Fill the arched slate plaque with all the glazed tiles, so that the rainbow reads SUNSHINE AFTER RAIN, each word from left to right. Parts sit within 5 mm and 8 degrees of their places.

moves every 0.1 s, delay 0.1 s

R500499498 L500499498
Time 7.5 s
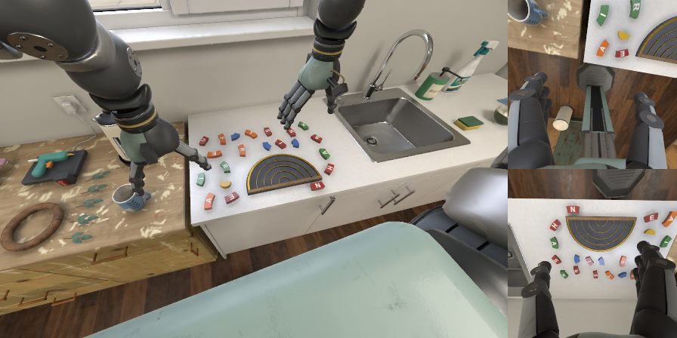C554 R537577353500600500405500470126t500425645i523574647m500574647r477574647e593493305 L453585308500600499595500532126t500576645i523426647m500426647r477426647e393495264

B501497496
B505489484
L501500500 B509477469
B514465455
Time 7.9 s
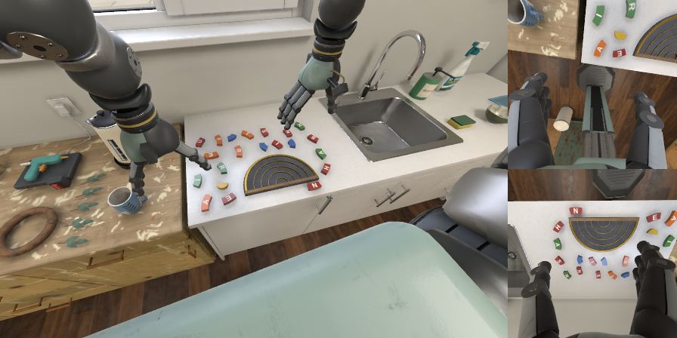C554 R537576354501600500405501470126t500425645i523574647m500574647r477574647e593493306 L453585309501600499595500532126t500576645i523426647m500426647r477426647e394495264

B517456444
B518451435
R503500500 L503499499 B519447430
B519446428
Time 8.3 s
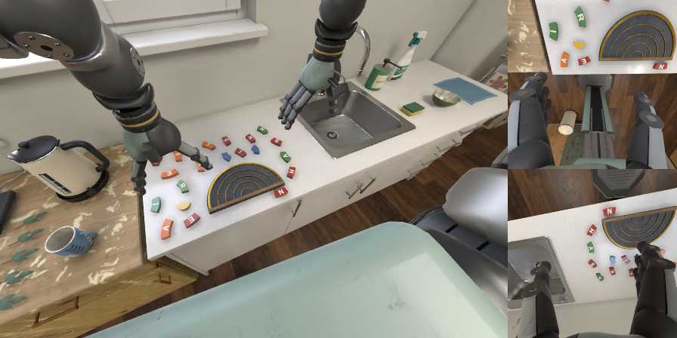C554 R537578353500600499405500470126t500425645i523574647m500574647r477574647e589493304 L453585308500600498595500532126t500576645i523426647m500426647r477426647e391495259

B519447429
B517453437
B515459446
B512467457
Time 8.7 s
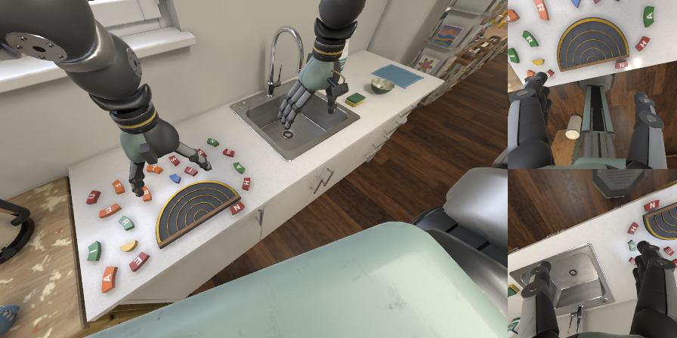C554 R537577353500600499405499470126t500425645i523574647m500574647r477574647e589493304 L453585308500600499595501532126t500576645i523426647m500426647r477426647e390495259

B508479471
B504490485
hold
hold
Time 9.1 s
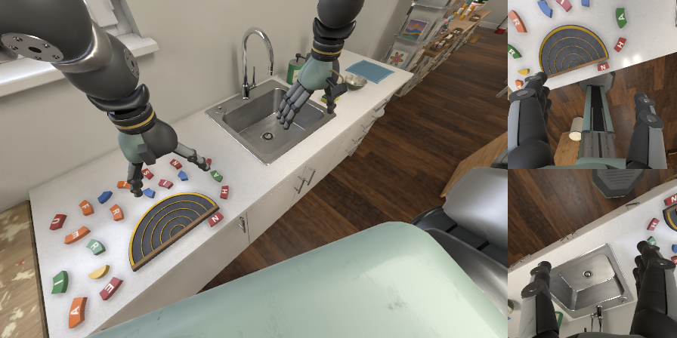C554 R536577353499600499405499470126t500425645i523574647m500574647r477574647e591493303 L452585307500600499595501532126t500576645i523426647m500426647r477426647e391495263

hold
hold
hold
hold
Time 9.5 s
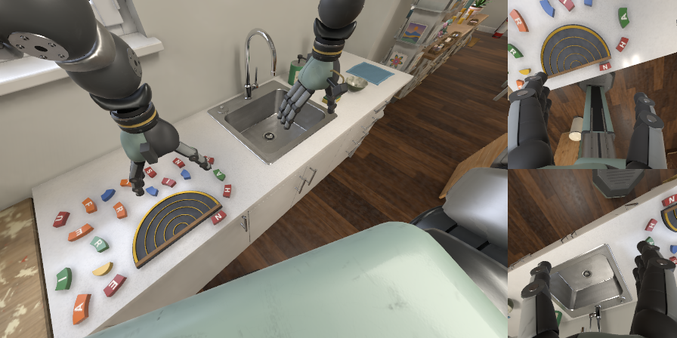C554 R537577354500600500405500470126t500425645i523574647m500574647r477574647e594493305 L453585308500600499595500532126t500576645i523426647m500426647r477426647e394495265

hold
hold
hold
R523499489500500503500e522502484 L499503503500498503500t500499500i500501500m500501500r500501500e513494505
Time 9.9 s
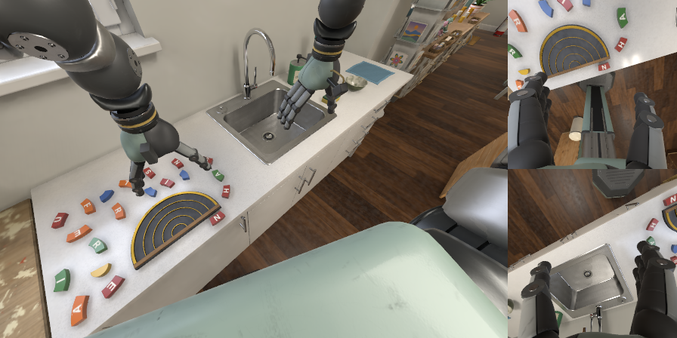C554 R537577353500600499405500470126t500425645i523574647m500574647r477574647e593493305 L453585308500600499595500532126t500576645i523426647m500426647r477426647e393495264

R549499480499500505500e542502463 L500507510499496505500t500495500i500505500m500505500r500505500e524489509
R561499474499500505500e542501454 L503508514499494504500t500492500i500508500m500508500r500508500e521495512
R556500475e529499458 L503509516500492502500t500490500i500510500m500510500r500510500
R533499484e514498475 L498515521500490501500t500490500i500510500m500510500r500510500
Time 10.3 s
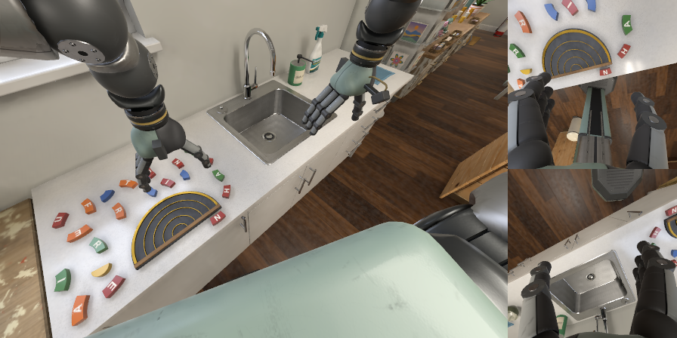C554 R556577345494600499405494470126t500425645i523574647m500574647r477574647e606494291 L453588313495600497592506538119t500570645i523433647m500433647r477433647e399493267

R508498494 L494520526500489500500t500491500i500510500m500510500r500510500
L494524529500488499500t500493500i500511500m500511500r500511500
L496525530501488499500t500494500i500511500m500511500r500511500
L499524528501488500500t500494500i500511500m500511500r500511500
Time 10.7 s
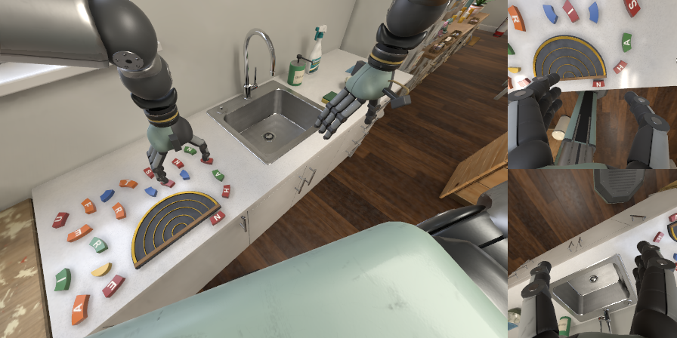C554 R561577343494600498405494470126t500425645i523574647m500574647r477574647e611494284 L452597325495600496585506553097t500560646i523445647m500445647r477445647e404498276

R502499497 L500526527501487500500t500493500i500511500m500511500r500511500
L500527526501488500500t500492499i500511500m500511500r500511500
L497530528501488500500t500491499i500512500m500512500r500512500
L496530529501487500500t500490500i500512500m500512500r500512500
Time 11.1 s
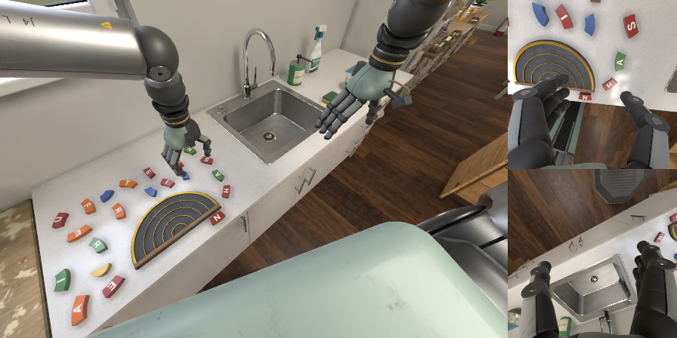C554 R561577343494600499405494470126t500425645i523574647m500574647r477574647e611494284 L451609337496600496574506567076t500553645i523458647m500458647r477458647e408507285

L496530529500487500500t500490500i500506500m500506500r500506500
L497528528500488500500t500490500i500505500m500505500r500505500
L498527527501488500500t500490500i500504500m500504500r500504500
L499526527501488500500t500490500
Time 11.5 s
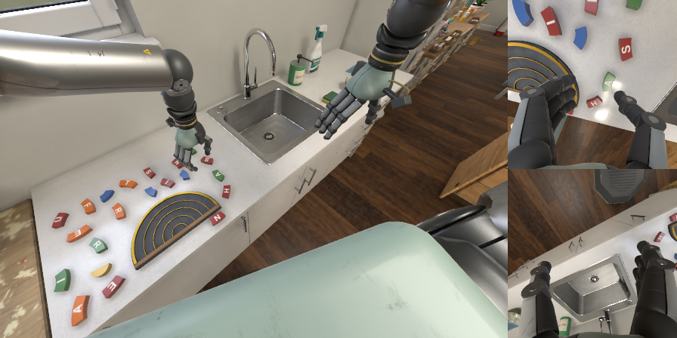C554 R561577343494600498405494470126t500425645i523574647m500574647r477574647e611494284 L450623350496600494559507580057t500542645i523467647m500467647r477467647e415519293

L498525527501488500500t500498499
L497522527501488500500t500489497i500507498m500507498r500507498
L497520527501488500500t500498500i500501500m500501500r500501500
L498516523501490500500t500498500
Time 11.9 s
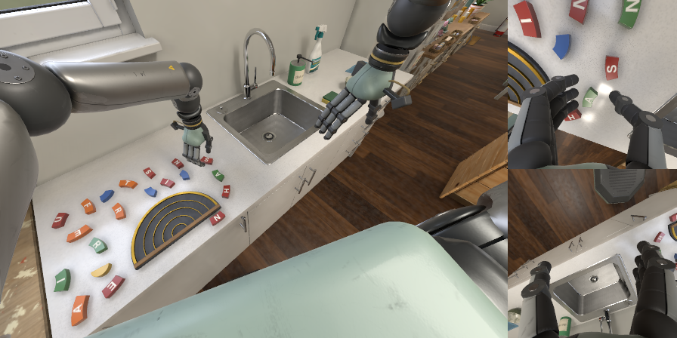C554 R561577343494600498405494470126t500425645i523574647m500574647r477574647e611494284 L450633363497600494544506590043t500534644i523472646m500472646r477472646e424531300

L498513518500492500500t500499501
L498510514500493500500i500498500m500498500r500498500
L499507510501494500500
L499503505
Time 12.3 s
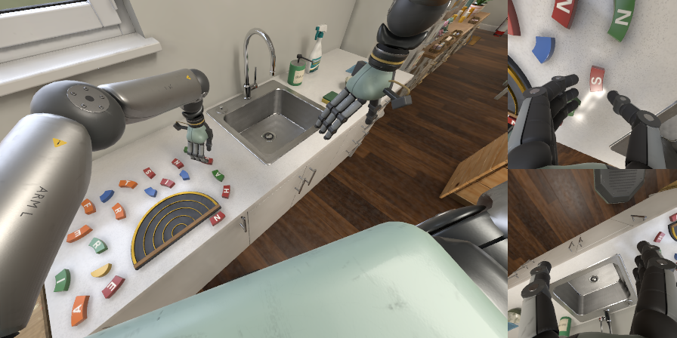C554 R561577343494600498405494470126t500425645i523574647m500574647r477574647e611494284 L449639371498600494533507594044t500532645i523471647m500471647r477471647e436542303

hold
hold
hold
L499499498
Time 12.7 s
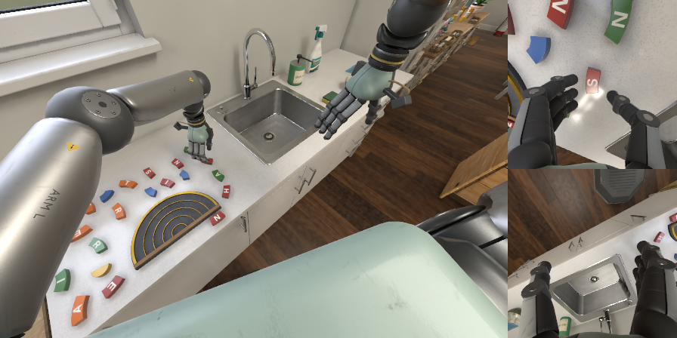C554 R561577343494600498405494470126t500425645i523574647m500574647r477574647e611494284 L449640372498600494531506595044t500532645i523470647m500470647r477470647e438544303

hold
R500498498
R500498497
hold
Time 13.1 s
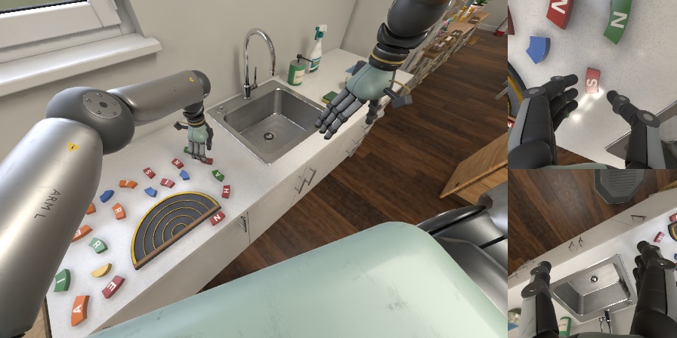C554 R561577343494600498405494470126t500425645i523574647m500574647r477574647e611494284 L449640372498600494531506595044t500532645i523470647m500470647r477470647e438544303

hold
hold
L497513497500499500500t500497500i500504500m500504500r500504500
L495524496t500493500i500507500m500507500r500507500
L496524496t500490500i500510500m500510500r500510500
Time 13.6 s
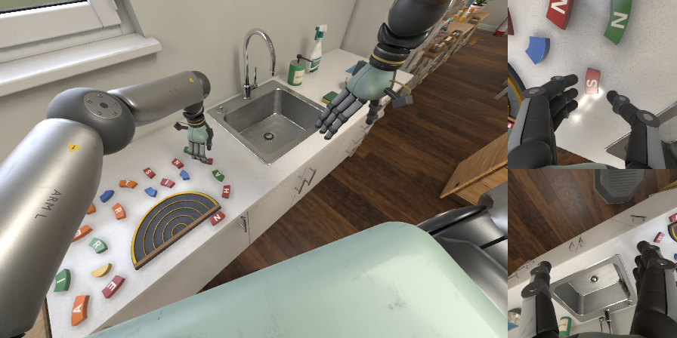C554 R561577342494600498405494470126t500425645i523574647m500574647r477574647e611494284 L449641372498600494531506595043t500531645i523470647m500470647r477470647e438546303

L497515498t500489500i500511500m500511500r500511500
L499506498t500497499i500502499m500502499r500502499
Lt500499500i500501500m500501500r500501500
L500499497i500502500m500501500r500502500
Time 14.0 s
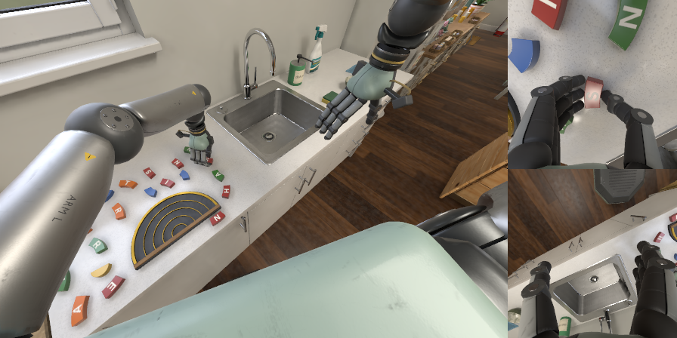C554 R561577342494600498405494470126t500425645i523574647m500574647r477574647e611494283 L448649372498600494530506595024t500522645i523481647m500480647r477481647e439551303

Lt500496500i500502500r500502500
Lt500491498i500505499m500505499r500505499
Lt500487496i500506498m500507498r500506498
hold
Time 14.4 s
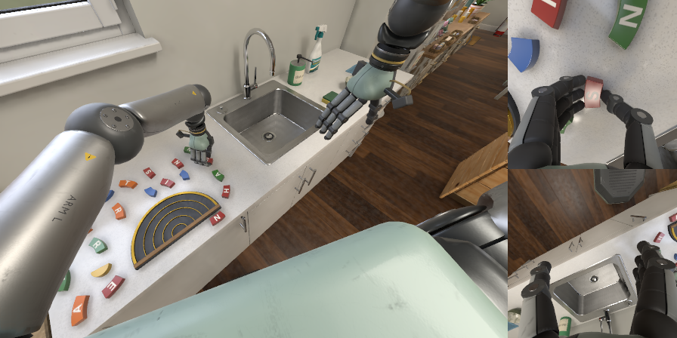C554 R561577342494600498405494470126t500425645i523574647m500574647r477574647e611494284 L448649372498600494531506595023t500521645i523482646m500480647r477482646e438551303

Lt500488496i500507498m500509498r500507498
L499498497
L499498496
L499498496m500508497
hold
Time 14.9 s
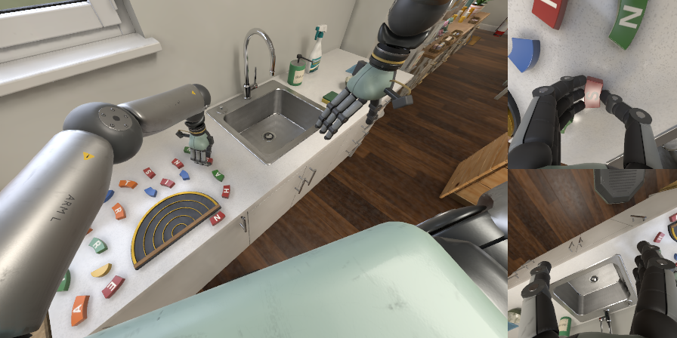C554 R561577342494600498405494470126t500425645i523574647m500574647r477574647e611494284 L448649372498600494531506595021t500520645i523483646m500481647r477483646e438550303

hold
L500492497
L500485497
L498479496
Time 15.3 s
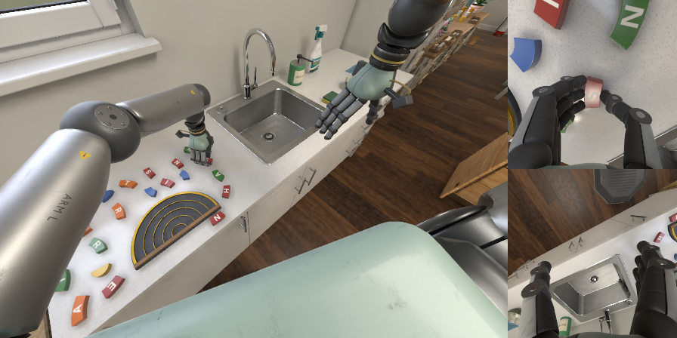C554 R561577342494600498405494470126t500425645i523574647m500574647r477574647e611494284 L448647371498600494531506595021t500520645i523483646m500481647r477483646e437548303

L497477492500501500500
L494480485500503500500
L490487476500505500500
L484492461500508499500e447488488
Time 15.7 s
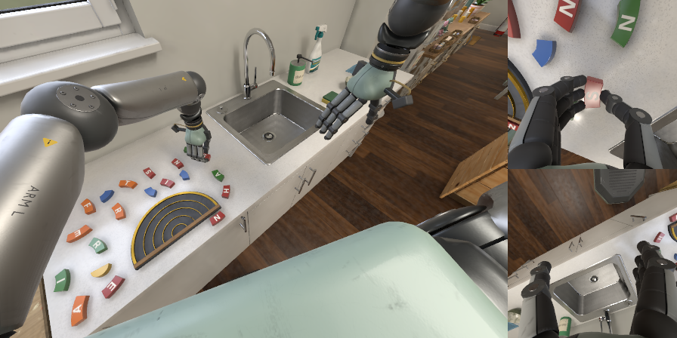C554 R561577342494600498405494470126t500425645i523574647m500574647r477574647e611494284 L447639369498600495532506594021t500520645i523483646m500481647r477483646e431541302

L480493449500512499500e436491481
L476494442500514500500
L475495436500515500500
L475497434500515500500
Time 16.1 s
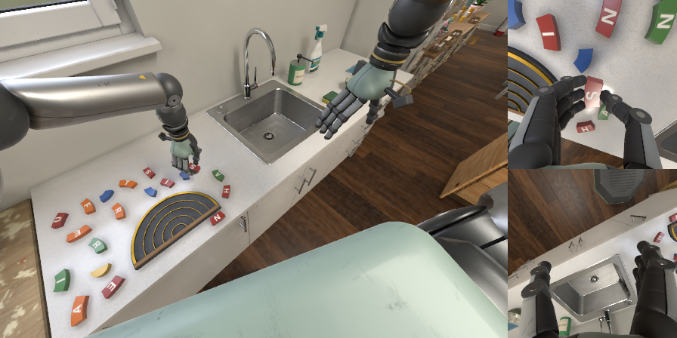C554 R561577342494600498405494470126t500425645i523574647m500574647r477574647e611494283 L439637349497600495547506588021t500520645i523483646m500481647r477483646e405534294

L475498435499515500500
L475499436499515500500
L475500435499515500500
L474501436499515500500
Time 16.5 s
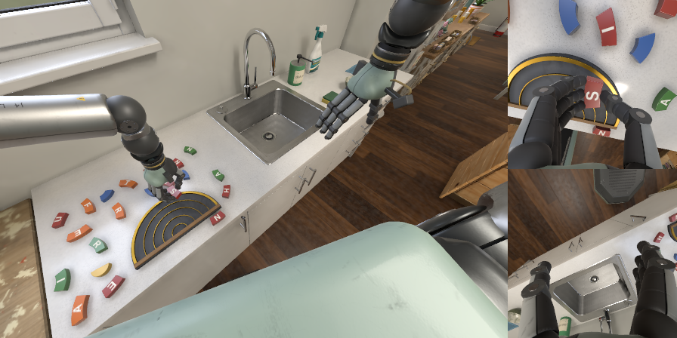C554 R561577343494600498405494470126t500425645i523574647m500574647r477574647e611494284 L428636322496600496565505576021t500520645i523483646m500481647r477483646e383530278

L474503435499515500500
L475504435499515500500
L476504438499515500500
L480505450500512500500
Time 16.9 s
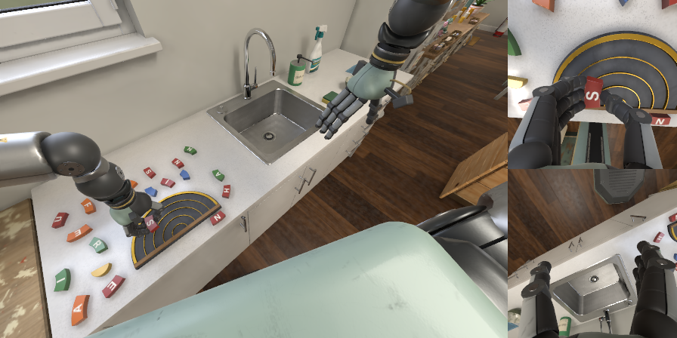C554 R561577343494600498405494470126t500425645i523574647m500574647r477574647e611494284 L417637295496600497580505559021t500520645i523483646m500481647r477483646e367530258

L486507465500508500500
L493506481499504501500
L498502494
hold
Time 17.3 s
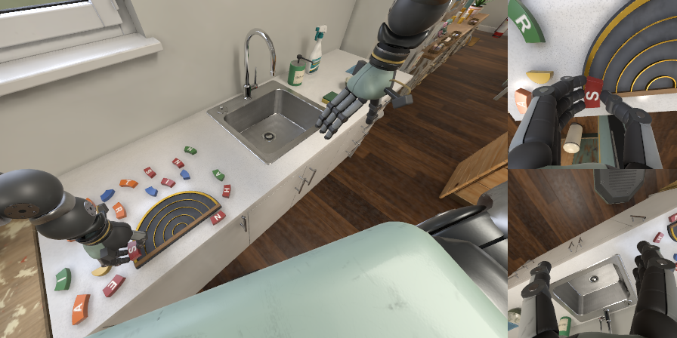C554 R561577343494600498405494470126t500425645i523574647m500574647r477574647e611494285 L410639279495600498588505548021t500520645i523483646m500481647r477483646e360535244

L501499500
hold
hold
hold
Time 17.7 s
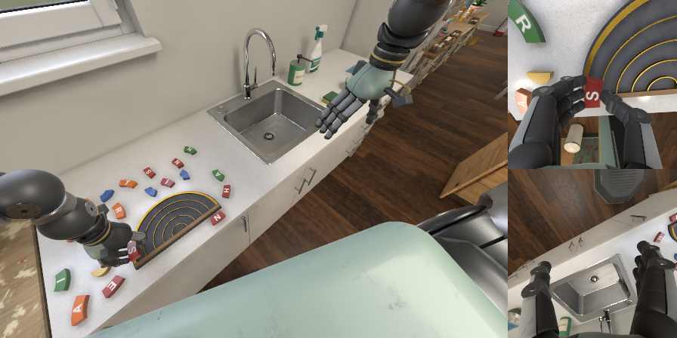C554 R561577343494600498405494470126t500425645i523574647m500574647r477574647e611494284 L410639279495600497588506548021t500520645i523483646m500481647r477483646e360534244

L500500500
hold
hold
hold
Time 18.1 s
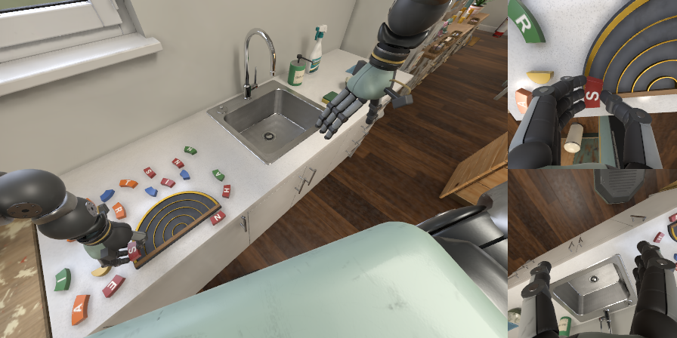C554 R561577343494600498405494470126t500425645i523574647m500574647r477574647e611494284 L410639279495600497588506548021t500520645i523483646m500481647r477483646e360535244

L500503500500502500500
L500506502500503500500
L500508502
L500508500
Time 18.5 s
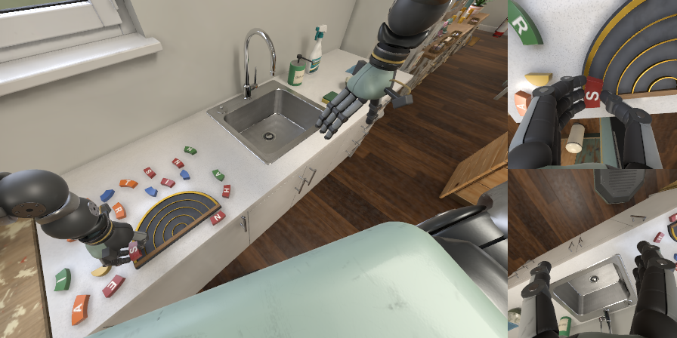C554 R561577343494600498405494470126t500425645i523574647m500574647r477574647e611494284 L410641280495600497589506546021t500520645i523483646m500481647r477483646e360535245

L500507499
L500506498
L500504498
L501502498501499500500
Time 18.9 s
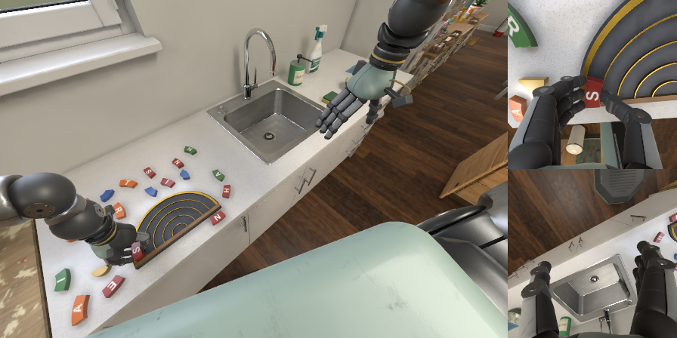C554 R561577343494600498405494470126t500425645i523574647m500574647r477574647e611494284 L410644280495600497589506546021t500520645i523483646m500481647r477483646e360537246

hold
hold
hold
L500500499t500494498i500503499m500504499r500503499
L500501499t500499500i500501500m500501500r500501500
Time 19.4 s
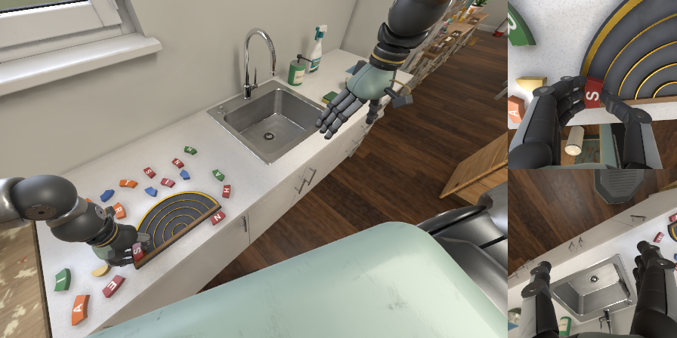C554 R561577343494600498405494470126t500425645i523574647m500574647r477574647e611494284 L410645280495600497588506546021t500520645i523483646m500481646r477483646e360538246

Lt500501500i500499500m500499500r500499500
L500500499i500499500r500499500
L500498499t500500499i500499500m500499500r500499500
L500496499t500501500i500498500m500499500r500498500
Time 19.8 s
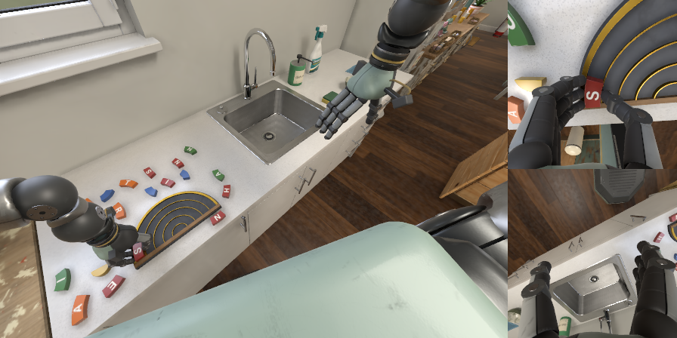C554 R561577343494600498405494470126t500425645i523574647m500574647r477574647e611494284 L410646280495600497588506546024t500522645i523482646m500480647r477482646e360538246

L500494499t500505500i500495500m500495500r500495500
L500492499t500509500i500491500m500492500r500491500
L499489499t500509500i500490500m500492500r500490500
L496486500500501500500t500506500i500493500m500494500
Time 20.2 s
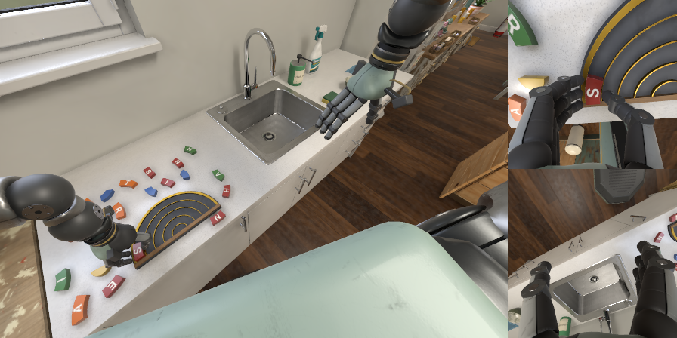C554 R561577343494600498405494470126t500425645i523574647m500574647r477574647e611494284 L410643280495600497588506547032t500526645i523477647m500476647r477477646e360537245

L488487503e498492489
L479489507500502500500e496494484
L462491512500505500500e494500476
L447494516500506500500e493503472
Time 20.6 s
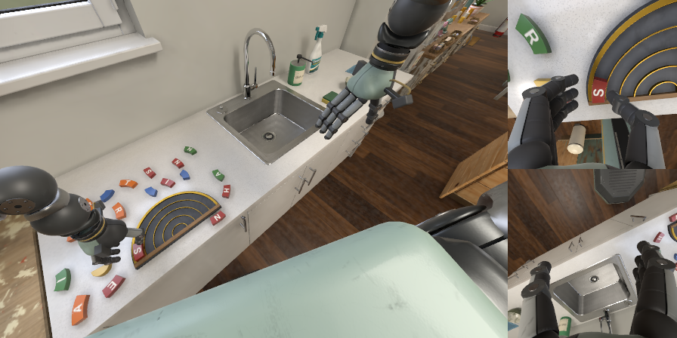C554 R561577343494600498405494470126t500425645i523574647m500574647r477574647e611494284 L405638282495600498589506545043t500531645i523470647m500470647r477470647e358534240

L439496519500507500500
L437497520500507500500
L438498520500507500500
L437499520500508501500
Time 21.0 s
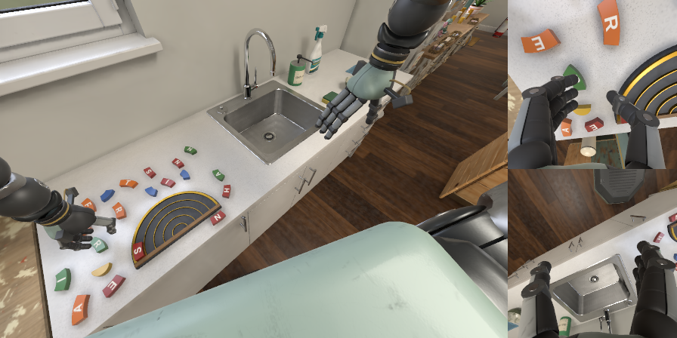C554 R561577343494600498405494470126t500425645i523574647m500574647r477574647e611494285 L380636290495600498593505536043t500531645i523470647m500470647r477470647e356536230

L439501520500508501500e502497510
L439502521501507501500e504496518
L438503521501507501500
L441505519501507501500
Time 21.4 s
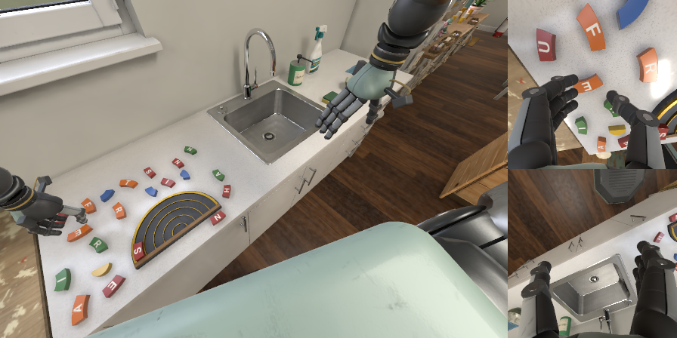C554 R561577343494600498405494470126t500425645i523574647m500574647r477574647e611494284 L353637299495600498597505526043t500531645i523470647m500470647r477470646e357536232

L454507515501506501500
L469508510500504501500
L485505505
hold
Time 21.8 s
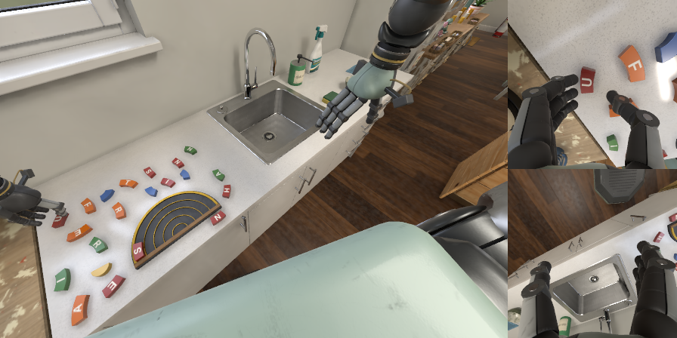C554 R561576343495600499405494470126t500425645i523574647m500574647r477574647e612494284 L332640306495600499598505517043t500531645i523470647m500470647r477470647e359537242

hold
hold
hold
hold
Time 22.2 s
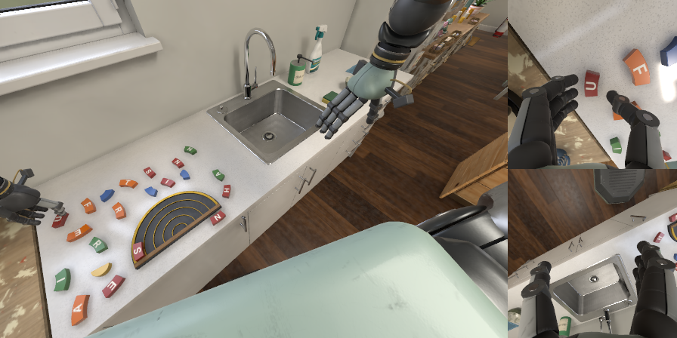C554 R561576343494600499405494470126t500425645i523574647m500574647r477574647e611494284 L331640307494600499598506517043t500531645i523470647m500470647r477470646e359537243

hold
L502499500
hold
hold
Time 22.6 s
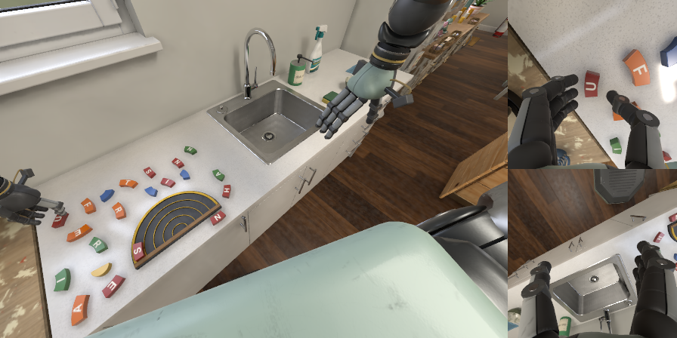C554 R561577343494600498405494470126t500425645i523574647m500574647r477574647e612494284 L332641307494600499598506517043t500531645i523470647m500470647r477470646e359537243

hold
L498510498t500496500i500503500m500504500r500503500
L495519497500499500500t500493500i500507500m500508500r500507500e499514503
L496519497t500490500i500510500m500511500r500510500
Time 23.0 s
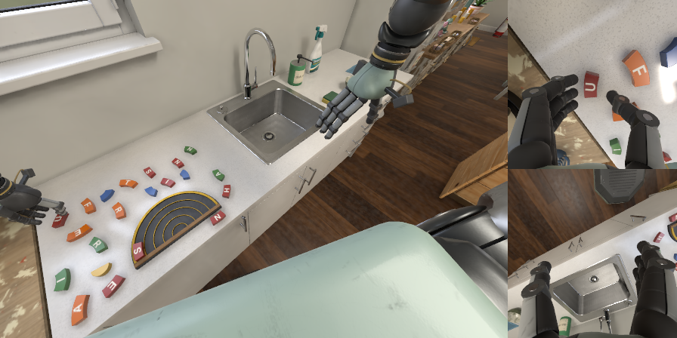C554 R561577343494600498405494470126t500425645i523574647m500574647r477574647e611494284 L331642307494600499598506517043t500531645i523471647m500471647r477470647e359538244

L499513498t500489500i500511500m500507500r500511500
L501506499t500496499i500502500m500502499r500502500
Lt500491498i500504499m500505499r500504499
Lt500488496i500505498m500508498r500505498
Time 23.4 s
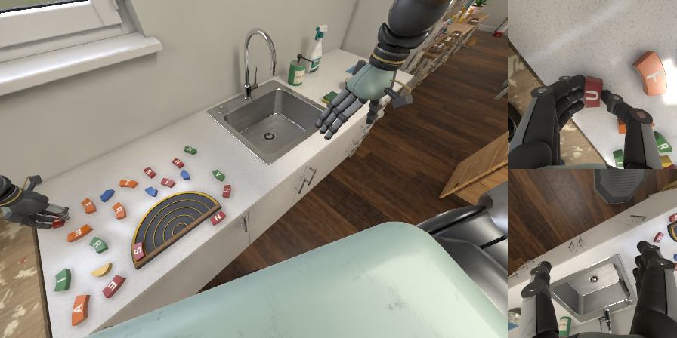C554 R561577343494600498405494470126t500425645i523574647m500574647r477574647e612494284 L330649306494600498598506518024t500521645i523481647m500479647r477481647e359543245

Lt500488496i500506498m500509498r500506498
Lt500489496i500506498m500509497r500506498
hold
Lr500505499
Lt500489496
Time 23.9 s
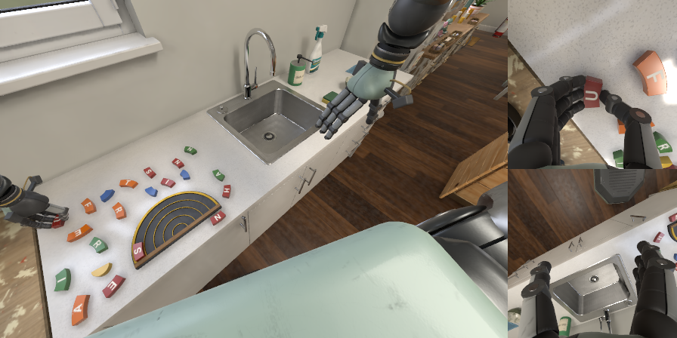C554 R561577343494600498405494470126t500425645i523574647m500574647r477574647e612494284 L330649306494600499598506518021t500519644i523482646m500480646r477482646e359543244

hold
L501498499
hold
hold
hold
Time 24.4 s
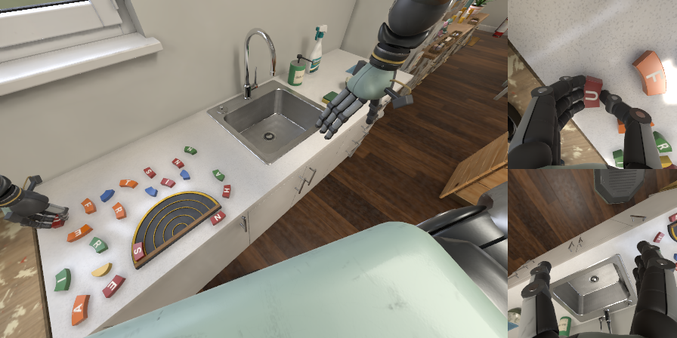C554 R561577343494600498405494470126t500425645i523574647m500574647r477574647e612494284 L330649306494600499598506518021t500519644i523482646m500480646r477482646e359542244

L501493499500496500500
L501486499500492500500
L502480499501491500500
L505478498500493500500
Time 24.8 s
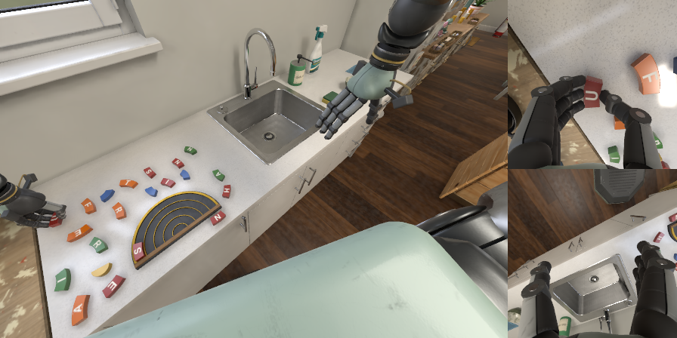C554 R561577343494600498405494470126t500425645i523574647m500574647r477574647e612494284 L330645306494600498597506525021t500519644i523482646m500480646r477482646e359542244

L513481497500499500500
L522486496500505500500
L538490492500509500500
L552492490500511500500
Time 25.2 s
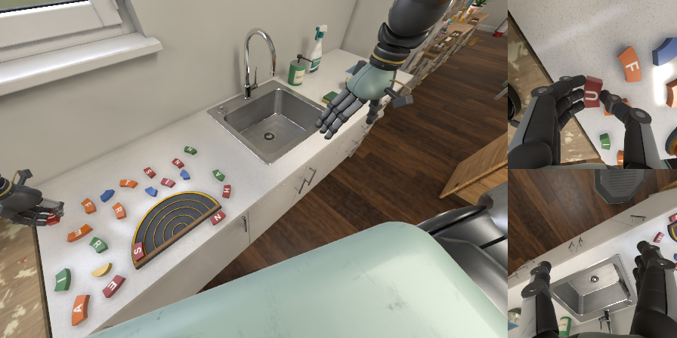C554 R561577343494600498405494470126t500425645i523574647m500574647r477574647e612494284 L337638305494600499597506524021t500519644i523482646m500480646r477482646e358538239

L559495488500508500500
L562496488500504500500
L562497488499502500500e501496502
L561499489499502500500e502493507
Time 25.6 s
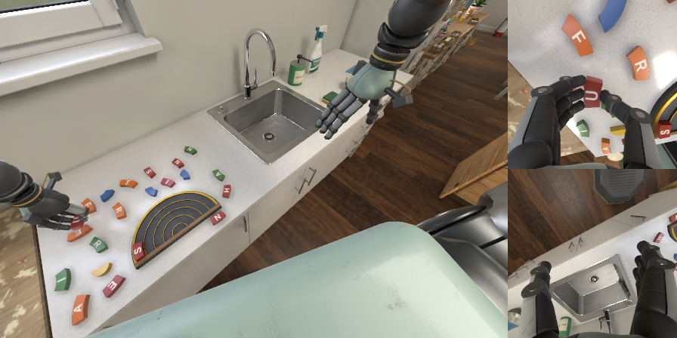C554 R561577343494600498405494470126t500425645i523574647m500574647r477574647e611494285 L366636300494600499599506514021t500519644i523482646m500480646r477482646e356537233

L562500489500502499500
L561501488500502499500
L560502488
L556504489500501499500
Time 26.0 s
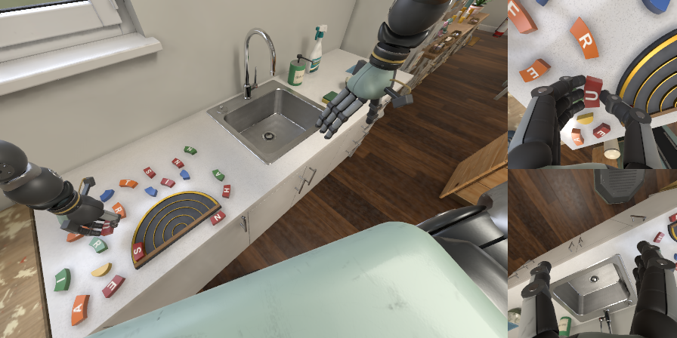C554 R561577343494600498405494470126t500425645i523574647m500574647r477574647e611494284 L389637295494600499599506511021t500519644i523482646m500480646r477482646e357536237

L544506492500502499500
L531508493e508499522
L516505496
hold
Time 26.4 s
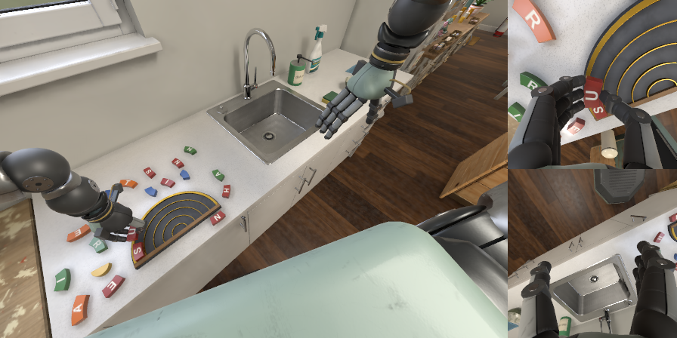C554 R561577343494600498405494470126t500425645i523574647m500574647r477574647e611494284 L406640292494600499599506510021t500519644i523482646m500480646r477482646e361535247

hold
hold
hold
hold
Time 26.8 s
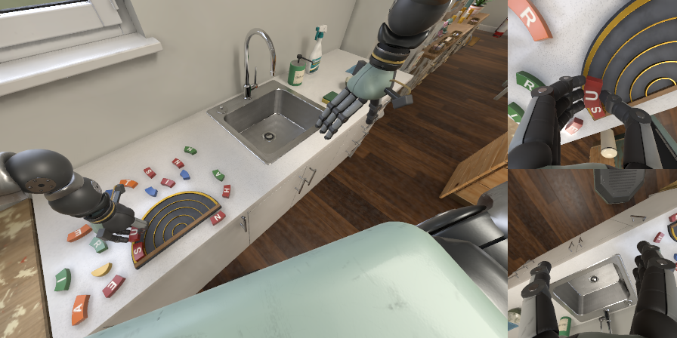C554 R561577343494600498405494470126t500425645i523574647m500574647r477574647e611494284 L406640292495600499599505510021t500519644i523482646m500480646r477482646e361535248

L500500500
L499500499
L499500499
hold
hold
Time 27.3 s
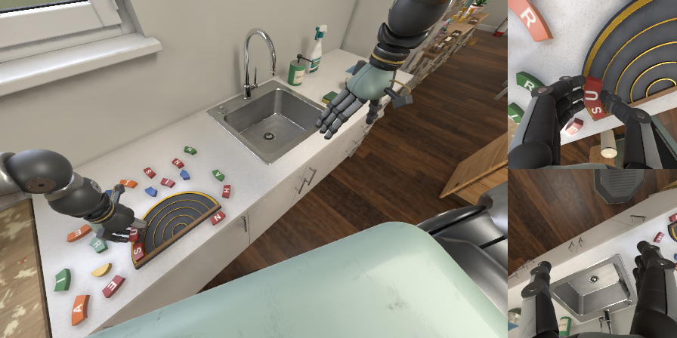C554 R561577343494600498405494470126t500425645i523574647m500574647r477574647e611494284 L406640292495600499599505510021t500519644i523482646m500480646r477482646e361536248

L501501499
L502503498500499501500
L501506498
L501507499500499500500m500509498r500506498
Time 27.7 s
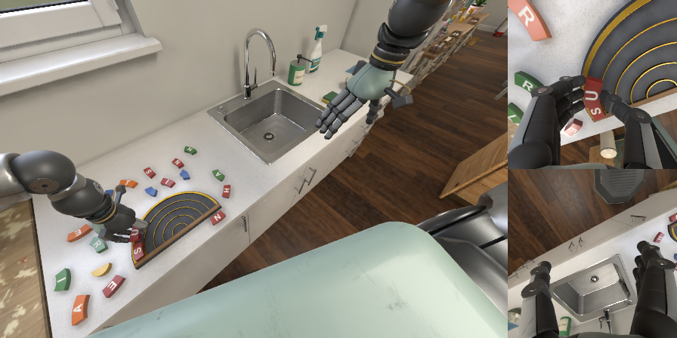C554 R561577343494600498405494470126t500425645i523574647m500574647r477574647e611494284 L407641292494600499599506511021t500519644i523482646m500480646r477482646e361536249

L500507499
L500507497
L500505497500499500500
L500503498
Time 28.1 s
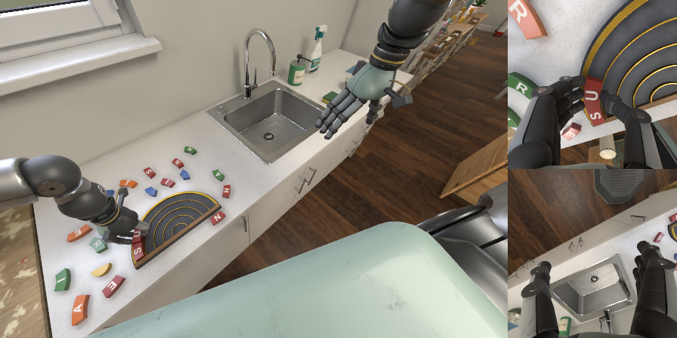C554 R561577343494600498405494470126t500425645i523574647m500574647r477574647e611494284 L407645292494600499599506511021t500519644i523482646m500480647r477482646e361538250

L501501499501499500500
hold
hold
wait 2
L500499498
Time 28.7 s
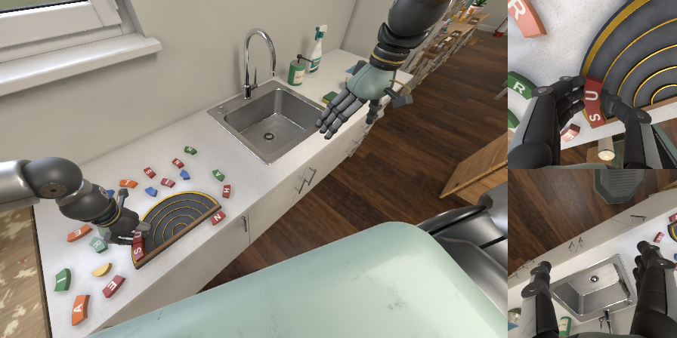C554 R561577343494600498405494470126t500425645i523574647m500574647r477574647e611494284 L407645292494600500599506513021t500519644i523482646m500480647r477482646e361538250

hold
hold
hold
L501500499t500495498i500503499m500505498r500503499
Lt500499500i500501500m500501500r500501500
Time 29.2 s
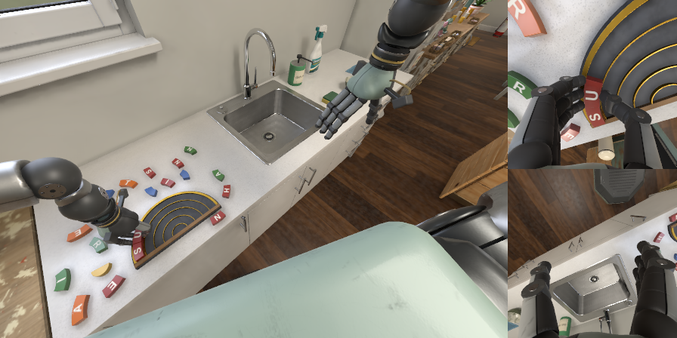C554 R561577343494600498405494470126t500425645i523574647m500574647r477574647e611494284 L407645291494600500599506513021t500519644i523482646m500480647r477482646e361538250

L500501499t500501500i500499500m500499500r500499500
Lr500499500
L500499498t500501500i500498500m500499500r500499500
L500496498m500499500r500498500
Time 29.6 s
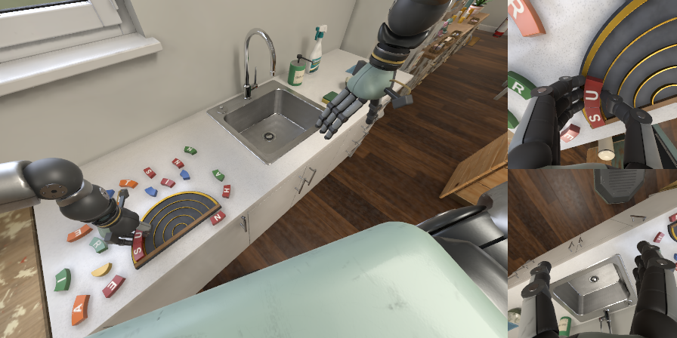C554 R561577343494600498405494470126t500425645i523574647m500574647r477574647e611494284 L407646291494600500599506513024t500521645i523481646m500479647r477481646e361539250

L500493499t500505500i500495500m500495500r500495500
L500491500t500509500i500491500m500492500r500491500
L501489501500498500500t500509500i500491500m500492499r500491500
L501487502500495500500
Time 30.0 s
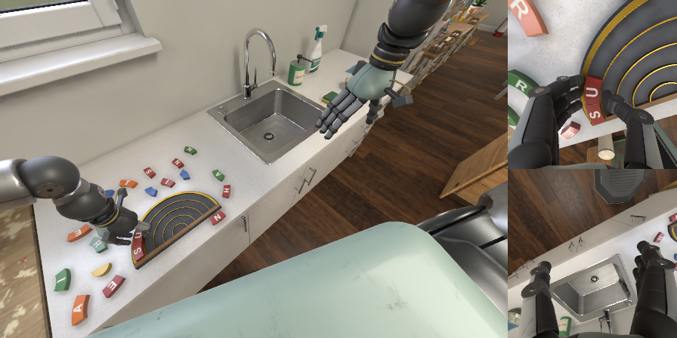C554 R561577343494600498405494470126t500425645i523574647m500574647r477574647e611494284 L407643291494600500599506513032t500525645i523476646m500475647r477476646e361538249

L501488506500490500500t500504500
L501491511500483500500m500499500
L503493521500469500500e508496518
L504494530500455500500e512497525
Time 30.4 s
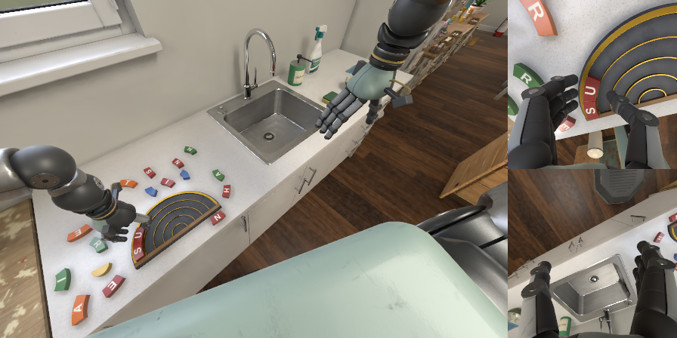C554 R561577343494600498405494470126t500425645i523574647m500574647r477574647e611494284 L407639294495600499596506528043t500531645i523470646m500470646r477470646e362536251

L505496534499449499500e514499527
L505497534500448499500e515498525
L505496535500446500500e516495525
L504496534500446500500e516499524
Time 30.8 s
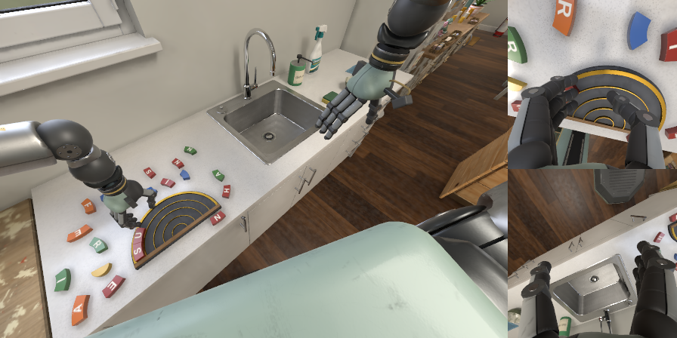C554 R561577343494600498405494470126t500425645i523574647m500574647r477574647e611494284 L409637308497600495554506584044t500531645i523470646m500470646r477470646e368534261

L505497535501446500500e515503522
L505499535501447500500
L504499535500447500500
L504499534500447499500e516504520
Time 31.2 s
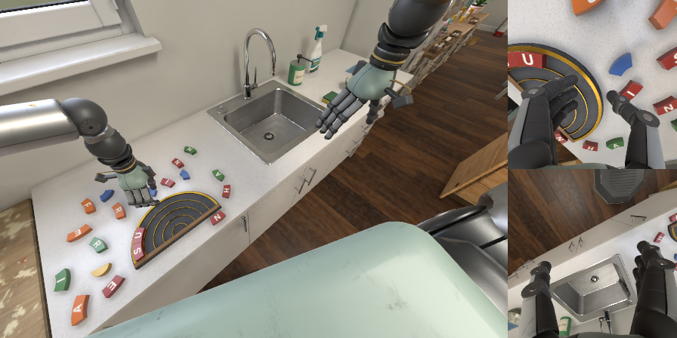C554 R561577343494600498405494470126t500425645i523574647m500574647r477574647e611494284 L411636324501600494476506597044t500531645i523470646m500470646r477470646e374535270

L504500535501446500500e518502520
L505500535501446500500
L505501534500446500500
L504501534500447500500e521506520
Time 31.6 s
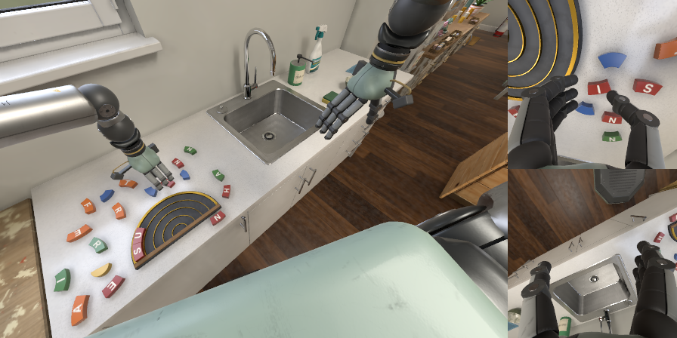C554 R561577343494600498405494470126t500425645i523574647m500574647r477574647e611494284 L414637340505600497414506551044t500531645i523470646m500470646r477470646e381538278

L504502533500447500500e523505520
L505502535501447500500
L505504533500448500500e527514521
L504504532500450500500e530510521
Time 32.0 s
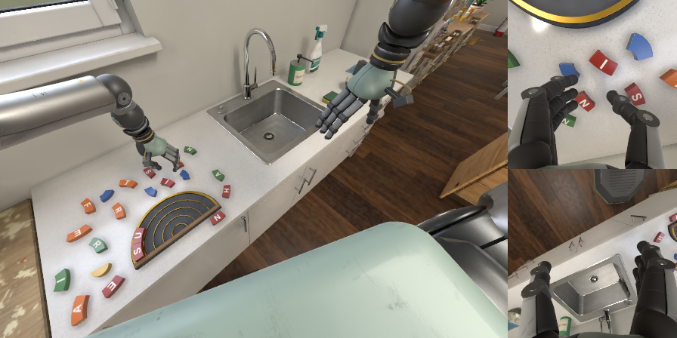C554 R561577343494600498405494470126t500425645i523574647m500574647r477574647e611494284 L416638357505600501407505465044t500531645i523470646m500470646r477470646e393543289

L503504525501460500500e526510516
L502505516501473500500e520512511
L501504507501486500500e512509506
Le505501503
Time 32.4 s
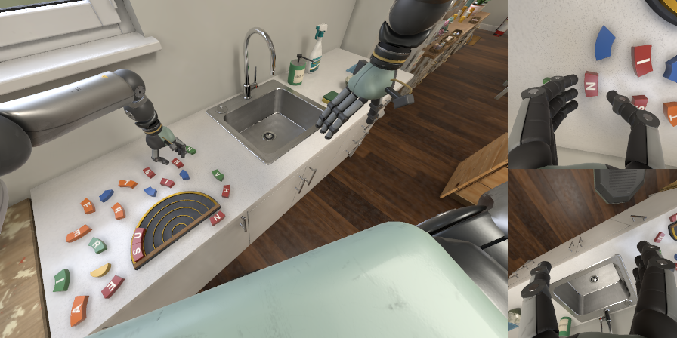C554 R561577342494600498405494470126t500425645i523574647m500574647r477574647e611494283 L417640367504600504435505424044t500531645i523470646m500470646r477470646e401546293

L499499498500500500500
L499498498
L500501498500500500500
L500501499t500498500i500501500m500501500r500501500
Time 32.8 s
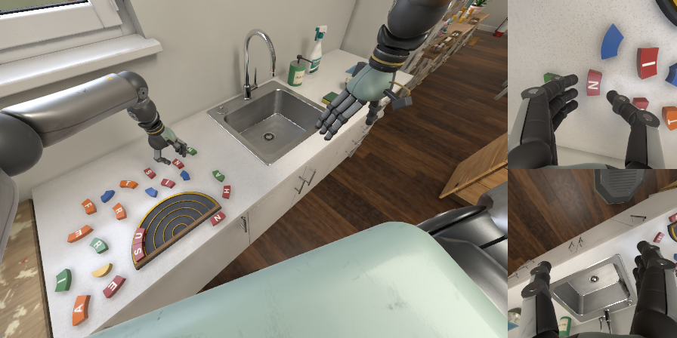C554 R561578342494600498405494470126t500425645i523574647m500574647r477574647e611494284 L418641368504600504438505422044t500531645i523470646m500470646r477470646e402547294

L500510498t500495500i500505500m500505500r500505500
L500520498t500491500i500508500m500508500r500508500
L499520498500499500500t500489500i500510500m500511500r500511500
L499514498t500498500i500500501m500501500r500501500
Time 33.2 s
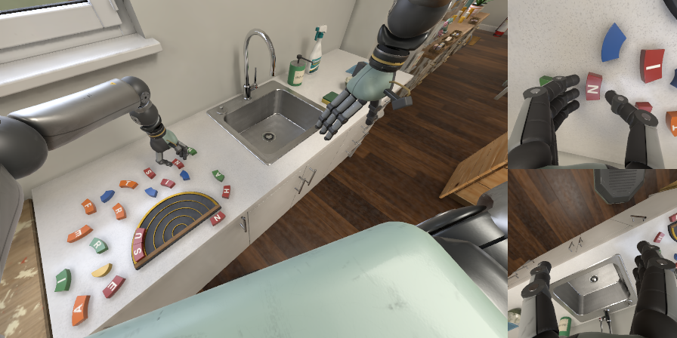C554 R561578342494600498405494470126t500425645i523574647m500574647r477574647e611494284 L418646368504600504438505422036t500528645i523474646m500474646r477474646e402550295

L500507499t500494499i500502500m500502500r500502500
Lt500498500i500502500m500502500r500502500
L499499498t500495500i500505500m500505500r500505500
Li500505500r500505500
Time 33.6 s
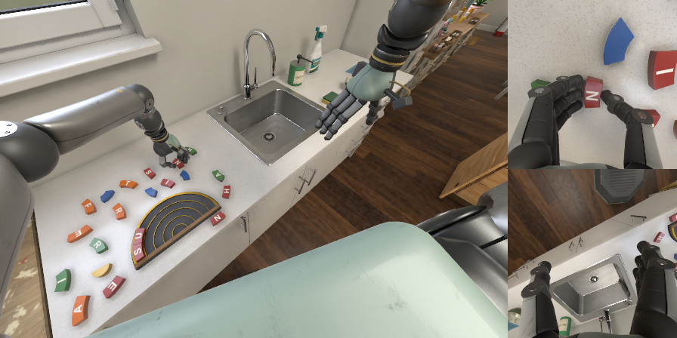C554 R561578342494600498405494470126t500425645i523574647m500574647r477574647e611494284 L418650368503600504439505421026t500522645i523478647m500478646r477478646e404553295

Lt500498500i500501500m500501500r500501500
Lt500494498i500501499m500503499r500501499
Lt500489495i500503498m500505498r500504498
Lt500487495i500505498m500507498r500505498
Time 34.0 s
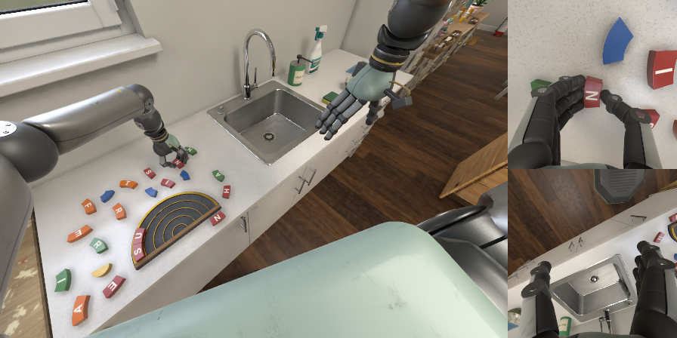C554 R561578342494600498405494470126t500425645i523574647m500574647r477574647e611494284 L418650368503600504439505421023t500520645i523481646m500480647r477481646e403553295

Li500506498m500508497r500506498
L499499497
hold
Lm500508498
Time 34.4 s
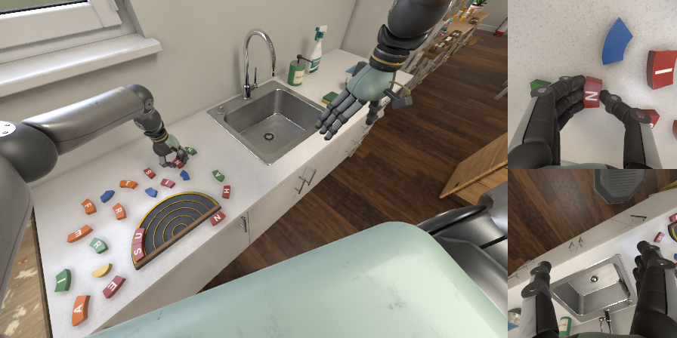C554 R561578342494600498405494470126t500425645i523574647m500574647r477574647e611494284 L417650367503600504439505421021t500519644i523481646m500480646r477482646e403553295

hold
hold
L500493499
L500486498
L499480497501503500500
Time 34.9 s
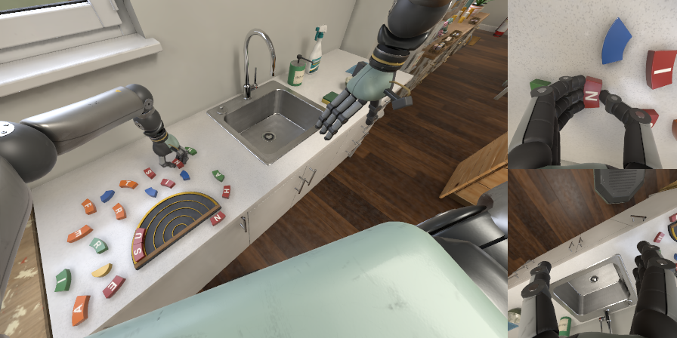C554 R561578342494600498405494470126t500425645i523574647m500574647r477574647e611494284 L418649367503600504439505421021t500519644i523481646m500480646r477482646e403552295

L499478495500506500500
L499482492500510500500
L498489490500517500500
L497493483500531500500
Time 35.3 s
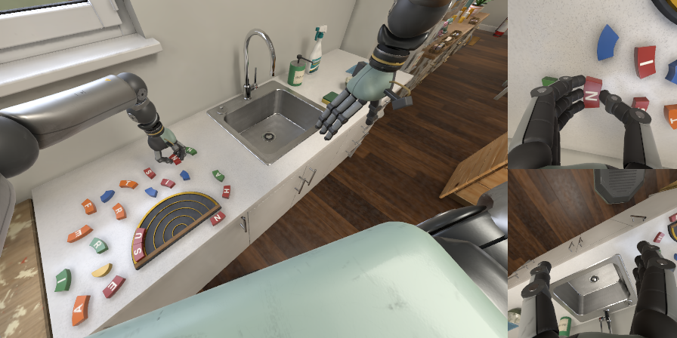C554 R561578342494600498405494470126t500425645i523574647m500574647r477574647e611494284 L417641366504600504432506427021t500519644i523481646m500480646r477482646e400547293

L496495476500545500500
L495496472500552500500e483482487
L495496471500554500500e487480488
L496496471500554500500
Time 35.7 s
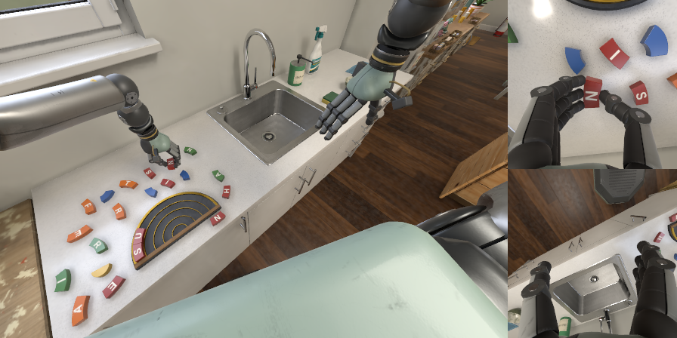C554 R561577342494600498405494470126t500425645i523574647m500574647r477574647e611494284 L416639357505600501403505478021t500519644i523481646m500480646r477482646e393541288

L496496471500554500500
L496497472500554500500
L496498472500554500500
L496499472500555500500e492489490
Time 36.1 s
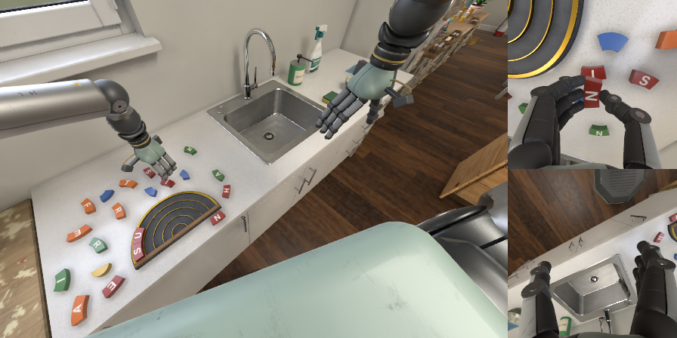C554 R561577343494600498405494470126t500425645i523574647m500574647r477574647e611494284 L414637346505600497416506555021t500519644i523481646m500480646r477482646e388532283

L496499472500554500500e489495489
L496499472500554500500e489496489
L496499471500554501500e489499489
L495500471500555501500e488498487
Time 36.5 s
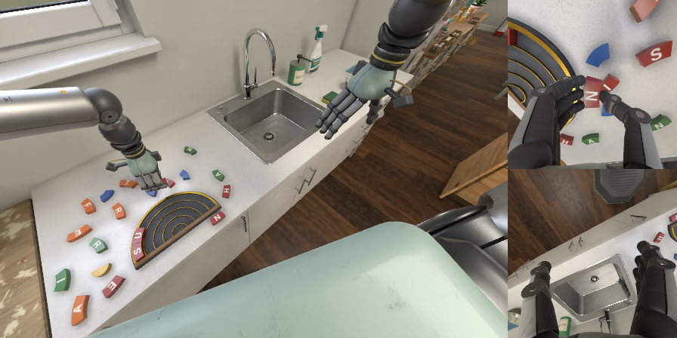C554 R561577343494600498405494470126t500425645i523574647m500574647r477574647e611494284 L413637334501600494482506598021t500519644i523481646m500480646r477482646e383529278

L496500472500554500500e489497487
L496500472500553500500e487499485
L496501471500554500500
L495502471500555500500e486501483
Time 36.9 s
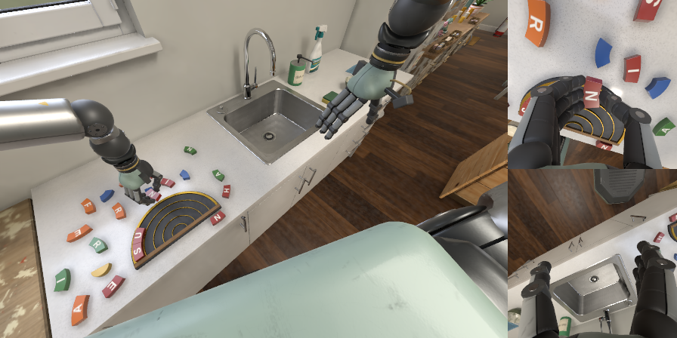C554 R561577343494600498405494470126t500425645i523574647m500574647r477574647e611494284 L411637322497600495558506581021t500519644i523481646m500480646r477482646e377528271

L496502473500553500500e485504482
L496503472500553500500e486504481
L496503473500551501500e485508480
L497504479500540501500
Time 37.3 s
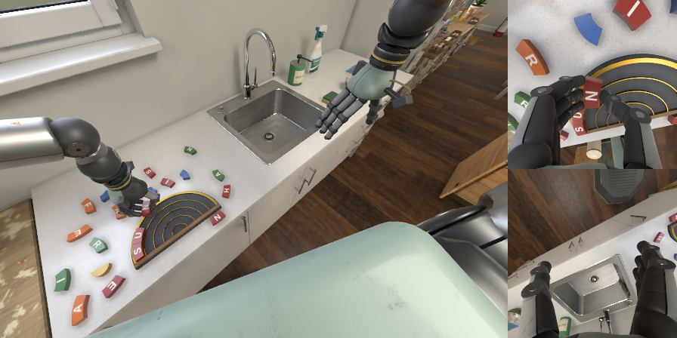C554 R561577343494600498405494470126t500425645i523574647m500574647r477574647e611494284 L409638310495600499599505513021t500519644i523481646m500480646r477482646e370528263

L498505485500528500500
R500499499 L499503493500514500500
L500501498
L500500499
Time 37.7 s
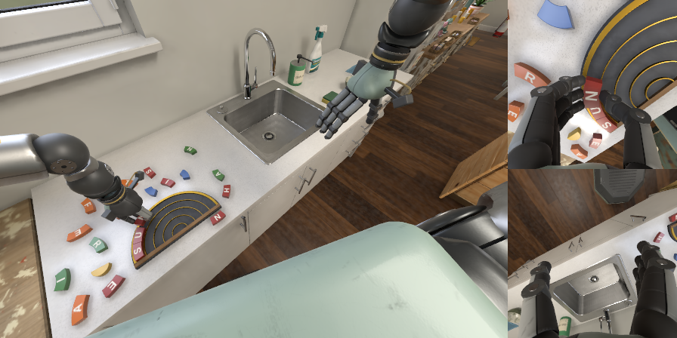C554 R561577343494600498405494470126t500425645i523574647m500574647r477574647e611494284 L408640304494600502595506470021t500519644i523481646m500480646r477482646e367531258

hold
Li500505499m500509497r500506499
L500501499500499500500
L500503499500498500500
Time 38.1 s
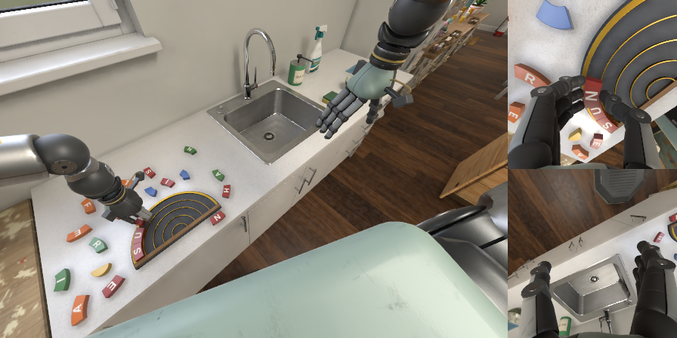C554 R561577343494600498405494470126t500425645i523574647m500574647r477574647e611494284 L408640304494600502595506470021t500519644i523481646m500480646r477482646e367531258

L500505499
L500507499
L500507498
L500506498500499500500e497510500
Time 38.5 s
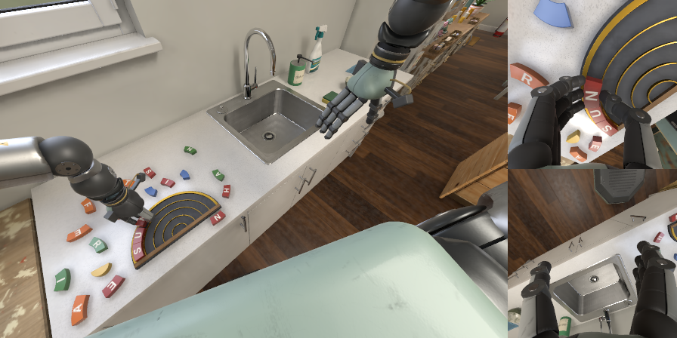C554 R561577343494600498405494470126t500425645i523574647m500574647r477574647e611494284 L408643304494600501596506471021t500519644i523481646m500480646r477482646e367532258

L499504498e496511498
L499503498500499500500e497510499
hold
hold
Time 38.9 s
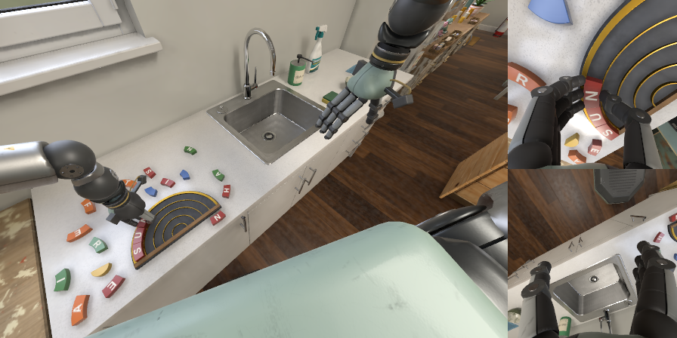C554 R561577343494600498405494470126t500425645i523574647m500574647r477574647e611494284 L408645304494600501596506472021t500519644i523481646m500480646r477482646e366536258

hold
hold
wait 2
Lt500494498i500502500m500505499r500503499
L500500499t500499500i500501500m500501500r500501500
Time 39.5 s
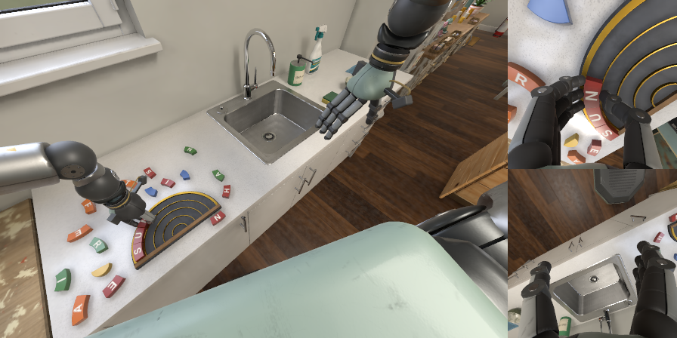C554 R561577343494600498405494470126t500425645i523574647m500574647r477574647e611494284 L408646304494600501596506473021t500519644i523481646m500480646r477482646e365537258

L500501499t500501500i500499500m500499500r500499500
Lr500499500
L500498499t500501500i500499500m500499500r500499500
L500496499i500498500m500499500r500498500
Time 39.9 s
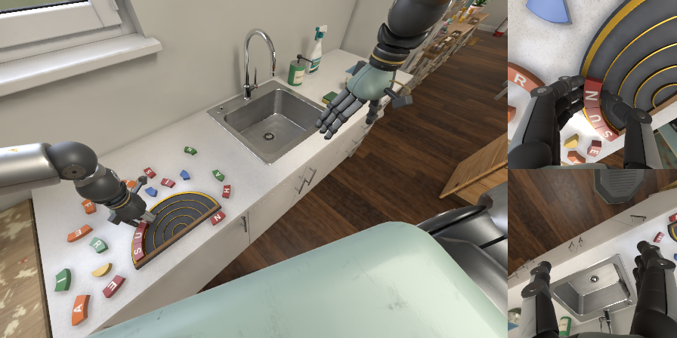C554 R561577343494600498405494470126t500425645i523574647m500574647r477574647e611494284 L408646304494600501596506472025t500521645i523480646m500478647r477480647e365537258

L500494499t500505500i500495500m500495500r500495500
L500492499t500510500i500491500m500492500r500491500
L500489500500499500500t500510500i500492500m500492500r500491500
L499487503500497500500m500496500
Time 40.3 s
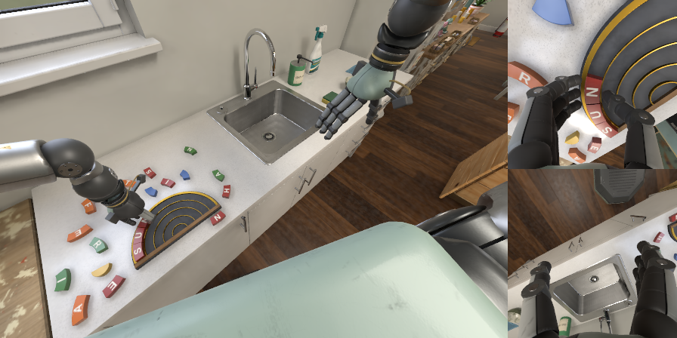C554 R561577343494600498405494470126t500425645i523574647m500574647r477574647e611494284 L408643304494600501596506473038t500528645i523473647m500472647r477473647e365535257

L496486511501493500500m500498500
L493488520500487500500
L488491537500477499500
L483493554500467499500
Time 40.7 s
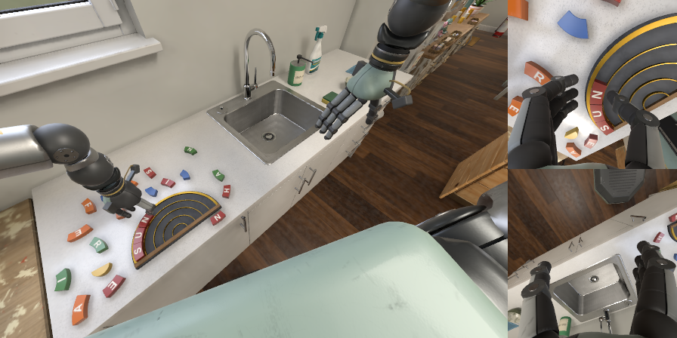C554 R561577343494600499405494470126t500425645i523574647m500574647r477574647e611494285 L405638311494600500599506488043t500531645i523470647m500470647r477470647e366534259

L481497561500462500500
L480499563500461500500e530505540
L480502560500462500500
L481504558500463500500e542512544
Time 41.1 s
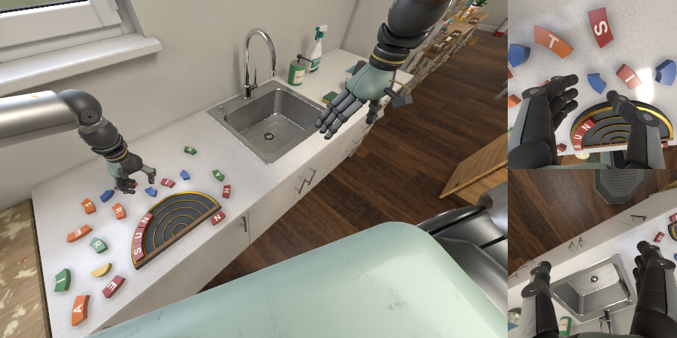C554 R561577343494600498405494470126t500425645i523574647m500574647r477574647e611494284 L397637337495600497591506542044t500531645i523470647m500470647r477470647e376535272

L485508546501471500500e539515537
L489509532501480501500e532514527
L494507514501490501500e517512514
L497501503
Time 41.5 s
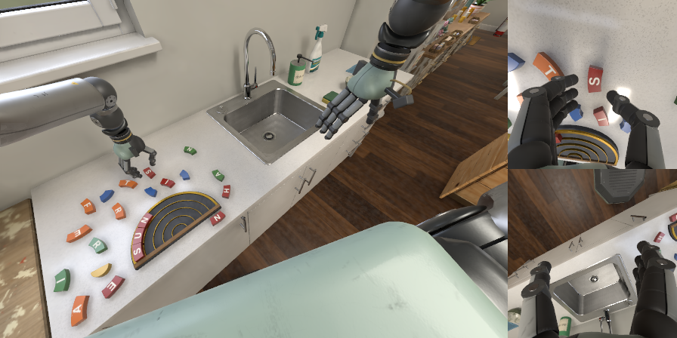C554 R561577342494600498405494470126t500425645i523574647m500574647r477574647e611494283 L392641355497600495568506573044t500531645i523470647m500470647r477470647e391540287

hold
hold
L498510500t500498500i500502500m500502500r500502500
L497520501500499500500t500495500i500505500m500506500r500506500
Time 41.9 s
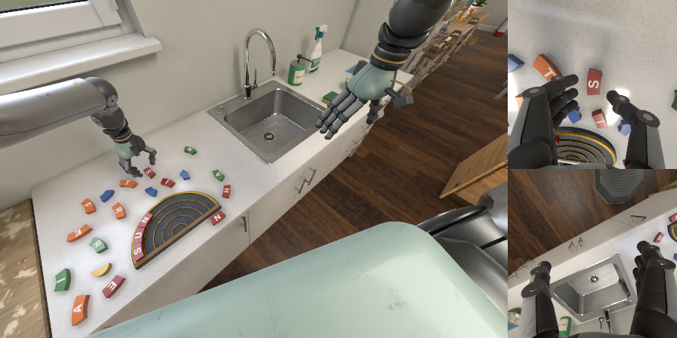C554 R561577343494600499405494470126t500425645i523574647m500574647r477574647e611494284 L391643356496600496568506573043t500531645i523471647m500470647r477470647e393543289

L498520500t500491500i500509500m500509500r500509500
L499514499t500489500i500511500m500511500r500511500
L499507498t500498500i500501500m500502500r500501500
Lt500493498i500503499m500504499r500504499
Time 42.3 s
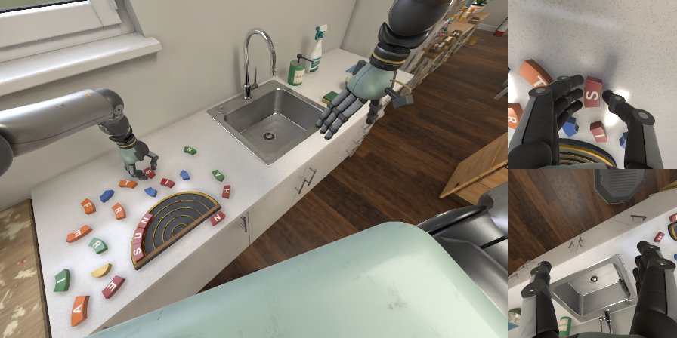C554 R561577342494600498405494470126t500425645i523574647m500574647r477574647e611494283 L391649356496600495567506574026t500523645i523479647m500479647r477479647e394547289

Lt500498500i500502500m500503500r500503500
Lt500499500i500501500m500501500r500501500
Lt500496499i500502500m500503499r500502500
Lt500491497i500503499m500505498r500503499
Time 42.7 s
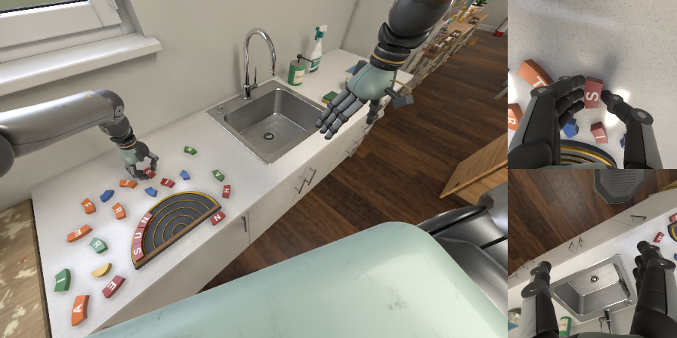C554 R561577343494600498405494470126t500425645i523574647m500574647r477574647e611494284 L391649356496600496567506574024t500522645i523480646m500480647r477481647e394547290

L500498498t500488496i500505498m500507498r500505498
L500493498m500507498
L500486498t500489496i500506498m500509497r500506498
L501480496500501500500
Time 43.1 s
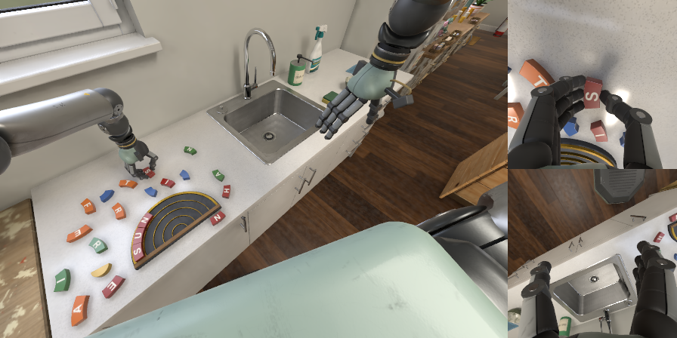C554 R561577342494600498405494470126t500425645i523574647m500574647r477574647e611494284 L391648356496600496567506574021t500519644i523482646m500480647r477482646e394546289

L502478494500504500500i500505499
L505480489500510500500m500508498
L509485482500518500500
L516490469500531500500
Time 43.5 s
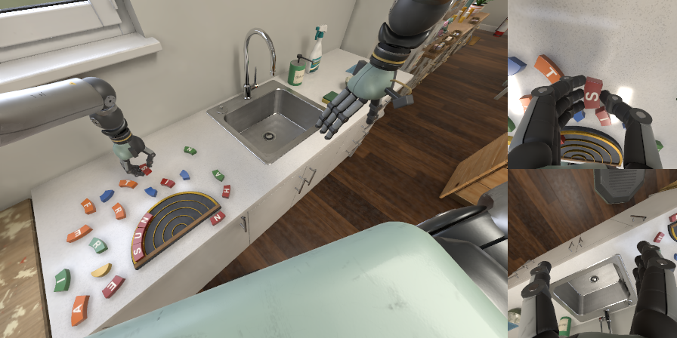C554 R561577342494600498405494470126t500425645i523574647m500574647r477574647e611494284 L392639353496600496575506566021t500519644i523482646m500481646r477482646e391540287

L522493458500543500500
L526496451500550500500
L527498450500552500500e482480475
L527501450500552500500
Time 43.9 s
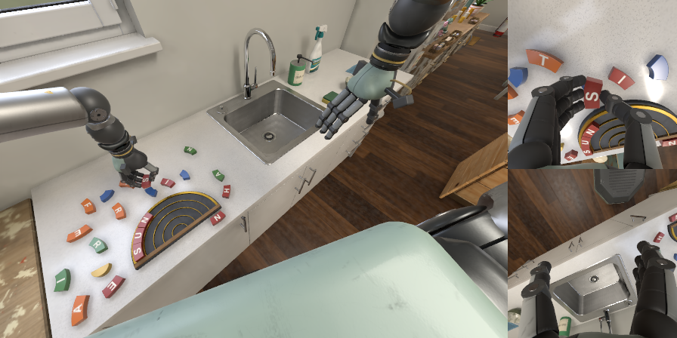C554 R561577343494600498405494470126t500425645i523574647m500574647r477574647e611494284 L402637336494600500599506508021t500519644i523482646m500481647r477482646e380532276

L527503451500551500500
L522507462499540500500
L515510473499529500500
L507507485499516499500
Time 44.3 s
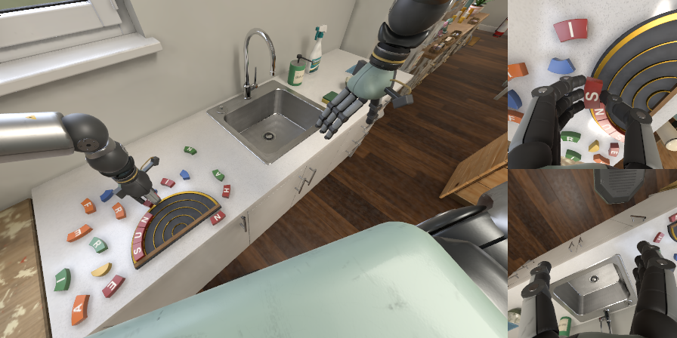C554 R561577343494600498405494470126t500425645i523574647m500574647r477574647e611494284 L412639318495600503583506444021t500519644i523482646m500481647r477482646e375526268

L502502494
hold
hold
L501501499
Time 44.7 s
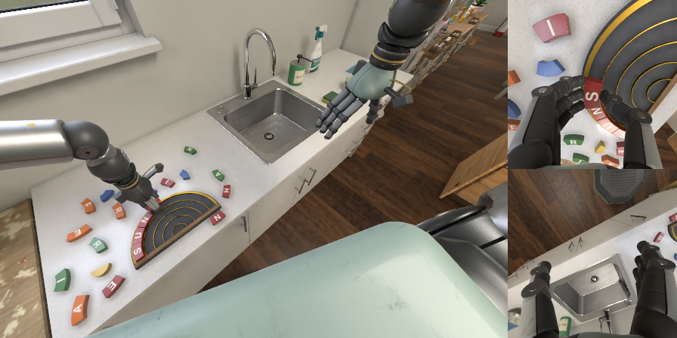C554 R561577343494600498405494470126t500425645i523574647m500574647r477574647e611494284 L413641315496600503578505437021t500519644i523482646m500481647r477482646e374527267

L502503498
L501505498
L500507499
L499507499
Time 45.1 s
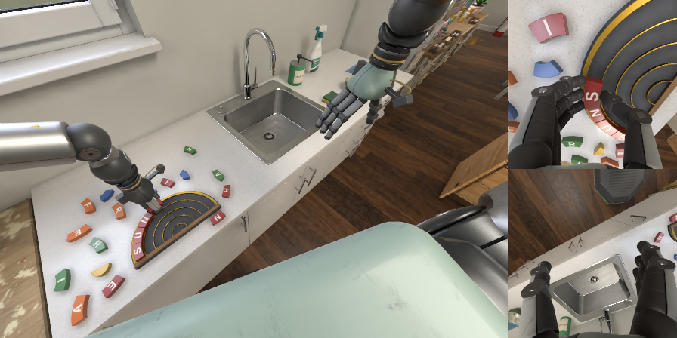C554 R561577343494600498405494470126t500425645i523574647m500574647r477574647e611494284 L413642315496600503578505437021t500519644i523482646m500481647r477482646e374528268

L499506498
L499504498501499500500
L500503498
L500501498
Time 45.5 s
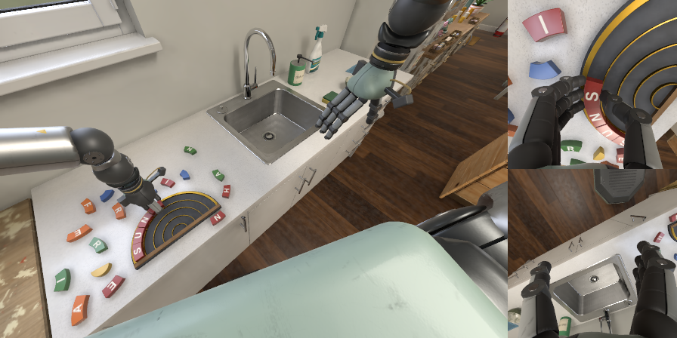C554 R561577343494600498405494470126t500425645i523574647m500574647r477574647e611494284 L413645315496600503578506438021t500519644i523482646m500481647r477482646e374530268

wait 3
L500500499t500494498i500503499m500504498r500502499
Lt500499500i500501500m500501500r500501500
L500500499t500501500i500499500m500499500r500499500
L500500499
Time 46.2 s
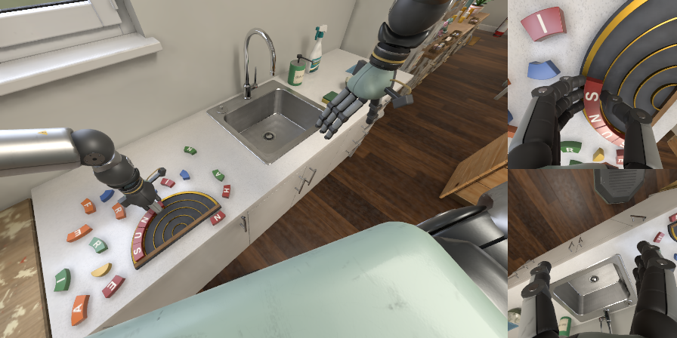C554 R561577343494600498405494470126t500425645i523574647m500574647r477574647e611494284 L413646315496600504578506438022t500520644i523482646m500480647r477482646e374530268

L500499499t500501500i500498500m500499500r500499500
L500496499m500499500r500498500
L500492498t500505500i500495500m500495500r500495500
L499489498t500509500i500491500m500492500r500491500
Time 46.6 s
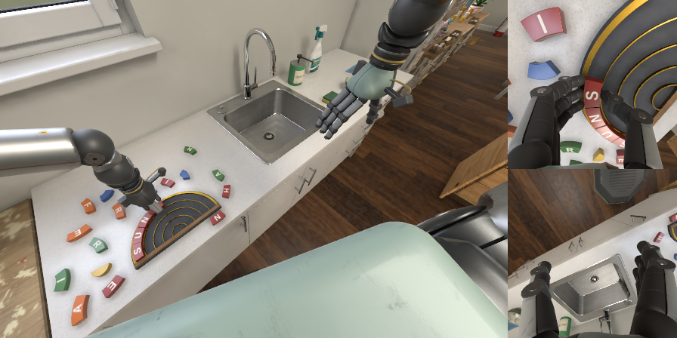C554 R561577343494600498405494470126t500425645i523574647m500574647r477574647e611494284 L413645315496600504578506438025t500522645i523480646m500479647r477480646e374530268

L499482499t500509500i500491500m500492500r500491500
L500476499
L500478498
L500484499e503489498
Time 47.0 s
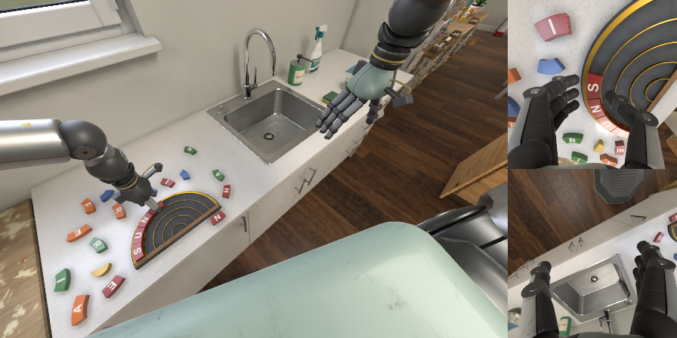C554 R561577343494600498405494470126t500425645i523574647m500574647r477574647e611494284 L413638315496600504578506438041t500530645i523471646m500471647r477471646e373526266

L500492499
hold
hold
hold
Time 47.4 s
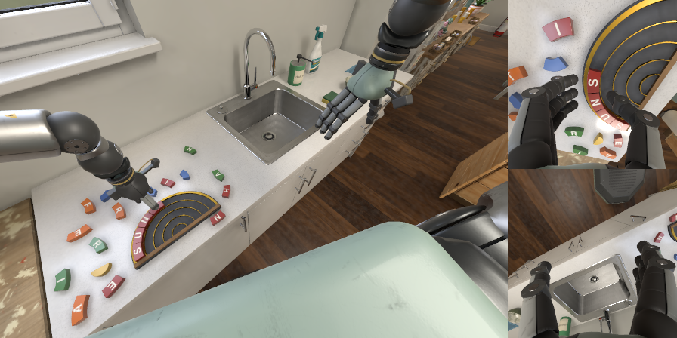C554 R561577343494600498405494470126t500425645i523574647m500574647r477574647e611494284 L413634315496600504578506438043t500531645i523470646m500470647r477470646e373523265

B500498505
L500499498 B498491518
B496483536
B495475551
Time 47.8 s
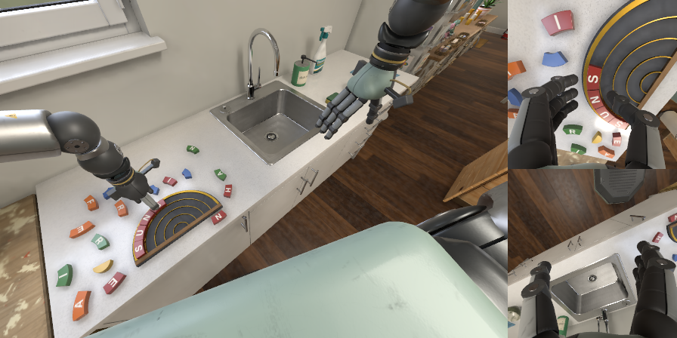C554 R562577343495600498405494470126t500425645i523574647m500574647r477574647e612494282 L414634315496600503578505438043t500531645i523470646m500470647r477470646e374523266

B494472558
B494472558
B495476550
B497483537
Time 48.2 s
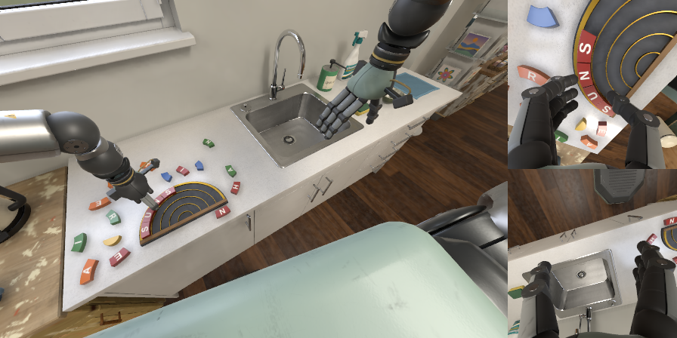C554 R561577343494600498405494470126t500425645i523574647m500574647r477574647e610494282 L413634315496600504578506438043t500531645i523470646m500470647r477470646e372523267

B498492518
hold
hold
hold
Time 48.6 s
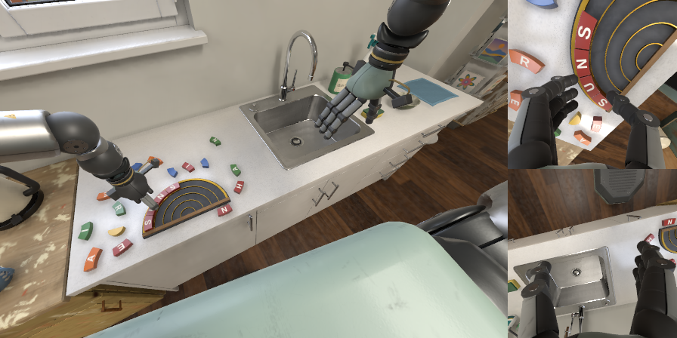C554 R561577343494600498405494470126t500425645i523574647m500574647r477574647e611494284 L413634315496600504578505438043t500531645i523470646m500470647r477470646e373523264

hold
hold
hold
hold
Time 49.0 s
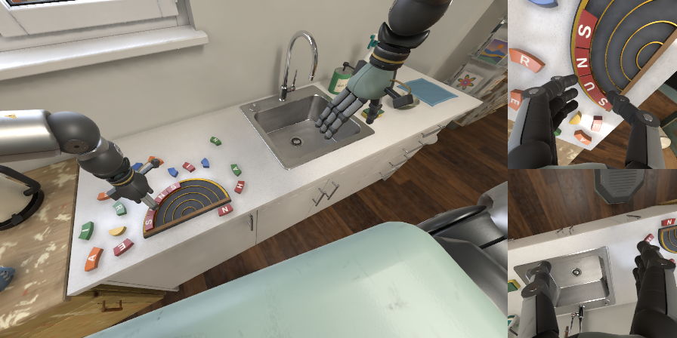C554 R561577343494600498405494470126t500425645i523574647m500574647r477574647e611494284 L413634315496600504578506438043t500531645i523470646m500470647r477470646e373523264

hold
L506500501500491500500
L514500504500479500500
L525501507500466500500
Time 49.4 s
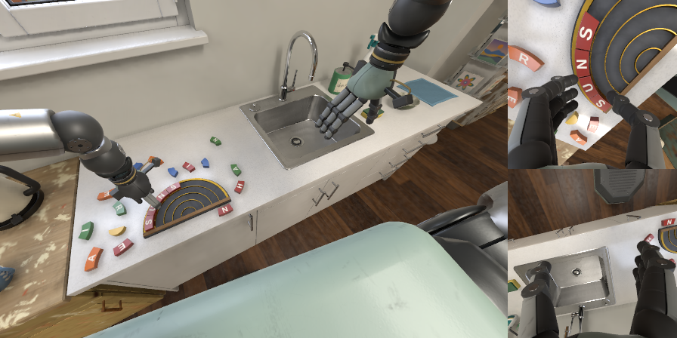C554 R561577343494600498405494470126t500425645i523574647m500574647r477574647e611494284 L415634316495600503584506446043t500531645i523470646m500470647r477470646e374523266

L533502510500455500500
L536502511500449500500
L536502511500447500500
L537503511500447500500e527512528
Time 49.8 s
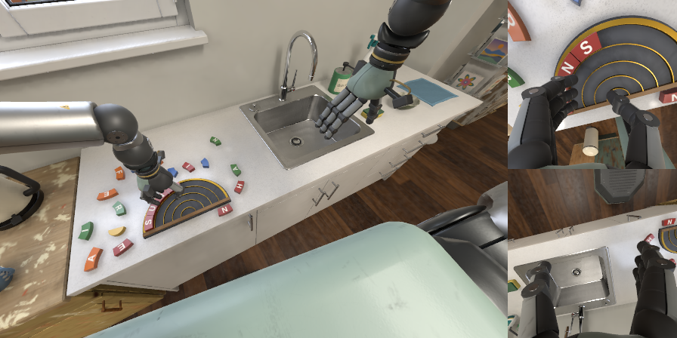C554 R561577343494600498405494470126t500425645i523574647m500574647r477574647e611494284 L429635320494600499599506510043t500531645i523470646m500470647r477470646e382527276

L536504511500447500500e526513525
L536504511501447500500e525512522
L537504511501446499500e527507520
L537504511500446499500e526508518
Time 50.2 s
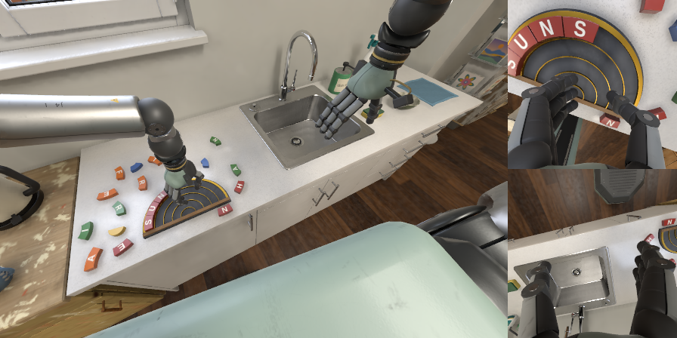C554 R561577343494600498405494470126t500425645i523574647m500574647r477574647e611494284 L445637325496600495563506578043t500531645i523470646m500470647r477470646e393532287

L537504511500446499500e527509517
L536504511500447500500e526508515
L536504512501446500500e525513514
L535503511501447500500e524512512
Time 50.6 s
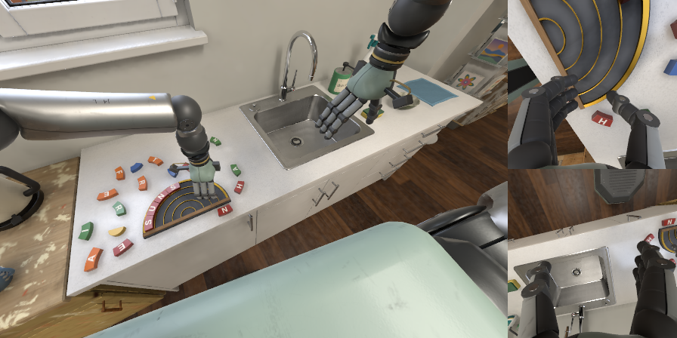C554 R561577343494600498405494470126t500425645i523574647m500574647r477574647e611494284 L461639330500600494489506599043t500531645i523470646m500470647r477470646e405535294

L536503511500447499500e525510511
L536502511500448499500e525512510
L534502509500450500500e527508509
L527501507500459500500e524504507
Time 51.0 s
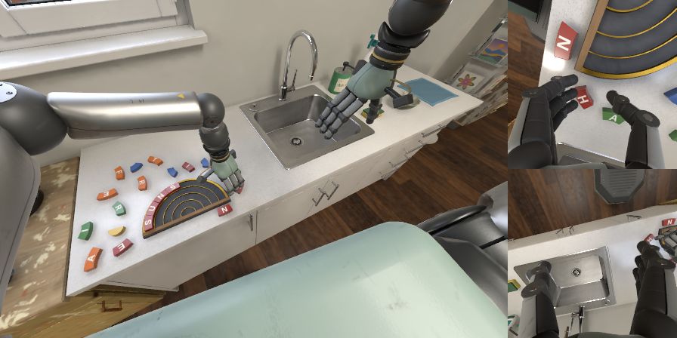C554 R561577343494600498405494470126t500425645i523574647m500574647r477574647e611494284 L480641336505600496416506554043t500531645i523470646m500470647r477470646e419541300

L517500505501473500500
L508500502501486500500
hold
hold
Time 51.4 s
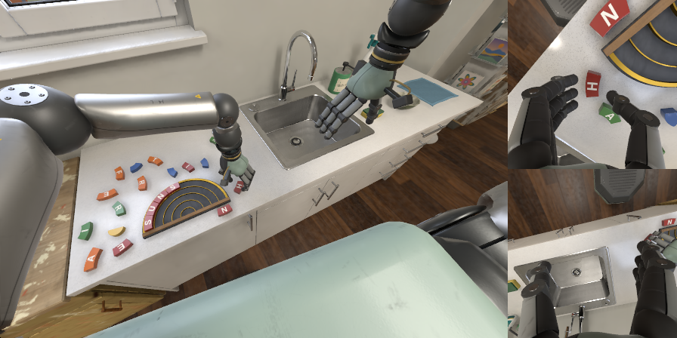C554 R561577343494600498405494470126t500425645i523574647m500574647r477574647e611494284 L484641338505600498405505531043t500531645i523470646m500470647r477470646e422542301

hold
L500510499t500499500i500501500m500502500r500501500
L502519499t500495500i500505500m500506500r500505500
L501519499t500492500i500508500m500509500r500508500
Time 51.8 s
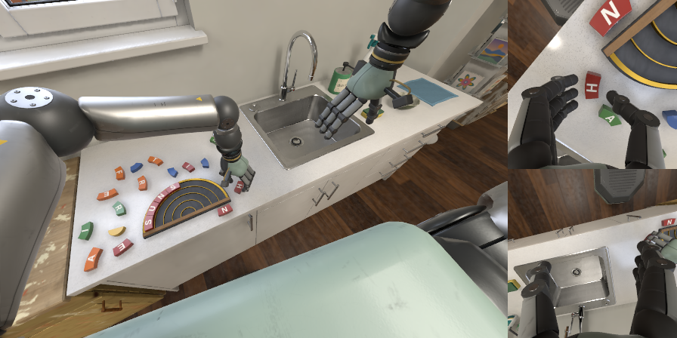C554 R561577343494600498405494470126t500425645i523574647m500574647r477574647e611494284 L485644338505600498405506532042t500531645i523470646m500471647r477471646e423543301

L500514499t500489500i500511500m500511500r500511500
L499506499t500499500i500501500m500501500r500501500
Lt500494499i500503500m500504499r500502500
L499499498t500499500i500502500m500503499r500502500
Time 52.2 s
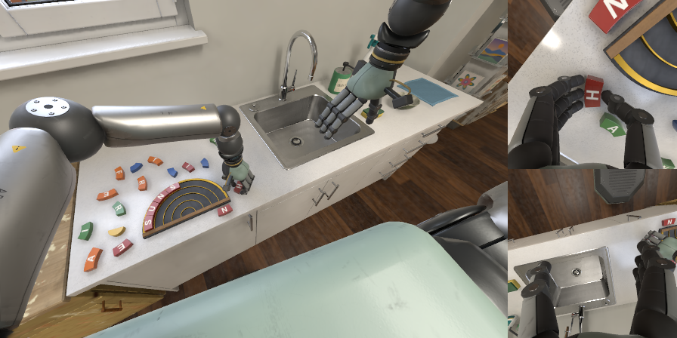C554 R561577342494600498405494470126t500425645i523574647m500574647r477574647e611494284 L485649338505600498405506532027t500524645i523478646m500479647r477478646e424547302

Lt500496500i500505500m500505500r500505500
Lt500501500i500505500m500500501
Lt500497499i500501499m500501499r500500499
Lt500492497i500502499m500504498r500501499
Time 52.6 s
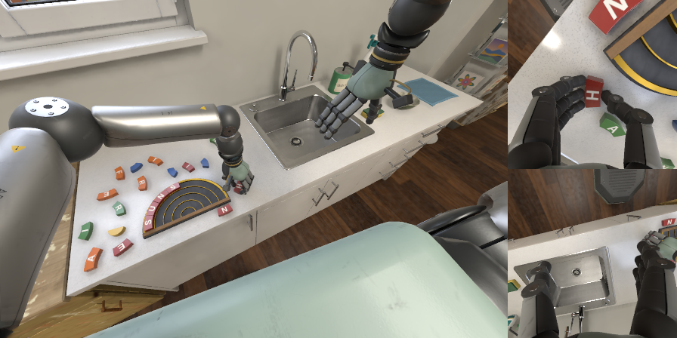C554 R561577343494600498405494470126t500425645i523574647m500574647r477574647e611494284 L485649338505600498405506532024t500522645i523482647m500480647r477482646e424547302

L499493499t500487495i500503498m500507497r500504498
L499486498t500489496i500504499
L498478498500498500500t500490497i500505499m500508498r500505499
L496475499500495500500
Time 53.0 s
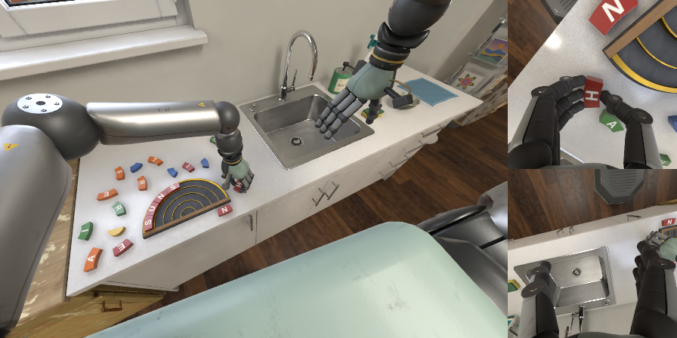C554 R561577343494600498405494470126t500425645i523574647m500574647r477574647e611494284 L485646338505600498405506532021t500519644i523482646m500480646r477482646e423546301

L492479499500490500500
L486485499500484499500t500490497e490487496
L475491500500472499500e480488493
L464493501500459500500e472497491
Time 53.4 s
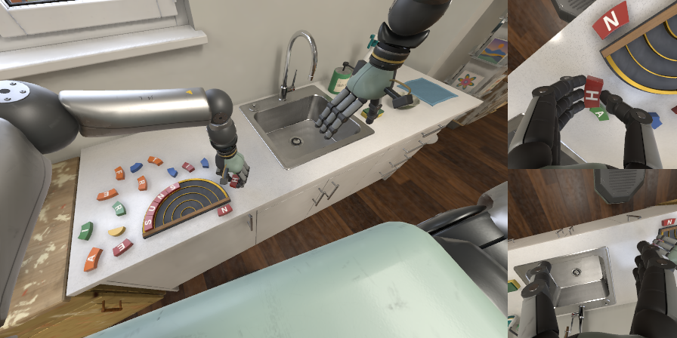C554 R561577343494600498405494470126t500425645i523574647m500574647r477574647e611494284 L480638338506600499401506513021t500520644i523482646m500481647r477482646e419540300

L459495500500452500500e470496489
L459496500500452499500e469496487
L459497501500451499500e471501487
L459499500500451500500e475498487
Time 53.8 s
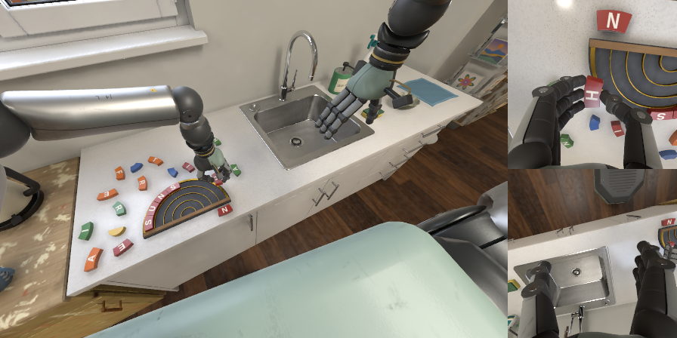C554 R561577343494600498405494470126t500425645i523574647m500574647r477574647e611494284 L463636339505600503416506446021t500520644i523482646m500481647r477482646e406538295

L459500500500451500500e477498487
L459500501500451500500e479503488
L459502501500451500500e482503489
L462503501500455500500e485500490
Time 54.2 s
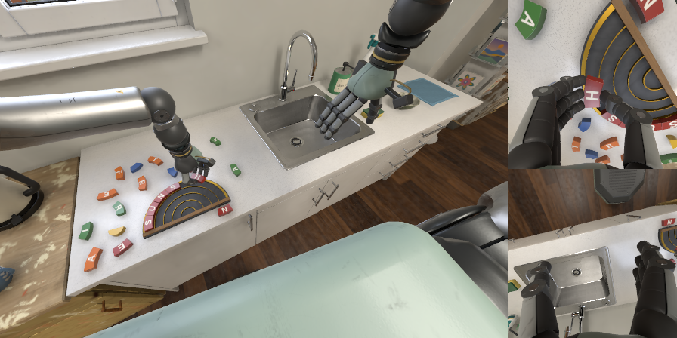C554 R561577343494600498405494470126t500425645i523574647m500574647r477574647e611494284 L445637340502600506474506403021t500520644i523482646m500481647r477482646e394538289

L470505500500464500500e489504493
L479507500500475500500e493506496
L490505500500487500500
L497501499
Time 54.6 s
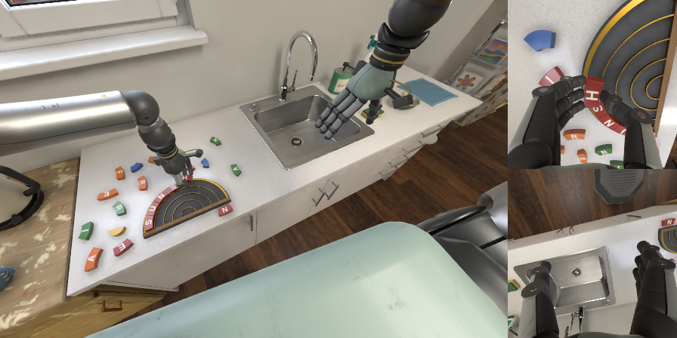C554 R561577343494600498405494470126t500425645i523574647m500574647r477574647e611494284 L434640341499600505521506402021t500520644i523482646m500481647r477482646e389540286

hold
hold
L501503498
L501506497500499500500
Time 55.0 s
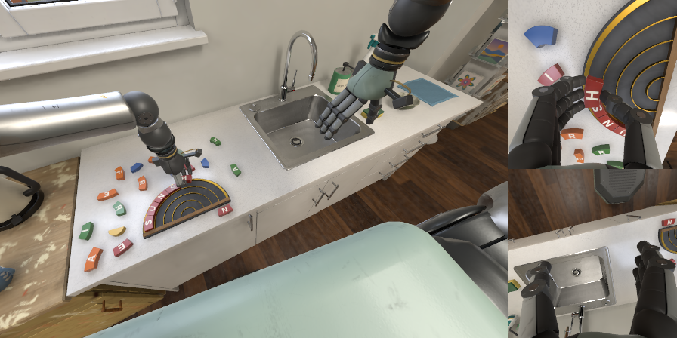C554 R561577343494600498405494470126t500425645i523574647m500574647r477574647e611494284 L434640341499600505523506403021t500520644i523482646m500481647r477482646e389540286

L501508497
L500508499
L499507499
L498506498501499500500
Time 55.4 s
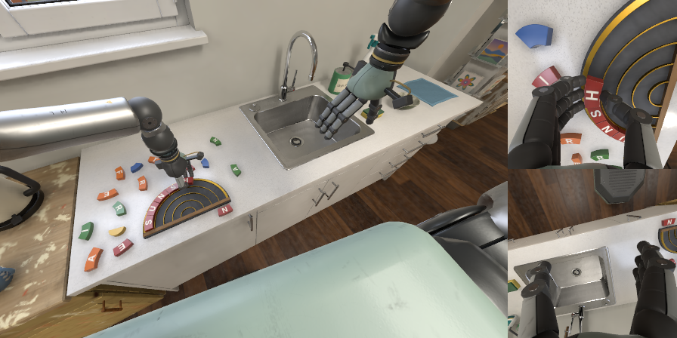C554 R561577343494600498405494470126t500425645i523574647m500574647r477574647e611494284 L434644341499600505524505403021t500520644i523482646m500481647r477482646e389542286

L498505498
L498503498500499500500
hold
hold
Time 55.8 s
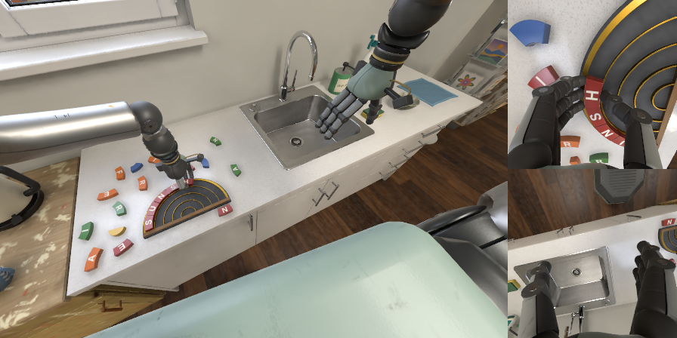C554 R561577343494600498405494470126t500425645i523574647m500574647r477574647e611494284 L434646340498600506525506403021t500520644i523482646m500481647r477482646e389544286

hold
L500500499t500495498i500502499m500504498r500503499
Lt500499500i500501500m500501500r500501500
L499500498t500501500i500499500m500499500r500499500
L499500498
L499499499t500501500i500499500m500499500r500498500
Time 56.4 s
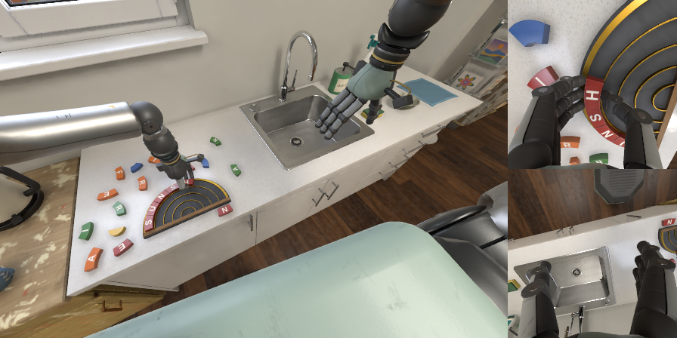C554 R561577343494600498405494470126t500425645i523574647m500574647r477574647e611494284 L434646340498600506525506403023t500521644i523482646m500480647r477482646e389544286

L499496499i500498500m500499500
L500493499t500505500i500495500m500495500r500495500
L500491499t500509500i500490500m500492500r500491500
L499489500500502500500i500491500m500492500r500491500
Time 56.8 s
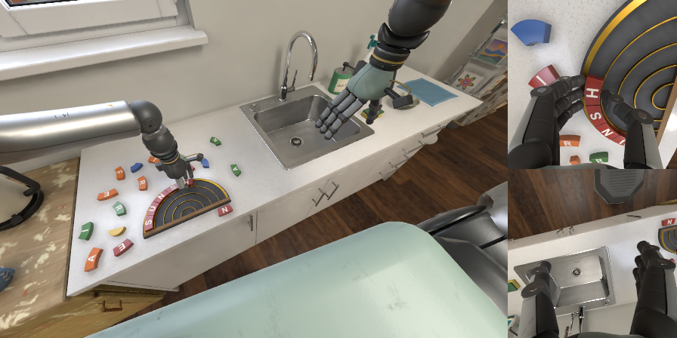C554 R561577343494600498405494470126t500425645i523574647m500574647r477574647e611494284 L434645340498600506525506403027t500523645i523479646m500478647r477479646e389543286

L499487502500504500500t500506500
L499487505500508500500i500497500
L498488510500513500500t500502500
L496491520500524500500e511489506
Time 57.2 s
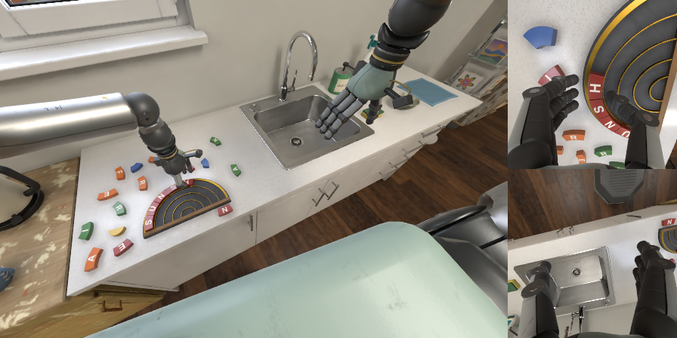C554 R561577343494600498405494470126t500425645i523574647m500574647r477574647e611494284 L434640342499600506519506402042t500530645i523471646m500470647r477471646e389541286

L495496528500534500500e518492511
L494499533500538500500e523495514
L494503532500538500500e526497515
L495507525501530500500
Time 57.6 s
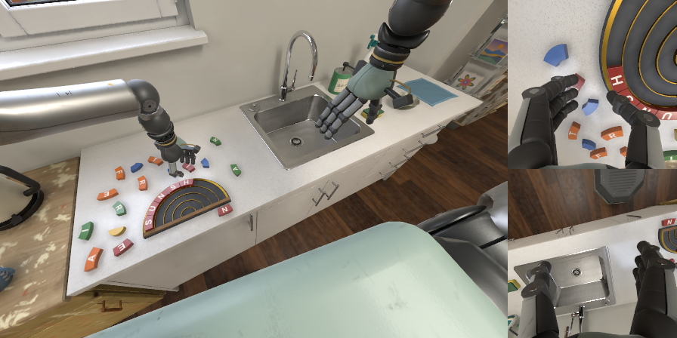C554 R561577343494600498405494470126t500425645i523574647m500574647r477574647e611494284 L432638354501600505474505404043t500531645i523470646m500470647r477470646e396537290

L497509517501521500500
L498506507501511500500
hold
hold
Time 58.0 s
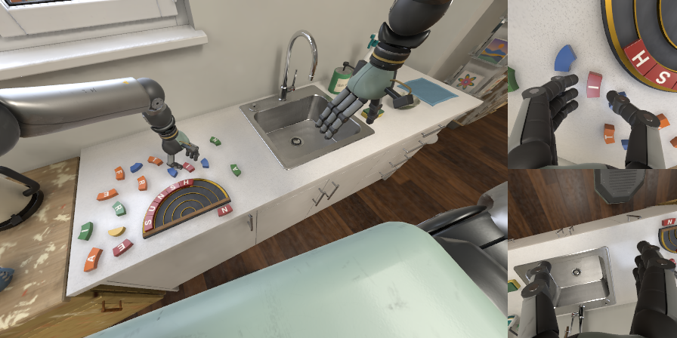C554 R561577342494600498405494470126t500425645i523574647m500574647r477574647e611494283 L431641362503600505444506417043t500531645i523470646m500470647r477470646e403538294

hold
L499510499t500499500i500502500m500502499r500501500
L498520500t500495500i500505500m500506499r500505500
L498520500t500492500i500508500m500509500r500508500
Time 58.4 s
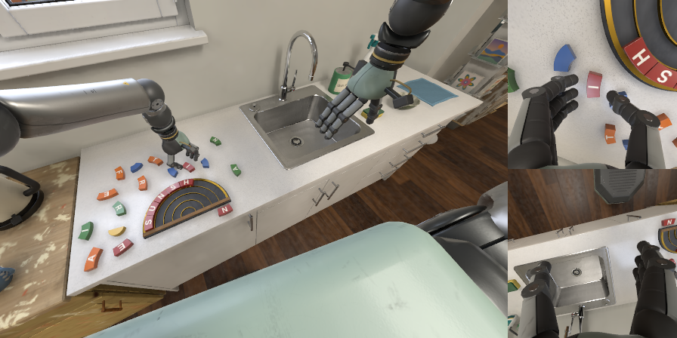C554 R561577343494600498405494470126t500425645i523574647m500574647r477574647e611494284 L430643362503600505444506418043t500531645i523471646m500470647r477470646e403539294

L498513500500499500500t500489500i500510500m500511500r500510500
L499506498t500499500i500501500m500499500r500500501
Lt500495499i500503500m500502500r500502500
L500499498t500499500i500502500m500502500r500502500
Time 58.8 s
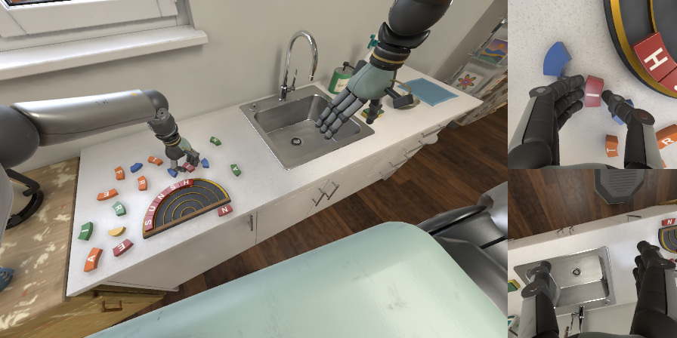C554 R561577342494600498405494470126t500425645i523574647m500574647r477574647e611494283 L430649362503600505444506417026t500523645i523479647m500479646r477478646e404543295

Lt500496500i500505500r500505500
Lt500496501i500504500m500505500r500505500
Lt500501500i500501500m500501500r500501500
L499498498t500496498i500501499m500503499r500501499
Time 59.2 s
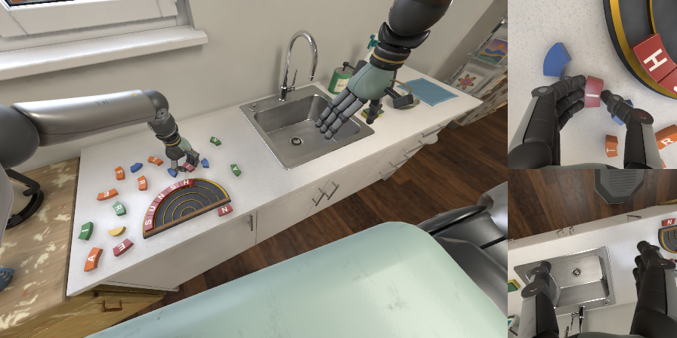C554 R561577343494600498405494470126t500425645i523574647m500574647r477574647e611494284 L430649363503600505444506417024t500522645i523482647m500480647r477481647e404543295

L499493498t500491496i500504498m500505498r500503498
L500487498t500488496i500505498m500506498r500505498
L501481497
L504477493500497500500i500505499m500507498r500505499
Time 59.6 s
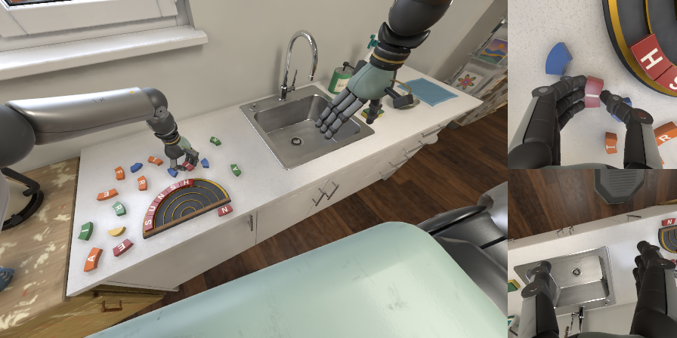C554 R561577342494600498405494470126t500425645i523574647m500574647r477574647e611494284 L430647362503600505444506417022t500520644i523483646m500481646r477482646e403542294

L516477478500487500500i500506499e490487493
L529483461500478500500e485489490
L536496453500473500500e488499493
L536507454500473500500
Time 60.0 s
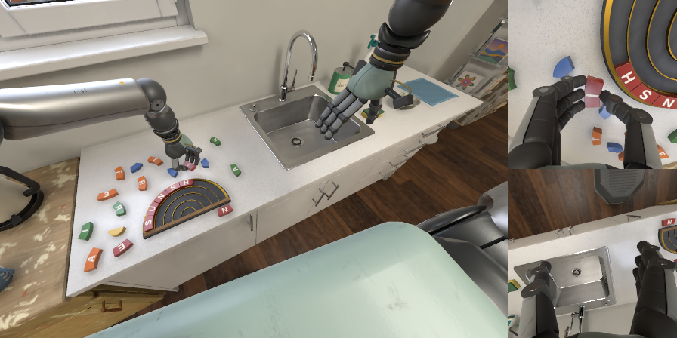C554 R561577342494600498405494470126t500425645i523574647m500574647r477574647e611494283 L437638354502600505460506409021t500520644i523483646m500481646r477482646e399536291

L522507472500483499500
L507503490
hold
hold
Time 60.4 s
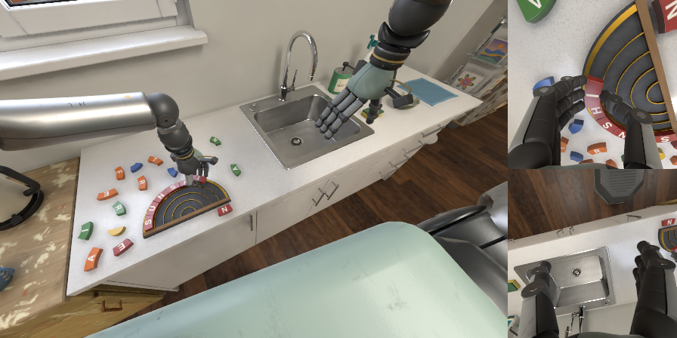C554 R561577343494600498405494470126t500425645i523574647m500574647r477574647e611494284 L447640341501600506485506401021t500520644i523483646m500481646r477483646e396539290

L499499498
hold
L499500498500499500500
L498502498
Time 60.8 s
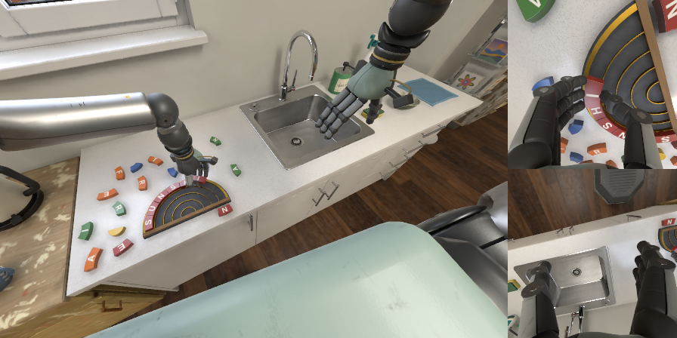C554 R561577343494600498405494470126t500425645i523574647m500574647r477574647e611494284 L447640341501600506485506401021t500520644i523483646m500481646r477483646e396539290

L498505498500499500500
L498506498500499500500
L499507498
L499507499500499500500
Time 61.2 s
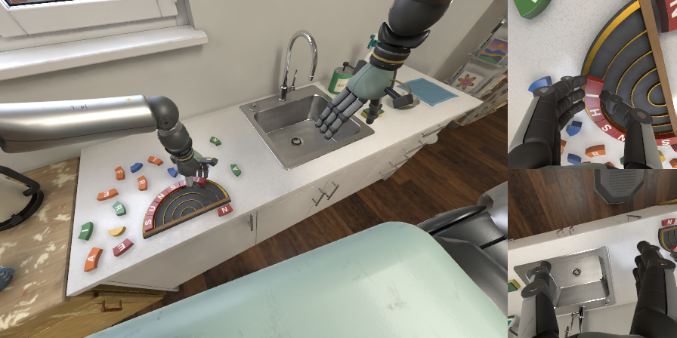C554 R561577343494600498405494470126t500425645i523574647m500574647r477574647e611494284 L447642341501600506486506401021t500520644i523483646m500481646r477483646e396540290

L499505499
L498504499500499500500
hold
L499501498
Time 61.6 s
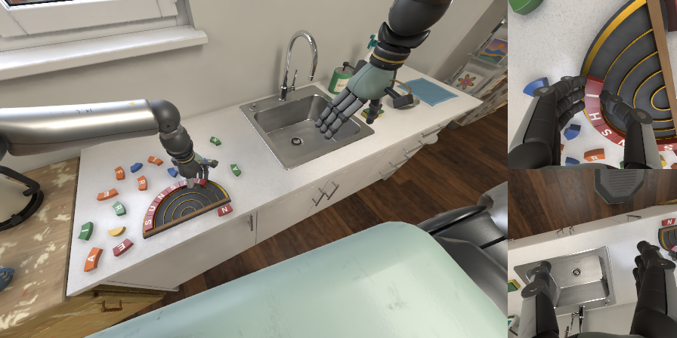C554 R561577343494600498405494470126t500425645i523574647m500574647r477574647e611494284 L446645341501600506487506401021t500520644i523483646m500481646r477483646e396542291

hold
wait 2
Lt500495498i500503499m500504499r500502499
L499500498t500501500i500501500m500501500r500501500
Li500499500m500499500r500499500
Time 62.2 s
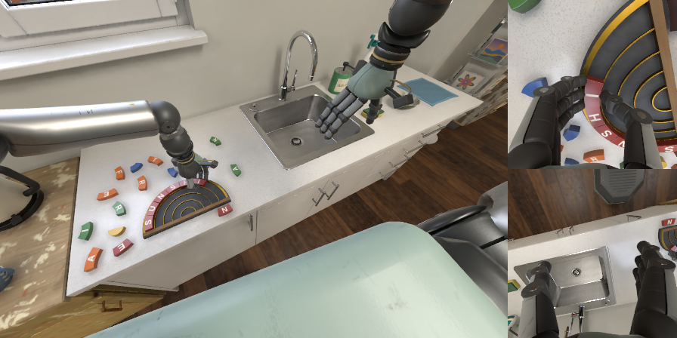C554 R561577343494600498405494470126t500425645i523574647m500574647r477574647e611494284 L446646341501600506488506401022t500520644i523483646m500481647r477482646e396542291

L499501498
L499499498t500501500i500499500m500499500r500499500
L499496499i500499500m500499500r500499500
L500493499t500505500i500494500m500495500r500495500
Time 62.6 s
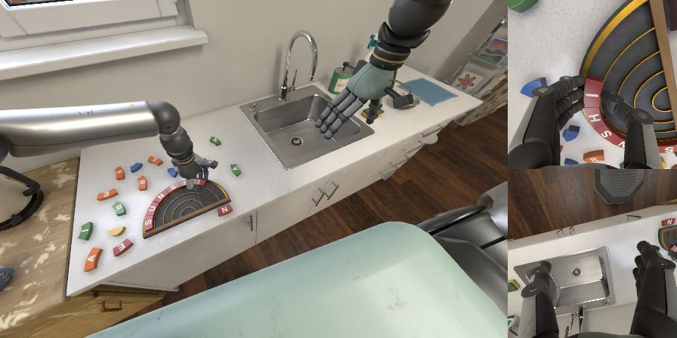C554 R561577343494600498405494470126t500425645i523574647m500574647r477574647e611494284 L446646341501600505488505401025t500522644i523481647m500479647r477481646e396543291

L500491499t500509500i500490500m500492500r500491500
L500488498500502500500i500490500m500492500r500491500
L501486496500505500500
L503487495501510500500
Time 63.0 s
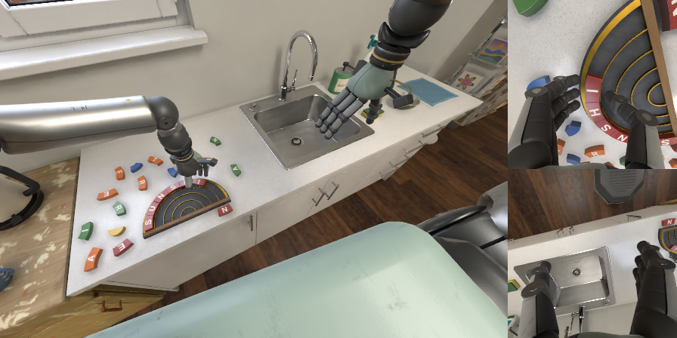C554 R561577343494600498405494470126t500425645i523574647m500574647r477574647e611494284 L446642341501600505486505401040t500529644i523472647m500472647r477473646e396541290

L505490493501516500500e501490499
L510492488500529500500e504487500
L515494483500541500500t500501501r500499501e504488500
L517496480500547500500e506489501
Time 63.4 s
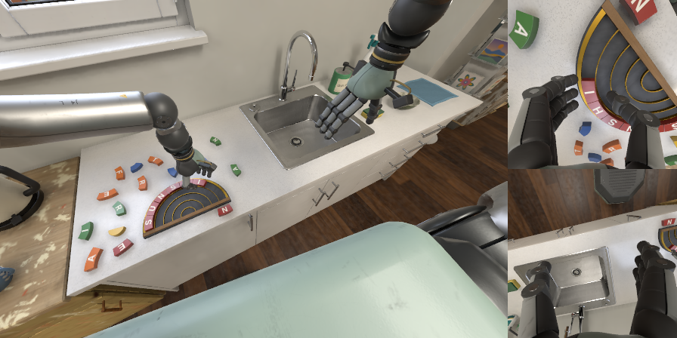C554 R561577343494600498405494470126t500425645i523574647m500574647r477574647e611494284 L450638337503600505454506412043t500531644i523470647m500470647r477471646e395536289

L517497480500550500500r500499500e508489502
L518498480500551500500e510489503
L517499480500550500500e511488503
L517500480500551500500
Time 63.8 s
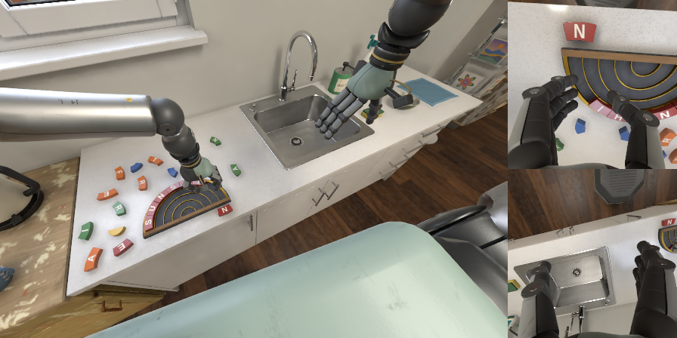C554 R561577343494600498405494470126t500425645i523574647m500574647r477574647e611494284 L458637329506600502406506466044t500532645i523470647m500470647r477470647e398531290

L517500480500550500500
L518501480500550501500
L518503480500550500500e521490507
L518504480500550500500
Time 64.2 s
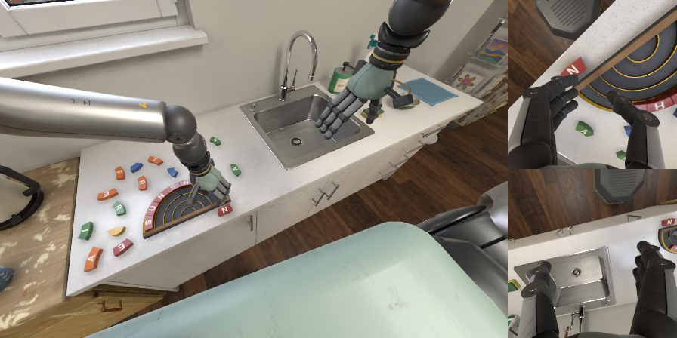C554 R561577343494600498405494470126t500425645i523574647m500574647r477574647e611494284 L466638321505600498408506540044t500532645i523470647m500470647r477470647e404526292

L516505482500547500500
L513507485500537500500
L508507490500525500500
L504505494500514500500
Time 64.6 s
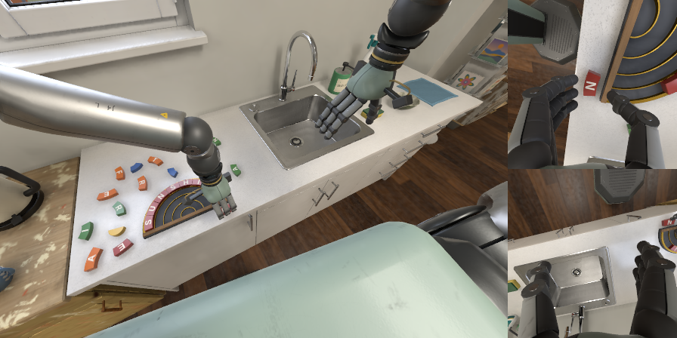C554 R561577343494600498405494470126t500425645i523574647m500574647r477574647e611494284 L472640314503600495448506585044t500532645i523470647m500470647r477470647e412523294

hold
hold
hold
L502499493496499498500
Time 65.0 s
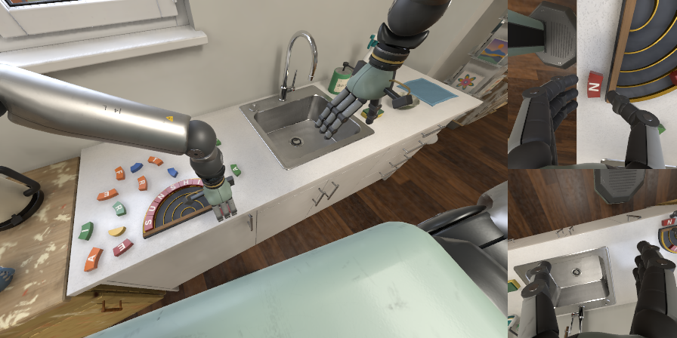C554 R561577343494600498405494470126t500425645i523574647m500574647r477574647e611494284 L472641313502600494455506589044t500532645i523470647m500470647r477470647e414524295

L505499488492500496500
L506501486491500495500e495505500
L506503487491500495500
L504505491
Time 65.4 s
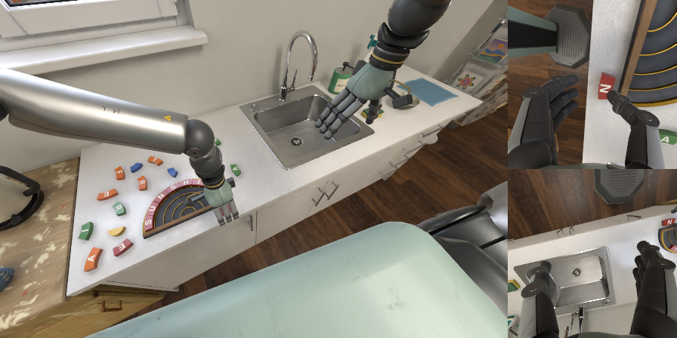C554 R561577343494600498405494470126t500425645i523574647m500574647r477574647e611494284 L475642309508598484455518588044t500532645i523470647m500470647r477470647e413525295

L501506496498500499500
L499506498
L500505499
L501503500
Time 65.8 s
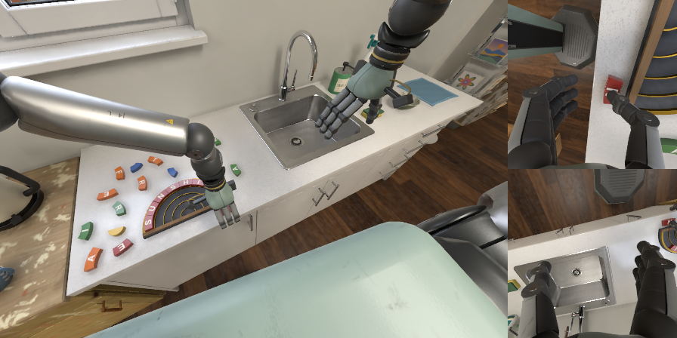C554 R561577343494600498405494470126t500425645i523574647m500574647r477574647e611494284 L476644307509598480456522587044t500532645i523470647m500470647r477470647e413528296

L503501501
L507501502t500501500
L510501504
L511501505
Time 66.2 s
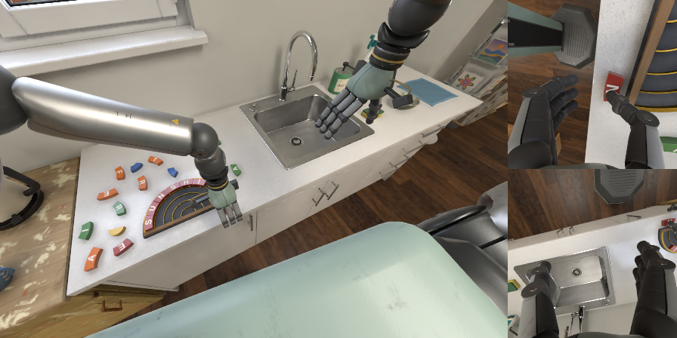C554 R561577343494600498405494470126t500425645i523574647m500574647r477574647e611494284 L478645309509598481456521587042t500530645i523470647m500470647r477470647e415529297

L512500505t500502500
L513500504
L513500504t500503500
L512500504
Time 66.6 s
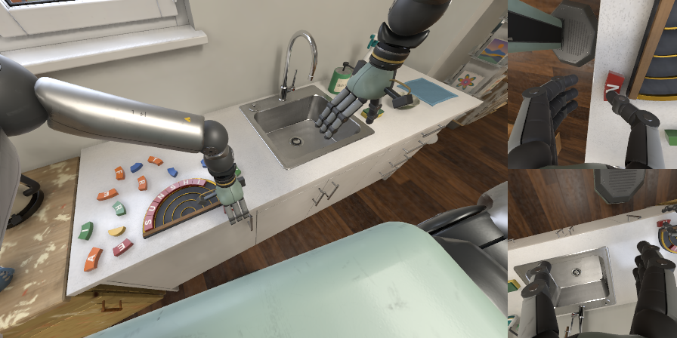C554 R561577343494600498405494470126t500425645i523574647m500574647r477574647e611494284 L484645311509598481456521587043t500531644i523470647m500470647r477470647e420530299

L511500505
L508500503t500502501
L505500502
L502495500
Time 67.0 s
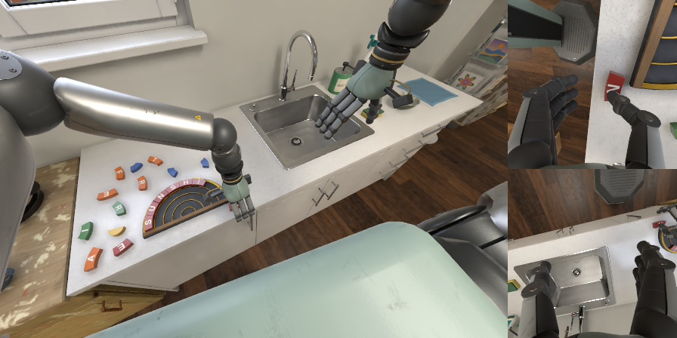C554 R561577343494600498405494470126t500425645i523574647m500574647r477574647e611494284 L487645313509598481456521587044t500532644i523470647m500470647r477470647e423531299

L500490500
L496489505504500501500t500500501
L493492509508500504500t500499500
L492496512509500505500
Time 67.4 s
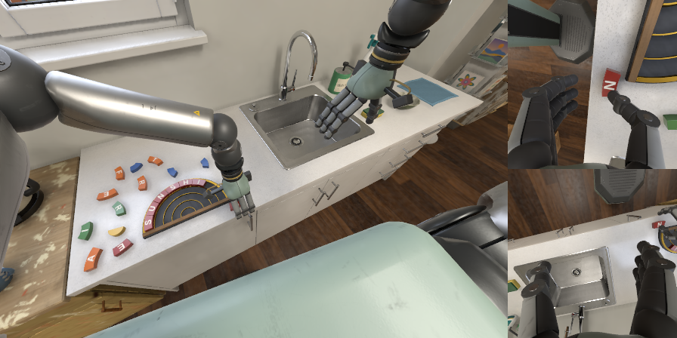C554 R561577343494600498405494470126t500425645i523574647m500574647r477574647e611494284 L487641315508598484455518588045t500533646i523470647m500470647r477470647e423528299

L493499512509500504500e509491499
L495500507506500503500
hold
hold
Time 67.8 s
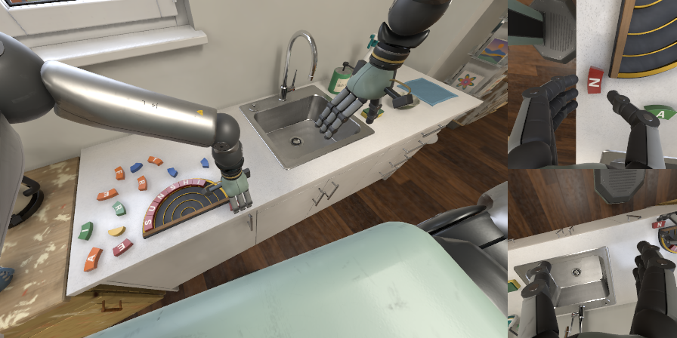C554 R561577343494600498405494470126t500425645i523574647m500574647r477574647e611494284 L484641320502600494455506589044t500532645i523470647m500470647r477470647e426524298

hold
hold
L496510498t500496500i500504500m500504500r500503500
L494519497500501500500t500492500i500507500m500508500r500507500
L495519497t500489500i500510500m500511500r500510500
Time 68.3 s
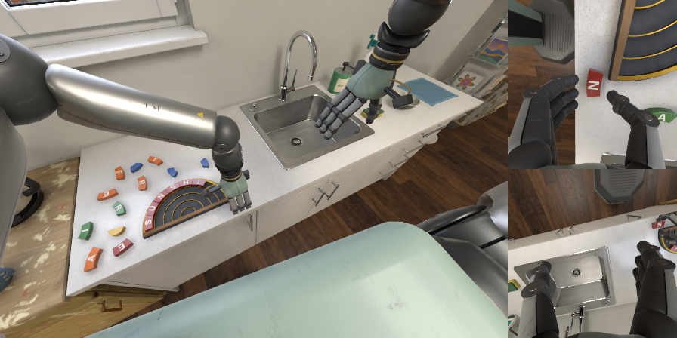C554 R561577343494600498405494470126t500425645i523574647m500574647r477574647e611494284 L483644319502600494455506589041t500531645i523472647m500472647r477471647e426525299

L498514498t500489500i500507500m500506500r500511500
L499507499t500494500i500506500m500506500r500505500
Lt500495500i500505500m500504500r500505500
Lt500495498i500502499m500504499r500501499
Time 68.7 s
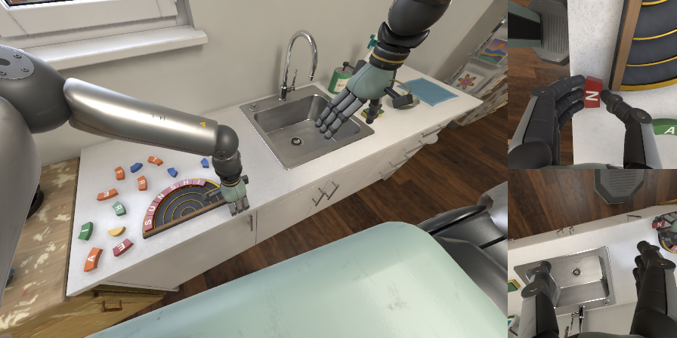C554 R561577343494600498405494470126t500425645i523574647m500574647r477574647e611494284 L483649319502600494456506589023t500521646i523481647m500480647r477481647e426530300

Lt500491496i500504498m500506498r500503499
Lt500487495i500505498m500507497r500505498
L499500499
Li500506498m500509497r500506498
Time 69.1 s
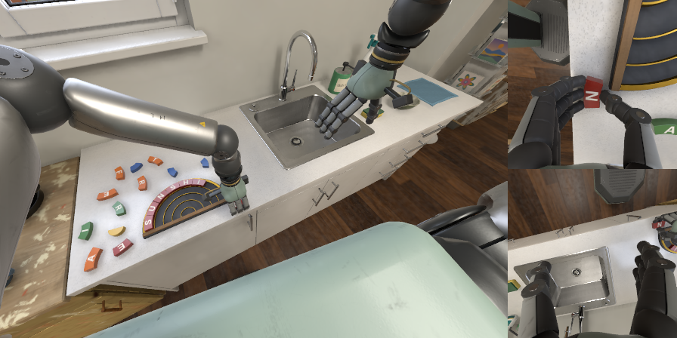C554 R561577343494600498405494470126t500425645i523574647m500574647r477574647e611494284 L483649319502600494456506589021t500519645i523482646m500480647r477482646e426530300

hold
L500495498t500488496
L500490498
L499484499500499500500
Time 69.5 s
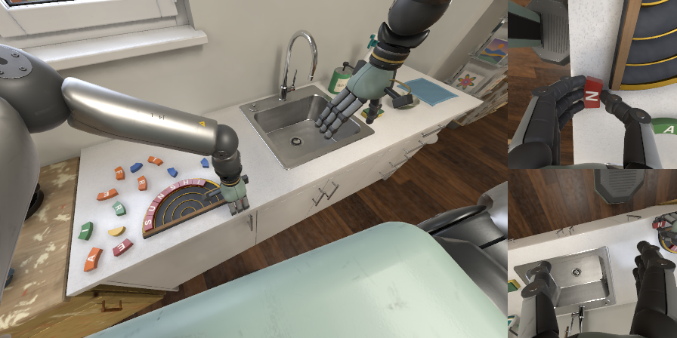C554 R561577343494600498405494470126t500425645i523574647m500574647r477574647e611494284 L483648319502600494456506589021t500519645i523482646m500481647r477482646e426530300

L498479500500497500500
L496480501500493500500
L494484502500488500500
L490489505500478500500
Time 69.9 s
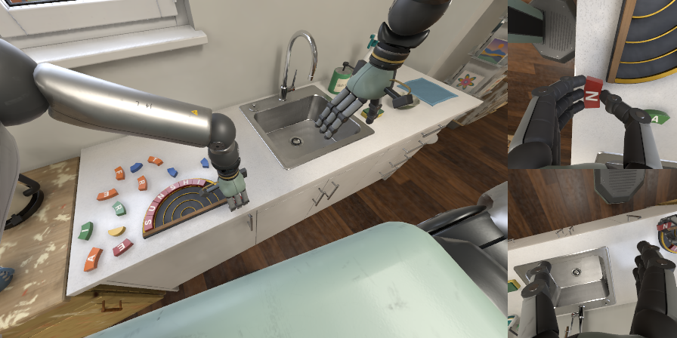C554 R561577343494600498405494470126t500425645i523574647m500574647r477574647e611494284 L482641320503600494449506586021t500519645i523482646m500481647r477482646e423525298

L485492509500465500500e481502496
L481495512500455500500e478507496
L480496513501452500500e477510496
L480497512501450500500e478512496
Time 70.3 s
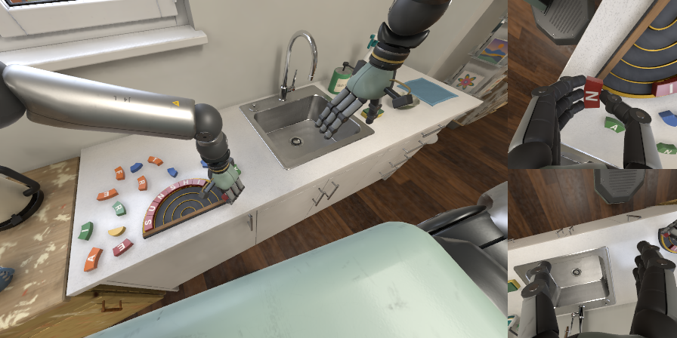C554 R561577343494600498405494470126t500425645i523574647m500574647r477574647e611494284 L475638324505600497412506547021t500519645i523482646m500481647r477482646e416526296

L480497512500450500500e481512496
L481499513500451499500e483512496
L480500513500450500500e484512496
L480501512500451500500e487513497
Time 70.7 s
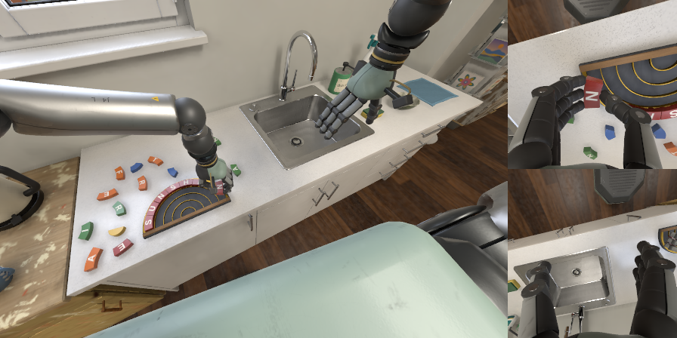C554 R561577343494600498405494470126t500425645i523574647m500574647r477574647e611494284 L467637331506600501404506474021t500519645i523482646m500481647r477482646e407531294

L481503512501452500500e490513498
L484505511501459500500e493513499
L488507507500469500500e496512500
L493506503500481500500e499509501
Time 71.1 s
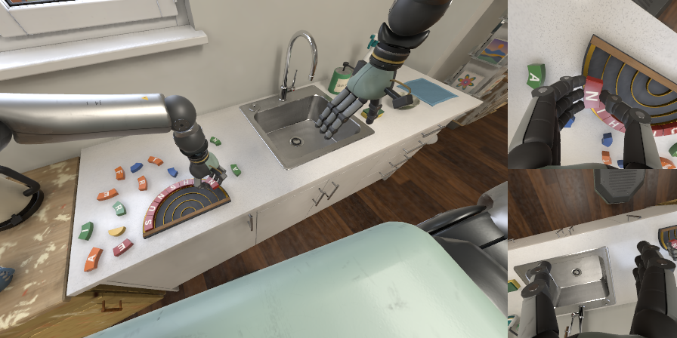C554 R561577343494600498405494470126t500425645i523574647m500574647r477574647e611494284 L460639336504600504439506421021t500519645i523482646m500481647r477482646e402536293

L496502501e501503501
L499500499501498500500
hold
hold
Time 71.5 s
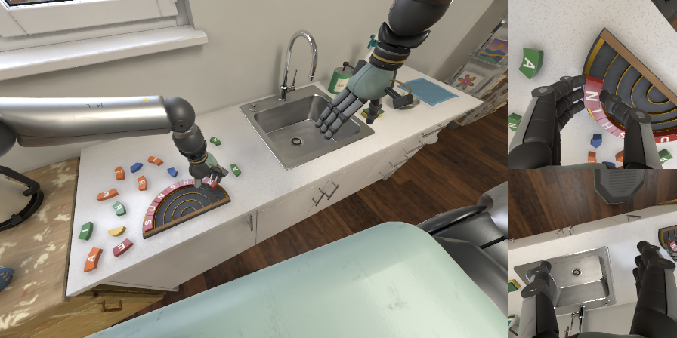C554 R561577343494600498405494470126t500425645i523574647m500574647r477574647e611494284 L459641337503600505449506414021t500519645i523482646m500481647r477482646e401538293

L499500498
L498503497
L499506497
L499507498
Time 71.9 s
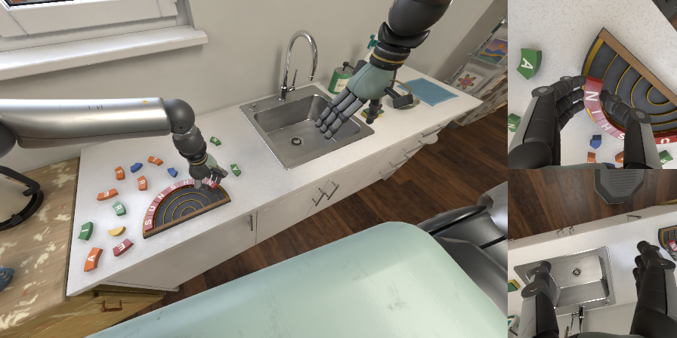C554 R561577343494600498405494470126t500425645i523574647m500574647r477574647e611494284 L458642337503600505449506414021t500519645i523482646m500481647r477482646e401539293

L499507499
L499506499
L499504499500499500500
L498503500
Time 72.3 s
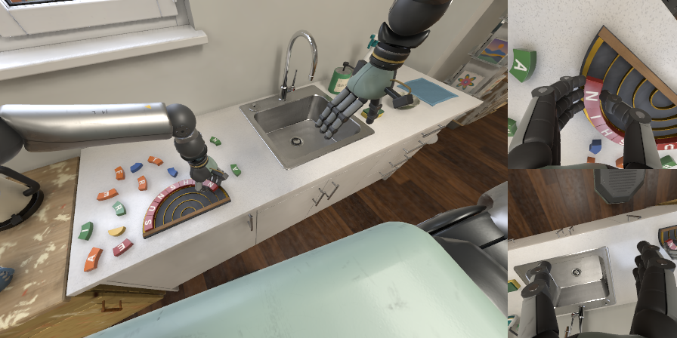C554 R561577343494600498405494470126t500425645i523574647m500574647r477574647e611494284 L458645336503600505449506414021t500519645i523482646m500481647r477482646e401541293

hold
hold
L500499498
hold
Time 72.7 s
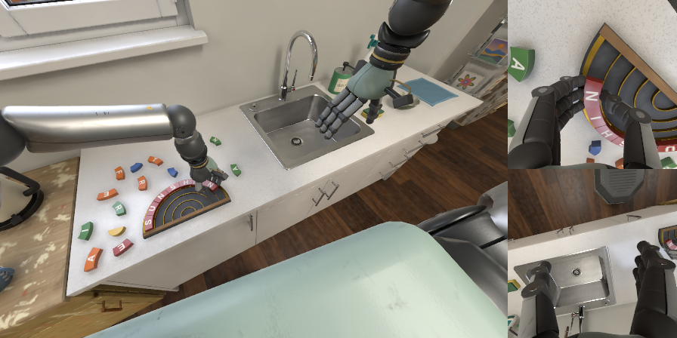C554 R561577343494600498405494470126t500425645i523574647m500574647r477574647e611494284 L458646337503600505450506414021t500519645i523482646m500481647r477482646e401542294

Lt500491497i500504499m500507498r500504499
L499500499t500497499i500501500m500502499r500501500
Lt500501500i500499500m500499500r500499500
L499500499
Lt500501500i500499500m500499500r500499500
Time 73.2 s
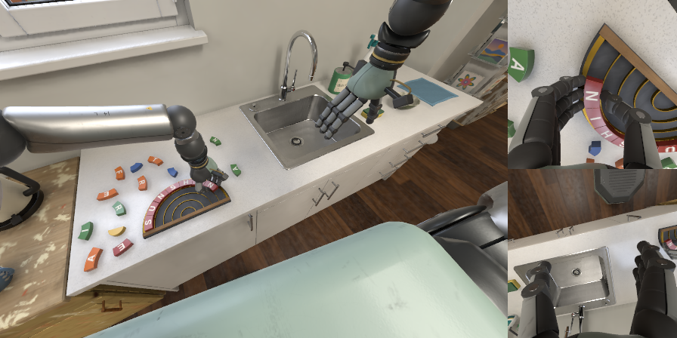C554 R561577343494600498405494470126t500425645i523574647m500574647r477574647e611494284 L458646337503600505450506414023t500520645i523481646m500480647r477481646e401542294

Li500499500m500499500r500499500
L500497498t500503500i500497500m500497500r500497500
L500493498t500508500i500493500m500494500r500493500
L499490499t500510500i500491500m500492500r500490500
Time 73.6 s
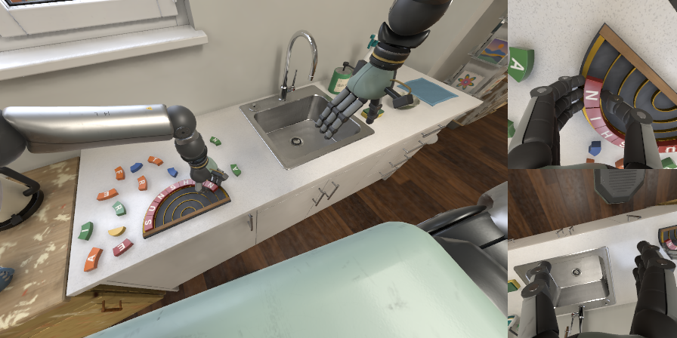C554 R561577343494600498405494470126t500425645i523574647m500574647r477574647e611494284 L458646337503600505450506414026t500522645i523480646m500478647r477480646e401542294

L498487498i500492500r500492500
L496485495500503500500
L490486490500508500500
L482489483500514500500
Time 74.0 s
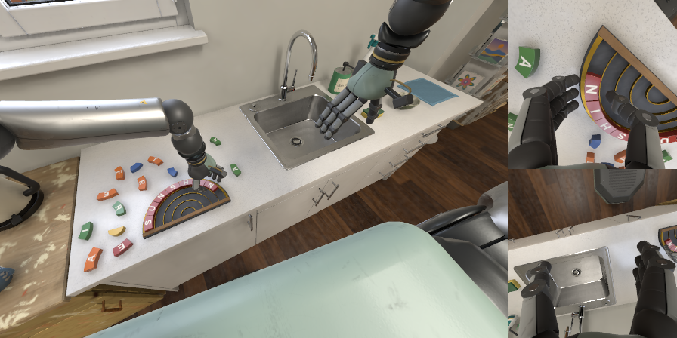C554 R561577343494600498405494470126t500425645i523574647m500574647r477574647e611494284 L457641336503600505448506415042t500531645i523471646m500471647r477471646e400539292

L468492472500525500500e468487477
L456494462500535500500e461486468
L450496457500541500500e458488461
L449498454499543500500e458490456
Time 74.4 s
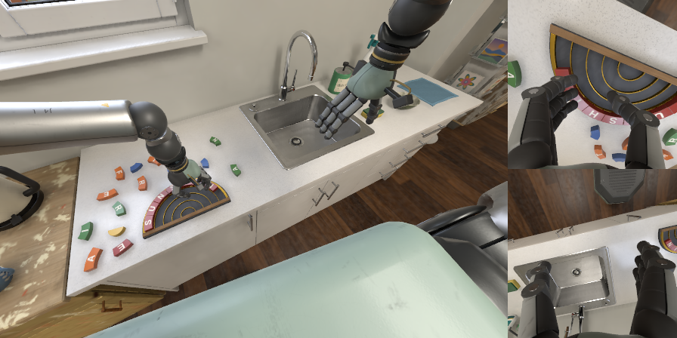C554 R561577343494600498405494470126t500425645i523574647m500574647r477574647e611494284 L442637323505600504417506444044t500532645i523470646m500470647r477470646e382532278

L450499455499542500500e462493454
L450500455500542501500e465495451
L450502456500543501500
L450503456500543501500e469510444
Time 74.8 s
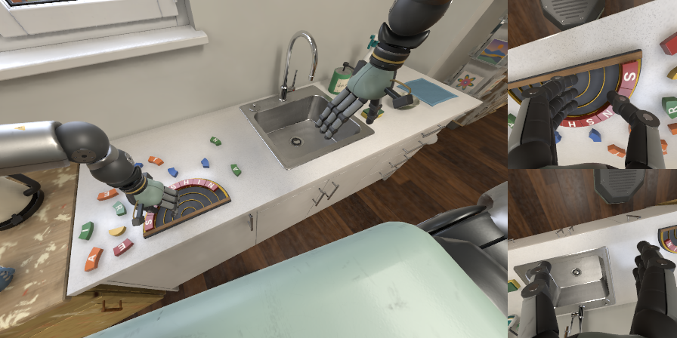C554 R561577343494600498405494470126t500425645i523574647m500574647r477574647e611494284 L423637307506600501400506495044t500532645i523470646m500470647r477470646e369530262

L451504457499542501500e472516443
L453506458499540501500e479515446
L463508467500531501500e488510459
L475509478500521501500
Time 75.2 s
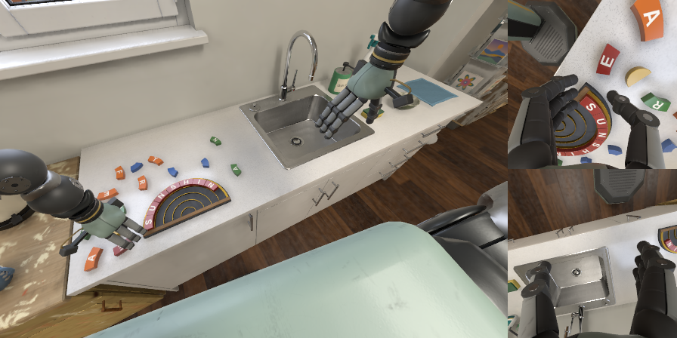C554 R561577343494600498405494470126t500425645i523574647m500574647r477574647e611494284 L402639289505600497416506554044t500532645i523470646m500470647r477470646e358535237

L488505489499512501500
hold
hold
hold
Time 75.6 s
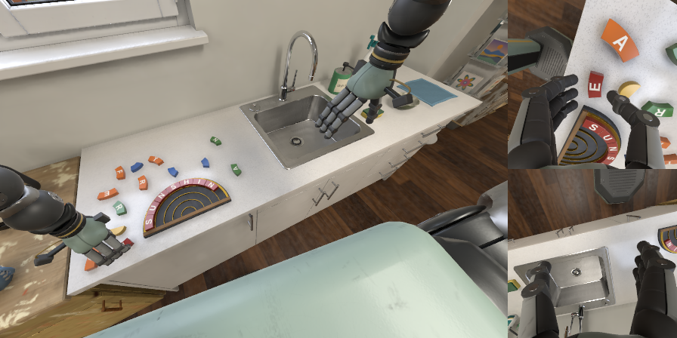C554 R561577343494600498405494470126t500425645i523574647m500574647r477574647e611494285 L395641283504600495429506570044t500532645i523470646m500470647r477470646e356538230

hold
hold
L499510500t500496500i500503500m500504500r500503500
L498519501501499500500t500493500i500507500m500508500r500507500e499514504
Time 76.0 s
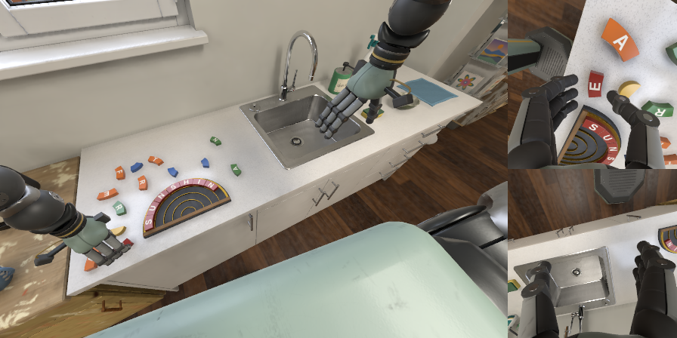C554 R561577343494600498405494470126t500425645i523574647m500574647r477574647e611494284 L395641283504600495429506570044t500532645i523470646m500470647r477470646e356537230

L498519501t500490500i500510500m500511500r500510500e498517502
L499513500t500489500i500511500m500506500r500511500e499511502
L500507499500500500500t500495500i500505500m500506500r500505500e499506501
Lt500495500i500505500m500505500r500505500e500501502
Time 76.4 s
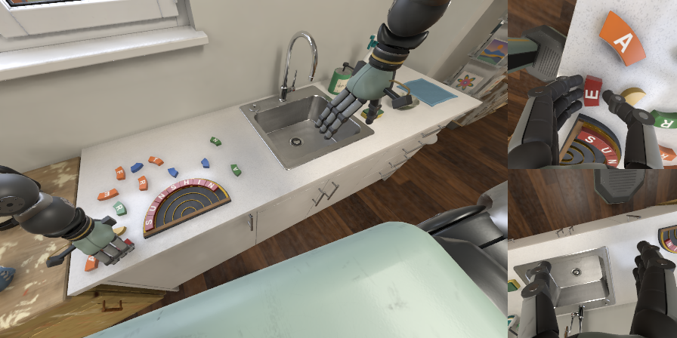C554 R561577343494600498405494470126t500425645i523574647m500574647r477574647e611494284 L394649283504600496428506569027t500523645i523479646m500479647r477479646e355543231

Lt500497499i500500499m500503499r500500499
Lt500492497i500503499m500504498r500503499
Lt500487495i500504498m500506497r500504498
Li500505499m500507498
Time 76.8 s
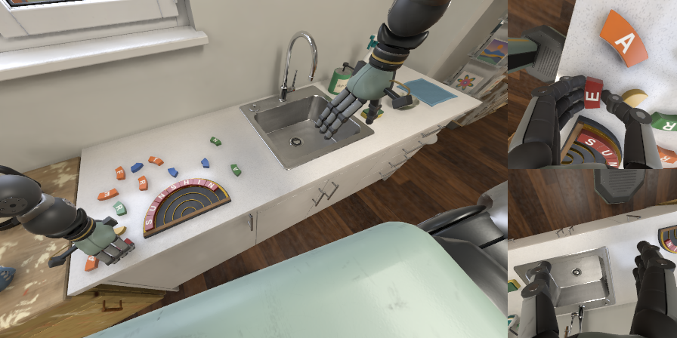C554 R561577343494600498405494470126t500425645i523574647m500574647r477574647e611494285 L394650283504600496428506569023t500521645i523482646m500480647r477482646e355544232

Li500506499m500508498r500506499
hold
Li500506498
L501498500
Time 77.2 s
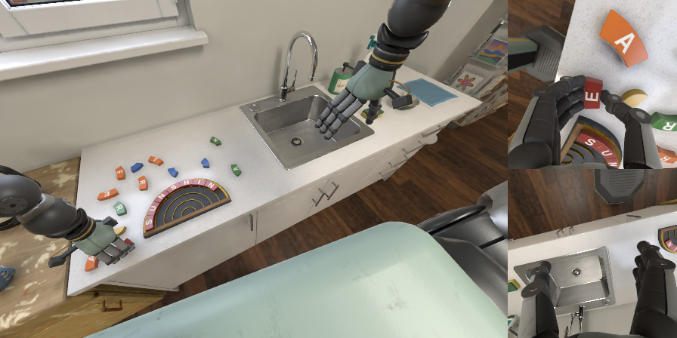C554 R561577343494600498405494470126t500425645i523574647m500574647r477574647e611494284 L394650283504600496428506569021t500519644i523482646m500480647r477482646e355544232

hold
hold
hold
L500494499
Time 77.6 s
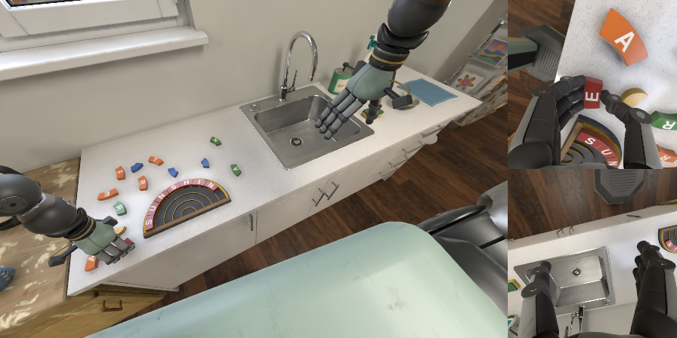C554 R561577343494600498405494470126t500425645i523574647m500574647r477574647e611494284 L394649283504600496428506569021t500519644i523482646m500481647r477482646e355543232

L501487498
L502481499
L504480501500498500500
L510484505500495500500
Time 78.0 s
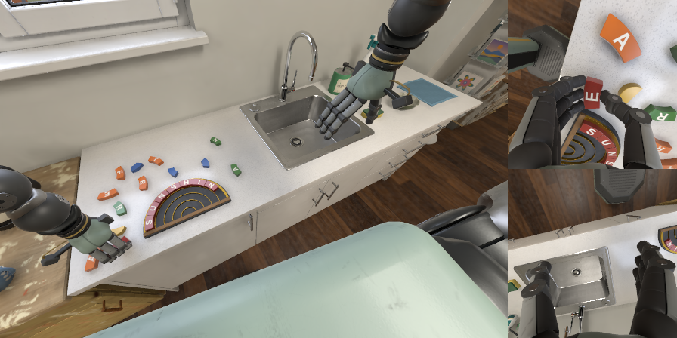C554 R561577343494600498405494470126t500425645i523574647m500574647r477574647e611494285 L395644284504600496428506569021t500519644i523482646m500481647r477482646e355542230

L518488510500491500500
L531492518500483500500
L542494526500476500500
L548495529500474500500e519492553
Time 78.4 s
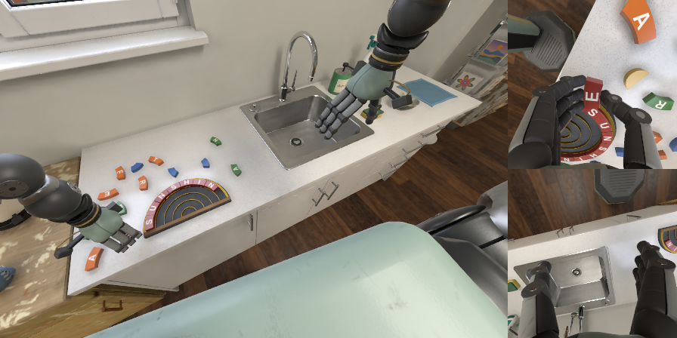C554 R561577343495600499405494470126t500425645i523574647m500574647r477574647e611494285 L405639290505600497416506554021t500519644i523482646m500481647r477482646e357539238

L551495530500472499500e524493554
L550496529500472499500e528496552
L551497530500472499500
L550498530500472500500
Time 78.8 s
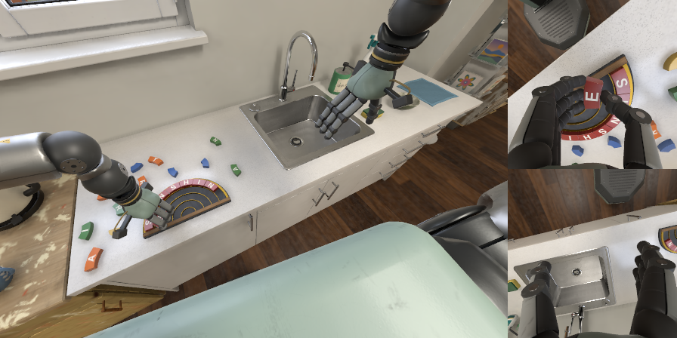C554 R561577343494600498405494470126t500425645i523574647m500574647r477574647e611494284 L427638303505600498401506516021t500519644i523482646m500481647r477482646e367536260

L549499529500472500500
L550501530501471499500
L549502530501472499500e539506537
L548502528501473500500e543506535
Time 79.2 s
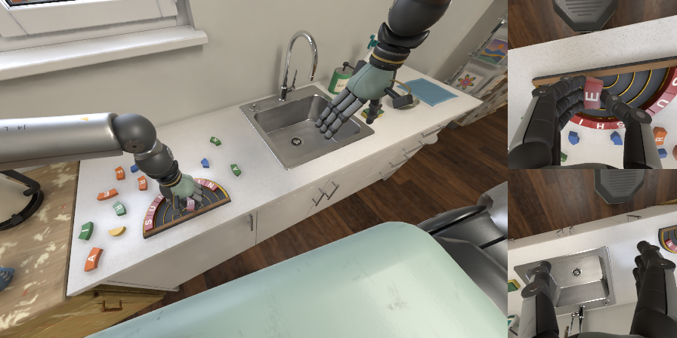C554 R561577343494600498405494470126t500425645i523574647m500574647r477574647e611494284 L449638316506600501404506474021t500519644i523482646m500481647r477482646e382538280

L547502527501474500500e543508531
L536505521500479499500e534510522
L524506514500486499500
L511505506501493500500
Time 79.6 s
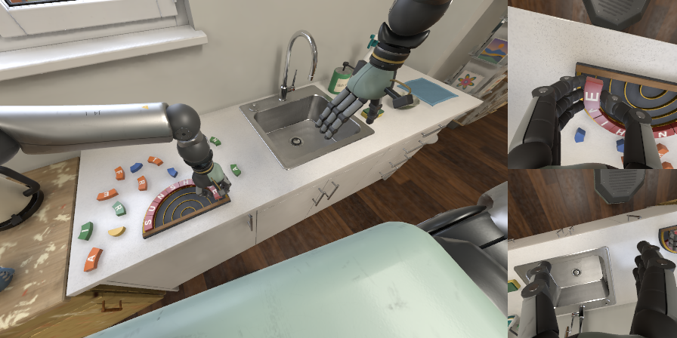C554 R561577343494600498405494470126t500425645i523574647m500574647r477574647e611494284 L466640327505600502418505443021t500519644i523482646m500481647r477482646e400541293

L501501501501498500500
hold
hold
hold
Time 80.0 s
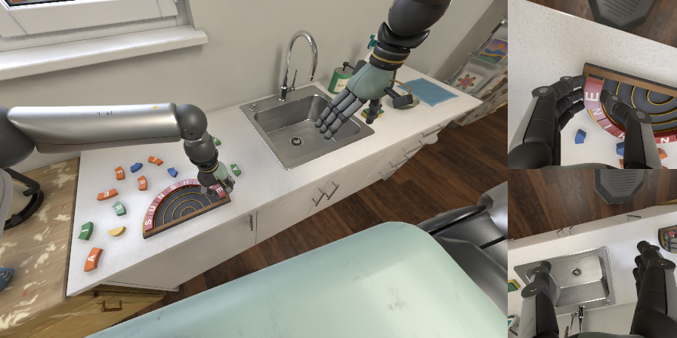C554 R561577343494600498405494470126t500425645i523574647m500574647r477574647e611494284 L468641328505600503420506440021t500519644i523482646m500481647r477482646e403543295

hold
hold
hold
L498499498
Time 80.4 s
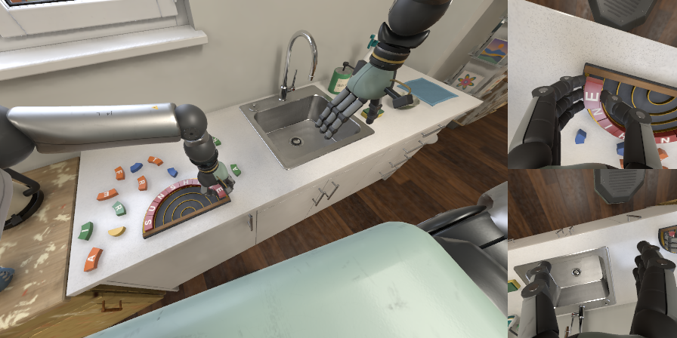C554 R561577343494600498405494470126t500425645i523574647m500574647r477574647e611494284 L468641328505600503420506440021t500519644i523482646m500481647r477482646e403543295

hold
hold
hold
L499501498
L498503498
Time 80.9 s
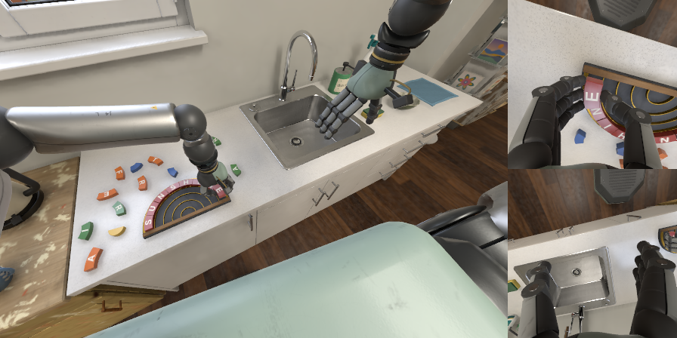C554 R561577343494600498405494470126t500425645i523574647m500574647r477574647e611494284 L468641328505600503420506440021t500519644i523482646m500481647r477482646e403543295

L498505498
L499506499
L499505500500498500500
L498504501501497500500
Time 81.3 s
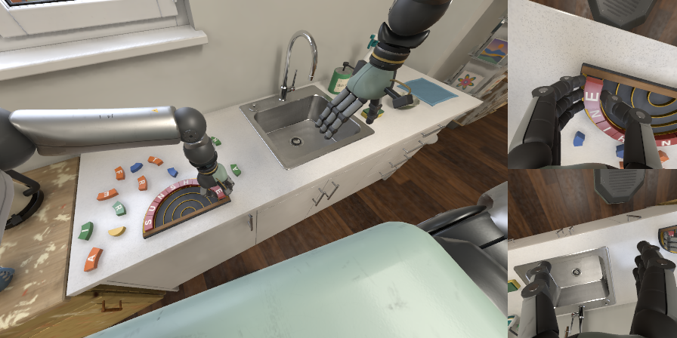C554 R561577343494600498405494470126t500425645i523574647m500574647r477574647e611494284 L468643328505600503420506440021t500519644i523482646m500481647r477482646e403544295

L498503501501498500500
L499503499500499500500
L499503499
L499502499
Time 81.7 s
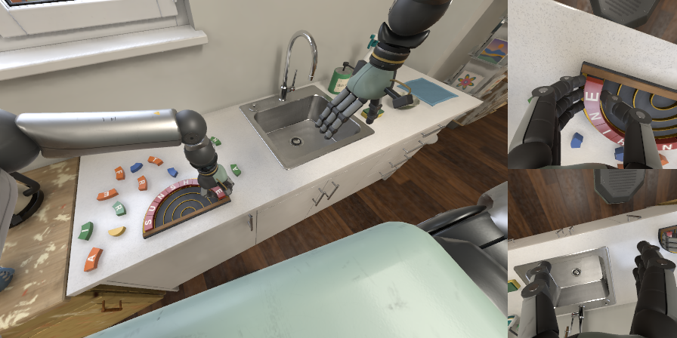C554 R561577343494600498405494470126t500425645i523574647m500574647r477574647e611494284 L467645329504600503422506438021t500519644i523482646m500481647r477482646e403546295

hold
hold
L500500498t500492497i500503499m500507498r500505498
Lt500497499i500501499m500502499r500502499
L500501499t500501500i500499500m500499500r500499500
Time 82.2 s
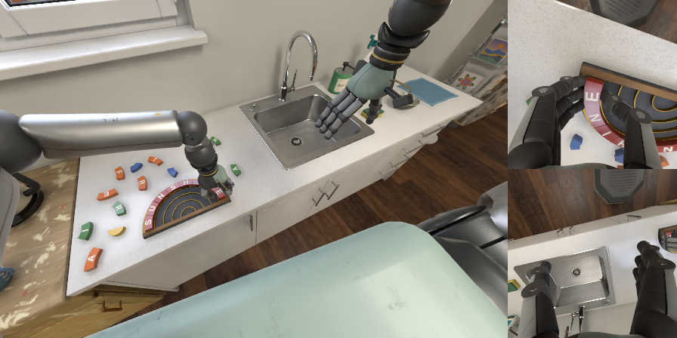C554 R561577343494600498405494470126t500425645i523574647m500574647r477574647e611494284 L467646329504600503422506438021t500520644i523482646m500481647r477482646e403546295

hold
L499499499t500501500i500499500m500499500r500499500
L499497498i500499500m500498500r500498500
L499493498t500503500i500497500m500496500r500496500
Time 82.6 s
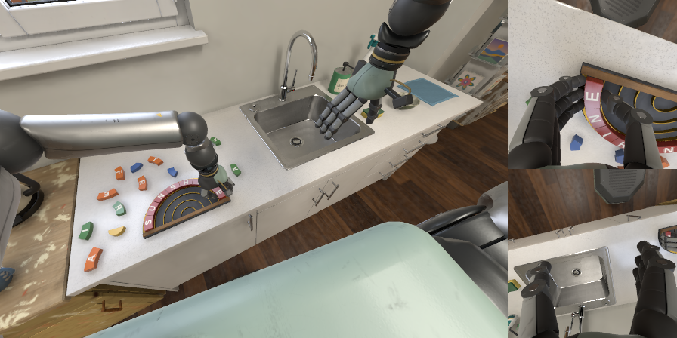C554 R561577343494600498405494470126t500425645i523574647m500574647r477574647e611494284 L467646329504600503422506438024t500522645i523481646m500480647r477481646e403546295

L499490499t500507500i500493500m500493500r500493500
L498487499t500509500i500490500m500492500r500490500
L495485498e497482497
L488486496t500505500e493477494
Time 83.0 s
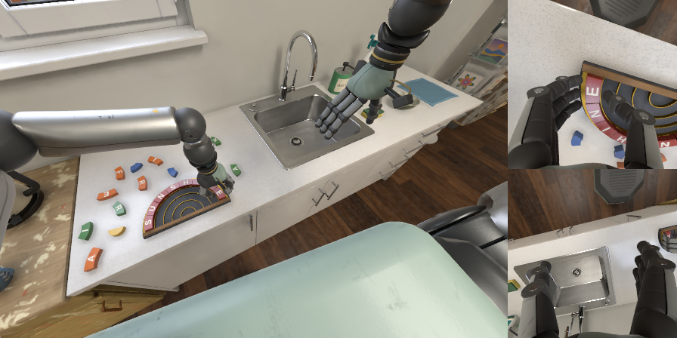C554 R561577343494600498405494470126t500425645i523574647m500574647r477574647e611494284 L467643329505600503422506438035t500527645i523475646m500474647r477475646e402544294

L479489495e485484490
L463492493500499500500e471491482
L448494491500498500500e461495474
L440495490e457495468
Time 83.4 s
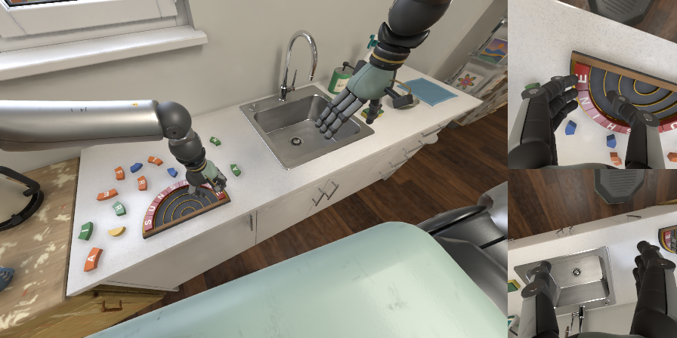C554 R561577343494600498405494470126t500425645i523574647m500574647r477574647e610494284 L458638327504600504422506437043t500531645i523470646m500470647r477470646e395537290

L440497489500499500500e462496467
L440498489500498500500e464498465
L441499489e468501465
L441499490500499500500e472501465
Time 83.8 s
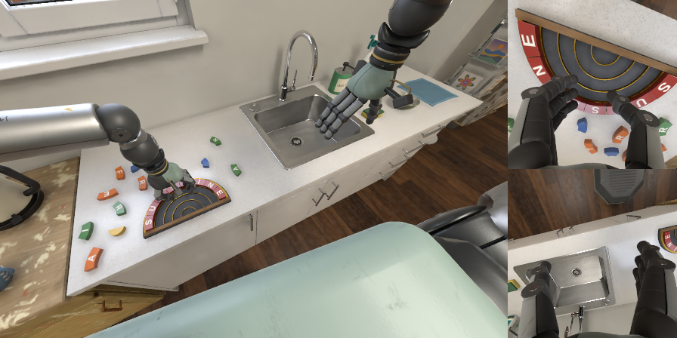C554 R561577343494600498405494470126t500425645i523574647m500574647r477574647e611494284 L432637324505600504424506435043t500531645i523470646m500470647r477470646e378535275

L440501490500498500500e475501465
L439502490e478503466
L441503490500499500500
L440503490
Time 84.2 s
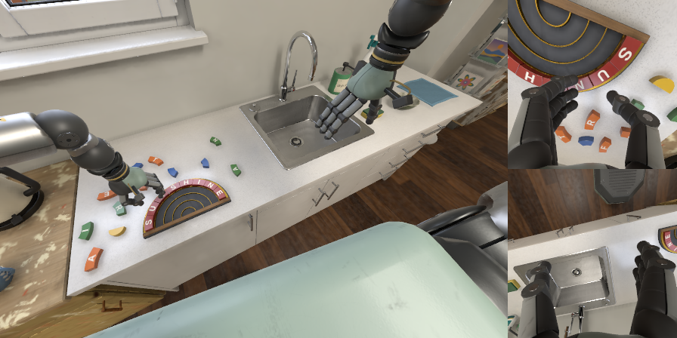C554 R561577343494600498405494470126t500425645i523574647m500574647r477574647e611494284 L406637320505600504425506434043t500531645i523470646m500470647r477470646e366536259

L445504491500498501500
L457507492
L471508494
L485504497
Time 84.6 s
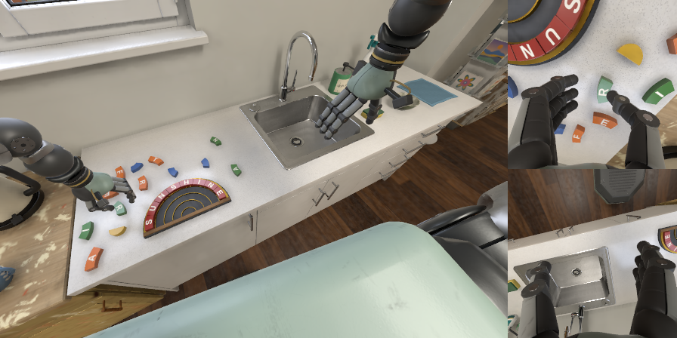C554 R561577343494600498405494470126t500425645i523574647m500574647r477574647e612494284 L383640317505600504427506432043t500531645i523470646m500470647r477470646e360539248

hold
hold
hold
hold
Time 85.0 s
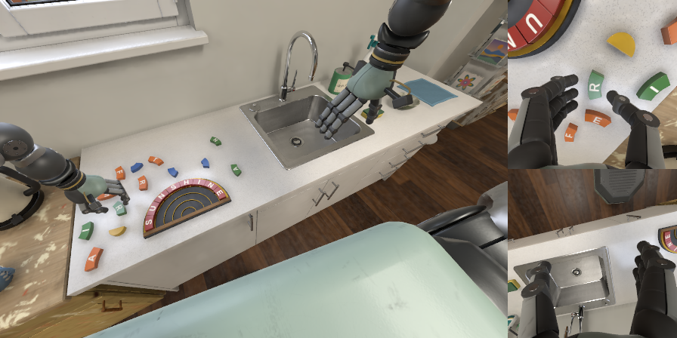C554 R561577343494600498405494470126t500425645i523574647m500574647r477574647e611494284 L379641316504600504427506432043t500531645i523470646m500470647r477470646e360540246

L500500499
hold
L501500500
hold
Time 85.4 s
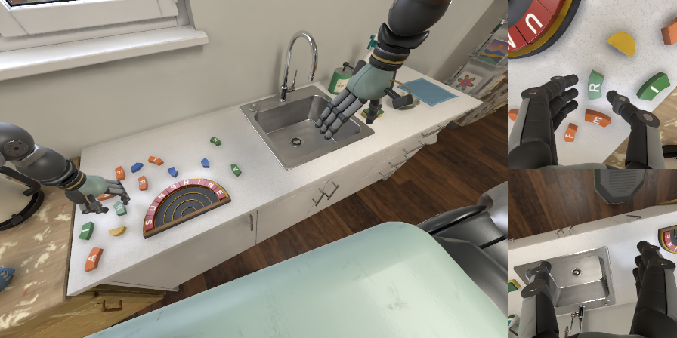C554 R561577343494600498405494470126t500425645i523574647m500574647r477574647e611494284 L379641316504600504427506432043t500531645i523470646m500470647r477470646e360540246

hold
hold
L498510499500499500500t500498500i500501500m500502500r500501500
L496520499t500495500i500504500m500505500r500505500
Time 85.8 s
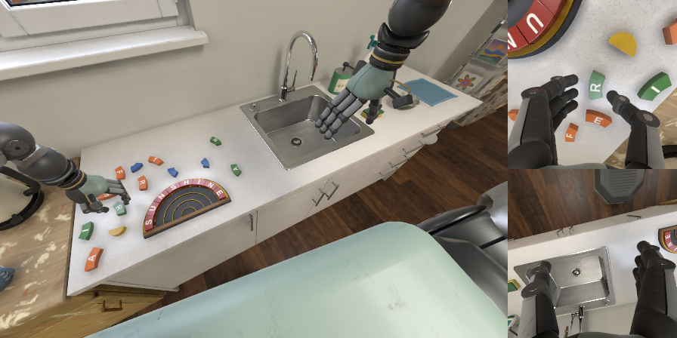C554 R561577343494600498405494470126t500425645i523574647m500574647r477574647e611494284 L379641316504600504427506432043t500531645i523470646m500470647r477470646e360540247

L497520499t500492500i500508500m500509500r500508500
L499513499t500489500i500510500m500511500r500511500
L500506499t500499500i500500501m500501500r500501500
Lt500494499i500502500m500503499r500502500
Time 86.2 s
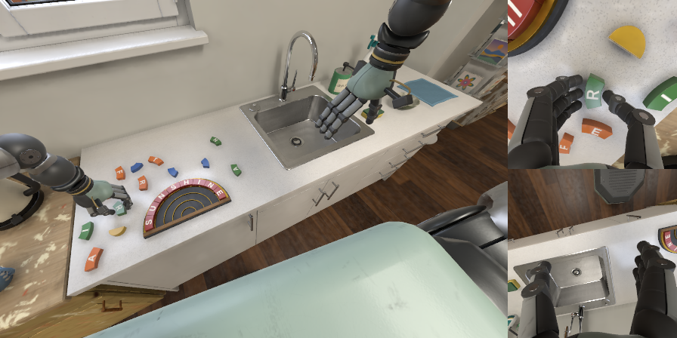C554 R561577343494600498405494470126t500425645i523574647m500574647r477574647e612494284 L378649316504600503427505432026t500523645i523478646m500479647r477478647e360543248

Lt500498500i500501500m500503500r500502500
Lt500495500i500505500m500505500r500505500
Lt500499500i500505500m500501500r500505500
L500500499t500501500i500505500m500499500
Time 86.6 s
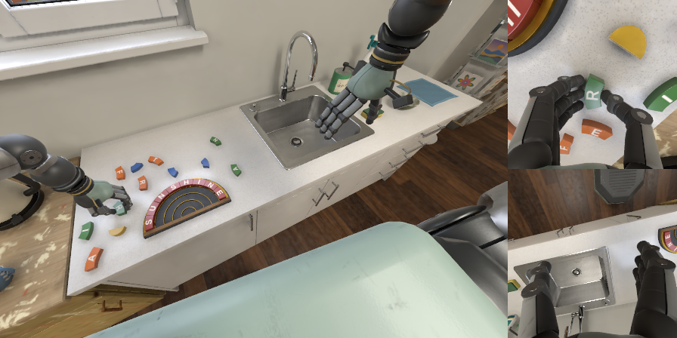C554 R561577343494600498405494470126t500425645i523574647m500574647r477574647e611494284 L378649316504600504427506432023t500522645i523480647m500480647r477481647e360544248

L500499499t500495499i500501500m500503499r500501500
L500493499t500490497i500502499m500507498r500502499
L501486499t500486495i500503498m500508497r500504498
L502481498500502500500t500488495i500504498m500508497
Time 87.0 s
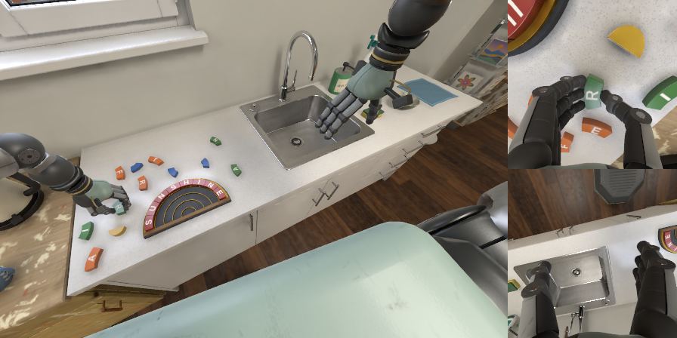C554 R561577343494600498405494470126t500425645i523574647m500574647r477574647e611494284 L378648316504600504427506432022t500520645i523482646m500480647r477483646e360543248

L503479498500505500500t500488496i500505498m500510497r500506498
L505483499500510500500
L507489499500517500500e502492503
L513493498500531500500e504490507
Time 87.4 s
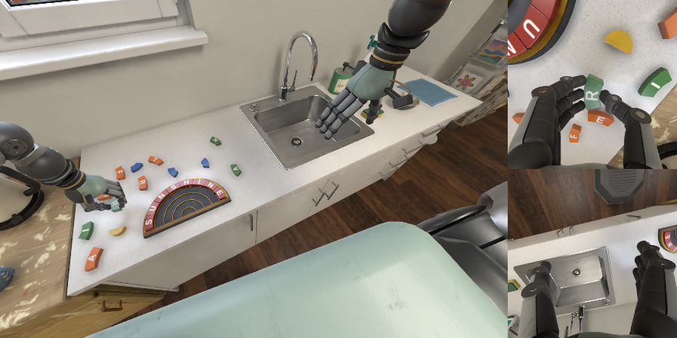C554 R561577343494600498405494470126t500425645i523574647m500574647r477574647e611494284 L380640316505600503420506440021t500519644i523482646m500480646r477483646e360540247

L519494496500544500500e505490509
L522495496500550500500e506489511
L524496496500553500500
L522497496500552501500
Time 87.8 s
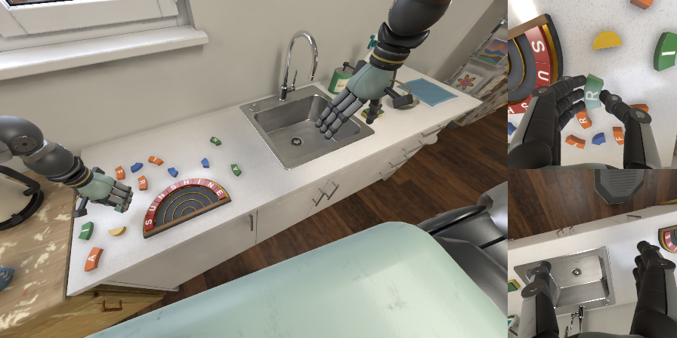C554 R561577343494600498405494470126t500425645i523574647m500574647r477574647e611494284 L388638315506600500400506501021t500519644i523482646m500480646r477483646e362536249

L522497495500552501500
L523497495500553500500e510487515
L523498495500553500500e512487517
L522498496500552500500e511492516
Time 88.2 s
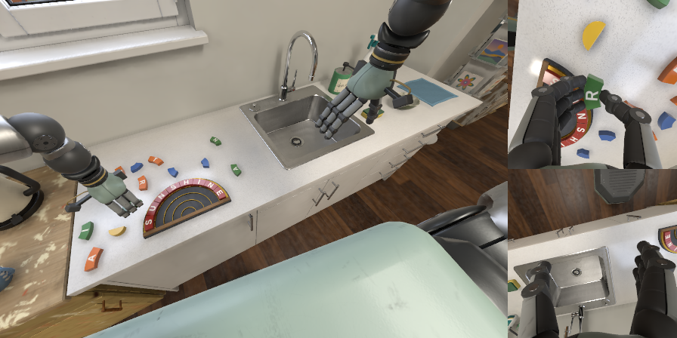C554 R561577343494600498405494470126t500425645i523574647m500574647r477574647e611494284 L397637313504600495430506572021t500519644i523482646m500480646r477483646e365532255

L523499496500553500500e508499514
L523499496501553500500e509498514
L522500495500553500500
L522501495500553500500
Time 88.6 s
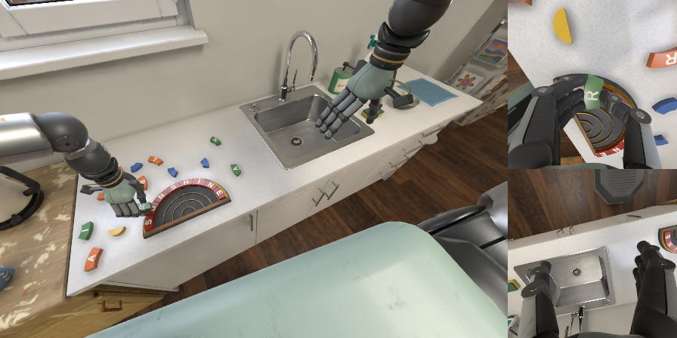C554 R561577343494600498405494470126t500425645i523574647m500574647r477574647e611494284 L407637312500600494502506600021t500519644i523482646m500480646r477483646e369529261

L523501496500553500500
L523501496501553500500
L521501495501551500500e508502511
L521502495500552500500
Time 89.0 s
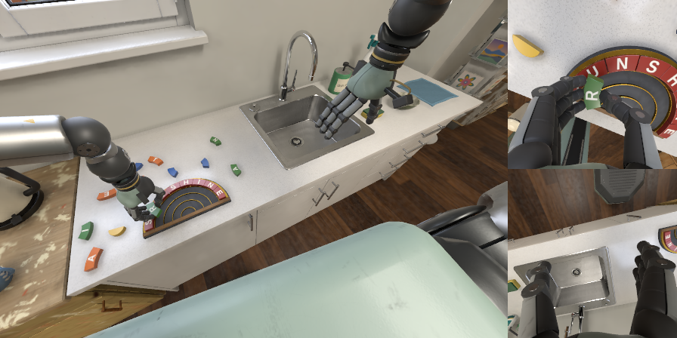C554 R561577343494600498405494470126t500425645i523574647m500574647r477574647e611494284 L417638310496600496573506568021t500519645i523482646m500480646r477483646e374526267

L520504495500549500500
L516505496500539500500
L511505497500526500500
L505503498500513500500
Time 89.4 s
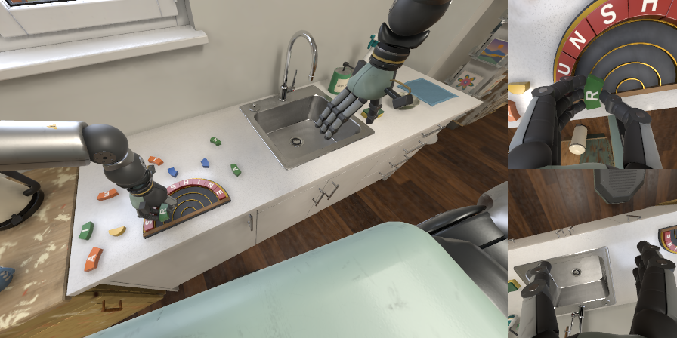C554 R561577343494600498405494470126t500425645i523574647m500574647r477574647e611494284 L424640309494600499599506511021t500519645i523482646m500480646r477483646e378527272

hold
hold
hold
hold
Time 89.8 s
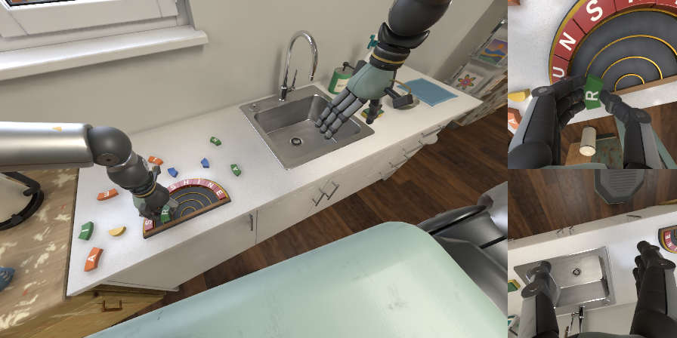C554 R561577343494600498405494470126t500425645i523574647m500574647r477574647e611494284 L425641309494600500600506504021t500519645i523482646m500480646r477483646e379527273

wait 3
L498500500500501500500
L498502502500502500500
L499505501
L499507500
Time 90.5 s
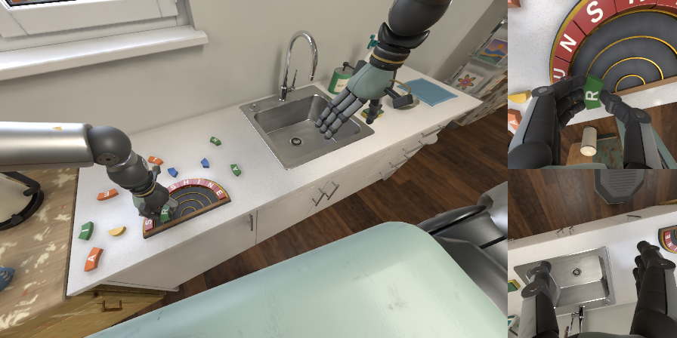C554 R561577343494600498405494470126t500425645i523574647m500574647r477574647e611494284 L425641309494600499600506502021t500519645i523482646m500480646r477483646e379527273

L499507499
L500507499
L500506498501499500500
L499504498501498500500e498508500
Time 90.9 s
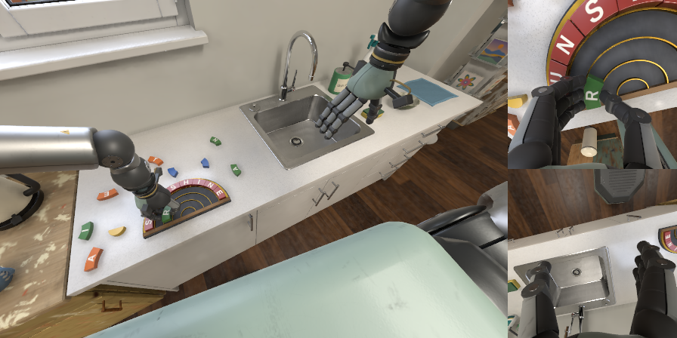C554 R561577343494600498405494470126t500425645i523574647m500574647r477574647e611494284 L425644309494600499600506502021t500519645i523482646m500480646r477483646e379529274

L499502498
hold
hold
hold
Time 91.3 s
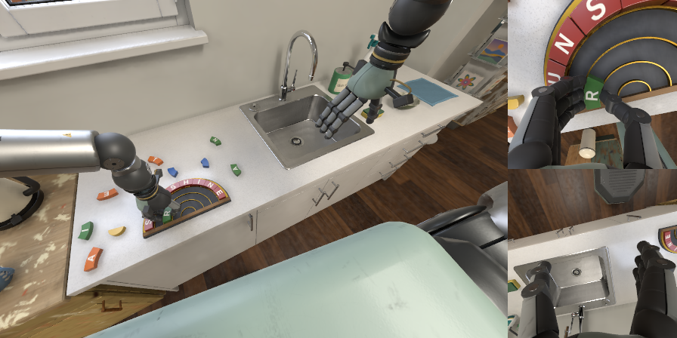C554 R561577343494600498405494470126t500425645i523574647m500574647r477574647e611494284 L425645309494600500600506504021t500519645i523483646m500481646r477483646e378531274

Lt500494498i500502500m500505499r500502500
L500500498t500501500i500501500m500501500r500501500
L500501498i500499500m500499500r500499500
hold
L500499499t500501500i500499500m500499500r500499500
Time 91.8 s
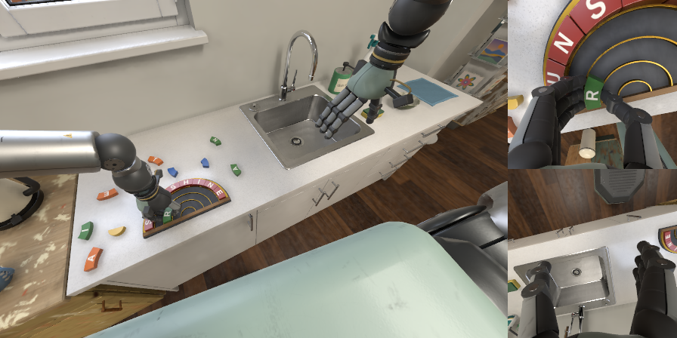C554 R561577343494600498405494470126t500425645i523574647m500574647r477574647e611494284 L425646309494600500600506504024t500521645i523482646m500479647r477482646e378531274

L500496499i500498500m500499500r500498500
L499493499t500505500i500495500m500495500r500495500
L500491499t500509500i500491500m500492500r500491500
L501488500t500509500i500491500m500492500r500490500
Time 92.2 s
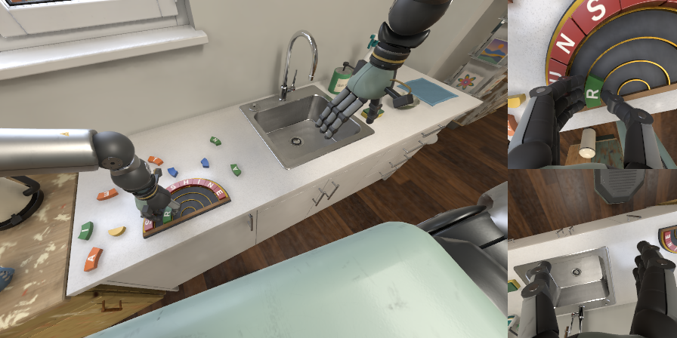C554 R561577343494600498405494470126t500425645i523574647m500574647r477574647e611494284 L425644309494600500600506504029t500523645i523479646m500477647r477479646e378530274

L503485502500499500500
L508486506500498500500i500496501
L514489512500496500500t500502500
L526491523500493500500
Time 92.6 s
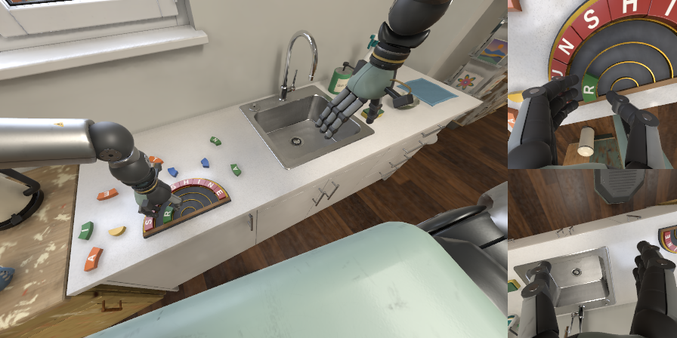C554 R561577343494600498405494470126t500425645i523574647m500574647r477574647e611494284 L427639311494600500600506506043t500531645i523471646m500470647r477471646e379527274

L537493533500490500500
L542496537500489500500
L543497539500489500500
L543498539500489500500
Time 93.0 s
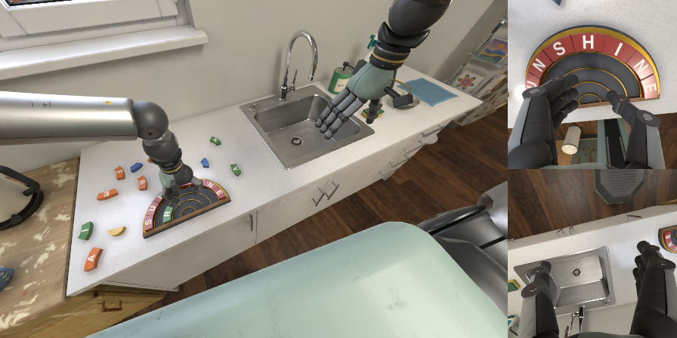C554 R561577343494600498405494470126t500425645i523574647m500574647r477574647e611494284 L443636326494600499598506520044t500531645i523470647m500470647r477470646e392528285

L543499538500489500500
L542501537500489500500
L543502538501488500500
L542504537501489499500
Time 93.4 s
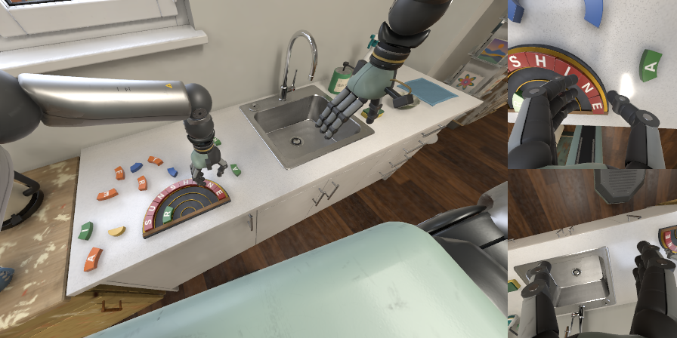C554 R561577343494600498405494470126t500425645i523574647m500574647r477574647e611494284 L462637343494600497593507536044t500531645i523470647m500470647r477470646e414532297

L540505536501490499500
L530507528501492500500
L521508519501494500500
L508504509501497500500
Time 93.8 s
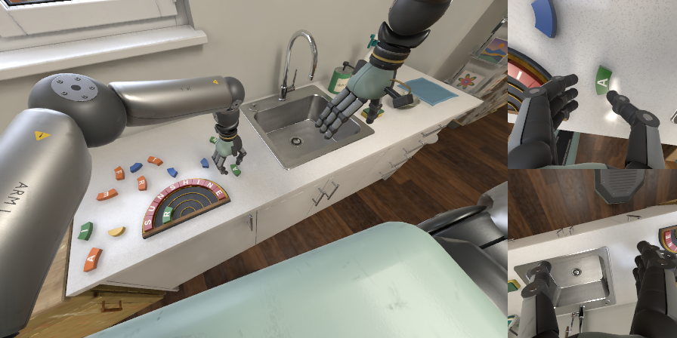C554 R561577342494600498405494470126t500425645i523574647m500574647r477574647e610494283 L478640356495600496587506549044t500531645i523470647m500470647r477470646e437539302

hold
L498499499
hold
L500501498t500498500i500502500m500502500r500501500
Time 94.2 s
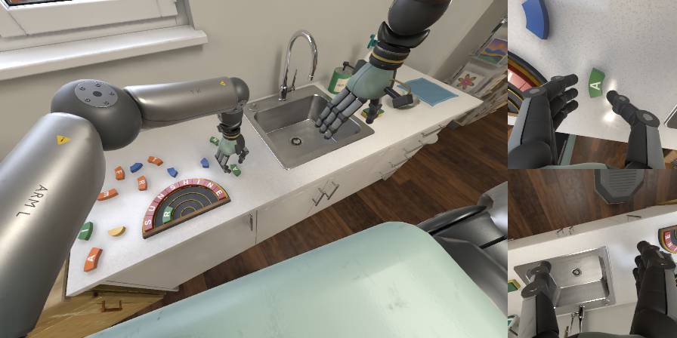C554 R561577342494600498405494470126t500425645i523574647m500574647r477574647e611494284 L479640358495600497586506550044t500531645i523470647m500470647r477470646e442541303

L501510500500499500500t500495500i500506500m500506500r500505500
L501519502t500491500i500509500m500509500r500508500
L500519501500499500500t500489500i500511500m500511500r500511500
L499514499t500495500i500506500m500506500r500506501
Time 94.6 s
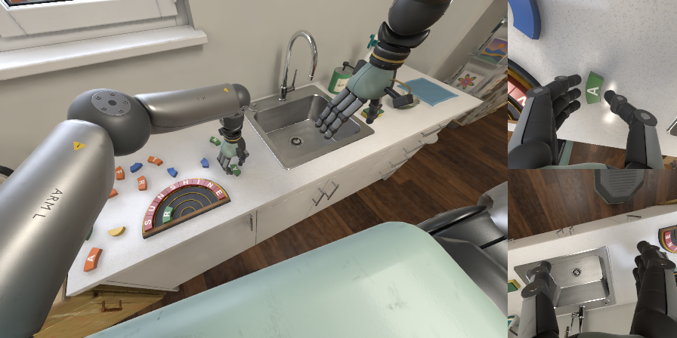C554 R561577342494600498405494470126t500425645i523574647m500574647r477574647e610494284 L479646359495600497586506551032t500526645i523476647m500476647r477476646e444545303

L498507498t500495500i500506500m500506500r500504500
Lt500499500i500501500m500501500r500499500
Lt500494498i500503499m500504499r500502499
Lt500489496i500504498m500506497r500504498
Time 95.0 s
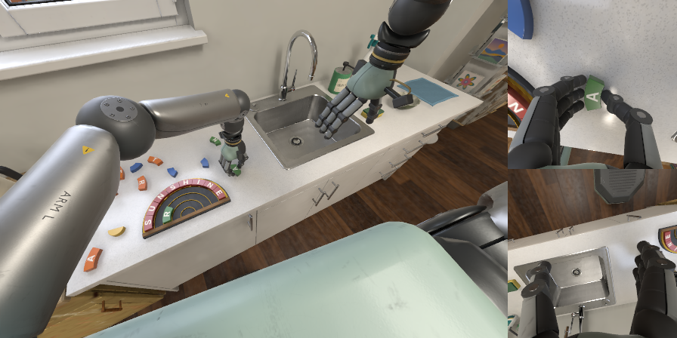C554 R561577342494600498405494470126t500425645i523574647m500574647r477574647e611494284 L479649359495600497586506551024t500522645i523482647m500480647r477480647e445548303

Lt500487495i500506498m500507497r500506498
Lt500489496i500505498m500508497
L499498498t500489496i500506498m500510497r500505499
L499493498
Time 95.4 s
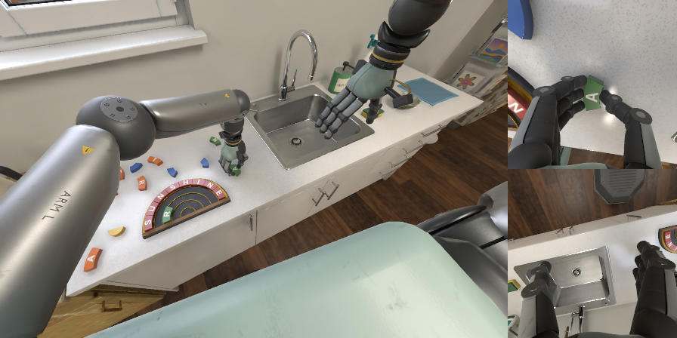C554 R561577342494600498405494470126t500425645i523574647m500574647r477574647e611494284 L479649359495600497586506551021t500519644i523484646m500480647r477482646e445548303

L499486498
L498480497500501500500
L496479495500503500500
L491481491500507500500
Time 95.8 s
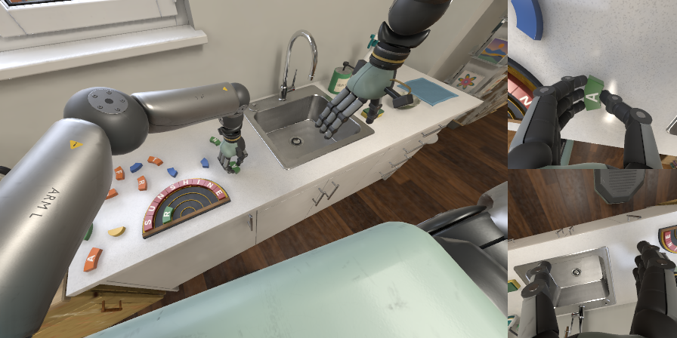C554 R561577342494600498405494470126t500425645i523574647m500574647r477574647e611494284 L479643359495600497586506550021t500520644i523484646m500481647r477483646e444544303

L483486486500512500500
L470490477500522500500e460477494
L458493468500531500500e449473489
L452495463500535500500
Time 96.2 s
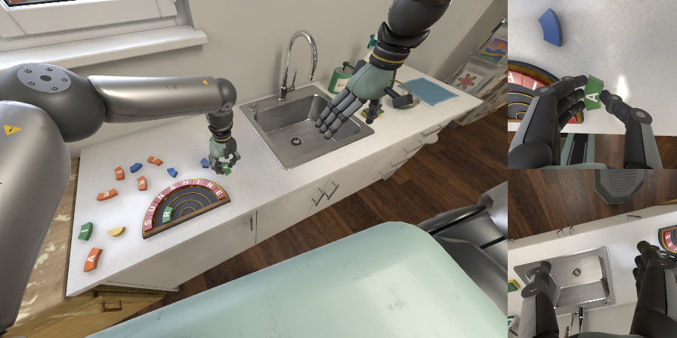C554 R561577342494600498405494470126t500425645i523574647m500574647r477574647e610494283 L469638352494600499596506527021t500520644i523484646m500481647r477483646e431536301

L450496461500537500500
L451498462500538500500
L452500463499537500500
L452502462499537500500
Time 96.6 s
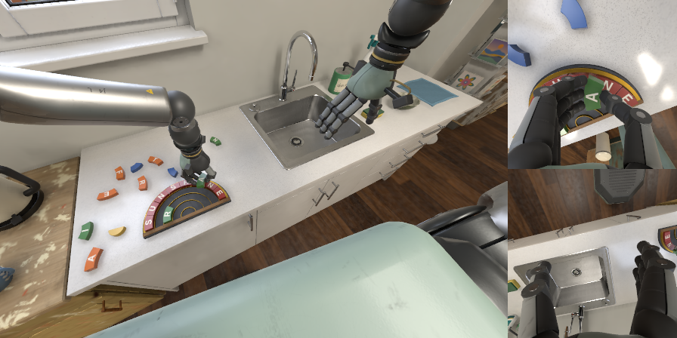C554 R561577343494600498405494470126t500425645i523574647m500574647r477574647e611494284 L448637337494600502596506473021t500520644i523484646m500481647r477483646e408525293

L455504465500534500500
L463507471500527500500
L475508480499519500500
L488505490499510500500
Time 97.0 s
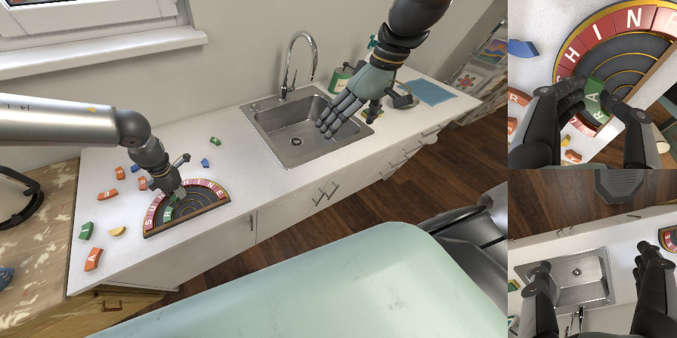C554 R561577343494600498405494470126t500425645i523574647m500574647r477574647e611494284 L431640324496600504575506434021t500520644i523484646m500481647r477483646e391521282

hold
hold
hold
L501501499500499500500
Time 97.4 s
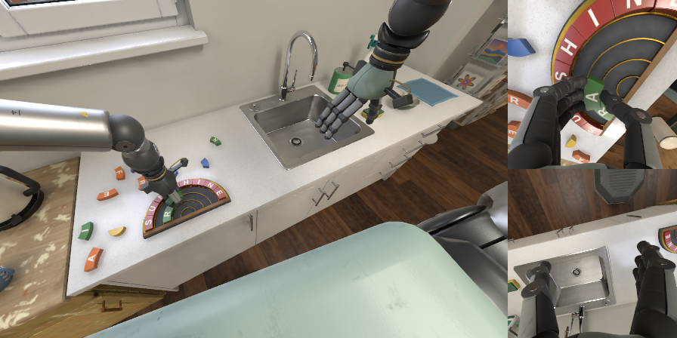C554 R561577343494600498405494470126t500425645i523574647m500574647r477574647e611494284 L429641322496600504571505429021t500520644i523484646m500481647r477483646e388521279

L501503498500498500500
L500505498
L500507499
L499508498500498500500
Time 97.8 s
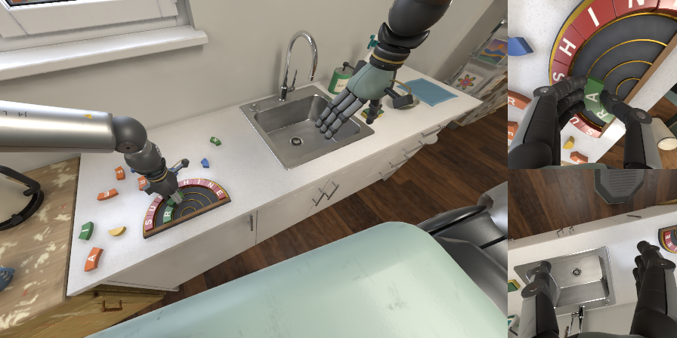C554 R561577343494600498405494470126t500425645i523574647m500574647r477574647e611494284 L430642322496600504572505431021t500520644i523484646m500481647r477483646e389522280

L499507497501497500500
L498505497501497500500
L498503497500498500500
L499502498500498500500
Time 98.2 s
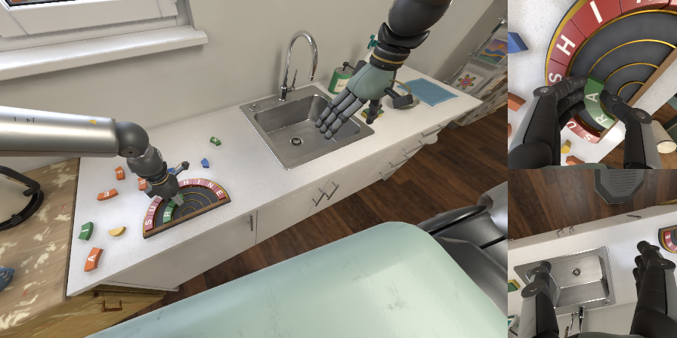C554 R561577343494600498405494470126t500425645i523574647m500574647r477574647e611494284 L429645322496600504574506433021t500520644i523484646m500481647r477483646e388524281

hold
hold
hold
Lt500495498i500502499m500505498r500502499
L499500499t500499500i500501500m500501500r500501500
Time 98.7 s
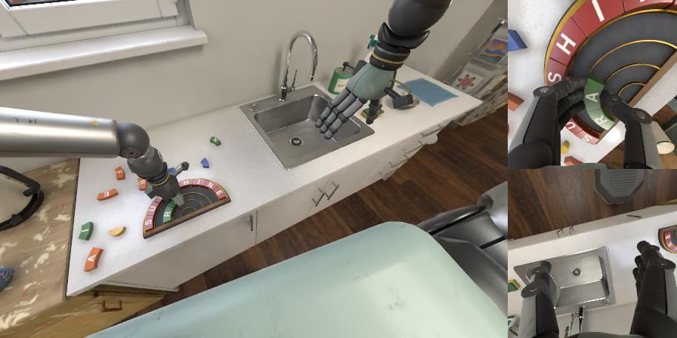C554 R561577343494600498405494470126t500425645i523574647m500574647r477574647e611494284 L429646322496600504575506435021t500520644i523484646m500481647r477483646e388525281

Lt500501500i500499500m500499500r500499500
hold
Lt500501500i500498500m500499500r500498500
L500497498m500499500r500498500
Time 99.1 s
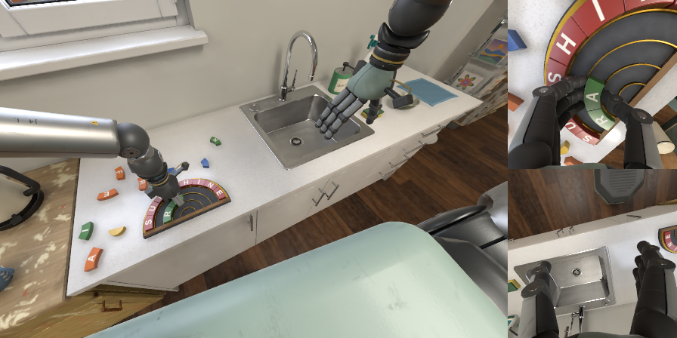C554 R561577343494600498405494470126t500425645i523574647m500574647r477574647e611494284 L429646322496600504575506434024t500522645i523483646m500479647r477482646e388525281

L500493498t500505500i500495500m500495500r500495500e502494499
L499490498t500509500i500490500m500492500r500491500e502492498
L498487498500498500500i500489500m500492499r500491500
L496486498500495500500t500506500
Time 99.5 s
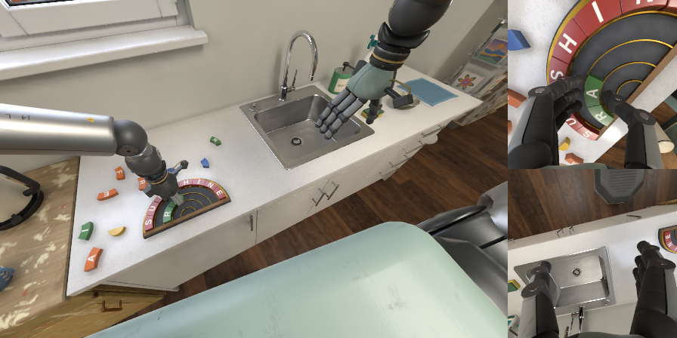C554 R561577343494600498405494470126t500425645i523574647m500574647r477574647e611494284 L429643321496600504576506435035t500527645i523476646m500474647r477475646e389523281

L494488497500490500500m500497500
L491491496500484500500t500502500
L482493493500471500500e481512488
L474495489500458500500
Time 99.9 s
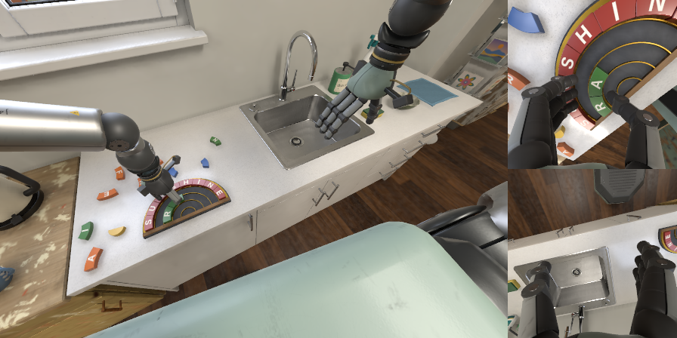C554 R561577343494600498405494470126t500425645i523574647m500574647r477574647e611494284 L426638321495600503587506451043t500531645i523470646m500470647r477471646e387520278

L469497488500451499500
L469497488500449499500
L470497488500449500500
L471497488500449500500
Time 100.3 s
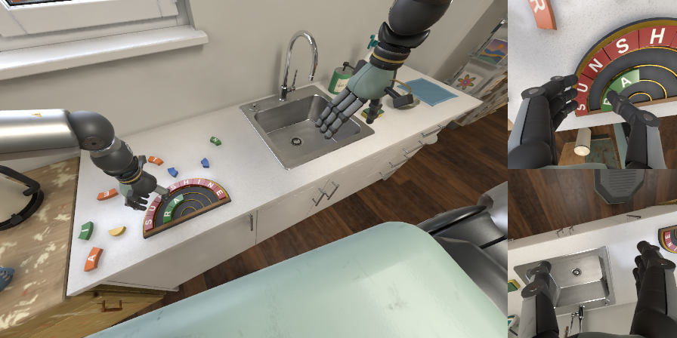C554 R561577343494600498405494470126t500425645i523574647m500574647r477574647e611494284 L413637316495600499598505521044t500531645i523470646m500470647r477471646e376526269

L471498488500450500500e485506481
L470499488500449500500
L470499488500449500500
L470499488500449500500
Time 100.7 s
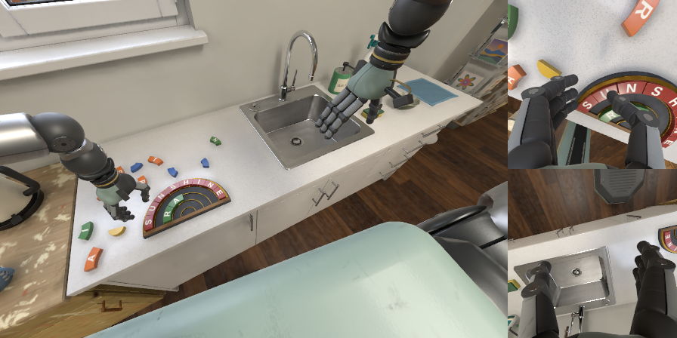C554 R561577343494600498405494470126t500425645i523574647m500574647r477574647e611494284 L400636311497600496555506583044t500531645i523470646m500470647r477471646e368529260

L470500488499450500500
L471500488500450499500e488507477
L470500488500449500500
L470501488500449500500
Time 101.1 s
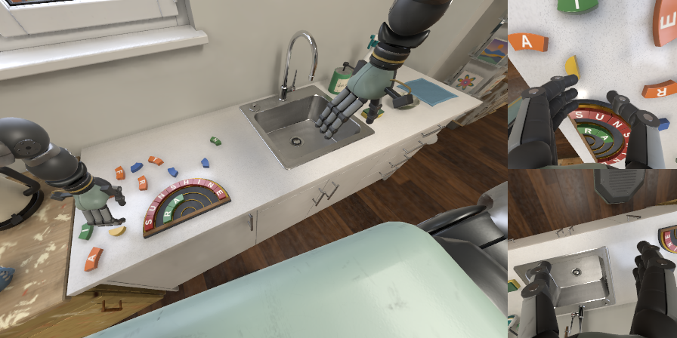C554 R561577343494600498405494470126t500425645i523574647m500574647r477574647e611494284 L388637307501600494483506598044t500531645i523470646m500470647r477471646e362534249

L471502488500449500500
L471502488500450500500
L471502488500449500500e493507477
L471502488500450500500
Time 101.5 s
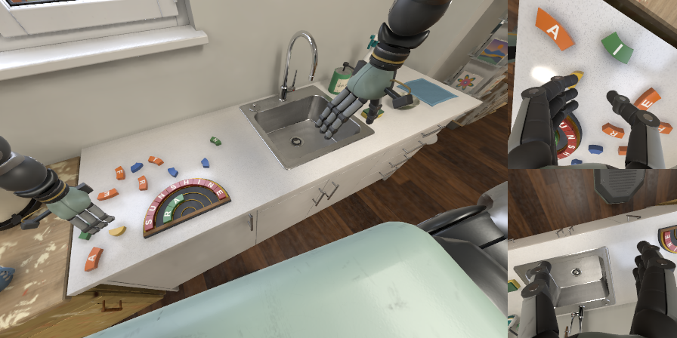C554 R561577343494600498405494470126t500425645i523574647m500574647r477574647e611494284 L375638302505600496420506559044t500531645i523470646m500470647r477471646e357538238

L471502488500450500500
L473504488500452499500
L478505491500462499500
L486505494500475500500
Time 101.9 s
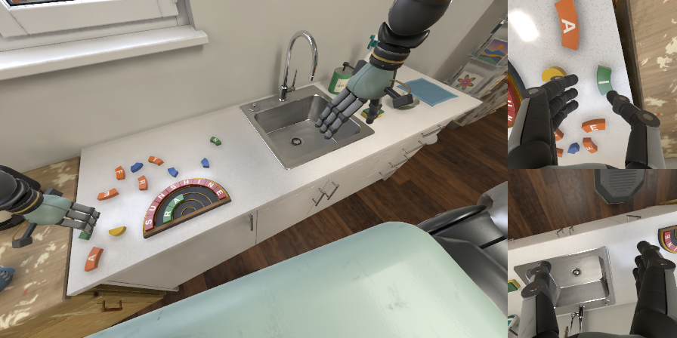C554 R561577343494600498405494470126t500425645i523574647m500574647r477574647e611494284 L362639297506600501401506491044t500531645i523470646m500470647r477471646e355542228

L494503497500487501500
L499501499
L501499499500500500500
L501499499
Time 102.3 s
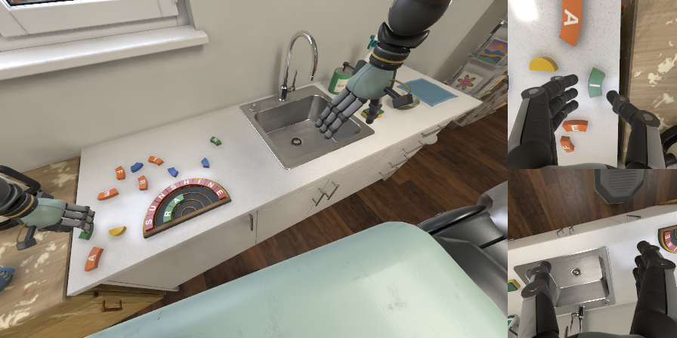C554 R561577343494600498405494470126t500425645i523574647m500574647r477574647e611494284 L360641297506600502404506474044t500531645i523470646m500470647r477471646e355544226

hold
hold
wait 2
L502499499
hold
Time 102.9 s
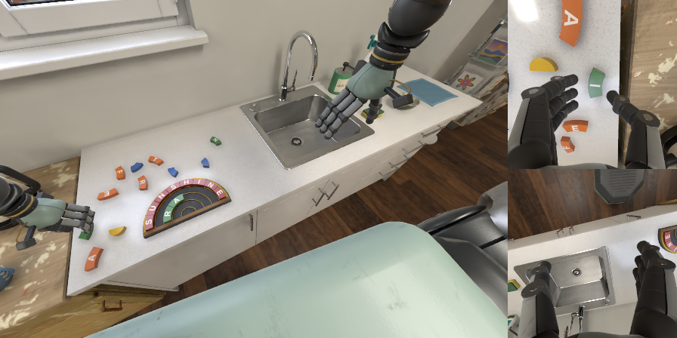C554 R561577343494600498405494470126t500425645i523574647m500574647r477574647e611494284 L360641297506600501404506474044t500531645i523470646m500470647r477471646e355544226

hold
hold
L499510499t500497500i500503500m500504500r500502500
L498519498t500493500i500506500m500507500r500506500
L498519498t500490500i500509500m500510500r500509500e501503507
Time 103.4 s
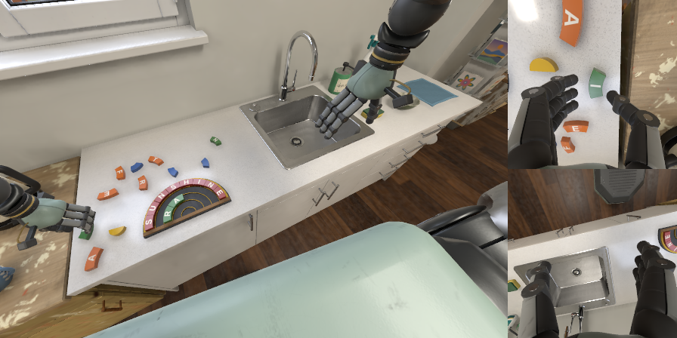C554 R561577343494600498405494470126t500425645i523574647m500574647r477574647e611494284 L360643297506600501403506475043t500531645i523471646m500470647r477471646e354544226

L499513499t500489500i500511500m500511500r500511500
L500506499t500497499i500501500m500502499r500501500
Lt500499500i500499500m500501500r500499500
L501499499i500501500m500501500r500501500
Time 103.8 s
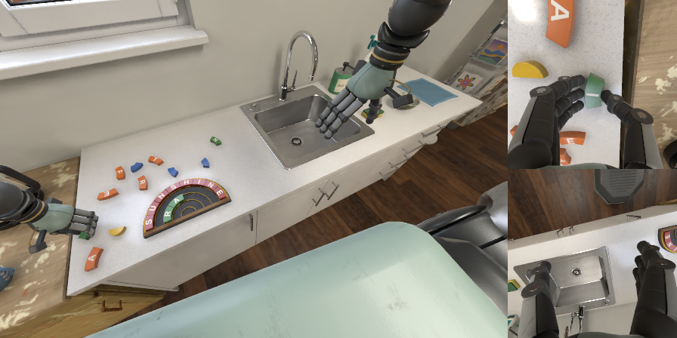C554 R561577343494600498405494470126t500425645i523574647m500574647r477574647e611494284 L359649296506600501403506475024t500522645i523480646m500480647r477480646e355546227

Lt500501500i500504500m500499500r500504500
Lm500499500
Lt500499500i500499500m500501500r500499500
Lt500494498i500501499m500504499r500500499
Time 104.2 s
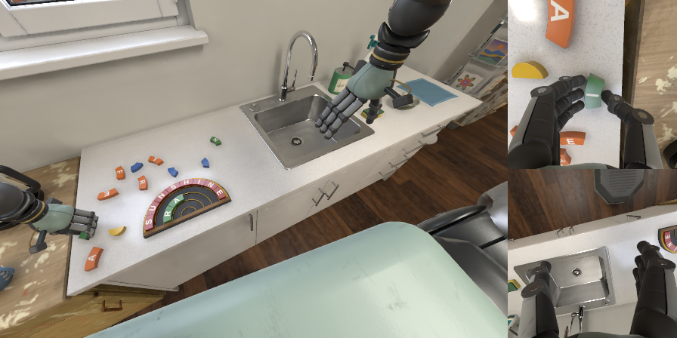C554 R561577343494600498405494470126t500425645i523574647m500574647r477574647e611494284 L359649296506600501403506475026t500523645i523482646m500479647r477482646e355546227

Lt500499500i500501500m500502500r500501500
L501498499i500500501m500501500r500500501
L501493499t500497499i500501500m500503499r500501500
L501487499t500491497i500503499m500506498r500503499
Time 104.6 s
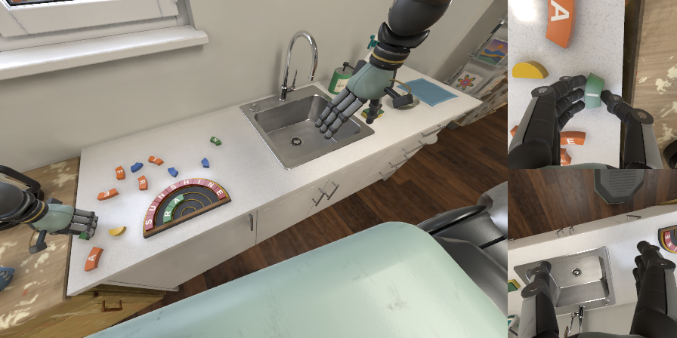C554 R561577343494600498405494470126t500425645i523574647m500574647r477574647e611494284 L359649296506600501403506475024t500522645i523481647m500480647r477481646e355546227

L502481500t500488496i500505498m500507498r500505498
L505479500500498500500t500490497i500505499m500506499r500505499
L511482503500495500500t500505502i500499501m500498501r500498501
L520488506500491500500t500505503m500497501r500497501
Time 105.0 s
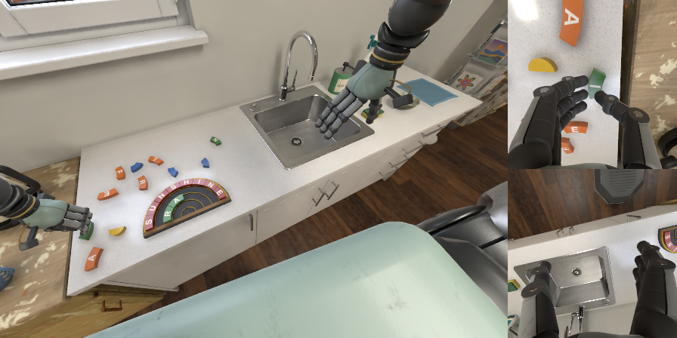C554 R561577343494600498405494470126t500425645i523574647m500574647r477574647e611494284 L360641297506600502404506472007t500512641i523486645m500487645r477486645e355544226

L534492513499484500500t500500501i500501500m500500501r500500501
L548493518499478500500t500502501i500499500m500499500r500499500e504494526
L555495520500475500500t500497500i500502500m500502500r500502500e507493532
L557496521500474500500t500503502i500499501m500499501r500500501e508495535
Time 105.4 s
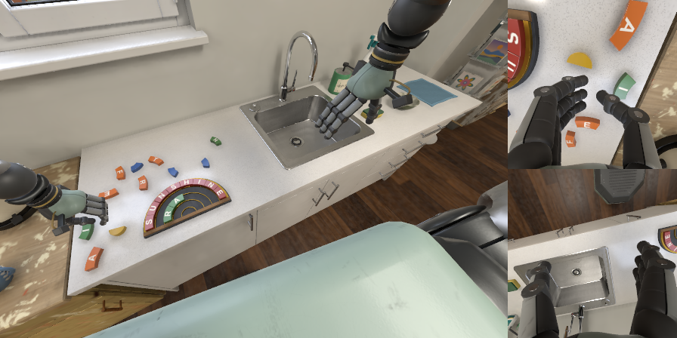C554 R561577343495600498405494470126t500425645i523574647m500574647r477574647e611494284 L377638303505600503414506449013t500515644i523484646m500485646r477484646e356543232

L556497520500474500500e511497539
L557497521500473499500t500503501e514496542
L555499521500473499500
L557499522501473499500
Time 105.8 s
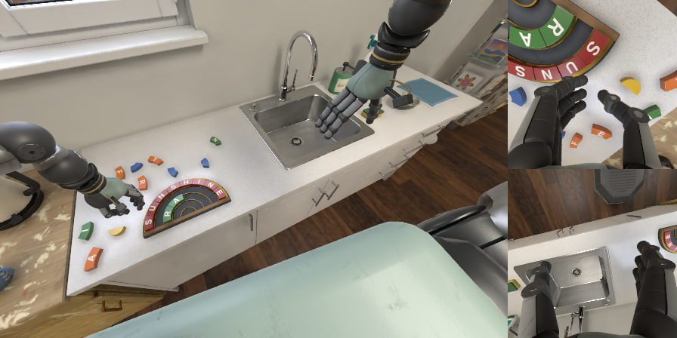C554 R561577343494600498405494470126t500425645i523574647m500574647r477574647e611494284 L401637312503600504441505420016t500518645i523484647m500484647r477484647e360540248

L556500521501473499500e527497547
L556501521500473500500e532493549
L555502520500474500500e537496548
L553504519500474499500e536503542
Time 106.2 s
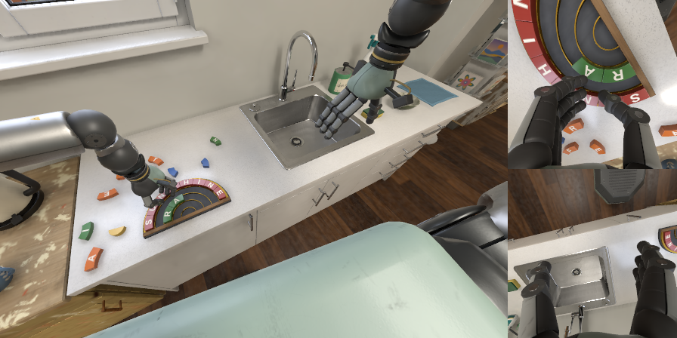C554 R561577343494600498405494470126t500425645i523574647m500574647r477574647e611494284 L425638322501600505476505403017t500518645i523484647m500484647r477484647e372539268

L541506515501479499500e531507532
L526506510501487500500
L512504504500493500500
L503501499
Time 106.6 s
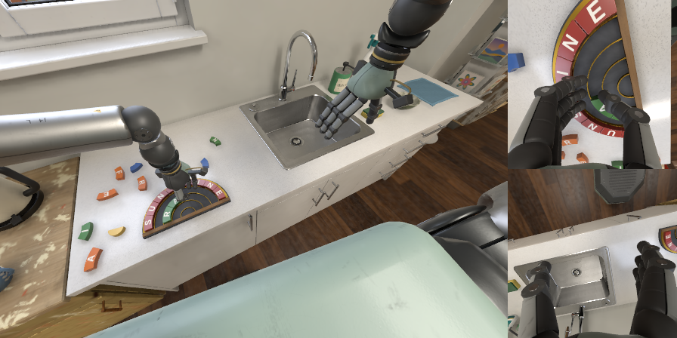C554 R561577343494600498405494470126t500425645i523574647m500574647r477574647e611494284 L441640327499600506502506400017t500518645i523484647m500484647r477484647e385540282

hold
hold
hold
hold
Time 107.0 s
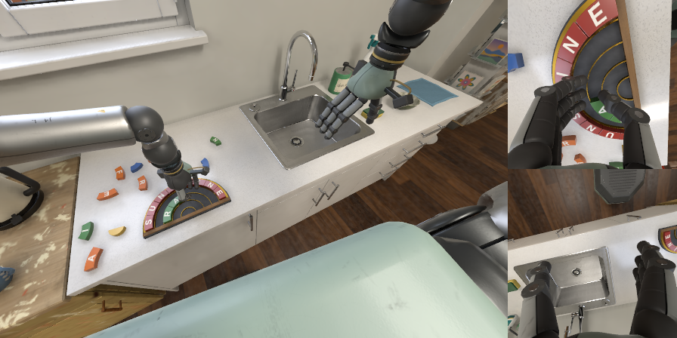C554 R561577343494600498405494470126t500425645i523574647m500574647r477574647e611494284 L442640328500600505503505400017t500518645i523484647m500484647r477484647e386541284

L499499500
L498499499
hold
hold
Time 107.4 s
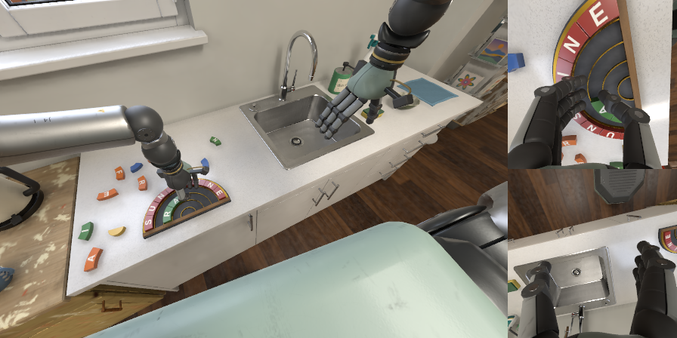C554 R561577343494600498405494470126t500425645i523574647m500574647r477574647e611494284 L441640328500600505503505400017t500518645i523484647m500484647r477484647e386541283

hold
L498499499500501500500t500501500i500498500m500499500r500499500
L495498498500502500500t500505500i500495500m500495500r500495500
L489494495501505500500t500508500i500492500m500492500r500492500
L481492490501509500500t500511500i500490500m500489500r500489500
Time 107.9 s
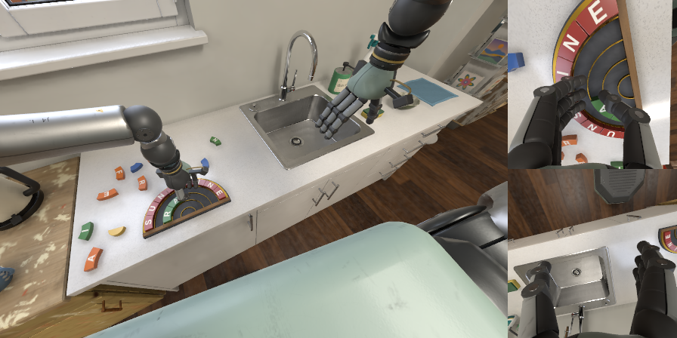C554 R561577343494600498405494470126t500425645i523574647m500574647r477574647e611494284 L440640328500600505502505400019t500519645i523482647m500482647r477483647e385541283

L466492485500516500500t500510500i500490500m500490500r500490500
L452494480500522500500e467493463
L445496477500526500500e466493457
L444497476500526500500e469497455
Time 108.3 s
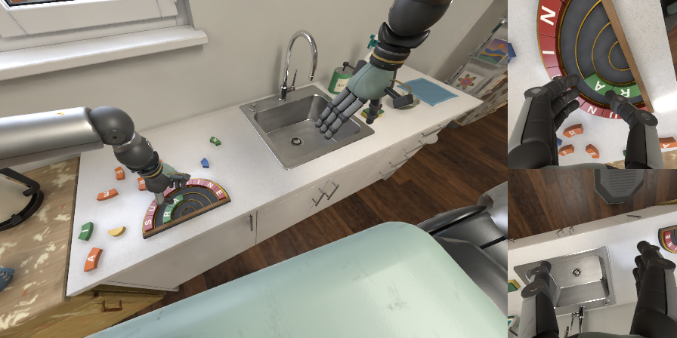C554 R561577343494600498405494470126t500425645i523574647m500574647r477574647e611494284 L427637322501600506480506402041t500530645i523471647m500471647r477472647e374538272

L445498477500526500500e473499455
L446499478499526500500e479500459
L445500478499527501500e481500458
L445501478500527501500e485503461
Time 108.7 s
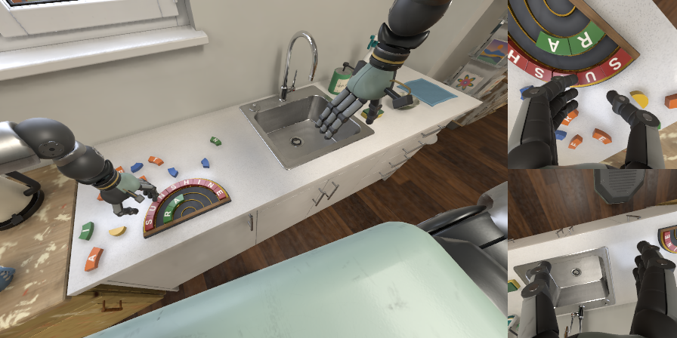C554 R561577343494600498405494470126t500425645i523574647m500574647r477574647e611494284 L403637313504600505444506417044t500531645i523470647m500470647r477470647e362537252

L446502478500527501500e488503464
L446503478500527500500e491504468
L447504478500526500500e493505471
L449505479500525501500e495506477
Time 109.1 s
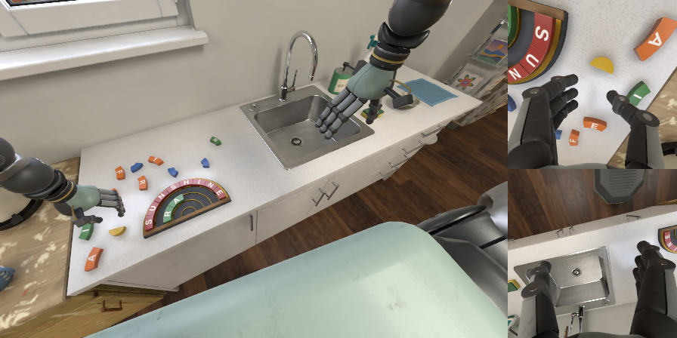C554 R561577343494600498405494470126t500425645i523574647m500574647r477574647e611494284 L379638304506600503416506446044t500531645i523470647m500470647r477470647e357539235

L460506483500520501500e497504485
L474507489500514501500e499502494
L487504495500507501500
hold
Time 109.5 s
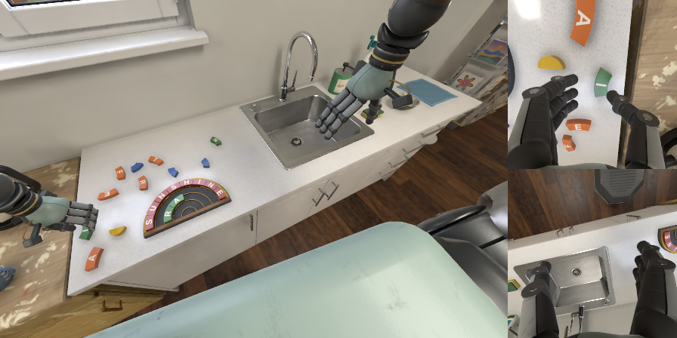C554 R561577343494600498405494470126t500425645i523574647m500574647r477574647e612494285 L361641297506600501404506473044t500531645i523470647m500470647r477470647e355541227

L501499499
hold
hold
hold
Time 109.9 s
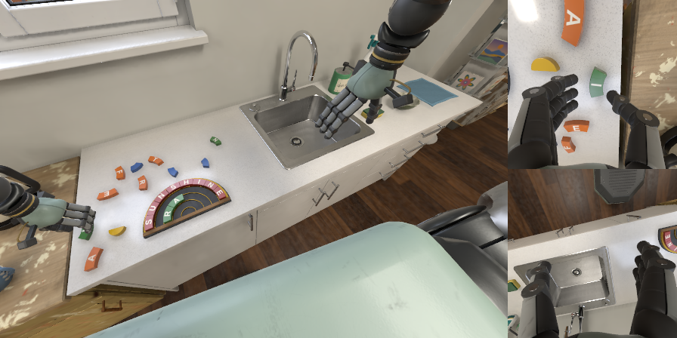C554 R561577343494600498405494470126t500425645i523574647m500574647r477574647e611494284 L360641297506600501404506474044t500531645i523470647m500470647r477470647e355541227

hold
L502499500
hold
hold
hold
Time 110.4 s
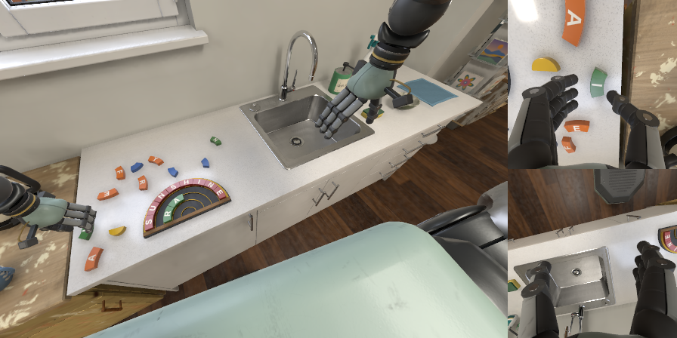C554 R561577343494600498405494470126t500425645i523574647m500574647r477574647e611494284 L360641297506600501404506474044t500531645i523470647m500470647r477470647e355541227

L498510497500501500500t500496500i500504500m500504500r500504500
L495520495500502500500t500492500i500508500m500508500r500508500
L496520496t500489500i500511500m500511500r500511500
L499513499t500494500i500504500m500504500r500501500e499510502
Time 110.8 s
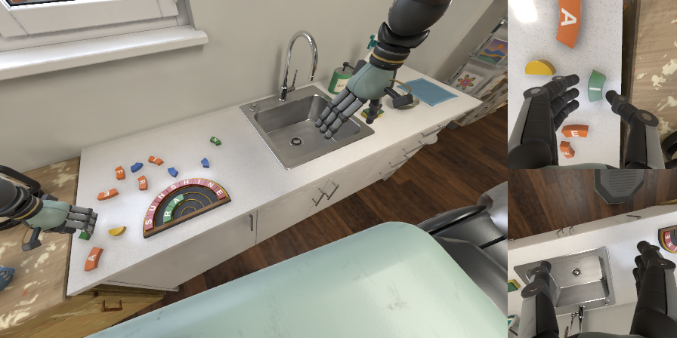C554 R561577343494600498405494470126t500425645i523574647m500574647r477574647e611494284 L359645296506600501403506476038t500529645i523473647m500473647r477473647e355542228

L501506499t500495499i500503499m500503499r500503499
Lt500498500i500502500m500502500r500503500
Lt500496500i500505500m500505500r500506500
Lt500498500i500501500m500501500r500502500
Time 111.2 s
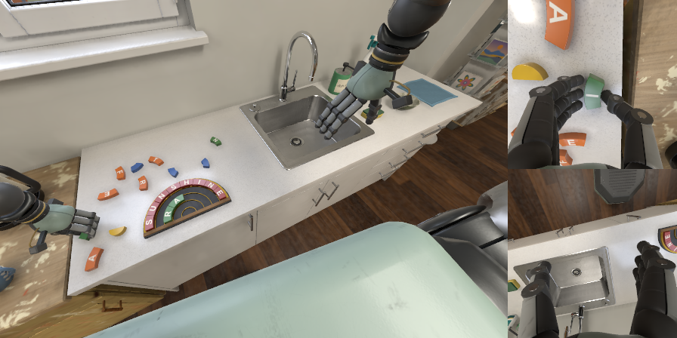C554 R561577343494600498405494470126t500425645i523574647m500574647r477574647e612494284 L359650296506600501403506476025t500522645i523479646m500479647r477479647e355545228

Lt500495498i500501499m500502499r500501499
Lt500490496i500503498m500505498r500503498
Lt500488495i500505498m500507497r500504498
L500493499
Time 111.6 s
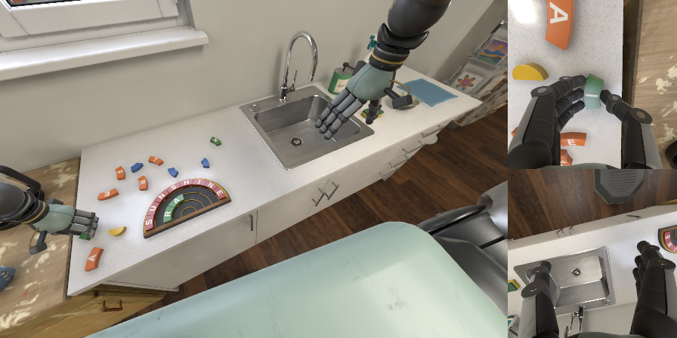C554 R561577343494600498405494470126t500425645i523574647m500574647r477574647e612494284 L359649296506600501403506476022t500519644i523482646m500480647r477482646e355545228

L501487499i500505499m500509498r500505499
L503481500501499500500m500509498
L505479501500498500500t500490497
L510482503500495500500
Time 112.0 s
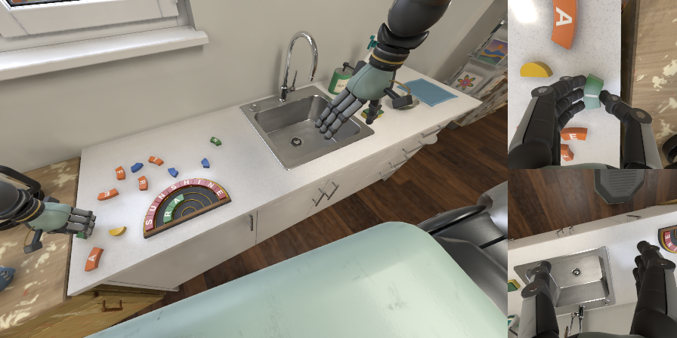C554 R561577343494600498405494470126t500425645i523574647m500574647r477574647e612494284 L360645296506600501403506476021t500519644i523482646m500480647r477482646e355544226

L519488507500491500500
L535492513500484500500
L548494518500478500500e505494526
L555494520500475500500e507493532
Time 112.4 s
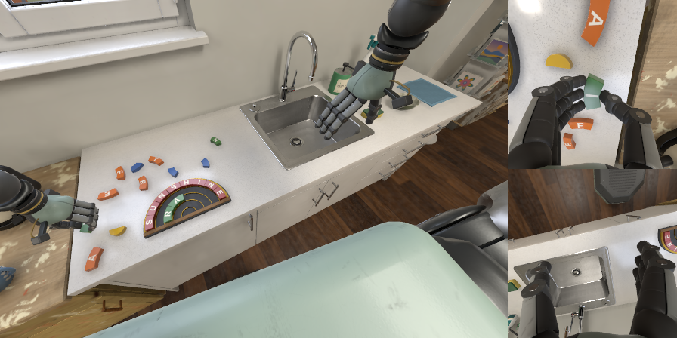C554 R561577343495600498405494470126t500425645i523574647m500574647r477574647e612494285 L368639300506600502408506462021t500519644i523483646m500480647r477483646e355543229

L557495521500473500500e508495535
L556496521500473499500e512497540
L556497521500473499500e514497542
L555499520500473499500e517499543
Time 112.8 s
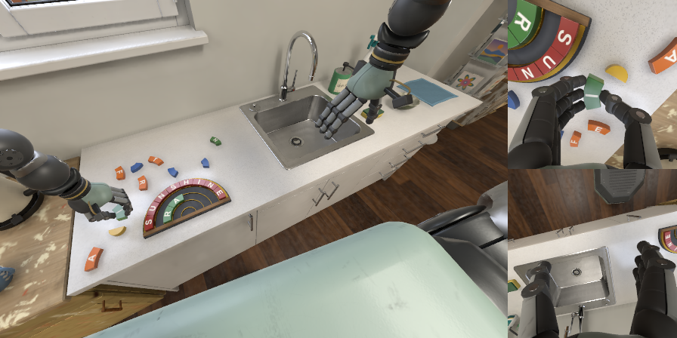C554 R561577343494600498405494470126t500425645i523574647m500574647r477574647e611494284 L392637309504600504429506430021t500519644i523483646m500480647r477483646e359540243

L556500520500473499500e522499546
L555500520500473500500e525502547
L555501521500473500500e529504547
L555502521501474499500e535504546
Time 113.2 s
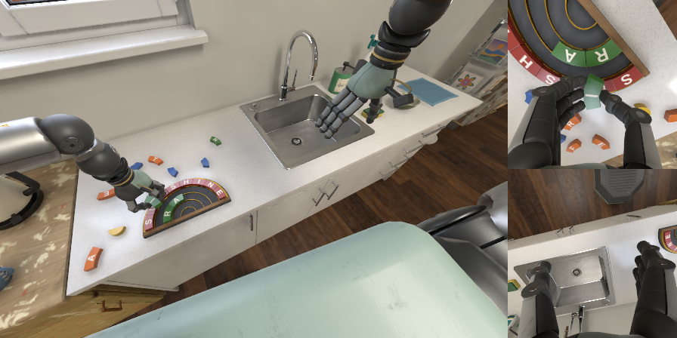C554 R561577343494600499405494470126t500425645i523574647m500574647r477574647e611494284 L416638318502600505462505408021t500519644i523483646m500480647r477483646e368540263

L552503519501475499500
L541505515500480499500
L527507509500486500500
L513504504501493500500
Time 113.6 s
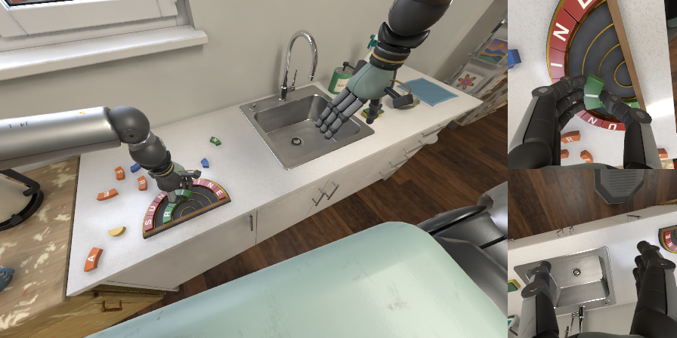C554 R561577343494600498405494470126t500425645i523574647m500574647r477574647e611494284 L438639326500600505496505400021t500519644i523483646m500480647r477483646e382542280

hold
hold
hold
hold
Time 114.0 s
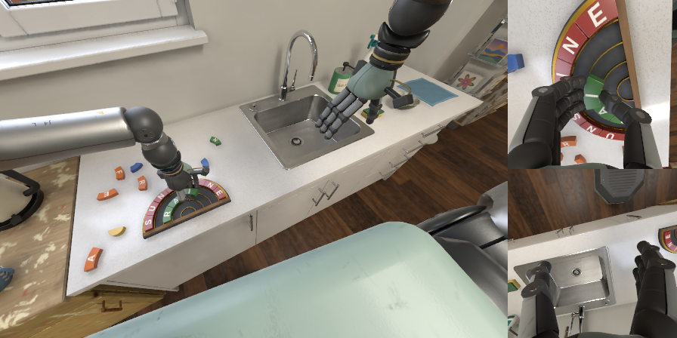C554 R561577343494600498405494470126t500425645i523574647m500574647r477574647e611494284 L442641327500600506503506400021t500519644i523483646m500480647r477483646e385543283

hold
L499499499
L498499499
hold
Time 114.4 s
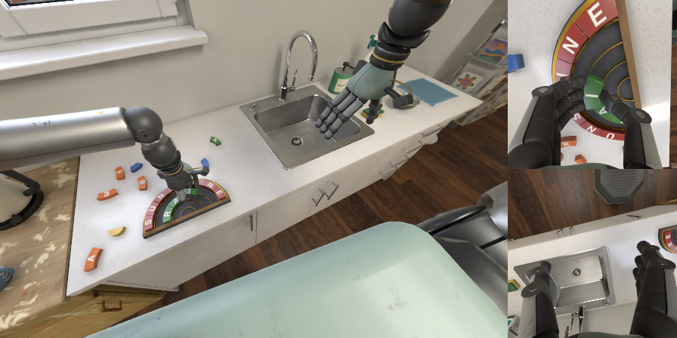C554 R561577343494600498405494470126t500425645i523574647m500574647r477574647e611494284 L441641327500600506503506400021t500519644i523483646m500480647r477483646e385543283

hold
hold
hold
L500501497
L501504496
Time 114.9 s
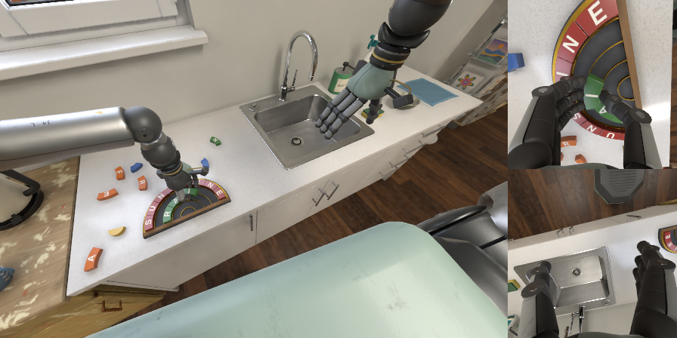C554 R561577343494600498405494470126t500425645i523574647m500574647r477574647e611494284 L441641328500600506503506400021t500519644i523483646m500480647r477483646e385543283

L500506496
L500507498500499500500
L499507498
L498506498500498500500
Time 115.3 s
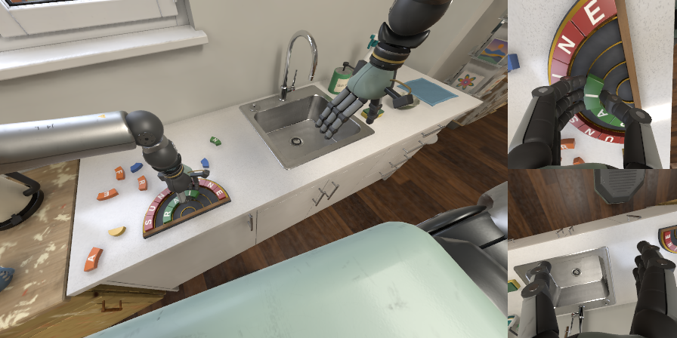C554 R561577343494600498405494470126t500425645i523574647m500574647r477574647e611494284 L441643327500600506503506400021t500519644i523483646m500480647r477483646e385545283

L498505499500498500500
L498503499500498500500
hold
L499500498
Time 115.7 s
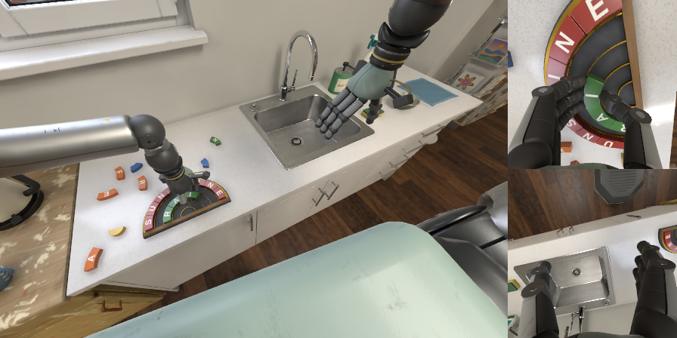C554 R561577343494600498405494470126t500425645i523574647m500574647r477574647e611494284 L441646327500600506506506400021t500519644i523483646m500480647r477483646e385547283

hold
hold
L500500499t500492498i500504499m500507498r500503499
Lt500497499i500501499m500502499r500501499
L499501499t500501500i500499500m500499500r500499500
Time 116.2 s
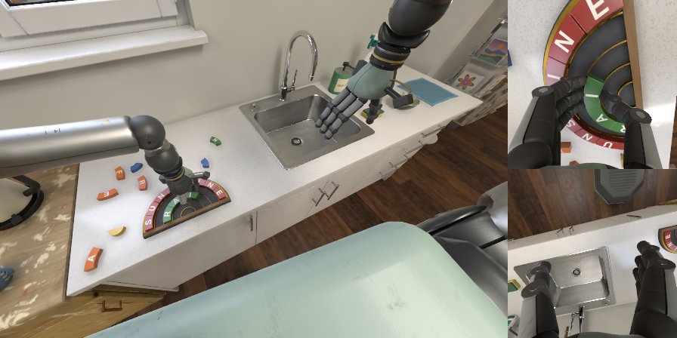C554 R561577343494600498405494470126t500425645i523574647m500574647r477574647e611494284 L441646327500600506506506400021t500519645i523483646m500480647r477483646e385547283

hold
L499498499t500501500i500499500m500499500r500499500
L500496498i500499500m500499500r500499500
L500492498t500503500i500497500m500497500r500497500
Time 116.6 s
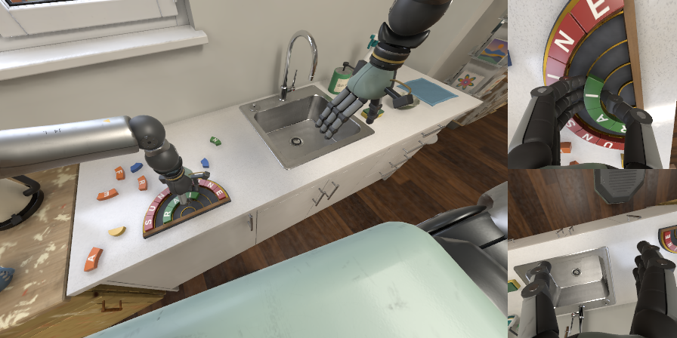C554 R561577343494600498405494470126t500425645i523574647m500574647r477574647e611494284 L441646327500600506506506400025t500521645i523481646m500479647r477481646e385547283

L499488499t500507500i500493500m500494500r500493500
L499480499t500510500i500490501m500492500r500490501e501482499
L500474498e503473499
L500476498e502477498
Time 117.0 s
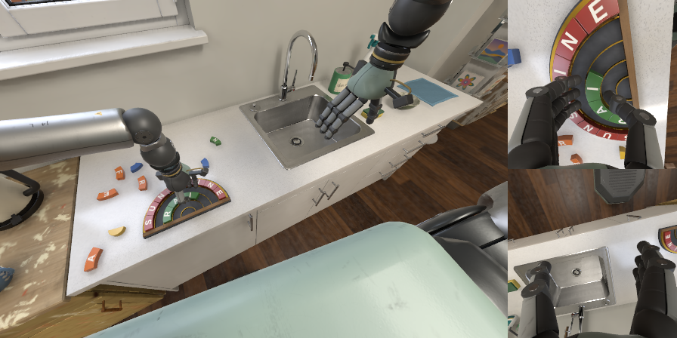C554 R561577343494600498405494470126t500425645i523574647m500574647r477574647e611494284 L441640327500600506506506400038t500528645i523474646m500472647r477474646e385543283

L500483498r500497500e500487498
L499491499e500494499
Li500499500
hold
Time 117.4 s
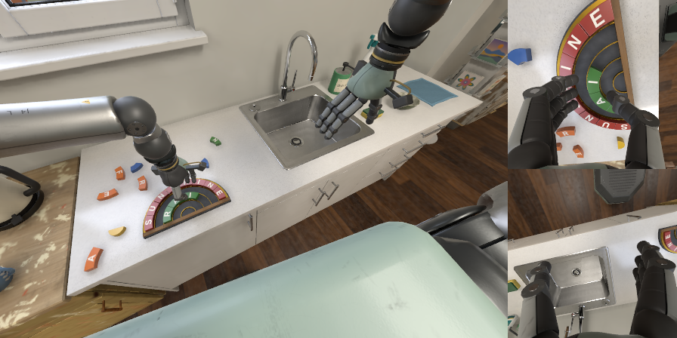C554 R561577343494600498405494470126t500425645i523574647m500574647r477574647e611494284 L441634327500600506506506400044t500531645i523471647m500470647r477470647e385536282

hold
B500500499
B500500492
B500500480
B500500465
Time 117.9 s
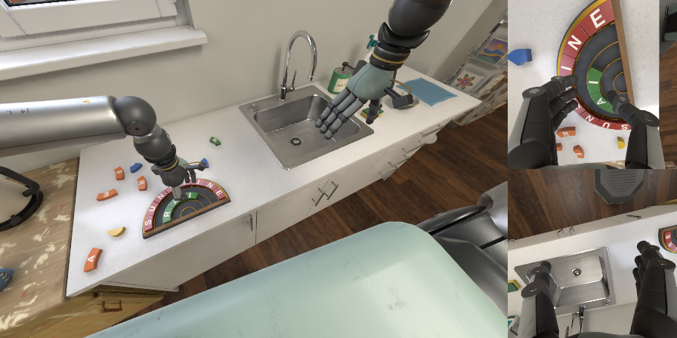C554 R561577343494600498405494470126t500425645i523574647m500574647r477574647e611494284 L441634327500600506506506400044t500531645i523470647m500470647r477470647e385536282

B501500452
B501500441
B500500433
B500500427
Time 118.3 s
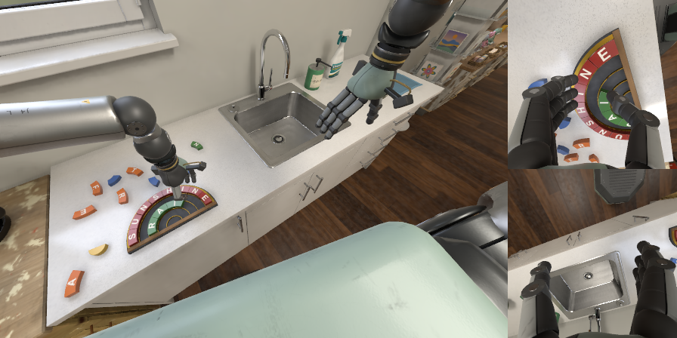C554 R561577343494600498405494470126t500425645i523574647m500574647r477574647e611494284 L441634327500600506506506400044t500531645i523470647m500470647r477470647e385536282

B501500426
L500499498 B501499428
B500499434
B500500441
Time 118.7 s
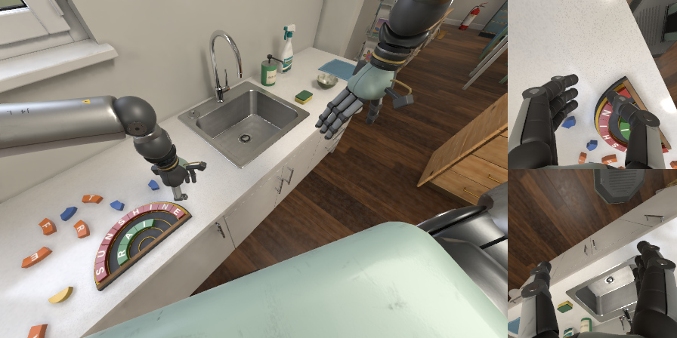C554 R561577343494600498405494470126t500425645i523574647m500574647r477574647e611494284 L441634327500600506506506400044t500531645i523470647m500470647r477470647e385536282

B500500451
B501500464
B500500479
hold
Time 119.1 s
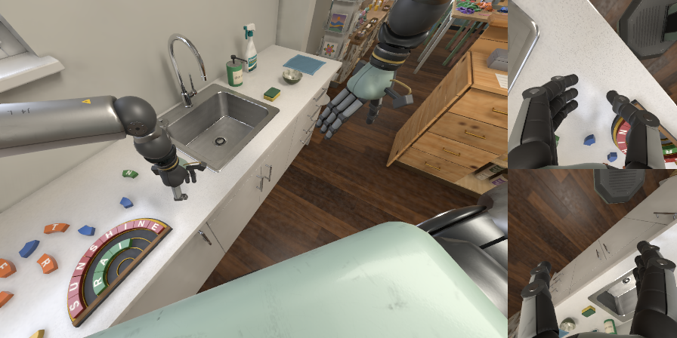C554 R561577343494600499405494470126t500425645i523574647m500574647r477574647e611494284 L441634327499600506506506400044t500531645i523470647m500470647r477470647e384536282

hold
hold
hold
hold
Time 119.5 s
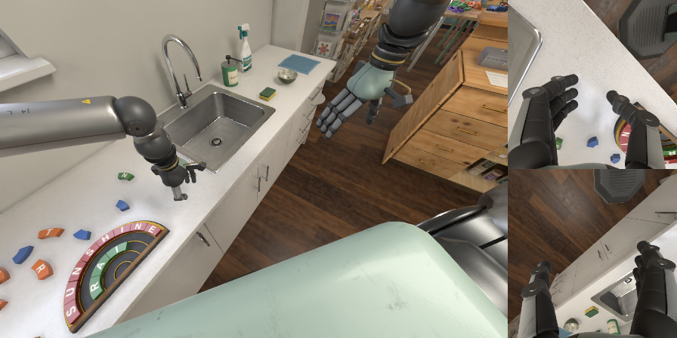C554 R561577343494600498405494470126t500425645i523574647m500574647r477574647e611494284 L441634327500600506506506400044t500531645i523470647m500470647r477470647e385536282

L490500502500501500500
L477501506500502500500
L461502511500503500500
L449503514500504500500
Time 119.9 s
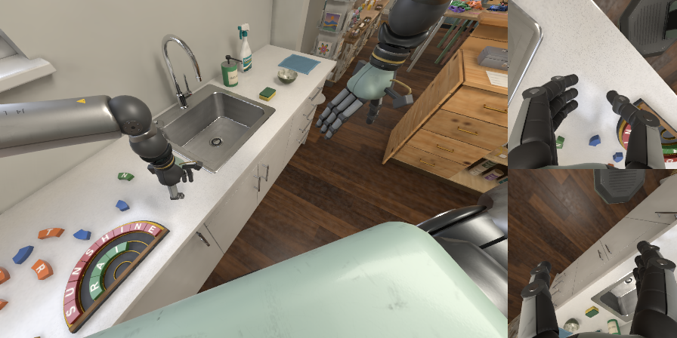C554 R561577343494600498405494470126t500425645i523574647m500574647r477574647e611494284 L434634329500600506504506400044t500531645i523470647m500470647r477470647e381536278

L443504516501505500500e484500483
L443505517501505500500
L443505517500505500500
L443506517500505500500
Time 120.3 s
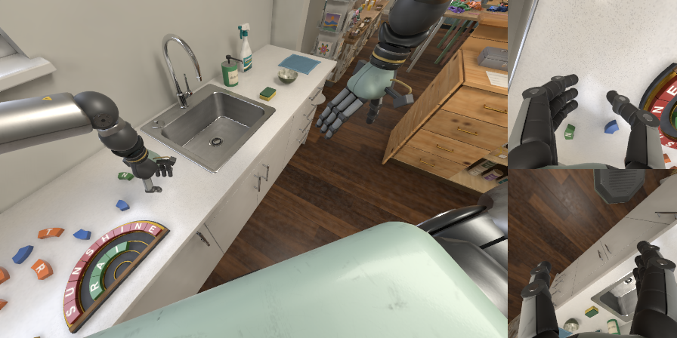C554 R561576343494600498405494470126t500425645i523574647m500574647r477574647e611494284 L413636336500600506498506400044t500531645i523470647m500470647r477470647e376536273

L443506518500505500500
L442506518501505500500e501503502
L444505517501505500500e505503507
L446503516501505501500e509506512
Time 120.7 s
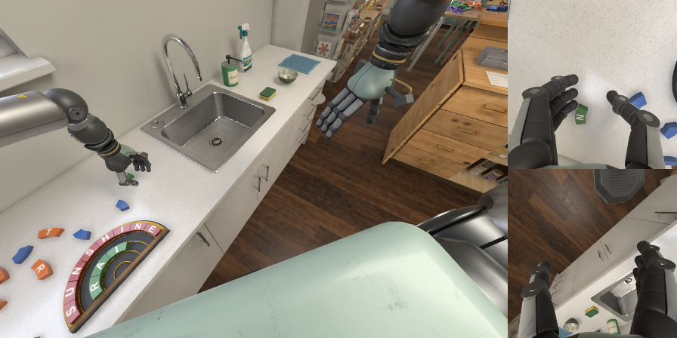C554 R561577343494600498405494470126t500425645i523574647m500574647r477574647e611494284 L389639344501600505490506401044t500531645i523470647m500470647r477470647e374539271

L459502512500504501500e510507513
L472501508500503501500e509506511
L487500504e506503507
L496499500501500500500
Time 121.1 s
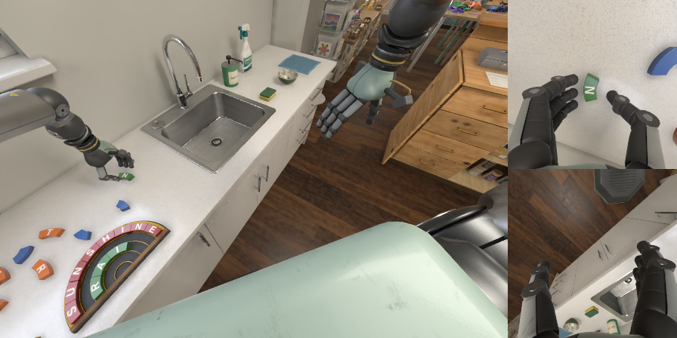C554 R561577343494600498405494470126t500425645i523574647m500574647r477574647e612494284 L370641350501600505484505401044t500531645i523470647m500470647r477470647e378541275

hold
hold
hold
hold
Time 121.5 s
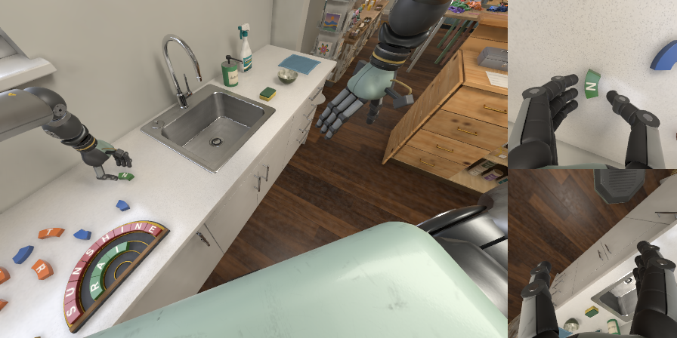C554 R561577343494600498405494470126t500425645i523574647m500574647r477574647e611494284 L369640350501600506484506401044t500531645i523470647m500470647r477470647e378541276

L501500499
hold
hold
hold
L499511501t500497500i500504500m500504500r500504500
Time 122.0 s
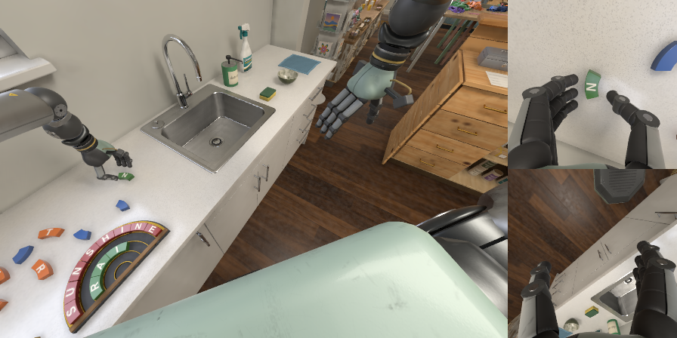C554 R561577343494600498405494470126t500425645i523574647m500574647r477574647e611494284 L369641350501600506484506401044t500531645i523470647m500470647r477470647e378541276

L498521503500499500500t500493500i500507500m500508500r500507500
L499521502t500490500i500510500m500511500r500510500
L500514500i500507500m500507500
L500506498t500496499i500503499m500502499r500503499
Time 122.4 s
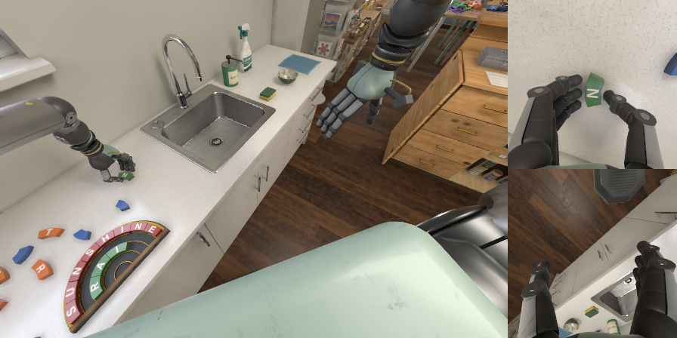C554 R561577343494600498405494470126t500425645i523574647m500574647r477574647e611494284 L369648351501600506485506401029t500525645i523478647m500478647r477477647e380546278

L500501498t500499500i500501500m500502500r500501500
Lt500497500i500504500m500504500r500504500
Lt500499500i500501500m500501500r500501500
Lt500494498i500503499m500503499r500503499
Lt500489496i500504498m500505498r500504498
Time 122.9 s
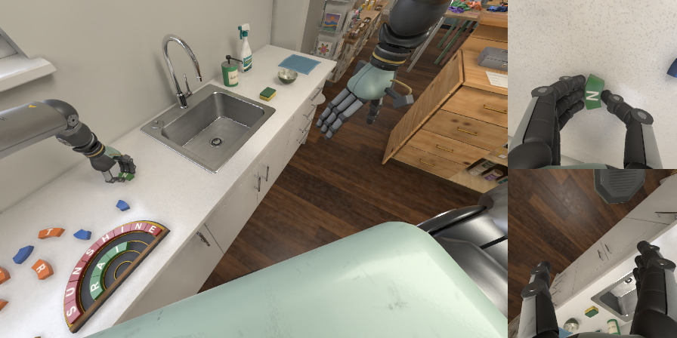C554 R561577343494600498405494470126t500425645i523574647m500574647r477574647e611494284 L369649352501600506485506401024t500522645i523481647m500480647r477481647e379547278

L500498499t500488496m500506498
L500493498i500505499m500508498r500505499
L500486498m500509497
L501478497r500505499
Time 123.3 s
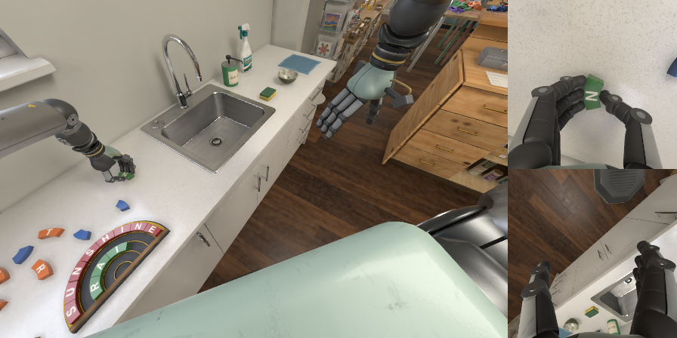C554 R561577343494600498405494470126t500425645i523574647m500574647r477574647e611494284 L369648351501600506485506401021t500519644i523483646m500480647r477482646e379546278

L503474495i500505498
L507478488
L512485480e488486484
L519491465500501500500e480486472
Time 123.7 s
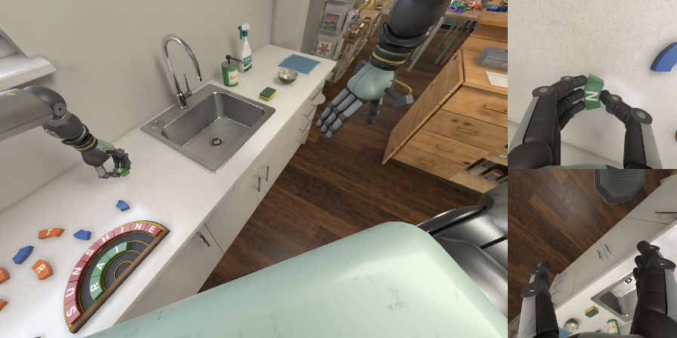C554 R561577342494600498405494470126t500425645i523574647m500574647r477574647e611494284 L370639349501600506485506401021t500519644i523483646m500480647r477483646e376541274

L526494452500502500500
L530495445500502500500
L532496444500502500500
L533498444499502500500e483499465
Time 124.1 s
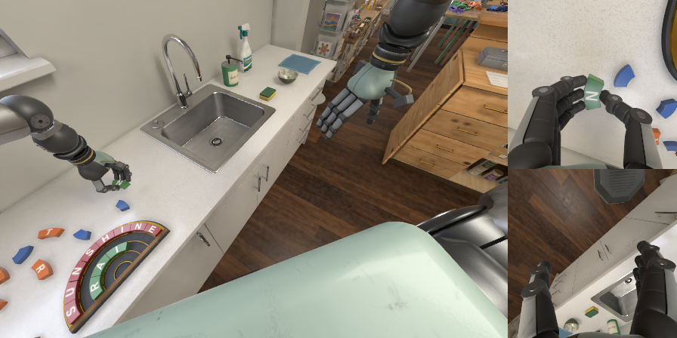C554 R561577343494600498405494470126t500425645i523574647m500574647r477574647e612494284 L380636331501600506483506402021t500519644i523483646m500481646r477483646e366536258

L533500444499502500500e487500469
L533500446499503499500e489502471
L533502444499503499500e490504472
L532503444e493505477
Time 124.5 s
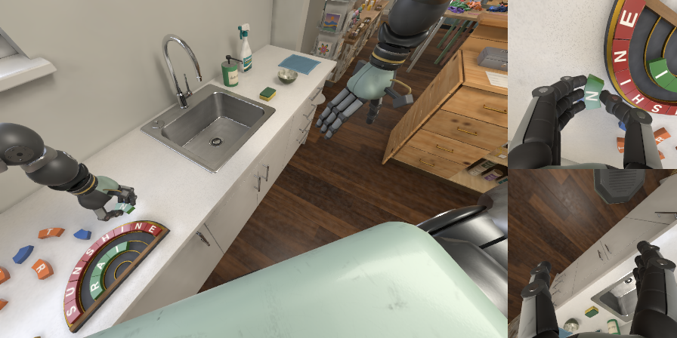C554 R561577343494600498405494470126t500425645i523574647m500574647r477574647e611494284 L394636308501600506480506402021t500519644i523483646m500481646r477483646e359536243

L530505448500502500500e495506482
L523507460
L516507473
L508505485
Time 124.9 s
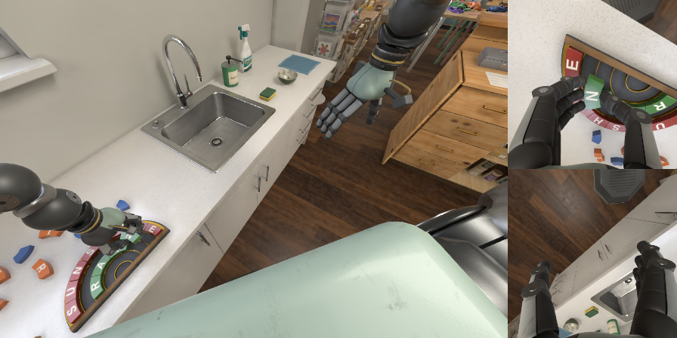C554 R561577343494600498405494470126t500425645i523574647m500574647r477574647e611494285 L406638287501600507477507403021t500519644i523483646m500481646r477483646e356539235

hold
hold
hold
L501502499
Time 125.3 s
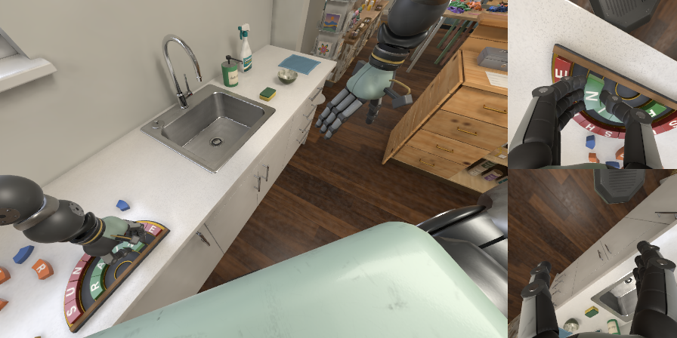C554 R561577343494600498405494470126t500425645i523574647m500574647r477574647e611494284 L408640283501600506477506403021t500519644i523483646m500481646r477483646e356540233

L501506499
L501508499
L500507499500499500500
L498505500500496500500
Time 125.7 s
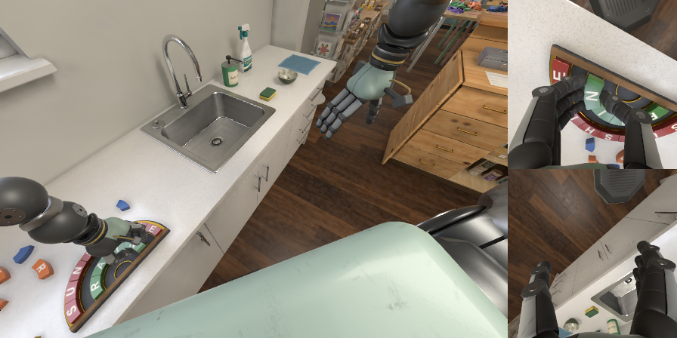C554 R561577343494600498405494470126t500425645i523574647m500574647r477574647e611494284 L408642283501600506477506403021t500519644i523483646m500481646r477483646e356541235

L497503500500495500500
L498503499500496500500
L500504499
L500504499
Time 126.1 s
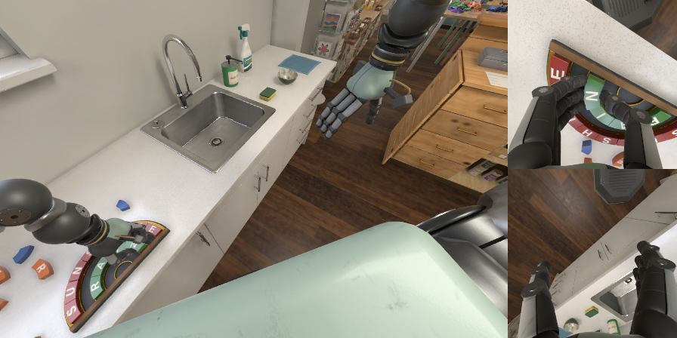C554 R561577343494600498405494470126t500425645i523574647m500574647r477574647e611494284 L407644283501600506483506402021t500519644i523483646m500481646r477483646e356542235

L500503499
L500502499
hold
hold
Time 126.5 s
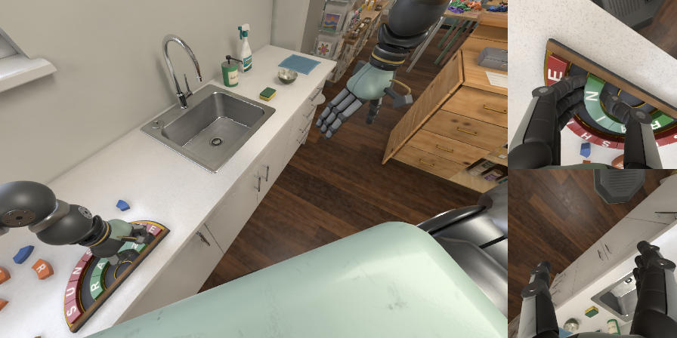C554 R561577343494600498405494470126t500425645i523574647m500574647r477574647e611494284 L407646283501600506483506402021t500519644i523483645m500481646r477483646e356543235

Li500504499r500506498
Lt500492497i500503499m500506498r500504498
Lt500497500i500501500m500502500r500501500
L501500499t500501500i500499500m500499500r500499500
L501501499
Li500499500m500499500r500499500
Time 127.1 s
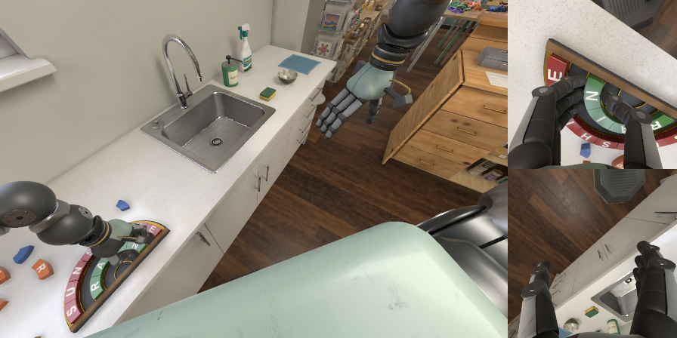C554 R561577343494600498405494470126t500425645i523574647m500574647r477574647e611494284 L407646283501600506483506402023t500520645i523483646m500480647r477482646e356543235

L500498499t500501500i500499500m500499500r500499500
L500496499t500503500i500497500m500497500r500497500
L500493499t500508500i500493500m500494500r500492500
L500488499t500510500i500490500m500492499r500490500
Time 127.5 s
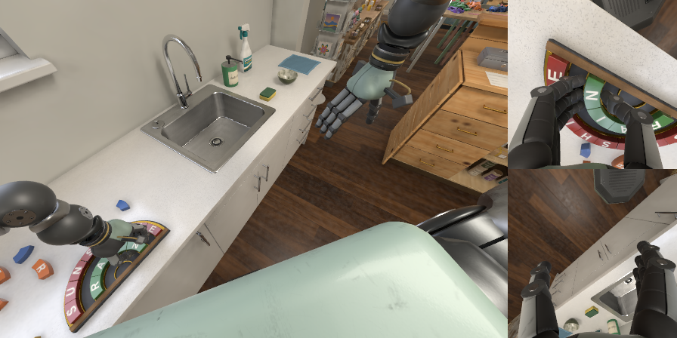C554 R561577343494600498405494470126t500425645i523574647m500574647r477574647e611494284 L407646283501600506483506402026t500522644i523481646m500478647r477481646e356543235

L500480499i500491501m500494500
L500475498m500496500e500487494
L500478498r500497500
L501484499
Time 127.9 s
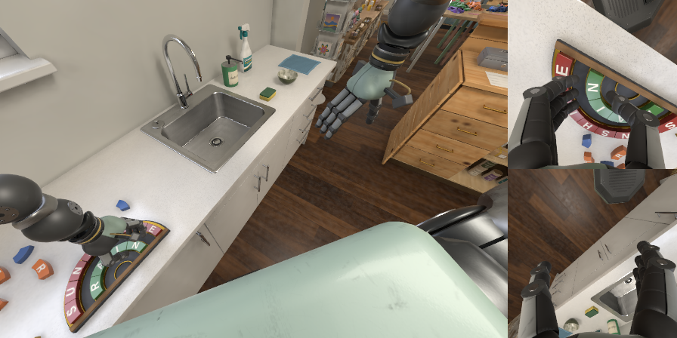C554 R561577343494600498405494470126t500425645i523574647m500574647r477574647e611494284 L407638283501600506483506402042t500531645i523471647m500471647r477472646e356540233

L500492500
hold
L500500499
hold
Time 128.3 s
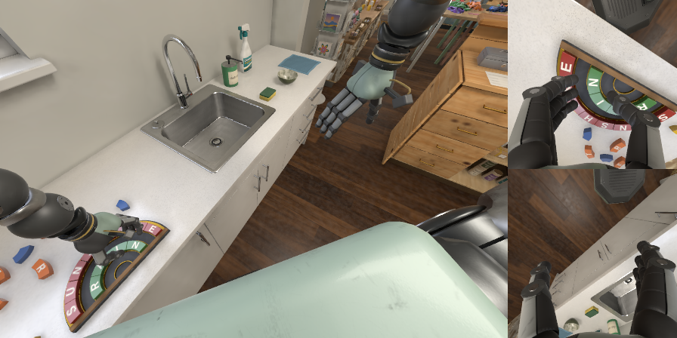C554 R561577343494600498405494470126t500425645i523574647m500574647r477574647e611494284 L407634283501600506483506402044t500532644i523471647m500470647r477470646e356538232

B500501501
B499505509
B497512523
B494521539
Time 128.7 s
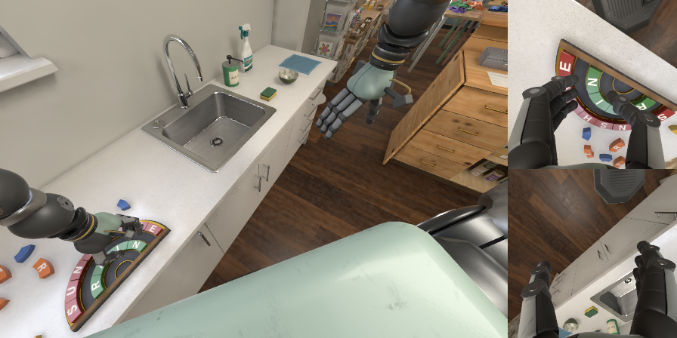C554 R561577343494600498405494470126t500425645i523574647m500574647r477574647e610494284 L407634283501600506483506402044t500532644i523471647m500470647r477470646e355538232

B492529553
B490535563
B489538569
B489537569
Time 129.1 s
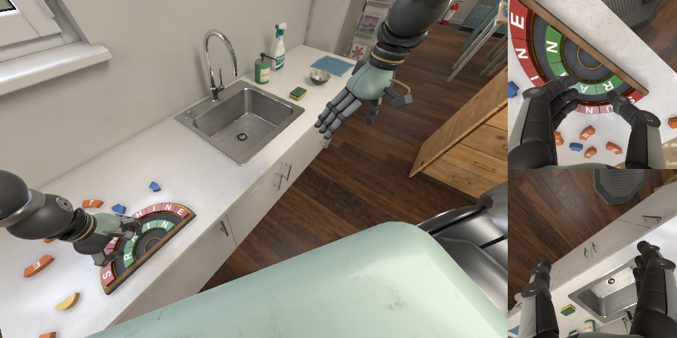C554 R561577342494600498405494470126t500425645i523574647m500574647r477574647e610494284 L407634283501600506483506402044t500532644i523471647m500470647r477470646e355538231

B490535566
B491530556
B493524544
B496515530
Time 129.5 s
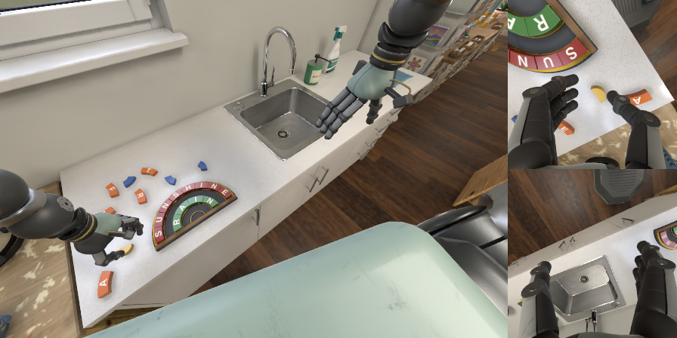C554 R562576343495600498405495470126t500425645i523574647m500574647r477574647e612494285 L408634283501600506483506402044t500532644i523471647m500470647r477470646e357538232

B498506514
hold
L504498501
hold
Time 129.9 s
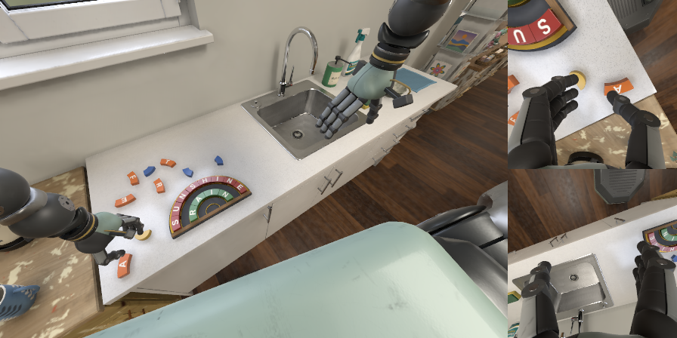C554 R562577343495600498405495470126t500425645i523574647m500574647r477574647e612494285 L408634284501600506483506402044t500532644i523471647m500470647r477470646e357538233

hold
hold
hold
hold
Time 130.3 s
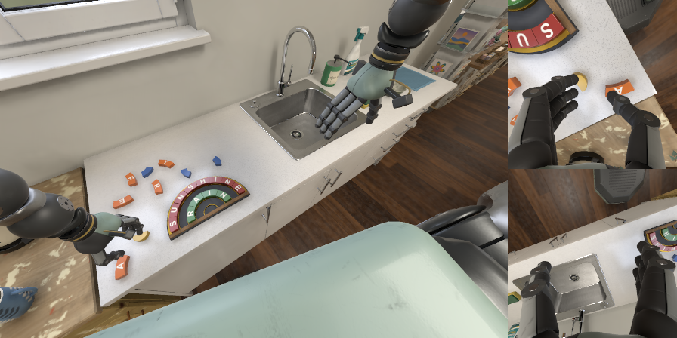C554 R561577343494600498405494470126t500425645i523574647m500574647r477574647e611494284 L407634283501600506483506402044t500532644i523471647m500470647r477470646e356538232

hold
hold
L500506506500483500500
L500514513500467499500
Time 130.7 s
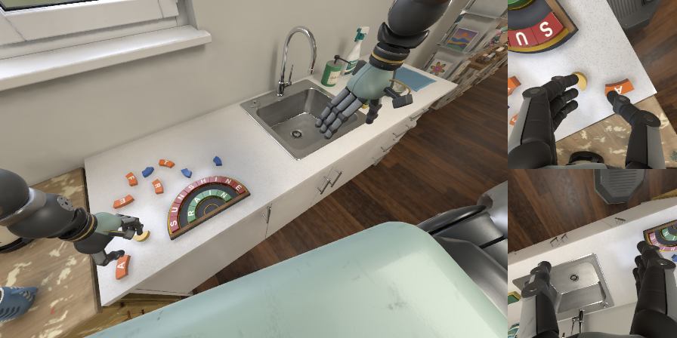C554 R561577343494600498405494470126t500425645i523574647m500574647r477574647e611494284 L407634283501600506483506402044t500532644i523471647m500470647r477470646e356538232

L500517517500461499500
L499515516500463500500e505503523
L500509509501477500500e504500514
L501502501501492500500
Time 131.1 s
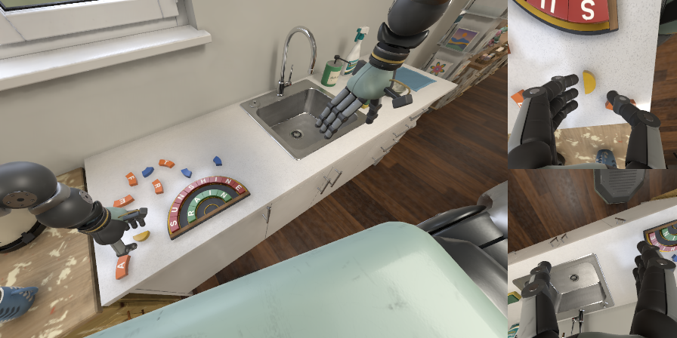C554 R561577343494600498405494470126t500425645i523574647m500574647r477574647e611494284 L407640290498600505535505406044t500532644i523471647m500470647r477470646e358540241

L500499498
L500499498
L500500499500500500500
hold
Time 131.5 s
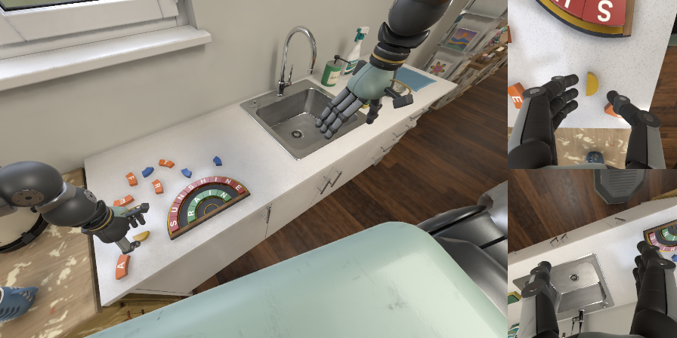C554 R561577343494600499405494470126t500425645i523574647m500574647r477574647e611494284 L407641291498600506542506409044t500532644i523471647m500470647r477470646e358540242

L500505500t500497501i500504500m500503500r500503501
L499514500t500494501i500507500m500507500r500506501
L499519500500501500500t500491500i500510500m500510500r500509500
L499516500t500489500i500505500m500511500r500511500
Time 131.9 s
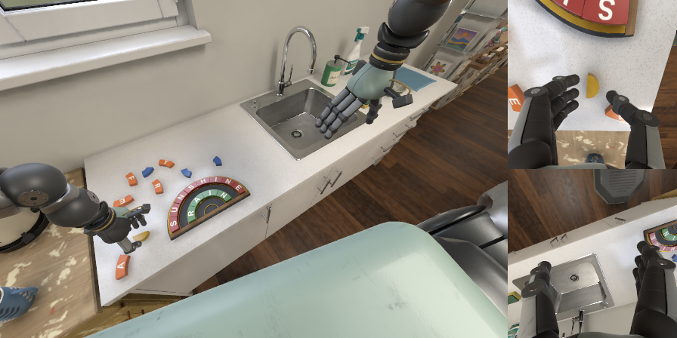C554 R561577343494600498405494470126t500425645i523574647m500574647r477574647e611494284 L407644291498600505542506409039t500530645i523473647m500473647r477472647e358541243

L500510499t500494500i500505500m500505500r500506500
L501504499t500495500i500505500m500504500r500505500
Li500502500m500501500r500501500
L500499499t500493498i500503499m500504499r500503499
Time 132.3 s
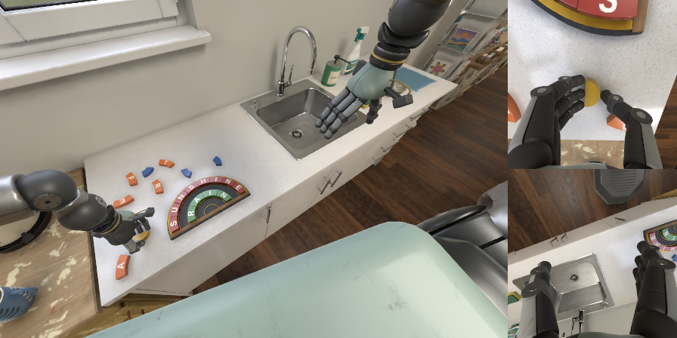C554 R561577343494600498405494470126t500425645i523574647m500574647r477574647e611494284 L407649291498600505541506409022t500521645i523481647m500481647r477481647e359544244

Lt500489496i500505498m500506498r500506498
Lt500487495i500506498m500507498r500507498
Li500507498m500508498r500508498
Lr500507498
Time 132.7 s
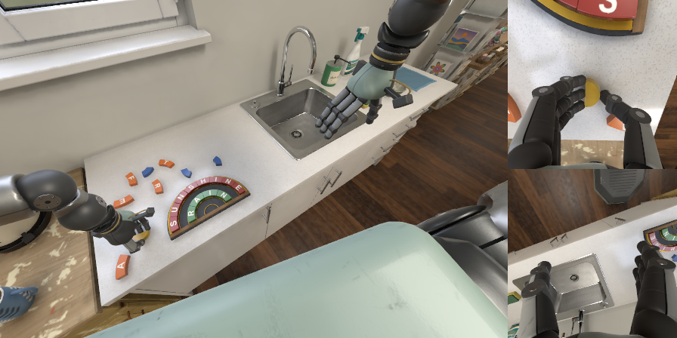C554 R561577343494600498405494470126t500425645i523574647m500574647r477574647e611494284 L407649291498600505541506409019t500519645i523482646m500482646r477482647e358544244

L500498499
L500493499500504500500
L501486499500508500500
L502480500500509500500
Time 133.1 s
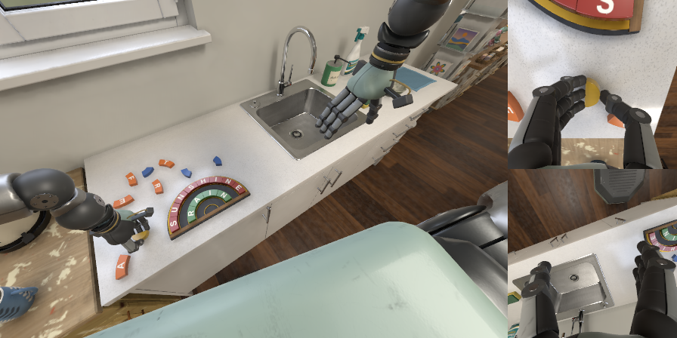C554 R561577343494600498405494470126t500425645i523574647m500574647r477574647e611494284 L407647291498600505537506407019t500519645i523483646m500483647r477483647e358543244

L504476500500510500500
L506480501500508500500
L510488503500508500500
L519492508500522500500e508490519
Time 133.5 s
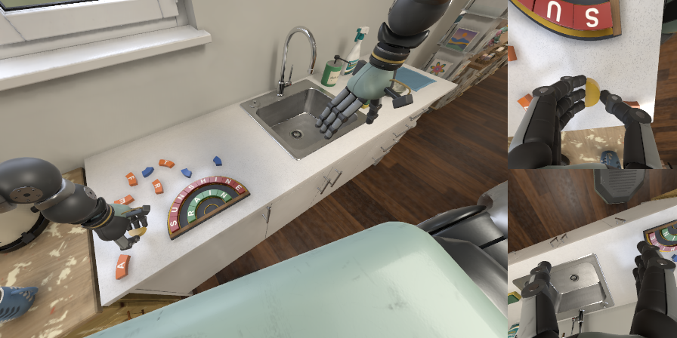C554 R561577343494600498405494470126t500425645i523574647m500574647r477574647e611494284 L410639292499600506523506403019t500519645i523483646m500483647r477483647e359539244

L527494512500538501500e511489528
L530495513500547501500e514490530
L532496514500551500500e515494530
L531497514500551500500e517494530
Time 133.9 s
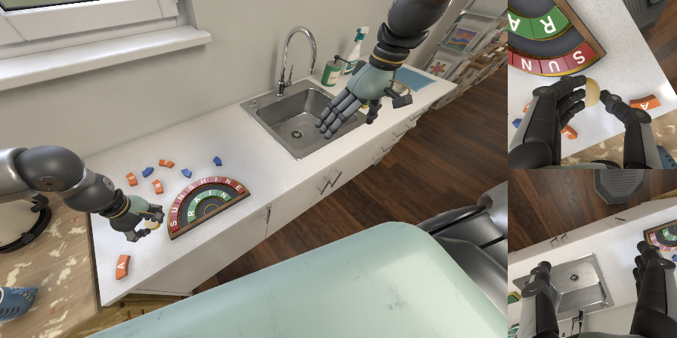C554 R561577343494600498405494470126t500425645i523574647m500574647r477574647e611493284 L420637297502600505468506405019t500519645i523483646m500483647r477483647e363535253

L532497513500551500500e519493531
L531498513500551500500e521493531
L531499514500552500500e525494532
L531500514500551500500e525494530
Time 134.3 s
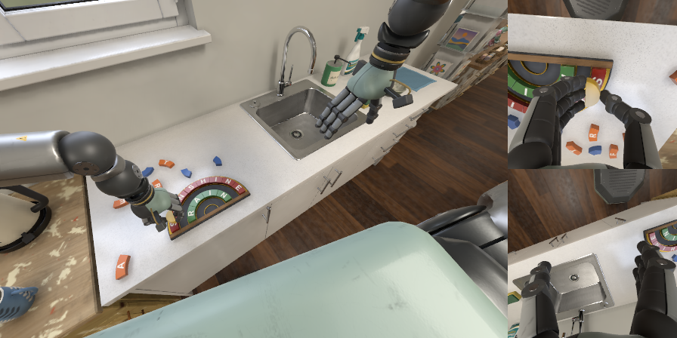C554 R561577343494600499405494470126t500425645i523574647m500574647r477574647e611494284 L436636304505600502407506463019t500519645i523483646m500483647r477483647e374532269

L531500513501551500500e528495529
L531500514501551500500e531494529
L531501513500551500500e533494528
L531503513500551500500e535495527
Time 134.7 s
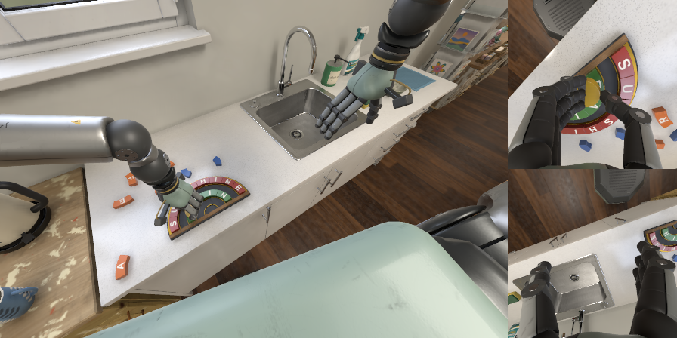C554 R561577343494600498405494470126t500425645i523574647m500574647r477574647e611494284 L448637309505600498404506528019t500519645i523483646m500483647r477483647e383530279

L529504512500548500500e535496524
L523505510501538500500e530499519
L516506506501526500500e521500513
L507503502500513499500
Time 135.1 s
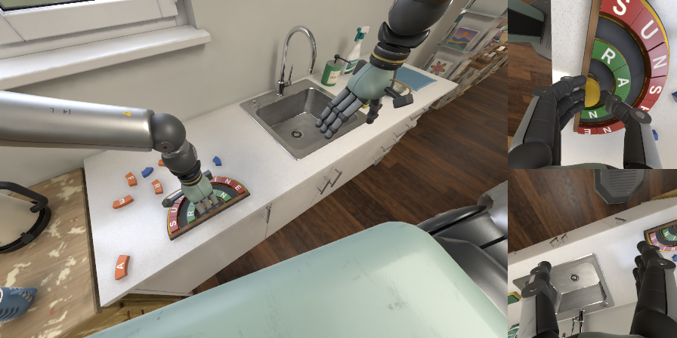C554 R561577343494600498405494470126t500425645i523574647m500574647r477574647e611494284 L459639314503600495439506579019t500519645i523483646m500483647r477483647e398528289

L501501499500505499500
hold
hold
hold
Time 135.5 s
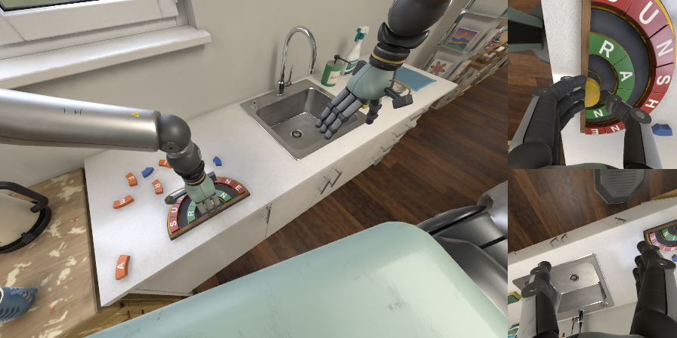C554 R561577343494600498405494470126t500425645i523574647m500574647r477574647e611494284 L460640315504600495446506584019t500519645i523483646m500483647r477483647e400528290

hold
L499499499
hold
hold
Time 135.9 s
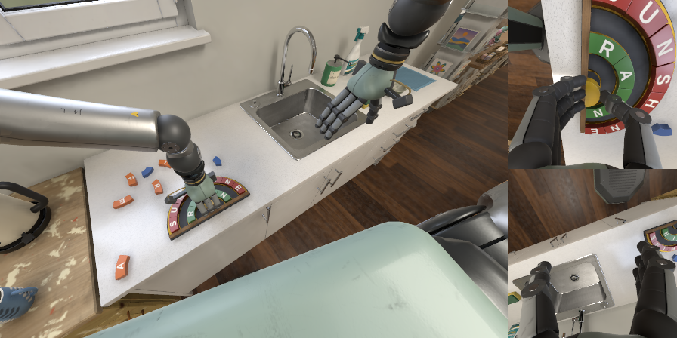C554 R561577343494600498405494470126t500425645i523574647m500574647r477574647e611494284 L460640315504600495446506584019t500519645i523483646m500483647r477483647e400528290

hold
Lm500508497
hold
L499501498499500500500
L499504497497500498500
L499508497494500496500
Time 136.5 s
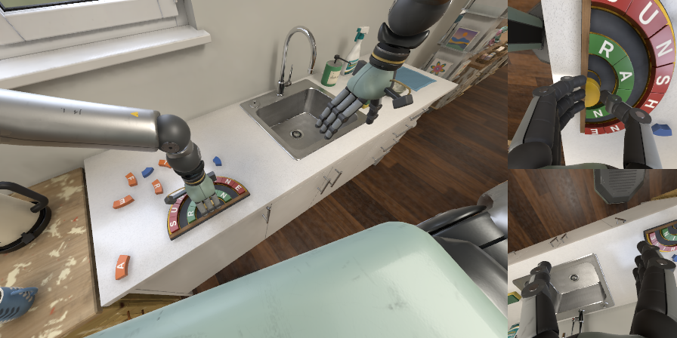C554 R561577343494600498405494470126t500425645i523574647m500574647r477574647e611494284 L460640315504600494446507584019t500519645i523483646m500483646r477483647e400528290

L498510499491500494500
L498509500492500495500
L498507500495500497500
L499505500498500498500
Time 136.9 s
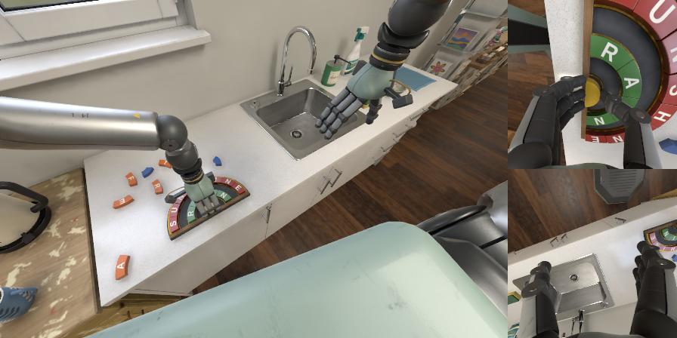C554 R561577343494600498405494470126t500425645i523574647m500574647r477574647e611494284 L460644314510598484446519582019t500519645i523483646m500483646r477483647e399533291

L498501501
L498499501502500501500
L499500499506500504500
L500500497509500506500
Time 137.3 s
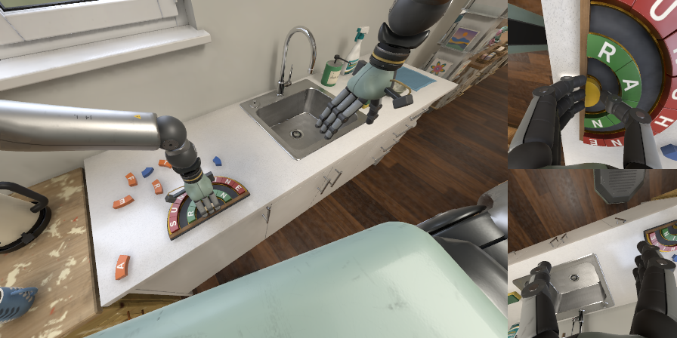C554 R561577343494600498405494470126t500425645i523574647m500574647r477574647e611494284 L459645315511598482447521582019t500519645i523483646m500483646r477483647e398534291

L501499497510500506500
L500499497507500504500
L500499498503500502500
hold
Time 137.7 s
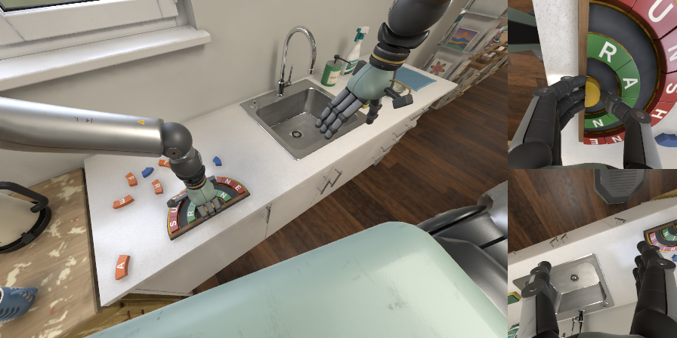C554 R561577343494600498405494470126t500425645i523574647m500574647r477574647e611494284 L459645315504600495446507584019t500519645i523483646m500483646r477483647e400532291

hold
hold
L499500499t500494498i500503499m500504499r500504499
L499501499t500499500i500501500m500501500r500501500
Lt500501500i500499500m500499500r500499500
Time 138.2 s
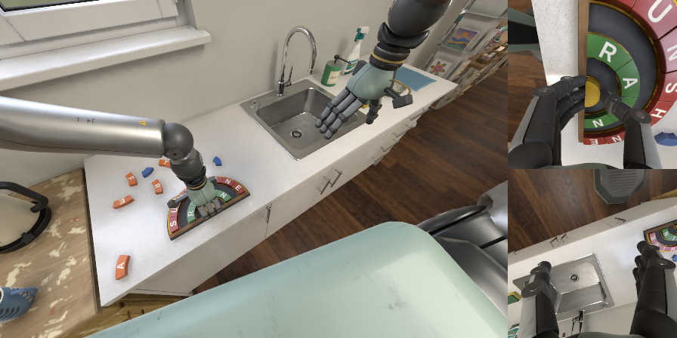C554 R561577343494600498405494470126t500425645i523574647m500574647r477574647e611494284 L460646315503600495446506584019t500520645i523482646m500482647r477482647e400532292

hold
Lt500501500i500499500m500499500r500499500
L499497498t500501500i500499500m500499500r500499500
L500493498t500505500i500495500m500495500r500495500
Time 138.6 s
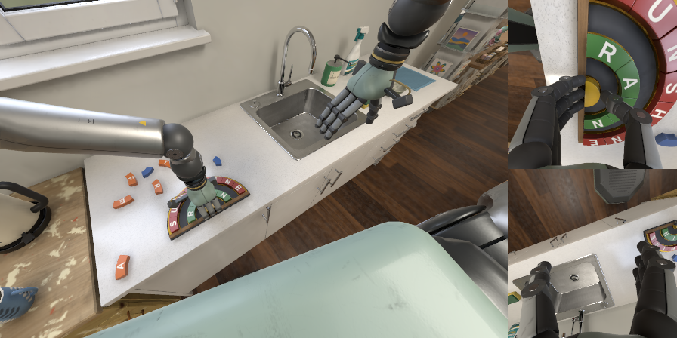C554 R561577343494600498405494470126t500425645i523574647m500574647r477574647e611494284 L460646315503600495446506584023t500521645i523481647m500481647r477481647e400532292

L500490498t500509500i500491500m500491500r500491500
L498488497500501500500t500510500i500490500m500490500r500490500
L496486496500503500500t500507500
L490487492500508500500
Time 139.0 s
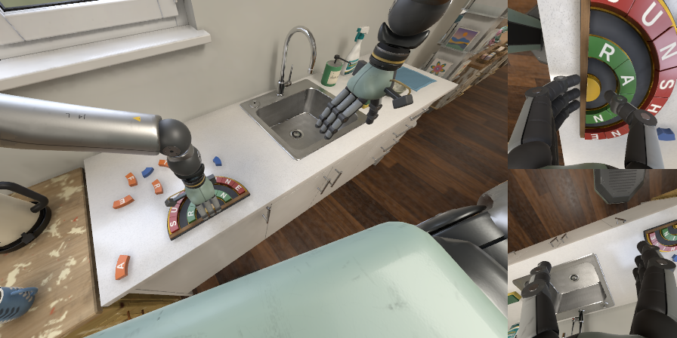C554 R561577343494600498405494470126t500425645i523574647m500574647r477574647e611494284 L459641314503600495447506584039t500529645i523472647m500472647r477472647e400530291

L483489487500515500500e489486489
L470492477500527500500e482483482
L459494468500537500500
L453496463500542500500
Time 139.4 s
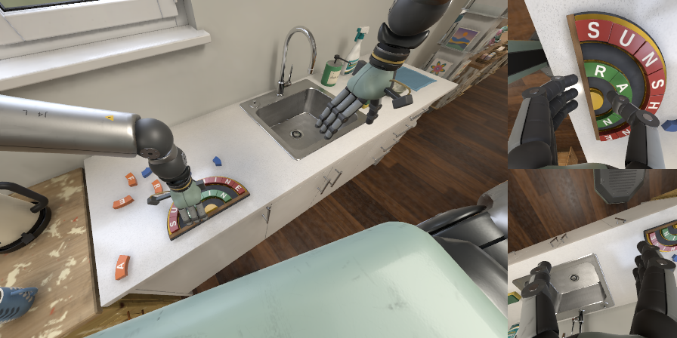C554 R561577343494600498405494470126t500425645i523574647m500574647r477574647e611494284 L449637307501600494474506596044t500531645i523470647m500470647r477470647e394524285

L452497462500544500500e464496465
L452499463500545501500e457513461
L453501464500544501500e456518456
L452503463500544501500e458520449
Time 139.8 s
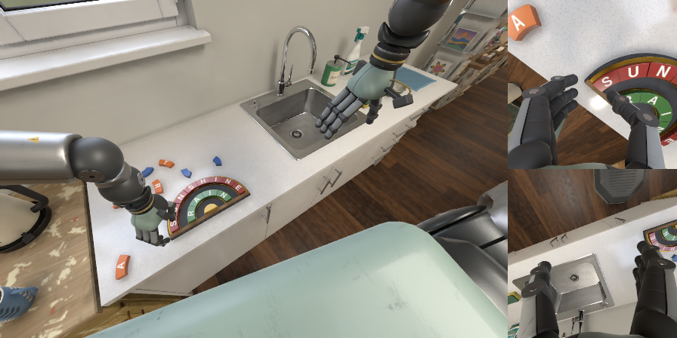C554 R561577343494600498405494470126t500425645i523574647m500574647r477574647e611494284 L429636292498600495538506592044t500531645i523470647m500470647r477470647e377523270

L452503463500545501500e463519443
L453504463500544501500e468517437
L456505465500541501500e475516436
L465508472500534501500
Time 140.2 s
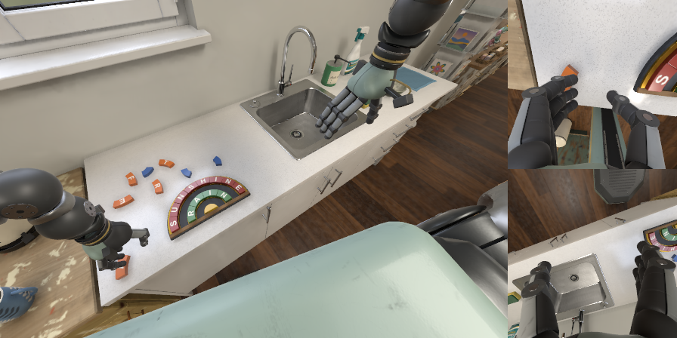C554 R561577343494600498405494470126t500425645i523574647m500574647r477574647e611494284 L409638277495600497586506550044t500531645i523470647m500470647r477470647e361531244

L477509482500523501500
L489506491499512501500
L497501497
hold
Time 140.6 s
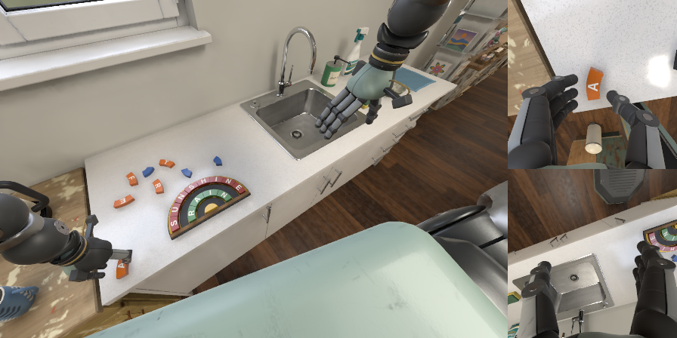C554 R561577343494600498405494470126t500425645i523574647m500574647r477574647e611494285 L400641270494600499597506524044t500531645i523470647m500470647r477470647e356537227

L501499499500500500500
hold
hold
L499509499t500498500i500502500m500502500r500503500
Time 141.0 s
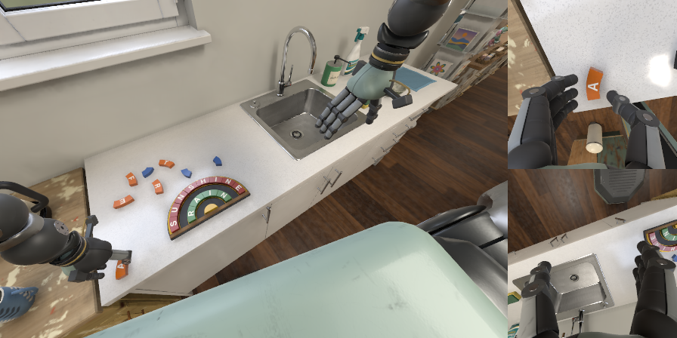C554 R561577343494600498405494470126t500425645i523574647m500574647r477574647e611494285 L400641270494600498597506524044t500531645i523470647m500470647r477470647e355537227

L499518500500499500500t500494500i500506500m500506500r500506500e499514505
L500519499t500491500i500509500m500509500r500509500e498516503
L500513499t500489500i500511500m500511500r500511500e498512500
L500507499t500495500i500505500m500506500r500506500
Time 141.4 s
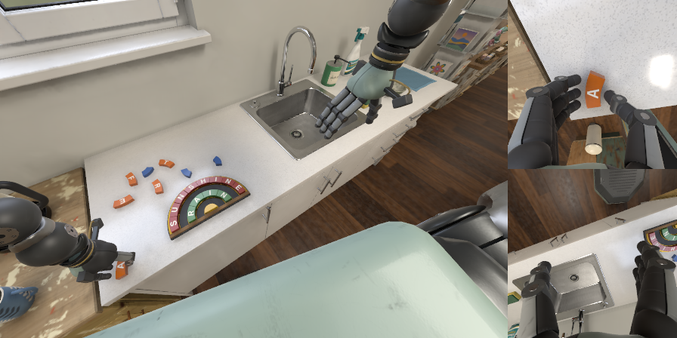C554 R561577343494600498405494470126t500425645i523574647m500574647r477574647e611494284 L400648270494600498597506524032t500526645i523476647m500476647r477476647e355542228

Lt500494500i500506500m500506500r500506500
Lt500497499i500502499m500502499r500502499
Lt500492497i500504498m500504498r500504498
Lt500488495i500505498m500507497r500505497
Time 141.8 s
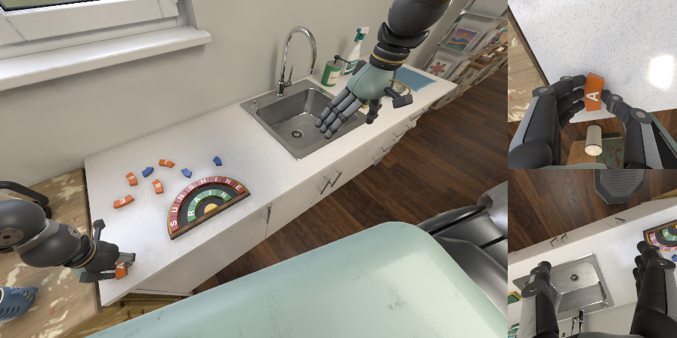C554 R561577343494600498405494470126t500425645i523574647m500574647r477574647e611494285 L399649270494600498597506524023t500521645i523482646m500480647r477482647e355543228

Lt500488495r500506498
L500498499t500489496m500507498r500505499
L500493499t500492497i500504499m500506498r500504499
L501487499t500494498i500503499m500505499r500503499
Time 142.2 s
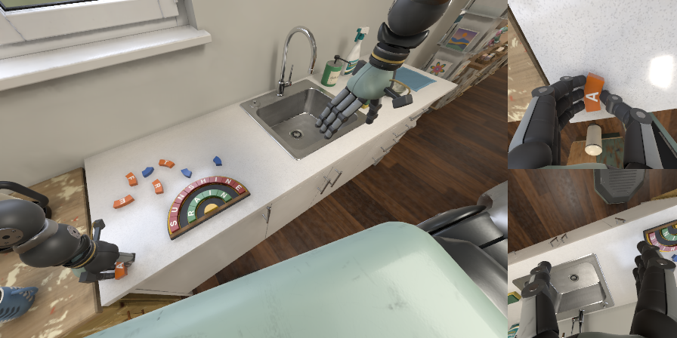C554 R561577343494600498405494470126t500425645i523574647m500574647r477574647e611494284 L399648270494600498597506524021t500520644i523482646m500481646r477483646e355543228

L502482500m500504499
L504479502t500495499i500502500m500505499r500502500
L509481508t500496499
L516486514m500504499
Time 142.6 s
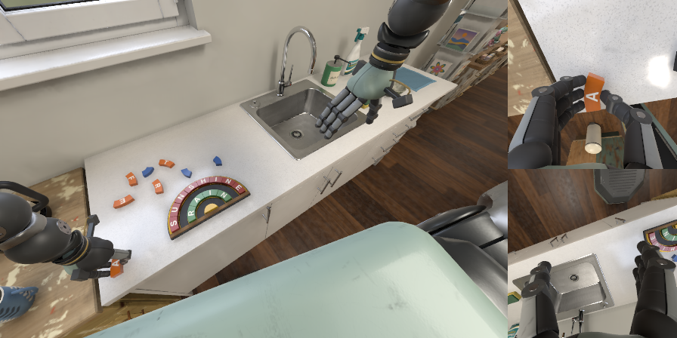C554 R561577343494600498405494470126t500425645i523574647m500574647r477574647e611494285 L401641271494600498597506524022t500520645i523482646m500481647r477482646e355541227

L528490527500501500500i500501500
L539493538t500496499e523481568
L545495543500501500500e531483572
L547497544500501500500r500501499e537488568
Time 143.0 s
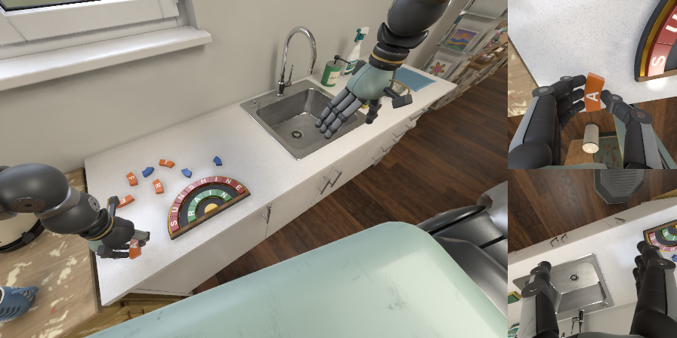C554 R561577343495600499405494470126t500425645i523574647m500574647r477574647e611494285 L414637284494600498597506523022t500521645i523482646m500481647r477483647e361534246

L547500543
L543502539
L533506530501501499500
L522509521
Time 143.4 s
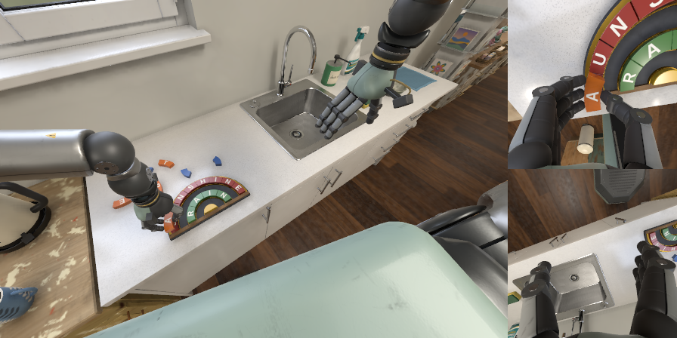C554 R561577343494600498405494470126t500425645i523574647m500574647r477574647e611494284 L433638302494600498597507523022t500521645i523482646m500481647r477482646e377531272

L510506510
hold
hold
hold
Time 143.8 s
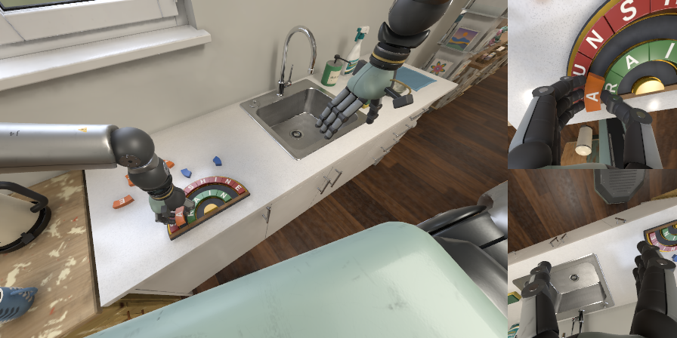C554 R561577343494600498405494470126t500425645i523574647m500574647r477574647e611494284 L437640306494600499597506522022t500521645i523482646m500481647r477482646e383533279

hold
hold
L501502500
L501504501
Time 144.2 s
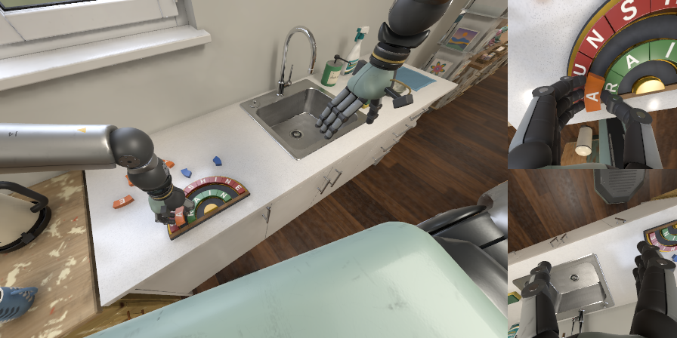C554 R561577343494600498405494470126t500425645i523574647m500574647r477574647e611494284 L437640306494600499597506522022t500521645i523482646m500481647r477482646e382533279

L501505500500499500500
L500504499
L499502498500499500500
L499500498500499500500
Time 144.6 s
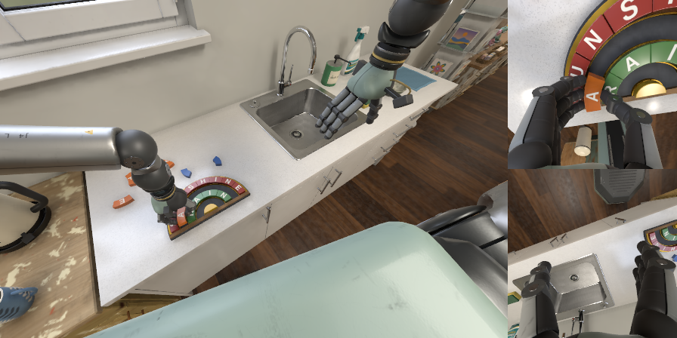C554 R561577343494600498405494470126t500425645i523574647m500574647r477574647e611494284 L438643307494600499597506523022t500521645i523482646m500481647r477482646e383535280

L500499498
L500499498
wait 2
Lt500498499m500502499r500501500
Lt500501500i500501500m500501500r500501500
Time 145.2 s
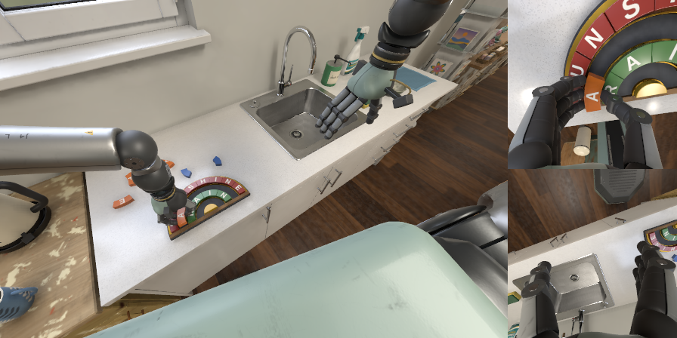C554 R561577343494600498405494470126t500425645i523574647m500574647r477574647e611494284 L438643306494600498597506524022t500521645i523482646m500481647r477482646e383535280

Li500499500m500499500r500499500
hold
Lt500501500i500498500m500498500r500498500
Li500498500r500498500
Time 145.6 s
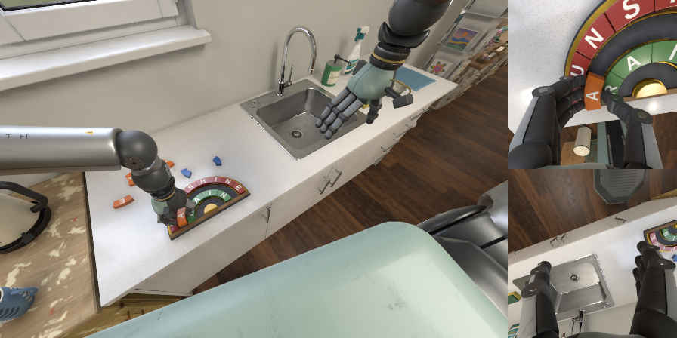C554 R561577343494600498405494470126t500425645i523574647m500574647r477574647e611494284 L438643306494600498597506524025t500522645i523481647m500480647r477482646e383535280

Lt500505500i500494500m500495500r500494500
Lt500508500i500491500m500492500r500491500
Lt500508500i500491500m500492500r500491500
hold
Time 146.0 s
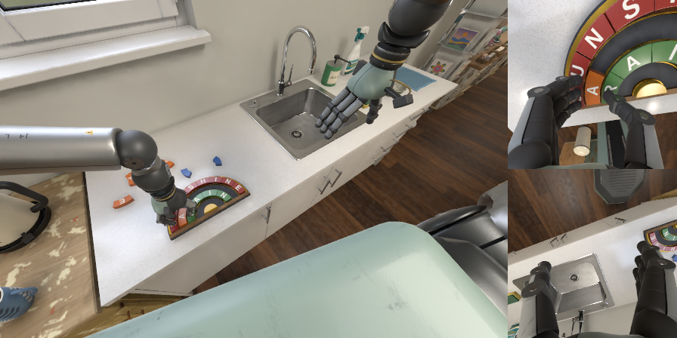C554 R561577343494600498405494470126t500425645i523574647m500574647r477574647e611494284 L438643306494600498597506524035t500527645i523475647m500474647r477475646e383535280

hold
hold
Lt500501500r500499500
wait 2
L499498499
L499495499
L500492498
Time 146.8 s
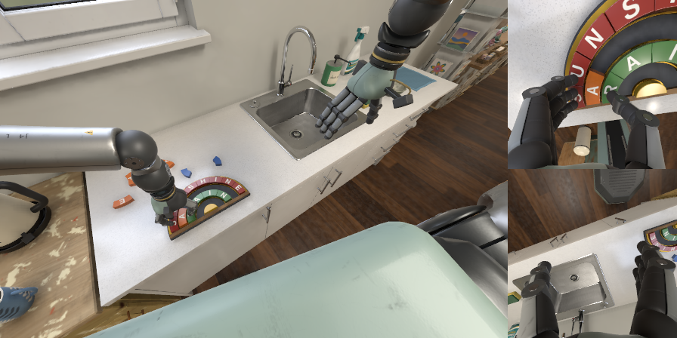C554 R561577343494600498405494470126t500425645i523574647m500574647r477574647e611494284 L438642306494600498597506524044t500531645i523470647m500470647r477470646e383535280

L500490498
L500489498
L500492499
L500496499
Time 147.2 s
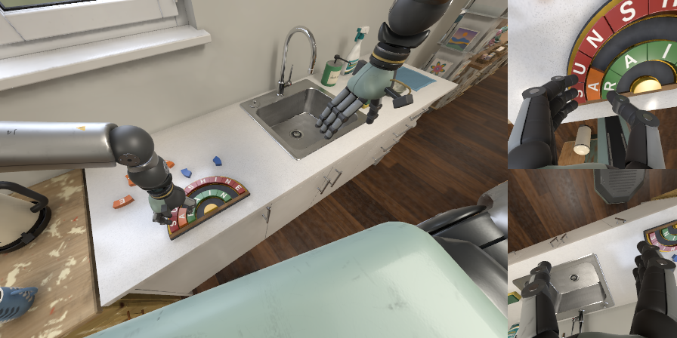C554 R561577343494600498405494470126t500425645i523574647m500574647r477574647e611494284 L438638306494600499597506524044t500531645i523470647m500470647r477470646e383532279

hold
hold
L493498503500490500500
L487496507500478500500e495498495
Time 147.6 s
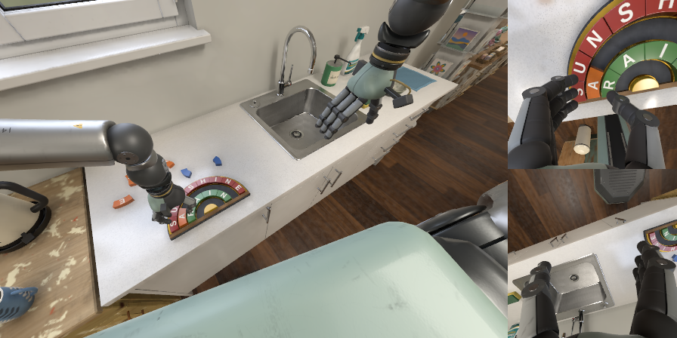C554 R561577343494600498405494470126t500425645i523574647m500574647r477574647e611494284 L438638306494600498597506525044t500531645i523470647m500470647r477470646e383532279

L478496513500464500500
L471498518500454500500e489503490
L468499520500448500500e492498491
L467499521500446500500e492498491
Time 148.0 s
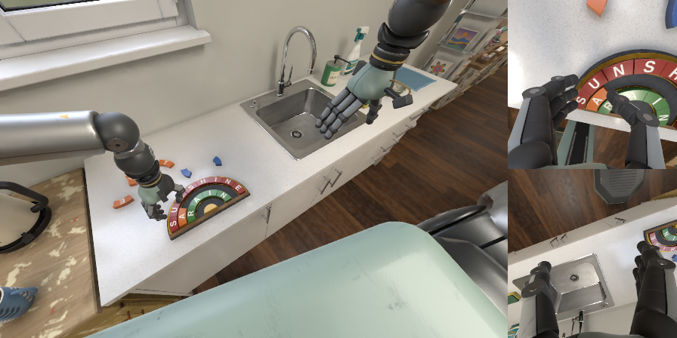C554 R561577343494600498405494470126t500425645i523574647m500574647r477574647e611494284 L428637313496600495567506574044t500531645i523470647m500470647r477470646e379532276

L468499520500446500500e491505492
L468500520501446500500e490511492
L468500520501447500500e492511494
L467500520500447500500
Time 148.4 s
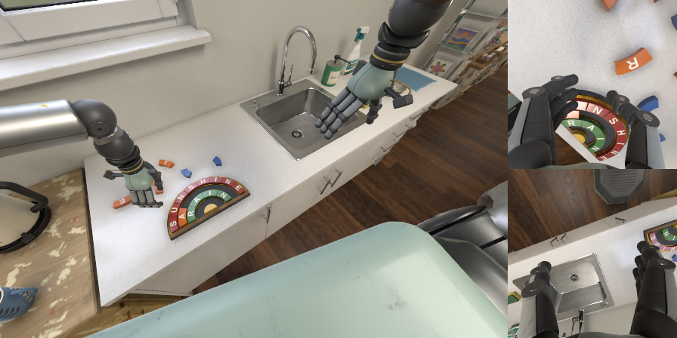C554 R561577343494600498405494470126t500425645i523574647m500574647r477574647e611494284 L414637323500600494492506599044t500531645i523470647m500470647r477470646e375534272

L468501520500447500500
L468502520500446500500
L468502520500446500500e499506500
L468501520501446500500e502503503
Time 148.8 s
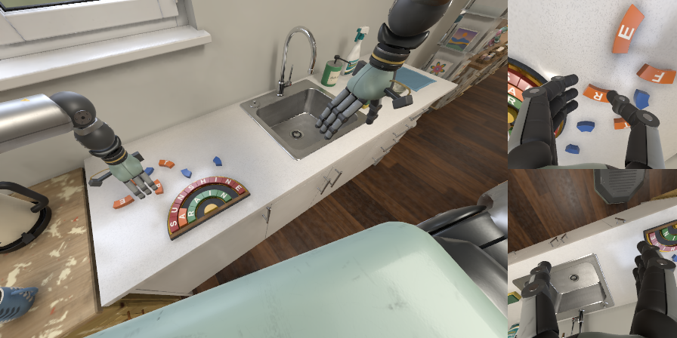C554 R561577343494600498405494470126t500425645i523574647m500574647r477574647e611494284 L400638332505600495422507563044t500531645i523470647m500470647r477470646e373539270

L468501520501446500500e502507504
L468502520500446500500e503512506
L469502520500447500500e506512509
L471502518500450500500
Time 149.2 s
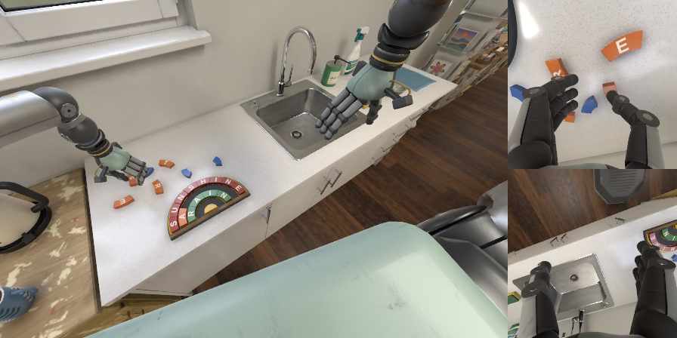C554 R561577343494600498405494470126t500425645i523574647m500574647r477574647e611494284 L384639343506600501403506477044t500531645i523470647m500470647r477470646e374543272

L477502515500460500500
L484503509500473500500
L493501504501487500500
hold
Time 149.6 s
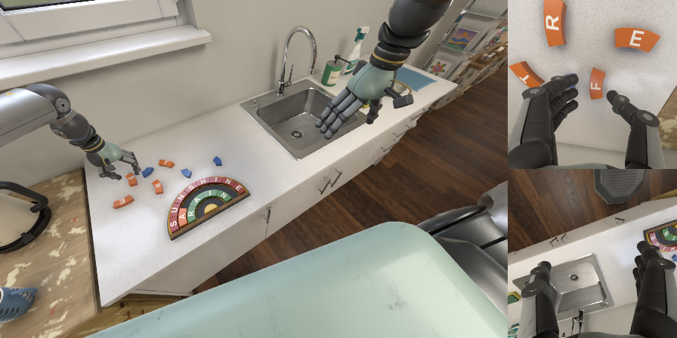C554 R561577343494600498405494470126t500425645i523574647m500574647r477574647e611494284 L377640348505600503421506439044t500531645i523470647m500470647r477470646e376546274

hold
hold
hold
L499510498t500496500i500504500m500504500r500503500
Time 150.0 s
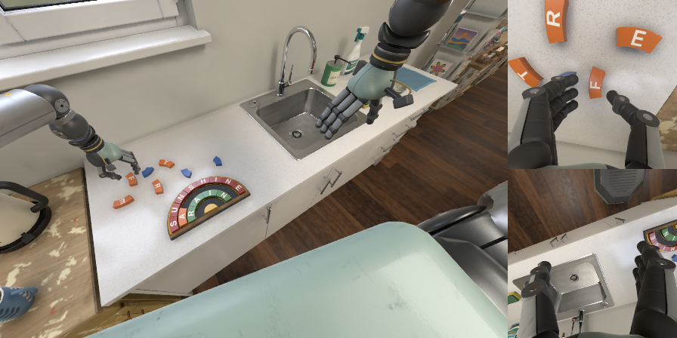C554 R561577343494600498405494470126t500425645i523574647m500574647r477574647e611494284 L377640348505600504422506438044t500531645i523470647m500470647r477470646e376547274

L498520497t500493500i500507500m500508500r500507500
L498521497t500490500i500510500m500511500r500510500
L499514498t500489500i500510500m500507500r500511500
L500506499t500496499i500502499m500502499r500501500
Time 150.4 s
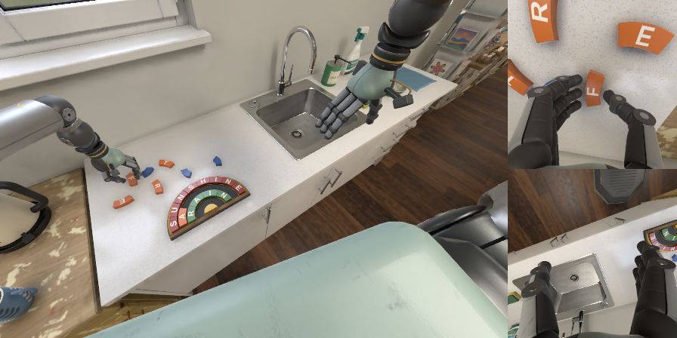C554 R561577343494600498405494470126t500425645i523574647m500574647r477574647e611494284 L376647348505600504421506438029t500525645i523478647m500478647r477477646e376550274

Lt500499500i500501500m500502500r500500501
L501499499t500499500i500503500m500501500r500502500
Lt500497500i500501500m500501500r500502500
Lt500492498i500503499m500504499r500504499
Lt500488496i500505498m500506498r500505498
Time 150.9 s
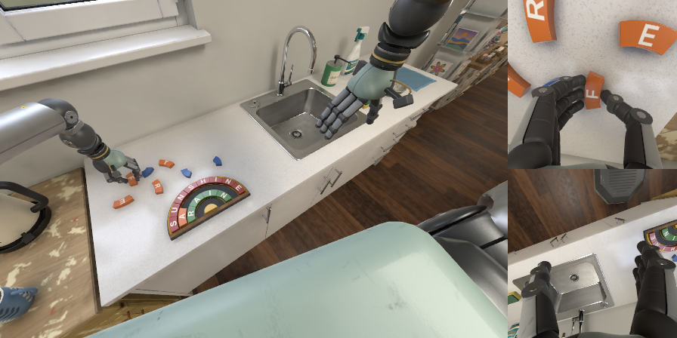C554 R561577343494600498405494470126t500425645i523574647m500574647r477574647e611494284 L376649348505600504421506438024t500521645i523482647m500480647r477481647e376551275

Lt500491497i500504499m500505499
Lt500498500i500501500m500502500r500501500
L500500498t500502500i500499500m500499500r500499500
Lt500503500i500499500m500499500r500498500
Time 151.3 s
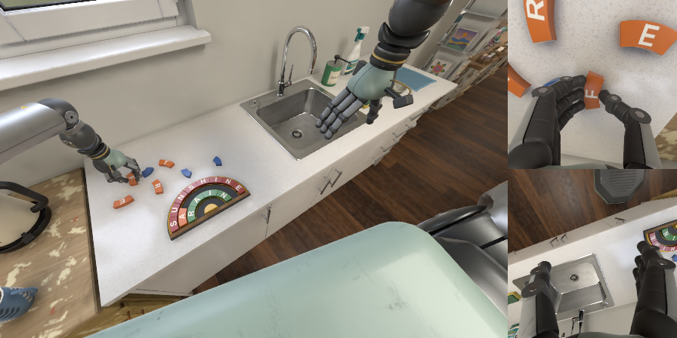C554 R561577343494600498405494470126t500425645i523574647m500574647r477574647e611494284 L376649348505600504421506438021t500519645i523482646m500480647r477482646e376551275

L500499499i500498500m500498500r500498500
Lt500502500i500498500r500497500
L501500500t500504500i500496500m500497500r500496500
Lt500504500i500496500r500496500
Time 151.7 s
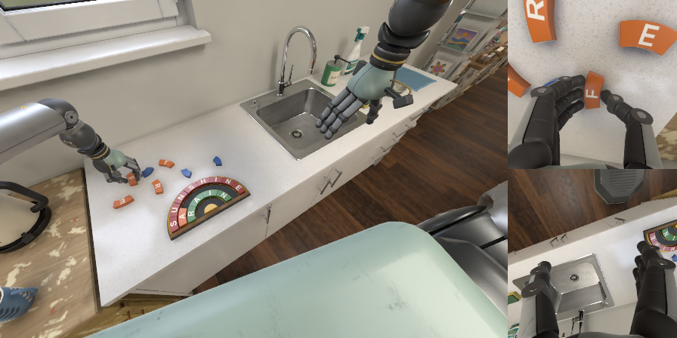C554 R561577343494600498405494470126t500425645i523574647m500574647r477574647e611494284 L376649348505600504421506438026t500522645i523480646m500478647r477480646e376551275

hold
hold
hold
L500500499t500498500i500501500m500503499r500501500
L500501499t500495500i500504500m500506499r500504500
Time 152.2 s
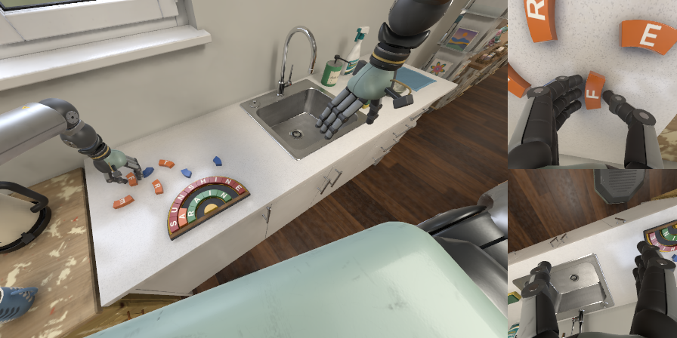C554 R561577343494600498405494470126t500425645i523574647m500574647r477574647e611494284 L377649348505600504421506438032t500525645i523476646m500476647r477476646e376551275

hold
Lt500495500i500504500m500505500r500504500
Lt500500501i500504500r500504500
Lt500498499i500501500m500501500r500501500
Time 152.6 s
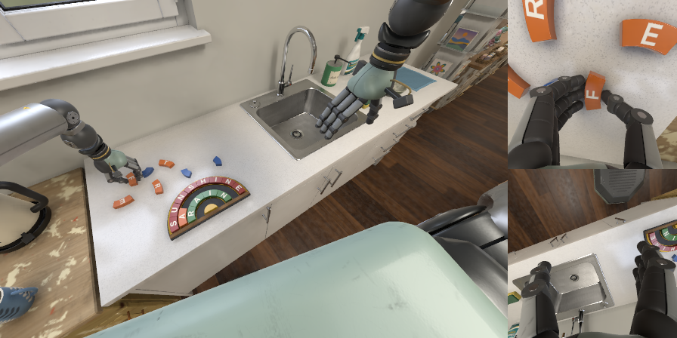C554 R561577343494600498405494470126t500425645i523574647m500574647r477574647e611494284 L377649348505600504421506438024t500522645i523480646m500480646r477479646e376552275

Lt500493497i500502499m500503498r500502499
Lt500488495i500503498m500505498r500503498
L500498498t500489496m500506498
L500492498t500492498r500503500
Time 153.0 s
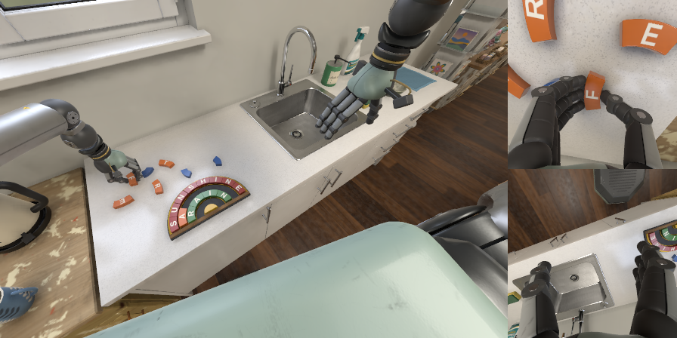C554 R561577343494600498405494470126t500425645i523574647m500574647r477574647e611494284 L377649348505600504421506438022t500520644i523482646m500480646r477482646e376552275

L500486499t500494499i500502500m500505499r500502500
L502481498500502500500t500496499m500504499
L504479497500505500500m500505499
L505483497500510500500t500496499i500502500r500501500
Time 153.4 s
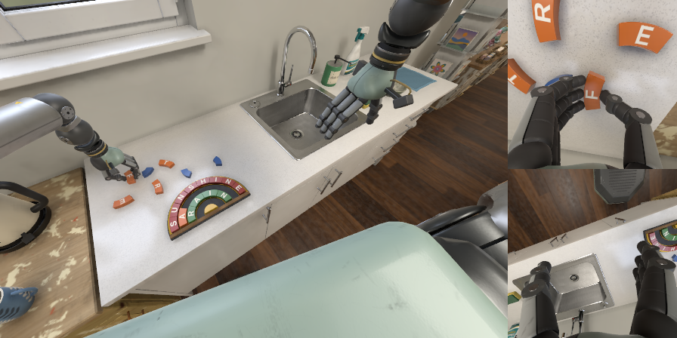C554 R561577343494600498405494470126t500425645i523574647m500574647r477574647e611494284 L377643348505600504420506440022t500520644i523482646m500480646r477481646e375548274

L508489495500517500500t500497499i500501500m500504499
L516494492500531501500e503487502
L523494490500544501500
L527495489500550500500
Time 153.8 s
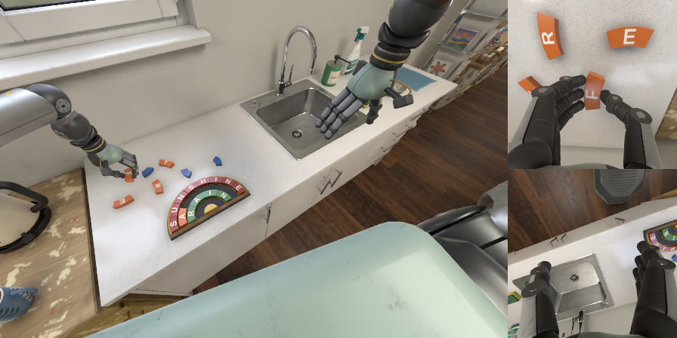C554 R561577343494600498405494470126t500425645i523574647m500574647r477574647e612494284 L381639346505600502407506464022t500520645i523482646m500480647r477481646e375544273

L527496489500551500500t500497499
L527497488500552500500
L527497488500552500500
L527498488500552500500e509487507
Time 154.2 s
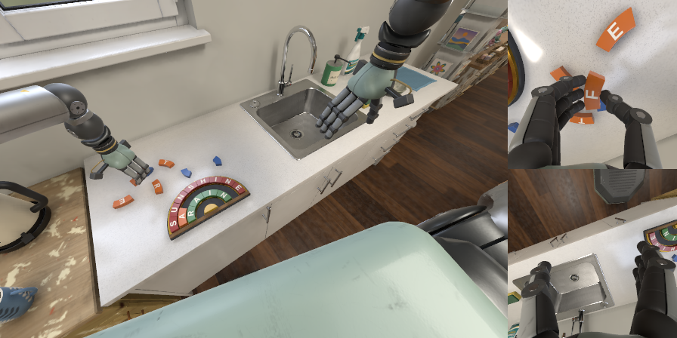C554 R561576343494600498405494470126t500425645i523574647m500574647r477574647e611494284 L392638342505600498408506539023t500520645i523482646m500480647r477481646e377539274

L527497489500551500500e510484507
L528497488500553500500e511484507
L527498488500552500500e512487508
L527499488500553500500e512486507
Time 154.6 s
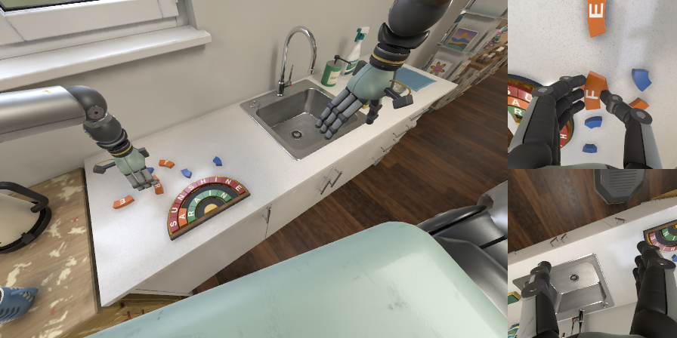C554 R561577343494600498405494470126t500425645i523574647m500574647r477574647e611494284 L404637337502600494461506592023t500520645i523482646m500480647r477481646e380533276

L526500488500552500500
L526500488500552500500e509496507
L527500488500553500500e507499506
L527501488500552500500e510494507
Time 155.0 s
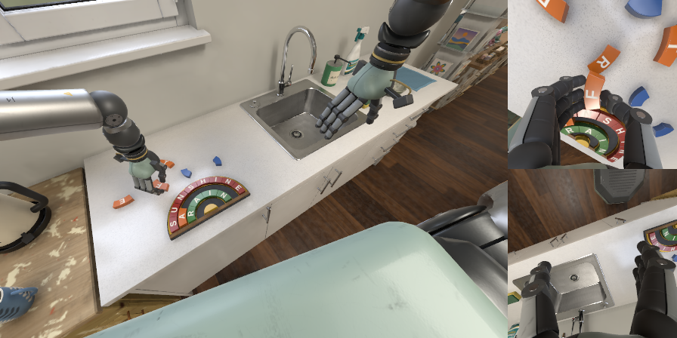C554 R561577343494600498405494470126t500425645i523574647m500574647r477574647e611494284 L415637332497600494539506592023t500520645i523482646m500480647r477481646e385528279

L527501488500552500500e513489507
L527501488500553500500e514488507
L527502488500552500500e514490507
L526502488500551500500e515490507
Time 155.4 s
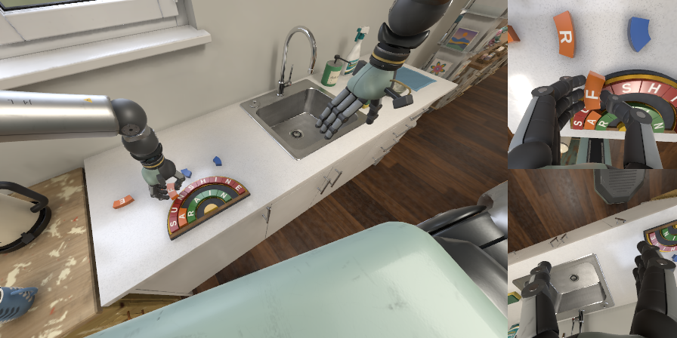C554 R561577343494600498405494470126t500425645i523574647m500574647r477574647e611494284 L427638327494600497592506538023t500520645i523482646m500480647r477481646e390524282

L524503488500548500500e513492506
L519504491500539499500e508498505
L513505493500527499500e501508504
L505503496500514500500e497510502
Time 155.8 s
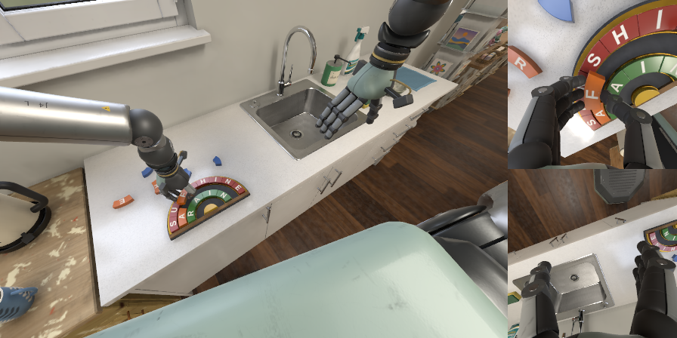C554 R561577343494600498405494470126t500425645i523574647m500574647r477574647e611494284 L438639323494600502595506470023t500520645i523482646m500480647r477481646e395521285

hold
hold
L500499499
hold
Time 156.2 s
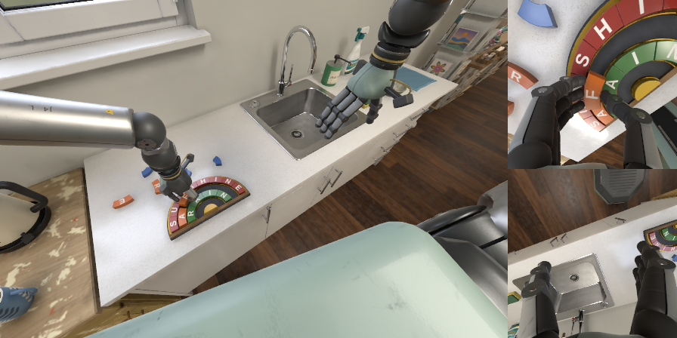C554 R561577343494600498405494470126t500425645i523574647m500574647r477574647e611494284 L439640322494600502591506458023t500520645i523482646m500480647r477481646e394523285

L500501498500499500500
L500503498501498500500
L499505498
L499505498500498500500
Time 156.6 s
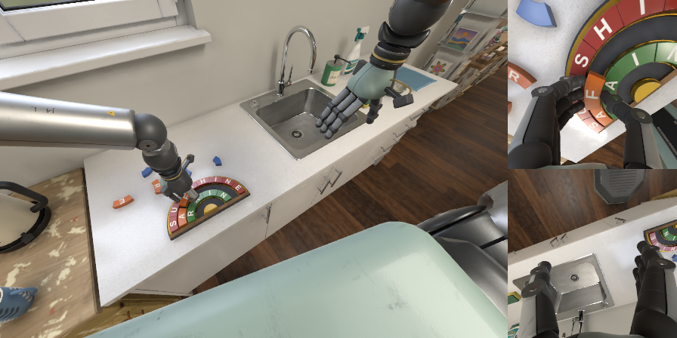C554 R561577343494600498405494470126t500425645i523574647m500574647r477574647e611494284 L439641322494600503591506460023t500520645i523482646m500480647r477481646e394524285

L498503495500495500500
L498500493500493500500
L498499495
hold
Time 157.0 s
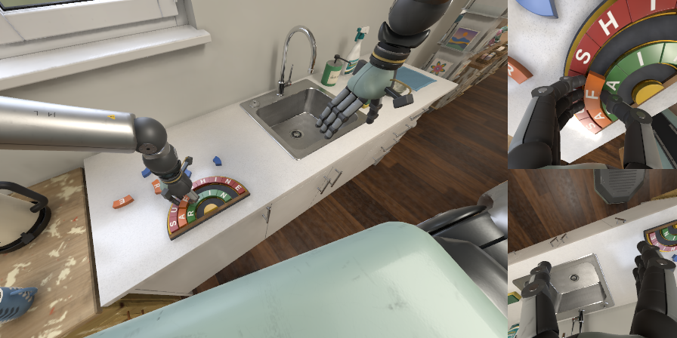C554 R561577343494600498405494470126t500425645i523574647m500574647r477574647e611494284 L439643321494600502594506466023t500520645i523482646m500480647r477481646e394525285

L499499499500501500500
hold
hold
Lt500498500i500501500m500503499
Lt500499500i500501500m500501500r500501500
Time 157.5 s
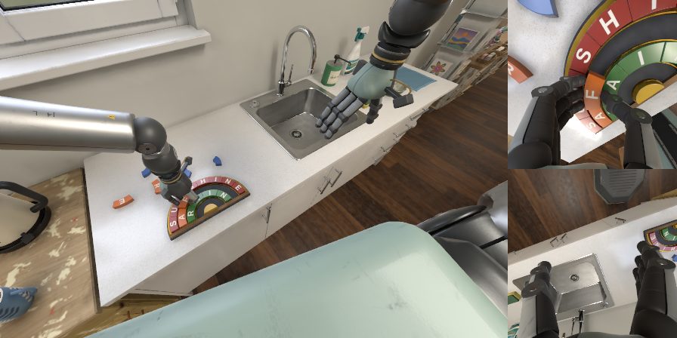C554 R561577343494600498405494470126t500425645i523574647m500574647r477574647e611494284 L439643321494600502594506466023t500520645i523482646m500480647r477481646e394525285

Lt500501500i500499500m500499500r500499500
hold
Lt500501500i500498500m500499500r500498500
Lt500502500i500497500m500498500r500498500
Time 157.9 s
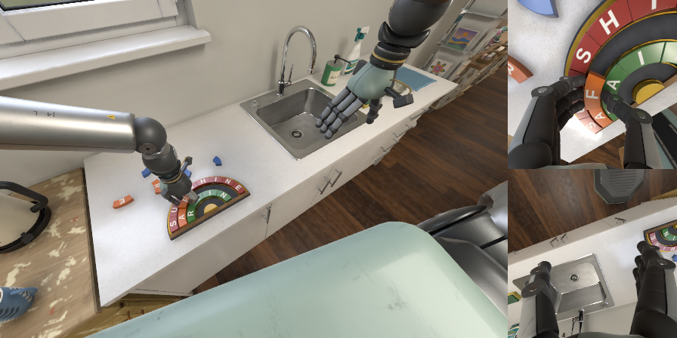C554 R561577343494600498405494470126t500425645i523574647m500574647r477574647e611494284 L439643321494600502594506466025t500522645i523481646m500479647r477481646e394525285

Lt500506500i500494500m500495500r500494500
Lt500509500i500491500m500492500r500491500
Lt500508500i500492500m500493500r500491500
hold
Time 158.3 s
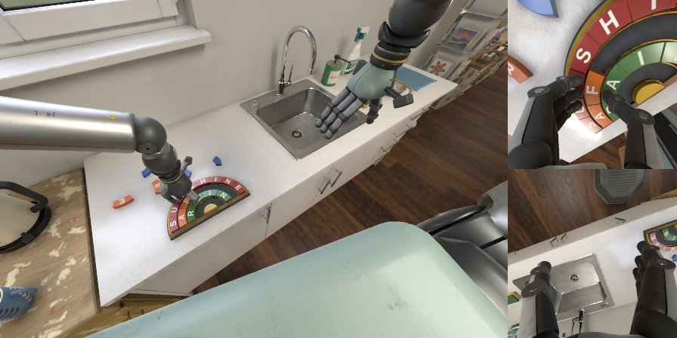C554 R561577343494600498405494470126t500425645i523574647m500574647r477574647e611494284 L439643321494600502594506466033t500526645i523476646m500475647r477476646e394525285

Lt500503500i500497500
Lr500499500
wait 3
L499498499
L499497499
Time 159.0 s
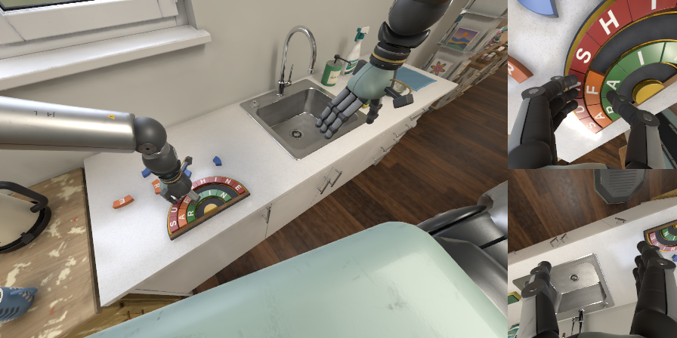C554 R561577343494600498405494470126t500425645i523574647m500574647r477574647e611494284 L439643321494600502594506466043t500531645i523470646m500470647r477470646e394525285

L500494499
L500490498
L500489498
L499490499
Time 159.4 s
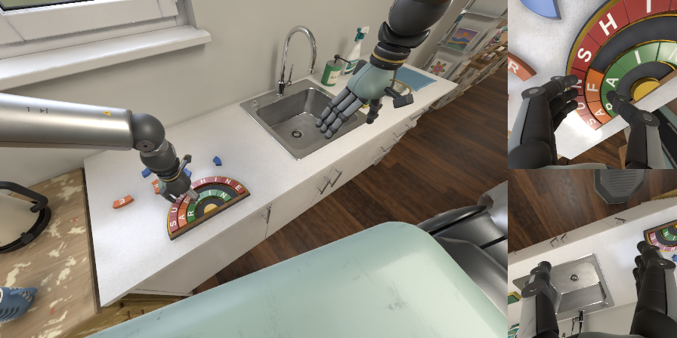C554 R561577343494600498405494470126t500425645i523574647m500574647r477574647e611494284 L439639321494600502594506466043t500531645i523470646m500470647r477470646e393523284

L499494499
hold
hold
L497498502500490500500
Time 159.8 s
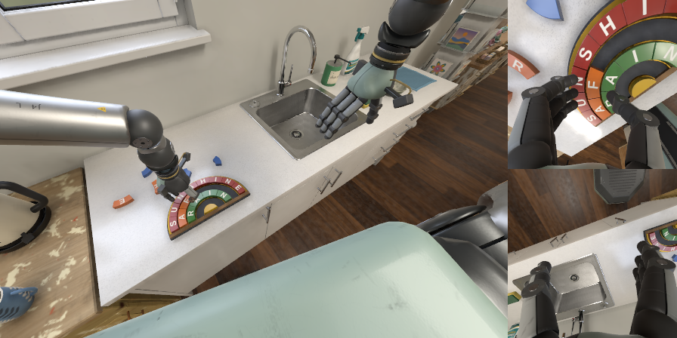C554 R561577343494600498405494470126t500425645i523574647m500574647r477574647e611494284 L439638321494600502594506466043t500531645i523470646m500470647r477470646e393522284

L494497506500479499500
L491497511500465499500
L488497515500453500500
L486498517500448500500
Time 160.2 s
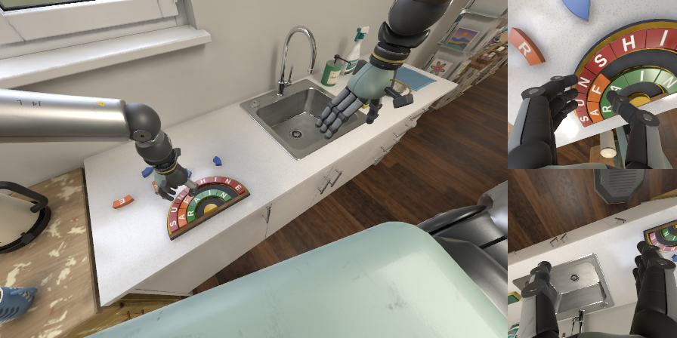C554 R561577343494600498405494470126t500425645i523574647m500574647r477574647e611494284 L436637325494600499600506505043t500531645i523470646m500470647r477470646e392524284

L486499517501447500500e499511503
L486500517500445500500
L486499517500445500500
L486499517500445500500
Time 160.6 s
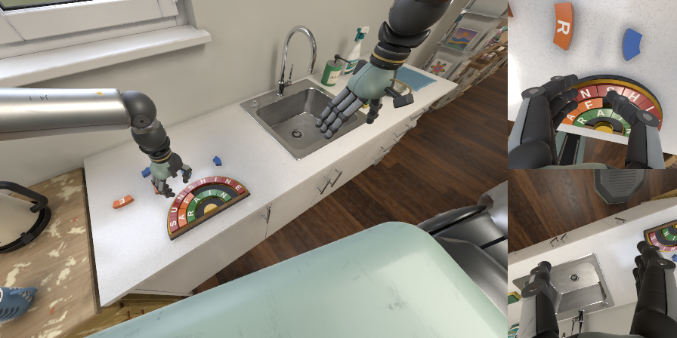C554 R561577343494600498405494470126t500425645i523574647m500574647r477574647e611494284 L430636333496600495566506575043t500531645i523470646m500470647r477470646e391529285

L486499517500446500500
L486500517500446500500
L486501517500446500500e499512502
L486501516501446500500e501505502
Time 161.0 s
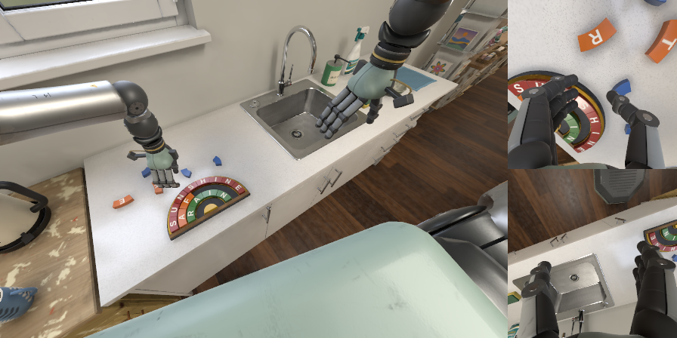C554 R561577343494600498405494470126t500425645i523574647m500574647r477574647e611494284 L425637341501600493491507599043t500531645i523470646m500470647r477470646e390536285

L486500517501445500500e501506502
L486500517500445500500e502509503
L486501516500446500500e504506504
L486501517500446500500e502509503
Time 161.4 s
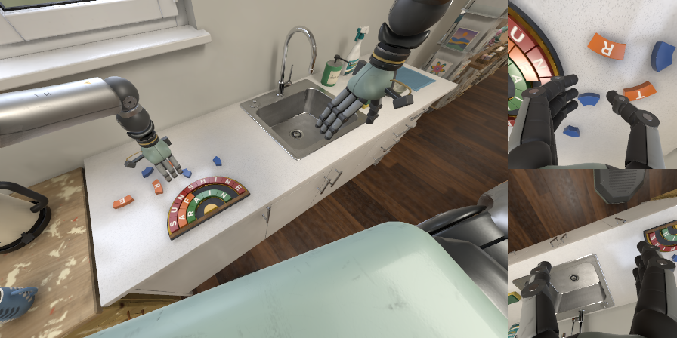C554 R561577343494600498405494470126t500425645i523574647m500574647r477574647e611494284 L418638350505600496415506553043t500531645i523470646m500470647r477470646e390539286

L486501517500446500500e503512504
L487502516500446500500e504508504
L487501517500445500500e506506505
L487501516500446500500
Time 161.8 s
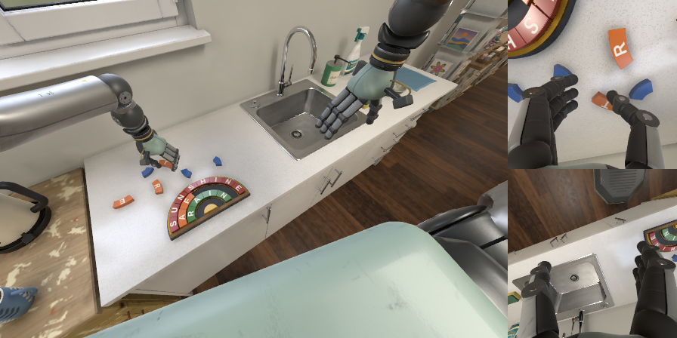C554 R561577342494600498405494470126t500425645i523574647m500574647r477574647e611494284 L413639357506600500401506484043t500531645i523470646m500470647r477470646e391542287

L487501516500446500500e508509507
L486502516500446500500e512507509
L488502515500449500500
L491502511501460500500
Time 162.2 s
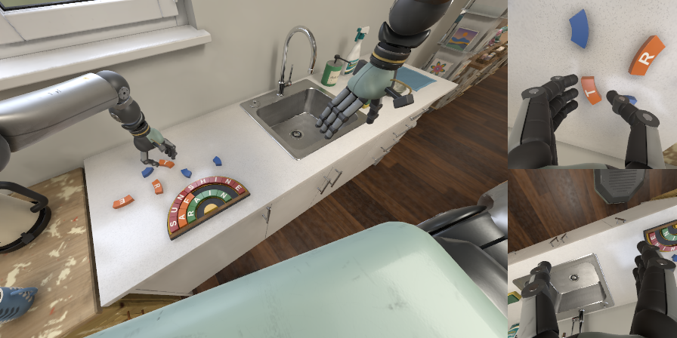C554 R561577343494600498405494470126t500425645i523574647m500574647r477574647e611494284 L408640364504600504443505418043t500531645i523470646m500470647r477470646e394545290

L493502508501473500500
L496501503500486500500
L499499499500495500500
L500499498
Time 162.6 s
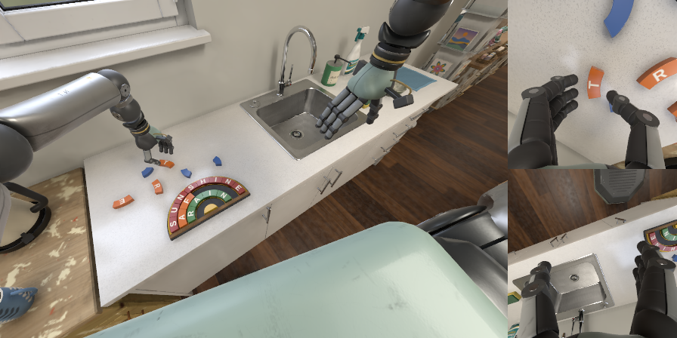C554 R561577342494600498405494470126t500425645i523574647m500574647r477574647e611494283 L405640368502600505475506403043t500531645i523470646m500470647r477470646e398549292

hold
L500501498t500498500i500501500m500502500r500502500
L499511499t500494500i500505500m500506500r500505500
L499520499t500491500i500508500m500509500r500508500
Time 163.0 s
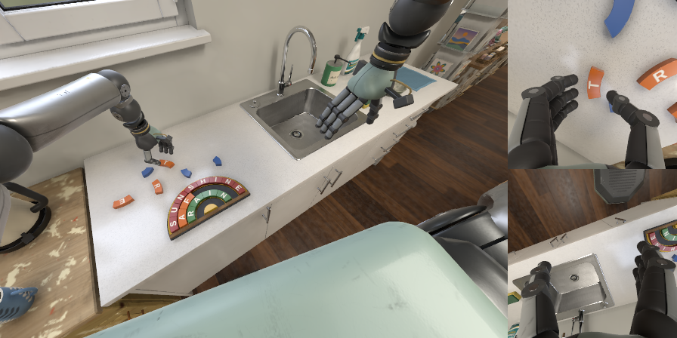C554 R561577342494600498405494470126t500425645i523574647m500574647r477574647e611494284 L405641368502600506475506403042t500531645i523470646m500471647r477471646e398549292

L499521499500499500500t500489500i500511500m500511500r500510500
L499514499t500495500i500506500m500505500r500506500
L499507498t500494500i500505500m500505500r500505500
L500501498t500499500i500499500m500501500r500500499
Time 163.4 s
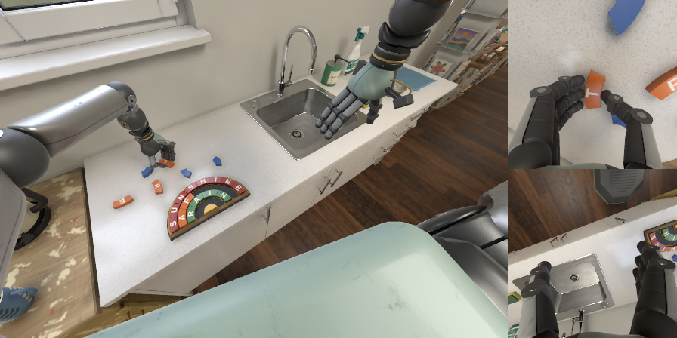C554 R561577342494600498405494470126t500425645i523574647m500574647r477574647e611494283 L405649368502600505476506403024t500522645i523480646m500480647r477480646e400554293

Lt500494498i500502499m500504499r500502499
Lt500490496i500504499m500507498r500504499
Lt500487495i500506498m500508497r500505499
Lm500509497
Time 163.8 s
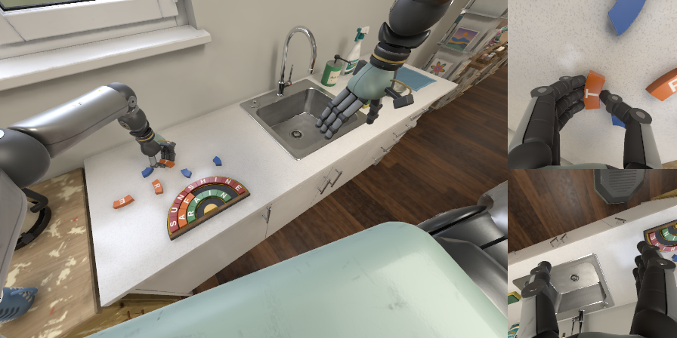C554 R561577342494600498405494470126t500425645i523574647m500574647r477574647e611494284 L405649368502600506476506403022t500520644i523482646m500480647r477482646e400554293

L500498498t500490497i500504499m500508498r500505499
L500493498t500492497i500502499m500507498r500504499
L499486498500501500500t500494498i500502500m500506498r500503499
L500480497500503500500i500501500r500502499
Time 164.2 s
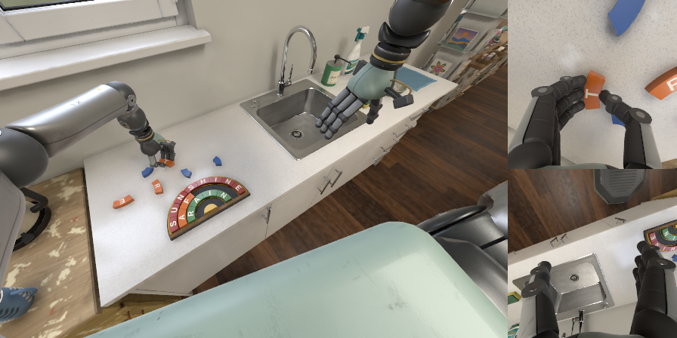C554 R561577342494600498405494470126t500425645i523574647m500574647r477574647e611494283 L405646368502600506475506403021t500519644i523482646m500480647r477482646e399553293

L501478496500505500500t500495499
L503483495500510500500t500496499r500501500
L505490494500517500500i500501500
L508495491500530500500e497489499
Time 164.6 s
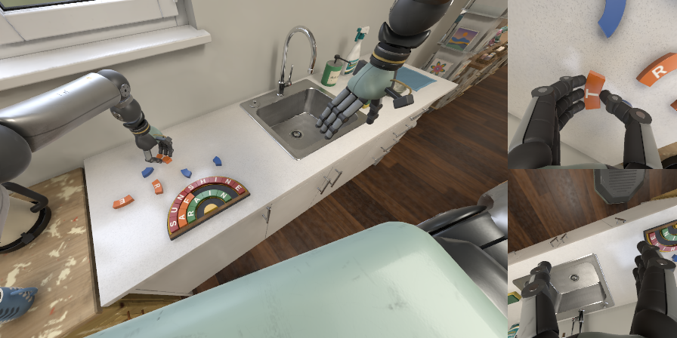C554 R561577342494600498405494470126t500425645i523574647m500574647r477574647e611494284 L406640367502600505464506407022t500520645i523482646m500480647r477481646e397549292

L511495489500543500500t500496499
L514495488500551500500
L515497487500553500500m500505499
L515497487501554500500
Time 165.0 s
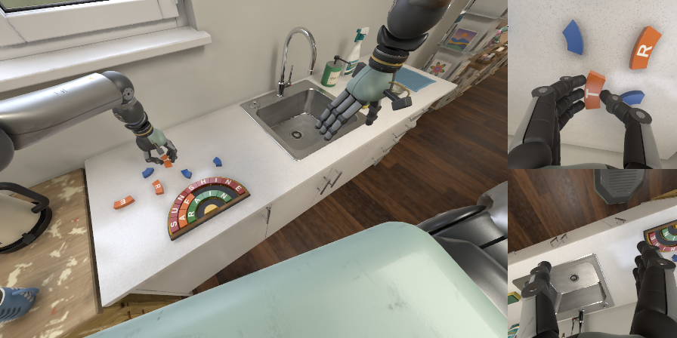C554 R561578342494600498405494470126t500425645i523574647m500574647r477574647e612494284 L411639363505600503415505448022t500520645i523482646m500480647r477482646e396545291

L514497487500553500500e506484501
L514497487500553500500t500496499
L515497487500553500500
L515497487500553500500
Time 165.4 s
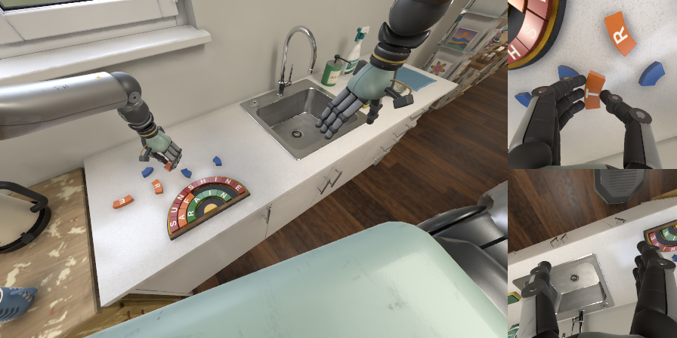C554 R561577343494600498405494470126t500425645i523574647m500574647r477574647e611494284 L418637358506600498403506523022t500520645i523482646m500480647r477481646e397537290

L515498487500554500500
L514498487500553500500e509491503
L514498487500553500500e506496502
L514498487500553500500e507494502
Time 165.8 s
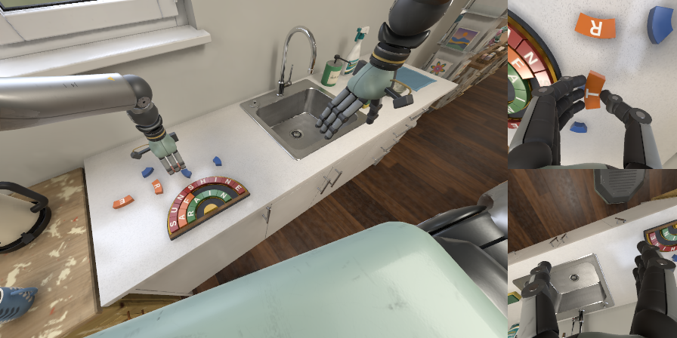C554 R561577343494600498405494470126t500425645i523574647m500574647r477574647e611494284 L424637353503600495449506586022t500521645i523482646m500480647r477482646e400532291

L514499487500553500500e506496502
L515499487500553500500e507494502
L515500487500553500500e505495501
L514499488500552500500e505495501
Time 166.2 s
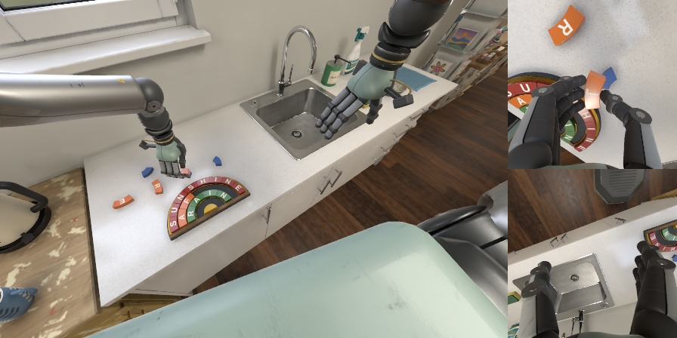C554 R561577343494600498405494470126t500425645i523574647m500574647r477574647e611494284 L430637348498600494526506596022t500521645i523482646m500480647r477482646e402529291

L514500487500552500500e506493501
L515500487500553500500e504494500
L514501487500553500500
L514501487500553500500e503494499
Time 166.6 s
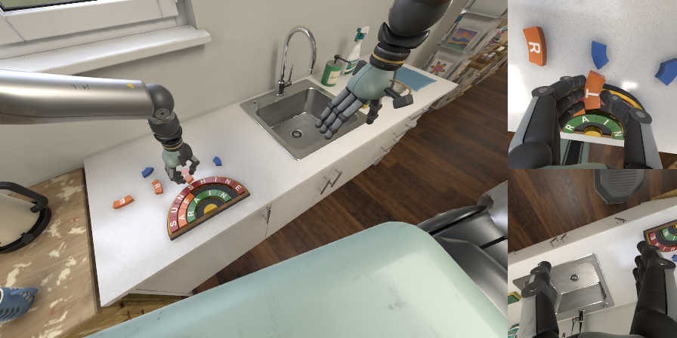C554 R561577343494600498405494470126t500425645i523574647m500574647r477574647e611494284 L437637343494600497587507549022t500521645i523482646m500480647r477482646e404526291

L514501487500552500500e501496499
L514501486500553499500
L514501487500553499500
L513502487500551500500
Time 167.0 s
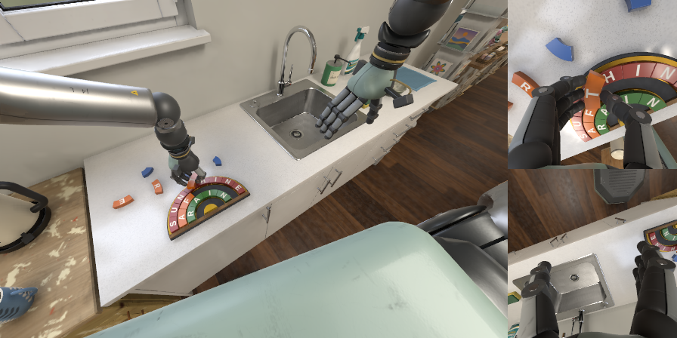C554 R561577343494600498405494470126t500425645i523574647m500574647r477574647e611494284 L443638338494600502596506473022t500521645i523482646m500480647r477482646e405522291

L513503488500549500500
L510504490500540500500
L507504493501527500500
L503502495500514500500
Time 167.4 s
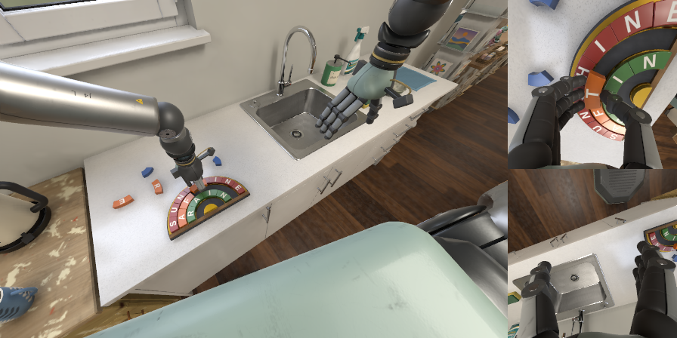C554 R561577343494600498405494470126t500425645i523574647m500574647r477574647e611494284 L448640334496600505560506420022t500521645i523482646m500480647r477482646e408518290

hold
hold
hold
L499501499
L499503498500499500500
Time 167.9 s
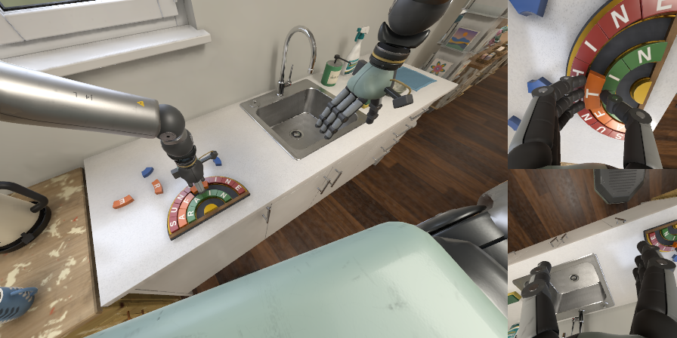C554 R561577343494600498405494470126t500425645i523574647m500574647r477574647e611494284 L449640333497600505554506416022t500521645i523482646m500480647r477482646e408518290

L499505498
L499506498501499500500
L497504498501497500500
L496501497500495500500
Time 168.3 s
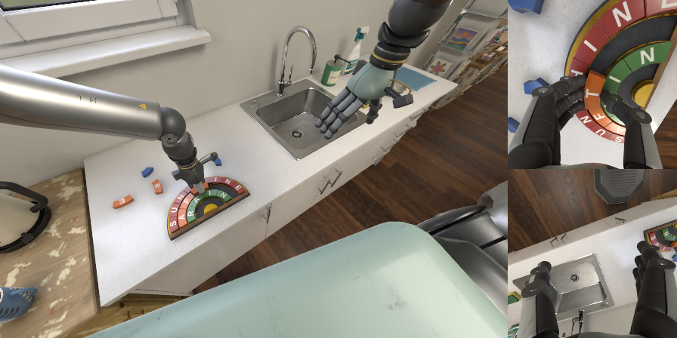C554 R561577343494600498405494470126t500425645i523574647m500574647r477574647e611494284 L449642333496600505555506417022t500521645i523482646m500480647r477482646e408519291

hold
L499499498500500500500
L500499499
hold
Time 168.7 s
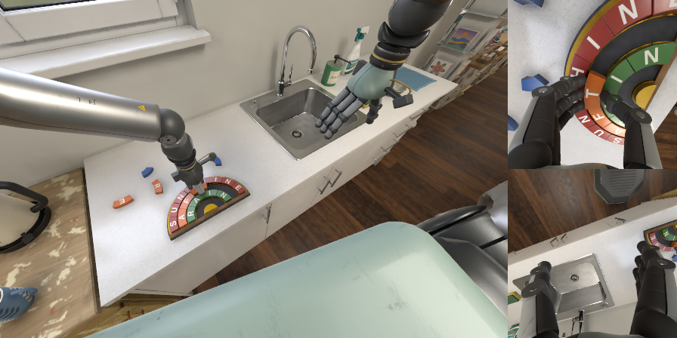C554 R561577343494600498405494470126t500425645i523574647m500574647r477574647e611494284 L448643332496600505558506419022t500521645i523482646m500480647r477482646e408520291

hold
hold
Lt500498500i500500499m500503499r500501500
Lt500499500i500501500m500501500r500501500
Lt500501500i500499500m500499500r500499500
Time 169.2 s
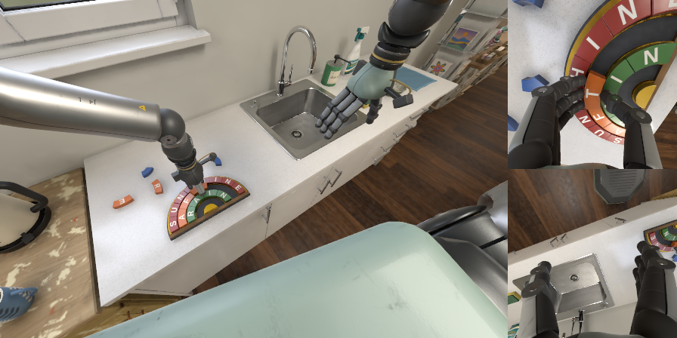C554 R561577343494600498405494470126t500425645i523574647m500574647r477574647e611494284 L448643333496600505558506419023t500521645i523482646m500480647r477482646e408520291

Lm500499500
Lt500502500i500498500m500499500r500498500
Li500498500m500498500r500498500
Lt500505499i500494500m500495499r500494500
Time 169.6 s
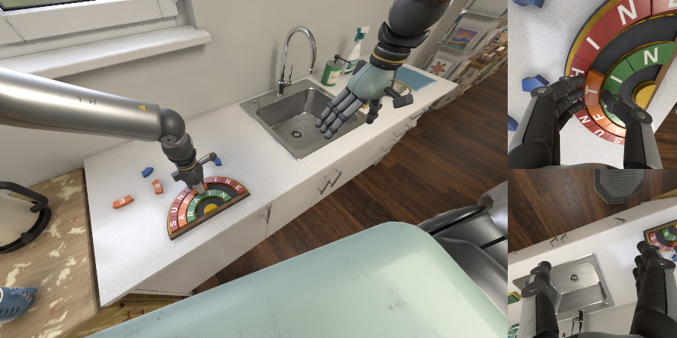C554 R561577343494600498405494470126t500425645i523574647m500574647r477574647e611494284 L448643333496600505558506419025t500522645i523481646m500479647r477480646e408520291

Lt500509499i500491500m500492499r500491500
Lt500510499i500491500m500492499r500491500
Lt500507500
Lt500503500
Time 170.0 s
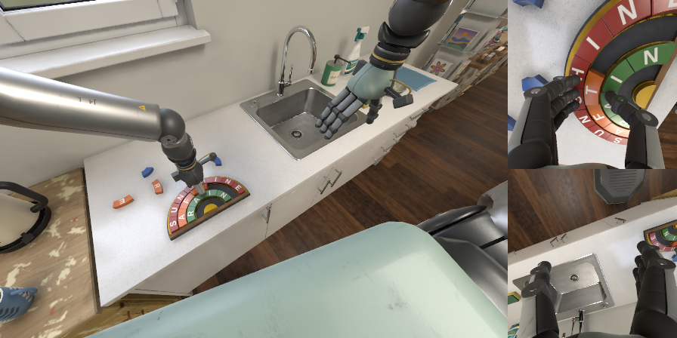C554 R561577343494600498405494470126t500425645i523574647m500574647r477574647e611494284 L448643333496600505558506419040t500530645i523472646m500472646r477472646e408520291

Lr500499500
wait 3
L499498498
L500495498
L500491499
L499489499
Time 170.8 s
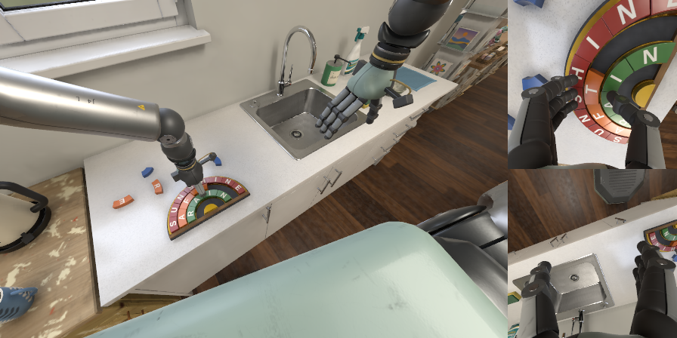C554 R561577343494600498405494470126t500425645i523574647m500574647r477574647e611494284 L448642332496600505558506419044t500531645i523470646m500470646r477470646e408519291

L499489499
L500491498
hold
hold
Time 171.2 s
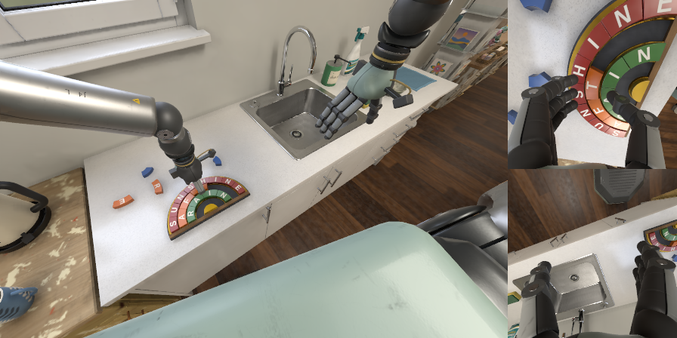C554 R561577343494600498405494470126t500425645i523574647m500574647r477574647e611494284 L448638332496600505558506419044t500531645i523470646m500470646r477470646e407517289

hold
hold
L499498501504500502500
L500497504508500505500
L500497505509500506500
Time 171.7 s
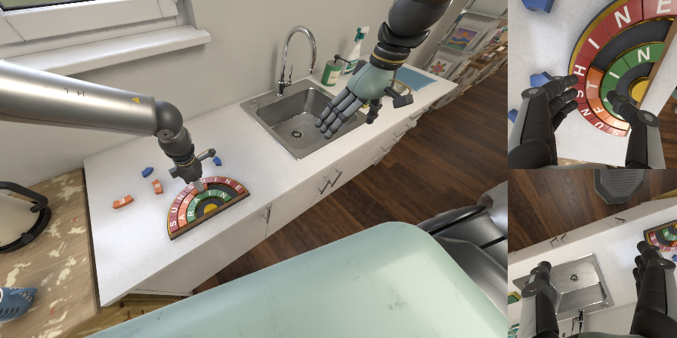C554 R561577343494600498405494470126t500425645i523574647m500574647r477574647e611494284 L448638333495600507558508419044t500531645i523470646m500470646r477470646e408516289

L501499504508500506500
L500504502
L499510500
L498511499
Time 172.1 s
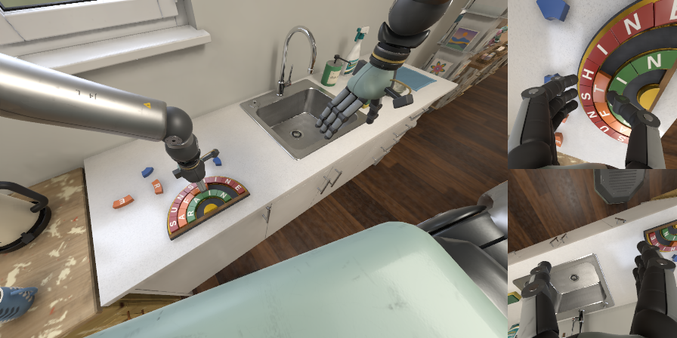C554 R561577343494600498405494470126t500425645i523574647m500574647r477574647e611494284 L448638335487598517556521420044t500531645i523470646m500470646r477470646e412515291

L499507499
L499502500501500500500
L499500501e503499501
L498499502
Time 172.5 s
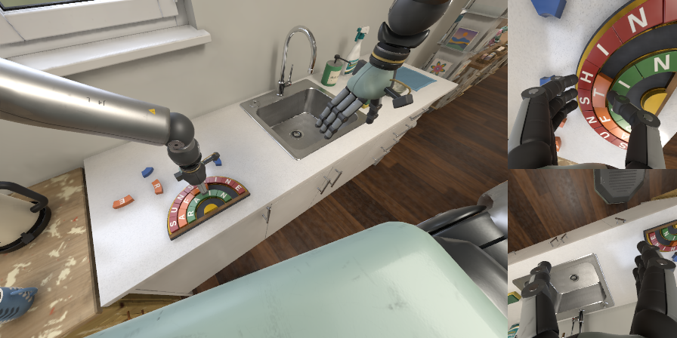C554 R561577343494600498405494470126t500425645i523574647m500574647r477574647e611494284 L448641336487598518556522420044t500531645i523470646m500470646r477470646e412518292

L497499502
L497500502
L498499501
L499494500
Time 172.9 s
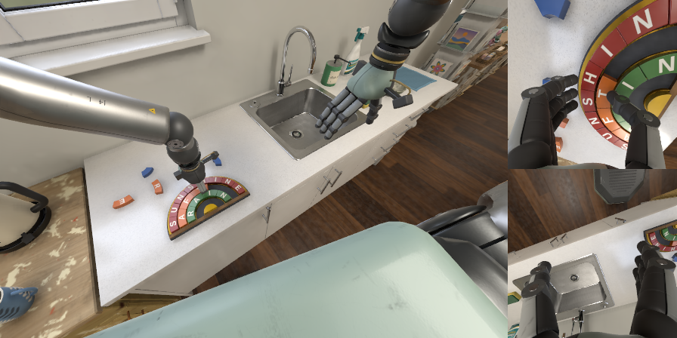C554 R561577343494600498405494470126t500425645i523574647m500574647r477574647e611494284 L447641337487598518556522420044t500531645i523470646m500470646r477470646e412517292

L499489498
L501489494
L503492490499500499500
L504497489493500495500
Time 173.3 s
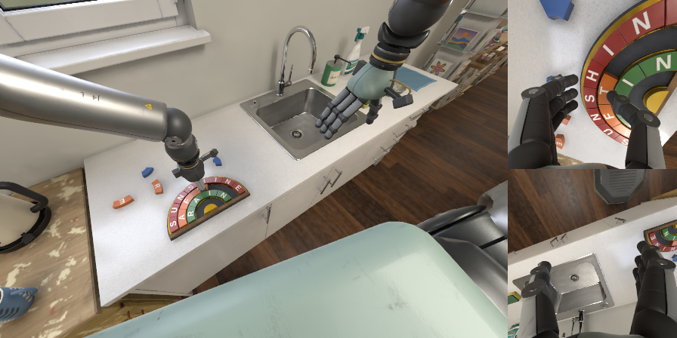C554 R561577343494600498405494470126t500425645i523574647m500574647r477574647e611494284 L447638337487598518556522420044t500531645i523470646m500470646r477470646e412515291

L504501490487501491500
L502501494490501493500
L500500497497500497500
hold
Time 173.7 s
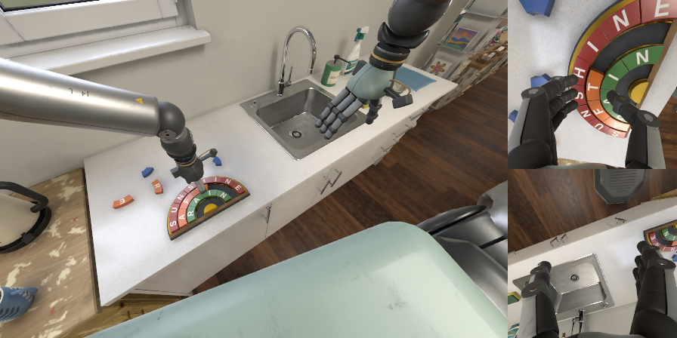C554 R561577343494600498405494470126t500425645i523574647m500574647r477574647e611494284 L449638333496600505557507418044t500531645i523470646m500470646r477470646e409516290

L500499498
L498499498500498500500
L492498498500491500500
L483498497500480500500
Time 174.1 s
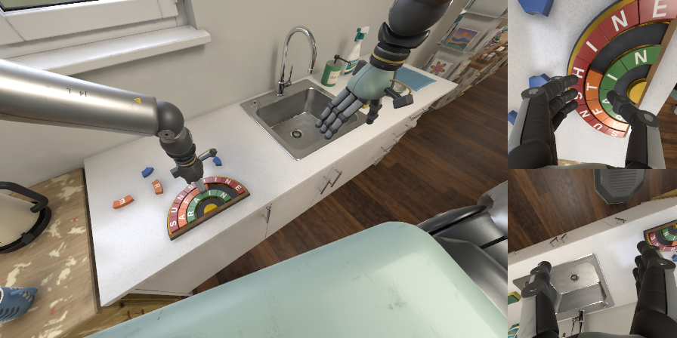C554 R561577343494600498405494470126t500425645i523574647m500574647r477574647e611494284 L449638333497600505558506419044t500531645i523470646m500470646r477470646e408516290

L472498495500466500500
L464499494500455499500e468516489
L459499493500449499500e463520486
L457500493500447500500
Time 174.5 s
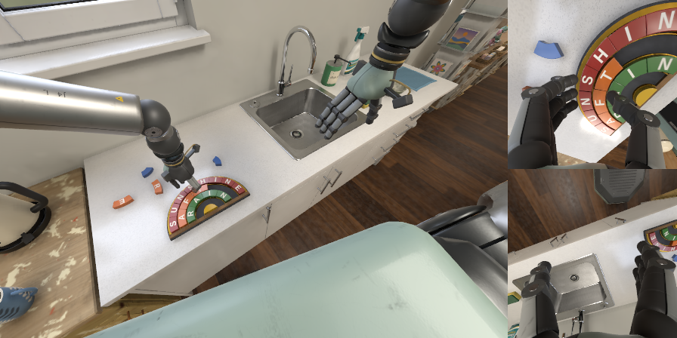C554 R561577343494600498405494470126t500425645i523574647m500574647r477574647e611494284 L438637331495600503588506453044t500531645i523470646m500470646r477470646e398519286

L459500493500447500500
L459501493500447500500
L459502493500447500500
L458502493500447500500
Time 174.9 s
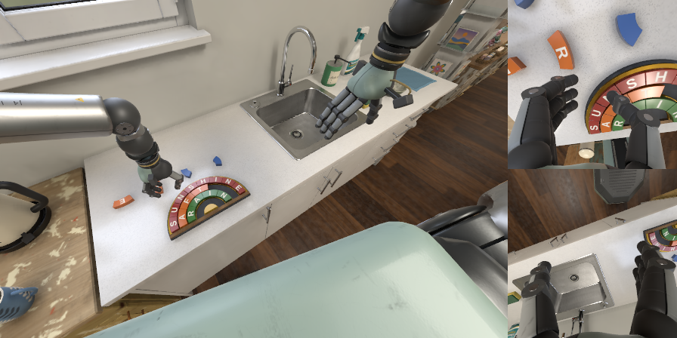C554 R561577343494600498405494470126t500425645i523574647m500574647r477574647e611494284 L421638329495600498595506530044t500531645i523470646m500470646r477470646e385526279

L458502493499447500500
L458502493500447500500e481510482
L458502493500447500500
L459502493500447500500
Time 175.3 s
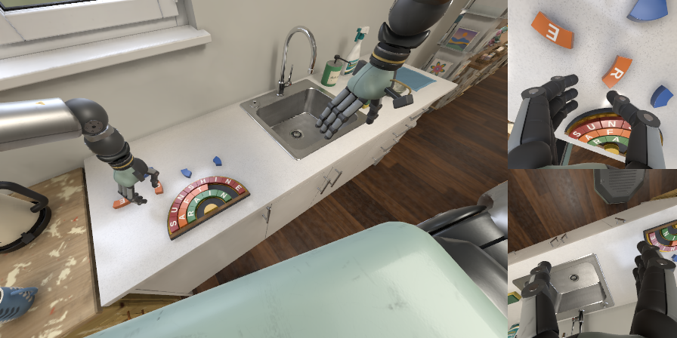C554 R561577343494600498405494470126t500425645i523574647m500574647r477574647e611494284 L403639326497600495544506589044t500531645i523470646m500470646r477470646e375531271

L460502493500448500500
L461503493500450500500
L469503494500461500500
L479503496500474500500
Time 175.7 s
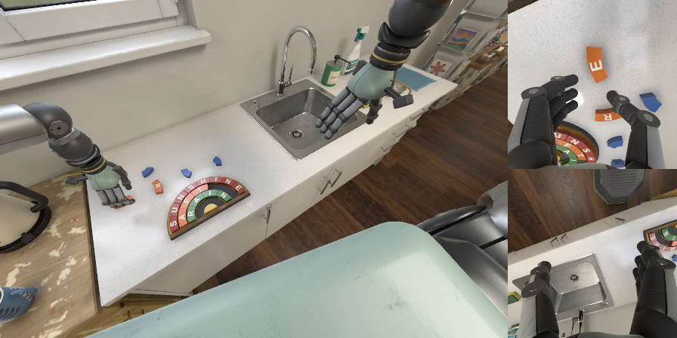C554 R561577343494600498405494470126t500425645i523574647m500574647r477574647e611494284 L385640324502600494469506595044t500531645i523470646m500470646r477470646e368537262

L490501497500486500500
hold
hold
hold
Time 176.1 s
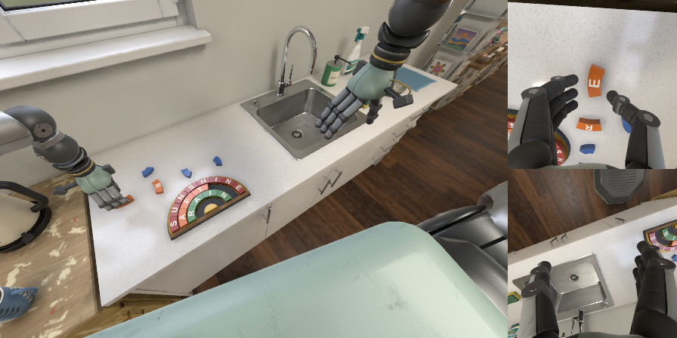C554 R561577343494600498405494470126t500425645i523574647m500574647r477574647e612494284 L380641323504600495446506584044t500531645i523470646m500470646r477470646e366539259

hold
hold
L497510499t500497500i500503500m500503500r500503500e502502504
L495520498t500494500i500506500m500506500r500507500
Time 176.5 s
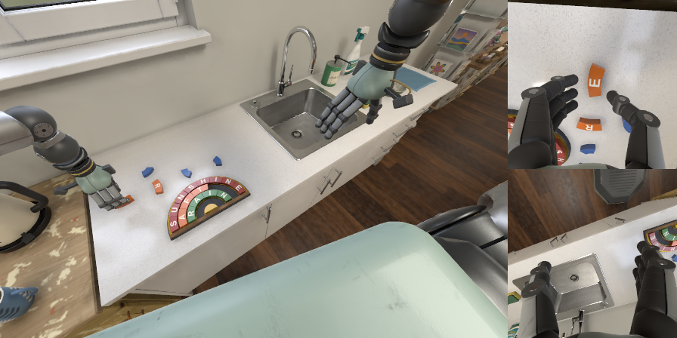C554 R561577343494600498405494470126t500425645i523574647m500574647r477574647e611494284 L380641323503600495447506585044t500531645i523470646m500470646r477470646e366539259

L496520498t500490500i500509500m500510500r500510500
L498514499t500489500i500511500m500511500r500511500
L500506499t500498500i500501500m500501500r500501500
Lt500494498i500502499m500502499r500503499
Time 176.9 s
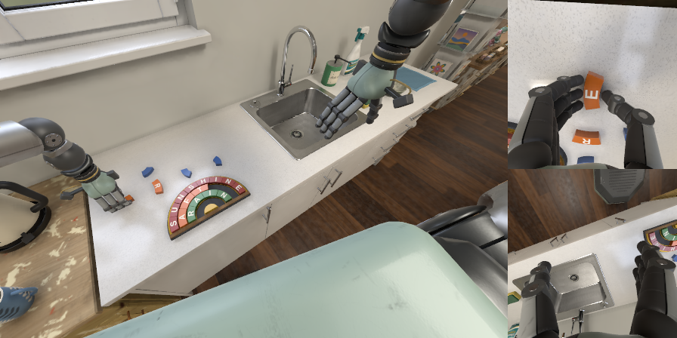C554 R561577343494600498405494470126t500425645i523574647m500574647r477574647e611494284 L378649323503600495447506585025t500522645i523480646m500479646r477480646e366542260

Lt500490497i500505499m500505499r500505499
Lt500487496i500507498m500507498r500507498
Lt500490497i500506499
Lt500490497m500508498r500505499
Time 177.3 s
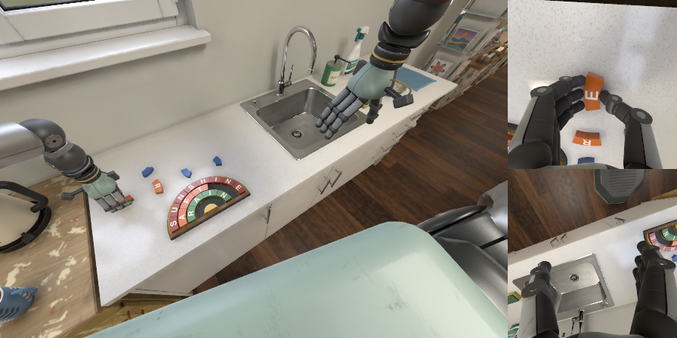C554 R561577343494600498405494470126t500425645i523574647m500574647r477574647e611494284 L378649323503600495447506585022t500519644i523481646m500480646r477482646e366542260

Lt500492497m500507498
L500493499t500493498i500503499m500506499r500503499
L501486499t500495498m500505499
L502481499500498500500t500496499i500502500m500504499r500502499
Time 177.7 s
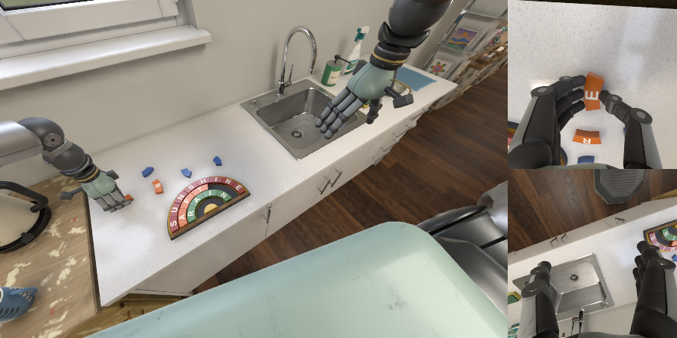C554 R561577343494600498405494470126t500425645i523574647m500574647r477574647e611494284 L378647323503600495447506585022t500519644i523482646m500480646r477482646e366542260

L505479500500496500500
L511481501500491500500t500497499i500501500m500503499r500501500
L520487502500484500500
L535492505500471500500t500497499
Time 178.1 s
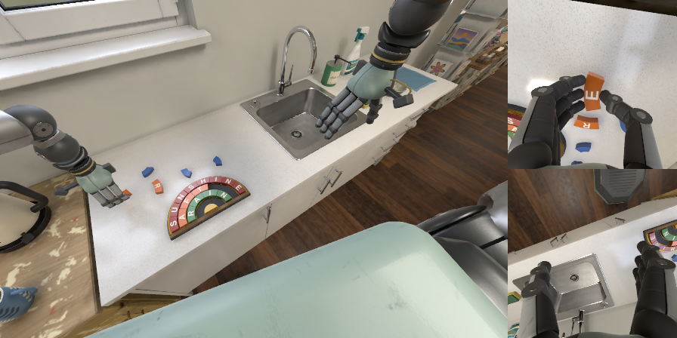C554 R561577343494600498405494470126t500425645i523574647m500574647r477574647e611494284 L381640323504600495438506579022t500520644i523481646m500480646r477482646e366539259

L549494508500459500500r500501500e509504516
L556495509499453500500e511504519
L559495509500450499500e513508521
L559497509500450499500e514510522
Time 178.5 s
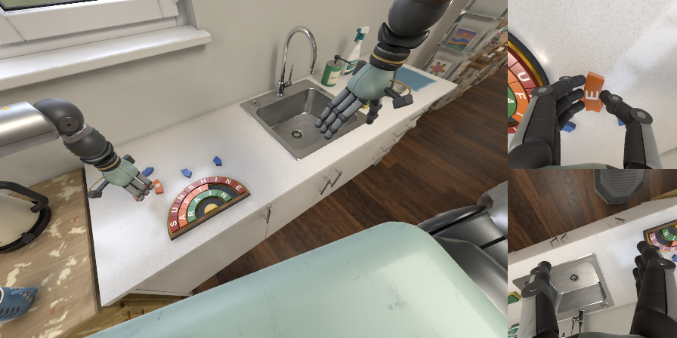C554 R561577343494600498405494470126t500425645i523574647m500574647r477574647e611494284 L403638327505600498405506530023t500520644i523481646m500480646r477482646e369540264

L558497509500450499500e519509526
L559499509500449499500e523511529
L557499509500451500500e526509530
L557500509500451499500e533500532
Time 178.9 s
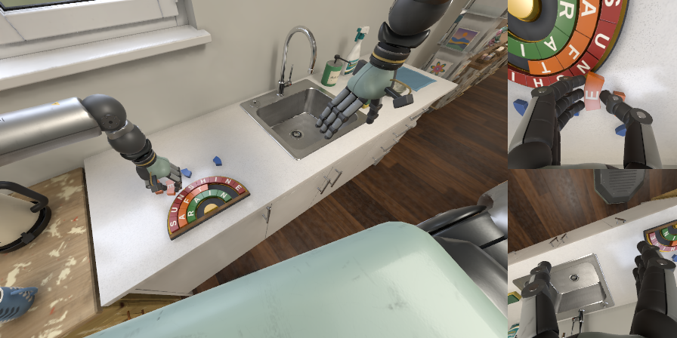C554 R561577343494600498405494470126t500425645i523574647m500574647r477574647e611494284 L428637331505600502410506458023t500520644i523481646m500480646r477482646e376544275

L557501509500452499500e539490533
L557502509500452499500e546484533
L555504508500453500500e550485531
L544505506500462500500e541495523
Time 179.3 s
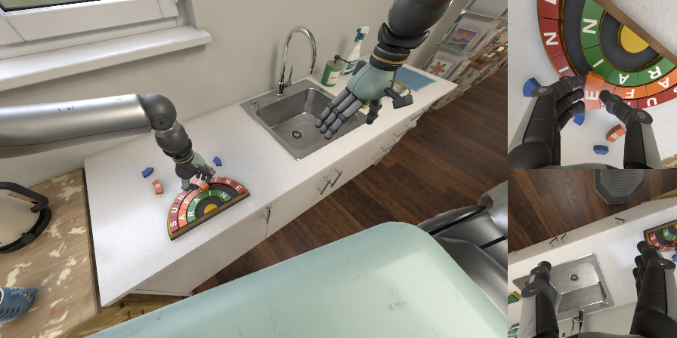C554 R561577343494600498405494470126t500425645i523574647m500574647r477574647e611494284 L453638335503600505459505409023t500520644i523481646m500480646r477482646e393541288

L530506504501473499500e529503515
L514505501501485499500e513507507
L503501500
hold
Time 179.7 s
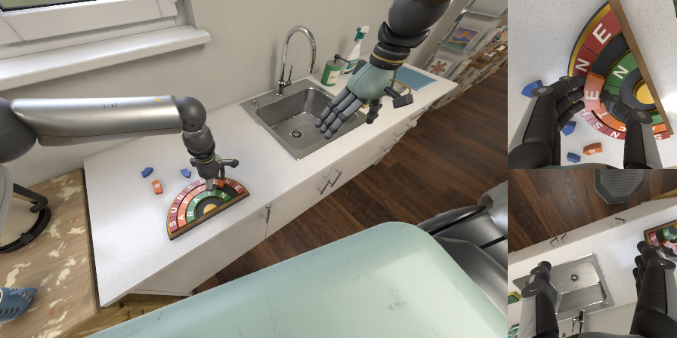C554 R561577343494600498405494470126t500425645i523574647m500574647r477574647e610494284 L463641337500600506491506401023t500520644i523481646m500480646r477482646e405540295

hold
L500500496500500500500
L500500494500499500500
L499501495
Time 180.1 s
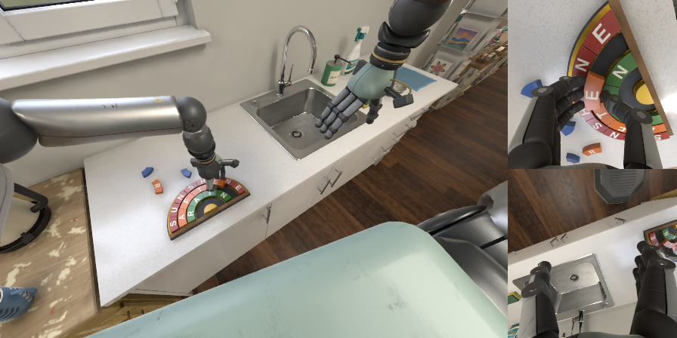C554 R561577343494600498405494470126t500425645i523574647m500574647r477574647e611494284 L464641337501600506492506401023t500520644i523481646m500480646r477482646e405541295

hold
L498503498
L499505499
L498504499500498500500
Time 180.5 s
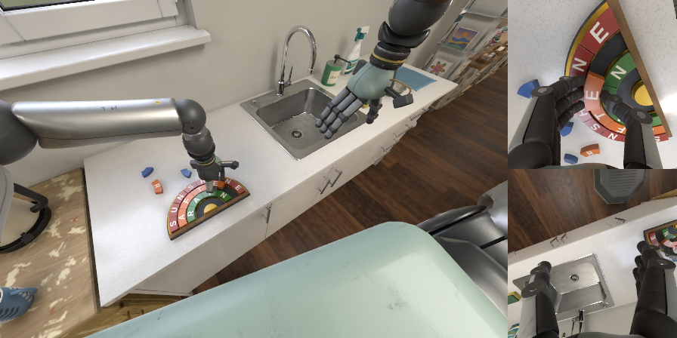C554 R561577343494600498405494470126t500425645i523574647m500574647r477574647e611494284 L463642336501600506492506400023t500520644i523481646m500480646r477482646e405541295

L497501499500496500500
hold
L499498498500500500500
hold
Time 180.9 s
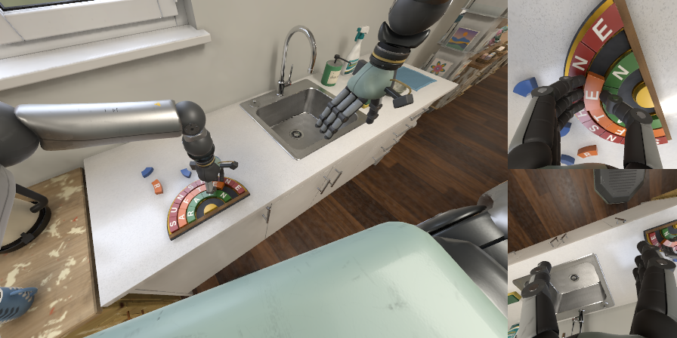C554 R561577343494600498405494470126t500425645i523574647m500574647r477574647e611494284 L463643336500600506496506400023t500520644i523481646m500480646r477482646e405542295

L500498499
hold
hold
Lt500498500m500502500r500501500
Lt500499500i500501500m500501500r500501500
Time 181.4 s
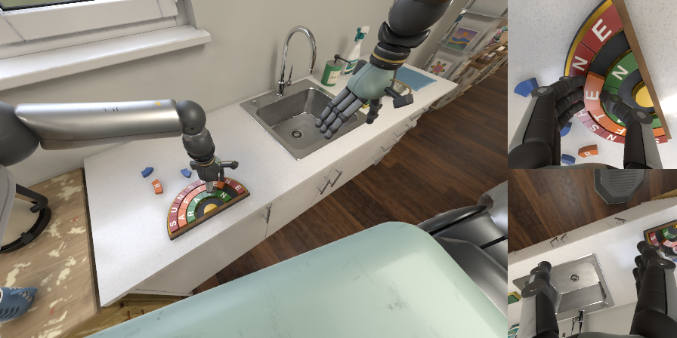C554 R561577343494600498405494470126t500425645i523574647m500574647r477574647e611494284 L463643336500600506495506400023t500520644i523481646m500480646r477482646e405542295

Lt500501500i500499500m500499500r500499500
hold
Lt500501500i500498500m500499500r500498500
Lt500501500m500499500r500498500
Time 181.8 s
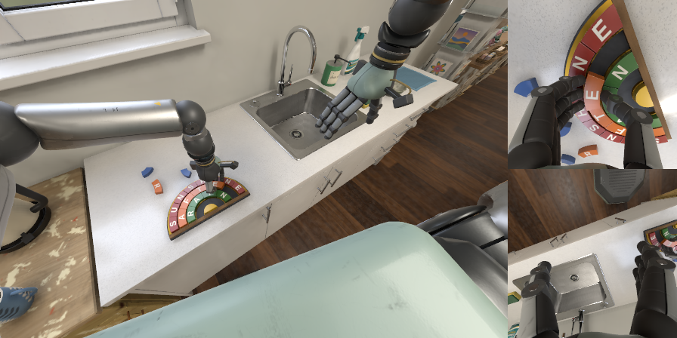C554 R561577343494600498405494470126t500425645i523574647m500574647r477574647e611494284 L463643336500600506495506400025t500521645i523481646m500479647r477481647e405542295

Lt500505500i500495500m500495500r500494500
Lt500509500i500491500m500492500r500491500
Lt500509500i500491500r500491500
Li500494500m500495500
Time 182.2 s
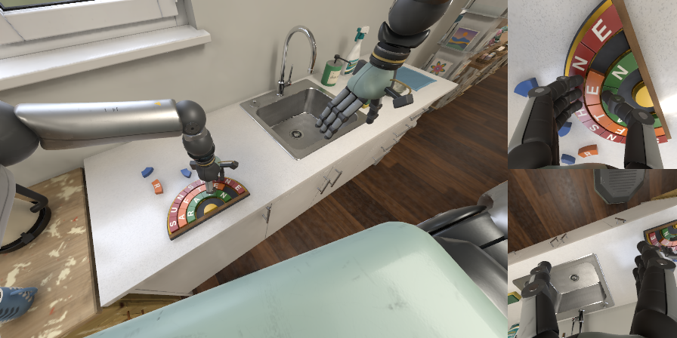C554 R561577343494600498405494470126t500425645i523574647m500574647r477574647e611494284 L463643336500600506495506400032t500525645i523476646m500475647r477476647e405542295

hold
Lr500499500
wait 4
L499497499
L499493499
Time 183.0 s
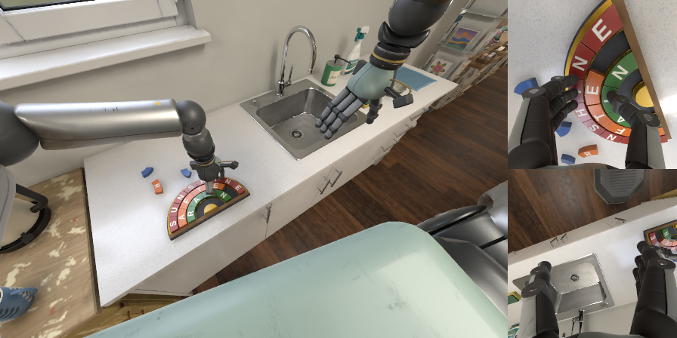C554 R561577343494600498405494470126t500425645i523574647m500574647r477574647e611494284 L463642336500600506495506400043t500531645i523470646m500470647r477470647e405542295

L499490498
L500489498
L500490498
L499493499
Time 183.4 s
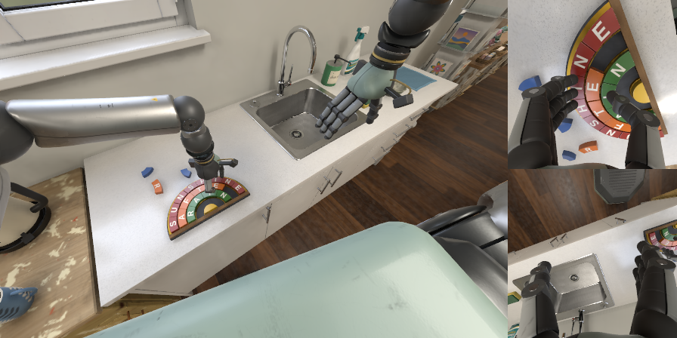C554 R561577343494600498405494470126t500425645i523574647m500574647r477574647e611494284 L463639336500600506495506400043t500531645i523470646m500470647r477470647e404540295

L499497499
hold
hold
L490498499500505500500
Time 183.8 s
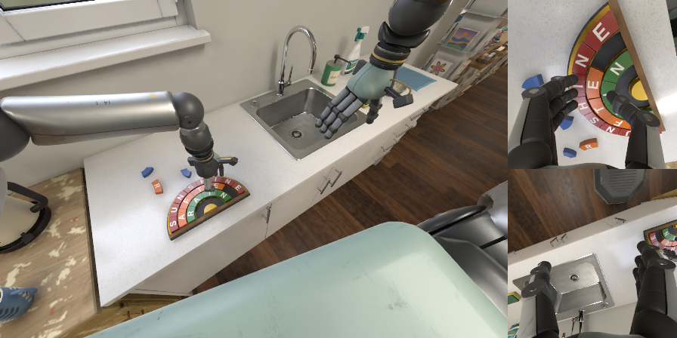C554 R561577343494600498405494470126t500425645i523574647m500574647r477574647e611494284 L463638336500600506495506400043t500531645i523470646m500470647r477470647e404539295

L478497499500511500500
L462498499501517500500e475491485
L450500500500523500500
L445501500500526500500
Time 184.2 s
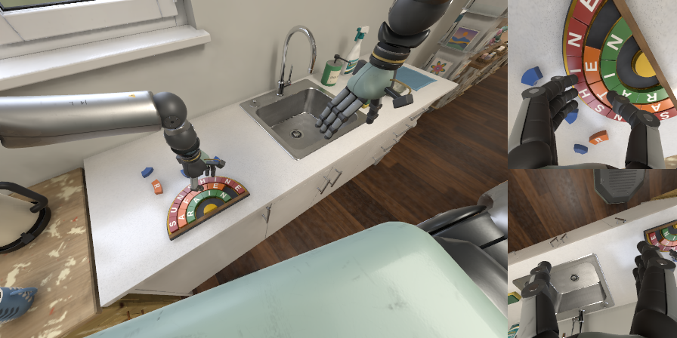C554 R561577343494600498405494470126t500425645i523574647m500574647r477574647e611494284 L451637337501600506476506403043t500531645i523470646m500470647r477470647e397537291

L443503500500527500500
L444503500500526500500e474495478
L443503501500527500500e478493479
L446504501500526500500
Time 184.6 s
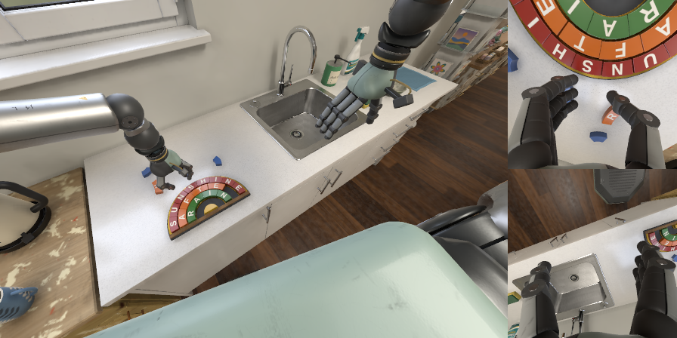C554 R561577343494600498405494470126t500425645i523574647m500574647r477574647e611494284 L427639337504600504441506420043t500531645i523470646m500470647r477470647e385535281

L447504500500525500500
L459504500501520500500
L471503500501514501500
L485502499500507501500
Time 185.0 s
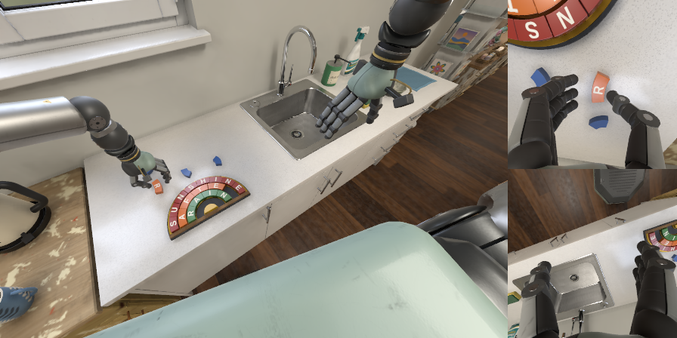C554 R561576343494600498405494470126t500425645i523574647m500574647r477574647e611494284 L407641338505600503418506443043t500531645i523470646m500470647r477470647e378534274

L497500499500502500500
hold
hold
L501510500t500499500i500502500m500502500r500502500
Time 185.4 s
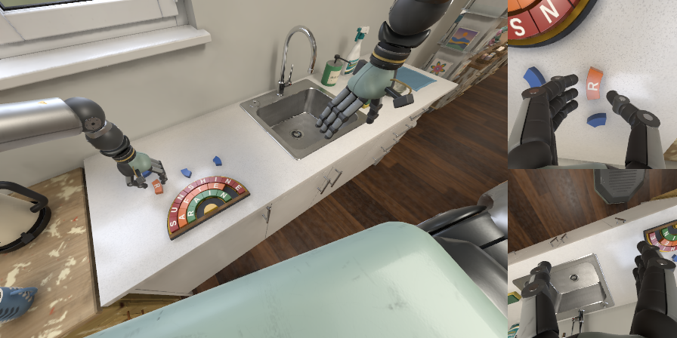C554 R561577343494600498405494470126t500425645i523574647m500574647r477574647e611494284 L405641338505600503416506447043t500531645i523470646m500470647r477470647e377534273

L501520501500501500500t500495500i500505500m500505500r500505500
L500520500t500492500i500508500m500509500r500509500
L500513499t500489500i500510500m500511500r500511500e503506505
L500507498t500499500i500501500m500501500r500501500e503503504
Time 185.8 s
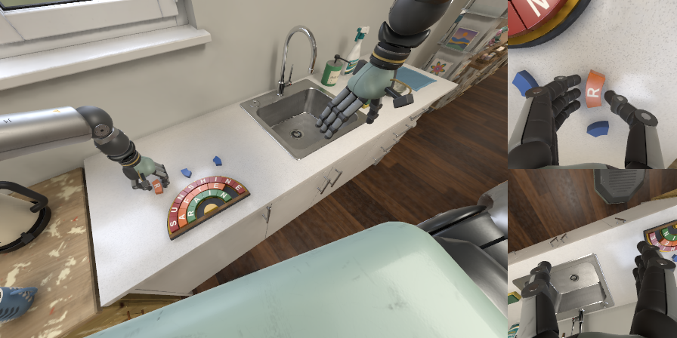C554 R561577343494600498405494470126t500425645i523574647m500574647r477574647e611494284 L405648339505600503415506447033t500526645i523476647m500476647r477476647e378538275

Lt500494499i500503499m500503499r500503499e503500503
Lt500499500i500502500m500503500r500502500
Lt500496500i500504500m500505500r500505500
Lt500496500i500504500
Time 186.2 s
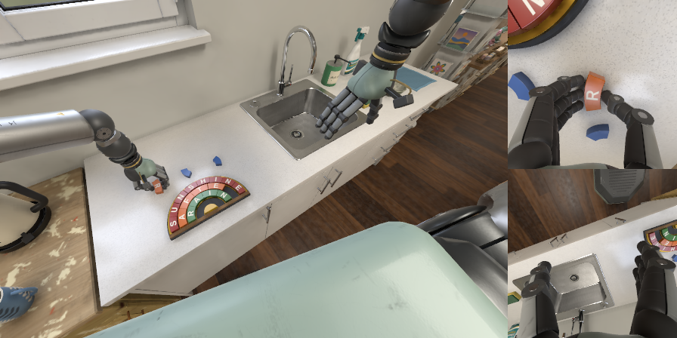C554 R561577343494600498405494470126t500425645i523574647m500574647r477574647e611494284 L405649339505600503415506447024t500522644i523480646m500480647r477480646e378538276

Lt500498500i500500499m500501500r500500499
L500498499t500494498i500501499m500503498r500501499
L500493499t500492497i500502499m500505498r500503499
L500487499t500493498i500502500m500504499r500502500
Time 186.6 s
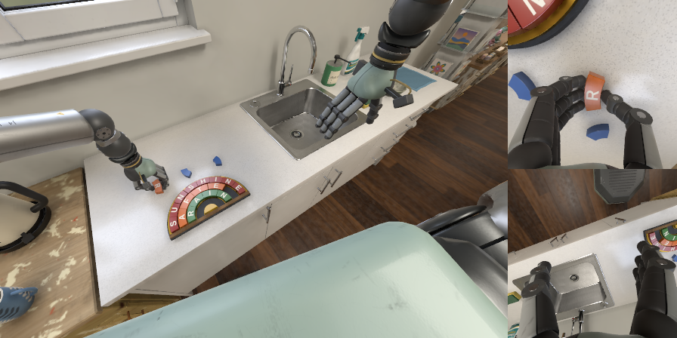C554 R561577343494600498405494470126t500425645i523574647m500574647r477574647e611494284 L405649339505600503415506447023t500521645i523481646m500480647r477482646e378538276

L502481498m500505499r500503500
L504478498500499500500t500496499r500502500
L511481498500498500500
L520487497500497500500
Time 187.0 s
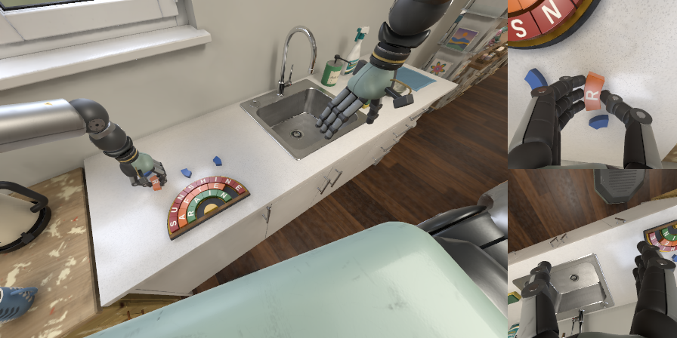C554 R561577343494600498405494470126t500425645i523574647m500574647r477574647e611494284 L407641339505600503416506447022t500520645i523482646m500480647r477482646e378534274

L535491495500496500500t500497499i500501500m500504499
L549493494500495500500r500501499
L556495493500493500500e521498520
L558496494500493500500
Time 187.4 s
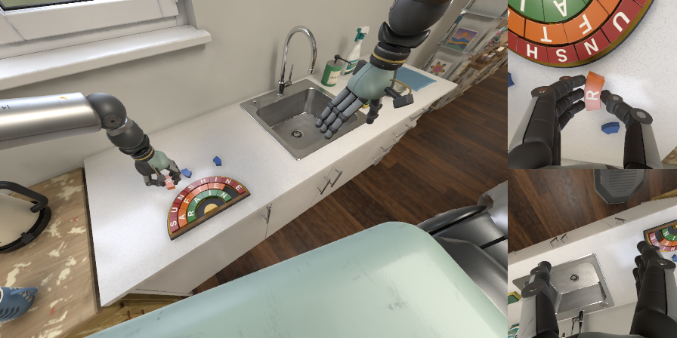C554 R561577343494600498405494470126t500425645i523574647m500574647r477574647e611494284 L424638337505600503420506441023t500521645i523482646m500480647r477482646e381533277

L558497493500493500500r500501500
L558499493500493500500
L557500493500493500500
L556501493500493500500e536504523
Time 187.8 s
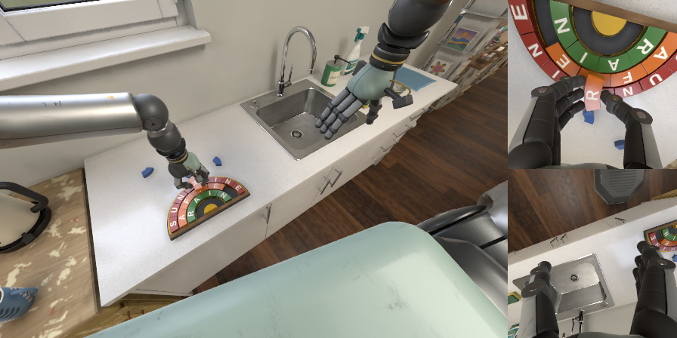C554 R561577343494600498405494470126t500425645i523574647m500574647r477574647e611494284 L449637334504600504426506432023t500521645i523482646m500480647r477482646e392534287

L556502492500493499500e540505522
L554503493500493499500e540508520
L542506495500495499500e532509515
L527507496501497499500
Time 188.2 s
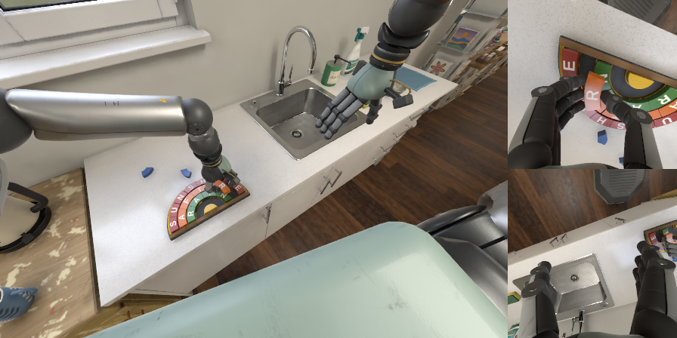C554 R561577343494600498405494470126t500425645i523574647m500574647r477574647e611494284 L473639331504600504434506425023t500521645i523482646m500480647r477482646e408536296

L513505497500498500500
L503501498500499500500
hold
hold
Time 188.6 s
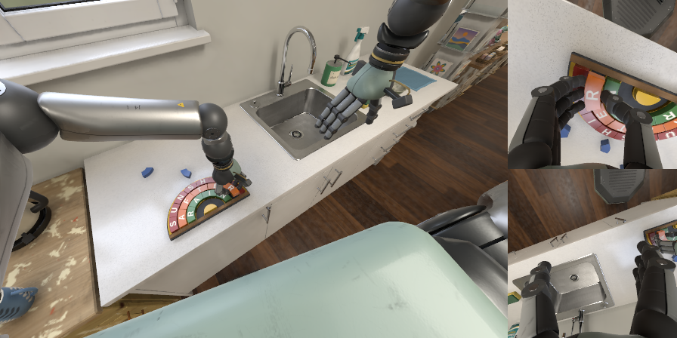C554 R561577343494600498405494470126t500425645i523574647m500574647r477574647e611494284 L478641331504600504436506424023t500521645i523482646m500480647r477482646e414538298

hold
hold
L498500498500501500500
L497502498500502500500
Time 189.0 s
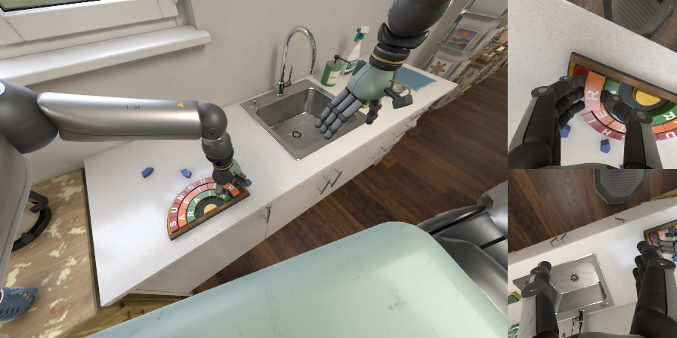C554 R561577343494600498405494470126t500425645i523574647m500574647r477574647e611494284 L478641331504600504436506424023t500521645i523482646m500480647r477482646e414538298

L497505498
L498506498
L497503500500497500500
L497500501500495500500
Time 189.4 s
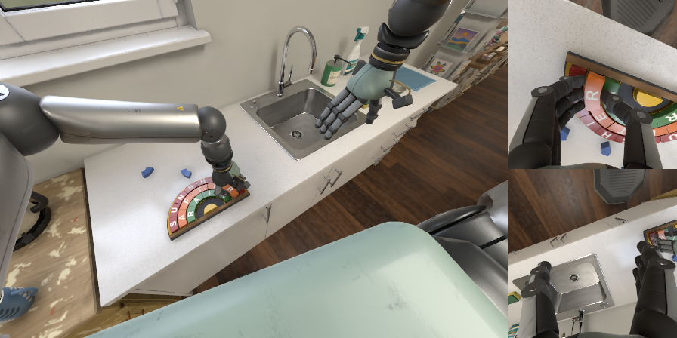C554 R561577343494600498405494470126t500425645i523574647m500574647r477574647e611494284 L477643331504600504435506425023t500521645i523482646m500480647r477482646e413540298

hold
L499498499501500500500
hold
hold
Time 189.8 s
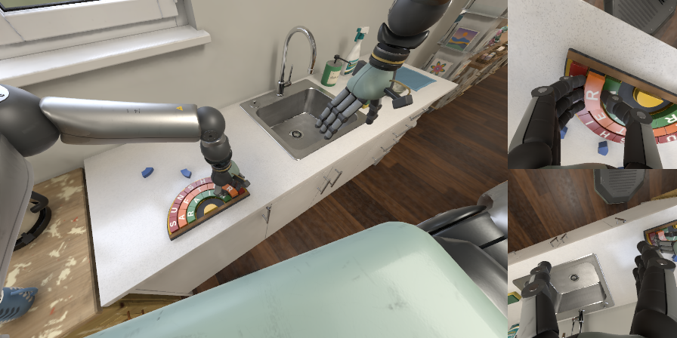C554 R561577343494600498405494470126t500425645i523574647m500574647r477574647e611494284 L477643331504600505437506422023t500521645i523482646m500480647r477482646e413540298

hold
Lt500499500m500502500r500501500
L500499498t500501500i500501500m500501500r500501500
Li500499500m500499500r500499500
hold
Lt500501500i500498500m500498500r500498500
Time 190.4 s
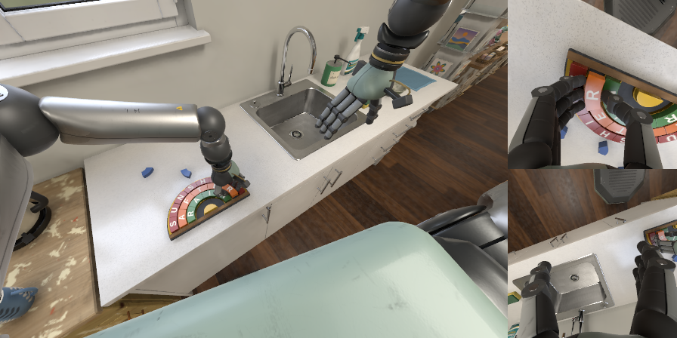C554 R561577343494600498405494470126t500425645i523574647m500574647r477574647e611494284 L477643331504600505437506422024t500522645i523482646m500480647r477482646e413540298

Lt500502500i500497500m500497500r500496500
Lt500506500i500493500m500494500r500493500
Lt500509500i500491500m500492499r500490500
Li500492500
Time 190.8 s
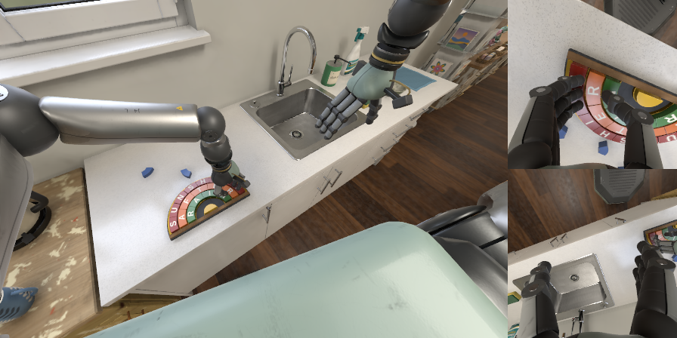C554 R561577343494600498405494470126t500425645i523574647m500574647r477574647e611494284 L477643331504600505437506422029t500524645i523478646m500477647r477478646e413540298

hold
Lm500498500
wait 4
L499498499
L499495499
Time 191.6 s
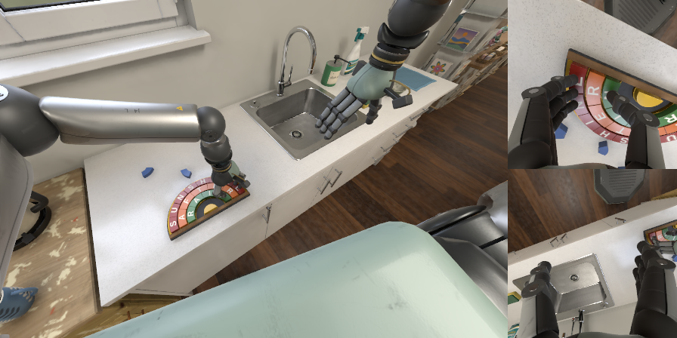C554 R561577343494600498405494470126t500425645i523574647m500574647r477574647e611494284 L477643331504600505437506422043t500531645i523470646m500470646r477470646e413540298

L499492499
L500490498
L500489498
L499491498
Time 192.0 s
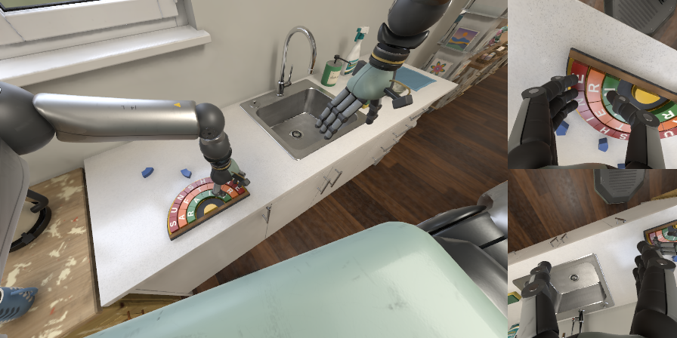C554 R561577343494600498405494470126t500425645i523574647m500574647r477574647e611494284 L477640331504600505437506422043t500531645i523470646m500470646r477470646e413538298

L499495499
hold
hold
hold
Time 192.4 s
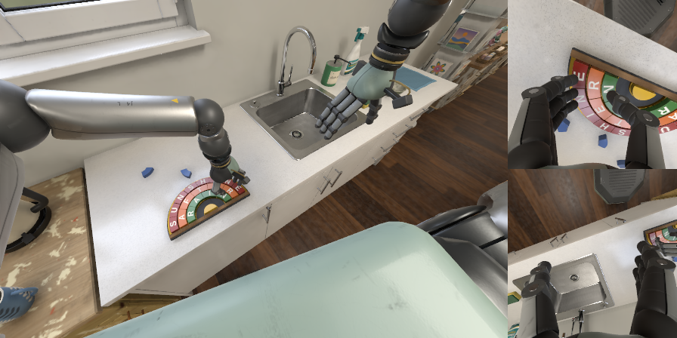C554 R561577343494600498405494470126t500425645i523574647m500574647r477574647e611494284 L477638331504600505437506422043t500531645i523470646m500470646r477470646e412537298

L495498509500503500500
L488498523500506500500
L481500540500509500500e507498502
L475503554500512500500e516500505
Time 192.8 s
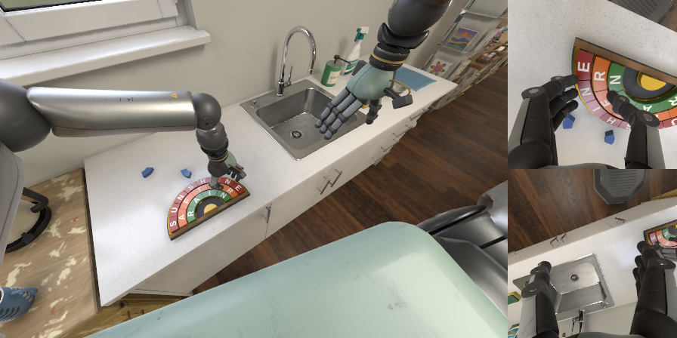C554 R561577343494600498405494470126t500425645i523574647m500574647r477574647e611494284 L474638338504600504433506426043t500531645i523470646m500470646r477470646e413537298

L471504560500513500500e521505507
L472505558500513500500e529510509
L478505545501511500500e529510508
L485504531501508500500
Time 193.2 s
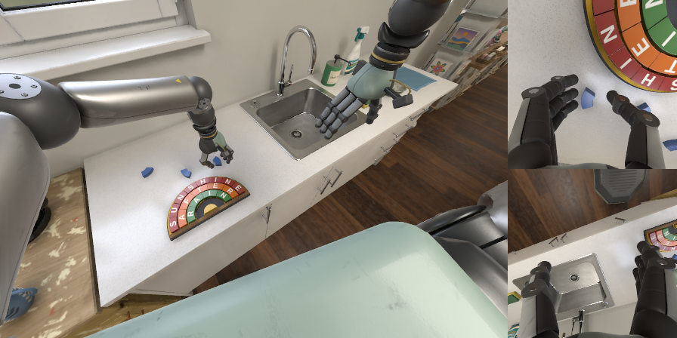C554 R561577343494600498405494470126t500425645i523574647m500574647r477574647e611494284 L463640363505600503420505440043t500531645i523470646m500470646r477470646e421538300

L492502515
hold
hold
hold
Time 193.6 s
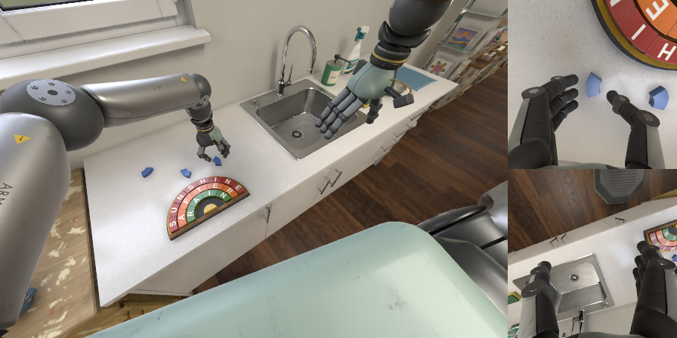C554 R561577342494600498405494470126t500425645i523574647m500574647r477574647e611494283 L460641369505600503417506444043t500531645i523470646m500470646r477470646e428541302

hold
hold
L499510500t500497500i500503500m500503500r500503500
L498520501t500493500i500506500m500507500r500507500
L499520501t500490500i500510500m500510500r500510500
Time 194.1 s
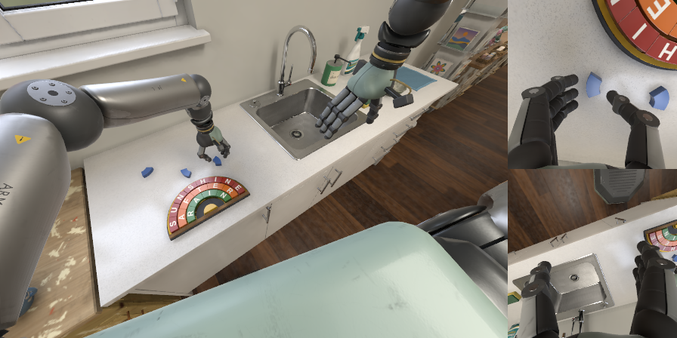C554 R561577342494600498405494470126t500425645i523574647m500574647r477574647e611494284 L460642370505600503417506444043t500531645i523471646m500471646r477471646e428542302

L499513500t500489500i500511500m500511500r500511500
L499507498t500496499i500501500m500501500r500501500
Lt500499500i500500501m500501500r500501500
Li500502500r500502500
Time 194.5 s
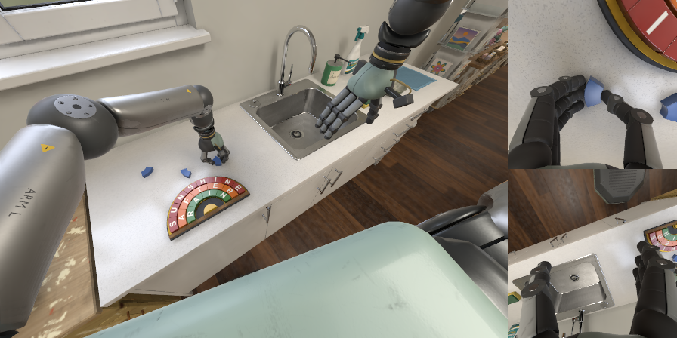C554 R561577342494600498405494470126t500425645i523574647m500574647r477574647e611494283 L460649370505600503417506444024t500522645i523481646m500480647r477481647e430547302

Lt500497500i500502500m500502500r500502500
Lt500492498i500504499m500504499r500504499
Lt500488496i500505498m500507498r500505498
L500498499
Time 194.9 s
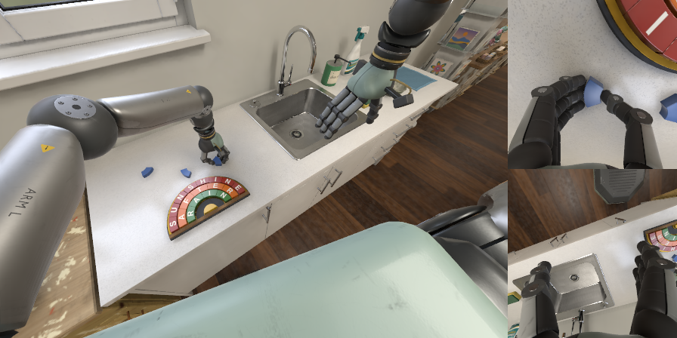C554 R561577342494600498405494470126t500425645i523574647m500574647r477574647e611494284 L460649370505600503417506444023t500521645i523481647m500480647r477482646e430547303

L500492498t500492497m500508498r500504499
L499486498t500494499i500502500m500506499r500503500
L499480497500502500500t500496499i500501500r500502500
L499477495500505500500
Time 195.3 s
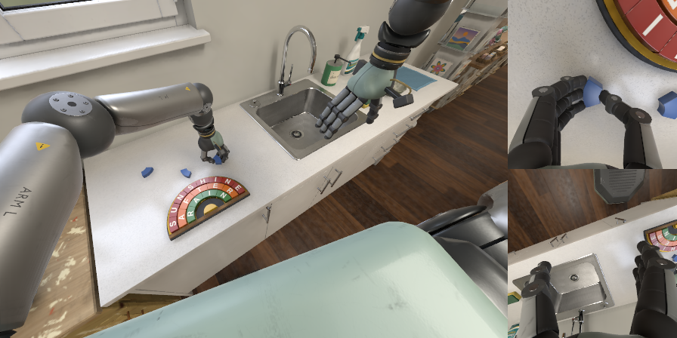C554 R561577342494600498405494470126t500425645i523574647m500574647r477574647e611494283 L460647370505600503417506444022t500519644i523483646m500479647r477483646e429545302

L499482493500510500500t500496499m500506498r500501500
L498489489500516500500
L497493482500529500500t500497499e491483496
L496494476500542500500i500501500e486477493
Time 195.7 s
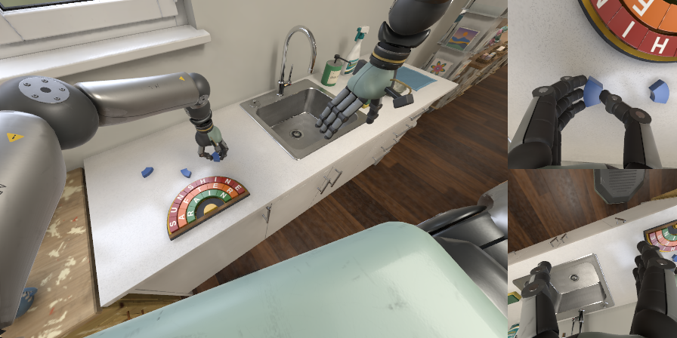C554 R561577342494600498405494470126t500425645i523574647m500574647r477574647e611494284 L460640368505600502410505457022t500519645i523483646m500480647r477483646e426539301

L496495471500549499500i500499500e489476493
L496496471500550499500m500505499e488483493
L496496470500551500500i500500499e489487494
L496497471500551500500i500501500e490491495
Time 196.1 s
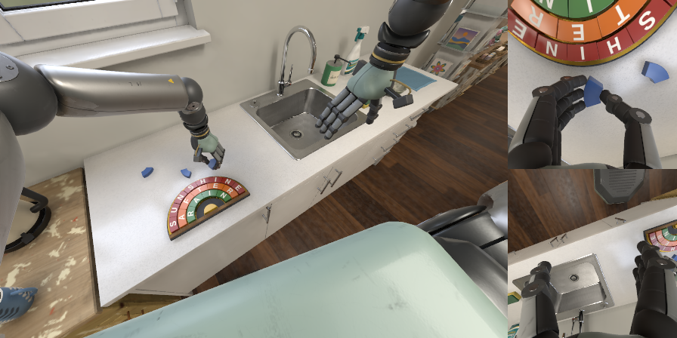C554 R561577342494600498405494470126t500425645i523574647m500574647r477574647e611494284 L458638357506600499403506523022t500520645i523483646m500480647r477484646e420529298

L496497472500550500500e492488494
L497498471500550500500e493491495
L496498471500551500500e494490495
L496499471500552500500e494492495
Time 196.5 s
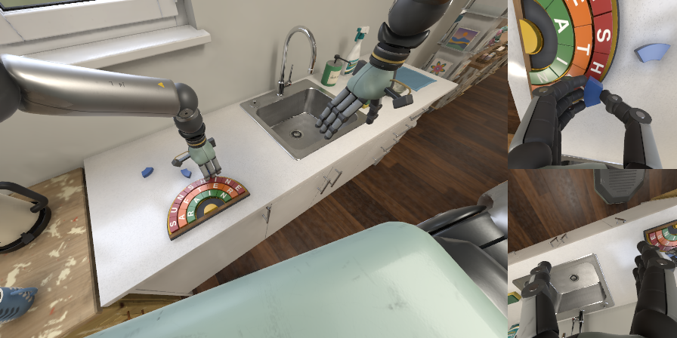C554 R561577343494600498405494470126t500425645i523574647m500574647r477574647e611494284 L456637345503600495445506583022t500520645i523483646m500480647r477484646e415524295

L496499470500552500500e495491495
L497500471500550500500e494494495
L497500471500550500500e496491495
L496501471500551500500e493495495
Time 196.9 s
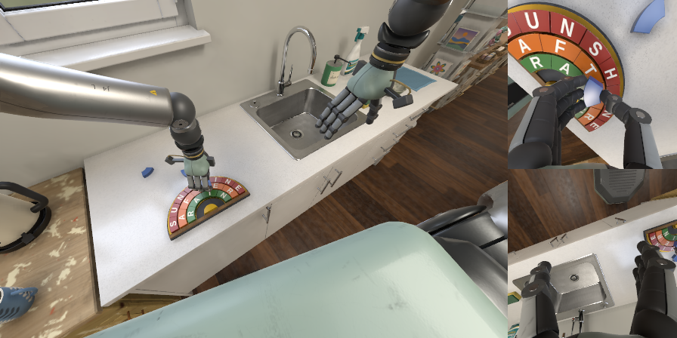C554 R561577343494600498405494470126t500425645i523574647m500574647r477574647e611494284 L455637333499600494519506598022t500520645i523483646m500480647r477484646e412520293

L496501472500550500500e494494495
L496502470500551500500e493497495
L496502471500549500500e491497495
L496503473500547500500e495496496
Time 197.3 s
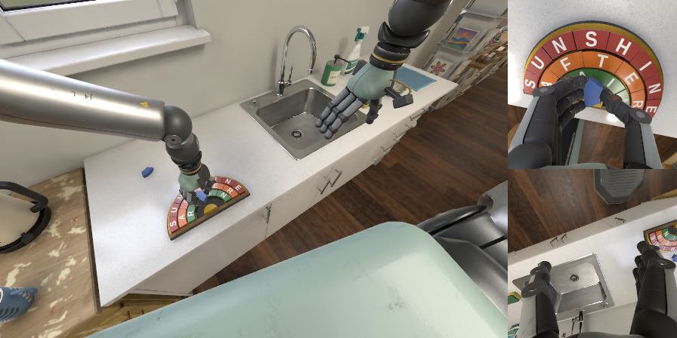C554 R561577343494600498405494470126t500425645i523574647m500574647r477574647e611494284 L453638321495600496581506558022t500520645i523483646m500480647r477484646e408517290

L497505479500538500500
L498506485500526500500
L499504491500513500500
hold
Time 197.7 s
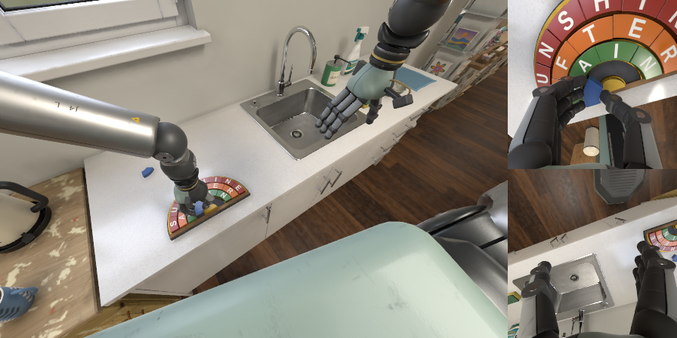C554 R561577343494600498405494470126t500425645i523574647m500574647r477574647e611494284 L452640312494600499600506506022t500520645i523483646m500480647r477484646e407515289

hold
L499499499500500500500
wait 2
L499501500
L498503501
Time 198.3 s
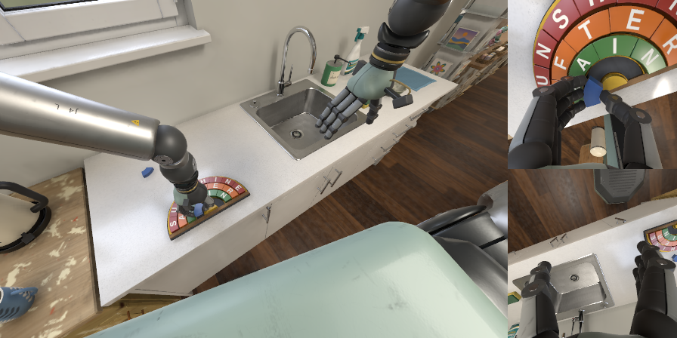C554 R561577343494600498405494470126t500425645i523574647m500574647r477574647e611494284 L452641311494600500600506502022t500520645i523483646m500480647r477484646e407515289

L498504500
L498504499e495509502
L499502499501498500500e493512502
L499500498501496500500e493510501
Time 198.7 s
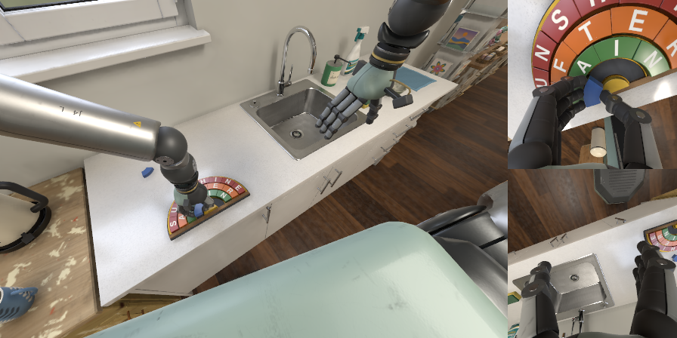C554 R561577343494600498405494470126t500425645i523574647m500574647r477574647e611494284 L452642312494600499600506502022t500520645i523483646m500480647r477484646e406517289

L499500498500497500500e495505500
hold
hold
hold
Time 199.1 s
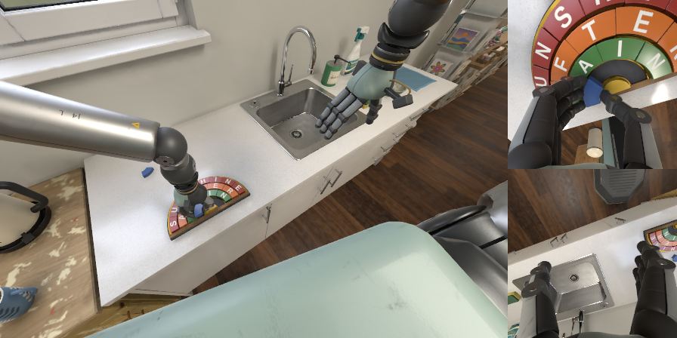C554 R561577343494600498405494470126t500425645i523574647m500574647r477574647e611494284 L452643312494600499600506506022t500520645i523483646m500480647r477484646e404520290

Lt500499500m500502499r500500499
L500499498t500501500m500501500r500501500
Li500499500m500499500r500499500
L500499499
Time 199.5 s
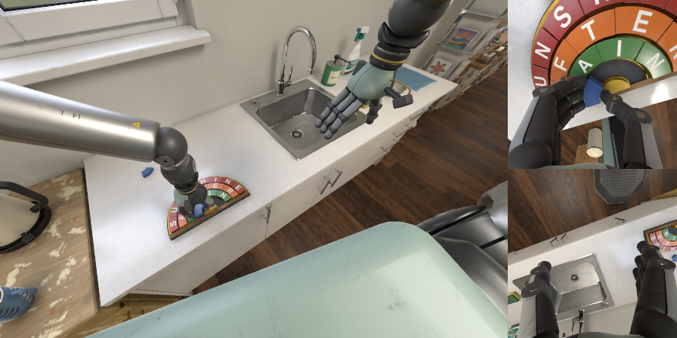C554 R561577343494600498405494470126t500425645i523574647m500574647r477574647e611494284 L452643312494600499600506506024t500521645i523483646m500479647r477483646e404520290

Lt500501500i500498500m500498500r500498500
Li500498500r500498500
Lt500505500i500494500m500495500r500493500
Lt500508499i500491500m500493499r500490500
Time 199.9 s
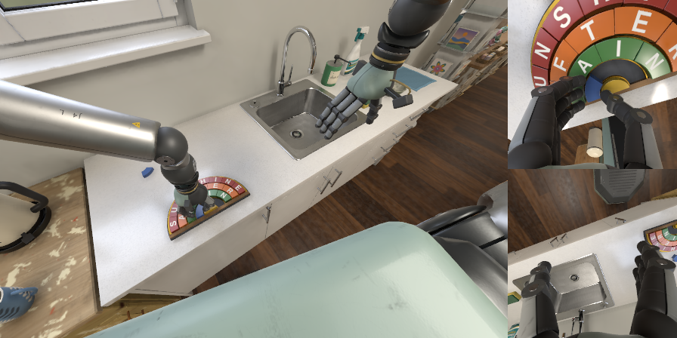C554 R561577343494600498405494470126t500425645i523574647m500574647r477574647e611494284 L452643312494600499600506506028t500522645i523480646m500477647r477481646e404520290

Lt500509499i500490500m500493499r500490500
Lt500507500r500493500
hold
hold
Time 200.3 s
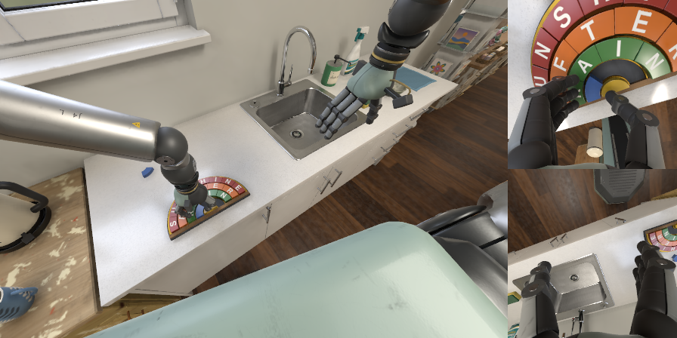C554 R561577343494600498405494470126t500425645i523574647m500574647r477574647e611494284 L452643312494600499600506506043t500531645i523470646m500470646r477470646e404520290

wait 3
L499498498
L499495498
L500492499
L500490499
L499489499
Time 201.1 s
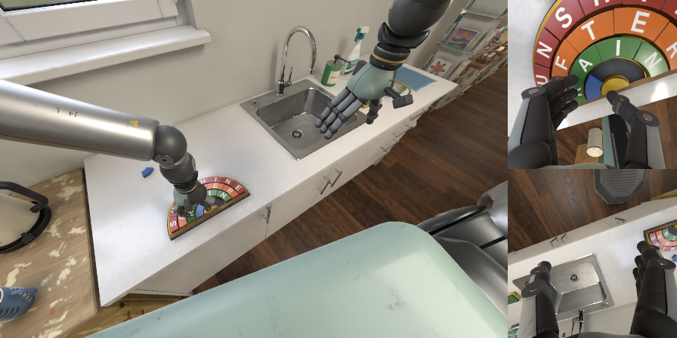C554 R561577343494600498405494470126t500425645i523574647m500574647r477574647e611494284 L452641312494600499600506506043t500531645i523470646m500470646r477470646e404519289

L499491498
hold
hold
hold
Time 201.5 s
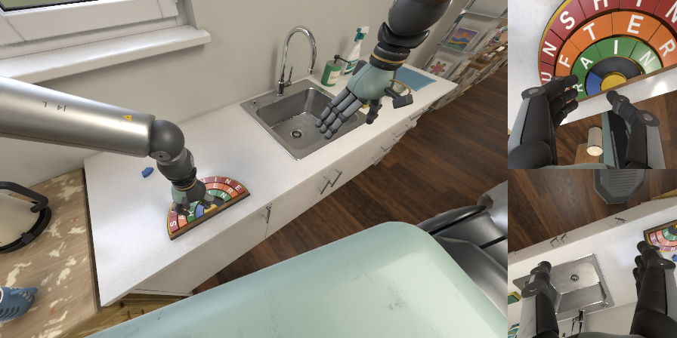C554 R561577343494600498405494470126t500425645i523574647m500574647r477574647e611494284 L452638312494600499600506506043t500531645i523470646m500470646r477470646e404517288

L494499509500494500500
L489498520500488500500
L482500533500480500500
L476502544500474500500
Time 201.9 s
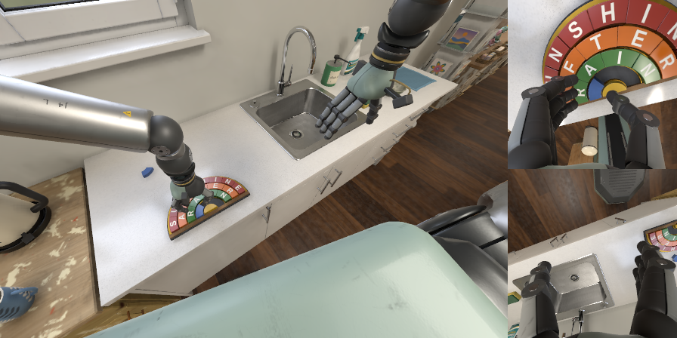C554 R561577343494600498405494470126t500425645i523574647m500574647r477574647e611494284 L449637316494600499599506515043t500531645i523470646m500470646r477470646e403517288

L472503550500471500500
L472504551501471500500e500524509
L472504551501470500500e503528511
L473504546501472500500e511525513
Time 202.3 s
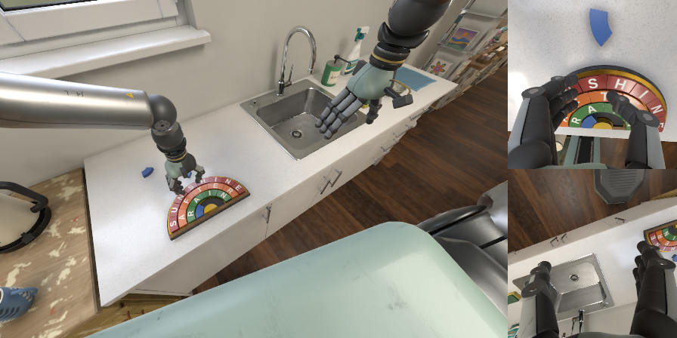C554 R561577343494600498405494470126t500425645i523574647m500574647r477574647e611494284 L439639337495600496584506553043t500531645i523470646m500470646r477470646e402525290

L479504536501478500500
L485503525501484500500
L493501512501492500500
L498500503
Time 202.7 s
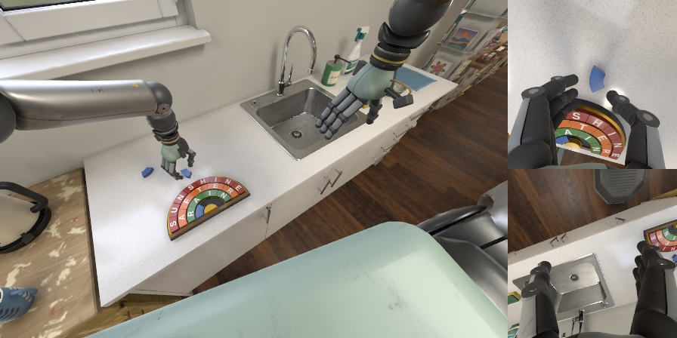C554 R561577342494600498405494470126t500425645i523574647m500574647r477574647e611494283 L430641353496600495562506578043t500531645i523470646m500470646r477470646e407533294

hold
hold
L499509500t500498500i500501500m500501500r500501500
L498519501500499500500t500495500i500505500m500505500r500505500
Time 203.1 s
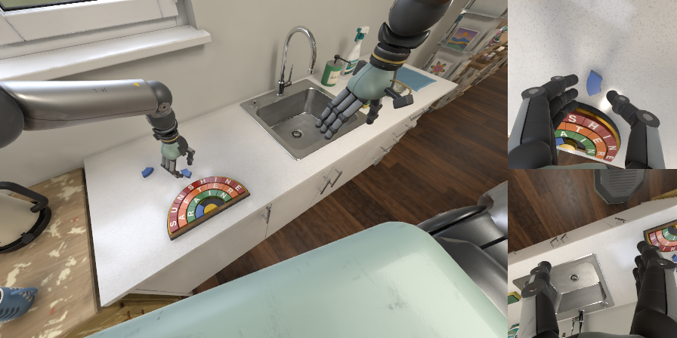C554 R561577342494600498405494470126t500425645i523574647m500574647r477574647e611494284 L430641355496600495560506580043t500531645i523470646m500470646r477470646e407534295

L499520500t500491500i500508500m500508500r500508500
L499513499t500489500i500510500m500511500r500511500
L499506498t500499500i500500501m500500501r500501500
Lt500495499i500502500m500502500r500502500
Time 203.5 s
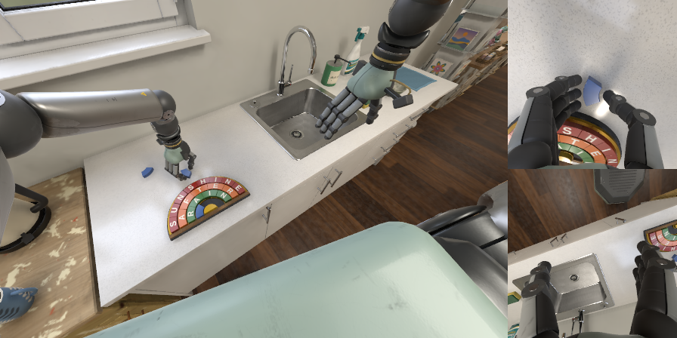C554 R561577343494600498405494470126t500425645i523574647m500574647r477574647e611494283 L429649355496600495560506580030t500524645i523477646m500477646r477477646e408539296

Lt500490497i500505499m500505499r500505499
L499499499t500486495i500508498m500508498r500508498
Lt500501501i500502500m500501500r500502500
Lt500503501r500498501
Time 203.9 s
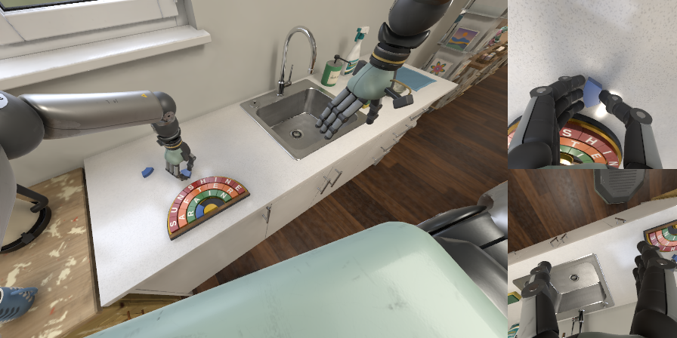C554 R561577342494600498405494470126t500425645i523574647m500574647r477574647e611494284 L429649355496600495560506580022t500518644i523482646m500479647r477482646e408540297

L500498498t500498500i500500501m500503499r500501500
L500493498t500492497i500503499m500504499r500503499
L499487498
L500480497500502500500t500494498i500502499
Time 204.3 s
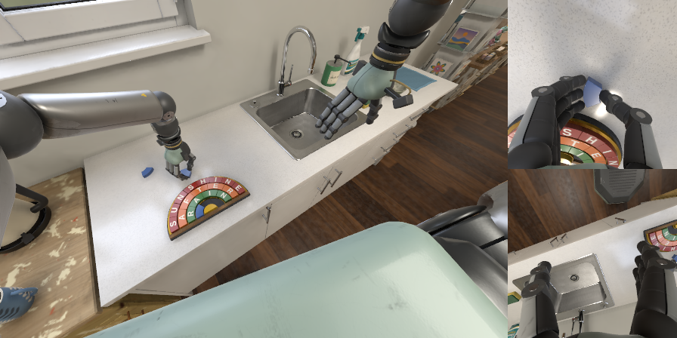C554 R561577342494600498405494470126t500425645i523574647m500574647r477574647e611494284 L429648355496600495560506580023t500519644i523482646m500479647r477482646e408539296

L502478495500506500500t500496499i500501500r500502500
L505480492500511500500
L509486487500518500500t500497499r500501500
L516491479500532500500i500501500
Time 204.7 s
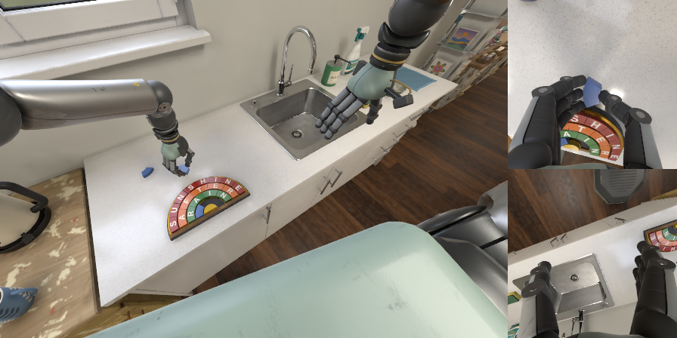C554 R561577342494600498405494470126t500425645i523574647m500574647r477574647e611494284 L431640353496600496569506572022t500518644i523482646m500478647r477482646e407531294

L522493471500546500500
L524495467500553500500
L525497466500555500500e499484494
L526498465500556500500e496492495
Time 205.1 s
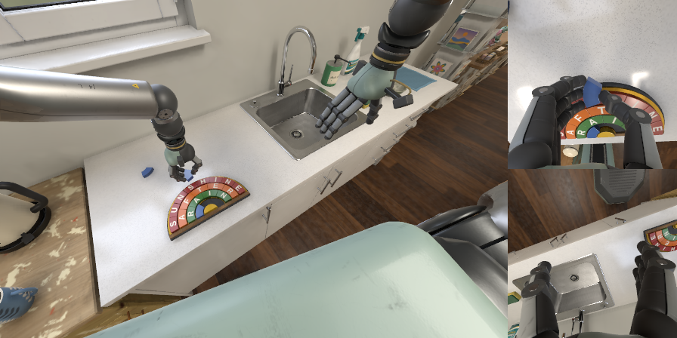C554 R561577342494600498405494470126t500425645i523574647m500574647r477574647e611494284 L439637343494600499597506523022t500519644i523482646m500478647r477482646e406524292

L526500465500556500500e500493497
L524502467500554500500
L523504468500552500500m500503500
L519507474499541500500
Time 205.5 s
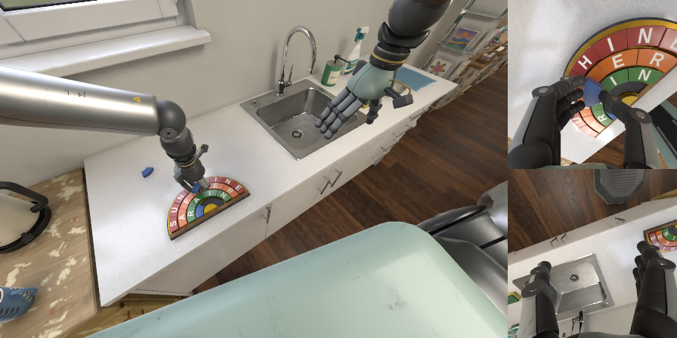C554 R561577343494600498405494470126t500425645i523574647m500574647r477574647e611494284 L450637329495600504582506444022t500519644i523482646m500478647r477482646e406519290

L512508483499527500500
L506505491500514499500
L501501496500505499500
hold
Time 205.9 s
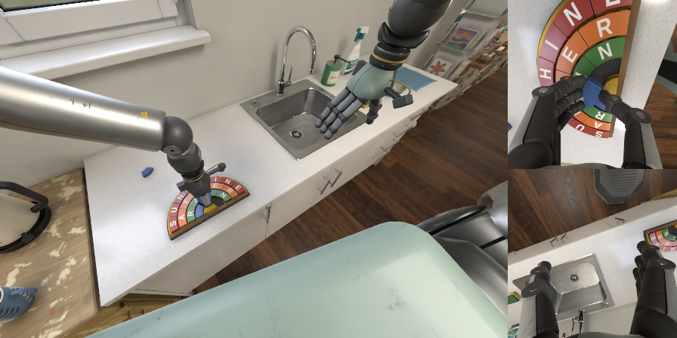C554 R561577343494600498405494470126t500425645i523574647m500574647r477574647e611494284 L456640321497600505549506413023t500519644i523482646m500478647r477482646e408518290

hold
L501500497
L502501496
L501502496
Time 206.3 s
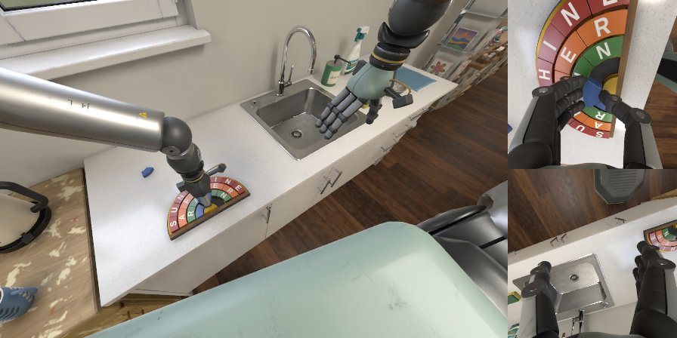C554 R561577343494600498405494470126t500425645i523574647m500574647r477574647e611494284 L456640321498600505549506413023t500519644i523482646m500478647r477482646e408518290

L500502498
L499504499
L499505499
L498503498501495500500
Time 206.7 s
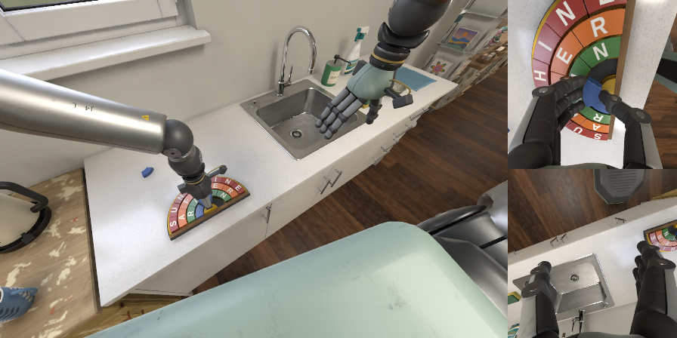C554 R561577343494600498405494470126t500425645i523574647m500574647r477574647e611494284 L457642320498600505549505413023t500519644i523482646m500478647r477482646e408519291

L497500497500491500500
L498499497500495500500
L500499498500501500500
hold
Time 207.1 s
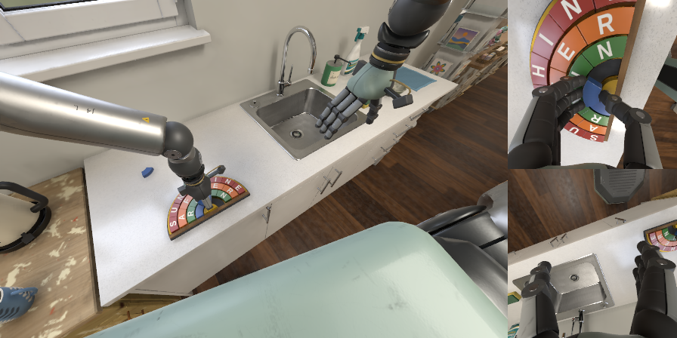C554 R561577343494600498405494470126t500425645i523574647m500574647r477574647e611494284 L456643320497600505555506417023t500519644i523482646m500478647r477482646e408520291

L500499499500501500500
hold
hold
Lt500498500i500500499m500503499r500501500
Lt500499500i500500499m500501500r500501500
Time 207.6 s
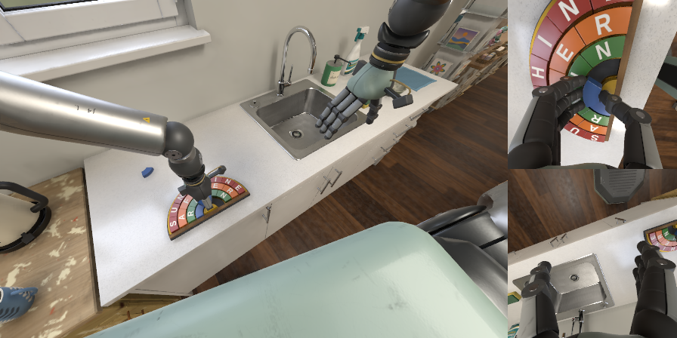C554 R561577343494600498405494470126t500425645i523574647m500574647r477574647e611494284 L456643320497600505554506416023t500519644i523482646m500478647r477482646e408520291

Lt500501500i500499500m500499500r500499500
hold
Lt500501500i500499501m500499500r500498500
Lt500501500i500498501m500499500
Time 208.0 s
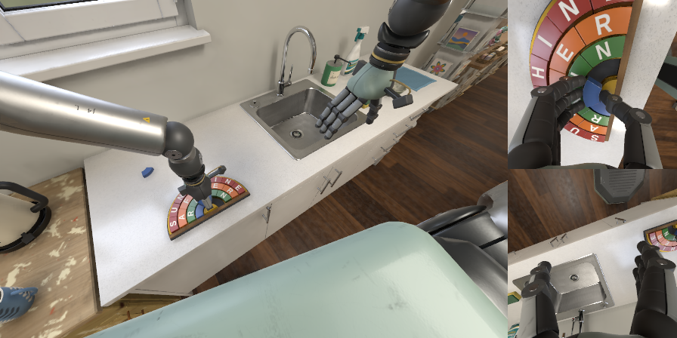C554 R561577343494600498405494470126t500425645i523574647m500574647r477574647e611494284 L456643320497600505554506416025t500520644i523481646m500477647r477481646e408520291

Lt500504500i500495500m500497500r500495500
Lt500508500i500492500m500494499r500492500
Lt500511500i500491500m500493499r500490500
Li500493500m500495499r500493500
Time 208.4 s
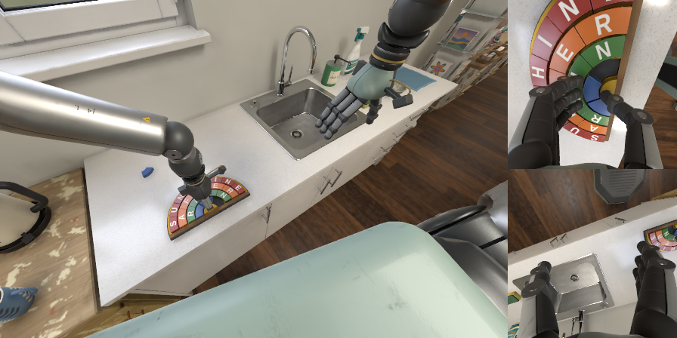C554 R561577343494600498405494470126t500425645i523574647m500574647r477574647e611494284 L456643320497600505554506416030t500523644i523477647m500475647r477477646e408520291

hold
hold
hold
hold
L499499499
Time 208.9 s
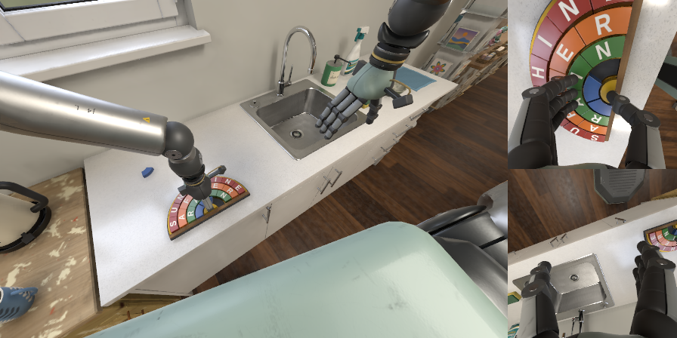C554 R561577343494600498405494470126t500425645i523574647m500574647r477574647e611494284 L456643320497600505554506416044t500531644i523470647m500470646r477470647e408520291

L499498499
L499497499
L500494498
L500490498
L499488499
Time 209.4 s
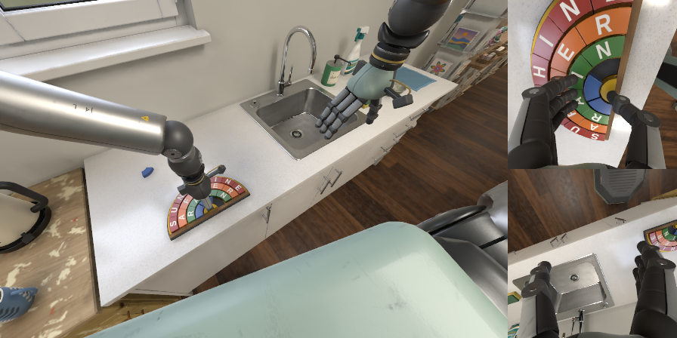C554 R561577343494600498405494470126t500425645i523574647m500574647r477574647e611494284 L456642320497600505554506416044t500532644i523470647m500470646r477470647e408519291

L499489499
hold
L499498499
L499499499
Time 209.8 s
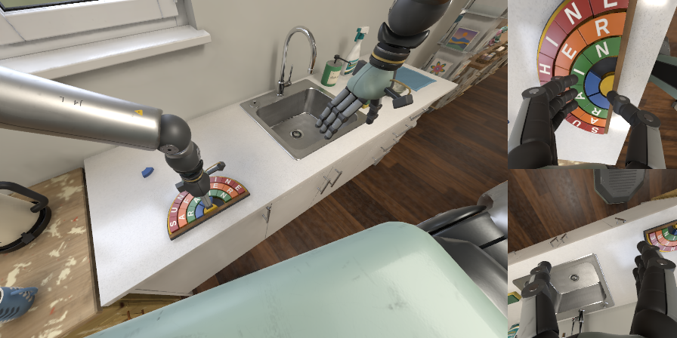C554 R561577343494600498405494470126t500425645i523574647m500574647r477574647e611494284 L456638320497600505553506416044t500532644i523470647m500470646r477470647e407516289

hold
L498499499500499500500
L493498502500491500500
L486498506500479500500
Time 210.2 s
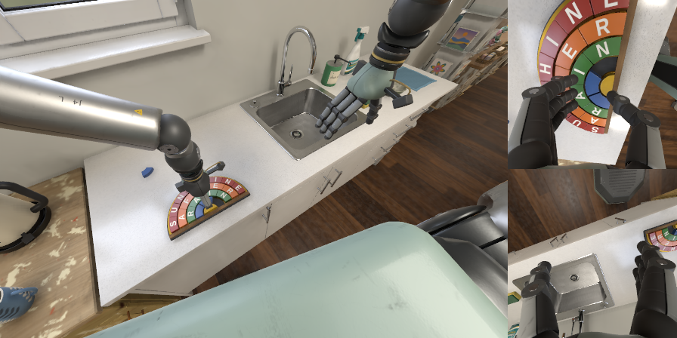C554 R561577343494600498405494470126t500425645i523574647m500574647r477574647e611494284 L456638320497600505554506416044t500532644i523470647m500470646r477470647e407516289

L477499511501464500500e489506497
L469499515500453500500e485509496
L465499517500447500500e482513496
L465500518500446500500e483515497
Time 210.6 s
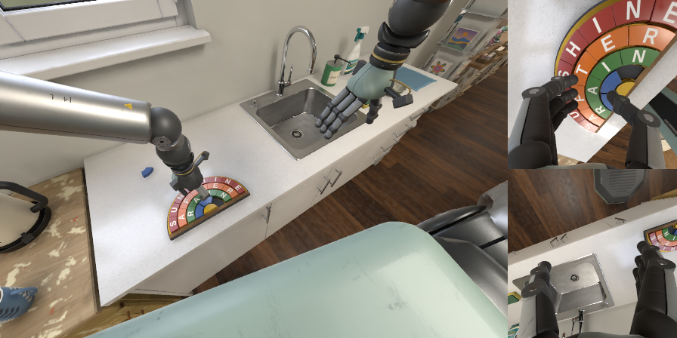C554 R561577343494600498405494470126t500425645i523574647m500574647r477574647e611494284 L447637325495600503588506452044t500532644i523470647m500470646r477470647e402518288

L465501518500445500500e485515497
L464501518500444500500
L465501517500445500500
L465501518501445500500
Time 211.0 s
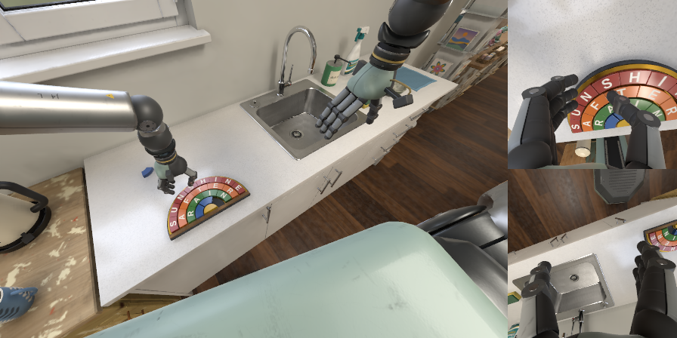C554 R561577343494600498405494470126t500425645i523574647m500574647r477574647e611494284 L430638334495600497591506541044t500532644i523470647m500470646r477470647e393527286

L464501518501444500500
L464502518500445500500
L464502518500445500500
L464502517500445500500
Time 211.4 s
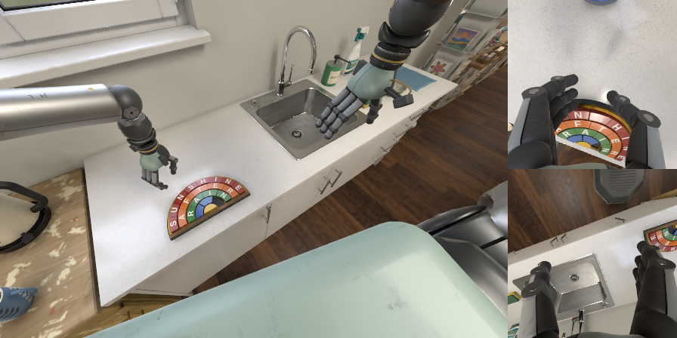C554 R561577343494600498405494470126t500425645i523574647m500574647r477574647e611494284 L417639342498600494540506592044t500532644i523470647m500470646r477470647e390533285

L464501517500445500500
L464502517500445500500
L464502517500445500500
L467502516500448500500
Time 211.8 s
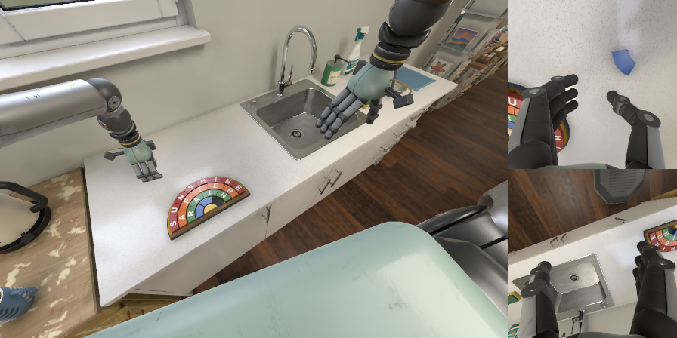C554 R561577343494600498405494470126t500425645i523574647m500574647r477574647e611494284 L401640350503600494459506591044t500532644i523470647m500470646r477470647e388541285

L474502513500459500500
L482502508500472500500
L491500503501486501500
hold
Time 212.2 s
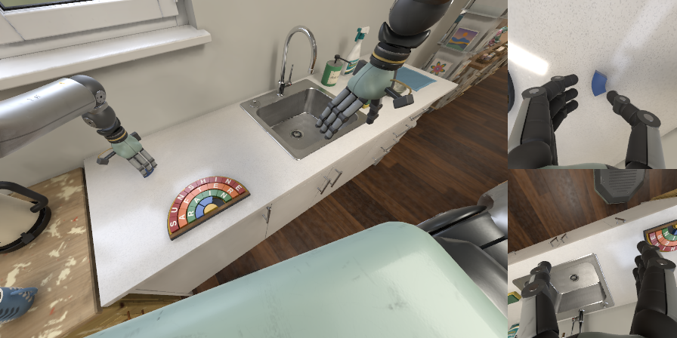C554 R561577342494600498405494470126t500425645i523574647m500574647r477574647e611494283 L390641356506600496414507550044t500532644i523470647m500470646r477470647e391547287

L500499498
hold
L500501499t500499500i500502500m500501500r500502500
L498510499t500496500i500505500m500505500r500505500
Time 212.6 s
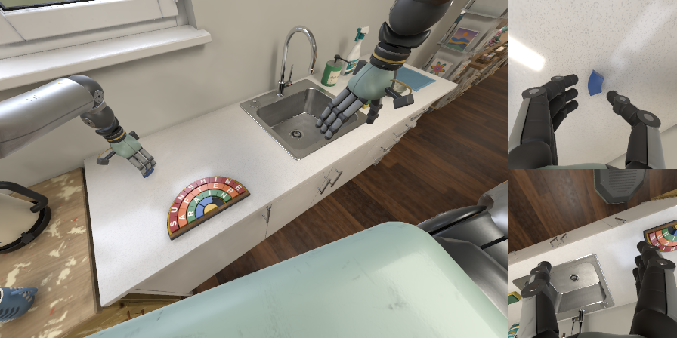C554 R561577342494600498405494470126t500425645i523574647m500574647r477574647e611494284 L389641357505600497412506547044t500532644i523470647m500470646r477470647e390547287

L497519499t500492500i500509500m500508500r500508500
L498519498t500489500i500511500m500511500r500510500
L499513498500500500500t500490500i500505500m500510500r500505500
L500506498t500496500i500505500m500505500r500505500
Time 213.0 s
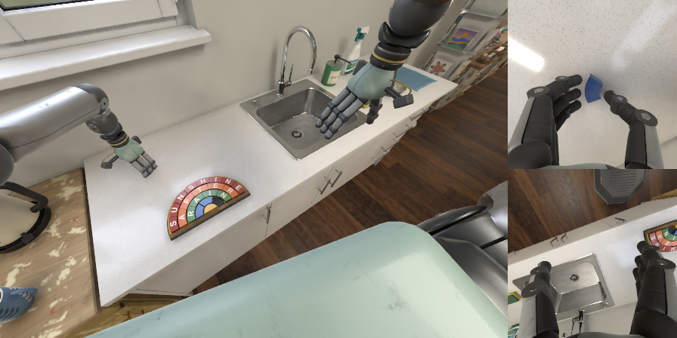C554 R561577343494600498405494470126t500425645i523574647m500574647r477574647e611494284 L388647357505600497412506547031t500526644i523478647m500477646r477477647e391551288

Lt500496500i500503500m500499500r500504500
Lt500497499i500502499m500502499r500502499
Lt500493498i500504499m500505499r500503499
Lt500490496i500505498m500508498r500504498
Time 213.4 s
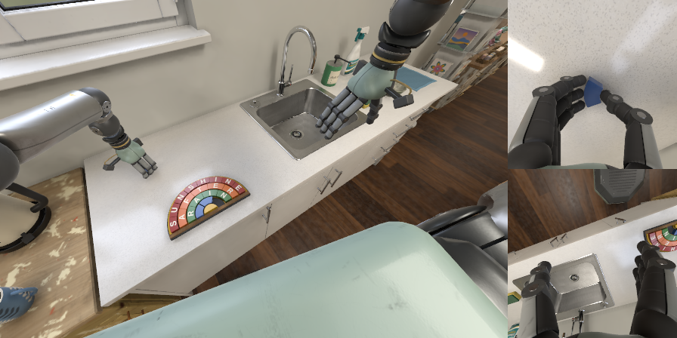C554 R561577342494600498405494470126t500425645i523574647m500574647r477574647e611494284 L388649357505600497412506547024t500521645i523482646m500479647r477482646e392552288

hold
L500498498t500491497i500504499m500509498r500504499
L500493498t500493498i500503499m500507498r500502500
L500486498t500495499m500506499e501490501
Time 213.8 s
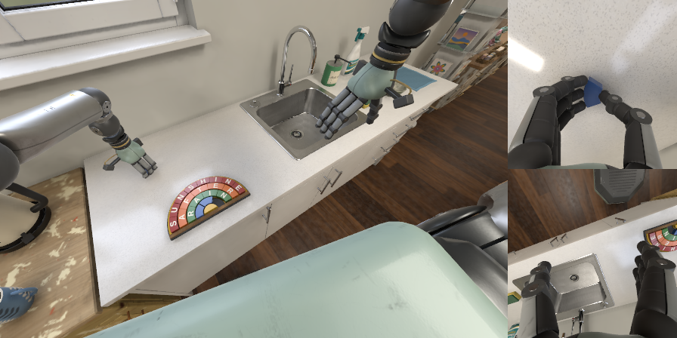C554 R561577342494600498405494470126t500425645i523574647m500574647r477574647e611494284 L388649357505600497412506547021t500519644i523484646m500480647r477484645e392552288

L501480498500499500500t500496499i500502500m500505499r500501500e501486501
L504478496500498500500t500496499i500501500m500506498e500485498
L511482493500495499500t500496499e494486495
L518488490500490500500t500497499r500501500e492488493
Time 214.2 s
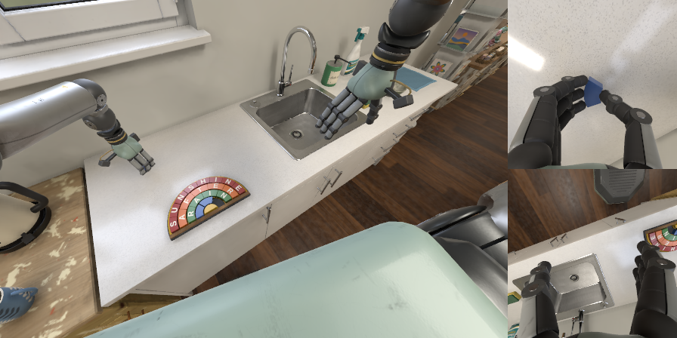C554 R561577342494600498405494470126t500425645i523574647m500574647r477574647e611494284 L389642356505600497411506546022t500520644i523484646m500480647r477484646e390546287

L531492484500482500500m500505499r500499500e487489489
L546494478500476500500e485493487
L552494475500473500500e490492490
L553495475500471499500t500497499i500500499e495497495
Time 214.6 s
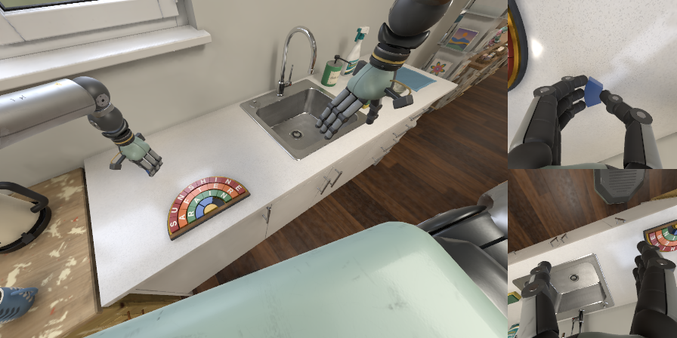C554 R561577342494600498405494470126t500425645i523574647m500574647r477574647e612494284 L403639350505600499403506523022t500520644i523484646m500480647r477483646e384542282

L554497475499471499500i500500499r500501500e499497499
L554498475499470499500i500499500e505497504
L553499475500471500500e508501507
L555499474500470500500i500501500e512497510
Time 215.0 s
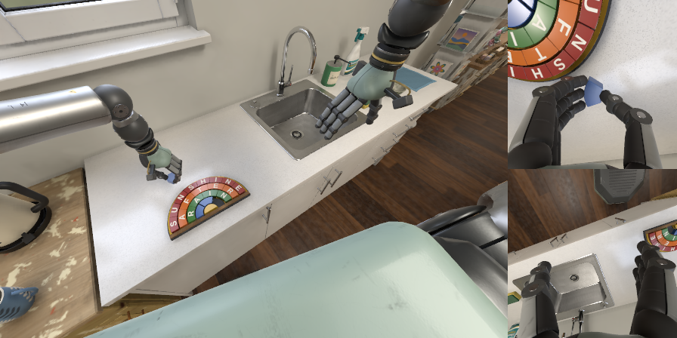C554 R561577343494600498405494470126t500425645i523574647m500574647r477574647e611494284 L425637340506600501402506481022t500520644i523484645m500480647r477483646e383539281

L554501474500470499500e517499514
L553502475500470499500e519505516
L553503475500471499500e526503519
L550505476499473499500e531498520
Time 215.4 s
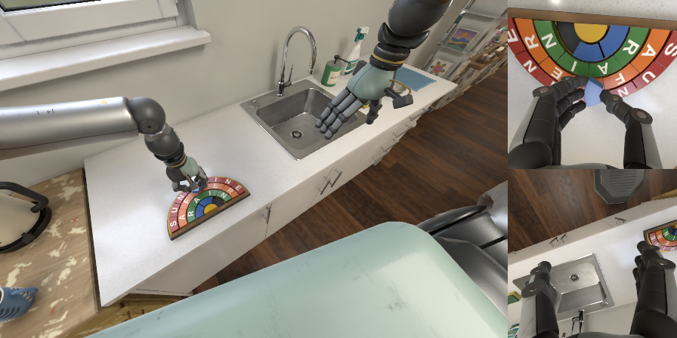C554 R561577343494600498405494470126t500425645i523574647m500574647r477574647e611494284 L452638328504600504423506437022t500520644i523484646m500480647r477484646e392540288

L539505481500478499500e527499516
L526507487500485499500e518506511
L512505492500492499500e510508506
L503501496
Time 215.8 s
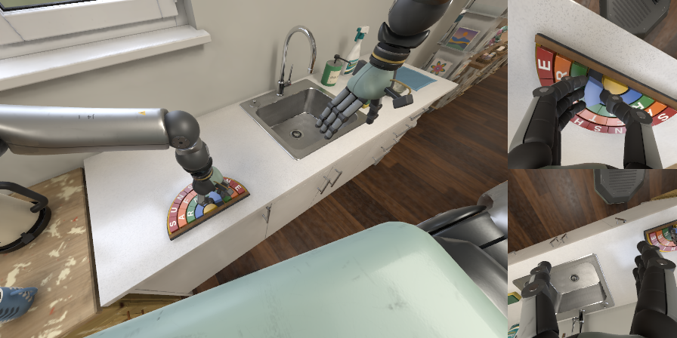C554 R561577343494600498405494470126t500425645i523574647m500574647r477574647e610494284 L466640321503600505442506419022t500520644i523484646m500480647r477484646e399540293

hold
hold
L499500498500499500500
L499501496
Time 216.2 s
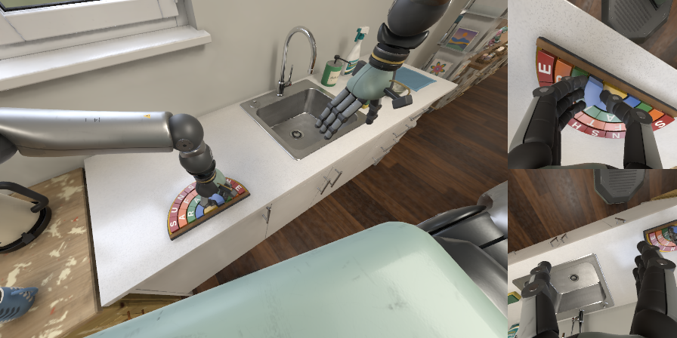C554 R561577343494600498405494470126t500425645i523574647m500574647r477574647e611494284 L467641321504600505444506417022t500520644i523484646m500480647r477484646e400541293

L499504496
L499506498500498500500
L497504500500491500500
L495501501500485500500
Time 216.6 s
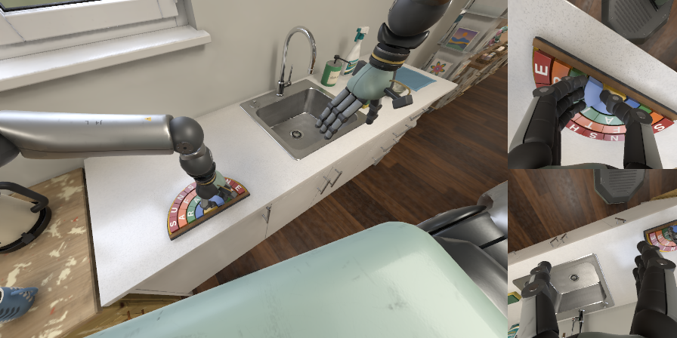C554 R561577343494600498405494470126t500425645i523574647m500574647r477574647e611494284 L467642320504600505446506416022t500520644i523484646m500480647r477484646e400542293

hold
L499499499500499500500
hold
hold
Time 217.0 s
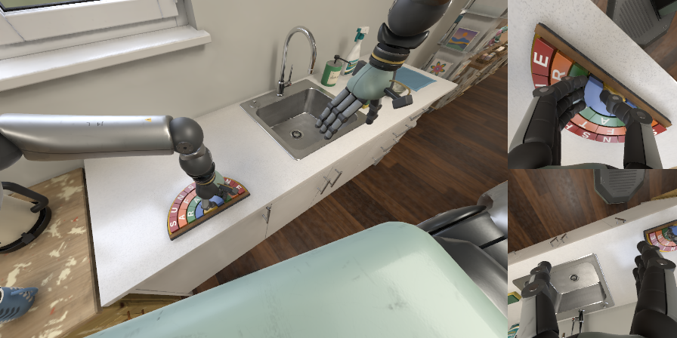C554 R561577343494600498405494470126t500425645i523574647m500574647r477574647e611494284 L466643321503600505457506410022t500520644i523484646m500480647r477484646e400543293

hold
L499499499501501500500
L499499498501502500500
hold
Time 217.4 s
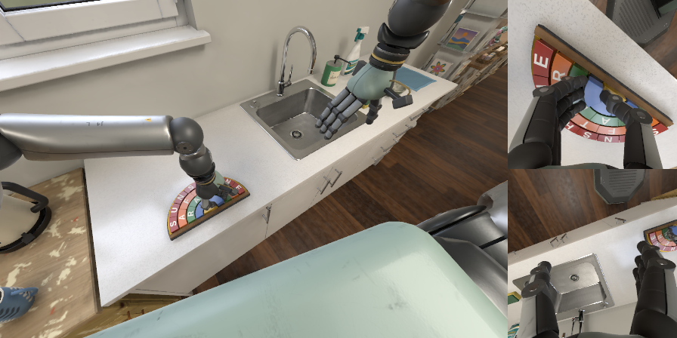C554 R561577343494600498405494470126t500425645i523574647m500574647r477574647e611494284 L466643321503600505456506411022t500520644i523484646m500480647r477484646e400543293

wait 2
Lt500499500m500503499
Lt500499500i500501500m500501500
Lt500501500i500499500m500499500r500499500
hold
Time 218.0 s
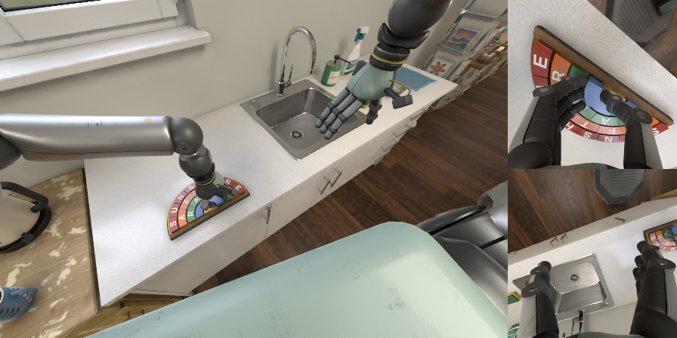C554 R561577343494600498405494470126t500425645i523574647m500574647r477574647e611494284 L466643320503600506455506411023t500521645i523484646m500480647r477484646e400543293

Lt500501500i500498500m500499500r500498500
Lt500502500i500498500m500498500r500498500
Lt500506500i500493500m500495500r500493500
Lt500509500i500490500m500492499r500490500
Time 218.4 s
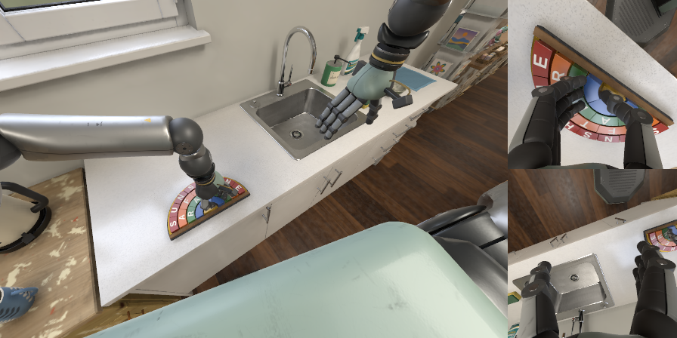C554 R561577343494600498405494470126t500425645i523574647m500574647r477574647e611494284 L466643320503600506455506411025t500522645i523482646m500479647r477482646e400543293

L499499499t500508500i500489501m500492500r500490501
Lm500495500
Lr500496500
hold
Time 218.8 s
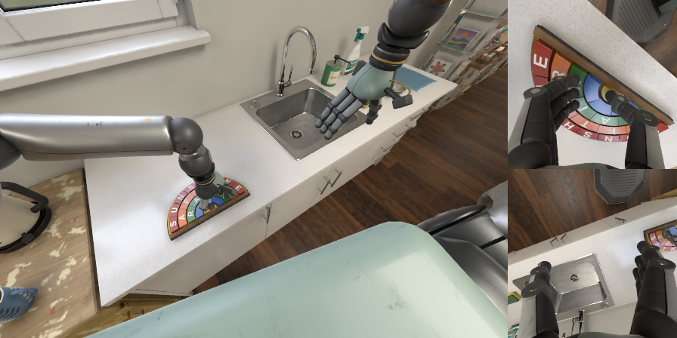C554 R561577343494600498405494470126t500425645i523574647m500574647r477574647e611494284 L466643321503600506455506411041t500530645i523472646m500471647r477472647e399543293

Lt500501500
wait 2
L500498499
L500495498
L499491498
L499489499e501490499
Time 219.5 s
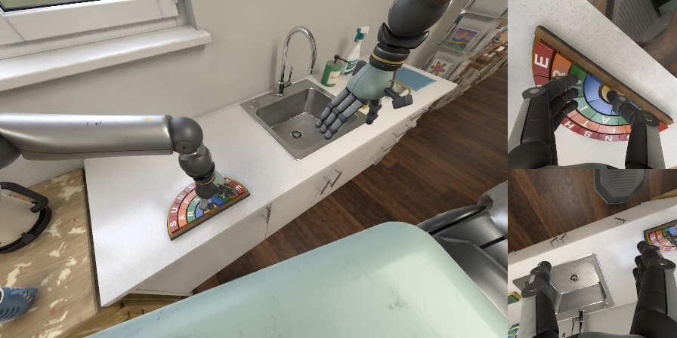C554 R561577343494600498405494470126t500425645i523574647m500574647r477574647e611494284 L466642320503600506455506411043t500531645i523470647m500471647r477470646e400543293

L499489499e502487499
L500492498e504488500
L500496498e501495500
hold
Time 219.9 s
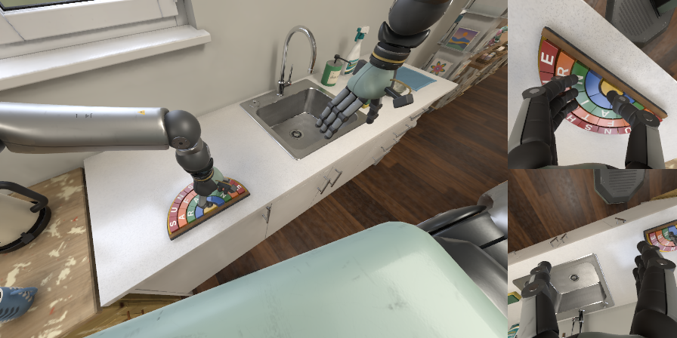C554 R561577343494600498405494470126t500425645i523574647m500574647r477574647e611494284 L466638321503600506455506411043t500531645i523470647m500471647r477470646e400537292

hold
L499499499
hold
L500499499
L501498500504500498500
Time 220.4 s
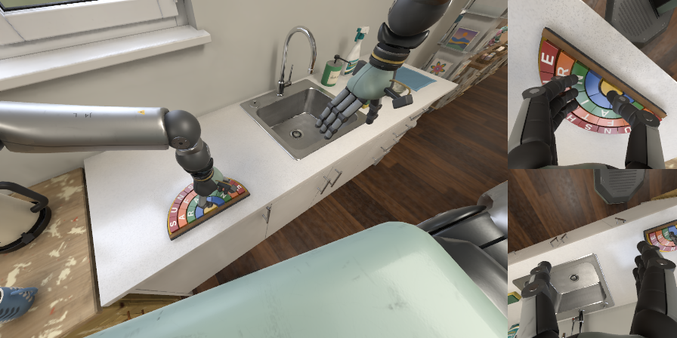C554 R561577343494600498405494470126t500425645i523574647m500574647r477574647e611494284 L466638320503600506455506411043t500531645i523470647m500471647r477470646e400537292

L502497502508500496500
L502497503509500495500
L503499503509500495500
L501505501506500497500
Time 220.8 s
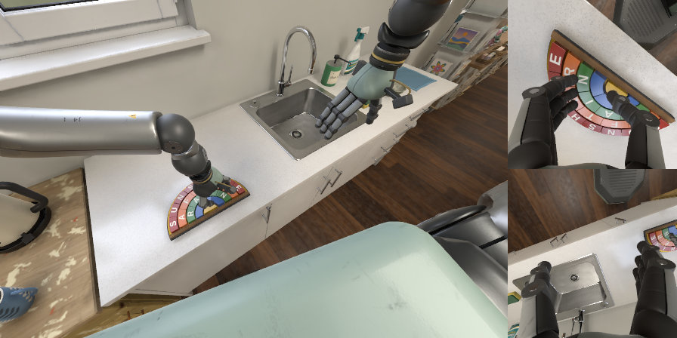C554 R561577343494600498405494470126t500425645i523574647m500574647r477574647e611494284 L467637322508599514455516412043t500531645i523470647m500471647r477470646e396538290

L500510500
L500510499
L500507499
L500503500
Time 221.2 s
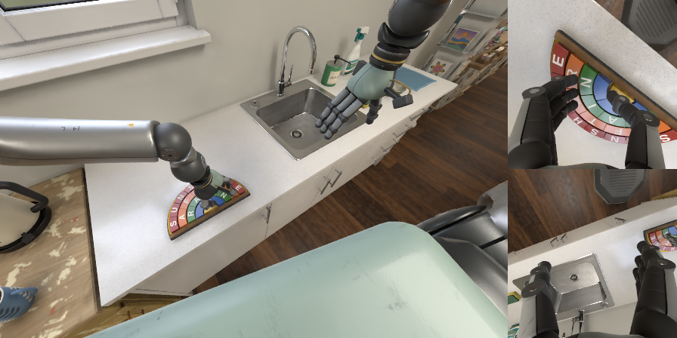C554 R561577343494600498405494470126t500425645i523574647m500574647r477574647e611494284 L468641323510598519456522413043t500531645i523470647m500470647r477470646e395542290

L500500501
L500499502
L500499503
L500499502
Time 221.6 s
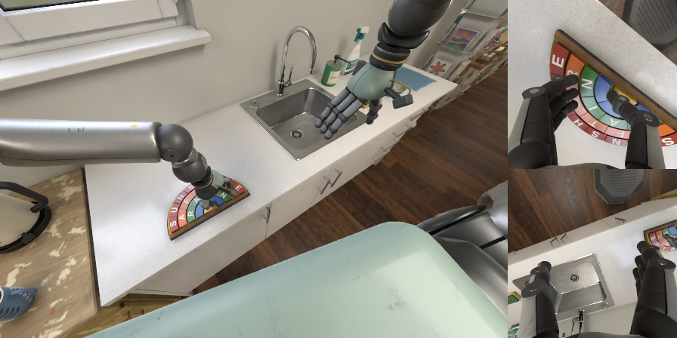C554 R561577343494600498405494470126t500425645i523574647m500574647r477574647e611494284 L468641324510598519456522413043t500531645i523470647m500470647r477470646e395542290

L501498502
L500494500
L499490498
L497490494
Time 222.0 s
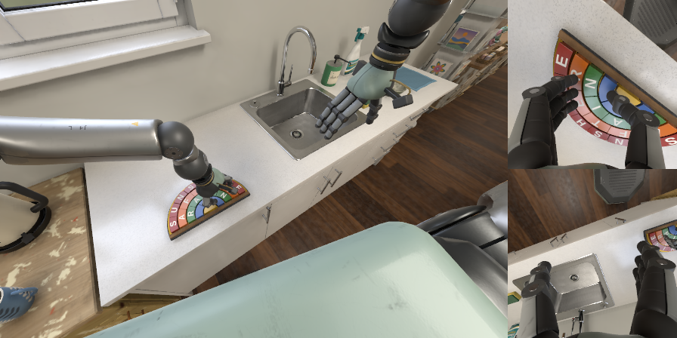C554 R561577343494600498405494470126t500425645i523574647m500574647r477574647e611494284 L468640325510598519456522413043t500531645i523470647m500470647r477470646e395542290

L496493491499500501500
L496497490492500504500
L497500490486500507500
L499500494490500505500
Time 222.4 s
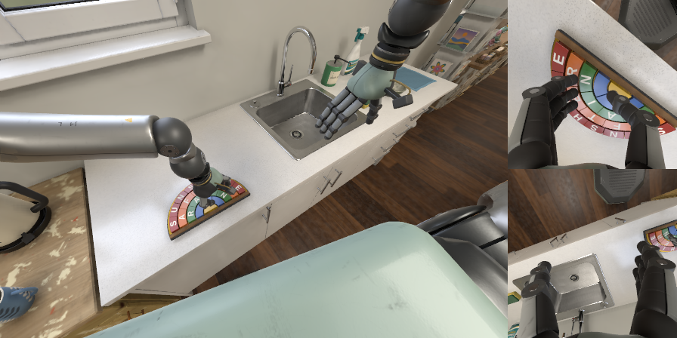C554 R561577343494600498405494470126t500425645i523574647m500574647r477574647e611494284 L467638322508599514455516412043t500531645i523470647m500470647r477470646e396539291

L500500497496500502500
hold
hold
hold
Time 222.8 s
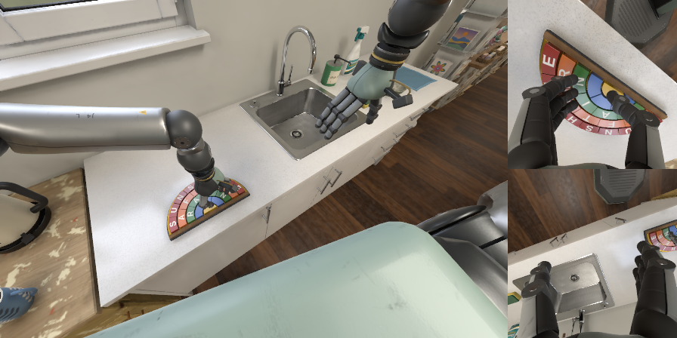C554 R561577343494600498405494470126t500425645i523574647m500574647r477574647e611494284 L467638320503600505455506411043t500531645i523470647m500470647r477470646e400539292

hold
L500492499e501492499
L500483499e502485498
L500472499e502472495
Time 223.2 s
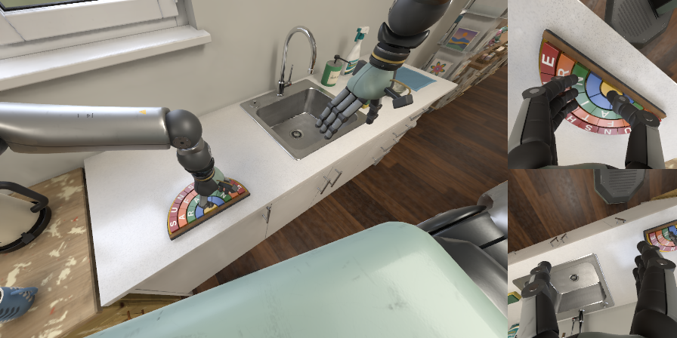C554 R561577343494600498405494470126t500425645i523574647m500574647r477574647e611494284 L467637320503600505455506411043t500531645i523470647m500470647r477470646e400537292

L499464498e502466492
L499460498e501470491
L499460498e500475491
L499469498e501476491
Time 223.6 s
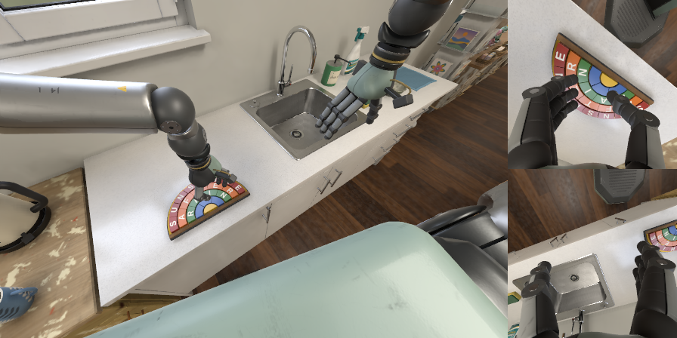C554 R561577343494600498405494470126t500425645i523574647m500574647r477574647e611494284 L467622321503600506455506411043t500531645i523470647m500470647r477470646e400524289

L499478499e505477492
L500489499e505486496
hold
L499500498
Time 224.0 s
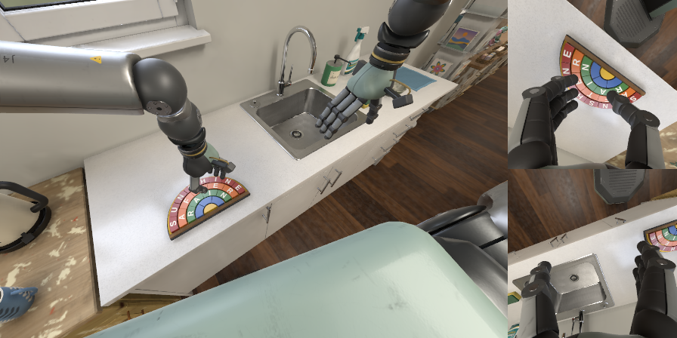C554 R561577343494600498405494470126t500425645i523574647m500574647r477574647e611494284 L467613321503600505455506411043t500531645i523470647m500470647r477470646e401515286

hold
hold
hold
hold
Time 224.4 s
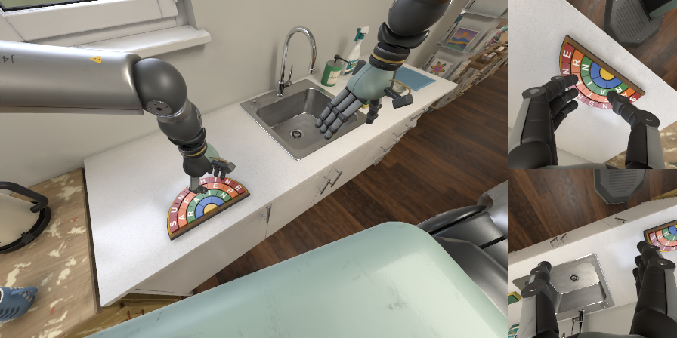C554 R561577343494600498405494470126t500425645i523574647m500574647r477574647e611494284 L467613321503600505455506411043t500531645i523470647m500470647r477470646e401516286

hold
hold
hold
hold
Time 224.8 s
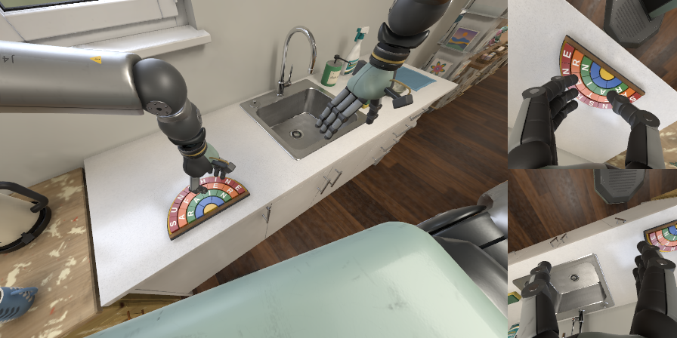C554 R561577343494600498405494470126t500425645i523574647m500574647r477574647e611494284 L467613321503600505455506411043t500531645i523470647m500470647r477470646e401516286

hold
hold
hold
hold
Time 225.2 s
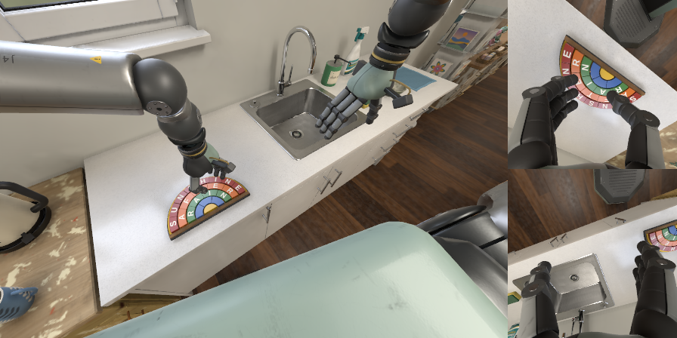C554 R561577343494600498405494470126t500425645i523574647m500574647r477574647e611494284 L467613321503600505455506411043t500531645i523470647m500470647r477470646e401516286

done
